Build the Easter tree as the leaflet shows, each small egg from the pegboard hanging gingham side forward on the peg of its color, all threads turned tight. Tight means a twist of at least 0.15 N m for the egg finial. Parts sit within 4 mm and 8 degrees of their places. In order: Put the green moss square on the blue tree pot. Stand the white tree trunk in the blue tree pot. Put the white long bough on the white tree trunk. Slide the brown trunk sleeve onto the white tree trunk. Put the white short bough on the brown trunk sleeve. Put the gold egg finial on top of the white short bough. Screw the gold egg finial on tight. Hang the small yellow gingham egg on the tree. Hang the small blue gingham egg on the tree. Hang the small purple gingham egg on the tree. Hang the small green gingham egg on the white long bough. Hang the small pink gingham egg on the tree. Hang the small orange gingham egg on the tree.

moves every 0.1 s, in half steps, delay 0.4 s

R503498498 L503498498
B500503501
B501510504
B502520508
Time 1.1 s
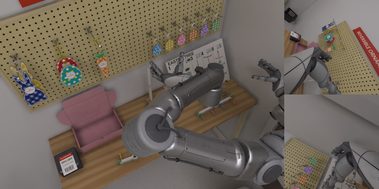C550 R625734471418484554555503584104t509490633i525612635m507613635r489613631e686777351 L504664425487494599594468510104t509510633i525388635m507387635r489387631e488627321

B503531513
B503540517
B503548520
R495498496 B503555522
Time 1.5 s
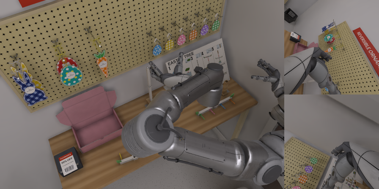C550 R623734471417484554554503584104t509490633i525612635m507613635r489613631e685777351 L503664424486494599594468511104t509510633i525388635m507387635r489387631e486627320

B504561524
B504565526
B504566528
B504566528
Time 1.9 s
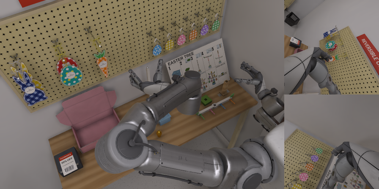C550 R597735467415484550550503587104t509490633i525612635m507613635r489613631e669777351 L480664414481494598593468516104t509510633i525388635m507387635r489387631e472627311

B505565527
B504562525
B504556523
B503549520
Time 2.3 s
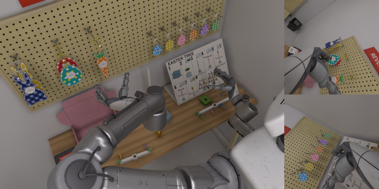C550 R561735459411484543543503590104t509490633i525612635m507613635r489613631e641777348 L447664397474494596592468523104t509510633i525388635m507387635r489387631e448627294

B503541517
B502533513
B502522509
B501512505
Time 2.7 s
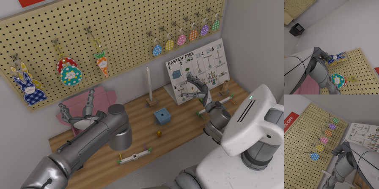C550 R527734448408484537537503593104t509490633i525612635m507613635r489613631e614777344 L418664379467494594590468529104t509510633i525388635m507387635r489387631e425627276

hold
hold
hold
hold
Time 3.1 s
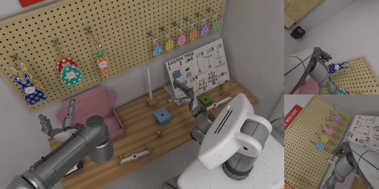C550 R511734442407484534534503594104t509490633i525612635m507613635r489613631e600777341 L404664369464494593589468532104t509510633i525388635m507387635r489387631e414626265

hold
hold
Ri498500500m499491500r500498500
Ri496500500m498468493r499474500 L507496501
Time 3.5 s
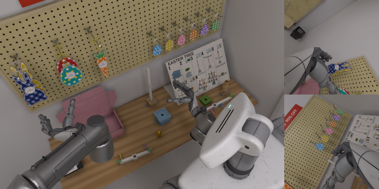C550 R511735443407484534534503594104t509490633i525612635m507613635r489613631e599777341 L405664370464494593589468532104t509510633i525388635m507387635r489387631e413626265

Ri493500500m499444471r499442481
Ri494500499m501449453r500437454
Rm502469455r501461446
Ri498502499r502487464
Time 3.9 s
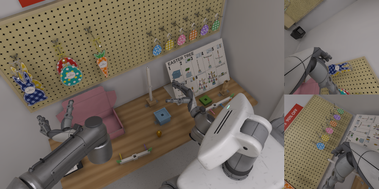C550 R510734442407484534534503594104t509490633i524612635m506607635r489611631e598777341 L404664369464494593589468532104t509510633i525388635m507387635r489387631e413627264

Rm500497490r501498486
Rr501499493
Ri500503499r500501495
Li498500500m499509500r500503500
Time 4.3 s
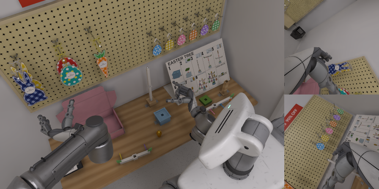C550 R511735443407484534534503594073t509490633i517609635m506550591r488545589e599777341 L405664369464494593589468532104t509510633i525388635m507387635r489387631e413627264

Li496500500m498532493r499526500
Li493500500m499556471r499558482
Li493500500m501551453r500563454
Lm502530455r501539446
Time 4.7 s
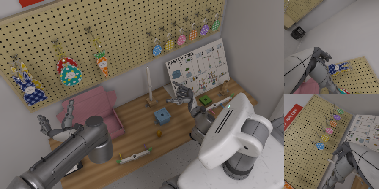C550 R511735443407484534534503594072t509490633i516610635m506547581r489543572e599777341 L405664369464494593589468532104t509510633i525388635m507388635r489387631e413627264

Lr502513463
Lm500503490r501502486
Lm500501497r501500493
hold
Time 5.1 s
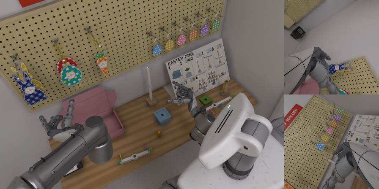C550 R511734443407484534534503594072t509490633i516610635m506547581r489544571e599777341 L404664369464494593589468532076t509510633i517388635m506448598r488453600e413627264

Lr500499497
hold
hold
hold
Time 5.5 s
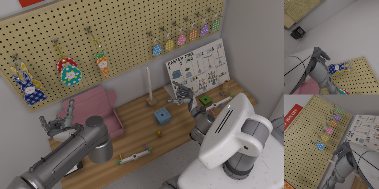C550 R511734443407484534534503594072t509490633i516610635m506547581r489544571e599777341 L405664369464494593589468532074t509510633i516388634m506453581r489457573e413627264

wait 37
R513510507498502497500t501505501i500498501 L503500498503500496500t501495501i500508502
R521522513493506492500t502508501i500494501 L503504496506500490500t501492501i500512502
R532536521490510487500t502511500i500491500 L499506494510498485500t502489500i500514501
R540546526488512482500t502511500i500490500 L498508492514498481500t502490500i500511500
R548558533486514478500t500503500i500498500e548494528 L497510490518498474500t502490500i500509500
R554566539482516476500t501517500i501483500m501500497r500500498 L497514490519498469500t502491500i500509500
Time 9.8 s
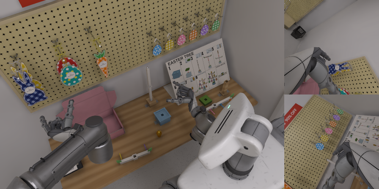C550 R512736444407486535535503594069t509493634i517609635m506547581r489544571e599777341 L404664369464494593588466532069t509507634i516392635m506453581r489456572e413627264

R557570541480518472500t501502500i500498500m500500499r500499500 L500516491521500468500t502490500i500510500
R558572543479518471500t500501500i499499499 L502520492520500466500t502489500i500510500
R560572542479518471500i499505499r500500501e531492535 L507522492520500466500t502490500i500504500
R560570542477518472500i500501500e528492537 L509524492520500466500t500498500i500504500
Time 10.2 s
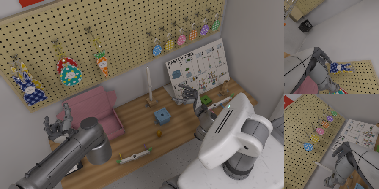C550 R520747450410501543543506590054t511503634i517599636m506547581r489544571e607776344 L403667368461490592581449529048t511494634i516407636m506453581r489456572e411631261

R560568542477518472500e520492539 L513524495520500466500t500499500
R559566540477518472500e512492537 L511522496519500464500t500499500
R561566539478518469500e507492537 L511522496517500465500
R558564538476518470500e502492540 L513522495517500465500i500503499
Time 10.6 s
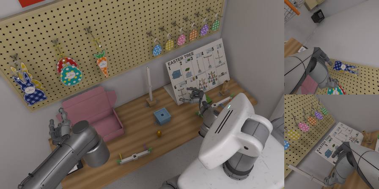C550 R532763459418525552555509583048t511507634i516595635m506547580r489543571e615774350 L403671366458486590566428520031t513482634i516417636m506453580r489456572e409637256

R558562538477518472500e498492542 L516524496519500464500t500498500i500500499
R560562538477518472500e494494542 L516524496519500464500
R559560536477516472500e490494544 L516522496519500464500i500499500
R558556534475516472500e489492545 L516522496517500465500
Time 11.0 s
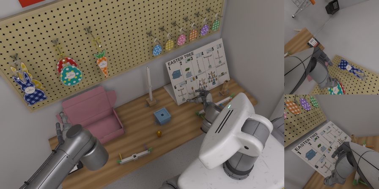C550 R545778468433549555567509574049t511506634i517595636m506547580r489544571e618773357 L405676366454485588546412509029t513481634i516419636m506453580r489456572e408643253

R554552532478516473500e486490545 L517520497517498465500
R549546530479514475500 L517520497517500465500
R541540525481512478500 L517520497519500464500
R536530519484510484500 L516520496519500464500
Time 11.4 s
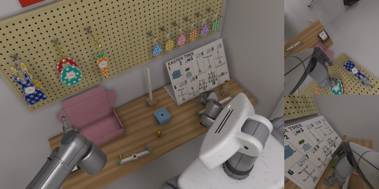C550 R557792475451569552576506564049t511506634i517595636m506547580r489544571e618771365 L407681365449486585522402496028t514480634i517419635m506453580r489456572e407649249

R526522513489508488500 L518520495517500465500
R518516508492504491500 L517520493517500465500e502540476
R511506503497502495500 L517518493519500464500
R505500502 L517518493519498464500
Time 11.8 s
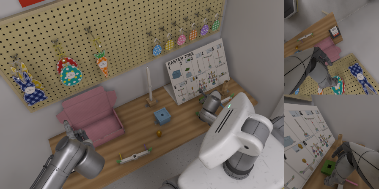C550 R566801481466582546582502557049t511506634i517595636m506547580r489544571e615770373 L410685365446488583500401486028t514480634i517419635m506453580r489456572e406656245

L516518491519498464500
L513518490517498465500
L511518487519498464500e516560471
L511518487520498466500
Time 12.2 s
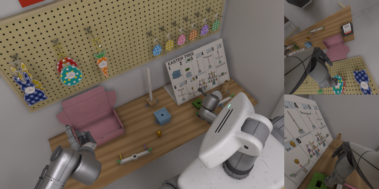C550 R570805482473587542584500554049t511506634i517595636m506547580r489544571e614769376 L413691364442492581472408471028t514480634i517419635m506453580r489456572e406665240

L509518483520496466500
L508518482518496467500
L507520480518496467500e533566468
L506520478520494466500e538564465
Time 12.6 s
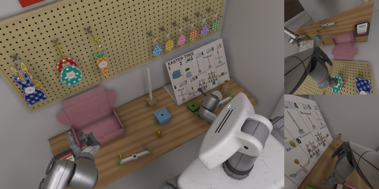C550 R570805483473587542584500554049t511506634i517595636m506547580r489544571e614769376 L414694362439496579454421461028t514480634i517419635m506453580r489456572e408677234

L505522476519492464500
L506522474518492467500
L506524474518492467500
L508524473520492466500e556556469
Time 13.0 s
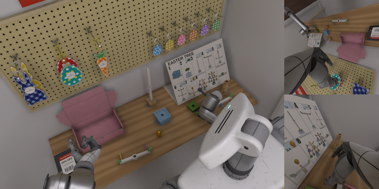C550 R570805483473587542584500554049t511506634i517595636m506547580r489544571e614769376 L415699358436502577436443448028t514480634i517419635m506453580r489456572e414691227

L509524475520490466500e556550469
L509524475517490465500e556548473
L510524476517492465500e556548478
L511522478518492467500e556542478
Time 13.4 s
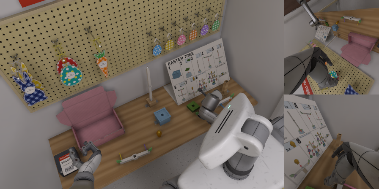C550 R570805483473587542584500554049t511506634i517595636m506547580r489544571e614769376 L416705353433508574429467438028t514480634i517419635m506453580r489456572e424705219

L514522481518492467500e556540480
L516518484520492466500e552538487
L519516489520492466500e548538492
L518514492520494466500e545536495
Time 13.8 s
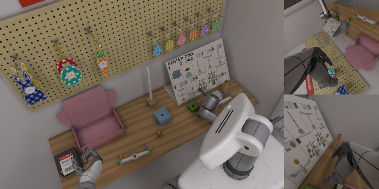C550 R570805483473587542584500554049t511506634i517595636m506547580r489544571e614769376 L417710348431516571428494431028t514480634i517419635m506453580r489456572e436715213

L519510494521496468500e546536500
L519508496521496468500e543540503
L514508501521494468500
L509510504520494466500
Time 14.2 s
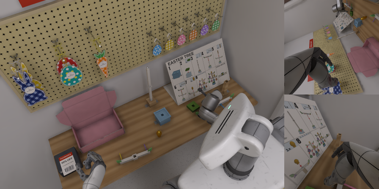C550 R570805483473587542584500554049t511506634i517595636m506547580r489544571e614769377 L420714345431523569434521428028t514480634i517419635m506453580r489456572e447723210

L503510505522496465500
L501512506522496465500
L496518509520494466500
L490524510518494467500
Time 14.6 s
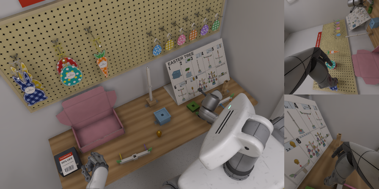C550 R570805483473587542584500554049t511506634i517595636m506547580r489544571e614769377 L423717345435528570445546430028t514480634i517419635m506453580r489456572e456731211

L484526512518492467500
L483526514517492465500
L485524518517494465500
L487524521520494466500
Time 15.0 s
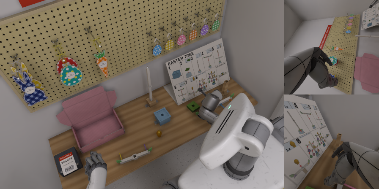C550 R570805483473587542584500554049t511506634i517595636m506547580r489544571e614769377 L423721347440534573461567437028t514480634i517419635m506453580r489456572e466744216

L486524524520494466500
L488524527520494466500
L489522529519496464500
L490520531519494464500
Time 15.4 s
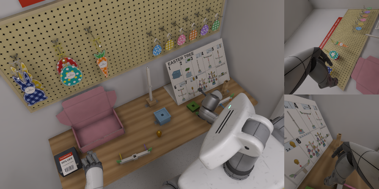C550 R570805483473587542584500554049t511506634i517595636m506547580r489544571e614769377 L419726350446539575483582445028t514480634i517419635m506453580r489456572e473753224

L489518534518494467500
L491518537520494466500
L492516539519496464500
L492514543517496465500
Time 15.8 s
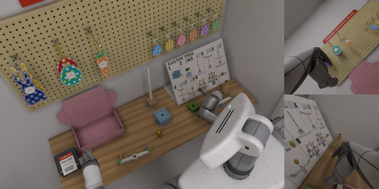C550 R570805483473587542584500554049t511506634i517595636m506547580r489544571e614769377 L417731357453540579506590457028t514480634i517419635m506453580r489456572e478762235

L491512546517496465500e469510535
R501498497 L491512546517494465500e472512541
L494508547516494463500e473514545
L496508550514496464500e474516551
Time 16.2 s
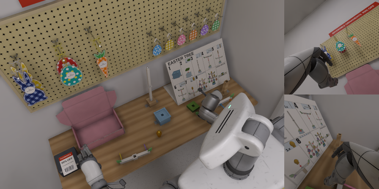C550 R570805483473587542584500554049t511506634i517595636m506547580r489544571e614769377 L415735364460540582528591469028t514480634i517419635m506453580r489456572e479767243

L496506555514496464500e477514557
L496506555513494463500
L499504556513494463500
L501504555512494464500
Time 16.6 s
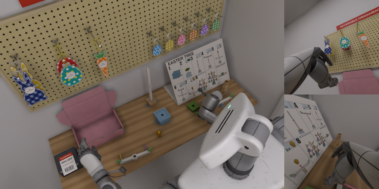C550 R570805483473587542584500554049t511506634i517595636m506547580r489544571e614769376 L413737376468539586554582482028t514480634i517419635m506453580r489456572e474769252

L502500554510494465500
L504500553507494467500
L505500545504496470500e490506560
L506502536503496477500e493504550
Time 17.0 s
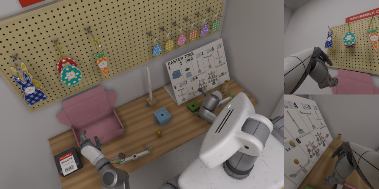C550 R570805483473587542584500554049t511506634i517595636m506547580r489544571e614769376 L413739388475538589574567492028t514480634i517419635m506453580r489456572e471772264

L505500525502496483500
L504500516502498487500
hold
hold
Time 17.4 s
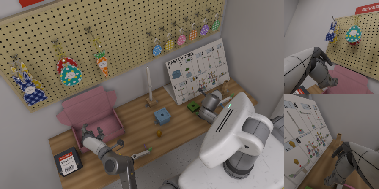C550 R570805483473587542584500554049t511506634i517595636m506547580r489544571e614769376 L414739398481538590587549497028t514480634i517419635m506453580r489456572e470775278

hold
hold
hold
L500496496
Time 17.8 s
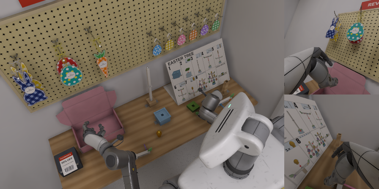C550 R570805483473587542584500554049t511506634i517595636m506547580r489544571e614769376 L415740402483539591591542499028t514480634i517419635m506453580r489456572e470775284

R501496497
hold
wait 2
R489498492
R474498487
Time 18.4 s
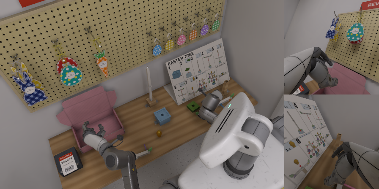C550 R570805483473587542584500554049t511506634i517595636m506547580r489544571e614769376 L414740401483539591591542499028t514480634i517419635m506453580r489456572e470775283

R461496479500498500500e481504499
R453494474e478504498
R447496470500496500500
R443498468
R447500468500496500500
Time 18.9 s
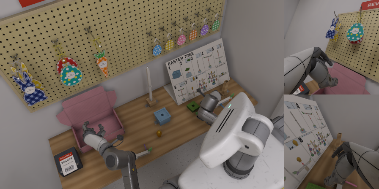C550 R567805481473587542584500554049t511506634i517595636m506547580r489544571e612770376 L415740401483539591591543499028t514480634i517419635m506453580r489456572e470775283

R457500472
R469502478500496500500
R480502484
R491500489
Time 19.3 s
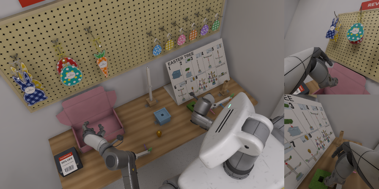C550 R556804475472587542583500556049t511506634i517595636m506547580r489544571e607771374 L414740401483539591591542499028t514480634i517419635m506453580r489456572e470775283

hold
hold
hold
R497510502e499498510
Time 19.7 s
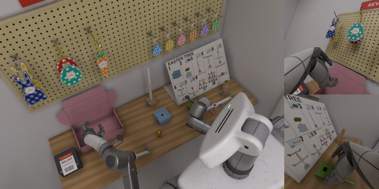C550 R550805471472587541582500557049t511506634i517595636m506547580r489544571e603772372 L414740401483539591591542499028t514480634i517419635m506453580r489456572e470775283

R492522507e495496512
R491532512e489496513
R489534513
R491530512
R491522509
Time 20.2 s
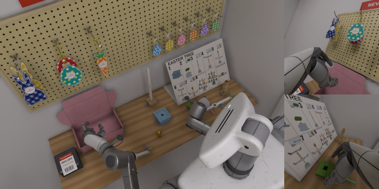C550 R549806471472587541582500557049t511506634i517595636m506547580r489544571e603772372 L414740401483539591591542499028t514480634i517419635m506453580r489456572e470775283

R496512505
hold
hold
hold
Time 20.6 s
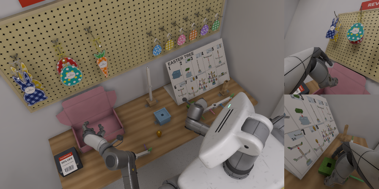C550 R547813474472587541582500557049t511506634i517595636m506547580r489544571e601772374 L414740401483539591591542499028t514480634i517419635m506453580r489456572e470775283

Rt500501500i499499500
Rt501505500i500495500
Rt501508500i500492500
Rt500500499i500501500
Rt500508499i500493499m501500499r500500499
Rt500499500i500499500m500500501r500499500
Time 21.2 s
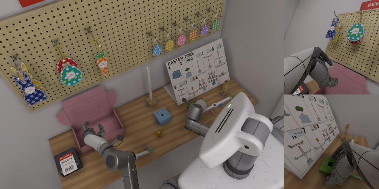C550 R547814475472587541582500557048t511507634i516595636m506547580r489544571e600771375 L414740401483539591591542499028t514480634i517419635m506453580r489456572e470775283

Rt501504500i500497499r500500501
Rt500501500i500497500
Rt500511499i501487499m500500498r500501498
Rt501519498i502479497m501500496r500500497
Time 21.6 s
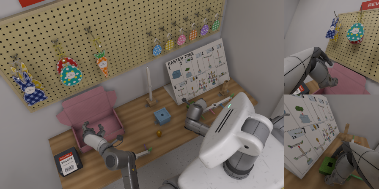C550 R547814475472587541582500557038t512513634i516588636m507547579r489544571e600771375 L414740401483539591591542499028t514480634i517419635m506453580r489456572e470775283

R502492499t501523497i502478496r500500497
R502480499t502523496m500500497r500500497
R496470497498496501500t501520497i501482497m500500497r500500497
R487462498498488501500t501517498i501484498m500500497r500500497
R477460497498480501500t500513499i501487499m500500497r500500497
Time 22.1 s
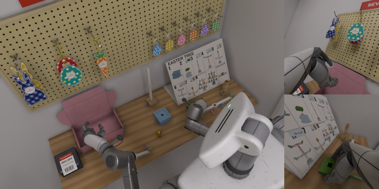C550 R547814475472587541582500557035t513514634i516584635m507547578r489544570e600771375 L414740401483539591591542499028t514480634i517419635m506453580r489456572e470775283

R469464494498474501500t500510499i501490499m500500497r500501497e520494516
R465470490500468500500t500507499i501493499m500500497r500501497
R459474488500462500500t500505499i501495499m500500497
R458476487498460501500t500504500i501496500m500501499r500501499
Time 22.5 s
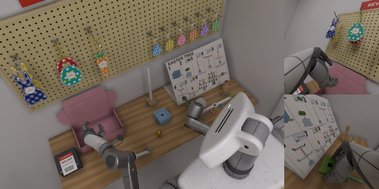C550 R546809474470587539580500560035t513515634i516584635m507547574r489544566e601771375 L414740401483538591591542499028t514480634i517419635m506453580r489456572e470775283

R455476486499460503500t500507500i500495500r500501500
R455478486499462503500t500510499i500491499
R455480486501462502500t501513499i501488499m500501499r500501499e523484528
R455482486500460500500t500513499i501487499m500501498
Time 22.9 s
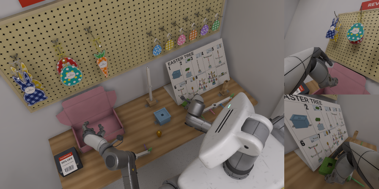C550 R538803473462587531565501576036t513514634i516585635m507547571r489545563e605770378 L414740401483539591591542499028t514480634i517419635m506453580r489456572e470775283

R456482483500460500500t500512499r500501498
R455482481499462503500t500511499i501488498
R455484481501462502500t500509499i501491499m500500499
R455484481501460502500t500507499i500493499
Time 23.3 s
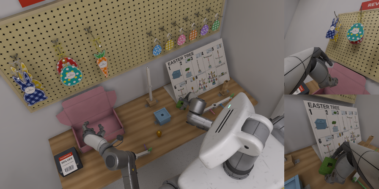C550 R528799470455587520542502591036t513515634i516585635m507548570r489546562e609768382 L414740401483538591591542499028t514480634i517419635m506453580r489456572e470775283

R455484481501460502500t500506499i500494499m500500501r500499501
R454486480500460500500t500506500e509470545
R454488480500462500500t500508500r500499502e506468547
R454490480501462502500t500509499i501492499r500500501
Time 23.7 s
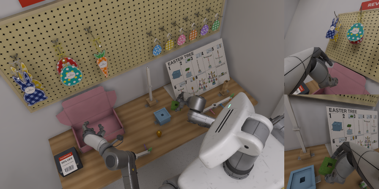C550 R519796466451587507516501599036t513514634i516585636m507549568r489547560e612764388 L414740401483539591591542499028t514480634i517419635m506453580r489456572e470775283

R454494480501462502500t500512499i501490499r500501500
R460498481501464502500t500513499i501488499m500500499r500501499
R463502484498468501500t500512499
R472508486498474501500t500512499r500500499
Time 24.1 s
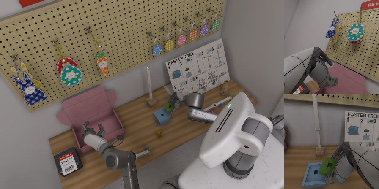C550 R509794462451587494488501599037t513514634i516585635m507549569r489546562e614759396 L414740401483539591591543499028t514480634i517419635m506453580r489456572e470775283

R478514489500478500500t500511499i501489499m500500499
R486520492500486500500t500510499i501490499
R493520495t500509499i501491499
R500518496t500508499
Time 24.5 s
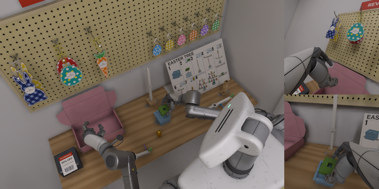C550 R501794457454587482464500593036t513515634i516585635m507549569r489547561e613754403 L414740401483539591591542499028t514480634i517419635m506453580r489456572e470775283

R501508497t500508499
Rt500509499
Rt500509499
Rt500510499
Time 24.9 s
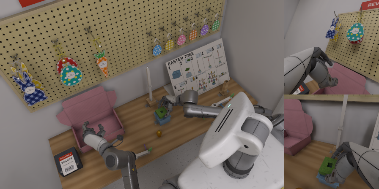C550 R497797456456587477454500589036t513515634i516585635m507549568r489547561e612752406 L414740401483539591591542499028t514480634i517419635m506453580r489456572e470775283

R502500499t500510499
R504504503498500501500t500510499
R505506504t500510499
R505508504t500510499
R503508501t500509499
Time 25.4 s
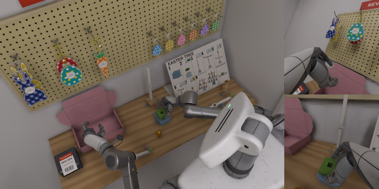C550 R497799456456587477454500589036t513514634i516585635m507549568r489547561e611752406 L414740401483539591591542499028t514480634i517419635m506453580r489456572e470775283

R502510499t500509499
R502506499t500509499
Rt500510499
Rt500509499
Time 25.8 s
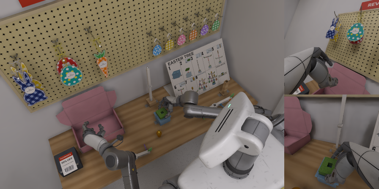C550 R498801457456586476454501589036t513514634i516585635m507549568r489547561e611752406 L414740401483539591591542499028t514480634i517419635m506453580r489456572e470775283

Rt500509499
Rt500509499
Rt500505500i500496500
Rt500501500i500501500
Rt500499500
hold
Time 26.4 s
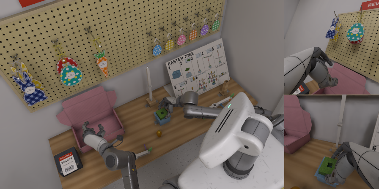C550 R498802457456586476454501589037t513514634i516585635m507549568r489547561e611753406 L414740401483539591591542499028t514480634i517419635m506453580r489456572e470775283

Rt500498500i501500500
Ri500501500
Rt499494500i500505500m500500501r500500501
Rt498489500i499509500m500499506r500498505
R501502497t498488500i500507500m500498508r500499506
Rt499495500m500498508r500499506
Rt500502500m500500506r500499505
Rm500500504r500498504
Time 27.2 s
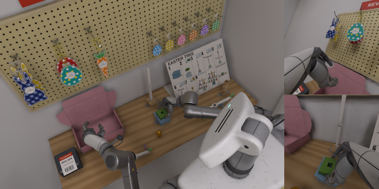C550 R498802457456586476454501589040t512513634i517589635m507549568r489547561e611753406 L414740401483539591591542499028t514480634i517419635m506453580r489456572e470775283

R504490500r500499503
R511478503m500500502
R517466506
R519460510
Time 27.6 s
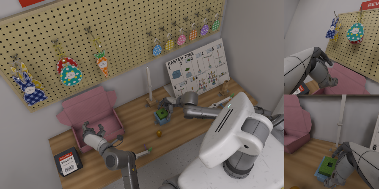C550 R498802457456586476454501589051t511504634i517596635m507546577r489545568e611753405 L414740401483539591591542499028t514480634i517419635m506453580r489456572e470775283

R519456514499500503500
R517454522e518468529
R512456537497500504500
R500458557495498507500
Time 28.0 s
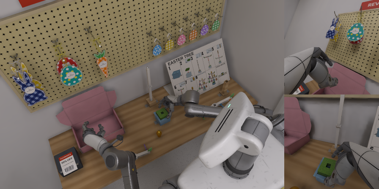C550 R500799458456586476454501589049t511506634i517596635m507547580r489544571e613751407 L414740401483539591591542499028t514480634i517419635m506453580r489456572e470775283

R486462574493498513500
R473466586493500516500
R465472584494502517500
R458476576495502516500
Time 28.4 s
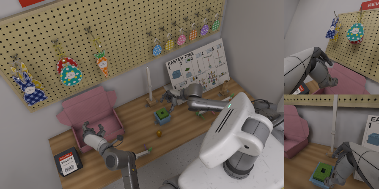C550 R503790463454585476454501589049t511506634i517596635m507547580r489544571e617746411 L414740401483538591591542499028t514480634i517419635m506453580r489456572e470775283

R457484563494500515500
R458490548495500512500
R468494536496502509500
R477496524497502506500
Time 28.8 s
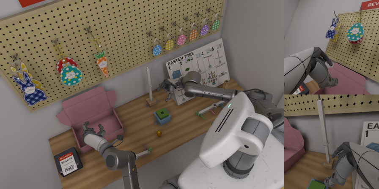C550 R498783479446579471453501588049t511506634i517596635m507547580r489544571e610737421 L414740401483539591591543499028t514480634i517419635m506453580r489456572e470775283

R487496514498500505500
hold
hold
hold
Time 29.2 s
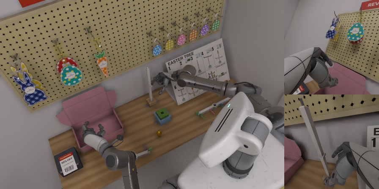C550 R489781490439572467453500588049t511506634i517596635m507547580r489544571e599732426 L414740401483539591591542499028t514480634i517419635m506453580r489456572e470775283

hold
hold
R493506492502502499500t501504500i500496500
R484514488t501507500i500493500
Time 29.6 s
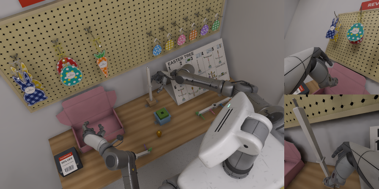C550 R487781492437570467453500588049t511506634i517596635m507547580r489544571e596731427 L414740401483539591591542499028t514480634i517419635m506453580r489456572e470775283

R477520483t502510500i500490500
R475522484t502511500i500490500
R480524484t502511500i500489500
R484518488t501509501i499489500
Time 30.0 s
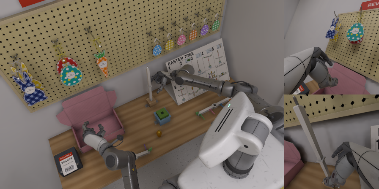C550 R486782492437571468454500589046t512508634i517593635m507547580r489544571e595732427 L414740401483539591591543499028t514480634i517419635m506453580r489456572e470775283

R492508493t501507501i500495500
R498500497t500497500
Rt500503499i501491499m500500499r500500499
Rt500501500i500498500m499500500r500500501
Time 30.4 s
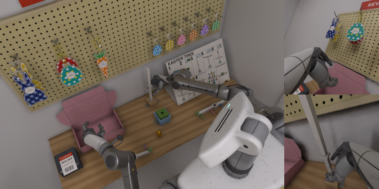C550 R482787489437571468454500589027t514521634i517580636m507547580r489544571e591734425 L414740401483539591591542499028t514480634i517419635m506453580r489456572e470775283

Rt500505499i500497499r500499500
Rt501513498i501491498m500500498r500500498
Rt500501500i499502500m501500500r499500500
Ri499504501r500500501
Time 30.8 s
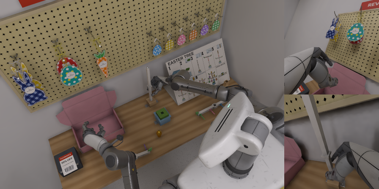C550 R481788489437571468454500589020t514524634i517573635m507547580r489544571e590735425 L414740401483539591591542499028t514480634i517419635m506453580r489456572e470775283

R503496496m500500501
hold
hold
R501498497
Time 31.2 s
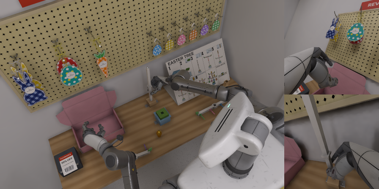C550 R481788489437571468454500589012t515531633i517570635m507547579r489543570e590735425 L414740401483539591591542499028t514480634i517419635m506453580r489456572e470775283

Rt501504500i500496500
Rt501508500i500493500
Rt502510500i501490500
Rt500502499i500497499
Rt500509498i501490497m500500498r500500498
Rt500500501i500498500m500500501r500501500
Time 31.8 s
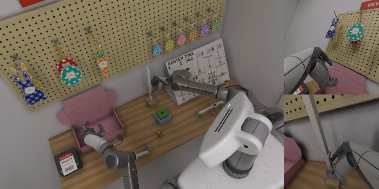C550 R481788489437571468454500589018t515527634i516574635m507547580r489543572e590735425 L414740401483539591591542499028t514480634i517419635m506453580r489456572e470775283

Rt500501501m500500501
Rt500503499i501497499m500501500r500501500
Rt501513495i502488495m500500497r500500497
Rt501519492i503482492
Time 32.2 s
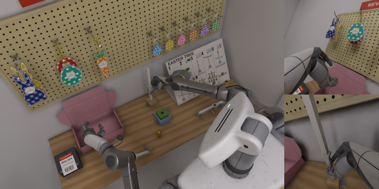C550 R481788489437571468454500589005t516535633i517565634m507547580r489543571e590735425 L414740401483539591591542499028t514480634i517419635m506453580r489456572e470775283

R501490497t502518493m500500497r500500497e498490508
R501478497t501519493i503482493m500500497r500500497
R501464497t501519493m500500497r500500497
R502454495t501519493m500500497r500500497
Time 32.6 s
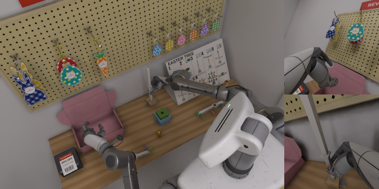C550 R481788489437571468454500589002t516537634i518563634m507547579r489544570e590735425 L414740401483539591591542499028t514480634i517419635m506453580r489456572e470775283

R504446491t501519493m500500497r500501497
R509442483t501519493m500500497r500501497
R519444464t501519493m500500497r500501497
R530446439500498500500t501519493m500500497r500501497
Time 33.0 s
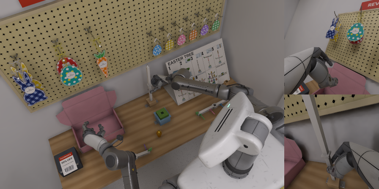C550 R481784489437571468454499589001t517538633i517562634m507547575r489544566e592734426 L414740401483539591591542499028t514480634i517419635m506453580r489456572e470775283

R542454419t501519493m500500497
R548464406t501519493m500501497r500501499
R549476404t501519493
R544486411t501519493
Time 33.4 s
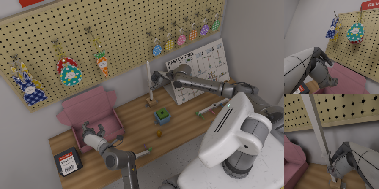C550 R483773486437571468454499589001t517538633i517562634m507547572r489545562e598733426 L414740401483539591591542499028t514480634i517419635m506453580r489456572e470775283

R537498427t501519493
R525512442498500501500t501519493
R516522463t501519493
R506524483t501519493
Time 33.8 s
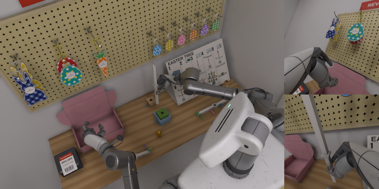C550 R492766469438572469454499589002t516538633i517562634m507548568r489546560e614738419 L415740401483538591591543499028t514480634i517419635m506453580r489456572e470775283

R503520494t501519493
Rt501519493
Rt501519493
Rt501519493
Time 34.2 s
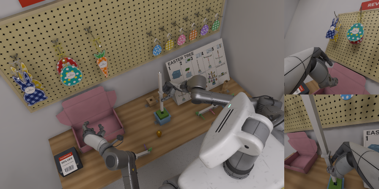C550 R498767457437571469455499589002t517538633i517562634m507549568r489546560e621743412 L414740401483539591591542499028t514480634i517419635m506453580r489456572e470775283

Rt501519493
R499500498t501519493
R500502500500502500500t501519493
R500504500501504502500t501519493
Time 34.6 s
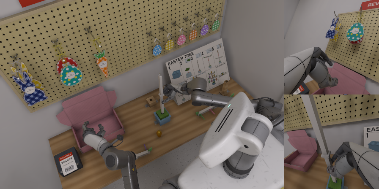C550 R498770456437571468454500589002t517538633i517562634m507549568r489546560e622744411 L414740401483539591591542499028t514480634i517419635m506453580r489456572e470775283

R502506499501504502500t501519493
R501510497t501519493
R499510498t501519493e497502499
R499512498t501519493e497502499
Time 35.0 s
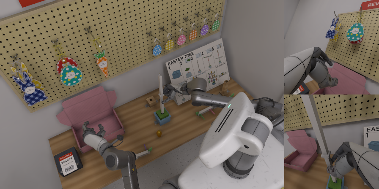C550 R498771457437571469455499589002t517538633i517562634m507549568r489546560e621744411 L414740401483539591591542499028t514480634i517419635m506453580r489456572e470775283

R502512499t501519493e497502499
R501508497t501519493e496502497
R501502497t501519493e497500499
Rt501519493e498500501
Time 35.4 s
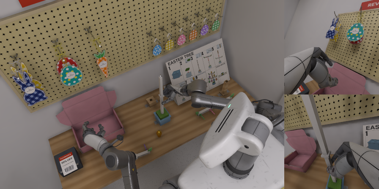C550 R498773457436571470456499590002t517538633i517562634m507549568r489546560e621746409 L414740401483539591591542499028t514480634i517419635m506453580r489456572e470775283

Rt501519493
Rt501519493
R499502498t501519493
R499510498500502500500t501519493
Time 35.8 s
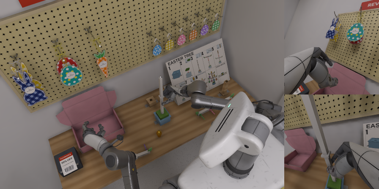C550 R498775457436571470456499590002t517538633i517562634m507549568r489546560e621746409 L414740401483539591591543499028t514480634i517419635m506453580r489456572e470775283

R501518497t501519493
R501522497t501519493
R501528497t501519493
R501536497t501519493
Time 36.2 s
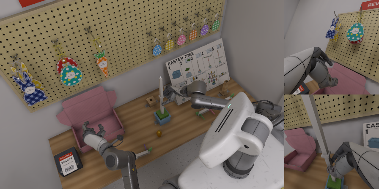C550 R498775457436571470456499590002t517538633i517562634m507549568r489546560e621747409 L414740401483539591591542499028t514480634i517419635m506453580r489456572e470775283

R501536497t501519493
R501530497t501519493
R501516497t501519493
R501506497t501519493
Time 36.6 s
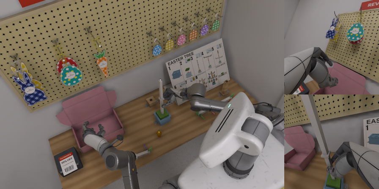C550 R498781457436571470457499590002t517538633i517562634m507549568r489546560e620749407 L414740401483539591591542499028t514480634i517419635m506453580r489456572e470775283

Rt501519493
Rt501519493
Rt501519493
Rt500510497i501491497
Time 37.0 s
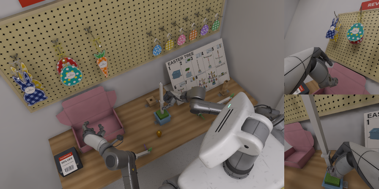C550 R498786457436570470457499590002t517538633i517562634m507549568r489546560e619751405 L414740401483539591591542499028t514480634i517419635m506453580r489456572e470775283

Rt500499500i500499500
Ri500501500
hold
Rt500500499i500501500
Rt500499500i500501500
Rt499495500i499505500m500500501
Rt498491501i499509500m500500502r500498505
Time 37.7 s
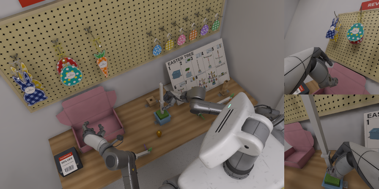C550 R498786457436571470457499590004t516536633i517564635m507549568r489546560e619751405 L414740401483539591591542499028t514480634i517419635m506453580r489456572e470775283

Rt499493501m500499507r500499506
Rm500499505r500499506
Ri500502500m499499508r500499506
Ri500501501
R505492502m500500505r500499503
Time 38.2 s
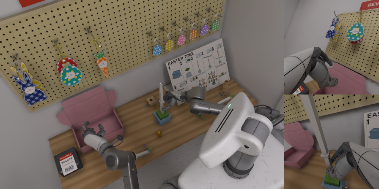C550 R498786457436571470457499590011t515531633i517569635m507548569r489546561e619751405 L414740401483539591591542499028t514480634i517419635m506453580r489456572e470775283

R516480505
R526470510m500500502r500500501
R532464512
R543470515501500497500e536466519
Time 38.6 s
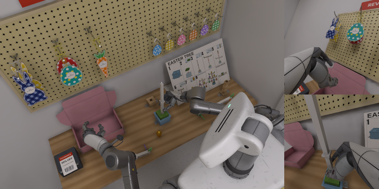C550 R498786457436571470457499590017t515527634i516574635m507547577r489544570e619751405 L414740401483539591591542499028t514480634i517419635m506453580r489456572e470775283

R554486515502502492500e543464515
R572500517503504485500e548462512
R589506519500504479500e553456509
R602506519497506474500e559448508
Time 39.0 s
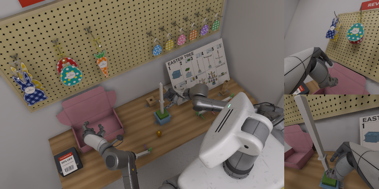C550 R503782459436571470457499590018t515527634i516575636m507547580r489544571e623747407 L414740401483538591591542499028t514480634i517419635m506453580r489456572e470775283

R607502516492508473500
R601500508485512474500
R584498499477514476500
R574504493472510483500
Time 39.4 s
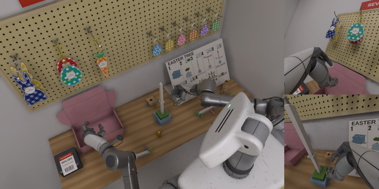C550 R517781463442577473459502591017t515527634i516575636m507547580r489544571e634740409 L414740401483539591591542499028t514480634i517419635m506453580r489456572e470775283

R572510494471504493500
R580520508485496502500
R591528527506488506500
R598538539522484506500
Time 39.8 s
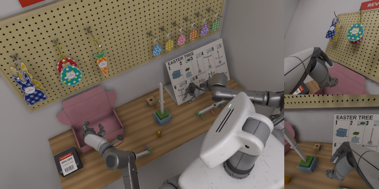C550 R538782465454583469468517593017t515527634i516575636m507547580r489544571e645729410 L415739401483538591590543499028t514480634i517419635m506453580r489456572e470775283

R596542540530486504500
R592548533531490499500
R585552526529490495500
R574550518524492494500
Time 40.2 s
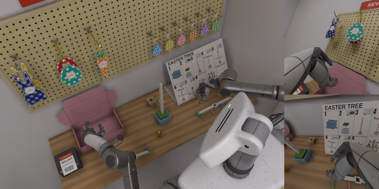C550 R554786467455580460467527590017t515527634i516575636m507547580r489544571e653720409 L415740401483539591591543499028t514480634i517419635m506453580r489456572e470775283

R560544510518494492500
R548536503514496492500
R532526500510496494500
R520514498507498496500
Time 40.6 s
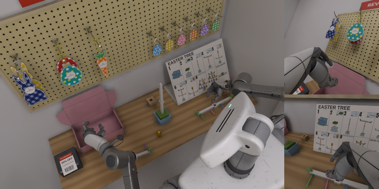C550 R573796475458587473458508591017t515527634i516575636m507547580r489544571e659718404 L415740401483539591590543499028t514480634i517419635m506453580r489456572e470775283

R508506498
R501500497501500497500
hold
hold
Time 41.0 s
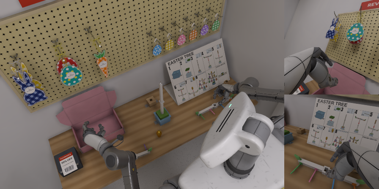C550 R584804477463591481455500589017t515527634i516575636m507547580r489544571e661718401 L415740401483539591590543499028t514480634i517419635m506453580r489456572e470775283

hold
hold
hold
hold
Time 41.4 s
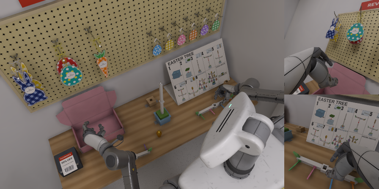C550 R585805477464592482455500589017t515527634i516575636m507547580r489544571e661719401 L415740401483539591590543499028t514480634i517419635m506453580r489456572e470775283

hold
R491508496t500497500i500503500
R484518493498500501500t499496500i500504500
R481528490
R483532491
R485532490t500499500
R489522492
R494510494
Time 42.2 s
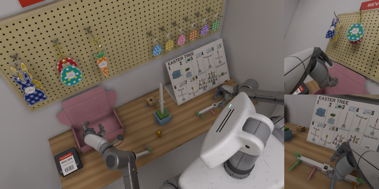C550 R584808477464591481455501589021t514525634i516577636m507547580r489544571e660721401 L415740401483539591590543499028t514480634i517419635m506453580r489456572e470775283

R498502497
hold
hold
Rt501502500i500497500
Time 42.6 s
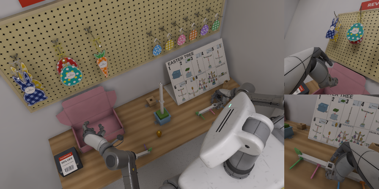C550 R581814475464591481455501589023t514523634i516579636m507547580r489544571e657726400 L415740401483539591590543499028t514480634i517419635m506453580r489456572e470775283

Rt501505500i500494500
Ri500494500
Rt501504500i500493499
Rt501504500i500494499
Ri500496500
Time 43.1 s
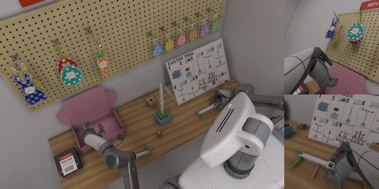C550 R581814475464591481455501589022t514524634i517577636m507547580r489544571e657727400 L415740401483539591590543499028t514480634i517419635m506453580r489456572e470775283

Rt501504500
Rt500504499i500496499
Rt501512497i502488496m500500497r500500498
Rt502519494i503480493r500500497
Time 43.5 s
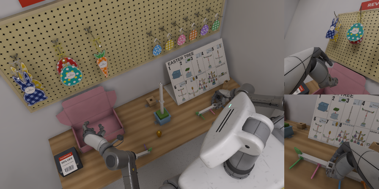C550 R581814475464591481455501589013t515529634i517570635m507547580r489544571e657727400 L415740401483539591590543499028t514480634i517419635m506453580r489456572e470775283

R499496498t502519494m500500496r500500497
R501486497t502520494i503481493m500500497r500500497
R498472497t501520494i503480493m500500497r500500497
R492458498t501520494m500500497r500500497
R482446496500498500500t502520494i503481493m500500497r500500497
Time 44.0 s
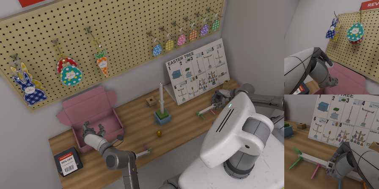C550 R581815475464591481455501589010t515531634i517568635m507547578r489544569e657727400 L415740401483539591590543499028t514480634i517419635m506453580r489456572e470775283

R469432494t501519493m500500497r500501497
R456422490498496501500t501519494i503482494m500500497r500501497
R443416488t501518494m500500497r500501497
R435412486498496501500t501519494i502481493m500500497r500501498
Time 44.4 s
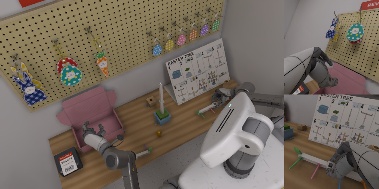C550 R580810475464591481455501589010t515531634i517568635m507547574r489544566e658725400 L415740401483539591590543499028t514480634i517419635m506453580r489456572e470775283

R430412482497496499500t501519494m500501498e490478526
R430412482497496502500t501519494i503482493m500501498r500502499
R431414479t501519494m500501499
R430414477498496501500t501519494
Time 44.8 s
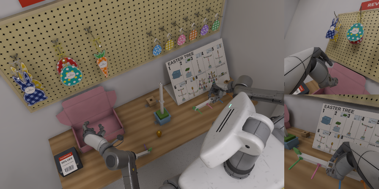C550 R572795474464591480453501588010t515531634i517568635m507547570r489545562e660721401 L415740401483539591590543499028t514480634i517419635m506453580r489456572e470775283

R431414475t501520494i503481493
R430412473498498501500t501520494
R432414472t501520494i503480493
R432412472499498503500t501520493
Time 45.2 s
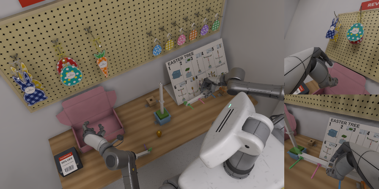C550 R558778471464591478451502587011t515531634i517568635m507548568r489547560e658717406 L415740401483539591590543499028t514480634i517419635m506453580r489456572e470775283

R432414472t501520493
R431414470501498502500t501520494
R431414470t501520494
R432414469t501520494
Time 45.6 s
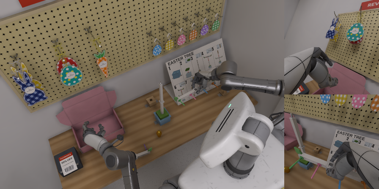C550 R546763466464590477450503587011t515531634i517568635m507548568r489547560e653715412 L415740401483539591590543499028t514480634i517419635m506453580r489456572e470775283

R430416468501500502500t501520494
R427418472t501520494
R423424477503502501500t501520494
R418434484502504499500t501520494
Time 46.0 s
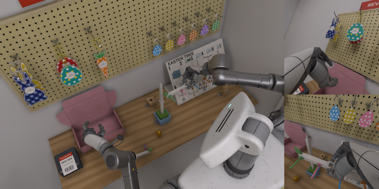C550 R530744460464590477449502586011t515532634i517568635m507548568r489547560e644713420 L415740401483539591590543499028t514480634i517419635m506453580r489456572e470775283

R418452493502504499500t501520494
R425470501502504499500t501520494
R442492503502504499500t501520494
R458508503502504499500t501520494
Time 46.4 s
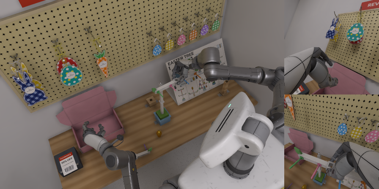C550 R515727455463590478450501587011t515531634i517568635m507548568r489547560e630710429 L415740401483539591590543499028t514480634i517419635m506453580r489456572e470775283

R479518500t501520494
R495520498t501520494
R502514499t501520494
Rt501520494
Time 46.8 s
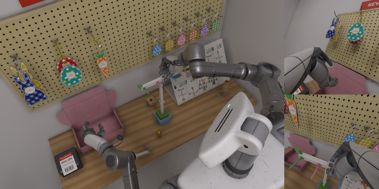C550 R500721456464591480453501588011t515531634i517568635m507548568r489547560e614709435 L414740401483539591591542499028t514480634i517419635m506453580r489456572e470775283

Rt500520494
Rt500520494
Rt500520494
Rt500520493
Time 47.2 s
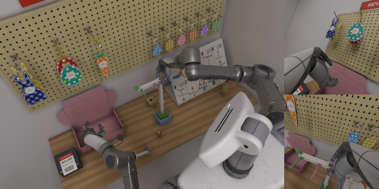C550 R497725456464591480453501588011t515531634i517568635m507548568r489547560e611712435 L414740401483539591591542499028t514480634i517419635m506453580r489456572e470775283

Rt500520493
R503498498t500520494
Rt500520494
Rt500520494
Rt500520494
Rt500520494
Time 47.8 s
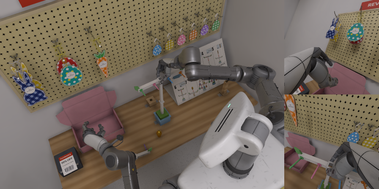C550 R497725456464591480453500589011t515532634i517568635m507548568r489547560e611712435 L414740401483539591591542499028t514480634i517419635m506453580r489456572e470775283

R501500497502500499500t500520494
R500506500t500520494
R500512500t500520494
R500516500t500520494
R499516498502500499500t500520494e499504498
R501516497t500520494e499504498
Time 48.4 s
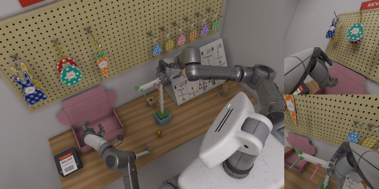C550 R497725456464591481453500589011t515531634i517568635m507548568r489547560e611712435 L414740401483539591591542499028t514480634i517419635m506453580r489456572e470775283

R501516497t500520494e501506497
R501516497t500520494
R501510497t500520493
R501504497t500520493
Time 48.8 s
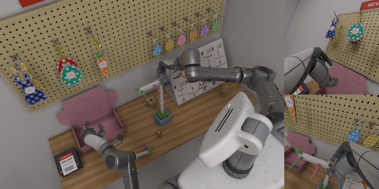C550 R497728457464591481453500588011t515531634i517568635m507548568r489547560e611713434 L414740401483539591591542499028t514480634i517419635m506453580r489456572e470775283

Rt500520494
Rt500520494
Rt500520494
R501504497t500520494
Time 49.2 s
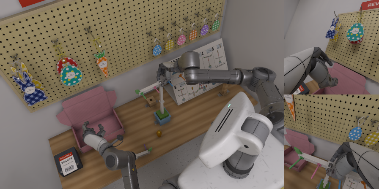C550 R497732457465592482453500589011t515531634i517568635m507548568r489547560e612715434 L414740401483539591591542499028t514480634i517419635m506453580r489456572e470775283

R501516497t500520494
R501528497t499520494
R501540497498502501500t499520494
R501552497t499520494
R501562497t499520494
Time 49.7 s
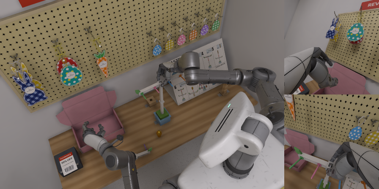C550 R497732457464592482453500589011t515531634i517568635m507548568r489547560e612715433 L414740401483539591591542499028t514480634i517419635m506453580r489456572e470775283

R501566497t499520493
R501570497t499520493
R503572496t499520494
R503568496500500500500t499520494
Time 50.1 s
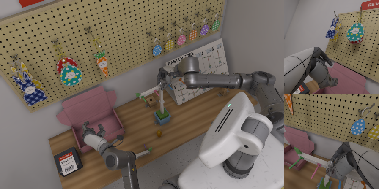C550 R497741457464591481454501589011t515531634i517568635m507548568r489547560e612720431 L414740401483539591591542499028t514480634i517419635m506453580r489456572e470775283

R501558497t499520494
R501548497t499520494e499518489
R501534497t499520494
R502524499t499520494
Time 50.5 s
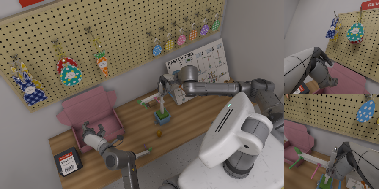C550 R497755457464591481454501589011t515531634i517568635m507548568r489547560e613728426 L414740401483539591591542499028t514480634i517419635m506453580r489456572e470775283

R501514497t499520494
Rt499521494
Rt499520494
Rt499520494
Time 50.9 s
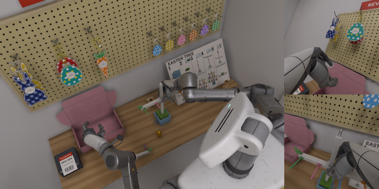C550 R497766456464591481454501589011t515531634i517568635m507548568r489547560e614732423 L414740401483539591591542499028t514480634i517419635m506453580r489456572e470775283

Rt499520494
Rt499510497i502490497
Rt500501500i500499500
Rt500499500i500501500
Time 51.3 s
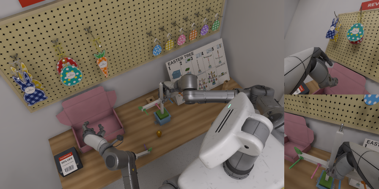C550 R497767456464591481454501589011t515531634i517568635m507548568r489547560e614733423 L414740401483539591591542499028t514480634i517419635m506453580r489456572e470775283

hold
Rt500499500i500501500
hold
Rt499495500i500505500m500500501
Rt499494500i500508500m500499506r500498505
hold
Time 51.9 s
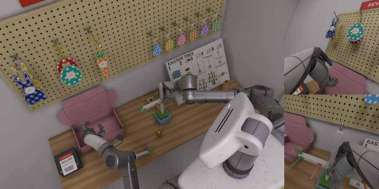C550 R497768456464591481454501589014t515529634i516570635m507548568r489547560e614733423 L414740401483539591591542499028t514480634i517419635m506453580r489456572e470775283

Rm500500506r500499506
Rm500500506r500499506
Rm500500506r500499505
R504490500r500498504
R509476504r500499502
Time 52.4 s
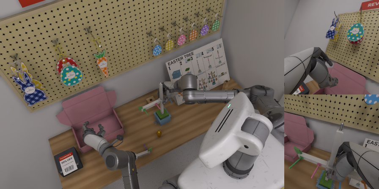C550 R497768456464591481454501589022t514524634i516577635m507547573r489545564e614734423 L414740401483539591591542499028t514480634i517419635m506453580r489456572e470775283

R515464506
R517456506
R528456505501504502500
R542462502502508503500
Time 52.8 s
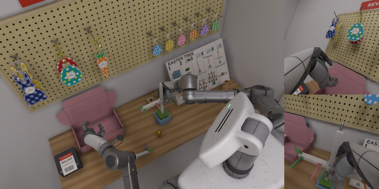C550 R497767456464591481454501589024t514523634i516578635m507547579r489544570e614733423 L414740401483539591591542499028t514480634i517419635m506453580r489456572e470775283

R561474494502516508500
R575484486504524511500
R585498480503530514500
R591508479503534514500e578534431
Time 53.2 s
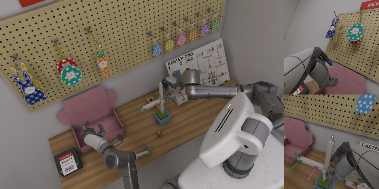C550 R501759458463591481455500589024t514523634i517578635m507547580r489543571e617729425 L414740401483539591591542499028t514480634i517419635m506453580r489456572e470775283

R593518487503536514500e574534424
R592524497503536514500
R589530508503536514500
R588534517503538514500
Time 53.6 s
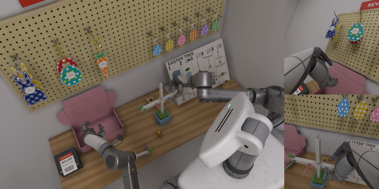C550 R515756457455589490469495595024t514523634i517578635m507547580r489543571e631732417 L415740401483538591591542499028t514480634i517419635m506453580r489456572e470775283

R584538524504538511500e533536424
R582542528504538511500
R583542529504538511500
R581542530502538512500
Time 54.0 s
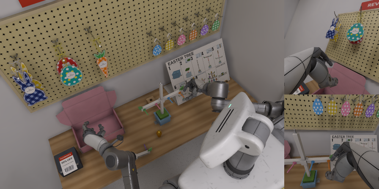C550 R533760457445583504495491599024t514523634i517578635m507547580r489543571e645739401 L415740401483539591591543499028t514480634i517419635m506453580r489456572e470775283

R583542529504538511500e501536433
R583544529504538511500e496536436
R584544531504538511500e488536438
R582544532504538511500e479538443
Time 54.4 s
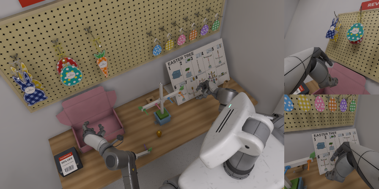C550 R550767463441578521521490597024t514523634i517578635m507547580r489543571e651746385 L415740401483539591591542499028t514480634i517419635m506453580r489456572e470775283

R582544532505538513500e473538448
R581544530505538513500e467538454
R582542532505540513500e462536461
R581542535506540510500e457534472
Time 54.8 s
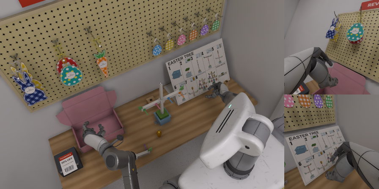C550 R567775470442572538546491588024t514523634i517578635m507547580r489543571e651753372 L415740401483539591591543499028t514480634i517419635m506453580r489456572e470775283

R577542539506538510500e452532483
R569538542506534510500e450528496
R557534541504530511500e454522508
R547528538505526509500e459518516
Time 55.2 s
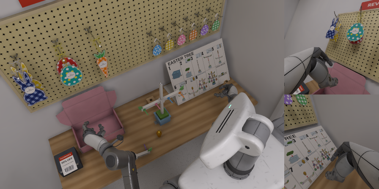C550 R584784478448566554568494573024t514523634i517578635m507547580r489543571e646760362 L415740401483539591591543499028t514480634i517419635m506453580r489456572e470775283

R534520532503520505500
R524514523502516503500
R515506515502510503500
R506502506
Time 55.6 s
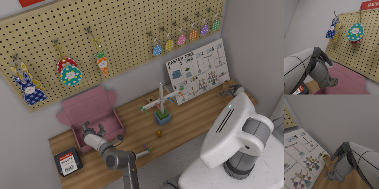C550 R599791487457560568583498555024t514523634i517578635m507547580r489543571e638765361 L415740401483539591591543499028t514480634i517419635m506453580r489456572e470775283

hold
hold
hold
hold
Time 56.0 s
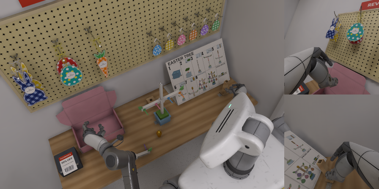C550 R605795493463557573589500545024t514523634i517578635m507547580r489543571e632767363 L415740401483539591591543499028t514480634i517419635m506453580r489456572e470775283

hold
R499498498
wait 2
R494504506
R488512516499498498500
R484520525
R485522527
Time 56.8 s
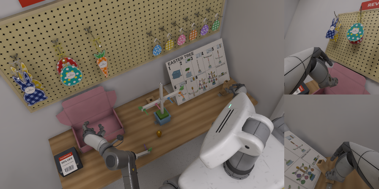C550 R605795494463557573589500545024t514523634i517578635m507547580r489543571e632767364 L415740401483539591591543499028t514480634i517419635m506453580r489456572e470775283

R486518524
R489514518
R493506508
hold
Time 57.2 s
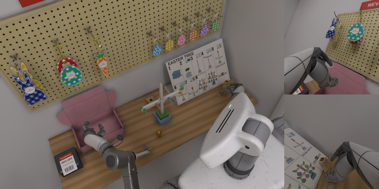C550 R603798498463558573589500546024t514523634i517578635m507547580r489543571e629767367 L415740401483539591591543499028t514480634i517419635m506453580r489456572e470775283

hold
Rt500502500 Lt500499500
Rt501505500i500496500
Rt501508500i499493500 Lt500493499i500506499m500500499r500500499
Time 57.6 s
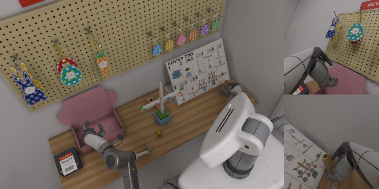C550 R601801501463558573589500546024t514523634i517578635m507547580r489543571e625768370 L415740401483539591591543499028t514480634i517419635m506453580r489456572e470775283

Rt502510500i500490500 Lt500499500i499500500m501500500
Rt500501500i500499500 Lt500499500i500500501m501500500
Rt500508498i501492498m500500499r500500498 Lt501492499i501507499m500500499r500500499
Rt500500501i500498500m500500501r500500501 Lt500501500i500501500m499500500r500500501
Rt500502501r500500501 Lr500500501
Rt500502499i501498499m499500500r500500501 Lt499505501m500500501
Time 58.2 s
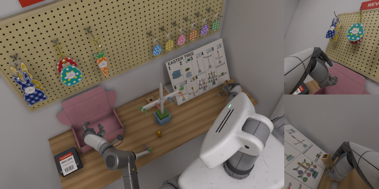C550 R601801501463558573589500546013t515530634i516572635m507547580r489543571e625768370 L415740401483539591591543499022t514476634i516422635m507453580r489456571e470775283

Rt501512496i502489497m500500497r500500497
Rt502519493i503482494
Rt501519494i502482494m500500497r500500497
R499496498t502520493i503481493m500500497r500500497 L501500497
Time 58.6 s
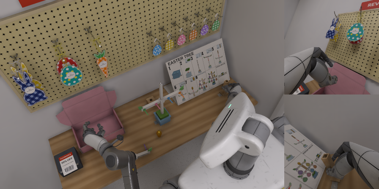C550 R601801501463558573589500546010t515532635i516569635m507547580r489543571e625768370 L415740401483539591591543499021t514475634i517422635m506453580r489456571e470775283

R499486498t502520493i503481493m500500497r500500497e509494504 L503506498495502503500
R499472498t502520493m500500497r500500497 L511514499489504504500
R501458497t501520493m500500497r500501497 L516522500482506505500
R501450497t501520493m500500497r500501497 L521530500479508507500
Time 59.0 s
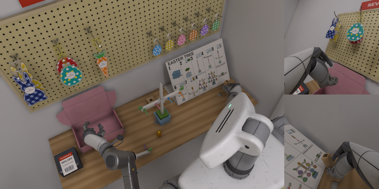C550 R601801501463558573589500546007t516535633i517567635m507547577r489543569e625768370 L415740401483539591591543499024t514477634i516421635m507453580r489456571e470775283

R498446497t502520493m500500497r500501497 L526538501474510510500
R494444497500496500500t502520493m500500497r500501497e519490510 L531544501467512511500
R481438495500490500500t502520494m500500497e526486510 L533548502464512513500
R466434489500484500500t502520494m500501497r500501499e530482513 L535550501463514512500
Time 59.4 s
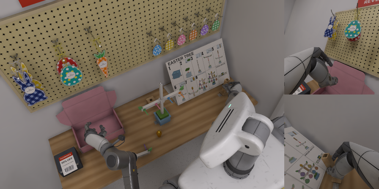C550 R601797501463558573589500546007t516535633i518567635m507548573r489544565e627767371 L417743402484544588589545494024t514477634i516421635m507453580r489456571e468774282

R447428484501476502500t502519493i502480493r500502499e531480515 L535550501463514512500
R431426479501470502500t502520493e535476517 L535548501464514513500
R420426476501464502500t502520493e534472524 L535548501464514513500
R416428473500462500500t502519493e534468529 L535548501463516512500
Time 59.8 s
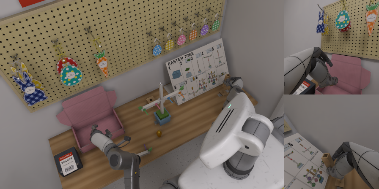C550 R599786501461558571588500548007t516535633i518567635m507548570r489545561e631765372 L423752402486561578584549477024t514477634i516421635m507453580r489456572e461773278

R416432473498462501500t502519493e531466535 L535548501463516512500
R414432473498462501500t502519494e530462541 L535548501465514511500
R413432471501460502500t502519493e527460544 L536550498465514511500
R412432469501460502500t502520493e523458549 L536550498463516512500
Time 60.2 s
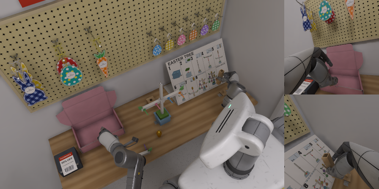C550 R585771497447557563576500564007t516535634i517567635m507548568r489547560e638760375 L430764402486578561577548457024t514477634i516421635m507453580r489456572e455770279

R412432466501460502500t502520493e518456552 L536548498463516512500
R412432466501460502500t502520493e513452557 L536546498463516512500
R413434464500460500500t502519494e508450560 L535546497465516511500
R413432464500460500500t502519494e503448563 L537546496465516511500
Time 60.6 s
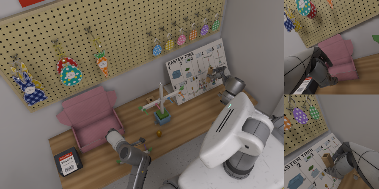C550 R567758491433557547557500582007t516535634i517567635m507548568r489547560e644753383 L437775402484590541568541439024t514477634i516421635m507453580r489456572e450769282

R413430464501462502500t502520493e497446564 L537546496465514511500
R415432463501462502500t502520493 L537546496463514512500
R414432461501460502500t502520493 L534546495463516512500
R416432460500460500500t502520493 L536544494465516511500
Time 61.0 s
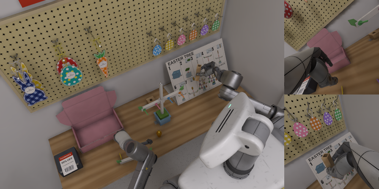C550 R549745483422557527533500594007t516535634i517567635m507548568r489547560e646744393 L444785401479596519557528422024t514477634i516421635m507453580r489456572e447768289

R415430458502460499500t502520493 L535542492466514510500
R414430457502460499500t502520493 L531538494469512510500e507498542
R414432457500460500500t502520493 L527532494474512507500
R417436457500462500500t502520493 L520526495478510506500
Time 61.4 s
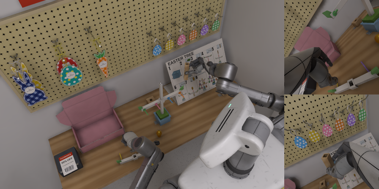C550 R531732475418557505507500600007t516535634i517567635m507548568r489547560e645734406 L451795399471596497546511412024t514477634i516421635m507453580r489456572e448767297

R423442461500464500500t502520493 L515518494484506504500
R432456465500468500500t502520493 L511512496490504503500
R448474472500476500500t501520493 L507506496494502501500
R461492479500482500500t501520493 L503500496
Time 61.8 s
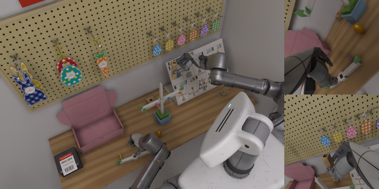C550 R514719466420557483479500598007t516535634i517567635m507548568r489547560e638722419 L458803398463591479537494407024t514477634i516421635m507453580r489456572e450767305

R478508489500490500500t501520493e483494510
R491516496t501520493
R499514498t501520493
R501504497t501520493
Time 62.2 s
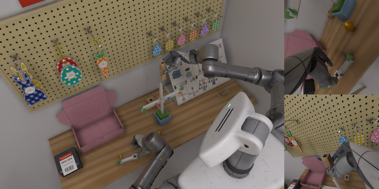C550 R501711458426558466458500591007t516535634i517567635m507548568r489547560e629714428 L460806397460587473534486407024t514477634i516421635m507453580r489456572e452767308

Rt501520493
Rt501520493
Rt501520493
R500502496t501520493
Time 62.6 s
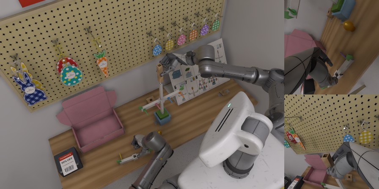C550 R498714457428558462454500589007t516535634i517567635m507548568r489547560e628714429 L460806397460587472534486407024t514477634i516421635m507453580r489456572e452767308

R500508496503502501500t501520493
R499512494504504503500t501520493
R499514494t501520493
R500516496t501520493
R499518498502500499500t501520493
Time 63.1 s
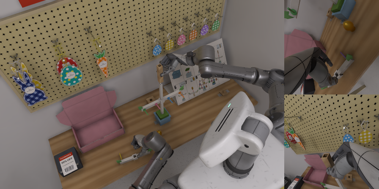C550 R498714457428558463454500589007t516535634i517567635m507548568r489547560e628714428 L460806397460587472534486407024t514477634i516421635m507453580r489456572e452767308

R499518498t501520493
R500516496t501520493
R500508496t501520493
Rt501520493
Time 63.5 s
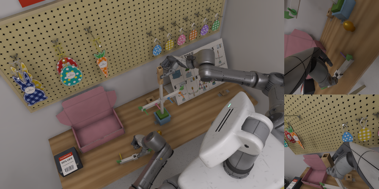C550 R498718457426558465455498590007t516535634i517567635m507548568r489547560e628718427 L460806397460587472534486407024t514477634i516421635m507453580r489456572e452767308

Rt501520493
Rt501519493
Rt501519493
Rt501519493
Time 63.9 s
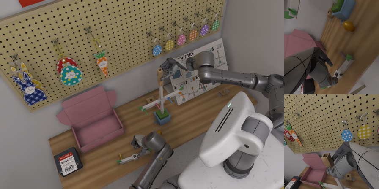C550 R498721457427558465455497590007t516535634i517567635m507548568r489547560e628720426 L460806397460587472534486407024t514477634i516421635m507453580r489456572e452767308

R500498496t501519493
Rt501519494
Rt501519494
R498498497t501519494
Rt501520493
Rt501520493
R500504496t501520493 L495504496
R500516496t501520493 L492516493503502501500
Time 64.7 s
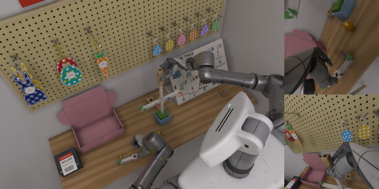C550 R498721456427558465455497590007t516534634i517567635m507548568r489547560e628720426 L460806397460587472534486407024t514477634i516421635m507453580r489456572e452767308

R500532496t501520493 L488526491
R498544497t501520493 L484532488
R498558497t501520493 L484532488
R501566497t501520493 L487528489
R501572497t501520493 L492518491
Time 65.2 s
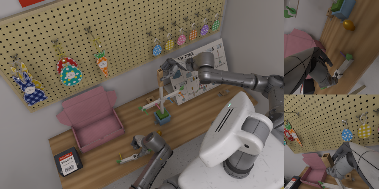C550 R498722456427558465455498590007t516534634i517567635m507548568r489547560e628721425 L459807397460587473534487407024t514477634i516421635m507453580r489456572e451767307

R501570497t501520493
R501564497t501520493
R498552497t501520493
R499538498t501520493i504480492 Li500501501
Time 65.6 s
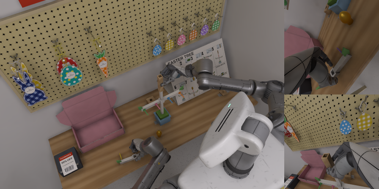C550 R498734456427558465455498589007t516534634i517567635m507548568r489547560e628727421 L456814395460588473534487407024t514477634i516421635m507453580r489456572e450767304

R498528497t501520493
R500518496t501520493
Rt501520493 L498502497
Rt501519494
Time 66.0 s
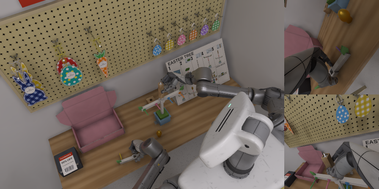C550 R498746456427558465455498589007t516534634i517567635m507548568r489547560e627734417 L456815394460588474534487407024t514477634i516421635m507453580r489456572e450767303

R499500498t501519494
Rt501519494 Li501501499
Rt500510497i500490497 Lt501496500i501506500
Rt500501500i500500501 Lt501492500i500507500
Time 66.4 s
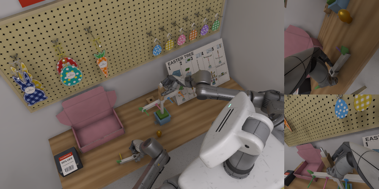C550 R498751456426558465455497589007t516534634i518567635m507548568r489547560e627736415 L456815394460588474533488407024t514478634i516421636m507453580r489456572e450767303

Rt500499500i500501500 Lt501495500i500506500
Lt501495500i500507499
Rt500499500i501500499 Lt501496500i501506500
Rt500499500 Lt500498500i500503500
Rt499495500i500505500m500500501 Lt500494498i501508498m500500499r500500499
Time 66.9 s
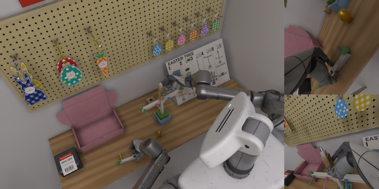C550 R498751456426558465455497590009t516534634i518568636m507548568r489547560e627736416 L456815394460588474533488407017t515472634i516425636m507453580r489456572e450767303

Rt498490500i499511501m500499506r500498505 Lt501486496i502516495m500500497r500500497
Ri498509501m500498508 Lt502480494i504521493m500500496
Rt499495500m500498508r500499506 Lt501486496i502514496r500500497
Rm500500506r500499506 Lt500491498i501508498m500500497r500500497
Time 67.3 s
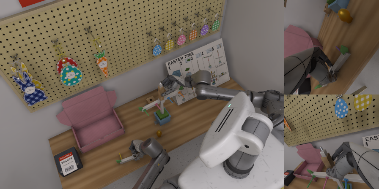C550 R498751456427558465455498590011t515532634i519569635m507548568r489547560e627736415 L456815394460588474534488407013t515470635i516429636m507453580r489456571e450768303

Rm500501504r500499505 Lt500489497i501510497m500500497r500500497
R505492502r500498504e505488509 L499492498t500491498i501508498m500500497r500500497
R516484505m499500502r500499502e515478510 L499482498t500491498m500500497r500499497
R525478509e524470510 L500466500499504498500t500492498m500500497r500499497
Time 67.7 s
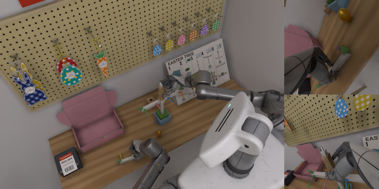C550 R498751456427558465455497590024t514523634i517579636m507546576r489545566e627736415 L456815394460588474534487407010t515468634i517431635m507453576r489456568e450768303

R532474512 L501452502498510497500t500492498m500500497r500499497
R537476513503500501500 L502442508496518497500e469484515
R545484514506500503500 L504440511496526497500t500492498m500499497r500499498e462480519
R552498507514500504500 L508438514495532496500t501491498
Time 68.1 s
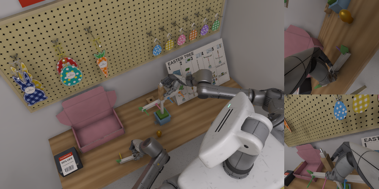C550 R500749457427558465455497590024t514522634i517579636m507547580r489543571e629734416 L456813394460588474533487407011t515469634i516431635m507453573r489456564e450768303

R559508499522498506500 L512440514495536496500t500492498r500499499
R561518486529498507500 L514440513498538497500t500491498m500499499
R561522477533498507500 L516444512498540497500t501489497i502511497
R557522471535498506500 L514446513498540497500t501487496i502513496
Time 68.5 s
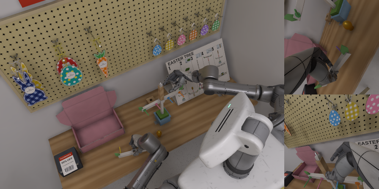C550 R508746461426558467456494589024t514522634i517579636m506547580r489543571e636728417 L457802396458588477519484403011t515469634i516431635m507452569r489455561e445765305

R556524469535496506500 L514446513498540497500t501485495i502515495
R550524467533496507500 L516448512498538497500t501483495i502517494
R546520467531496506500 L518448511499538498500t502480494i504520493
R538516470527498503500 L518450511499538498500t502479493
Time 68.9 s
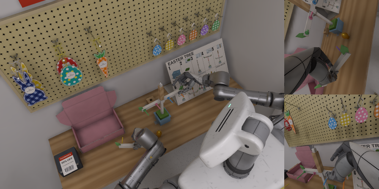C550 R521750459424561479455474586024t514522634i517579636m506547580r489543571e647730407 L460790400455588488492482402011t515468634i516431635m507451568r489454561e437760308

R531514473523498503500 L518450511499540498500t502479493
R523510480518498504500 L517452509499540498500t502479493e463458523
R517508486513498502500 L517452509499540498500t502480494i502521493e463456523
R509502491507500501500 L517452509501538497500t502480494e467458523
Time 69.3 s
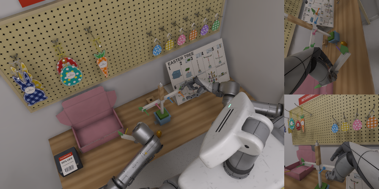C550 R531754453422562491455454576024t514522634i517579636m506547580r489543571e655735394 L463780403454589499465481408011t516468634i517431635m507451568r489454561e430754312

L519454510501538497500t502480493
R500498496 L521454509501538497500t502480494
L521456509500540500500t502481494i502519493
L521456509500540500500t502482494
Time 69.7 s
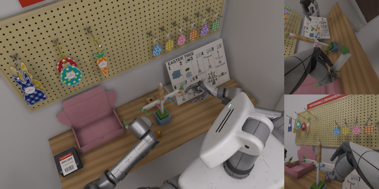C550 R536756450421562498455444570024t514522634i517579636m506547580r489543571e659738386 L467770406456589512440481422010t516468634i518431635m507451568r489454561e423746316

L523456508502538499500t502482495i502518494
L524458510501538497500t502482495
L524460510501540497500t502482495i503518494
R499498498 L522462511499540498500t502482494
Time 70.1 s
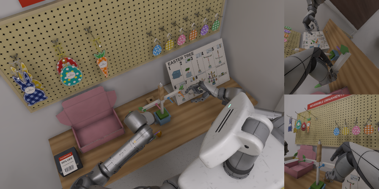C550 R536757450421561498455444570024t514522634i517579636m506547580r489543571e659739384 L471761409461589524421481442010t516468634i516431635m507451568r489454561e417738321

L524462510502540499500t502483494i503517494
L525462511502538499500t502483495
L525462511502538499500t502482495
L523462512500540500500t502480494i503519493
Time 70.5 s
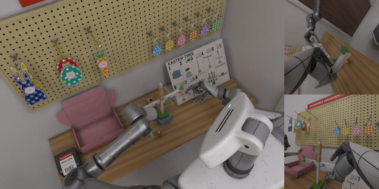C550 R536757450421561498455444570024t514522634i517579636m506547580r489543571e659738384 L477753412470589534408482466011t516468634i516431635m507451568r489454561e413729326

L522464515501540497500t502479493i503520493
L523464517501540497500t502479493
L521464518502538499500t502479493
L521462521502538499500t502479493
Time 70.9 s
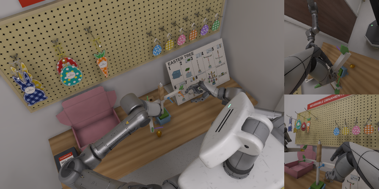C550 R536757450421561498455444570024t514522634i517579636m506547580r489543571e659738385 L482746415480589542402482492011t516468634i517431635m507451568r489454561e411721333

L521462525501538497500t502479493
L519464530501540497500t502479493
L518466536502540499500t502479493
L514466542500538500500t502479493
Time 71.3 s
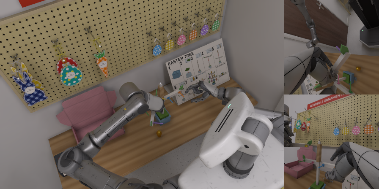C550 R536757450421562498455444570024t514522634i517579636m506547580r489543571e659738385 L488739419494589546403483520010t516468634i516431635m507451568r489454561e412712340

L512466550500538500500t502479493
L511466556502538499500t502480494
L508468560501540497500t502480494
L506468561501540497500t502479493
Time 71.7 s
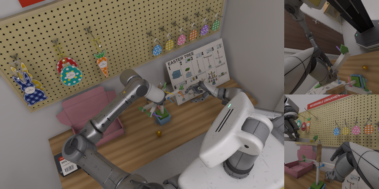C550 R536757450421562498455444570024t514522634i517579636m506547580r489543571e659739385 L492732427508588546413484546010t516468634i516431635m507451568r489454561e416706350

L505472562502538499500t502483495i503517495
L504476560502534499500t502481494i503518494
L502484556502532499500t502480494i503520493
L500494546502526499500t502481494i503519493
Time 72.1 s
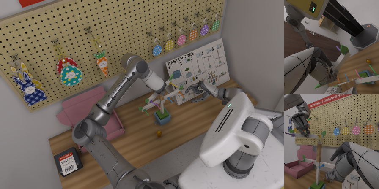C550 R536757450421562498455444570024t514522634i517579636m506547580r489543571e659739384 L495725439522588542429485568010t516468634i516431635m507451568r489454561e426698363

L499506535503520501500t502481494
L498514522501512502500
L498520508t502481494
L499516498t502483495i502517495
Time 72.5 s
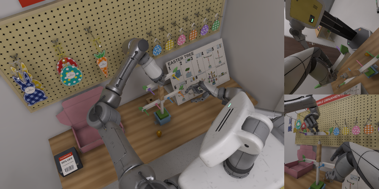C550 R536757450421561498455444570024t514522634i517579636m506547580r489543571e659739384 L496721451533587535447486584010t516468634i516431635m507451568r489454561e441689375

Lt501490497i501510497
L497500495t501492498i501508498
hold
hold
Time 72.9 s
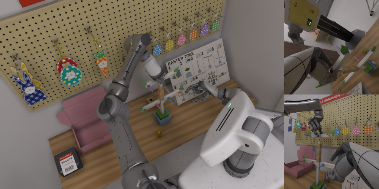C550 R536757450421561498455444570024t514522634i517579636m506547580r489543571e659739384 L497725456536588532454486588010t516468634i517431635m507451568r489454561e450686380

L500500496499502498500
L498502497
L498504497496500497500
L498506497495500496500e515484510
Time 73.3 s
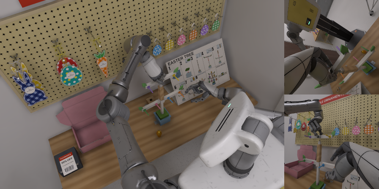C550 R536757450421561498455444570024t514522634i517579636m506547580r489543571e659739384 L496725455536588533454486588011t515468634i516431635m507451568r489454561e450687380

L498506497495502496500
L496504497496500497500
L498508497496500497500e518490508
L498510497e517490509
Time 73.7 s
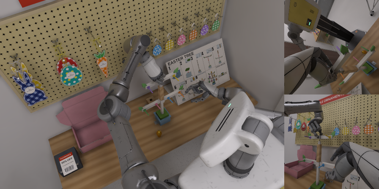C550 R536757450421562498455444570024t514522634i517579636m506547580r489543571e659739384 L496726456537588531454489588011t515468634i516431635m507451568r489454561e451687380

L497514495e510492506
L499516494e507498505
L500514496e510500506
L500514496e510500506
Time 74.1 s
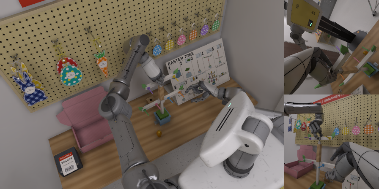C550 R536756450421561498455444570024t514522634i517579636m506547580r489543571e659739384 L496728456539588528454492589011t515468634i516431635m507451568r489454561e452685381

Le510498506
hold
L499496494500500500500
hold
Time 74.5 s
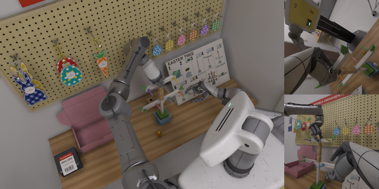C550 R536757450421561498455444570024t514522634i517579636m506547580r489543571e659738384 L496732456539588528455492589011t515468634i516431635m507451568r489454561e452685381

hold
hold
hold
hold
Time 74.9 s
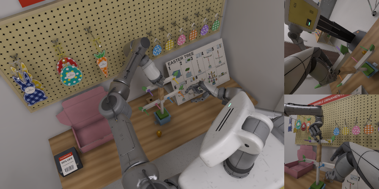C550 R536757450421561498455444570024t514522634i517579636m506547580r489543571e659738384 L496733456539588528455492589011t515468634i516431635m507451568r489454561e452684381

hold
L499504494
L499510494
L499512494
L500510496
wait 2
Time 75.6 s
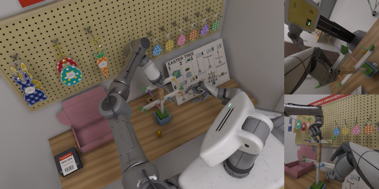C550 R536757450421561498455444570024t514522634i517579636m506547580r489543571e659739384 L496733456539588528454492589011t515468634i516431635m507451568r489454561e452685381

Lt502490498i501510497
Lt502492498i501509497
hold
Rt499497501i500505501m500500504 L500500496
Rt498487502i502513502m499504522
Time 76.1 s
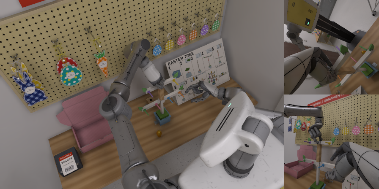C550 R536757450421561498455444570024t514522634i517579636m506547580r489543571e659738384 L496735456539588528455492589011t515468634i516431635m507451568r489454561e452686381

Rt496476501i503525501m499526545
Rt496473498i507527498m499551547
Rt497480497i505517497m501560530
Ri505508498m501538510
Rm501520501
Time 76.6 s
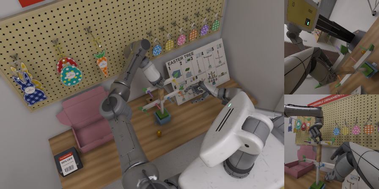C550 R536757450421561498455444570038t512514636i518588637m506547595r489543571e659739384 L496735456539588528454492589012t515469634i516431635m507451568r489454561e452686381

Rm501507500
Rt501504501i501501500m501497500 Lt502493499i501506499
Rt501507501i500496500m500491500 Lt500498500i500502500
Rt502510500i500492500m500488500 Lt500501500i500499500
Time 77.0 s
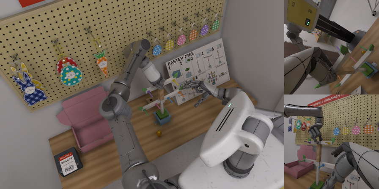C550 R536757450421561498455444570102t509490633i524609636m506608635r489543571e659739384 L496735456539588528454492589012t515469634i516431635m507451568r489454561e452686381

Rt502510500i500490500m500489500
Rt502510500i500490500m500489500 Lt500501500
Rt502510500i500490500m500489500 Lt500501500i500499500
Rt502511500i500490500m500489500 Lt500503500i500497500
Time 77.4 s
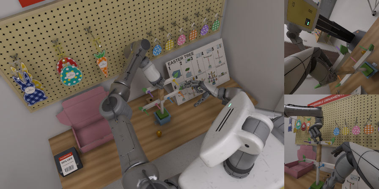C550 R536757450421561498455444570095t510495634i525608636m507605635r489543571e659739384 L496735456539588528454492589012t515469634i516430635m507451568r489454561e452686381

Rt502511500i500490500m500494500 Lt499506500i500493500m500501503r500501503
Rt501509500i500489500m500495500 Lm500502507r500501506
Rt500503500i500495500m500496500 Lm500502508r500501506
Rt500502500i500496500 Lm500501508r500501506
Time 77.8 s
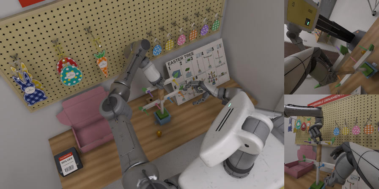C550 R536757450421561498455444570069t512508634i525595635m507591635r489543571e659739384 L496736456539588528455492589015t515471634i516429635m507451568r489454561e453686381

Rt500504500i500498500m500497500 Lt500501500m499500506r500501505
Rt500499500m500499500 Li500499500r500501504
Rt500501500m500499500
R497500495m500501500 L499496494
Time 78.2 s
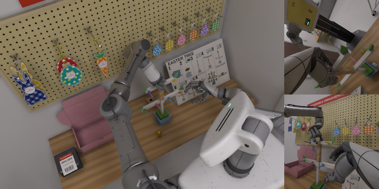C550 R536757450421561498455444570051t513517634i525585636m507584635r489543571e659739384 L496735456539588528455492589022t514476634i516422635m507453575r489455566e452686381

R490508487503498496500 L492484491
R483520478504498491500 L486470487
R474532466506498485500 L481460483
R467544457505498481500 L481456478
R457556448507496476500 L487456468500500500500
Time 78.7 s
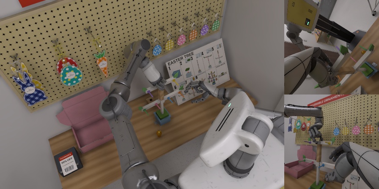C550 R536757450421561498455444570048t513518634i525583636m507582635r489543571e659739384 L496735456539588528455492589024t514477634i516421635m506453580r489456571e452686381

R448566444509496472500 L495458455501498502500
R441572444512494468500 L498472430498496501500
R435574445510494465500 L495486409499494498500e416514448
R429572459508492461500 L482506398497492495500
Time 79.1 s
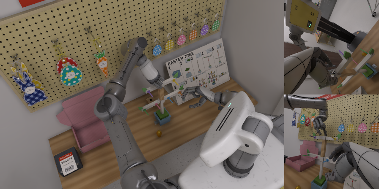C550 R531764445427568499449446567048t513519634i525583636m507583635r489543571e656743383 L493729453539588528454492589024t514477634i516421635m506453580r489456571e447684379

R426568475506492462500 L469520396496492493500
R426562491504492461500 L455534404493490488500
R427556497503492460500e404496574 L445546414493488483500
R433546503501492461500 L436556423492488482500
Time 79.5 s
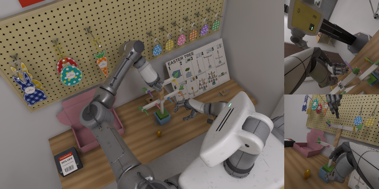C550 R521779434444583502436455562048t513519634i525583636m507583635r489543571e645753382 L492723441537588529452491587024t514477634i516421635m506453580r489456571e433685371

R437540503499490462500 L434560427493488483500
R445534501496490461500 L438560434493488483500
R452526500495490462500 L444554442492488486500e467540425
R459518496493490463500 L453548453493490488500e476526440
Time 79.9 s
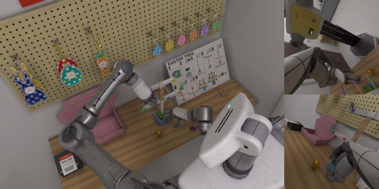C550 R506793431468595502422472557048t513519634i525583636m507583635r489543571e627757393 L484729422541586530445497584024t514477634i516421635m506453580r489456571e415694353

R466514492491490464500 L462538461495492491500
R471508489490490466500 L474528471496494493500
R474502487491492468500 L484518479498496497500
R482498487493492474500 L491508489499498498500
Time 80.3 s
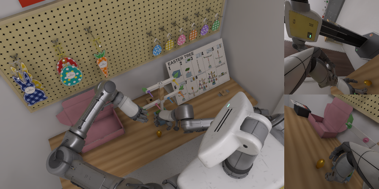C550 R496801432495600499414496551048t513519634i525583636m507583635r489543571e608753407 L471741409548582530438508578024t514477634i516421635m506453580r489456571e405703335

R486496487494494478500
R491496491496496484500
R494496494497496490500
R498498497497498495500
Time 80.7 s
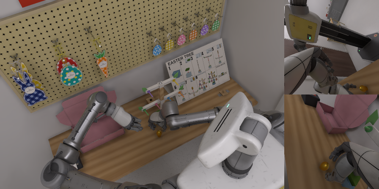C550 R490804430520598493413521545048t513519634i525583636m507583635r489543571e591747415 L465747403551581530435513575024t514477634i516421635m506453580r489456571e402707326

hold
R502498499
hold
hold
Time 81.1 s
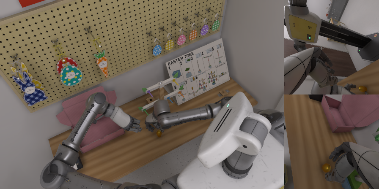C550 R488804428532594491415533541048t513519634i525583636m507583635r489543571e582744417 L464748402551580530435513575024t514477634i516421635m506453580r489456571e402707325

hold
L504500500
R505500502 L505500502
hold
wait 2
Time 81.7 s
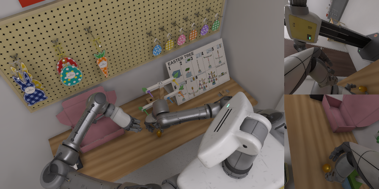C550 R488804428533594490415534540048t513519634i525583636m507583635r489543571e581743417 L465748402551580530435513575024t514477634i516421635m506453580r489456571e402707325

R508510498
R514524497
R516532496
R514528497
R510516497
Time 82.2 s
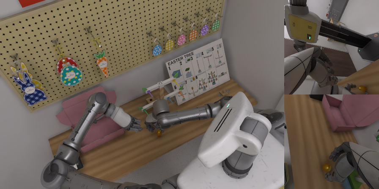C550 R488804428533594490415534540048t513519634i525583636m507583635r489543571e582743417 L465748403551580530435513575024t514477634i516421635m506453580r489456571e402707326

hold
hold
Rt500501500i500498500m500498500
Rt501505500i500494500m500495500
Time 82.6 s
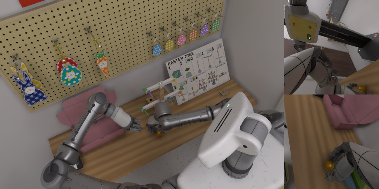C550 R490809427533594490415534540048t513519634i525583636m507583635r489543571e584746415 L465748403551580530435513575024t514477634i516421635m506453580r489456571e402707326

Rt501508500i500491500m500491500
Rt502510500i500495500m500495500
Rt501503500i500495500m500495500
Rt500503500i500496500m500496500
Rt500505499i500496499m500496499
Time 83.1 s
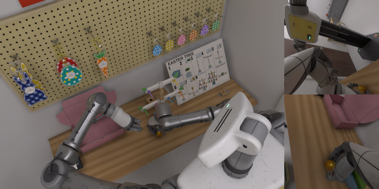C550 R491810427533594490415534540042t514522634i525579636m507580635r489543571e584746415 L465748403551580530435513575024t514477634i516421635m506453580r489456571e402707326

Rt502520494i499490497m500492496r500500497
R502496499t502523493i499489497m500491496
R502486499t501519494i499490497m500493497r500500497
R503474498500498500500t501518495i499489497m500492498r500500497
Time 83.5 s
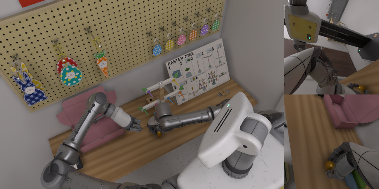C550 R491810427533594490415534540030t515527634i525573636m507573635r489543571e584746415 L465748403551580530435513575024t514477634i516421635m506453580r489456571e402707326

R510464490503496501500t501515496r500500497
R520454478504490503500t501515496i498490497m499493498r500500497
R532442471505482504500t501513497i498491498m499494498r500501497
R539428471505474504500t501514497r500501497
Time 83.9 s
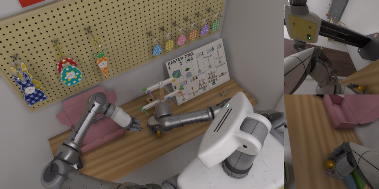C550 R491809427533594490415534540026t515531633i526573635m507571634r489543568e584746415 L465748403551580530435513575024t514477634i516421635m506453580r489456571e402707326

R542416481501466502500t501515496i499490498m500493498r500501497e542454538
R543406494500462500500t501517495i499489497m500492497e538438547
R541400507500460500500t501515496m500493498r500501498e536426551
R537400513499460498500t500513497i498491498m500494498
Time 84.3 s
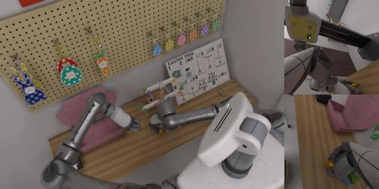C550 R495799424531595496411531533026t515530634i526573635m506571635r489544564e589744418 L465748403551580530435513575024t514477634i516421635m506453580r489456571e402707326

R534396520499460498500t500511497i498492498m500495498r500502499
R532394524499460498500t500510498m500496499
R525394528501460497500t500509498i499493498m500497499
R518392531501460497500t500509498
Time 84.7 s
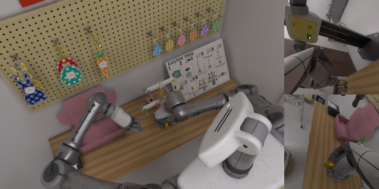C550 R503780423530595506405529509026t515530634i526572635m506571635r489545561e598733426 L465748403551580530435513575024t514477634i516421635m506453580r489456571e402707326

R509392536498460497500t500508498
R500392541498460497500t500508498
R489394545500462496500t500508498i499494499
R482396549500462496500t500510498
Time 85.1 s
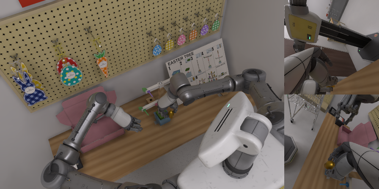C550 R508759429528595515406530482026t515529634i526572635m506571635r489547560e604717434 L465748403551580530435513575024t514477634i516421635m506453580r489456571e402707326

R475400553498464497500t500511497i499493498
R470408553498466497500t500511498i499493498
R468424554499468498500t500510498
R469440552501472497500t500510498
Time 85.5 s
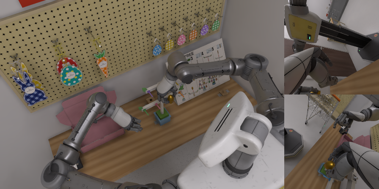C550 R507738438525594522416532457027t515529634i526572636m506571635r489547560e602700440 L465748403551581530435513575024t514477634i516421635m506453580r489456571e402707326

R474464544501478497500t500510498
R479484537501482497500t500509498
R491506521t500508498i499494498m500498499
R498516505t500508498
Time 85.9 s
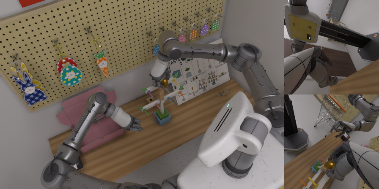C550 R501721450521594527429533438026t515529634i526572635m506571635r489547560e591687443 L465748403551580530435513575024t514477634i516421635m506453580r489456571e402707326

R503514498t500508499i499494499
Rt500510498i499493499m500497500
Rt500513497i499492498m500496499
Rt500511497
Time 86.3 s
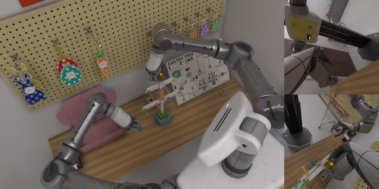C550 R497719456519594528436534431027t515529634i526572635m506571635r489547560e583683443 L465748403551580530435513575024t514477634i516421635m506453580r489456571e402707326

Rt500507498i499495498m500498499
R499502498t499505499i499495499m501499500r500499501
R496508497t499505499r500499502
R496512497t500509498i499494499m500498499
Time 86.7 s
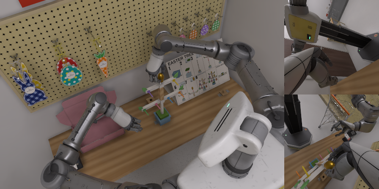C550 R497720456519594529436534431026t515529634i526572636m506571635r489547560e583684443 L465748403551580530435513575024t514477634i516421635m506453580r489456571e402707326

R499514498t500509498r499500500
R501514497t500508498m500498499
R503512496t500507499
R503506496t500508499
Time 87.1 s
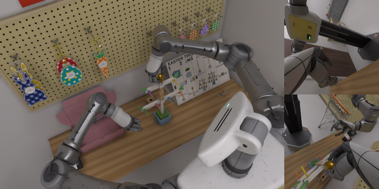C550 R496722456519594529436534431027t515529634i526572636m507571635r489546562e583685443 L465748403551580530435513575024t514477634i516421635m506453580r489456571e402707326

Rt500508498
Rt500509498i499495499m500499500
Rt500507498i499496499
R502500499500502500500t500506498r501500501
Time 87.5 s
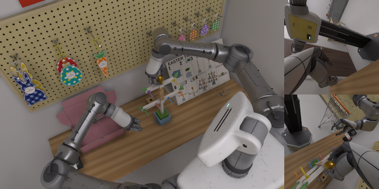C550 R496724456519594529436534431027t515528634i526572636m507571635r488546561e583687443 L465748403551580530435513575024t514477634i516421635m506453580r489456571e402707326

R503500501500514500500t500506499
R501498502500532500500t500508498r500499502
R501498502500558500500t501512498i499494499m500498500r500500501
R500500504500578500500t501513497m500497499r500500499
R501500506501598502500t501512497r500501498
R504500507501608502500t500510497
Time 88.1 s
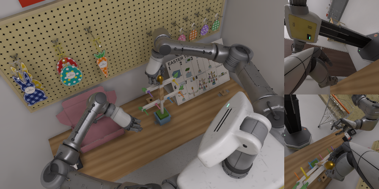C550 R496725456520594528434534433028t515528634i526572635m507571635r489546562e583687443 L465748403551580530435513575024t514477634i516421635m506453580r489456571e402707326

R504500507500614500500t500508498i499495499m500499500
R507500508500616500500t500507499
R507500505502616499500t500508499
R509498504502616499500t501509498
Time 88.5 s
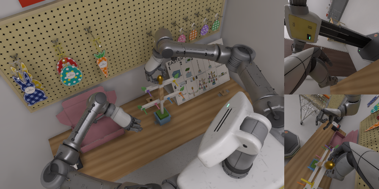C550 R496725457531594514409534475027t515529634i526572636m507571635r489546562e586688443 L465748403551580530435513575024t514477634i516421635m506453580r489456571e402707326

R508500502500616500500t501508498i499496499
R509500500500614500500t500506499m500499500r500500501e480478502
R510500497499614498500t500505499i499497499r500499502e482438505
R512498498499614498500t501507499e483408507
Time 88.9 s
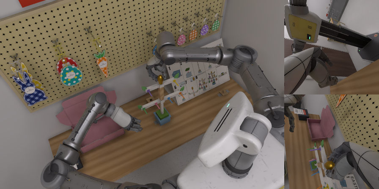C550 R497725457531594487419534548028t515528634i526572636m507571635r489546561e588689443 L465748403551580530435513575024t514477634i516421635m506453580r489456571e402707326

R511498496500616500500t501507499e478400501 Le502502503
R510498494500618500500t501509498i499496499e472406495
R510498494500616500500t501508498e463416491
R508498493499610498500t501507498e462436489
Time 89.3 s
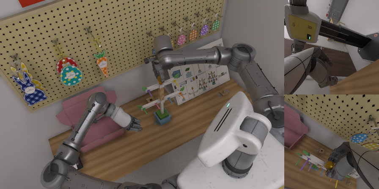C550 R497725457512594468480534592028t515527634i526572635m507571635r489546562e586684443 L465748403551580530435513575024t514477634i516421635m506453580r489456571e402707326

R506498494499590498500e466450489
R504498495499562498500t501510498m500498499r500500499
R503498496500532500500t501513498i499494499m500496499r500501498
R503498496500512500500t501514497i499493499
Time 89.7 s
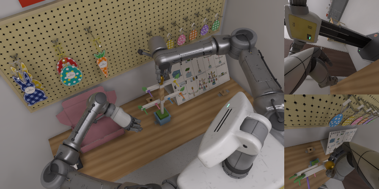C550 R498725456484594469553534577028t515528634i525572635m507571635r489545563e582665442 L465748402551580530435513575024t514477634i516421635m506453580r489456571e402707326

Rt501513497i499493498m500496498
Rt501510497i499494498m500497498
Rt501507498i499495499m500498499
Rt500506499
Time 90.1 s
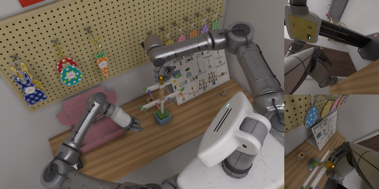C550 R498725456472594480583534544027t515529634i525572635m507571635r489546562e578658441 L465748403551580530435513575024t514477634i516421635m506453580r489456571e402707326

Rt500503500i500498500m500499500
R502498499500496500500t500501500i500500499m500499500
R502500499500488500500t500501500i500501500m500501500
R500500500500478500500t500500499i500501500
R500498500500460500500i500501500m500502500
R499498503500438500500t500499500i500501500m500502500
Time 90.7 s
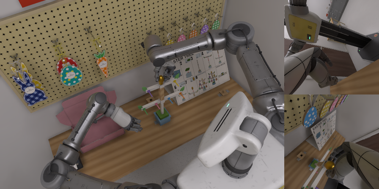C550 R498725456472594480584534543028t515528634i525572636m507572635r489546561e578658441 L465748403551580530435513575024t514477634i516421635m506453580r489456571e402707326

R497498504501416502500t499495500i500505500m500505500r500500501
R497498504501402502500t499494500i500506500m500505500r500498505e523506503
R497498502501396502500t499496500i500504500m500504500r500497507
R496498500500394500500t500499500i500501500r500498507
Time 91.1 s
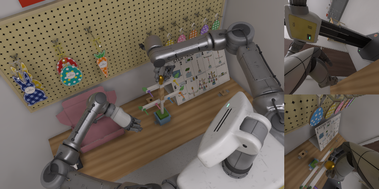C550 R498725456476594475576534556031t515527634i526574636m507573635r489546561e578659441 L465748403551580530435513575024t514477634i516421635m506453580r489456571e402707326

R495498498500392500500r500499505e527512503
R495498498499392503500r500500503
R495498496499392503500r500500502e524510502
R497498495501392502500
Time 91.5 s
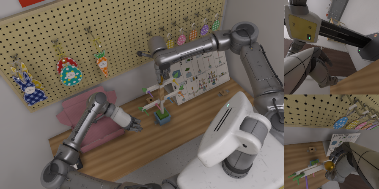C550 R498725457496594466526534590041t514522634i526580636m507578635r489544565e583659442 L465748403551580530435513575024t514477634i516421635m506453580r489456571e402707326

R498498492501392502500
R498498492498392501500
R498498492498392501500e503510501
R500498491498392501500
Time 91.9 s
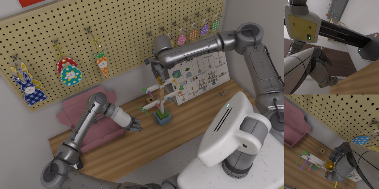C550 R497725457521594472456534583041t514522634i526579636m507579635r489543571e588661442 L465748403551580530435513575024t514477634i516421635m506453580r489456571e402707326

R502498492501392502500
R504498491500392500500
R504498491500392500500
R504498491500392500500
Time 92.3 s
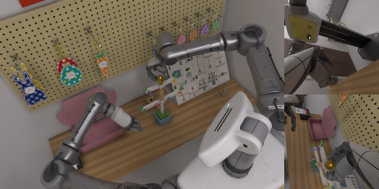C550 R497725456534594494411534530041t514522634i526579636m507579635r489543571e591663443 L465748403551580530435513575024t514477634i516421635m506453580r489456571e402707326

R507500492500392500500e466516501
R509498495500392500500e465510499
R509498495499392498500e458512498
R510498497501392497500e460512497
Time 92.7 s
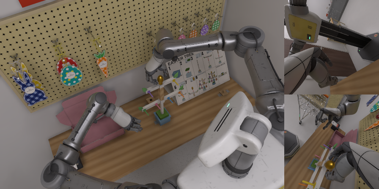C550 R497725456528594520415534460041t514522634i526579636m507579635r489543571e589666443 L465748403551580530435513575024t514477634i516421635m506453580r489456571e402707326

R508498498502392499500e461506496
R509498500502392499500
R510498501501392497500
R508498502501392497500e468496495
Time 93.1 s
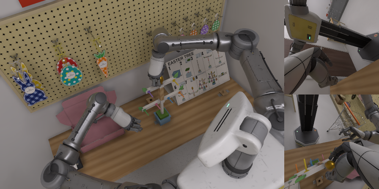C550 R497725456506594533466534412041t514522634i526579636m507579635r489543571e584669443 L465748403551580530435513575024t514477634i516421635m506453580r489456571e402707326

R506500503502392499500e472478495
R506498503502392499500e480460493 L503498498
R506498503502404499500e481468495
R505496504502426499500
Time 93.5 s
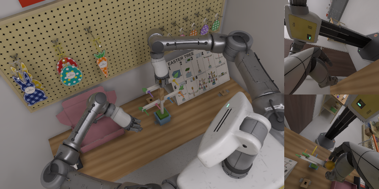C550 R497725456481594529536534413041t514522634i526579636m507579635r489543571e578670442 L465748403551580530435513575024t514477634i516421635m506453580r489456571e402707326

R504498503502454499500
hold
hold
hold
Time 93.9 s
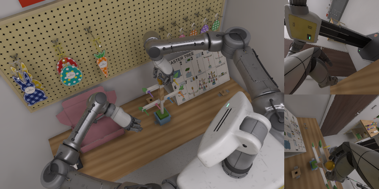C550 R497725456466594509585534461041t514522634i526579636m507579635r489543571e575664441 L465748403551580530435513575024t514477634i516421635m506453580r489456571e402707326

Rt500501500i500498500m500498500
R503496496500502500500t501505500i500495500m500495500
R503496496500516500500i500494500
R503498496500534500500t501504500i500494500m500495500
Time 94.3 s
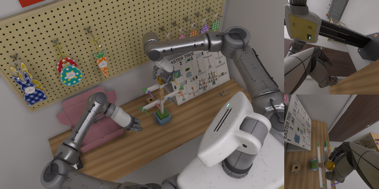C550 R497725456466594502592534479041t514522634i526579636m507579635r489543571e575664441 L465748403551580530435513575024t514477634i516421635m506453580r489456571e402707326

R502500495500558500500t501504500e495498498
R502500495500578500500t500504499i500497499m500498499
R501498493500594500500t501518495i499491497m499492497r500500498
R499498494498602501500t503529490i498486495m499487494r500500497e509498500
R499498494499606503500t502527491i498487496m499487495r500500497
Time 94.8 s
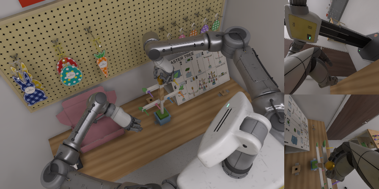C550 R497724456466594506589534469031t515527634i526573636m507574635r489543571e575664441 L465748403551580530435513575024t514477634i516421635m506453580r489456571e402707326

R497496495501608502500t502525492r500500497
R497496495500606500500t502524493i498488497r500500497e519494501
R496498497498608501500t501522493i498489497m500489496r500500497
R496498497501608502500t501519495i498490498m500490497r500501497e525484500
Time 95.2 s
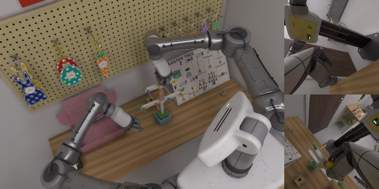C550 R497725456477594525554534423026t515529633i526571635m507572635r489544569e576663441 L465748403551580530435513575024t514477634i516421635m506453580r489456571e402707326

R497498499501608502500t500516496i499492498m500492498r500501497
R498498501501606502500t500513496i499493498m500493498r500501497
R497498504501608502500t500511497i499494498m500494498r500501497e521478497
R497498504501608502500t500509498i499496499m500495499
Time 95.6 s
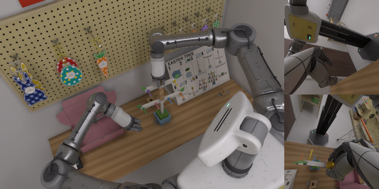C550 R497725456501594534486534407026t515530634i526571635m506572634r489544566e581661442 L465748403551580530435513575024t514477634i516421635m506453580r489456571e402707326

R499496503501606502500t500510498r500501498
R499498503503606501500t500513497i499494499m500494498r500501499e505470493
R500498504503608501500t500514497
R503498505503608501500t500512497r500501500
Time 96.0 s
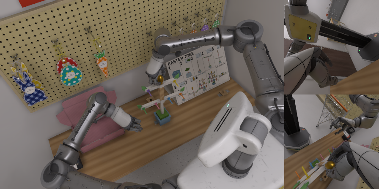C550 R497725456524594524426534442027t515529634i526571635m507572635r489545562e586656441 L465748403551580530435513575024t514477634i516421635m506453580r489456571e402707326

R505498504501608502500t500511497i499495498
R505498504500608500500t499510497m500495498e483480494
R506498503500608500500t499509498i499496499
R505498502502608499500t499512497i499495499
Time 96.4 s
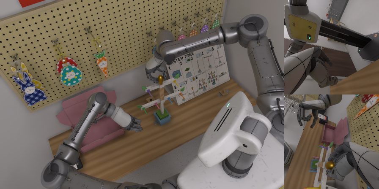C550 R497725456535594501407534510027t515529634i526571635m507572635r489546560e589650440 L465748403551580530435513575024t514477634i516421635m506453580r489456571e402707326

R505498502502608499500t500516496i499493499m500492498e464484493
R507498501502608499500t500517495
R508498498500608500500t500517495i499492498
R508498498500608500500t500515496e457492492
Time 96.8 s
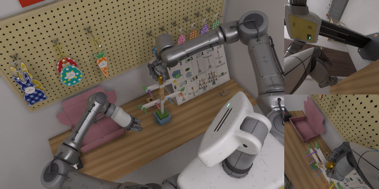C550 R497725456526594477439534571027t515528634i526571635m507572635r489547560e587646439 L465748403551580530435513575024t514477634i516421635m506453580r489456571e402707326

R508498498499608498500t499513497i499493498m500493498e456490490
R507498496499608498500t499512497i499494499e454494491
R506498494499604498500t499511497i499495499m500494498e459498493
R506498494499586498500t499510498e467500493
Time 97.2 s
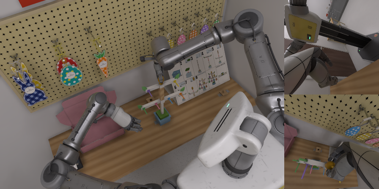C550 R497725456503594466505534594026t515529634i526571635m507572635r489547560e581642437 L465748403551580530435513575024t514477634i516421635m506453580r489456571e402707326

R505498493497560499500t499509498i499496499m499495499
R504498495500532500500t499508498
Rt499508498i499497499m500496499
Rt499508498
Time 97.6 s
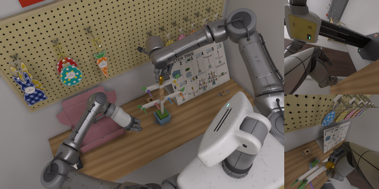C550 R497725457479594473568534565027t515528634i526571636m507572635r489547560e574640435 L465748403551580530435513575024t514477634i516421635m506453580r489456571e402707326

R502498499498500501500t499507498
Rt499508498
Rt499510498
R503498496t499508498
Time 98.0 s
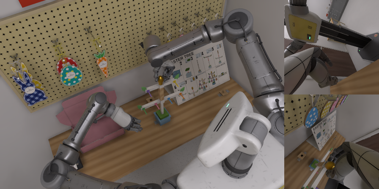C550 R497725456472594480584533543027t515528634i526571635m506572636r489547560e572640435 L465748403551580530435513575024t514477634i516421635m506453580r489456571e402707326

R503498496500498500500t500503500i500499500m500499500
R503498498500494500500t500499500i500501500m500501500
R502498499500482500500t500499500
R502498499500470500500t500499500i500501500m500501500
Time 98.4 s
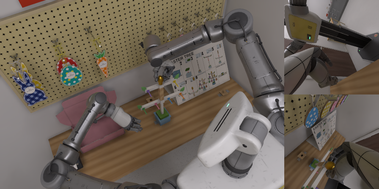C550 R497725457472594480584534543027t515528634i526571635m507572635r489547560e572640435 L465748403551580530435513575024t514477634i516421635m506453580r489456571e402707326

R500498500500448500500t500499500i500501500m500501500
R499498503501426502500t500497500i500503500m500503500
R498498501501408502500t499495500i500507500m500506500r500499503e523510508
R500500500498398501500t499496500r500497506
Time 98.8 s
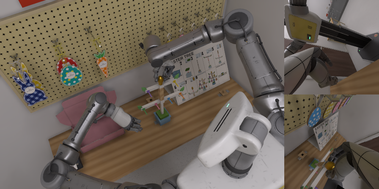C550 R497725456475594478580534550031t515526634i526572635m507573636r489547560e572640435 L465748403551580530435513575024t514477634i516421635m506453580r489456571e402707326

R497498499500394500500t500499500r500497507
R497498499501394502500r500498507e530514508
R496498497501392502500
R497500495499392503500r500500503
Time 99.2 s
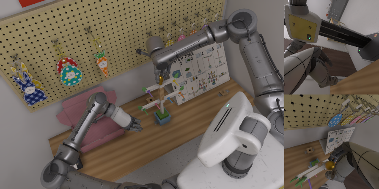C550 R497725456490594467542534584039t514522634i526577635m507578636r489546562e576641436 L465748403551580530435513575024t514477634i516421635m506453580r489456571e402707326

R499498494498392501500r500500502e525522509
R499498494498392501500
R498498492499392503500
R501500493501394502500e511522508
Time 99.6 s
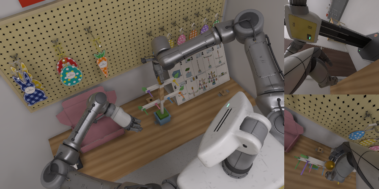C550 R497725456516594469473534590041t514522634i526579635m507579636r489543570e583643438 L465748403551580530435513575024t514477634i516421635m506453580r489456571e402707326

R502500492500394500500
R502498492500394500500
R502498492498392501500
R505498493498390501500
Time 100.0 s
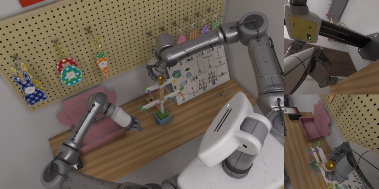C550 R497725456532594488418534546041t514522634i526579635m507579636r489543571e588647439 L465748403551580530435513575024t514477634i516421635m506453580r489456571e402707326

R505498493500392500500e478530506
R508498493500392500500e472526504
R508498493499392498500e465528503
R509500495499392498500e463528503
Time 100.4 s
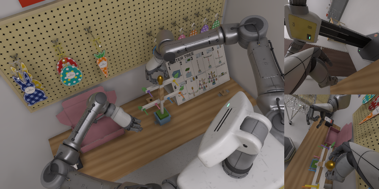C550 R497725456531594514409534477041t514522634i526579635m507579636r489543571e589652440 L465748403551580530435513575024t514477634i516421635m506453580r489456571e402707326

R508498498502392499500e460524502
R508498498502392499500e459518500
R509498500501392497500e462518498
R509500500501392497500e462518498
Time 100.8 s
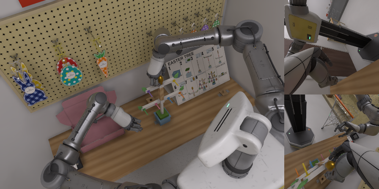C550 R497725456513594531450533420041t514522634i526579635m507579636r489543571e585657441 L465748403551580530435513575024t514477634i516421635m506453580r489456571e402707326

R508498502501392497500e469516497
R508498502502392499500
R506498503502392499500e476506498
R506500503502396499500
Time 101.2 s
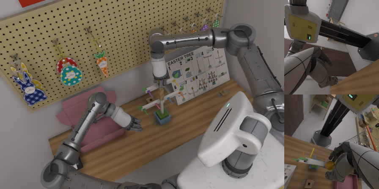C550 R497725456487594532519534408041t514522634i526579635m507579636r489543571e580661442 L465748403551580530435513575024t514477634i516421635m506453580r489456571e402707326

R504498503503414498500
R504498503502440499500
R503498501502468499500
hold
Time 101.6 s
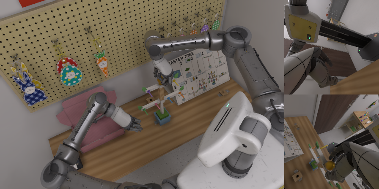C550 R497725456468594514577534447041t514522634i526579635m507579636r489543571e576663441 L465748403551580530435513575024t514477634i516421635m506453580r489456571e402707326

R503498498502498499500
hold
Rt500502500i500498500m500497500
Rt501505500i500495500m500494500
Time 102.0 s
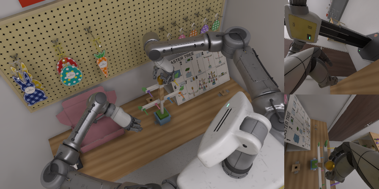C550 R497725456465594502592534479041t514522634i526579635m507579636r489543571e575664441 L465748403551580530435513575024t514477634i516421635m506453580r489456571e402707326

R503498498500504500500i500495500
R503498498500516500500t501504500i500495500m500495500
R503498496500534500500t500501500i500499500m500499500e490498499
R502498495500558500500t501509498i499495499m499494498r500500499
R501498493500578500500t502521494i498490497m499489496r500500497
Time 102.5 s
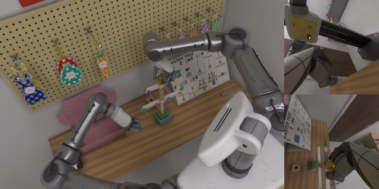C550 R497725456466594502592534479037t514524634i526577635m507577636r489543571e575664441 L465748403551580530435513575024t514477634i516421635m506453580r489456571e402707326

R501500493500592500500t503528490i498486495m499486494e500500500
R499498494501602502500t502525492i498487496m500489495r500500497
R500498496501606502500t502523493m500490496r500500497e510492501
R498498497499608503500t501522493m500490497r500500497
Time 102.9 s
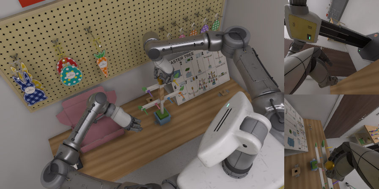C550 R497725456467594510585534459029t515528634i526573635m507572635r489543571e575663441 L465748403551580530435513575024t514477634i516421635m506453580r489456571e402707326

R498498497499608503500t501521494i499489497m500492497r500500497
R496498497499608503500t501518495i499490498m500493498r500501497e522492502
R496498497501608502500t500516496i499491498r500501497
R497498499501606502500t500514496i499492498m500494498r500501497
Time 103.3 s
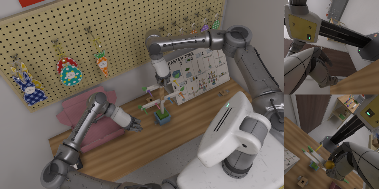C550 R497725456482594529539534414025t515530634i525572635m506570634r489543567e577662441 L465748403551580530435513575024t514477634i516421635m506453580r489456571e402707326

R497498499501606502500t500513497i499493499m500495499e524480498
R497498504501608502500t500511497i499494499m500496499r500501498
R497498504501608502500t499510498
R499498503501608502500t499509498i499495499m500497499r500502499e510472494
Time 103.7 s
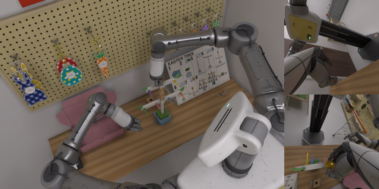C550 R497725456507594534468534412026t515529634i526572635m507570635r489544563e582659442 L465748403551580530435513575024t514477634i516421635m506453580r489456571e402707326

R499498503501608502500t499508498i499496499
R502498503503606501500t499507498m500498499
R502498503503606501500t499507498i499497499
R505500504503608501500t499507498i499496499e489474492
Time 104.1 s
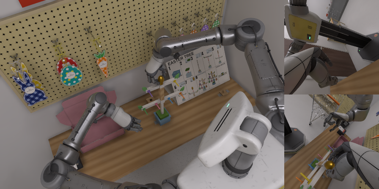C550 R497725456529594520416534458027t515529634i526572635m507570635r489545561e587655441 L465748403551580530435513575024t514477634i516421635m506453580r489456571e402707326

R505498504501608502500t499511498i499495499m500497499
R505498502500608500500t500515496i499493498m500495498
R505498502500608500500t500517496i499491498m500494498
R505498502502608499500t500515496e464486493
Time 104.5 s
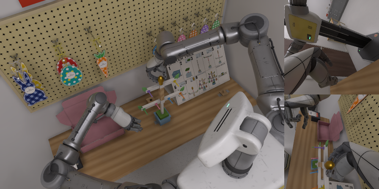C550 R497725456534594495410534527027t515528634i526572635m507571635r489547560e589649440 L465748403551580530435513575024t514477634i516421635m506453580r489456571e402707326

R507498501502608499500t499514496i498492498
R508498498499608498500t499513497i498493498m500495499
R508498498499608498500t499512497m500496499e457490492
R508498498499608498500t499511497e456488490
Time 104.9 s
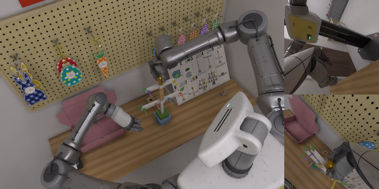C550 R497725456521594473454534582026t515529634i526572635m507571635r489547560e586645438 L465748403551580530435513575024t514477634i516421635m506453580r489456571e402707326

R509498495501608497500t499511497i499494499m500497499e456492490
R508498493499604498500t499510498e459498493
R506498494500584500500t499510498e467498493
R504498495500560500500t499510497e475502496
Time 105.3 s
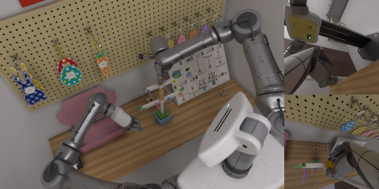C550 R497725456496594466523534591027t515529634i526572635m507571635r489547560e580642437 L465748403551580530435513575024t514477634i516421635m506453580r489456571e402707326

R503498496499532498500t499509498i499495499
Rt498508498m500498500
Rt498509498
R503500498t498509498
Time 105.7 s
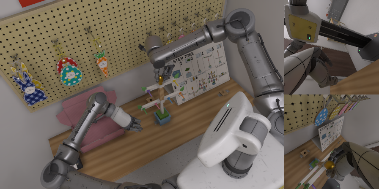C550 R497725456475594477577534555027t515529634i526572635m507571635r489547560e573639435 L465748403551580530435513575024t514477634i516421635m506453580r489456571e402707326

Rt498508498
Rt498508498m500498499
Rt498508498i499496499
R503500498t498508498
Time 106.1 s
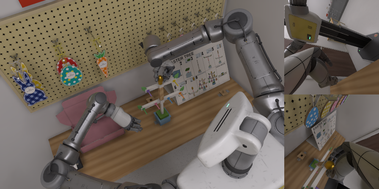C550 R497725456473594480584533543027t515529634i526573636m507571636r489547560e571640435 L465748403551580530435513575024t514477634i516421635m506453580r489456571e402707326

Rt498508498i499495499
Rt498510498
Rt498511497i499494498m500497499
Rt498511497
Rt499506499i500497500m500498500
R502498499500498500500t500499500i500500501m500500501
R502498499500490500500i500501500m500501500
R502500499501478502500t500499500
R502500499501458502500i500501500m500502500
R500498500500436500500t500499500i500502500m500502500
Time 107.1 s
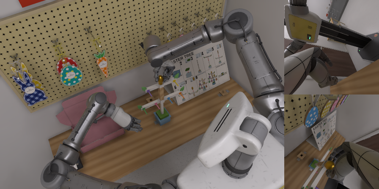C550 R498725456473594480584533543028t515528634i526573636m507571635r489547560e572640435 L465748403551580530435513575024t514477634i516421635m506453580r489456571e402707326

R498498501500416500500t499495500i500506500m500505500
R498498501498400501500m500506500r500498505e525510509
R497500499498390501500t500497500i500503500m500505500
R497498499501386502500r500499506
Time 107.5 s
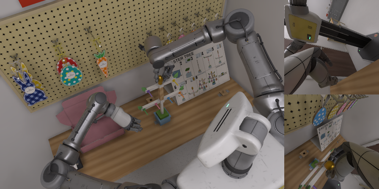C550 R497725456478594475572533560031t515526634i526574636m507572635r489547560e573640435 L465748403551580530435513575024t514477634i516421635m506453580r489456571e402707326

R496500497501386502500r500499506e533518509
R498498497501386502500r500499505
R497498495500386500500r500499504
R499498494498388501500e523522508
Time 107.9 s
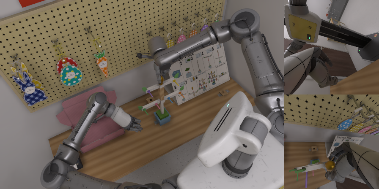C550 R497725456497594465524534591041t514522634i526579636m507578635r489545564e579642437 L465748403551580530435513575024t514477634i516421635m506453580r489456571e402707326

R498498492498386501500
R501498493499386503500
R502500492499386503500
R502498492498386501500e499528507
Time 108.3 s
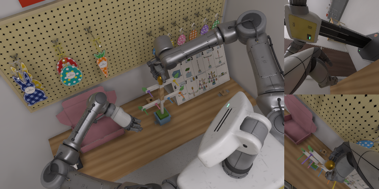C550 R497725456526594477443534575041t514522634i526579636m507579635r489544571e585645438 L465748403551580530435513575024t514477634i516421635m506453580r489456571e402707326

R504498491500386500500
R504498491500386500500
R505500493500386500500e474536507
R508498493499386498500e466530505
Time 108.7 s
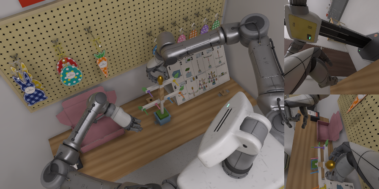C550 R497725456534594502406534511041t514522634i526579636m507579635r489544571e589650440 L465748403551580530435513575024t514477634i516421635m506453580r489456571e402707326

R509498495499386498500e461526504
R509498495499384498500e458528503
R507498496499386498500e459524500
R508500498501388497500e456520499
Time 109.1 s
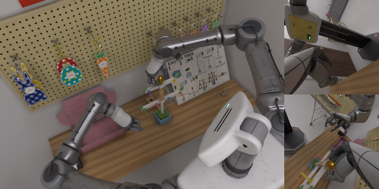C550 R497725456522594526427534440041t514522634i526579636m507579635r489544571e587655441 L465748403551580530435513575024t514477634i516421635m506453580r489456571e402707326

R509498500501386497500e460514497
R510498501501386497500e464514497
R507498501501400497500e473512497
R505498502502424499500
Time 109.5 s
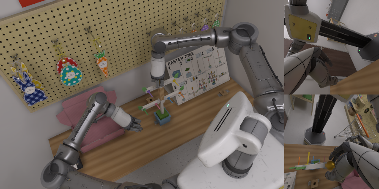C550 R497725456496594534493534406041t514522634i526579636m507579635r489544571e582660442 L465748403551580530435513575024t514477634i516421635m506453580r489456571e402707326

R505498502502452499500
hold
hold
hold
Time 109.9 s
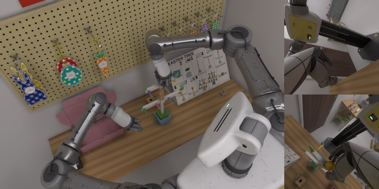C550 R498725456474594523559534426041t514522634i526579636m507579635r489544571e577662441 L465748403551580530435513575024t514477634i516421635m506453580r489456571e402707326

Rt500503500i500496500m500496500
R501498497t501505500i500495500m500495500
R501498497500514500500i500494500m500495500
R501498497500534500500t501504500i500496500m500496500
R503498496500558500500t501503500i500497500e500496500
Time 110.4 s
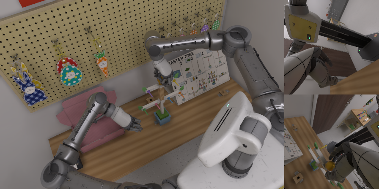C550 R498725456471594519569534436041t514522634i526579636m507579635r489544571e576663441 L465748403551580530435513575024t514477634i516421635m506453580r489456571e402707326

R500498496500578500500t500505499i499497499m500497499
R497498495500596500500t501519495i499491497m500491496r500500497
R495498496501608502500t503529490i498486495m499486494e517494502
R498498497501612502500t502525492i498488497m499488495r500500497
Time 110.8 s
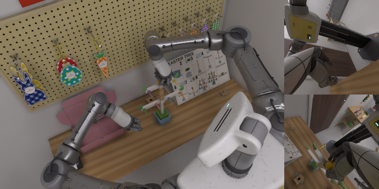C550 R497725456474594522562534429031t515527634i526573636m507573635r489544571e576663441 L465748403551580530435513575024t514477634i516421635m506453580r489456571e402707326

R496496497501614502500t502524493m499488496r500500497e525484500
R497496499499614503500t502522493r500500497
R497496502501614502500t501520494i499490497m500489497r500500497e524478498
R497498504501614502500t501516496i499492498m500492498r500501497
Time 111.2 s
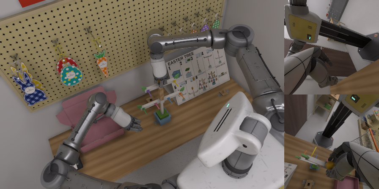C550 R497725456493594534507534406026t515529634i526571635m507572635r489544569e579661442 L465748403551580530435513575024t514477634i516421635m506453580r489456571e402707326

R497498504501612502500t500513497i499493499m501493498r500501497e518472495
R500498504501614502500t500510498i499495499m500494498r500501497
R500498504503614501500t500509498i500496499m500496498r500501497
R502498503503614501500t499507498i500498499m500497499e502470492
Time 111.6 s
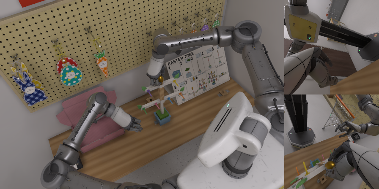C550 R497725456520594528437534430026t515529634i525571635m506572635r489544565e585657441 L465748403551580530435513575024t514477634i516421635m506453580r489456571e402707326

R503498505503612501500t499505498
R505498504503614501500t499505499r500500501
R505498504502614499500t500510498i499496499m500495498e476480493
R506498503502614499500t500516496i499494498m500493497
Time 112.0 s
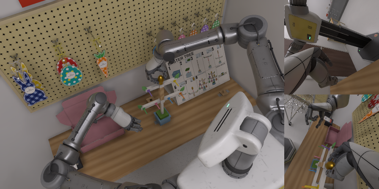C550 R497725456534594505406535497027t515528634i526571635m506572635r489545562e588651440 L465748403551580530435513575024t514477634i516421635m506453580r489456571e402707326

R507498501502614499500t500518495i499492498m500491497r500501500
R507498501502614499500t500517495r500501499e461486492
R509498500500614500500t500516496
R508496498500614500500t500516496e456488490
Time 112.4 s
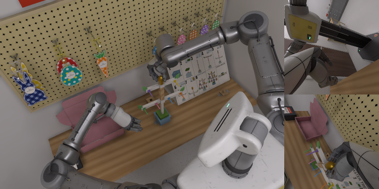C550 R497725456528594480433534566028t515528634i526571635m507572635r489545561e587645439 L465748403551580530435513575024t514477634i516421635m506453580r489456571e402707326

R508498498502614499500t500515496e454492491
R509498495501614497500t500514497i499494499m499492498e453492490
R508498493499608498500t500513497m499493498e457496492
R506498494499588498500t500513497i499495499
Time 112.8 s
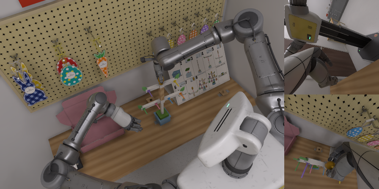C550 R497725456505594466501534594027t515529634i526571635m507572635r489546561e581642437 L465748403551580530435513575024t514477634i516421635m506453580r489456571e402707326

R504498495500562500500t500511497m500494498
R504498495500534500500t499509498i499496499m500495498
Rt499508498i499497499m500496499
Rt499508498
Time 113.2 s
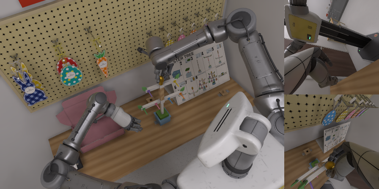C550 R498725456479594473568534565027t515528634i526570635m506572635r489546561e574639435 L465748403551580530435513575024t514477634i516421635m506453580r489456571e402707326

Rt499507499
Rt499508498
Rt499510498i499496499m500495498
Rt499510498
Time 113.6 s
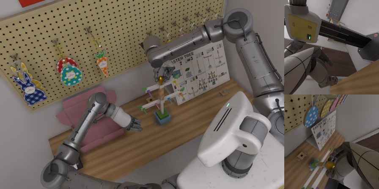C550 R498725456473594481584533543027t515528634i526571635m507572635r489546561e571639434 L465748403551580530435513575024t514477634i516421635m506453580r489456571e402707326

R502496499t499509498
Rt499509498
Rt499509497
Rt499510497
Rt499510498
Rt499505499i500498499m500497499
R503496496500498500500t500500501i500499500m500499500
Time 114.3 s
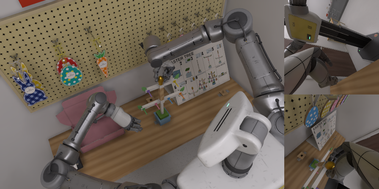C550 R497725456473594480584533543027t515528634i526571635m507572635r489546561e571639434 L465748403551580530435513575024t514477634i516421635m506453580r489456571e402707326

R503496498500488500500t500499500i500501500m500501500
R502496499500476500500
R503498501498460501500t500499500i500501500m500501500
R500500500498438501500t500499500i500501500m500501500
R498500501500418500500t499495500i500505500m500505500r500500501e519508505
R498498501501404502500i500506500m500506500r500498505
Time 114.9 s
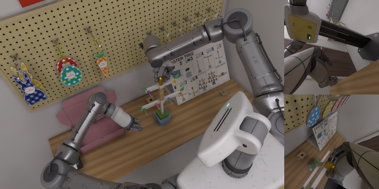C550 R497725456474594479581533548030t515526634i526572635m507573636r489546561e571639434 L465748403551580530435513575024t514477634i516421635m506453580r489456571e402707326

R497498499501396502500t500497500m500504500r500499506
R496498497500396500500i500503500r500499506e528516509
R496500497500396500500r500499505
R498498497498396501500r500498504e530516508
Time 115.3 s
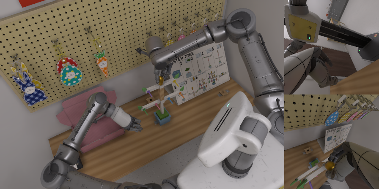C550 R497725456487594469551533579036t514524634i526575635m507576636r489546561e575640435 L465748403551580530435513575024t514477634i516421635m506453580r489456571e402707326

R498498497498394501500r500499503
R497498495499394503500
R499500494499394503500e518522508
R501500493498396501500
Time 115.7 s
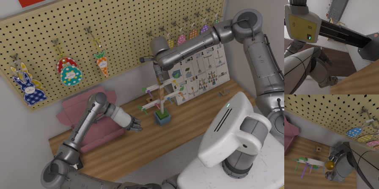C550 R497725456512594468484534593041t514522634i526579635m507579636r489544569e581642437 L465748403551580530435513575024t514477634i516421635m506453580r489456571e402707326

R501498493498396501500
R501498490498394501500
R502498492500394500500e497526506
R505498493500396500500
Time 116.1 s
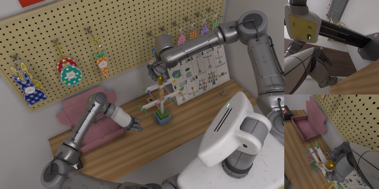C550 R497725456531594484425534557041t514522634i526579635m507579636r489544571e587646439 L465748403551580530435513575024t514477634i516421635m506453580r489456571e402707326

R503498494498406501500
R503500494498428501500
R504498495500454500500
R503498498500480500500e487502501
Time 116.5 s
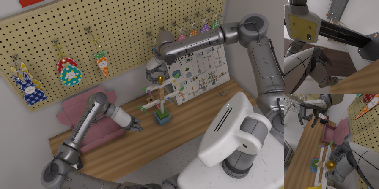C550 R497725456534594509407535491041t514522634i526579635m507579636r489544571e589650440 L465748403551580530435513575024t514477634i516421635m506453580r489456571e402707326

R503498498500494500500
hold
hold
Rt501504500i500496500m500496500
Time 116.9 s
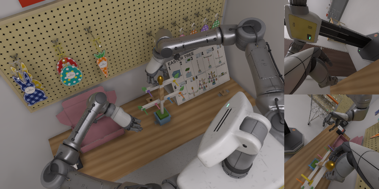C550 R497725456526594523420534450041t514522634i526579635m507579636r489544571e587655441 L465748403551580530435513575024t514477634i516421635m506453580r489456571e402707326

Rt501505500i500493500m500494500
Rt501505500i500495500
Rt501505500i500495500m500494500
Rt501504500i500495500
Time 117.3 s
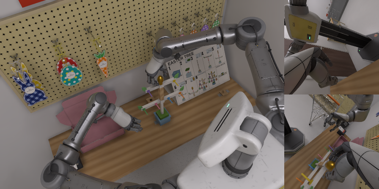C550 R497725456526594523420534450041t514522634i526579635m507579636r489544571e587654441 L465748403551580530435513575024t514477634i516421635m506453580r489456571e402707326

R502498499500502500500t500506499i499497500m500497499
R502500499500512500500t502521493i498491497m500490495r500500498
R500500500500524500500t504534487i498485495m499484493r500500497
R500498500500540500500t502527491i498488496m499487495r500500497
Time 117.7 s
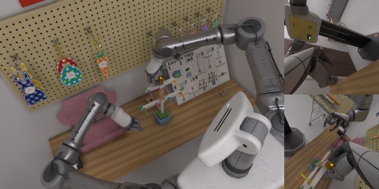C550 R497725456526594523420534450030t515527634i526572636m507573636r489544571e587654441 L465748403551580530435513575024t514477634i516421635m506453580r489456571e402707326

R500498500500552500500t502522493i498490497m500489496r500500497
R503498501502562499500t501521494i498490497r500500497
R503498501502570499500t501520494i499491497m500490496r500500497
R504498503502582499500t501519494r500501497e496476493
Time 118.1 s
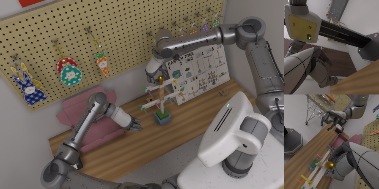C550 R497725456528594519415534459025t515530634i526571635m506571635r489544569e587654441 L465748403551580530435513575024t514477634i516421635m506453580r489456571e402707326

R502498503501596502500t501518495i499492498m500491497r500501497
R502498503501604502500t501520494m500490496r500501497
R504498503500604500500t501524492i498489497m500488495r500501497e483480494
R504498503502584499500t502527491i498488496m499487495
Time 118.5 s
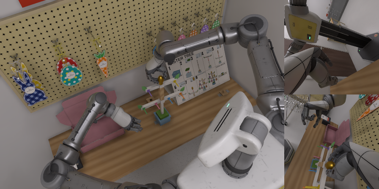C550 R497725456534594505406534501026t515529634i526571635m507572635r489544565e588651440 L465748403551580530435513575024t514477634i516421635m506453580r489456571e402707326

R503498501502560499500t501519494i498491497m499490496r500501498
R503498498500532500500t501519495r500501499
R503498498500512500500t501521494m500489496
Rt501525492i498489497m500487495
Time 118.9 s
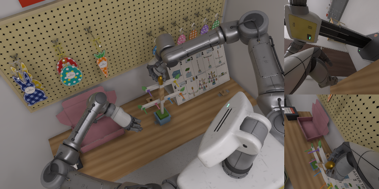C550 R497725456529594481429534562026t515529634i526571635m507572635r489545561e588646439 L465748403551580530435513575024t514477634i516421635m506453580r489456571e402707326

Rt502528490i498487496m500486494
Rt501523493i499489497m499489496
Rt500508498i500496499m500496499
R503498498500498500500t500499500i500501500m500501500
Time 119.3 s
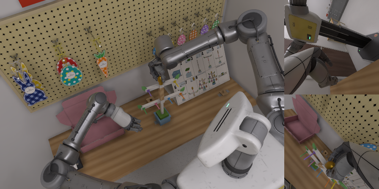C550 R497725456525594477443534575026t515529634i526571635m507572635r489546560e586644438 L465748403551580530435513575024t514477634i516421635m506453580r489456571e402707326

R503498498500496500500t500499500
R503498498500490500500t500499500i499501500m500501500
R501498497500478500500i499501500m500501500
R501498497500468500500t500498500i500503500m500503500
R500498496500464500500t499494500i500506500m500506500r500499503
R502498495500462500500t499495500r500499506
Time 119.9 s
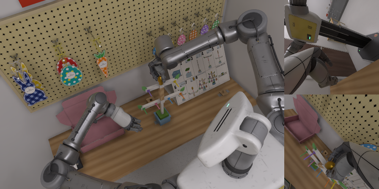C550 R497725456525594477442534574029t515527634i526572635m507573635r489546560e586644438 L465748403551580530435513575024t514477634i516421635m506453580r489456571e402707326

R502498495500462500500m500503500r500499506e498504501
R503498496500464500500r500499506
R501498497500478500500r500499505
Rr500499504
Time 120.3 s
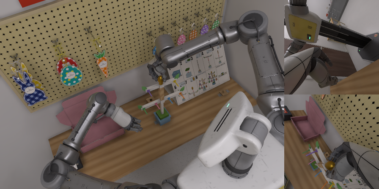C550 R497725456529594482429534561035t514525634i526576635m507577635r489546561e587645439 L465748403551580530435513575024t514477634i516421635m506453580r489456571e402707326

R502498499500498500500
hold
Rt500501500
Ri500499500m500498500r500500501
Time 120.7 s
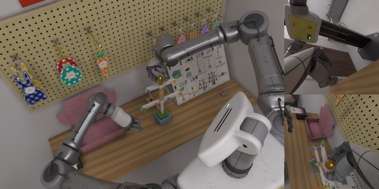C550 R497725456533594490416534543041t514522634i526579635m507580635r489544569e588646439 L465748403551580530435513575024t514477634i516421635m506453580r489456571e402707326

Rt501505500i500496500m500495500
R501500497t501508500i500492500m500492500
R501500497498502501500t501504500i500496500m500495500
Rt501503500i500496500m500495500
R503498496500500500500t500506499m500497499
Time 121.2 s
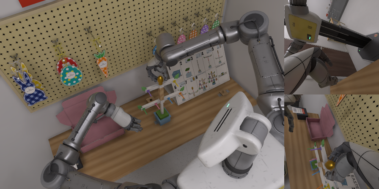C550 R497725456533594490416534542040t514522634i526578635m507578635r489544571e588646439 L465748403551580530435513575024t514477634i516421635m506453580r489456571e402707326

R503498496500500500500t502522494i499490498m499490496r500500497
R502498499500510500500t504535487i498485495m499485493
R503498501500520500500t503533488i498485495r500500497
R503498501500528500500t503532488i497483495m500484494r500500497
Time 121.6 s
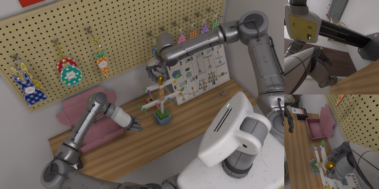C550 R497725456533594489416534543030t515527634i526573635m507572636r489544571e588646439 L465748403551580530435513575024t514477634i516421635m506453580r489456571e402707326

R503498498500532500500t503534486i497482494m500483493r500500497
R503498498502534499500t503534486r500500497
R504498500502534499500t503531488i497484495m499484494r500501497
R502498499500528500500t502529490m499485495r500501497
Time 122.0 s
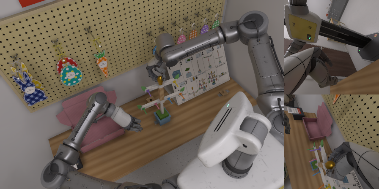C550 R497725456532594486420534550025t515530634i526572635m506571635r489544568e588646439 L465748403551580530435513575024t514477634i516421635m506453580r489456571e402707326

R502498499500522500500t502527491i498486496m499486495r500501497
R503498498500518500500t502525491m499487495r500501497
R503498498500516500500t502523493i498488497m500488496
R503498498500510500500t501522493i498489497m500489496r500501498
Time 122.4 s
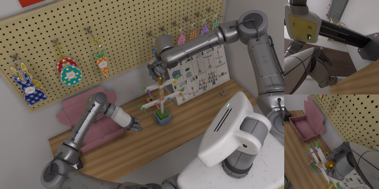C550 R497725456527594480434534567025t515530634i526572635m507571635r489545564e587645438 L465748403551580530435513575024t514477634i516421635m506453580r489456571e402707326

Rt501521493
Rt501521494
Rt501520494m499490496
Rt501516496i498492498m499492497
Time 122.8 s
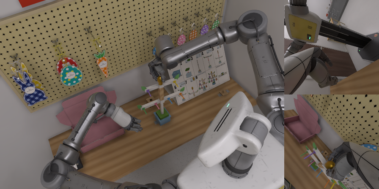C550 R497725456524594476442534574026t515530634i526572635m507571635r489546561e586645438 L465748403551580530435513575024t514477634i516421635m506453580r489456571e402707326

Rt500506499i499497500m500497500
R501498497499500498500t500500499i500501500m501500500
R501498497499496498500t500500499m501501500e490498499
R503498498500490500500i500501500m500501500
R503498498502480499500t500501500i500501500m500501500
R503500496500468500500t500498500i500503500m500503500
R503500496500462500500t499494500i500507499m500507499r500499503
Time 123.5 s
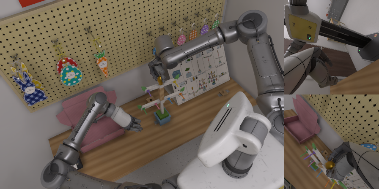C550 R497725456525594476443534575028t515528634i526572636m507572636r489546560e586645438 L465748403551580530435513575024t514477634i516421635m506453580r489456571e402707326

R503498496500462500500i499506500m500506500r500499506
R501496497500462500500t499497500i499503500r500499507
R500498496500464500500r500499506
R503498496500478500500r500499505
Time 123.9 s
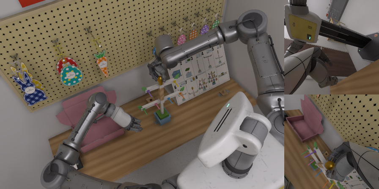C550 R497725456528594480433534566031t515527634i527574636m507574635r489546560e586645438 L465748403551580530435513575024t514477634i516421635m506453580r489456571e402707326

Rr500499504
hold
Rm500499500
Ri500498500m500498500
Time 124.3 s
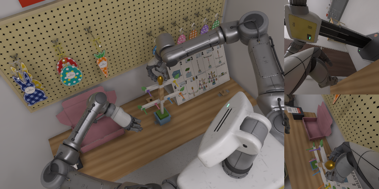C550 R497725456533594488418534546042t514522634i526580635m507580635r489545567e588647439 L465748403551580530435513575024t514477634i516421635m506453580r489456571e402707326

R501500497501500502500t501504501i500495500m500495500
Rt501507501i500492500m500495500
Rt501509500i500495500m500495500
R502498499498498501500t501505500i500495500m500495500
Rt500501500i500499500m500499500e493498499
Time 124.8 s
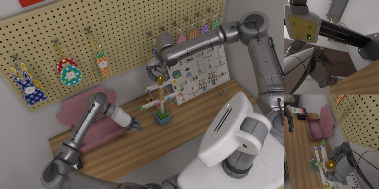C550 R497725456533594489416534543040t514522634i526578635m507578635r489544571e588647439 L465748403551580530435513575024t514477634i516421635m506453580r489456571e402707326

R502498499500502500500t501515496i499492498m499493497r500500499
R502498499502510499500t503530489i498486495m499487494r500500497
R502498499500520500500t504535486i497483494m499484493
R503498498500528500500t503532487m499486494r500500497
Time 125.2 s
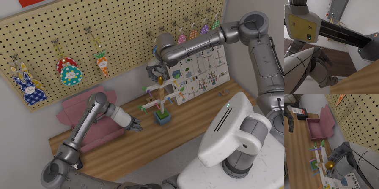C550 R497725456532594489416534542029t515528635i526573636m507573636r489544571e588647439 L465748403551580530435513575024t514477634i516421635m506453580r489456571e402707326

R503498498500532500500t503532488i497482495m499485495r500500497
R504498500500534500500t503531489r500500497
R503498501500534500500t502529489i498483495m500486495r500500497
R503498501499528498500t502527490i498485495m500488495r500501497
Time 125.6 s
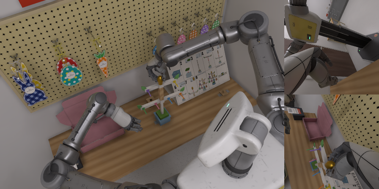C550 R497725456531594486420534550025t515531634i526572635m507572635r489544568e588646439 L465748403551580530435513575024t514477634i516421635m506453580r489456571e402707326

R502498499501522497500t501523492i498488496m500490496r500501497
R503498498502518499500t501521494i497489497m500491497r500501497
R503498498500518500500t501520494m500492498
Rt501520494i498490497r500501498
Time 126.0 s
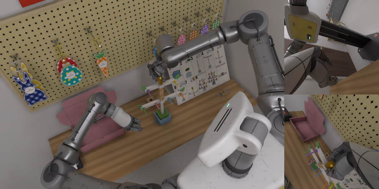C550 R497725456527594480433533567025t515530634i527571635m506571635r489544565e587645438 L465748403551580530435513575024t514477634i516421635m506453580r489456571e402707326

Rt501519494
Rt501520494r500501499
Rt501520494
Rt500516496i498493498m500493498
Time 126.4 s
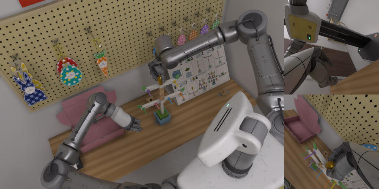C550 R497725456524594476442534574026t515529634i526571635m506572635r489545561e586645438 L465748403551580530435513575024t514477634i516421635m506453580r489456571e402707326

Rt500505499i499497499m500498499
R503498498500500500500t500499500i500501500m500501500
R503498498500496500500
R503498496500490500500i500501500m500501500
R503498496500480500500t500500499i500501500m500501500e496502500
R501498497500468500500t500498500i500503500m500503500
R501498497500462500500t499493500i500507500m500507500r500498503
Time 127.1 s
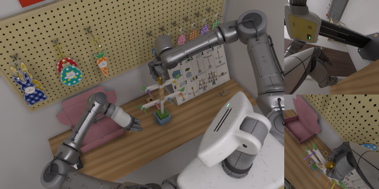C550 R497725456524594476442534574028t515528634i527571635m506572635r489546560e586645438 L465748403551580530435513575024t514477634i516421635m506453580r489456571e402707326

R500498496500462500500t499494500i499506500r500499506
R503498496500462500500t499497500m500503500r500499506
R503500496500464500500r500499506
R503500496500478500500r500499505
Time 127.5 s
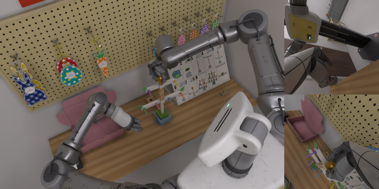C550 R497725456527594480433534566031t515527634i527573635m506574635r489546560e587645438 L465748403551580530435513575024t514477634i516421635m506453580r489456571e402707326

R501498497500492500500r500499504
hold
hold
Rt500502500i500498500m500499500r500500501
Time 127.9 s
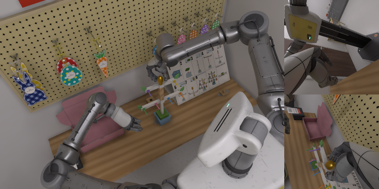C550 R497725456532594488418534545042t514522634i526579635m506580635r489544567e588647439 L465748403551580530435513575024t514477634i516421635m506453580r489456571e402707326

Rt501505500i500495500m500495500
R503498496t501508500m500492500
Rt501504500i500495500m500496500
Rt501504500i500495500m500496500
R502498499500502500500t500499500i500495500m501500500
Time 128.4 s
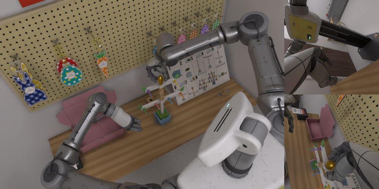C550 R497725456532594489416534542040t514523634i526578635m506579635r489543571e588647439 L465748403551580530435513575024t514477634i516421635m506453580r489456571e402707326

R502498499500510500500t501514496i499494498m500494498r500500498
R502498499500518500500t503530490i498488496m500487495r500500497e490496499
R502498499500528500500t505540484i497483494m499482493r500500497
R503498498500532500500t504537484i497482494m499482492r500500497
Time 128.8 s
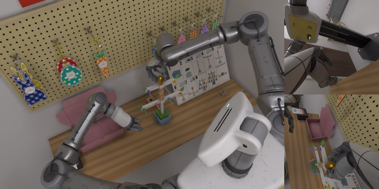C550 R497725456532594489416534543030t515527634i526573636m506573635r489544571e588647439 L465748403551580530435513575024t514477634i516421635m506453580r489456571e402707326

R504498500500534500500t504538484i497481493m499481492r500500497
R504498500502534499500t504535486i497482494m499482493r500500497
R503498501502528499500t503533487i497483495r500500497
R502498499500522500500t503530488i498485495m499484494r500501497
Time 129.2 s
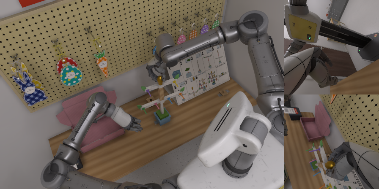C550 R497725456530594484423534554025t515531634i526572635m507572635r489544568e587646439 L465748403551580530435513575024t514477634i516421635m506453580r489456571e402707326

R502498499500520500500t502527490i498486496m499486495r500501497
R503498498500518500500t502525491i498488496m500487495r500501497e487494498
R503498498502512499500t502524492i497488497m500489496r500501498
Rt501522493i497489497r500501498
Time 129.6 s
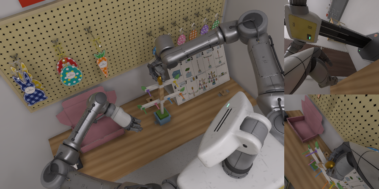C550 R497725456526594479436533569025t515531634i526571635m507572635r489544565e587645438 L465748403551580530435513575024t514477634i516421635m506453580r489456571e402707326

Rt501521493m500490497r500502499
Rt501521494i497490497
Rt501521494
Rt502522493i498489497
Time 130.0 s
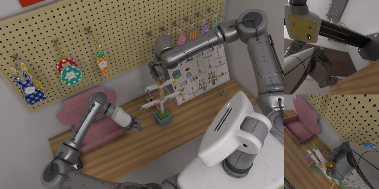C550 R497725456524594477443533575025t515530634i527572635m507572635r489545561e586644438 L465748403551580530435513575024t514477634i516421635m506453580r489456571e402707326

R501500497499500498500t502523493
R501500497499492498500t502523493
R501498497500484500500t502523493
R503498496500478500500t502523493
R503500496500478500500t501519494i498491497m499492497
Rt501516496i498492498m499493498
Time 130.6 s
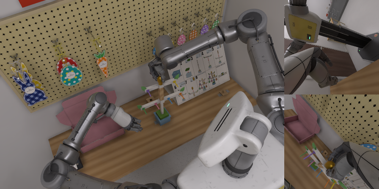C550 R497725456525594477442534575026t515530634i527572635m507571635r489547560e586643438 L465748403551580530435513575024t514477634i516421635m506453580r489456571e402707326

Rt501516496
Rt501520494i498490497m500492497
Rt501518495i498491498m500493498
Rt501514496i499493498m500495498
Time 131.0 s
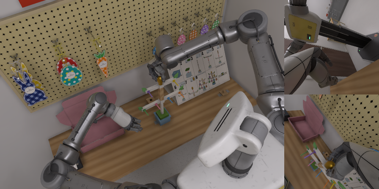C550 R497725456528594481432533566026t515530634i526572635m507571635r489547560e586644438 L465748403551580530435513575024t514477634i516421635m506453580r489456571e402707326

R503498498t500505499i500498500m500498500
Rt500499500i500501500m500501500
hold
Ri500501500m500501500
R502498499500498500500t500499500i500501500m500501500
Rt500497500i500503500m500503500
Rt499493500i500507500m500508500r500499503
Rt499491500i500510500m500510500r500497506
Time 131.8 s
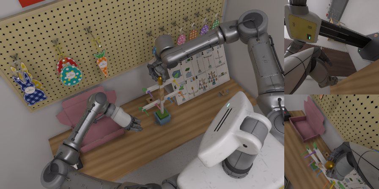C550 R497725456528594481432533565030t515527634i526573635m506572635r489547560e587645438 L465748403551580530435513575024t514477634i516421635m506453580r489456571e402707326

Ri500507500r500497507
Rr500498507
hold
Rr500500503
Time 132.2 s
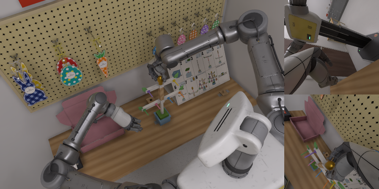C550 R497725456528594481432534565039t514523634i526578635m506578635r489546562e587645438 L465748403551580530435513575024t514477634i516421635m506453580r489456571e402707326

R503488496
R503476496r500500501
R503462496
R503456498
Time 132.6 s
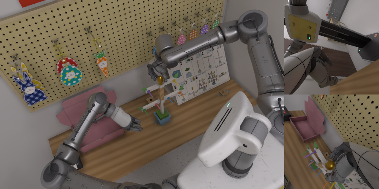C550 R497725456528594481432534565050t513518634i526584635m506583635r489543570e587645438 L465748403551580530435513575024t514477634i516421635m506453580r489456571e402707326

R502456499
R502462499
R502478499
hold
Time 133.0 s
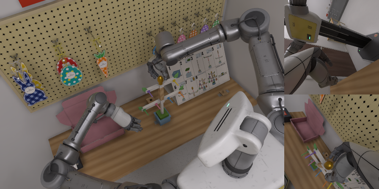C550 R497720456528594481432533565050t513517634i526584635m506583635r489543571e587643438 L465748403551580530435513575024t514477634i516421635m506453580r489456571e402707326

hold
hold
Rt500497500i499504501m500495498
Rt498489501i496514502m499478487
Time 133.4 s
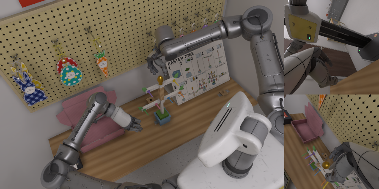C550 R497714456528594481432533565050t513517634i526584635m506583635r489543571e588640437 L465748403551580530435513575024t514477634i516421635m506453580r489456571e402707326

Rt497480501i494521501m499470470
Rt496477499i492520499m500471455
Rt498483498i494514497m501486461
Ri498507498m501495481
Ri499504499m501498493
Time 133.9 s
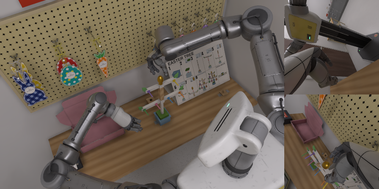C550 R497714456528594481432534565054t512511635i524593637m506569627r489543571e588640437 L465748403551580530435513575024t514477634i516421635m506453580r489456571e402707326

Rm500499496
Rt501503501i499498501m500500496
R503498501502496499500t501507501i499495501
R505498504506492499500t501510501i499492501
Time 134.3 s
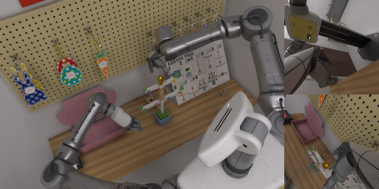C550 R497714456528594481432534565073t509490633i517611635m506547584r489543571e588640437 L465748403551580530435513575024t514477634i516421635m506453580r489456571e402707326

R508498509511486499500t502511500i500491500e497498499
R510498513515482498500t501509500i500490500
R510498517520476498500t501509500i500491500
R511500519521472497500t500504500i500496500
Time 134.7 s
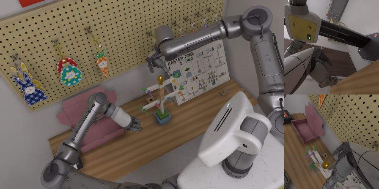C550 R497714456528594481431533564069t509493634i517609635m506547580r489543571e588640437 L465748403551580530435513575024t514477634i516421635m506453580r489456571e402707326

R512500521523472496500t501517499i501484499m500500497r500500498
R512500521524470498500t500499500i500500499m501500500r500500501
R512500521526470497500t500499500i500500499m500500501r500500501
R514502522525470495500i499506500r500500501
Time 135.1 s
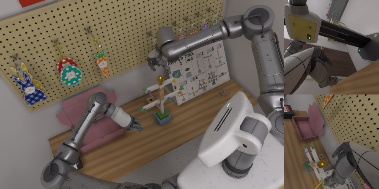C550 R498714460531595495424528558050t511506634i516596636m506547580r489543571e589639436 L465748403551580530435513575024t514477634i516421635m506453580r489456571e402707326

R514502522525470495500
R514502522526470497500e517508502
R513502520526470497500
R513500520525470495500
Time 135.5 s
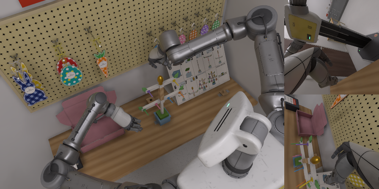C550 R500714466532593517413521545042t512511634i516591635m507547580r489543571e593640437 L465748403551580530435513575024t514477634i516421635m506453580r489456571e402707326

R515502519525470495500
R514500522525472495500
R515502519525472495500
R515502519527472494500
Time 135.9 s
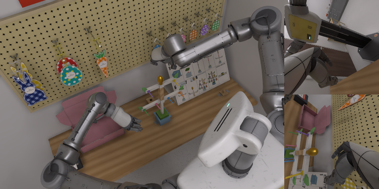C550 R502715472528586543405517527044t512509634i516592635m506547580r489543571e597641437 L465748403551580530435513575024t514477634i516421635m506453580r489456571e402707326

R517500518527470494500
R517500518527470494500
R517500518527472494500
R516502516527472494500
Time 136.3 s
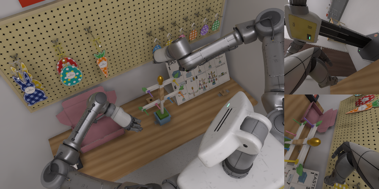C550 R505715477520575562402518510044t512509634i516592635m506547580r489543571e603644437 L465748403551580530435513575024t514477634i516421635m506453580r489456571e402707326

R516502516527472494500
R517502518528472496500
R517500518529474495500e529522498
R518500515528474493500
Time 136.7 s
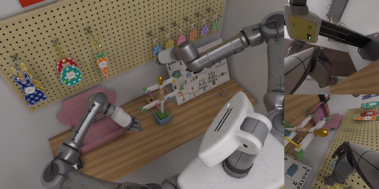C550 R507714482509561579403521494044t512509634i516592635m506547580r489543571e609648437 L465748403551580530435513575024t514477634i516421635m506453580r489456571e402707326

R517500514528474493500
R518500515528474493500
R518500515528474493500
R516498516527474492500
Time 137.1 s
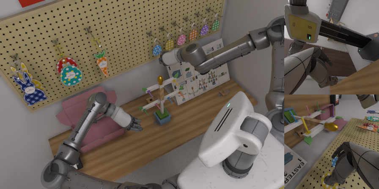C550 R510714487494544589406528480044t512509634i516592635m506547580r489543571e616652437 L465748403551580530435513575024t514477634i516421635m506453580r489456571e402707326

R516498516529474491500
R514496517530474492500
R512496518528476493500
R512496516524478494500
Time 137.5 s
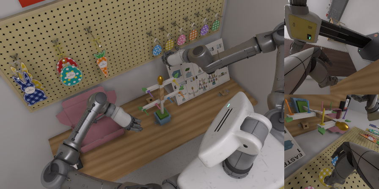C550 R512714490479527594412538470044t512509634i516592635m506547580r489543571e623657435 L465748403551580530435513575024t514477634i516421635m506453580r489456571e402707326

R509496516521482493500
R507496512518486495500
R503494510514490497500
R503496505508492498500
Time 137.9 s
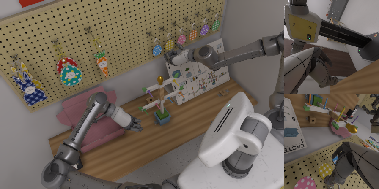C550 R514713494464510593421549464044t512509634i516592635m506547580r489543571e629663434 L465748403551581530435513575024t514477634i516421635m506453580r489456571e402707326

hold
hold
R498496497502500499500
hold
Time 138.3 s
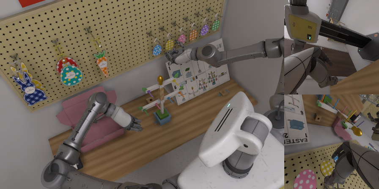C550 R515712497456501590426556463044t512509634i516592635m506547580r489543571e633668433 L465748403551581530435513575024t514477634i516421635m506453580r489456571e402707326

hold
R501498497
hold
hold
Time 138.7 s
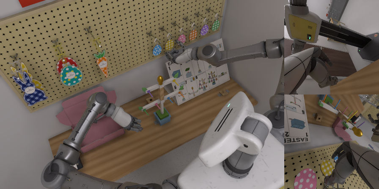C550 R515712497454500589427557462044t512509634i516592635m506547580r489543571e633669433 L465748403551581530435513575024t514477634i516421635m506453580r489456571e402707326

R498496497
hold
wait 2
R493498508
R484498520503498501500
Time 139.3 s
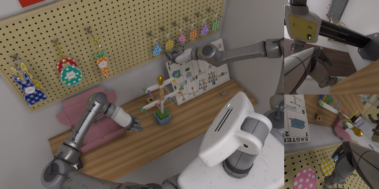C550 R515712497454500589427557462044t512509634i516592635m506547580r489543571e633669433 L465748403551581530435513575024t514477634i516421635m506453580r489456571e402707326

R478498531
R478498535
R481496531
R486496524
R492496511
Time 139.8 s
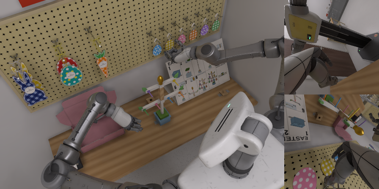C550 R514712499454500589427558462044t512509634i516592635m506547580r489543571e631670434 L465748403551581530435513575024t514477634i516421635m506453580r489456571e402707326

hold
hold
hold
Rt500499500i501498500
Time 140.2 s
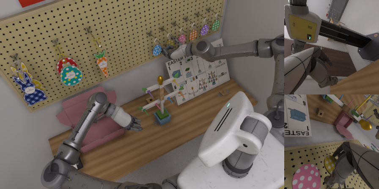C550 R509711506453499588427558462044t512509634i516592635m506547580r489543571e626673436 L465748403551581530435513575024t514477634i516421635m506453580r489456571e402707326

Rt500502500i500494500
R501498497t501506500i500491500
Rt502509500i500490500
Rt501508500i500489500
Rt501508500i500495500
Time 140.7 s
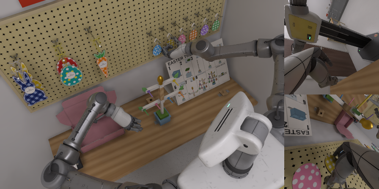C550 R509711507454499589427558462044t512509634i516591635m506547580r489543571e626673437 L465748403551581530435513575024t514477634i516421635m506453580r489456571e402707326

Rt501507500i500495500
Rt501508500i500497500
Rt499499499i500496499m500500499
Rt500501499i501493499m500500497r500500497
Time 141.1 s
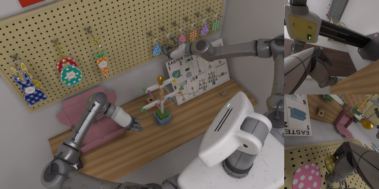C550 R509712507454499589427558462029t513518634i516579635m506547580r489543571e626673437 L465748403551581530435513575024t514477634i516421635m506453580r489456571e402707326

R501496497t500501499m500500496
R501486497t500506499i500493499r500500497
R502478495t500507499i500495499m500500497r500500497
R508480482t500507500m500500497r500500497
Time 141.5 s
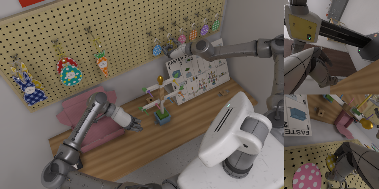C550 R509712507454499589427558462025t514521634i516577635m507547580r489543571e626673437 L465748403551581530435513575024t514477634i516421635m506453580r489456571e402707326

R515486469t500505500i500496500m500500497r500500497
R520490461t500504500m500500497r500501497
R520490461
R518490462t500503500i500496500m500501498r500501499
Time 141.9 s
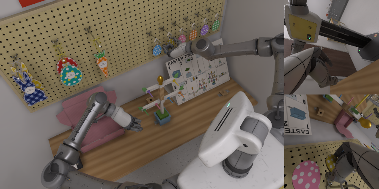C550 R509709506454499589427558462023t514521633i517574635m507547575r489544567e626671436 L465748403551581530435513575024t514477634i516421635m506453580r489456571e402707326

R517492461m500501500
R517494461m500500501r500500501
R516498454i501496499m500500502
R516506443500498500500
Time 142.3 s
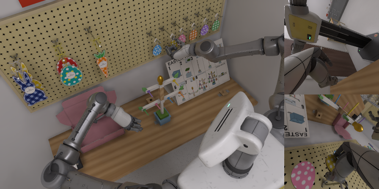C550 R513707499454499589427558463024t514521634i516575635m507547572r489544564e631667434 L465748403551581530435513575024t514477634i516421635m506453580r489456571e402707326

R513512429499498503500
R511522414497498504500e520508491
R511530400497496504500e514514492
R509534394497496504500e513514495
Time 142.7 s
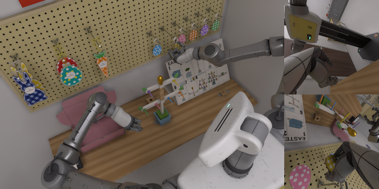C550 R517707491454499589427558462025t514520634i516575635m507547573r489545564e635664431 L465748403551581530435513575024t514477634i516421635m506453580r489456571e402707326

R508540392496496505500
R507546393495496503500
R510556398
R511572414497500499500
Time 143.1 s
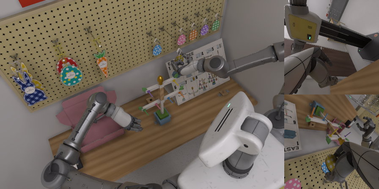C550 R519712473452499588427556460025t514520634i517575635m507548573r489545564e640665429 L465748403551581530435513575024t514477634i516421635m506453580r489456571e402707326

R513586433496502497500
R510594460497504495500e476562514
R505592484496506493500e469556515
R497580499498508492500e468548516
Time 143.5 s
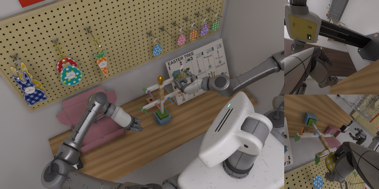C550 R521723452450501587427553457025t514520634i517575635m507548573r489545564e641671429 L465748403551581530435513575024t514477634i516421635m506453580r489456571e402707326

R494564506499506494500e470540512
R492546507500504496500
R495530503498504497500
R498514501499502498500
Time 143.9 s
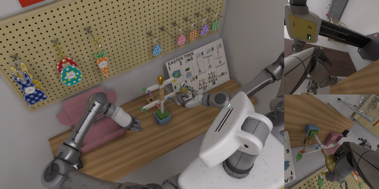C550 R523742446453505588427554459025t514520634i517575635m507548573r489545564e638684431 L465748403551581530435513575024t514477634i516421635m506453580r489456571e402707326

hold
hold
hold
R495498507
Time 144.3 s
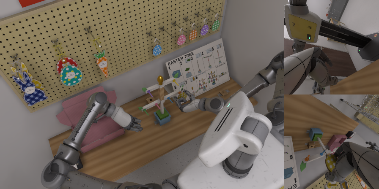C550 R521751447457507590427556461025t514520634i517575635m507548573r489545564e633691433 L465748403551581530435513575024t514477634i516421635m506453580r489456571e402707326

R491498517503500501500
R489500522
R489502522503498501500
R488502523
R489502525
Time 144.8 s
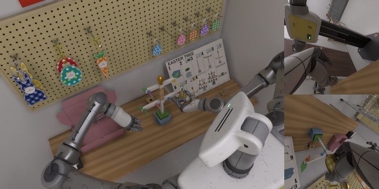C550 R521751448456507590427556461025t514520634i517575635m507548573r489545564e632691433 L465748403551581530435513575024t514477634i516421635m506453580r489456571e402707326

R488500523
R488502520
R493506513
R497510504e489504504
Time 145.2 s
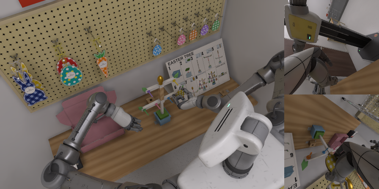C550 R519752453456505590427557461025t514520634i517575635m507548573r489545564e631692433 L465748403551581530435513575024t514477634i516421635m506453580r489456571e402707326

R499510498
R499508498
R501504497
hold
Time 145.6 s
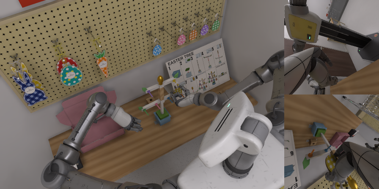C550 R516753458456505590427557461025t514520634i517575635m507548573r489545564e630692434 L465748403551581530435513575024t514477634i516421635m506453580r489456571e402707326

hold
hold
hold
Rt501502500i500498500 L503490510503496501500t499504500i500496500
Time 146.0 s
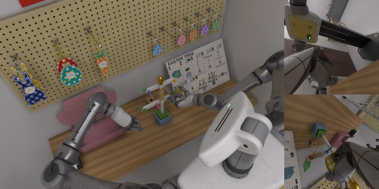C550 R516755458456505590427557461025t514520634i517575635m507548573r489545564e629693434 L465748403551581530435513575024t514477634i516421635m506453580r489456571e402707326

Rt500499500i500499500 L506480524506492503500t499508500i500493500
Ri500501500 L510468538513486507500t498511500i500490500
L514462549516482507500t499509500i500491500
Rt500499500i500501500 L516452562518478508500
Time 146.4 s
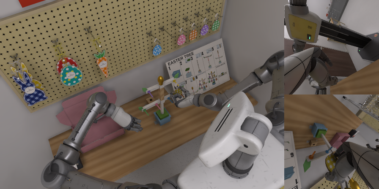C550 R516755458456505589427557461025t514520634i517575635m507548573r489545564e629693434 L465748403551581530435513575024t514477634i516421635m506453580r489456571e402707326

Ri500501500 L518446570521474509500
Rt499495500i500506500 L518440577526470510500e504470528
Rt499493500i500513500m500500503r500499503 L519438579526470510500
Rt499491500i500514500m500499505r500499505 L521438578526470510500
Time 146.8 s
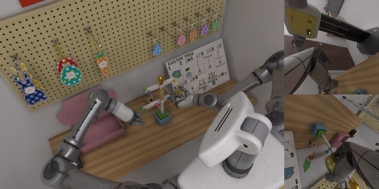C550 R516755458456505590427557461027t513518634i517576635m507548573r489545564e629693434 L467743411545580540428506569039t512487634i516411635m506453580r489456571e403705328

Rt499493500i500510500m500500505r500499505 L522440577526470510500
Rt500497500m500500504r500500504 L521442578528470509500
L521444578528470509500
Rt500501500 L524448576527470508500
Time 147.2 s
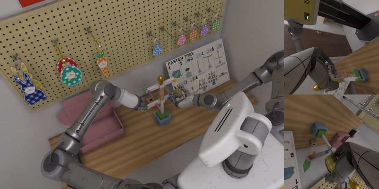C550 R516755458456505590427557461035t513514634i517582635m507547574r489544565e629693434 L470731427530575559416491554042t512489634i516409635m506453580r489456571e403699334

Rt500501500 L526454575525470509500
L533464575526468510500
L538472575529468511500
R505498488 L545482573529470511500
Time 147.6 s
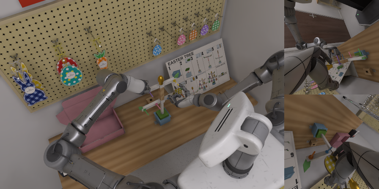C550 R516755458456505590427557461045t512508634i516592635m507547579r489543571e629693434 L473719445511564576408477533042t512489634i516409635m506453580r489456571e407695341

R509498479 L551490570528472509500
R513498470 L557498569526470510500
R517496465 L559502565527470512500
R516496463 L558504559527472512500
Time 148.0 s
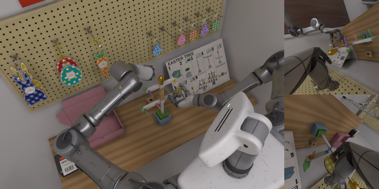C550 R516755458456505590427557461045t512509634i516592635m507547580r489544571e629693434 L478711461489550586406467508042t512489634i516409635m506453580r489456571e414695351

R513496470 L554504552524474510500
R505496481 L545506544521478509500
L536506535518482508500
R498498497 L524506523515486506500
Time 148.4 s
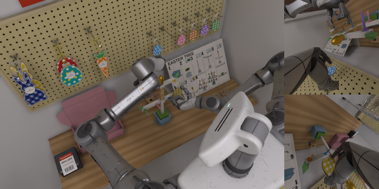C550 R519755453456505590427557461045t512509634i516592635m507547580r489544571e631694433 L488710476468533589410461483042t512489634i516409635m506453580r489456571e429703364

L518504515509490504500
hold
hold
L500500496
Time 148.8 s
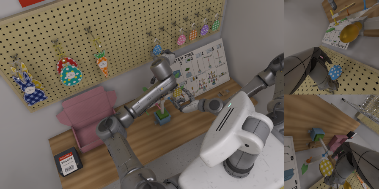C550 R521754449456505589427557461045t512509634i516592635m507547580r489544571e632694432 L497710486453519586416459464042t512489634i516409635m506453580r489456571e446711372

hold
hold
hold
L497496495
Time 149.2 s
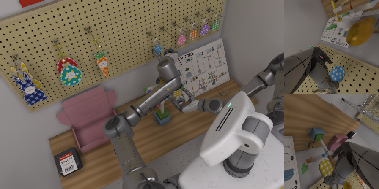C550 R521755449456505589427557461045t512509634i516592635m507547580r489544571e632694432 L500711489449514585419459458042t512489634i516409635m506453580r489456571e451712373

hold
hold
L497498495
hold
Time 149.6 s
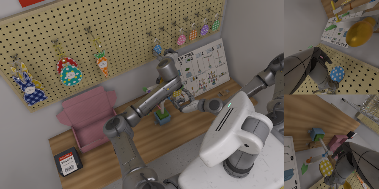C550 R521755449456505589427557461045t512509634i516592635m507547580r489544571e632694432 L500711489449514585419459458042t512489634i516409635m506453580r489456571e451713373

hold
hold
hold
L497498499
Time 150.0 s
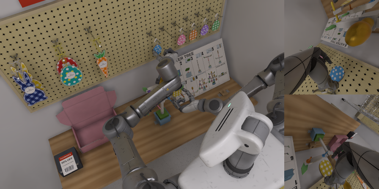C550 R521755449456505589427557461045t512509634i516592635m507547580r489544571e632694432 L499711488449514585419459458042t512489634i516409635m506453580r489456571e451713373

L493500508502498499500
L487502521
L481504531
L477506536502500499500
L476504532
L480502525
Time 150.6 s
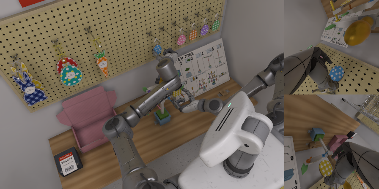C550 R521755449456505589427557461045t512509634i516592635m507547580r489544571e632694432 L499711489449514585419460458042t512489634i516409635m506453580r489456571e451713373

L488498511
hold
hold
L500498496
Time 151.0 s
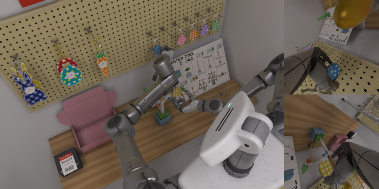C550 R521755449456505590427557461045t512509634i516592635m507547580r489544571e632694432 L495712497448514585419460457042t512489634i516409635m506453580r489456571e453711375

hold
Ri500498500 Lt500498500i500503500
Rt501503500i500495500 Lt501495500i500506500
Rt501506500i500492500 Lt502492500i500509500
Rt502509500i500490500 Lt502490500i500510500
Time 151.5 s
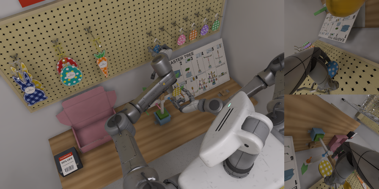C550 R521754449456505589427557461045t512509634i516592635m507547580r489544571e632694432 L493713499449514585419460457042t512489634i516409635m506453580r489456571e453710375

Rt502509500i500489500 Li500511500
Rt502508500i500489500 Lt501493500i500504500
Rt501507500i500489500 Lt501494500i500504500
Rt501507500i499495500 Lt500502500i500501500
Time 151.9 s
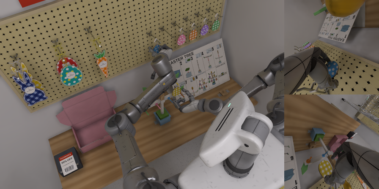C550 R521755449456505589427557461038t512513634i516586636m507547580r489544571e632694432 L493713499449514585419460457033t513483634i516416635m506453580r489456571e453710375

Rt502509500i500496500 Lt499499499i500506499m500500499r500500498
Rt500501500i500495499 Lt499498499i500507499m501500496r500500497
Rt500504499i501492498m500500497r500500497 Lt500495499i500507499r500500497
Rt500501500i499500500m500500501r500500501 Lt500495500m500500497r500500497
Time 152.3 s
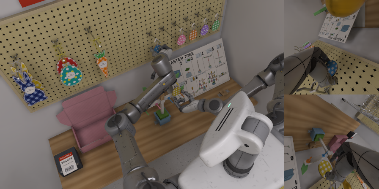C550 R521755449456505589427557461021t514523634i517573636m507547580r489544571e632694432 L493713499449514585419460457022t514476634i517422635m506453580r489456571e453710375

Rt500501500i500501500m500500501r500500501 Lt500495500m500500497r500500497
Rt500504500i500498500m500500501r500500501 Lt500495500m500500497r500500497
Rt500501500i500501500m500500501 L498496497t500495499m500500497r500500497
Rt500501500i500501500 L500486496t500495499m500499497r500499498
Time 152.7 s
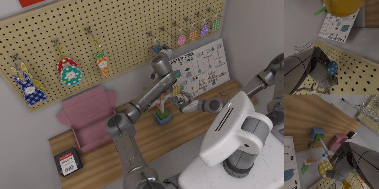C550 R521755449456505589427557461013t515528634i517566634m507547578r489544570e632694432 L493713499449514585419460457021t514477634i516426635m507453576r489456568e453710375

Rt500501500i499503500 L501478493
Rt500501500r500500501 L507480480
L512488468t500496500r500499499
L517490461
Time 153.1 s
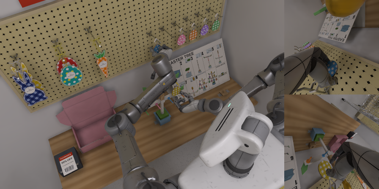C550 R521755449456505589427557461011t515531634i517568635m507547580r489544571e632694432 L493712499449514585419460457021t514476634i516426635m507453572r489456564e453710375

L519490460
L520490461t500495499
L516494463
R496496493497502502500 L507498467499498503500
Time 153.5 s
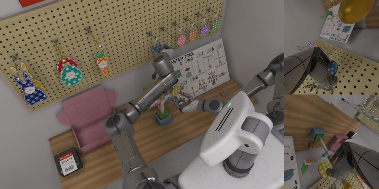C550 R521755449456505589427557461011t515531634i516569635m507547581r489544572e632694432 L495709495449514585419460457021t514477634i516426635m507452571r489455563e452710375

R493494488491504505500 L492504473
R488492484483506507500 L467514482497498504500
R485490481479508507500 L440524490497498506500t500496500
R480488477473510508500e483498507 L418534493496498509500t500496500
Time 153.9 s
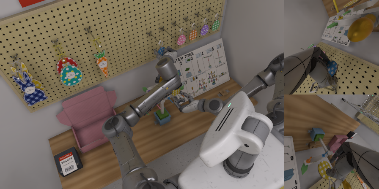C550 R521755449456505590427557461011t515531634i516569635m507547581r489544572e632694432 L499708488449514585419460457021t514476634i516426635m507452571r489455563e450712373

R481486474469512510500e483496507 L404540492496498509500t500496500
R478484473466514512500e483498507 L395542492494496510500t500495499
R477484476466514512500e485502506 L394542491495496512500t500495499
R477484479466514512500e483500507 L395544485495498512500t500495499
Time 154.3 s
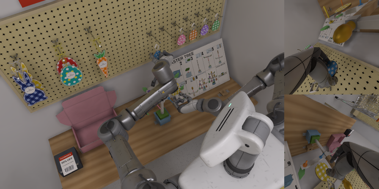C550 R519754447460514590423548458011t515531634i516569635m507547581r489544572e631695433 L491712485447513584421456457021t514477634i516426635m507452571r489455563e445713370

R477484479464514513500e486496508 L396544478495498512500t499496500
R473482481464514513500 L395544472496498514500t499496500
R472482483465512511500 L396542469494498515500t499496500
R473482485465512511500 L395542465495500516500t499495499
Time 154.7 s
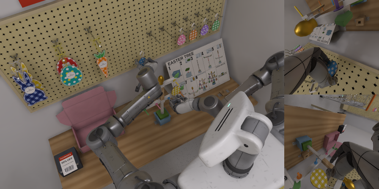C550 R515752442466533588415531456011t515531634i516569635m507547581r489544572e628694434 L470721484444512582426449457021t514476634i516426635m507452571r489455563e435715363

R474482487465514511500 L398538461497502515500t499495499
R473482485465514511500 L399540451496502518500t499495499
R473480485465514511500 L403534445497504520500t499495499
R473482485465514511500 L417526434501512522500t499496499
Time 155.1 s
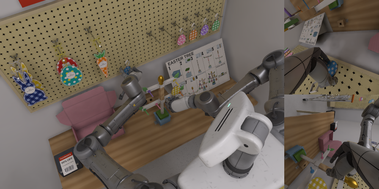C550 R509749439471552580410512459011t515531634i516569635m507547581r489544572e625694436 L448730479442509581431440458022t514477634i516426635m507452571r489455563e424716353

R474480487465516511500 L439514424505520525500t499496500
R476478486465516511500 L488498422508526518500t499496500i501505500
R478478485465514511500 L539484430509532509500t499496500
R478478485465514511500 L579476440508534498500t499495499
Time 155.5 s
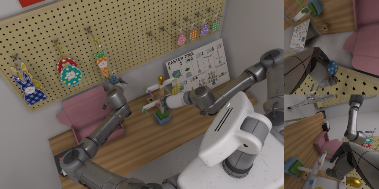C550 R504747436474569567405496468011t515531634i516569635m507547581r489544572e622693437 L428738469444503583439431461021t514476634i516426635m507452571r489455563e413715340

R481478486464514509500 L595476445505532488500t499495499
R482478485465514508500 L590478447501526477500t499495499
R482478485465516508500e487492505 L574480452498522467500t499495500
R481476483464516509500 L539484460495514462500t499495500
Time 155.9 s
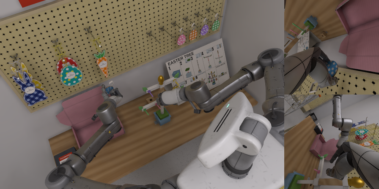C550 R499743432475583550403482481011t515531634i516569635m507547581r489544572e619692438 L429737455461493592439427469022t514477634i517426635m507452571r489455563e404714323

R480474481463516507500 L507490468492510461500t499495500
R482474480464514506500 L472498474496510463500t499495499
R483474482465514508500 L455504477502514467500t499495499
R483476482464514509500 L475510475510522476500t499495499
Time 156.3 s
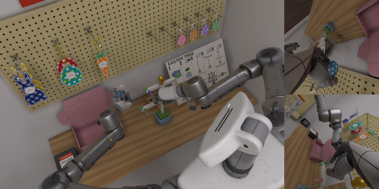C550 R495740429474592531403474497011t515531634i516569635m507547581r489544572e617692439 L445734444477499597423439481022t514477634i517426635m507452571r489455563e400712315

R485476481463514507500 L511512471516530488500t499495499
R485476481462514505500 L542512469519536496500t499495499
R486474483464514506500 L558508465518538499500t499495499
R486476483464514506500 L569508459518538499500t499495500
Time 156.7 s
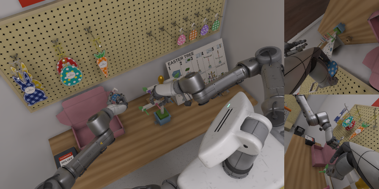C550 R491735424472595509406471514011t515531634i516569635m507547581r489544572e615691439 L440734439485505599409459489022t514477634i517426635m507452571r489455563e397708307

R486476483463514504500 L575508454516538500500t499495500
R485478481463514504500 L579508449516538500500t499495500e501496513
R485480481463514504500e489506501 L576506448516538500500t499495499
R483482482462514505500e489508501 L571504447515536498500t499495499
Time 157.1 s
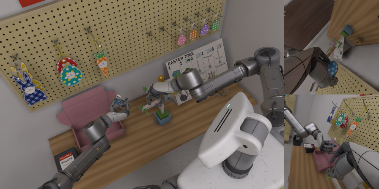C550 R487730420467594487409473531011t515531634i516569635m507547581r489544572e613691440 L449736433510493599407463507022t514477633i517426635m507452571r489455563e396708303

R481484483463512504500e487512501 L564502446514534497500t499495499
R481488483465512503500 L556502453511528496500t499495500
R483490482467510502500 L545502461508524498500t499495500
R485494485471508502500 L534502472506518499500t499495500
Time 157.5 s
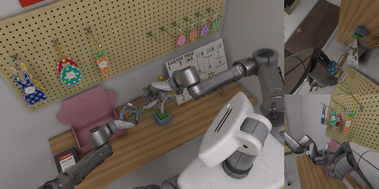C550 R483726416463586466414481546011t515531634i516569635m507547581r489544572e612693440 L465737422535482592411461526022t514477634i517426635m507452571r489455563e396708304

R488494486478508501500 L524500482504512500500t500495499
R491496489485506502500 L513500490
R496496493489504501500
R498498497494502501500
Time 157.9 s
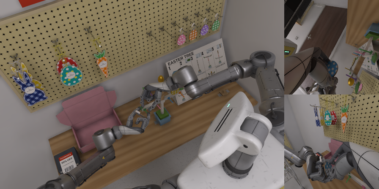C550 R479723412458575449418492557011t515531634i516569635m507547581r489544572e609696440 L475738413550475583416461539022t514478634i517426635m507452571r489455563e397708305

hold
hold
hold
hold
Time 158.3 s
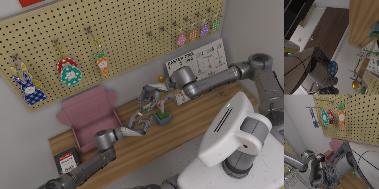C550 R477722410455569443420498560011t515531634i516569635m507547581r489544572e607699439 L478738411553473581418461541022t514477634i517426635m507452571r489455563e397709306

hold
R505498497 L504498500
hold
R503500498 L504498500
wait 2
R496506493498498501500
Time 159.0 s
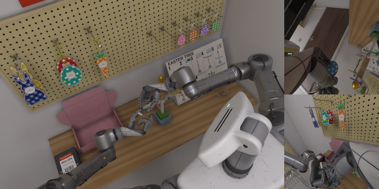C550 R477722410455569443420498560011t515531634i516569635m507547581r489544572e607699439 L478738412553473581418461541022t514477634i517426635m507452571r489455563e397709306

R492516486497496499500
R490520483497496499500
R490518483
R491514484
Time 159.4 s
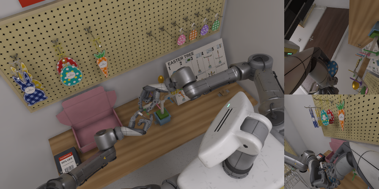C550 R477723410455569443420498560011t515531634i516569635m507547581r489544572e608700439 L478738412553473581418461541022t514477634i517426635m507452571r489455563e397709306

R495512487
R498506492
hold
hold
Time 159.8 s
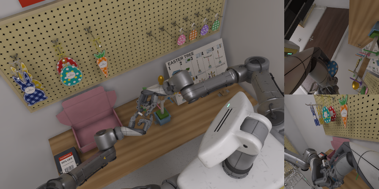C550 R474727407456568441419499558011t515531634i516569635m507547581r489544572e605703439 L478738412553473581418461541022t514477634i517426635m507452571r489455563e397709306

hold
Rt500503500i500499500
Rt500504501i500497501
R503498498
Rt501504500i501496500
Rt501506500i501494500
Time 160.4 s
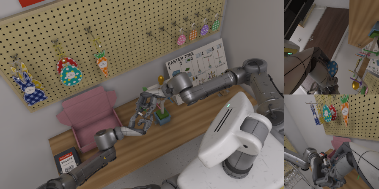C550 R474728406456568441419499559011t515531634i516569635m507547581r489544572e603705438 L478738412553473581418461541022t514477634i517426635m507452571r489455563e397709306

Rt501506500i501494500
Rt501505500i500495500
Rt500503499i500497499
Rt501507497i501493497m500500497r500500497
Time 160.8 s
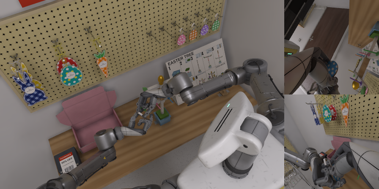C550 R474728406456568441419499559004t516536635i517565636m507547581r489544572e604705438 L478738412553473581418461541022t514477634i517426635m507452571r489455563e397709306

Rt500507497
Rt501508498i502492498m500500496r500500497
Rt500508498i501492498m500500497r500500497
Rt500508498m500500497r500500497
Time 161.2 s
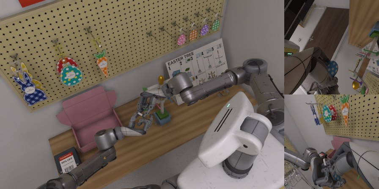C550 R474728406456568441419499559000t517539635i517563636m507547581r489544572e604705438 L478738412553473581418461541022t514477634i517426635m507452571r489455563e397709306

Rt501508498m500500497r500500497
Rt500508498m500500497r500500497
Rt500508497i501491497m500500497r500501497
Rt500508497m500500497
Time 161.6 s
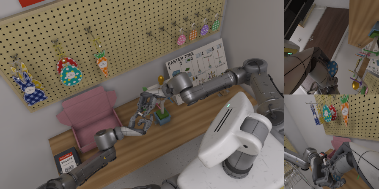C550 R474728406456568441419499559000t517540635i517562636m507547576r489544567e604705438 L478738412553473581418461541022t514477634i517426635m507452571r489455563e397709306

hold
Rt500508498m500501498r500501499
Lt500497500i500502500
Lt500501500i500501500
Li500499500
Rt500508498
Rt500508498 Lt500501500i500499500
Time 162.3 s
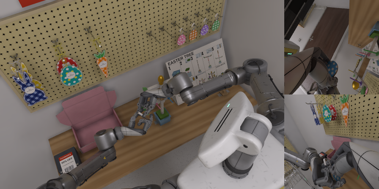C550 R474728406456568441419499559000t517540634i517562636m507548571r489545563e604705438 L478738412553473581418461541022t514477634i517426635m507452571r489455563e397709306

Rt500508498 Li500499500
Rt500508497 Lt499505500i500495500
Rt500509497 Lt499508500i500489500m500501505r500501504
Rt500508497 Lt498510500i500487500m500500506r500501506
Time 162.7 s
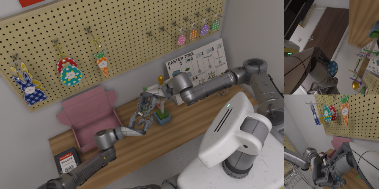C550 R474728406456568441419499559000t517540635i517562636m507549570r489545562e604705438 L478738412553473581418461541024t514479634i517425636m507452571r489455563e397709306

Rt500508498 Lt499508500i500489500m500500507r500501506
Rt500508498 Lt499504500m500500505r500501504
Rt500508498 Lt500501500r500501503
Rt500509498 Lt500499500
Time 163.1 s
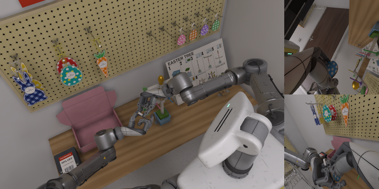C550 R474728406456568441419499559000t517540634i517562636m507549570r489545562e604705438 L478738412553473581418461541031t513483634i517419636m507453572r489455564e397709306

Rt500509498
R505496502t500509497 L498500492
R512492509t500508497 L490504478
R520488519501502502500t500508497 L481508467
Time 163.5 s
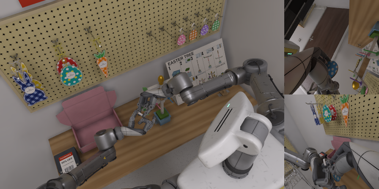C550 R474728406456568441419499559000t517539635i517562636m507549570r489545562e604705438 L478738412553473581418461541044t512491634i517409636m507453579r490456570e397709306

R525488525501506502500t500508497 L478512460
R528496526501512502500t500508498 L471522461500500504500
R529506523499520503500t500508498 L464536465501500513500
R529518518500526504500t500508498 L460552474501500522500
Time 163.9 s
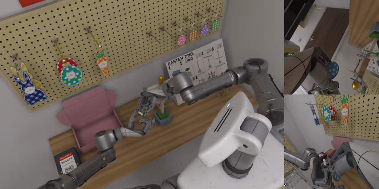C550 R474727407456568441419499559000t517540635i517562636m507549570r489545562e605704438 L477739410553474581418461541043t512490634i517409636m507453580r490457571e397709304

R528526517501532506500t500509498i501492498 L459566484499498531500e494480497
R527530515499536507500t500509498 L458574494499496535500e494480510
R528532514499538507500t500509497e522586453 L460576502499498539500e495484516
R528534514499540507500t500508497m500500499e517586449 L462576505499498539500e500492521
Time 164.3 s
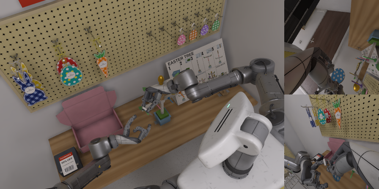C550 R479727412451567445424498565000t517539635i517561636m507549570r489545562e611706437 L471743402554476581419458541043t512490634i517408636m507453580r490457571e396707297

R527532512499538507500t500508497 L464568506498498538500
R526534513499538507500t500508498 L471560505498498533500
R527534515499540507500t500508498 L475550505499498526500
R525532516499540507500t500508498 L481540504498498522500
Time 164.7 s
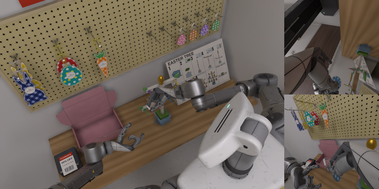C550 R484733416436565459442495581000t517540635i517562636m507549570r489545562e617722429 L462759401557488582431440540043t512490634i517408636m507453580r490457571e395704297

R524532514499540507500t500508497 L487528501500498516500
R524532514501538506500t500508497e489562440 L493516499499498510500
R526532513501538506500t500508497e487556441
R526530513499540507500t499508498e483554441
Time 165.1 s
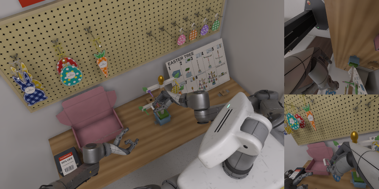C550 R489739421424561477466493594000t517540635i517562636m507549569r489545562e619739417 L455773402557502582446426539043t512490634i517408636m507453580r490457571e395703300

R526532513499540507500t499508498e478554437
R523530512499540507500t499508498e475548438
R523530512501540506500t499509497e473544439
R524530510501540506500t499509497e472540442
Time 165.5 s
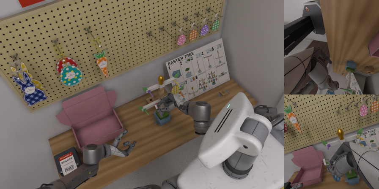C550 R494745425418558499493492599000t517540634i517562636m507549569r489545562e618752404 L453777402556507583451422539043t512490634i517408636m507453580r490457571e395703301

R524530510501538506500t499508497e471536445
R525530509501538506500t499508498e469532449
R525530509501540506500t499508498e468528451
R525528509502540508500t499508498
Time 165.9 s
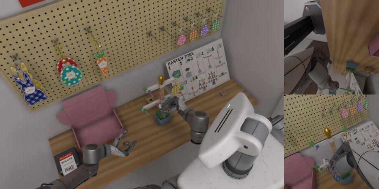C550 R498751429418554521521493598000t517539635i517561636m507549569r489545562e614762392 L453777402556507583451422539043t512490634i517408636m507453580r490457571e395703301

R523528508502538508500t499508498
R524530507501538506500t499508497
R524528507501538506500t499508497e460516465
R525528509502540508500t499508497e459512472
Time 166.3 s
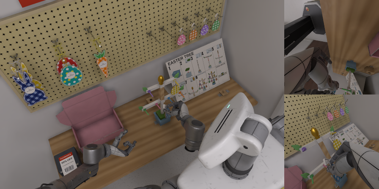C550 R504758432425550543547494588000t517539635i517561636m507549569r489545562e609768381 L453777402556507583451422539043t512490634i517408636m507453580r490457571e395703301

R524528510504540507500t499508498 L503498501
R521526509503536505500t499508498
R519524510503532505500t499508498
R517520509501530506500t499508498
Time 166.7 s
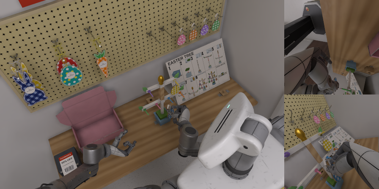C550 R509763434437546562569496573000t517539634i517561636m507549569r489545562e602772371 L453777402556507583451422539043t512490634i517408636m507453580r490457571e395703301

R515516510500526504500t499508498
R511512508502518503500t499508498
R507508505501512502500t499508497
R506504503501508502500t499508497
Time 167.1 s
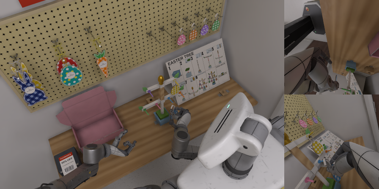C550 R513769437453542578585498553000t517539635i517561636m507549569r489545562e595774366 L453777403556507583451422539043t512490634i517408636m507453580r490457571e395703301

Rt499508497
Rt499508498
R503498498t499508498
Rt499508498
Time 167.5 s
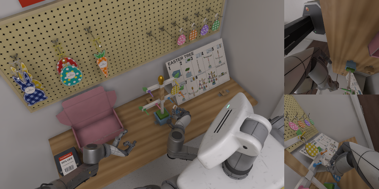C550 R516772439463540584591500541000t517539635i517561636m507549569r489545562e589775364 L453777403556507583451422539043t512490634i517408636m507453580r490457571e395703301

R502500503498498501500t499508498
R499500514497496502500t499508498
R498500524497494502500t499508498e503496521
R498500529497494504500t499508498e503494526
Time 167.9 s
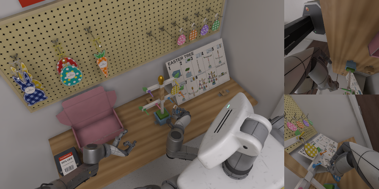C550 R516772439465539585592500538000t517539635i517561636m507549569r489545562e589775363 L453777403556507583451422539043t512490634i517408636m507453580r490457571e395703301

R495500528497496504500t499508497
R492500527t499508497
R489502525t499508497
R489504525t499508498
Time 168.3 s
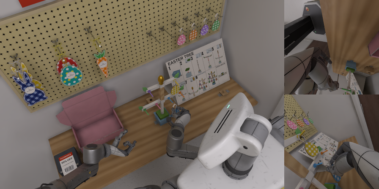C550 R515772442463541583591501540000t517539635i517561636m507549569r489545562e589774365 L453777403556507583451422539043t512490634i517408636m507453580r490457571e395703301

R493504520t499508498
R497508511t499508498
R500510504t499508498i502492497
R502510499500498500500t499508498
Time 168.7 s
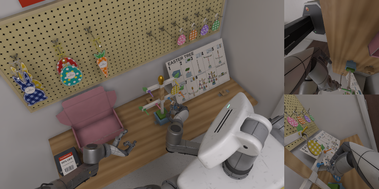C550 R513773448460541582591503542000t517539634i517561636m507549569r489545562e588773369 L453777403556507583451422539043t512490634i517408636m507453580r490457571e395703301

R503508498t499508497
Rt499509497
Rt499508497
Rt499508498
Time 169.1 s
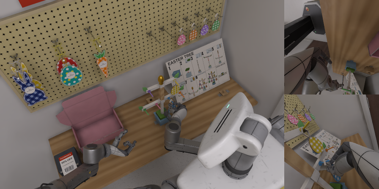C550 R512775451461541582591503542000t517539635i517561636m507549569r489545562e586773370 L453777403556507583451422539043t512490634i517408636m507453580r490457571e395703301

Rt499508498
Rt499504499i500496499
Rt500501500i500501500
Rt500499500
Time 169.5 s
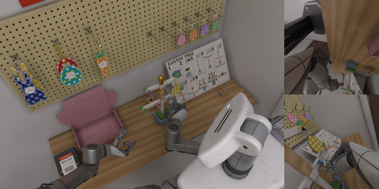C550 R512776451460541582590503543000t517539634i518561636m507549569r489545562e587773370 L453777403556507583451422539043t512490634i517408636m507453580r490457571e395703301

hold
Rt500499500i500501500
Rt500499500
Rt499495499i499505499m500500501
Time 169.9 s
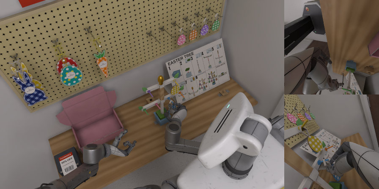C550 R512776451460541582590503543000t517539635i518562636m507549569r489545562e587773370 L453777403556507583451422539043t512490634i517408636m507453580r490457571e395703301

Rt499493499i499507499m500499505r500499504
Rt499495500i499506500m500500505r500499506
Rm500499507r500499506
R505496493i499501500m500499505r500499505
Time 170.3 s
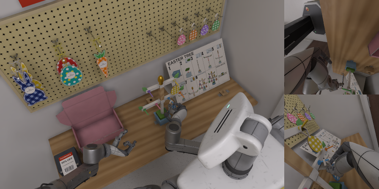C550 R512776451460541582590503543003t516537635i518563636m507549569r489545562e587773370 L453777403556507583451422539043t512490634i517408636m507453580r490457571e395703301

R512488480m500499504
R523480471m499500502e517504490
R534472470501500502500m499500502r500500501e529504491
R548466480504500503500e543502494
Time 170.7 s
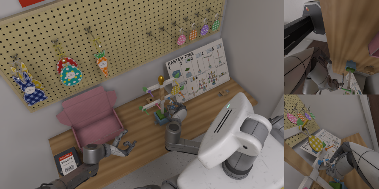C550 R512776451460541582590503543012t515531634i517570636m507548575r489544568e587773370 L453777403556507583451422539043t512490634i517408636m507453580r490457571e395703301

R566458495506500503500m500500501e556500498
R576450513511498503500e559500490
R583442529512498505500e556500485
R577438544512500505500e550494504
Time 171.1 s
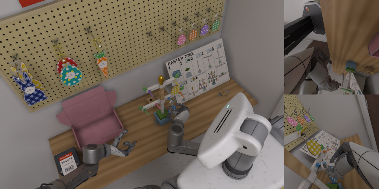C550 R515772446460541582590503543012t515531635i516570635m507547579r489543571e591774368 L453777403556507583451422539043t512490634i517408636m507453580r490457571e395703301

R569436558514500504500e545486532
R558436571515500506500e539482549
R551436579515500506500e530478554
R543438581512500505500e523476558
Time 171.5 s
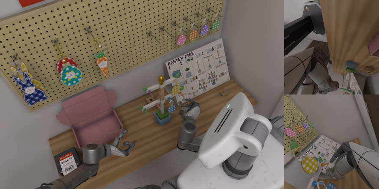C550 R530763448458535583590503544011t515531635i516571635m507547580r489544571e602774365 L453777403556507583451422539043t512490634i517408636m507453580r490457571e395703301

R539436581511500503500e518472561
R539436581511502503500e515472560
R537436582512502505500e514468561
R535436583512500505500
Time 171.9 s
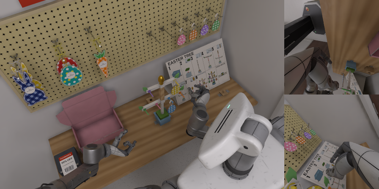C550 R541749462456526586589502545011t515531635i516571635m507547580r489544571e611771373 L453777403556507583451422539043t512490634i517408636m507453580r490457571e395703301

R535434583509500504500
R537434582509500504500e496474546
R536434581509500504500e486480540
R536434581509500504500
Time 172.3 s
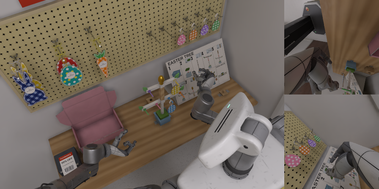C550 R549736479456518588589501545011t515531635i516571635m507547580r489544571e615765385 L453777403556507583451422539043t512490634i517408636m507453580r490457571e395703301

R535434579509500504500
R536434576509500504500
R533440571509500504500
R530446561506500503500e484474537
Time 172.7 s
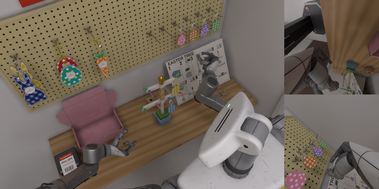C550 R556723497455511588589501545011t515531635i516571635m507547580r489544571e615759395 L453777403556507583451422539043t512490634i517408636m507453580r490457571e395703301

R524454551505500502500e477482529
R519464538504500503500
R513474527504500503500
R511484515
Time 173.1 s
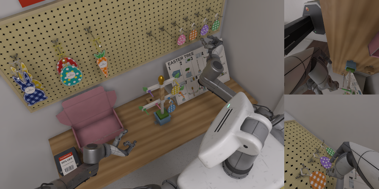C550 R562709513454504589589500546011t515531635i516571635m507547580r489544571e615752405 L453777403556507583451422539043t512490634i517408636m507453580r490457571e395703301

hold
hold
R501498497
hold
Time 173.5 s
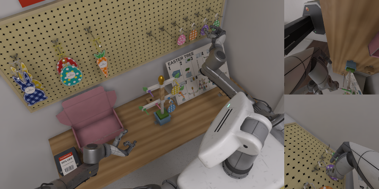C550 R566702521454501589589500546011t515531635i516571635m507547580r489544571e613749410 L453777403556507583451422539043t512490634i517408636m507453580r490457571e395703301

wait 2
R495500507502500499500
R489500518
R486500524502502499500
R489498522
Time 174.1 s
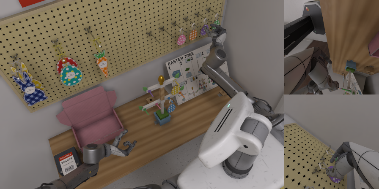C550 R567701523454501589589500546011t515531635i516571635m507547580r489544571e613748410 L453777403556507583451422539043t512490634i517408636m507453580r490457571e395703301

R492498518
R493498513
R498498505e498492508
R500498500
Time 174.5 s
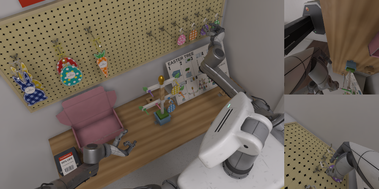C550 R565701526454500589589499546011t515531635i516571635m507547580r489544571e610747412 L453777403556507583451422539043t512490634i517408636m507453580r490457571e395703301

hold
hold
Rt501503499i500499500
Rt501506499i500496500
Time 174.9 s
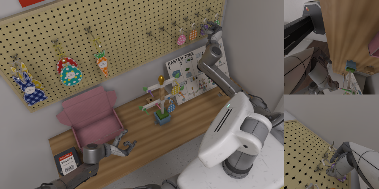C550 R563701529455500589589499545011t515531635i516571635m507547580r489544571e608746414 L453777403556507583451422539043t512490634i517408636m507453580r490457571e395703301

R503496498t501506500
Ri500496500
Rt500503500i500496500
Rt501504500i501496500
Rt501504500i501495500
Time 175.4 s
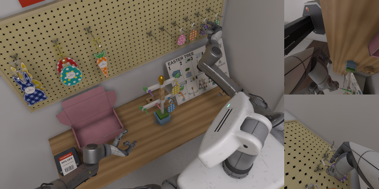C550 R563701529455500589589499545007t516535634i517569635m507547580r489544571e608746414 L453777403556507583451422539043t512490634i517408636m507453580r490457571e395703301

Rt501504500i501495500
Rt500503499i500496499
Rt500503498m500500497r500500497
Rt501507498i501494498
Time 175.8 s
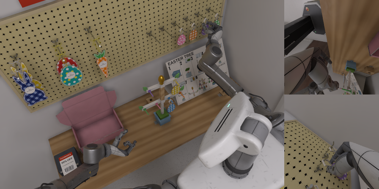C550 R563701529455500589589499545001t517539634i517564636m507547580r489544571e608746414 L453777403556507583451422539043t512490634i517408636m507453580r490457571e395703301

Rm500500496r500500497
Rm500500497r500501497
hold
hold
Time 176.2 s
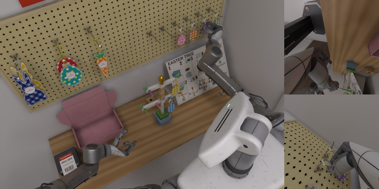C550 R563701529455500589589499545000t517539634i517563636m507547578r489544570e608746414 L453777403556507583451422539043t512490634i517408636m507453580r490457571e395703301

hold
Rt501505499m500500498r500500499
hold
R501492497 L509494500499502498500t500501500
R501482497 L522486502496502493500t500497500i500504500m500500499r500500499
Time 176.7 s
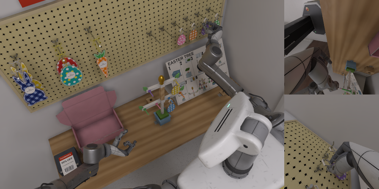C550 R563701529455500589589499545000t517540634i517563636m507547575r489545566e608746414 L453777403556507583451422539043t512490634i517408636m507453580r490457571e395703301

R506478490 L540476505493504488500t500501500i500501500m500500501r499500500
R512484477 L558468509489506481500t500499500i500501500
R521492468 L571458513489508476500r500500501
R522492465e522508486 L583450513484508472500e508498548
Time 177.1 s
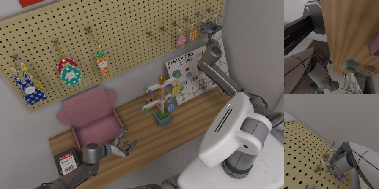C550 R563700529455500589589499545000t517540635i518563636m507547573r489545565e608746414 L454776403556507582451423540043t512490634i517409636m507453580r490457571e395703302

R521490463e524506486 L593444514482510469500e511498556
R519490464 L596442515482510469500e515502560
R518496462500498500500 L596442515482512469500
R515496462 L590442514482512471500
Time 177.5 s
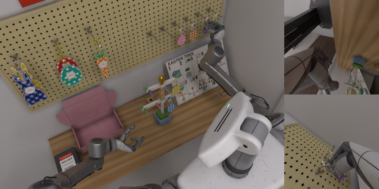C550 R565698525455500589589499545000t517540635i518563636m507547573r489545565e610746413 L466769405560504580442434547041t512489634i517410636m507453581r489457571e395702307

R510502456503492501500 L579448511484510475500
R500508447504484500500 L567456509486508478500
R488518438506476499500t501506498e548520455 L550466507488506484500
R478524432508470498500e554518449 L537474505493504488500
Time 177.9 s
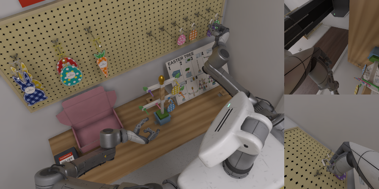C550 R569696518454500589589499546000t517540635i518563636m507547573r489545565e615748410 L485758408567501575434455560041t512489634i517410636m507453581r489457572e398702317

R470528430508466498500t501507498i500493498e548520443 L523484501495502491500
R463532426508462498500t502508498i501492498m500500499r500500499e526532433
R458532425506460499500m500501498r500501498e525530433
R455532424506460499500i501491497m500501498
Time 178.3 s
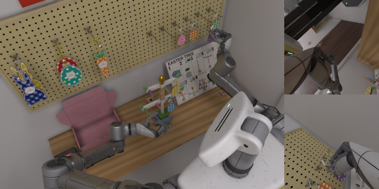C550 R568699507444498582583497556000t517540635i518563636m507547573r489545565e622752402 L498750411570499571432471567041t512489634i517410636m507453581r489457572e401704326

R458528425505460497500m500500498r500501498
R459530427505458497500m500500498
R458530425505458497500e547492460
R457532423505460497500e543490467
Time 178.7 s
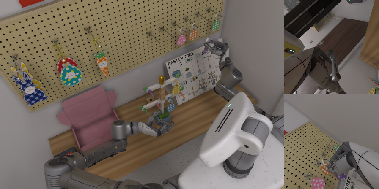C550 R559706491424495565565493575000t517540635i517563636m507548572r489545564e630758389 L500748411571498571431474568041t512489634i517410636m507453581r489457572e402705327

R457530423505460497500
R457530423505458497500
R457528423505458497500
R457528423503460496500
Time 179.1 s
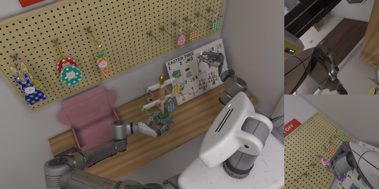C550 R550712476409495542542489590000t517540635i517562636m507548570r489546562e639758379 L500748411571498571431474568041t512489634i517410636m507453581r489457572e402705327

R457530423503460496500
R455530424503458498500 L501498497
R455530427505458497500
R452528431505458497500
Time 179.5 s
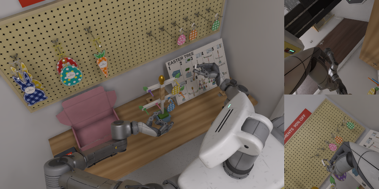C550 R541718459401496515516486598000t517540635i517562636m507548570r489546562e646756373 L500748411571498571431474568041t512489634i517410636m507453581r489457572e402705327

R449528434505460497500
R447528438505460497500
R445528439505458497500
R444528442505458497500e479486557
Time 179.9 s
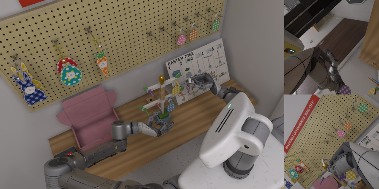C550 R532724443401497487488483598000t517540635i517562636m507548570r489546562e650753372 L500748411571498571431474568041t512489634i517410636m507453581r489457572e402705327

R445528443505462497500
R448526449503464498500
R455520456503468498500
R463516463503474498500
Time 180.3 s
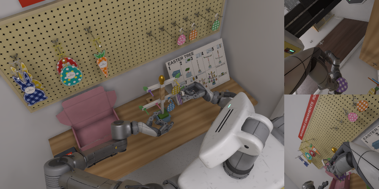C550 R521730429408499460461480590000t517540635i517562636m507548570r489546562e650750380 L500748411571498571431474568041t512489634i517410636m507453581r489457572e402705327

R473512472503482498500
R479510479503486498500i501494498
R489504488t501507498
R495502496502496499500t501506498i501496499m500500502r500499501
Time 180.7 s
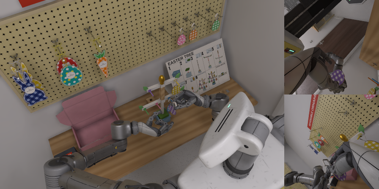C550 R512735419420500440441479578000t517540635i517562636m507548570r489546562e644749389 L500748411571498571431474568041t512489634i517410636m507453581r489457572e402705327

Ri501495499m500499502r500499502
R501498497m500499503
Rr500500502
hold
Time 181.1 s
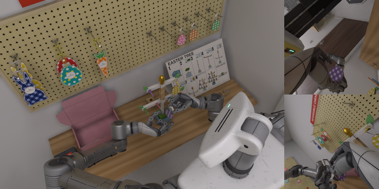C550 R508737415425502433435478572000t517540635i517562636m507548570r489546562e640748394 L500748411571498571431474568041t512489634i517410636m507453581r489457572e402705327

hold
R499498498
L499498498
hold
hold
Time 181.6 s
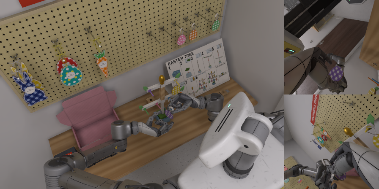C550 R508737415426502433434478572000t517541634i517563636m507547573r489545565e640748395 L500748411571498571431474568041t512489634i517410636m507453581r489457572e402705327

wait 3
L512500505501498497500
L522500515502494495500
L533498525
L533496530
L529496527
L523496521
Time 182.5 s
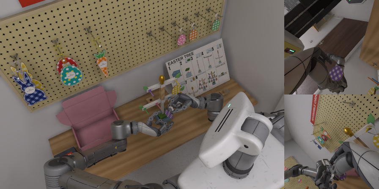C550 R508737415426502433434478572000t517541634i517563636m507547573r489545565e640748395 L501748411570497571431474567041t512489634i517410636m507453581r489457572e403705328

L513496511
hold
hold
hold
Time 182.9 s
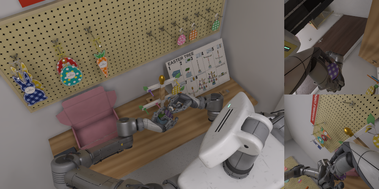C550 R508737415426502433434478572000t517541634i517563636m507547573r489545565e640748395 L507748417569496572429475566041t512489634i517410636m507453581r489457572e406709333

hold
hold
hold
Li500501500
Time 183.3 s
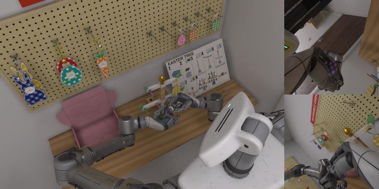C550 R508737415426502433434478572000t517541634i517563636m507547573r489545565e640748395 L508748419569496572429475566041t512489634i517410636m507453581r489457572e407710334

Lt501497500i500505500
Lt501493500i499508500
Lt502490500i500510500
Lt502491500i500511499
Lt501492500i500506499
Lt501493500i500505500
Lt499502500i500501500
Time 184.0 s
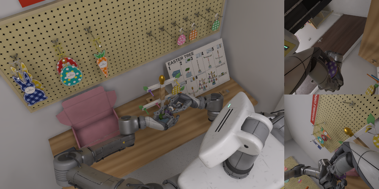C550 R508737415426502433434478572000t517541634i517563636m507547573r489545565e640748395 L508748419569496572429475566036t513486634i516415636m507453581r489457572e407710334

Lt499500499i500505499m500500497r500500498
Lt499499499r500500497
Lt500495499i500507499m500500496r500500497
Lt500495500m500500497r500500497
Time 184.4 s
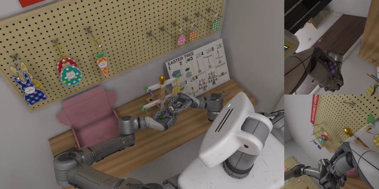C550 R508737415426502433434478572000t517541634i517563636m507547573r489545565e640748395 L508748419569496572429475566021t514476634i516424635m507453581r489457572e407710334

Lt500496500m500500497r500500497
Lt500495500m500500497r500500497
Lt500495499m500500497r500500497
Rt501504499i501493498 Lt500495499m500500497r500499497
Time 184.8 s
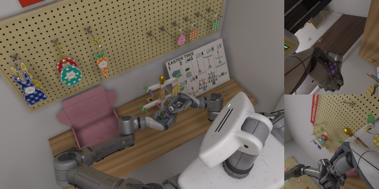C550 R508737415426502433434478572000t517541634i517563636m507547573r489545565e640748395 L508748419569496572429475566020t514477633i516428634m507453577r489457569e407710334

Rt501503499i501495498 Lt500495499m500499497
Rt500501500i500498500
Rt500500499i500501500 Lt500496500r500499499
Rt500499500i500501500
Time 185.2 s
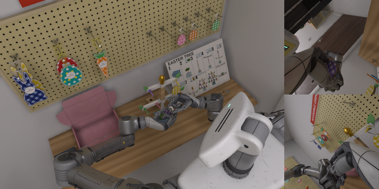C550 R508737415426502433434478572000t517541634i517563636m507547573r489545565e640748395 L508748419569496572429475566020t514477634i516428635m507453573r489457565e407710334

Ri500501500
Rt500499500i500501500 Lt500495499
Rt499497500i499503500 Lt500495499
Rt499494500i499506499m500500502r500499502 Lt499495499
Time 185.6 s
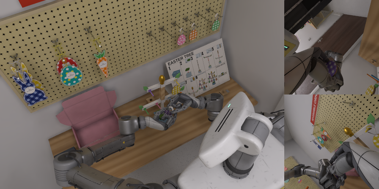C550 R508737415426502433434478572000t517540634i517564636m507547573r489545565e640748395 L508748419569496572429475566020t514476634i516428635m507452571r489455563e407710334

Rt499493500m500499503r500499504 Lt499496500
Rm500500505r500499505 Lt499496500
Ri500501500m500499504 Lt499496500
Rm500500502 Lt499495499
R502498499m500500502r500500501 L500498496t499495499
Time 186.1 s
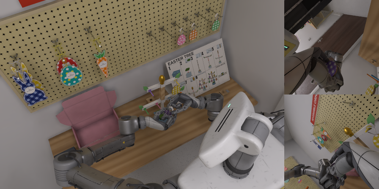C550 R508737415426502433434478572005t516536634i517567636m507547574r489545566e640748395 L508748419569496572429475566020t514476633i516428635m507452571r489455562e407710334

R511498508 L493500488t499495499
R523498517 L485500481t499496499e490492487
R534502524503504498500 L476500474500496500500t499496499i501504499e484492475
R544508530507506496500 L473500476499490498500t499496500
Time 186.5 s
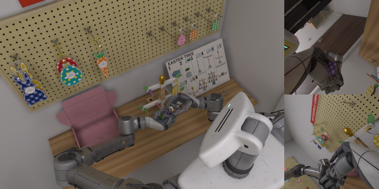C550 R508737415426502433434478572011t515531634i517571636m507546579r489544570e640748395 L508748419569496572429475566021t514477634i516428635m507452571r489455562e407710334

R555516533512512493500 L477502483498482497500t499496500
R562522534517516490500 L484502495498474497500t499495500
R566528532524520489500 L490504506497468495500t499495499
R567528529525522488500e541492454 L491504512499464494500t499495499
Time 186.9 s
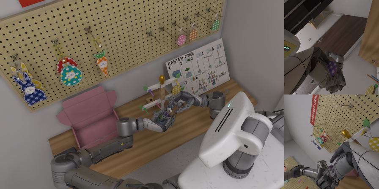C550 R512737418425503434435478573011t515531634i517571636m507546580r489544571e643746394 L505748416568496573428475565020t514476633i516429635m507452571r489455562e405709331

R565530526527524487500 L491504517498462492500t499495499
R564530524527522487500 L490504519496460493500t499496500
R561530523526522485500 L491504521496458493500t499496500
R561528523524522486500 L491504521496458493500t499496500
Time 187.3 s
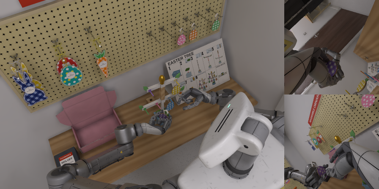C550 R524742426419515443441473576011t515531634i517571636m507547580r489544571e652742390 L501749416555496583418478553020t514477634i517429634m507452571r489455562e404715321

R560528521524522486500 L491504521498460492500t499495499
R559526520524522486500 L493502520498460492500t499495499
R554524518524520486500 L490502519498458492500t499495499
R547522515523518487500 L490500519495458491500t499496499
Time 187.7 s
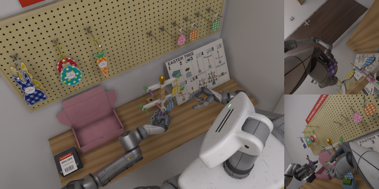C550 R537749433414532461451463579011t515531634i517571636m507547580r489544571e660741379 L498750420530496595406483529020t514477634i517429634m507452571r489455562e409732310

R539518513517514490500 L490500519495458491500t499496500
R531514510514512492500 L490500519498458492500t499496500
R522510506510510494500 L490500519498460492500t499496500
R515506503507506496500 L491498517496464493500t499495499
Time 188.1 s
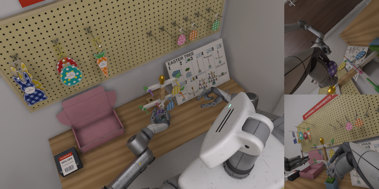C550 R549756438413546481459454579011t515531634i517571636m507547580r489544571e664741369 L495751425503498600401488503020t514476634i517429634m507452571r489455562e425752302

R507502501 L491498512497470495500t499495499i500504500
R502500499502502499500 L491498509498476497500t499495499
L494498506498484497500t499496499
L497498504498488497500t499496499i501505499
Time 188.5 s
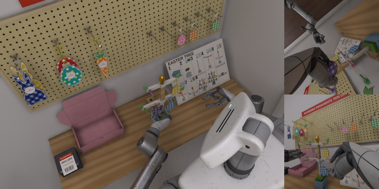C550 R557759441415552495463448577011t515531634i517571636m507547580r489544571e665742362 L492752430476501597403493476020t514477634i517429634m507452571r489455562e449768297

Lt499496499
Lt499496500
L498498497t498495500
Lt499495500
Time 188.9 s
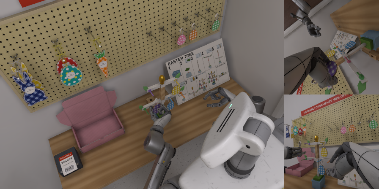C550 R558760442415553497464447577011t515531634i517571636m507547580r489544571e665743361 L490752432460505592408496460020t514476634i516428635m507452570r489455562e465773298

Lt499495499
Lt499495499
L497498504503500501500t499495499
L493496513504500503500t499495499
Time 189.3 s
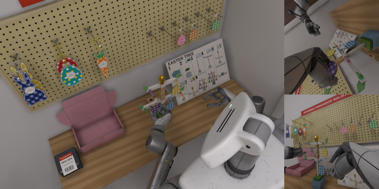C550 R558760442415553497464447577011t515531634i517571636m507547580r489544571e665743361 L490752432458506590409496458020t514477634i517429635m507452570r489455562e468774298

L490494519504502503500t499495499
L488494523505502502500t499495499
L486498524504502503500t499496500
L486500524t499496500e497496523
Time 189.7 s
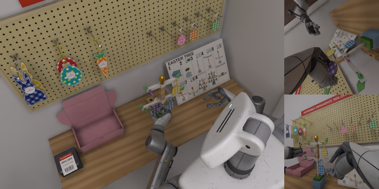C550 R558760442415553497464447577011t515531634i517571636m507547580r489544571e665743361 L489752433458505590409496458020t514477634i517429635m507452570r489455562e468774298

L488502523t499495500e497496523
L488502523t499495499
L489504518t499495499
L491508509t499495499
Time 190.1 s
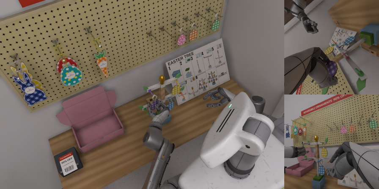C550 R558760442415553497464447577011t515531634i517571636m507547580r489544571e665743361 L487751438459501591409495459020t514477634i517429635m507452570r489455562e466773302

L497512502t499495499
L499510498t499495499
L500506496t499495500
Lt499496500
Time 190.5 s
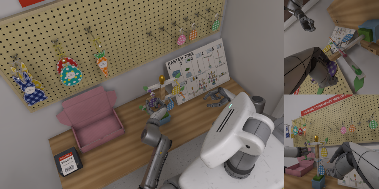C550 R558760442415553497464447577011t515531634i517571636m507547580r489544571e665743361 L485752443459501591409495459020t514477634i517429635m507452570r489455562e465772306

Lt499496500
Lt499495499
Lt499495499
Lt499495499
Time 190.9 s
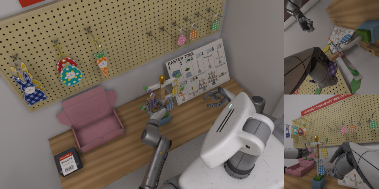C550 R558760442415553497464447577011t515531634i517571636m507547580r489544571e665743361 L485754443459501591409495459020t514477634i517429635m507452570r489455562e466772306

Rt500498500i500501500 Lt499496500i500503500
R500496496504502495500t499495500i499505500 Lt500499500i500501500
R502496495508506493500t499492500i500508500 Lt500501500i500500499
R502498495513510490500t499490500i500510500 Li500500499
R502500495518514488500t498489500i500511500 Lt500501500i500499500
R502498492523516485500t498489500i499511500 Lt500501500
R502498492525518484500t498489500i500511500 Lt499503500i500497501
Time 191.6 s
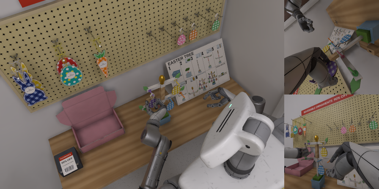C550 R558760442416555498463446576016t515528634i516573636m507547580r489544571e666743361 L484754443459501591409495459021t514477634i517428635m507452570r489455562e466772306

R502498492527520483500 Lt499507500i500491500m500501503r500501503
R503498494529522482500 Lt499509500i500487500m500501506r500501505
R502500492530522481500 Lt499509500i500487500m499500506r500501506
R501498493530520481500 Lt499505500m499500506r500501505
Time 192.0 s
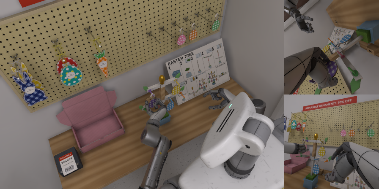C550 R559760442422561514466440572036t513515634i516587636m507547580r489544571e666743356 L484754443459501591409495459024t514479634i517426635m507452570r489455562e466772306

R499496494529520482500 Lt500501500i500496500r500501504
R499496494528520480500e475524472 Lm500500503
R499496494529518479500e477522476 Lr500500501
R498494497529518479500
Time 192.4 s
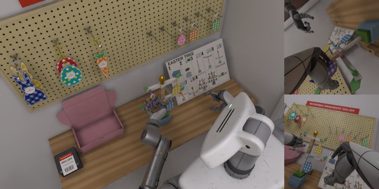C550 R560761442435565538467430564044t512509634i516592636m507547580r489544571e663748348 L484754443459501591409495459040t512489634i517413635m507453576r489456568e466772306

R496492497528518477500
R494490497526518476500 L500498496
R495486498524518473500 L506498483
R494484501523518471500 L512498468
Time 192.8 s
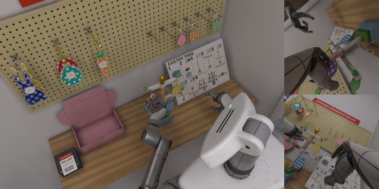C550 R561760442451564560465423553044t512509634i516592636m507547580r489544571e658753342 L484755443459501591409495459041t512489634i517410635m507453580r489457571e466772306

R492480502520516470500 L517498456
R488478502517516470500 L517496452502500499500
R486474503513518465500 L510494448501500493500
R483468507510518465500 L498490446500500484500
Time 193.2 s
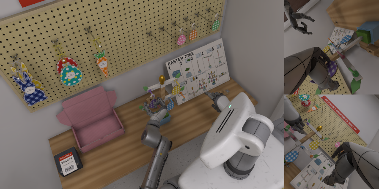C550 R561758443471558576457421544044t512509634i516592636m507547580r489544571e655755341 L485755441459502591409495459041t512488634i517410635m507453580r489457571e466773305

R482464508505518463500 L480486452500500475500
R483462510500518463500e455516576 L464482460501500469500
R483462510498518464500e445516581 L453478469501498465500
R481460511496518463500e431518582 L445478476501498461500
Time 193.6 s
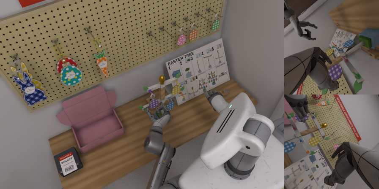C550 R559753445493553584445427541044t512509634i516593636m507547580r489544571e653757349 L488754432459503591409498459041t512488634i517410635m507453580r489457571e468774297

R482456512491518464500e417520585 L444478481501498461500
R482454512488518466500e408514586 L444478486500496463500
R484454513486518467500 L447480491500496463500
R488454516483518466500 L450482493499496466500
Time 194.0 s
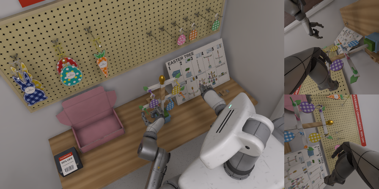C550 R557746447517551584434443548044t512509634i516593636m507547580r489544571e645760364 L481751425460512591411519458041t512488634i517410635m507453580r489457571e466774289

R492452518480516465500 L458486494501498472500
R496450521478512469500e402484578 L466486496500498479500
R504452523473504472500e420478570 L475490496500498484500
R512456525470496475500 L484492495500498488500
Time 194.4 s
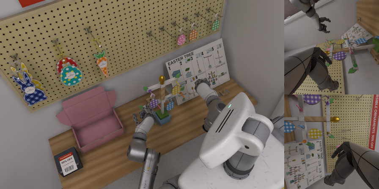C550 R555737450540551576429464561044t512509634i516593636m507547580r489544571e628763381 L470747423463523590420542457041t512488634i517410635m507453580r489457571e462773285

R525464528472484483500 L494496497
R533472530474476490500 L499496498
R538482531476470495500
R538488531479466496500 L501498497500500500500
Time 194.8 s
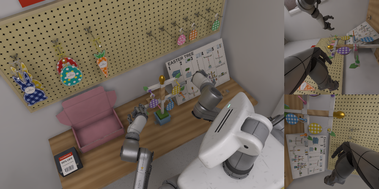C550 R555728455555553565428491568044t512509634i516593636m507547580r489544571e609760397 L463746422466529590428553456041t512488634i517410635m507453580r489457571e459772285

R538494531485464497500
R536496532487464498500
R536496535489462497500
R534496540489460497500
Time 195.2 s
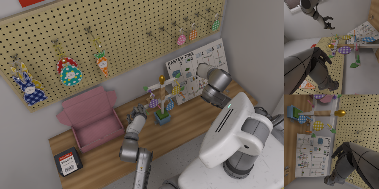C550 R561723462548560564417509554044t512509634i516593636m507547580r489544571e610754405 L462745422466529590429554456041t512488634i517410635m507453580r489457571e459772285

R533496546494460497500
R532494549497460495500e547474501
R530494554501460493500e540472505
R528492558502462492500
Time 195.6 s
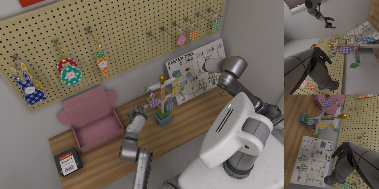C550 R567723469532565569406515530044t512509634i516593636m507547580r489544571e622750405 L462745422466529590429554456041t512488634i517410635m507453580r489457571e459772284

R526490563507464492500
R525486569510464490500
R520484573516464488500
R517482575520466487500e508462527
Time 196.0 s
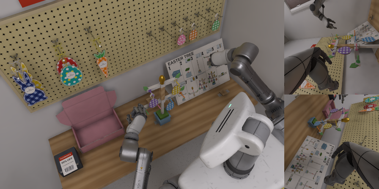C550 R573722481515566574402520502044t512509634i516593636m507547580r489544571e633744405 L462745422466529590429554456041t512488634i517410635m507453580r489457571e459772285

R514480575523468487500e499466528
R513478577524470486500
R510478579527472487500
R507478578530474488500
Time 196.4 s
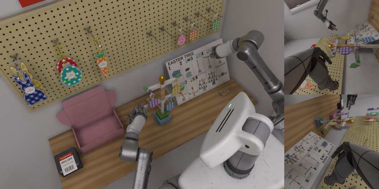C550 R577720496500559581406528479044t512509634i516593636m507547580r489544571e639735409 L462745422466529590429554455041t512488634i517410635m507453580r489457571e459772285

R507478574528476489500
R506478568526478490500
R503480558525482491500
R500484546520484491500
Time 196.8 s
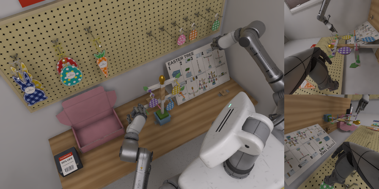C550 R580715513487545588415541466044t512509634i516593636m507547580r489544571e639728415 L462745422466529590429554455041t512488634i517410635m507453580r489457571e459772284

R501488531515488494500
R500490521510492497500
R500492509 L501498497
hold
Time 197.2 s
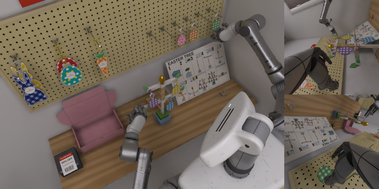C550 R580711528476531592424553462044t512509634i516593636m507547580r489544571e637721420 L462745422466529590429554455041t512488634i517410635m507453580r489457571e459772284

hold
R498498497
hold
R498498497502500499500
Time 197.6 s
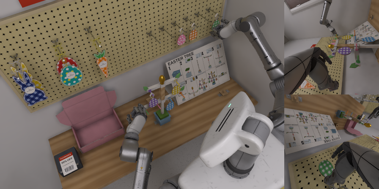C550 R581709532471526592427556461044t512509634i516593636m507547580r489544571e635718423 L463745422466529590429554455041t512488634i517410635m507453580r489457571e459772284

L498498497
hold
L498498497
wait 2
R496500509
R492504523501500497500
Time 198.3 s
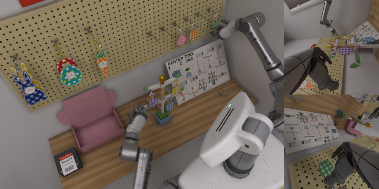C550 R580710532472526592427557462044t512509634i516593636m507547580r489544571e635719423 L462745422466529590429554455041t512488634i517410635m507453580r489457571e459772284

R489508534
R487510537
R487506535
R489504525
R494500510
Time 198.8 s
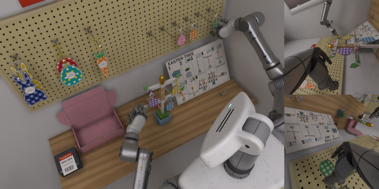C550 R580710534472526592427557462044t512509634i516593636m507547580r489544571e633718424 L462745422466529590429554455041t512488634i517410635m507453580r489457571e459772284

hold
hold
hold
hold
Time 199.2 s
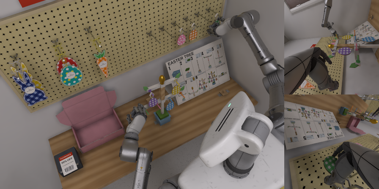C550 R578712542472526592428558462044t512509634i516593636m507547580r489544571e628715428 L462745422466529589429554455041t512488634i517410635m507453580r489457571e459772284

hold
hold
R498496497
L498498497
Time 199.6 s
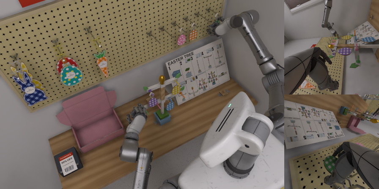C550 R577713543472526592428558462044t512509634i516593636m507547580r489544571e627715428 L462745422466529590429554455041t512488634i517410635m507453580r489457571e459772284

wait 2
Ri500497500
Rt501503500i500494500
Rt501507500i500491500
Rt502508500i500490500
Rt502508500i500489500
Rt501508500i500495500
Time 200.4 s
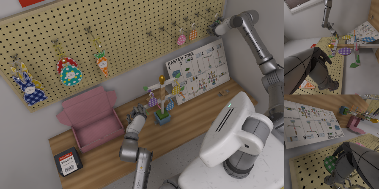C550 R577713543472526592428558462044t512509634i516591636m507547580r489544571e627715428 L462745422466529590429554455041t512488634i517410635m507453580r489457571e459772284

Rt501507500i500495500
Rt500497500i500498500
Rt499500499i500493499m500500499r500500499
Rt500502499i501492498m500500497r500500497
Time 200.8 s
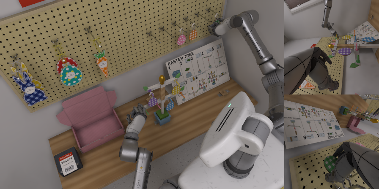C550 R577713543472526592428558462028t513518634i516579636m507547580r489544571e627715428 L462745422466529590429554455041t512488634i517410635m507453580r489457571e459772284

R500490496t501508499i501492499m500500496 L495502491
R500480496t500508499r500500497e490496506 L492510482
R504476486t500507499m500500497r500500497 L485518469501500497500
R509484475t500504500i500496500m500500497r500500497 L478524457500500496500
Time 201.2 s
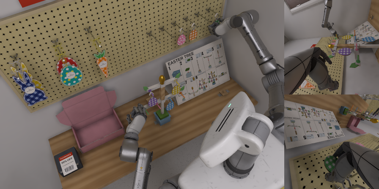C550 R577713543472526592428558462027t513518634i516575635m507547579r489544570e627715428 L462745422466529590429554455041t512488634i517410635m507453580r489457571e459772284

R516488463t500502500i500497499m500500497r500501497 L472528447500500496500
R519490460t500502500m500501498r500501499 L469534440500500496500
R518488462t500504500 L467538436500500496500
R518490462t500504500 L465538437500500496500
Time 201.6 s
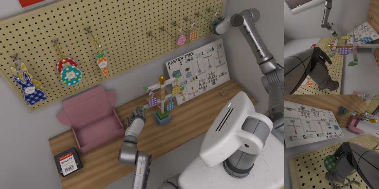C550 R578710541472526592428558462023t514521634i517574635m507547575r489544566e627714429 L460748418466529590429555455041t512488634i517410635m507453580r489457571e458772280

R515494462 L469534444500500496500
R512500459 L474528453
R501510453500502500500 L480522461
R488520445 L486516471499500498500
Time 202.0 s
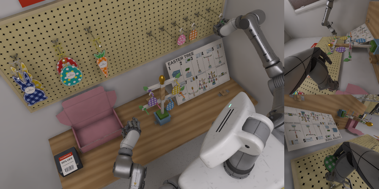C550 R582708534472526593428558462025t514520634i517574635m507548572r489545565e633717425 L454755406468531589431557455041t512488634i517410635m507453580r489457571e454768266

R470534434 L492510482
R458546425e505556460
R448554419501500497500e499562457
R444558417e493562456
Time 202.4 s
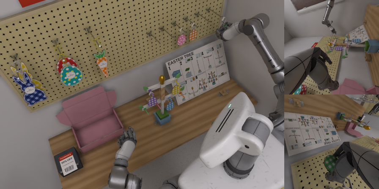C550 R583709526473526593427558463025t514520634i517574635m507548572r489545565e639720419 L449761397468531589432558455041t512488634i517410635m507453580r489457571e450763255

R442558418e491558455 L498498497
R444558417e489556456
R444558417500498500500e486556455
R444556417e481554453
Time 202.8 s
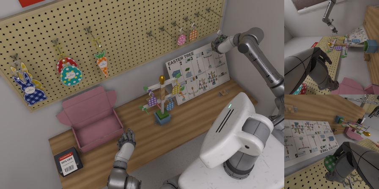C550 R575719511474526593428559463025t514520634i517574635m507548572r489545565e641731411 L448762396468532589432558455041t512488634i517410635m507453580r489457571e450762253

R443556415497498499500e477552451
R442556413e474552450
R442556413498498501500e472552447
R443554415498496501500e470552446
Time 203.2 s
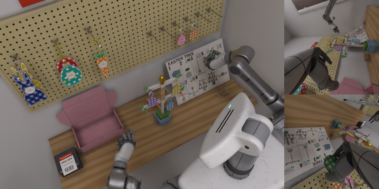C550 R563732494474526593428559463025t514520634i517574635m507548572r489545565e640743401 L448762396468532589432558455041t512488634i517410635m507453580r489457571e450762253

R445554414e466550443
R445554414498498501500e464548440
R440552414497498502500e460544437
R439552415e456542438
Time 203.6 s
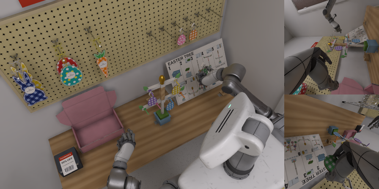C550 R552743477473527592428558462025t514520634i517574635m507548572r489545565e635754390 L448762396468532589432558455041t512488634i517410635m507453580r489457571e450762253

R436552419496498500500e451540438
R430552424496498500500e445536439
R424550430e437532441
R416548437498500501500e430528445
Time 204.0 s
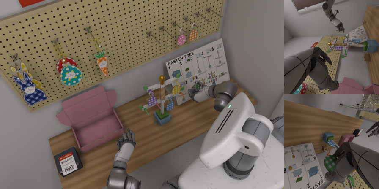C550 R540754460471528591429557460025t514520634i517574635m507548572r489545565e628764377 L448762396468532589432558455041t512488634i517410635m507453580r489457571e450762253

R412546441e427524451
R407546449498500501500e439516472
R406544454498500501500e457506508
R401540459498502501500e467496539
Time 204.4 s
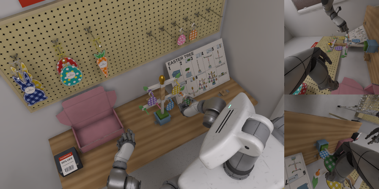C550 R527764446470530591429556458025t514520634i517574635m507548572r489545565e616772365 L448762396468532589432558455041t512488634i517410635m507453580r489457571e450762253

R404536464e468490557
R410534470e460490552
R422528475498500501500t500504500i500496500m500500501e459490550
R434522480t500505499e465486556
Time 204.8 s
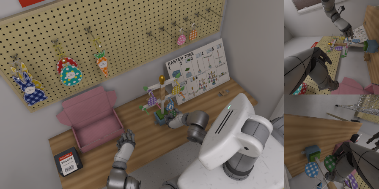C550 R505775435471531591428556458025t514520634i517574635m507548572r489545565e604775359 L448762396468532589432558455041t512488634i517410635m507453580r489457571e450762253

R450514484t500506499i500495499m500500499r500500499e475484553
R467510491t500506499e480488539
R481504495t500505500i501494499m500500498r500501498e488492523
Rt499502500i500497500r500500499e493496513
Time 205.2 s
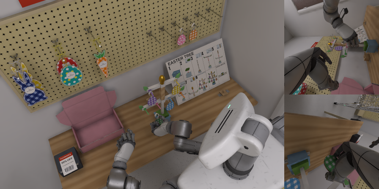C550 R487781429473531591428556459025t514520634i517574635m507548573r489545565e596774368 L448762396468532589432558455041t512488634i517410635m507453580r489457571e450762253

R502500499500500500500m500500501r500500501
Rt500503500
Rt500503500
R502498499
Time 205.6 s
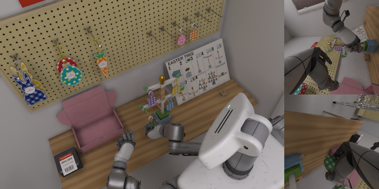C550 R480784427473531591428556459024t514521634i517574635m507548571r489545563e591772376 L448762396468532589432558455041t512488634i517410635m507453580r489457571e450762253

hold
R505498502 L505498502
hold
L505498502
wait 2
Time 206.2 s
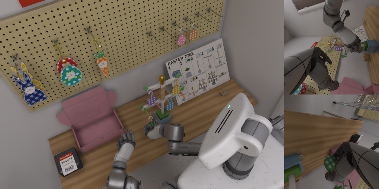C550 R480784427473532591428556459025t514520634i516575635m507548572r489545565e591771376 L448762396468532589432558455041t512488634i517410635m507453580r489457571e450762253

R498500508500498504500
R492500518501498506500
R489500525502498508500t500504499m500500501r500500501
R487498526503498505500t500504499
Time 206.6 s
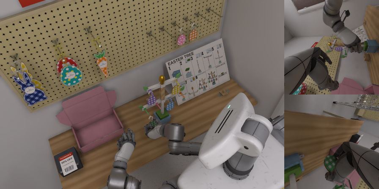C550 R480784427473532591428556459025t514520634i516575635m507548572r489545565e591771376 L448762396468532589432558455041t512488634i517410635m507453580r489457571e450762254

R489500525502498503500t499504499
R489500525t499503500
R490502526t499503500
R489502525t499503500
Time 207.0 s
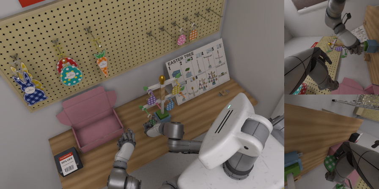C550 R478784431470530591426553459025t514520634i516575635m507547573r489545565e591771377 L448762396468532589432558455041t512488634i517410635m507453580r489457571e450762254

R494506517t499503500
R498510508t499503500
R501510502t499504500
R502508499t499504499 L503498498
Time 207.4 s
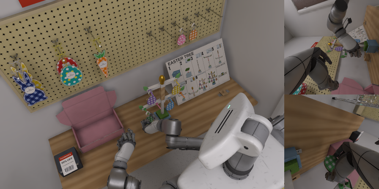C550 R475784436470529591426553458025t514520634i516574635m507547573r489545565e589770381 L448762396468532589432558455041t512488634i517410635m507453580r489457571e450762254

Rt499504499
Rt499503499
Rt499503500
Rt499503500
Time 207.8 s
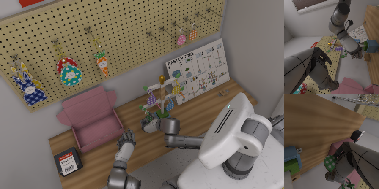C550 R474787438470529591426553458025t514520634i516574635m507547573r489545565e588769382 L448762396468532589432558455041t512488634i517410635m507453580r489457571e450762254

Rt499502500i501497500
Rt500501500i500499500
Rt500500499i500501500
hold
Rt500499500i500501500
Ri500501500
Rt499496501i500503500
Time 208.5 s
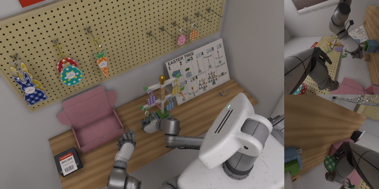C550 R474787438470529591426553458025t514520634i516575636m507548573r489545565e588769382 L448762396468532589432558455041t512488634i517410635m507453580r489457571e450762254

Rt499494500i500509499m500500502r500499502
Rt499491500i500513500m500499504r500499504
Rt498490500i500513500m500499505r500499504
Rt499494500m499500504r500499503
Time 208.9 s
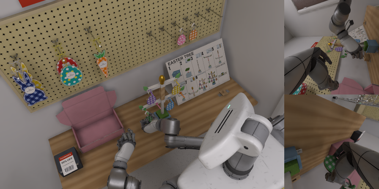C550 R474787438470529591426553458027t513518633i516576636m507548573r489545565e588769382 L448762396468532589432558455041t512488634i517410635m507453580r489457571e450762254

Rt500498500m499500503r500500502
R503498496t500501500
R507490484t500502500m500500501r500500501
R512480473
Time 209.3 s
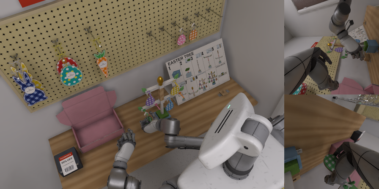C550 R474787438470529591426553458042t512510634i516589635m507547577r489544569e588769382 L448762396468532589432558455041t512488634i517410635m507453580r489457571e450762254

R515474462
R518470458
R522464462
R531454469499500498500
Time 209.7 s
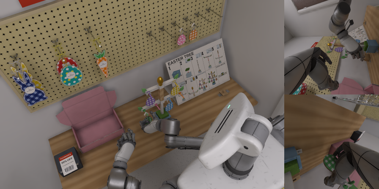C550 R475787437470529591426553458045t512508634i516592635m506547580r489544571e588769381 L448762396468532589432558455041t512488634i517410635m507453580r489457571e450762254

R546438479500500496500
R557424491501502493500e521492518
R566414507500502491500e517486530
R568408519500504491500
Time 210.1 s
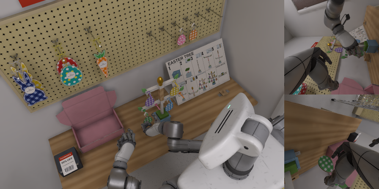C550 R478781429469529591426553458045t512509634i516592635m506547580r489543571e591771379 L448762396468532589432558455041t512488634i517410635m507453580r489457571e450762254

R568406531501504490500
R565406542502504492500
R561406551502504492500
R558408555503504494500
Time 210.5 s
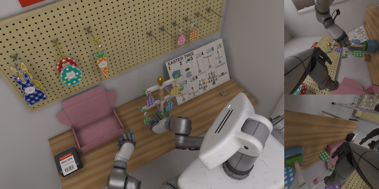C550 R488767427471530591428556458045t512509634i516592635m506547580r489543571e596769382 L448762396468532589432558455041t512488634i517410635m507453580r489457571e450762254

R555410561504504495500e508458564
R553414566e513456559
R551418570504502500500e521454557
R548422574505500502500e528450553
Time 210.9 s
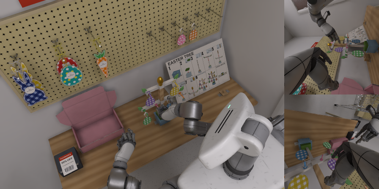C550 R501748435474531591431560460045t512509634i516592635m506547580r489543571e599763394 L448762396468532589432558455041t512488634i517410635m507453580r489457571e450762254

R540426580506498503500e531452547
R532430590508496507500e531454542
R529444596508496509500e532460533
R527456602508496509500e534466524
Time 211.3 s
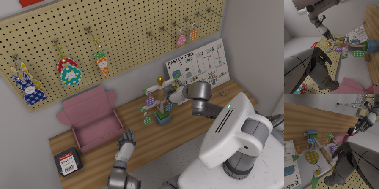C550 R512731448476529592432562462045t512509634i516592635m506547580r489543571e602754406 L448762396468532589432558455041t512488634i517410635m507453580r489457571e450762254

R532468606508494509500e537468516
R535478608509492509500e535472513
R537484603508494507500e531476510
R536490597507494508500e525476511
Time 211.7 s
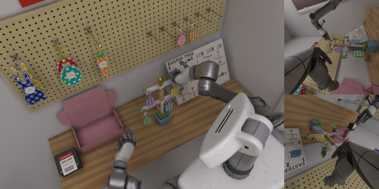C550 R519717466472524593430561463045t512509634i516592635m506547580r489543571e609744415 L449762396468532589432558455041t512488634i517410635m507453580r489457571e450762253

R530494582506494506500e519480510
R525496566506496506500
R519496547
R513498532504498503500
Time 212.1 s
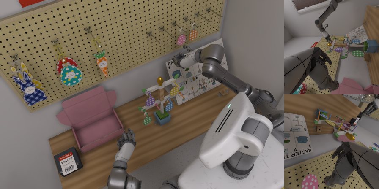C550 R525712489467518593428559463045t512509634i516592635m506547580r489543571e616738418 L449762396468532589432558455041t512488634i517410635m507453580r489457571e450762253

R506498515
R504500503
hold
hold
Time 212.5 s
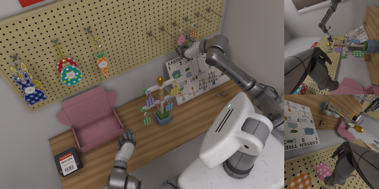C550 R530711503464514592427557462045t512509634i516592635m506547580r489543571e619734420 L449762396468532589432558455041t512488634i517410635m507453580r489457571e450762253

hold
hold
R498498497
hold
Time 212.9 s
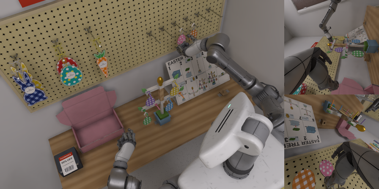C550 R531711506463513592427557462045t512509634i516592635m506547580r489543571e620734421 L449762396468532589432558455041t512488634i517410635m507453580r489457571e450762253

hold
R500498496
hold
hold
R495500512
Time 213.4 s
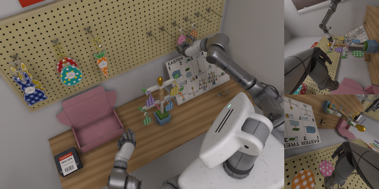C550 R531711505463513592427557462045t512509634i516592635m506547580r489543571e620734421 L449762396468532589432558455041t512488634i517410635m507453580r489457571e450762253

R490502524500502500500
R486504536
R485504538
R487502535
R489500525e476494511
R495498512502500499500e482498505
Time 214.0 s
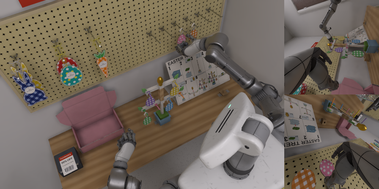C550 R530711508463513592427557463045t512509634i516592635m506547580r489543571e618733422 L449762396468532589432558455041t512488634i517410635m507453580r489457571e450762253

R499498503
hold
hold
Rt500501500i500498500
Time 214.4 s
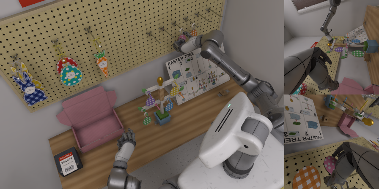C550 R527712515463513592427557463045t512509634i516592635m506547580r489543571e614731424 L449762396468532589432558455041t512488634i517410635m507453580r489457571e450762253

Rt501505500i500495500
Rt501508500i500491500
Rt502510500i500490500
Rt502510501i500489500
Rt501508501i500495500
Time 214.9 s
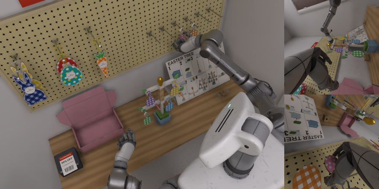C550 R526712516464513592427558463044t512509634i516591635m506547580r489543571e613731424 L449762396468532589432558455041t512488634i517410635m507453580r489457571e450762253

Rt501507500i500495500
Rt499497500
Rt499500499i500493499m500500497r500500498
Ri501493499r500500497
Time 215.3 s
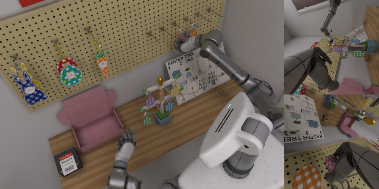C550 R526712516464513592427558463026t514521634i516579635m506547580r489543571e613731424 L449762396468532589432558455041t512488634i517410635m507453580r489457571e450762253

R501496497t501507499i501493499m500500496r500500497
R501486497t500508499m500500497r500500497
R503476494t501507499m500500497r500500497
R508478482t500505499m500500497r500500497
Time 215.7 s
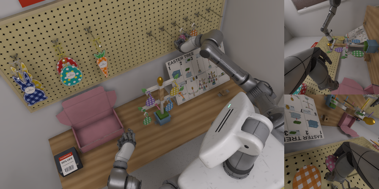C550 R526712516464513592427558463026t514520634i516576635m507547578r489543570e613731424 L449762396468532589432558455041t512488634i517410635m507453580r489457571e450762253

R515488469i500495499m500500497r500501497
R521492463
R522490462t500505500m500501498r500501498
R520492461
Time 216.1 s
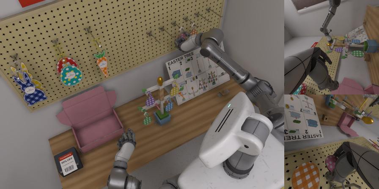C550 R527710515464513592427558463023t514522634i517575635m507547574r489544566e613730425 L449762396468532589432558455041t512488634i517410635m507453580r489457571e450762253

R518492462e517512486
R516496459500498500500e517512486
R510498453500494500500e519512485
R502504442500488500500
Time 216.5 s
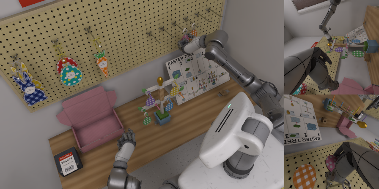C550 R530708508464513592427558463024t514521634i517574635m507547571r489545563e618731423 L449762396468532589432558455041t512488634i517410635m507453580r489457571e450762253

R490508430502482499500
R475516415503474498500
R465520405503468498500
R459524399502466499500e515518478
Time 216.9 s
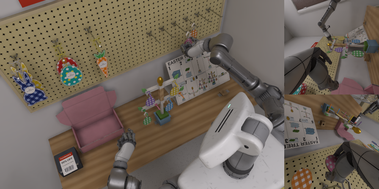C550 R533708500461513591428558461024t514521634i517574635m507548571r489545563e623733420 L449762396468532589432558455041t512488634i517410635m507453580r489457571e450762253

R457526398503464498500e509518479
R455528399503464498500e506516483
R453532400503462498500e504512486
R453538403501462497500e498514488
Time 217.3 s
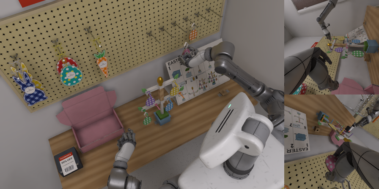C550 R527711482445511583437560450024t514521634i517574635m507548571r489545563e628736415 L449762396468532589432558455041t512488634i517410635m507453580r489457571e450762253

R449544405503464496500
R447552410503466498500
R447560417505468497500
R448566424505470497500
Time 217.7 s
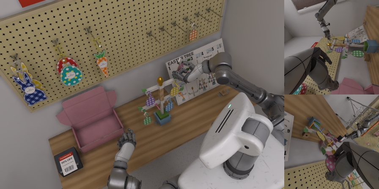C550 R517718461427511567452562438024t514521634i517574635m507548571r489545563e630740411 L449762396468532589432558455041t512488634i517410635m507453580r489457571e450762253

R450572427507472496500e474532482
R449576430507474496500e469534481
R446576432507474496500e463532484
R441572435509476495500
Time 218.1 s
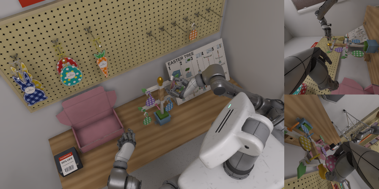C550 R506729443414510549468565431024t514521634i517574635m507548571r489545563e628744408 L449762396468532589432558455041t512488634i517410635m507453580r489457571e450762254

R439572436509476495500
R440566442509478495500
R443562447507480496500e452520492
R451552454507484496500
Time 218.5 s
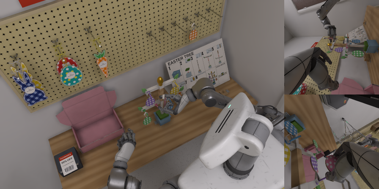C550 R495745429406510533483569430024t514521634i517574635m507548571r489545563e622751404 L449762396468532589432558455041t512488634i517410635m507453580r489457571e450762254

R460542461505486497500
R473530472503490498500
R482520480502494499500
R492510491
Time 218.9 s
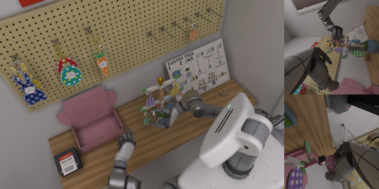C550 R482759417403511520495573432024t514521634i517574635m507548571r489545563e613755402 L449762396468532589432558455041t512488634i517410635m507453580r489457571e450762254

hold
hold
hold
hold
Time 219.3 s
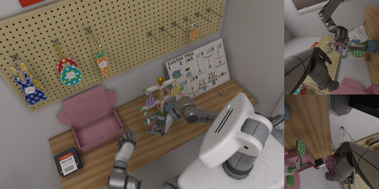C550 R476764412402512514500575434024t514521634i517574635m507548571r489545563e607757401 L448762396468532589432558455041t512488634i517410635m507453580r489457571e450762254

hold
R504498500
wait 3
B499500497
B498499488
B495498475
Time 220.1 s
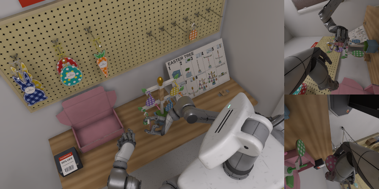C550 R476765411402512514500575434024t514521634i517574635m507548571r489545563e607757401 L449762396468532589432558455041t512488634i517410635m507453580r489457571e450762253

B492497461
B489496449
B487495438
B485495430
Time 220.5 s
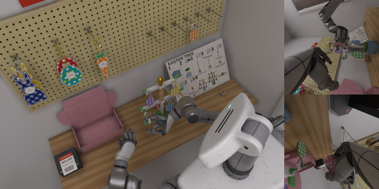C550 R479765413402512516499575434024t514521634i517574635m507548571r489545563e609757400 L451762398470532590431559457041t512488634i517410635m507453580r489457571e450762254

R502498499 B484495424
B483495421
B483494420
B483494421
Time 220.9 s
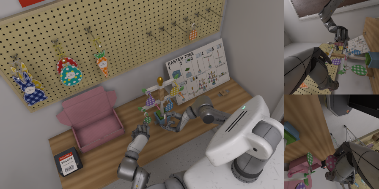C550 R501765419406512531489575435024t514521634i517574635m507548571r489545563e625757388 L471762408484532593426558468041t512488634i517410635m507453580r489457571e448762265

B484495425
B485496432
B487496440
B490496451
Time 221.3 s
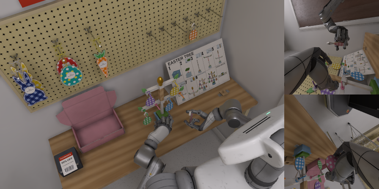C550 R533765421415512551474575439024t514521634i517574635m507548571r489545563e648757365 L502762418506532595420558485041t512488634i517410635m507453580r489457571e448762284

B493497464
B496498477
hold
hold
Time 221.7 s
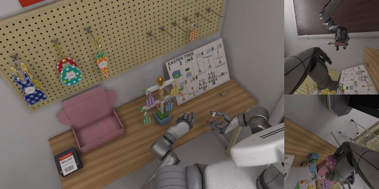C550 R561765418426512566463575445024t514521634i517574635m507548571r489545563e663757339 L529762420523532592419558500041t512488634i517410635m507453580r489457571e451762299

hold
hold
hold
hold
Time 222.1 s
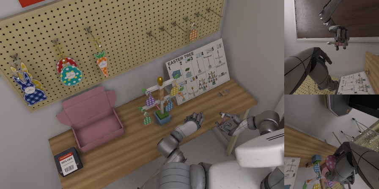C550 R569765416430512570460575447024t514521634i517574635m507548571r489545563e667757329 L538762420528532590419558505041t512488634i517410635m507453580r489457571e453762306

R501498497
hold
hold
R498496497500496500500 L498496497495502496500i500503500
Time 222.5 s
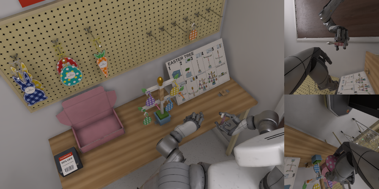C550 R568765416430512570460575447024t514521634i517574635m507548571r489545563e667757330 L537762420528532590419558505041t512488634i517410635m507453580r489457571e453762305

R494492494501492497500 L497496495491502491500t501496500i500506500
R489488492500486496500 L496494493486504487500t501493500i499509500
R481484490501482493500 L496492493482506485500t502490500i500510500
R476478490501476493500 L493488492479508479500t501492500i500511500
R473476488501472490500 L493488492476508477500t501493500i500511500
R469472485500466488500 L495486491472508474500t501493500i500504500
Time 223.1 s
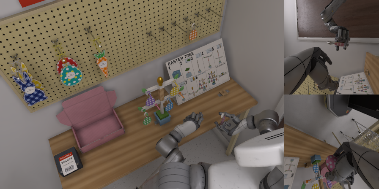C550 R568764416428513568462575446024t514521634i517574635m507548571r489545563e668756331 L537762420530534589421561503039t512488634i517413635m507453580r489457571e452762306

R466470485500464488500 L498484492472508474500t501492500i500504500
R467470486499466489500 L498482492472508474500t499500500i500503500
R469474485500468491500e478466558 L498482492470510475500t500498500i501508499m500500497r500499497
R474478487500474491500 L498482492470510475500i500501500m500500501r500500501
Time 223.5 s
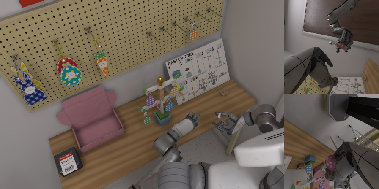C550 R563761413419516556475577442024t514521634i517574635m507548571r489545563e669750340 L536761419539542582430571497022t514478634i516426635m507453580r489457571e447758307

R479482491501478493500 L500482491469508474500t501496500m500500501r500500501
R484486493500484496500 L501480490471508473500t500499500i499499500
R490490494501490497500 L501482490472508474500t500495499i500506499m500500498r500500498
L502482492470510475500t500498500i499500500m500501500r500500501
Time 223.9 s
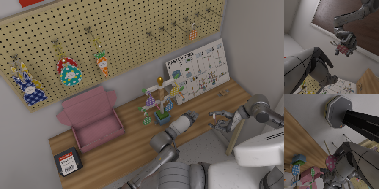C550 R556756410410523536495578438024t514521634i517574635m507548571r489545563e666742353 L536758417552550569443581485015t515473634i517431635m507453579r489457570e441754310

R501496497 L502482492470510475500t500497500i500502500m500500499r500500499
R501498497500500500500 L501482493470508475500t500501501i500496501m500500501r500500501
L502484492470508475500
L502482492470508475500
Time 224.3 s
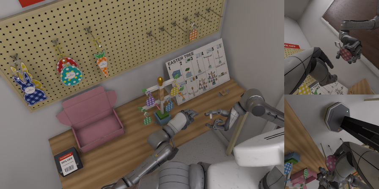C550 R552753408407527525506578438024t514521634i517574635m507548571r489545563e663738359 L536755415566552555457585470011t515470634i517432635m507453580r489457571e436749314

L504482491470510475500
R503498498 L504482491468510476500
L504482491468510476500
Rt502505500i500496500r500501500 L504484491468508476500
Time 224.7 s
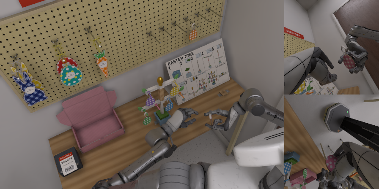C550 R551753408407527524506578438024t514521634i517574635m507548571r489545563e663738360 L537752413578549539470584454011t515469634i517431636m507453580r489457571e432744318

Rt502505500 L506486490470508475500e484464532
Rt502505500 L508484489470508475500
Rt502505499 L508486489468510476500
L510488490468510476500
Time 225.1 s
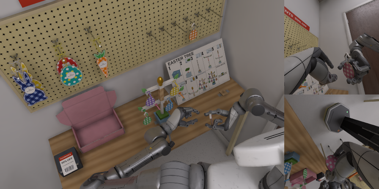C550 R551753408407527525506578438024t514521634i517574635m507548571r489545563e663738360 L537748411588542524481576438011t515469634i517430636m507453580r489457571e427737323

L510488490469510478500
L512490489469510478500
L513490490471510477500
L513494490471510477500
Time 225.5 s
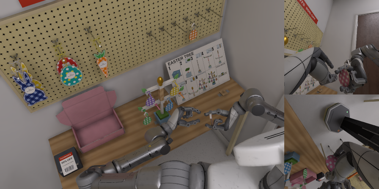C550 R551753408407527525506578438025t514521634i516576635m507548571r489546563e663737359 L538745409594531512488565425011t515469634i517430636m507453580r489457571e424731328

L514496492473508481500
L514498492477508483500
L514498492481506486500
L510500494485504490500
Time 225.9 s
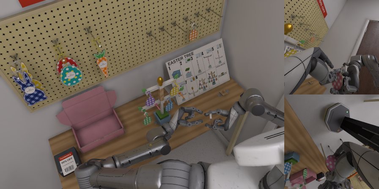C550 R551753408407527525506578438024t514522633i516575635m507548571r489546563e663737359 L541742407599514499492546412011t515469634i517430636m507453580r489457571e423727334

L507498496490502494500
L504498495496502497500
hold
hold
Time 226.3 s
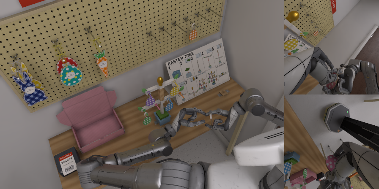C550 R552753408407527525506578438024t514522633i516575635m507548571r489546563e663737359 L543742406600500492492531405011t515469634i517430636m507453580r489457571e424727337

L502498499
L503498498
L515496498501502502500
L526496497502502503500
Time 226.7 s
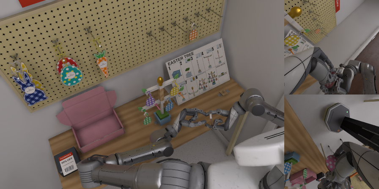C550 R551753408407527525506578438024t514522633i516575635m507548571r489546563e663737359 L544742405599497490492527404011t515469634i517430636m507453580r489457571e425727338

L530496497
L529496495
L527496494
L520496495
L511498496
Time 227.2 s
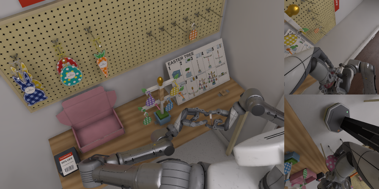C550 R551753408407527525506578438024t514522633i516575635m507548571r489546563e663737359 L546741405599498489490528404011t515469634i517430636m507453580r489457571e426729338

hold
hold
hold
Lt501495500i500504500
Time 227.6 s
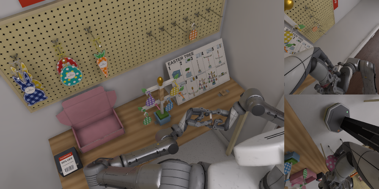C550 R552753408407527525506578438024t514522633i516575635m507548571r489546563e663737359 L551741405599498489490528405011t515469634i517430636m507453580r489457571e429735337

Lt501494500i500505500
L503500498t501494500i500506500
Lt501495500i500506500
Lt501495500i501506500
Lt501495500i501506500
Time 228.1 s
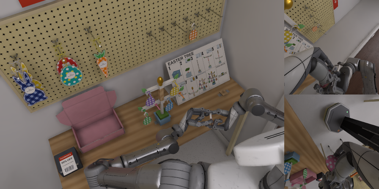C550 R551753408407527525506578438024t514522633i516575635m507548571r489546563e663737359 L552741405599498490490528405008t516467634i517432636m507453580r489457571e430735336

Lt500497499i500504499
Lt501494497i501508497m500500497r500500498
Lr500500497
Lt501491497i501509497m500500496r500500497
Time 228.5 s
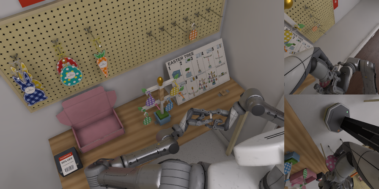C550 R551753408407527525506578438024t514522633i516575635m507548571r489546563e663737359 L552741405599498490490528405001t516462635i517437636m507453580r489457571e430736337

Lt501490498m500500497r500500497
hold
Lt501491498m500500497r500500497
Lt501491498m500500497r500500497
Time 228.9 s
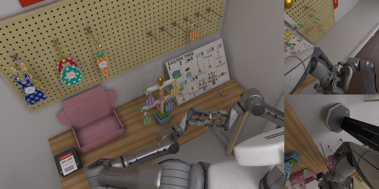C550 R551753408407527525506578438024t514522633i516575635m507548571r489546563e663737359 L552741405599498490490528405000t516462634i517439636m507453577r489457569e430736337

Li502509497m500500497
Lm500500497r500499498
hold
Rt500502500i500497499
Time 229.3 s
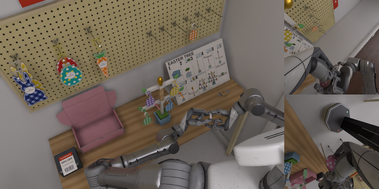C550 R552753408407527525506578438024t514522633i516575635m507548571r489546563e663737359 L552741405599498490490528404000t517461635i517439636m507453574r489457566e430736337

Rt500501500i500501500 Lt501491497m500499499r500499499
Rt500499500
hold
Rt500499500i500501500
Rt500499500
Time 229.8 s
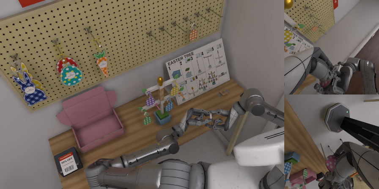C550 R552753408407527525506578438024t514521633i516575635m507548571r489546563e663737359 L552741405599498490490528404000t517461635i518439636m507453571r489456563e430736337

Rt499495500i500505500
Rt498491500i500511500m500499504r500499504
Rt498486500i500513500m500500506r500499505
Rt498491500i500510500m500500507r500499506
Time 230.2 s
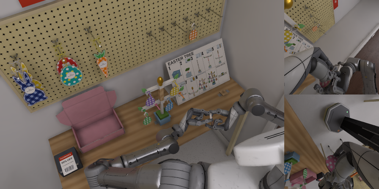C550 R552753408407527525506578438027t514520633i516577635m507548571r489546563e663737359 L552741405599498490490528404000t517461635i518439636m507452570r489455562e430736337

Rt499496500m500500505r500499504
Ri500502500m500500503r500499503 L503498496
R509494495m500500502 L496500497
R523490492 L486502499
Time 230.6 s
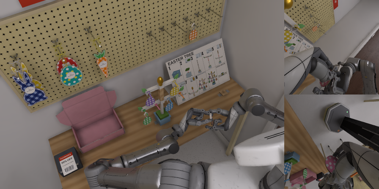C550 R552753408407527525506578438040t512511634i516587635m507547574r489545566e663737359 L552741405599498490490528405000t517461635i518439636m507452570r489455562e430736337

R537488488r500500501 L473504501
R547484485t500501500 L463508504500496500500
R550474488504498495500t500502500 L460514506499488498500
R549458493509498488500 L463520507499478494500e498520460
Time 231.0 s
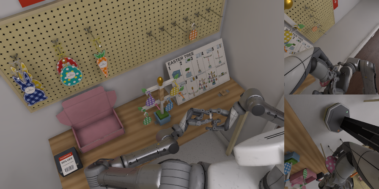C550 R552753408407527525506578438046t512508634i516592635m507547579r489544571e664737359 L551741405599498490490528405000t517461635i518439636m507452570r489455562e430735337

R542440502514496481500t500502500 L465526508498470492500e510540444
R535430513521494477500 L465530511498464492500
R528426521523492476500 L465532511500462491500
R522430522523492476500 L469532510500460491500
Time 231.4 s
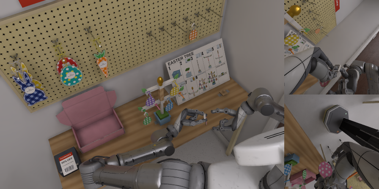C550 R560750406407528525507579439046t512508634i516592635m507547580r489544571e671735356 L544743406600498493494528404000t517461634i518439636m507452570r489455562e426730336

R516438521521492477500 L471530509497460490500
R514448517519494480500 L474530510495460491500
R511460512516496487500 L475528509496460493500e538544461
R508472509511496491500 L477526508494460494500
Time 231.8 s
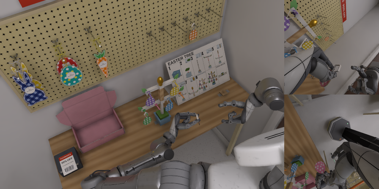C550 R568737409411538526522584450044t512509634i516592635m507547580r489544571e675722363 L537749410598493516518527405000t517461634i518439636m507452570r489455562e429739323

R505482504506498494500 L478522510494460494500
L478522510494460494500
L478520510493460495500
L480520509493460495500
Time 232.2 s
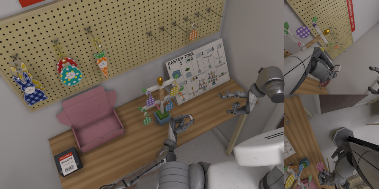C550 R571727413416547528535586463044t512509634i516592635m507547580r489544571e675710369 L530755413589487543545523413000t517461634i518439636m507452570r489455562e436749312

L480516509493460495500
L481516511493462495500t503491498r500499499
L481514511490462494500t503491498
L481514511490460494500t503491497i501509497
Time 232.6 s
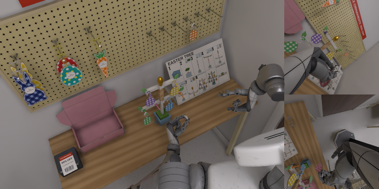C550 R572725414417548528538586465044t512509634i516592635m507547580r489544571e674708371 L525760417573487567568517428000t517461634i518439636m507452570r489455562e445757306

L480514509490460494500t503491497
L481512511489462497500t503491497
L481510511489462497500t503491498
L479510512488462495500t503491498e569526517
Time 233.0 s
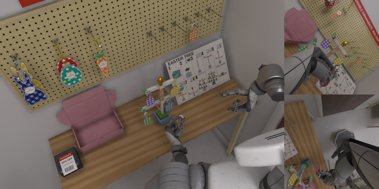C550 R572725414417548528538586465044t512509634i516592635m507547580r489544571e674708371 L519764420552489585585510449000t517461635i518439636m507452570r489454562e456764302

L479508512488460495500t503491498
L479508512488462495500t504491497
L481506511485462494500t504491497e563516536
L479506512485462494500t504491497e537508557
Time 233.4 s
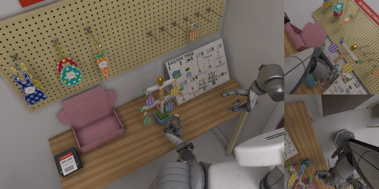C550 R572725414417548528538586465044t512509634i516592635m507547580r489544571e674708371 L514767423527495596596505473000t517461634i518439636m507452570r489454561e470771301

L479506512485462494500t504491498e521504575
L477506513486462496500t504491498e525502573
L480502513486464496500t504491498e534502566
L481500511486466496500t504491497e544500553
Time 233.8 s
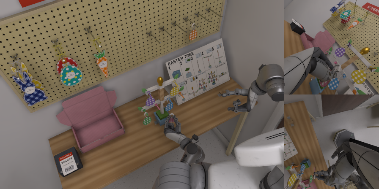C550 R572725414417548528538586465044t512509634i516592635m507547580r489544571e674708371 L509770426504502600600501496000t517461635i518439636m507452570r489454561e484775305

L484500509488470495500t504491497e544500542
L485500506491476496500t504491497
L489502504492482498500t504491498
L490500503495486498500t504491498
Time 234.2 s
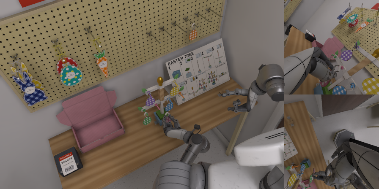C550 R572725414417548528538586465044t512509634i516592635m507547580r489544571e674708371 L503772429475514596597498526000t517461635i518439636m507452570r489454561e489775318

Lt504491498
Lt504491497
Lt504491497
Lt504491497
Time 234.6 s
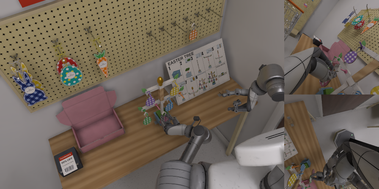C550 R572725414417548528538586465044t512509634i516592635m507547580r489544571e674708371 L499773430459521589591498542000t517461634i518439636m507452570r489454561e496775325

Lt504491498
Lt504491498
Lt504491498
L497498499t504491497
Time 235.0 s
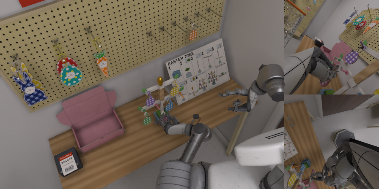C550 R572725414417548528538586465044t512509634i516592635m507547580r489544571e674708371 L499773430456522587589498545000t517461634i518439636m507452570r489454561e498775326

R498500497 Lt504491497
Lt504491497
Lt504491498
R499498498 Lt504491498
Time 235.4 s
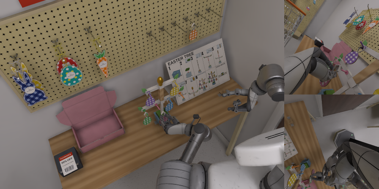C550 R572725414417548528538586465044t512509634i516592635m507547580r489544571e675708371 L499773430456522587589498545000t517461635i518439636m507452570r489454561e498775326

L497498499t504491498
L492500507501498497500t504491497
L488500516501498493500t504491497
L488502523501498493500t504491497
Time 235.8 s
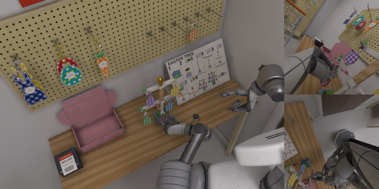C550 R572725413417548528538586465044t512509634i516592635m507547580r489544571e674708371 L498773431456522587589498545000t517461634i518439636m507452570r489454561e498775326

L486502524502500495500t504491498
L486502524t504491498
L484500525t504491498
L484502525t504491497
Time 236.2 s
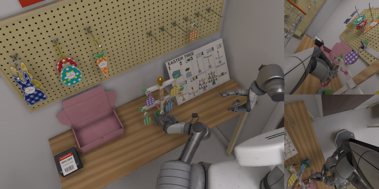C550 R572725413417548528538586465044t512509634i516592635m507547580r489544571e674708371 L497773432456522587589497546000t517461635i518439636m507452570r489454561e498775327

L485502522t504491497
L490506515t504491497
L497508506t504491498
L498510501t504491498
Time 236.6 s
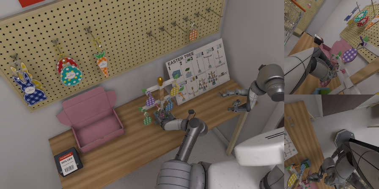C550 R571725414417548528538586465044t512509634i516592635m507547580r489544571e674708371 L494774438457523587589494546000t517461635i518439636m507452570r489454561e497774331

L499510498t504491498
Lt504491497e497498506
Lt504491497
Lt504491497
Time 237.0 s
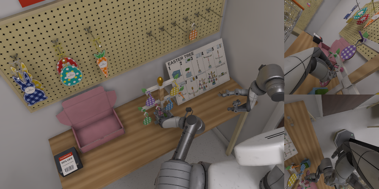C550 R571725414417548528538586465044t512509634i516592635m507547580r489544571e674708371 L492775442457523587589494546000t517461634i518439636m507452570r489454561e497774334

Lt504491498
Lt504491498
Lt504491498
Lt504491497
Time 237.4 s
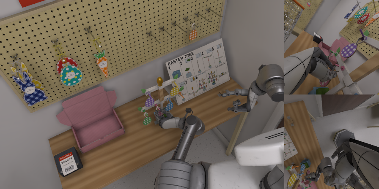C550 R572725414417548528538586465044t512509634i516592635m507547580r489544571e674708371 L492777442457523587589494546000t517461635i518439636m507452570r489454561e496773334

Lt504491497
Lt504491497
Lt504491498
Lt503494499i501506499
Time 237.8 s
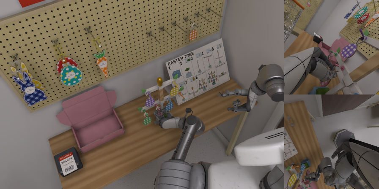C550 R572725414417548528538586465044t512509634i516592635m507547580r489544571e674708371 L492777442457523587589494546000t517461635i518439636m507452570r489454561e496773334

L501498497t501499500i500501500
Lt500501500i500500499
Li500500499
Lt500501499i500499499
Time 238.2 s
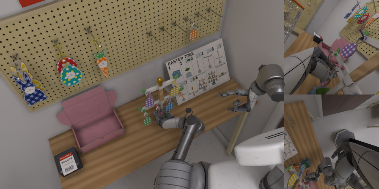C550 R571725414417548528538586465044t512509634i516592635m507547580r489544571e674708371 L492777442457523587589494546000t517461634i518439636m507452570r489454561e496773334

Li500499500
Lt499504499i499496500
Lt499507500i499492500m500500502r500501504
Lt499509500i499490500m500499504r500502506
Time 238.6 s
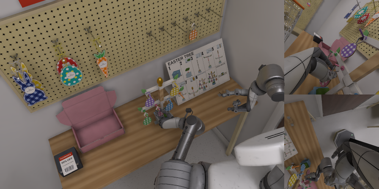C550 R571725414417548528538586465044t512509634i516592635m507547580r489544571e674708371 L492777442457523587589494546002t516463635i518438636m507452570r489454561e496773334

Lt498510500i499490500m500501507r500502507
Lt498510500i499490500m500500504r500501505
Lt498511500i499490500m500500503r500501504
Lt498511500i500489500m500500502
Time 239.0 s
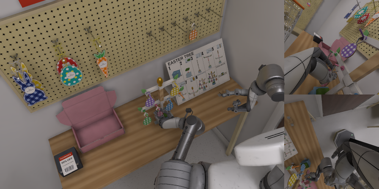C550 R571725414417548528538586465044t512509634i516592635m507547580r489544571e674708371 L492777442457523587589494546007t516466634i517434636m507452570r489454562e496773334

Lt498511500i500489500
Lt498511500i500489500m500501503
Lt499507500
hold
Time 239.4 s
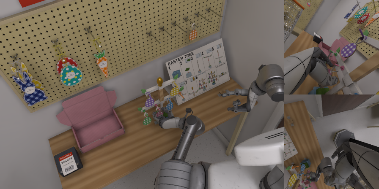C550 R571725414417548528538586465044t512509634i516592635m507547580r489544571e674708371 L492777442457523587589494546026t514478634i516421636m507452576r489456570e496773334

hold
hold
hold
hold
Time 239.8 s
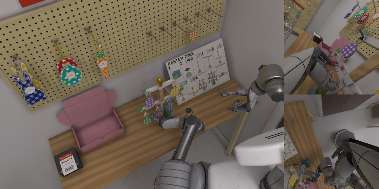C550 R571725414417548528538586465044t512509634i516592635m507547580r489544571e674708371 L492777442457523587589494546045t512491634i516407636m507453579r489457571e496773334

L500498496
hold
L502498495
L504496491
L508492482
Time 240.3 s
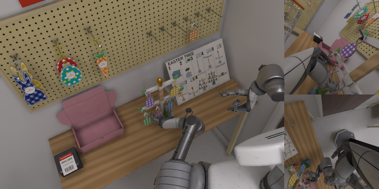C550 R571725414417548528538586465044t512509634i516592635m507547580r489544571e674708371 L492777442457523587589494546047t512492634i516407636m507453580r489457571e496773334

L513490474501498502500
L520490475500498509500
L528490480500496516500
L535488485500496525500
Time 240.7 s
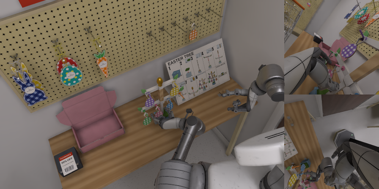C550 R571725414417548528538586465044t512509634i516592635m507547580r489544571e674708371 L493776440457524587589494546047t512492634i516407636m507453580r489457571e497774333

L540486489501496534500
L544484489501496538500e515496523
L546484488502496540500e516494525
L543484487503496542500e514494522
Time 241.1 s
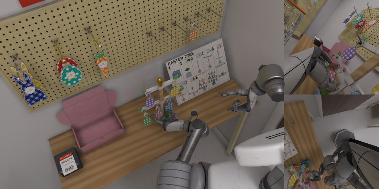C550 R571725413417548528538586465044t512509634i516592635m507547580r489544571e674708371 L497774436453520586588501547047t512492634i516407636m507453580r489457571e499774331

L543484490503498542500
L543484492502500540500
L542484493502500540500
L538482495502500540500
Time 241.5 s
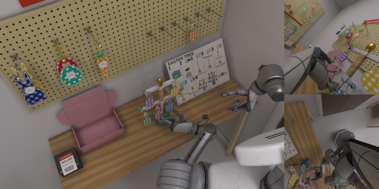C550 R572725414417548528538586465044t512509634i516592635m507547580r489544571e674708371 L505772434448509585584521549047t512492634i516407636m507453580r489457571e502774334

L537482496500502541500
L534482499500504541500e492494518
L532482500500504541500e487494518
L531480503499504539500e486494519
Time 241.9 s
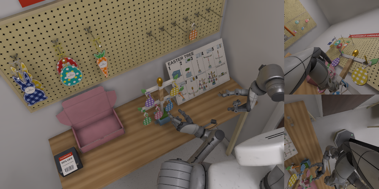C550 R572725414417548528538586465044t512509634i516592635m507547580r489544571e674708371 L515767432448490585573547551047t512492634i516407636m507453580r489457571e505773337

L530480504499504539500
L531478506497506540500
L529478507497506540500
L526476510497506540500
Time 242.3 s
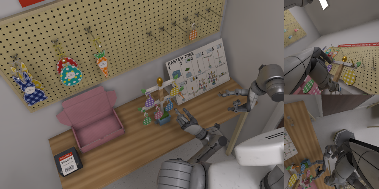C550 R572725414417548528538586465044t512509634i516592635m507547580r489544571e674708371 L523763433454476586557566549047t512492634i516407636m507453580r489457571e504772339

L525474511497506540500
L523474512497506540500
L524474514496508541500e452488517
L521472518496508541500
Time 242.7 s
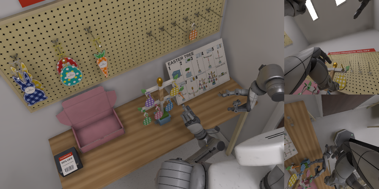C550 R572725414417548528538586465044t512509634i516592635m507547580r489544571e674708371 L530759434465466588538580546047t512492634i516407636m507453580r489457571e499771341

L520470519496508541500
L520470519495506540500
L518470520495506540500
L519468522495508540500
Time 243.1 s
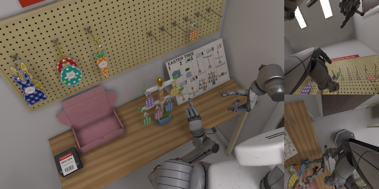C550 R572725414417548528538586465044t512509634i516592635m507547580r489544571e674708371 L536753438480461590515589542047t512492634i516407636m507453580r489457571e492770343

L517466522493508541500e440472524
L516464525493508541500
L515464526493506541500
L515462526493506541500
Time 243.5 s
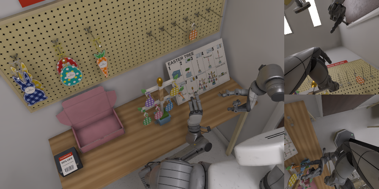C550 R572725414417548528538586465044t512509634i516592635m507547580r489544571e674708371 L540748442494461592491592539047t512492634i516407636m507453580r489457571e481767345

L515462526493506541500
L515460526492506539500
L514458529492506539500e454458528
L514456529490506540500
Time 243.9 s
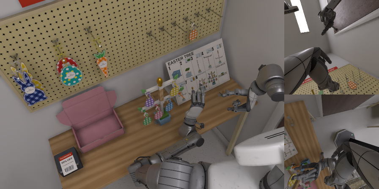C550 R571725414417548528538586465044t512509634i516592635m507547580r489544571e674708371 L544741448508466594466587535047t512492634i516407636m507453580r489457571e470761349

L512456530490504540500
L511454528490502540500
L511452528490502540500
L514450524490502540500
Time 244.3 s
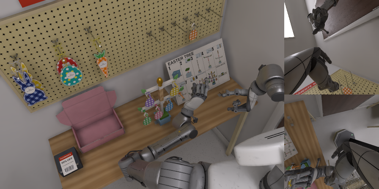C550 R571725414417548528538586465044t512509634i516592635m507547580r489544571e674708371 L548734454520475595444576532047t512492634i516407636m507453580r489457571e460755353

L516448521492502539500e613578473
L512448518491498537500e650582481
L506454522489492538500e631546509
L506454522489488538500
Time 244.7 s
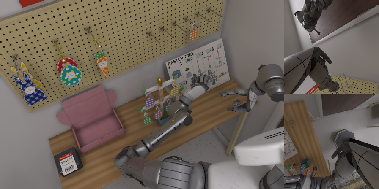C550 R571725414417548528538586465044t512509634i516592635m507547580r489544571e674708371 L550726461526488596425559528047t512492634i516407636m507453580r489457571e456750356

L505456520488484536500
L502460520489480534500
L502466520491478533500
L504472523491476533500
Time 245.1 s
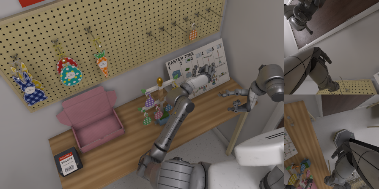C550 R572725413417548528538586465044t512509634i516592635m507547580r489544571e674708371 L553717466525501597411538523047t512492634i516407636m507453580r489457571e479763353

L502480529491474533500
L503486535491476533500
L502490540491476533500e514454558
L500492546491476533500e509448561
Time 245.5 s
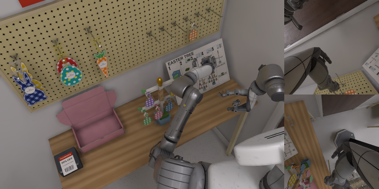C550 R571725414417548528538586465044t512509634i516592635m507547580r489544571e674708371 L552711471511512599402516509047t512492634i516407636m507453580r489457571e492761362

L497496552491478533500e517446559
L499498556489480534500
L500500557489482534500
L501500559489482534500
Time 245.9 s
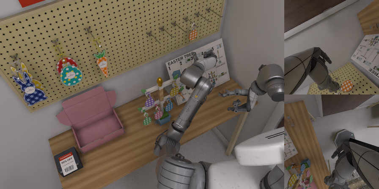C550 R572725414417548528538586465044t512509634i516592635m507547580r489544571e674708371 L552708479490519598401493491047t512492634i516406636m507453580r489457571e499754373

L500502562490482535500
L501502564488482536500
L499504564490484535500
L500504562491486533500
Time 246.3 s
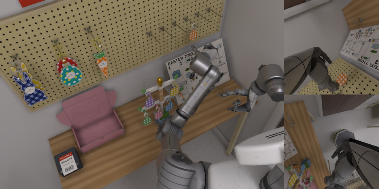C550 R572725414417548528538586465044t512509634i516592635m507547580r489544571e674708371 L551709491471521594407469479047t512492634i516406636m507453580r489457571e503743385

L500504557493488532500
L501504547494492526500
L500504537496494521500
L499504526497496515500
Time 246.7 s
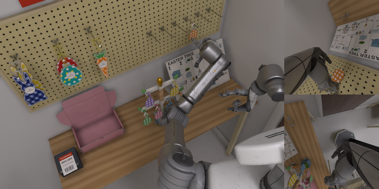C550 R572725414417548528538586465044t512509634i516592635m507547580r489544571e674708371 L550709504455518587422445471047t512492634i516406636m507453580r489457571e509729395

L498502517497498511500
L498500508498500505500
hold
L498498497500500500500
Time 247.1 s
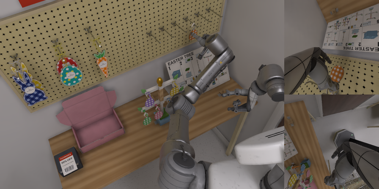C550 R572725414417548528538586465044t512509634i516592635m507547580r489544571e674708371 L550710514446512583435431468047t512492634i516406636m507453580r489457571e516717400

hold
L497500499
L491500509498500501500
L487500521497500502500
L480500530
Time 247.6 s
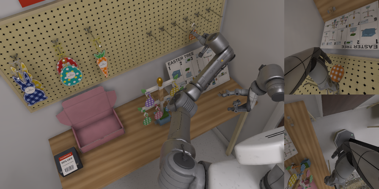C550 R572725414417548528538586465044t512509634i516592635m507547580r489544571e674708371 L550710516445511583438428468047t512492634i516406636m507453580r489457571e519714401

L476502532
L476502527
L481500520
L489500509
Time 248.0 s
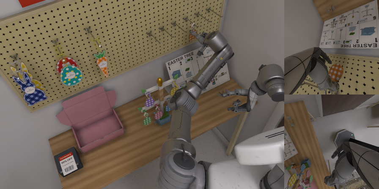C550 R572725414417548528538586465044t512509634i516592635m507547580r489544571e674708371 L548711519444512582439427469047t512492634i516406636m507453580r489457571e519712402

hold
hold
hold
hold
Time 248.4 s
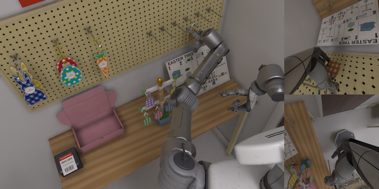C550 R572725414417548528538586465044t512509634i516592635m507547580r489544571e674708371 L544711525444512582439427469047t512492634i516406636m507453580r489457571e520707404

hold
L499498494
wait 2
Lt500502500i501499500
Lt500498500i500502500
Lt501495500i500506500
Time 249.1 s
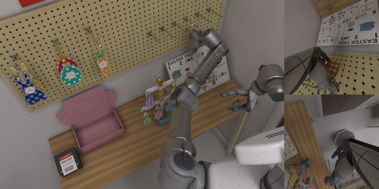C550 R572725414417548528538586465044t512509634i516592635m507547580r489544571e674708371 L544712525445512582439427469047t512492634i516406636m507453580r489457571e520707404

Lt502491500i500509500
Lt501491500i500511500
Lt501491500i500511500
Lt501492500i500505500
Lt501493500i500505500
Lt499502499i500505499
Lt499499499i501509498m500500497r500500497
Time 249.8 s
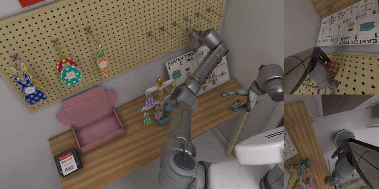C550 R572725414417548528538586465044t512509634i516592635m507547580r489544571e674708371 L544712525444512582439427469035t513485634i516415636m507453580r489457571e520707404

Lt499499499
L498490497t500493499m500500496r500500497
L500478496t500493500i500504500m500500497r500500497
L502476487t500493500m500500497r500500497
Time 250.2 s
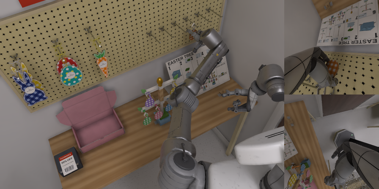C550 R572725414417548528538586465044t512509634i516592635m507547580r489544571e674708371 L544712525445512582439427469028t513481634i516420636m507453580r489457571e520707404

L510484474t500495500m500500497r500500497
L514492464t500495500m500500497r500499498
L518492462
L516490463t500495499i501506499m500499498r500499498
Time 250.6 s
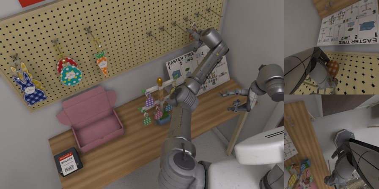C550 R572725414417548528538586465044t512509634i516592635m507547580r489544571e674708371 L544710525445512582439427469026t513481633i517425635m507453576r489457567e520707404

L516492463
L515496462
L515500462
L509516463
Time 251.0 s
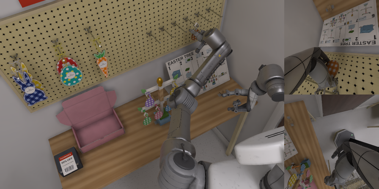C550 R572725414417548528538586465044t512509634i516592635m507547580r489544571e674708371 L547708519445512583439427469027t513481634i516424635m507453572r489456564e518710403

L503536464503500501500
L494562464
L487582464503500501500
L481594462503500498500
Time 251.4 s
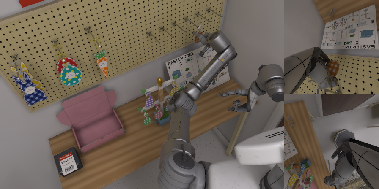C550 R572725414417548528538586465044t512509634i516592635m507547580r489544571e674708371 L551707512445512583439427469027t513481633i517424635m507452571r489456563e518714401

L479600462503502498500e475576455
L478600457
L480600452502502499500
L484596447
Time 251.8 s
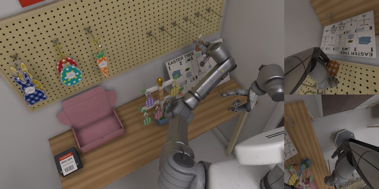C550 R572725414417548528538586465044t512509634i516592635m507547580r489544571e674708371 L550719505445511583439427469027t514481633i517424635m507452571r489456563e514725396

L486596442
L488592438502500499500
L490588432501502497500
L493582426499502498500
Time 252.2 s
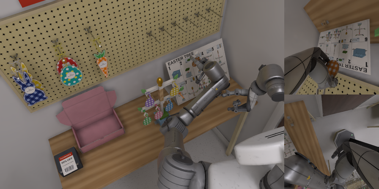C550 R572725414417548528538586465044t512509634i516592635m507547580r489544571e674708371 L546739497446510584437429468027t514481633i517424635m507452571r489456563e508741386

L494580419497500499500
L494574416497498499500
L492568413496498497500
L484558415496498497500
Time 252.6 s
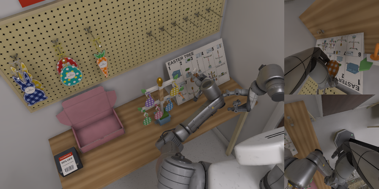C550 R572725414417548528538586465044t512509634i516592635m507547580r489544571e674708371 L544759485447510584436430468027t514481633i517424635m507452571r489456563e502753374

L470548423496498497500
L460534437496498497500
L455520452
L459508468497498499500
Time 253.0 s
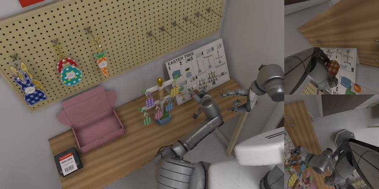C550 R572725414417548528538586465044t512509634i516592635m507547580r489544571e674708371 L543775468447512584435430470027t514481633i517424635m507452571r489456563e497763359

L468504479
L482500489
L493498495
hold
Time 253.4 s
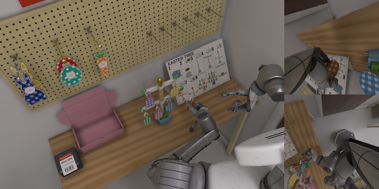C550 R572725413417548528538586465044t512509634i516592635m507547580r489544571e674708371 L536782454447515583434430471027t514481633i517424635m507452571r489456563e490768347

hold
hold
hold
hold
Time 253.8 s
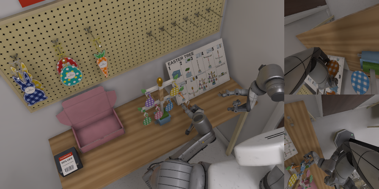C550 R572725414417548528538586465044t512509634i516592635m507547580r489544571e674708371 L532783452446516583435430471027t514481633i517424635m507452571r489456563e486769344

L500500500
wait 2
L497498499
L495498507
L489498518501502497500
L487498526
L486498528501502497500
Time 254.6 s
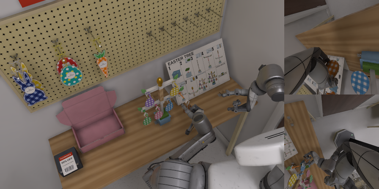C550 R572725414417548528538586465044t512509634i516592635m507547580r489544571e674708371 L532783452446516583435430471027t514481633i517424635m507452571r489456563e486769344

L486500528
L483502528
L484502525
L484502525
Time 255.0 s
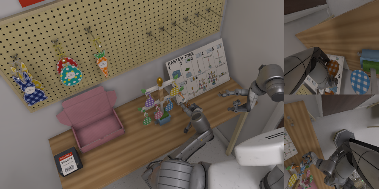C550 R572725414417548528538586465044t512509634i516592635m507547580r489544571e674708371 L530784455447517583434431471027t514481633i517424635m507452571r489456563e485768346

L489504518
L494508510
L499510503
L499510498
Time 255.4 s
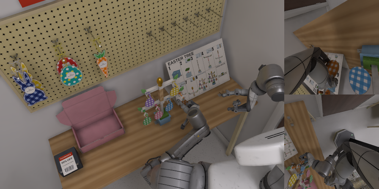C550 R572725414417548528538586465044t512509634i516592635m507547580r489544571e674708371 L527784462447517583433431471027t514481633i517424635m507452571r489456563e484766349

hold
hold
hold
Lt501498500i500502500
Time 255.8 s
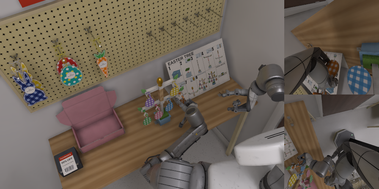C550 R571725414417548528538586465044t512509634i516592635m507547580r489544571e674708371 L525786465447517583433431471027t514481633i517424635m507452571r489456563e484765351

Lt500499500i500501500
Lt500501500i500499500
hold
Lt500501500i500499500
Lt500501500i500499500
Lt499505500i500495500
Lt499509500i500488500m500501504r500501504
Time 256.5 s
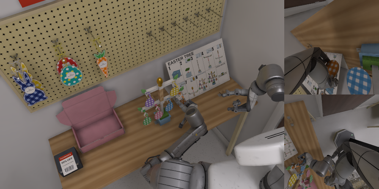C550 R571725414417548528538586465044t512509634i516592635m507547580r489544571e674708371 L525787464447517583433431471028t513482633i517423635m507452571r489456563e484766350

Lt498511500i500486500m500501506r500501506
Lt499507500m500501507r500501506
Lt500502500m500500505r500500505
hold
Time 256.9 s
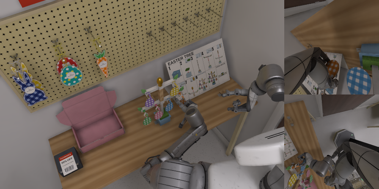C550 R571725414417548528538586465044t512509634i516592635m507547580r489544571e674708371 L525787464447517583433431471031t513484633i517421635m507452571r489456563e484766350

L503498494m499500502
L509496483
L515494473m500500501
L520492466
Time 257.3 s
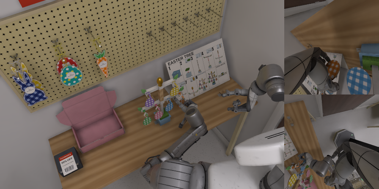C550 R571725414417548528538586465044t512509634i516592635m507547580r489544571e674708371 L525787464447517583433431471047t511493633i516407635m507453578r489457569e484766350

L522488462i500499500
L522486462
L520484461
L520482461
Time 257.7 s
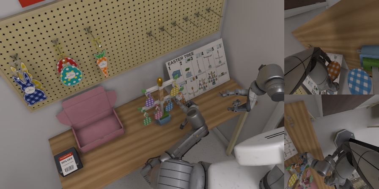C550 R571725414417548528538586465044t512509634i516592635m507547580r489544571e674708371 L527787462447517583433431472046t512493633i516407635m506453580r489456571e484766349

L520480461
L520480461
L517482465501500502500
L515482469
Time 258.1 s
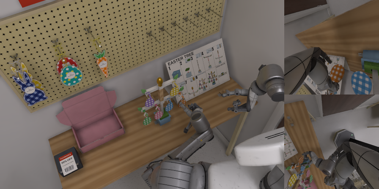C550 R572725414417548528538586465044t512509634i516592635m507547580r489544571e674708371 L531784454447517583433431472047t512493633i516406635m507453580r489456571e485768345

L510486476
L507492487
hold
hold
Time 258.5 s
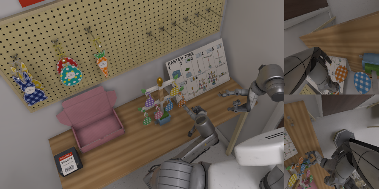C550 R572725414417548528538586465044t512509634i516592635m507547580r489544571e674708371 L535781448448517583433431472047t512493633i516406635m507453580r489456571e487770341

hold
hold
hold
hold
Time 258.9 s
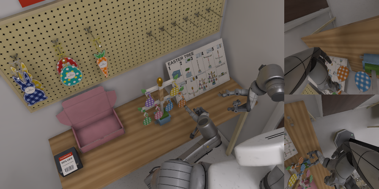C550 R572725414417548528538586465044t512509634i516592635m507547580r489544571e674708371 L537779444448516584433431472047t512493633i516406635m507453580r489456571e488770340

hold
hold
hold
hold
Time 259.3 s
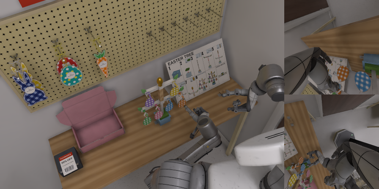C550 R572725414417548528538586465044t512509634i516592635m507547580r489544571e674708371 L537779444447516584434431471047t512493633i516406635m507453580r489456571e488770340

hold
hold
hold
hold
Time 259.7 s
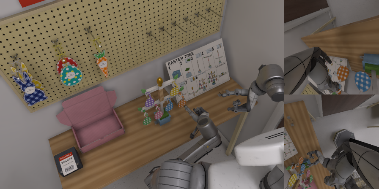C550 R572725414417548528538586465044t512509634i516592635m507547580r489544571e674708371 L537779444447516584434431471047t512493633i516406635m507453580r489456571e488770340

done
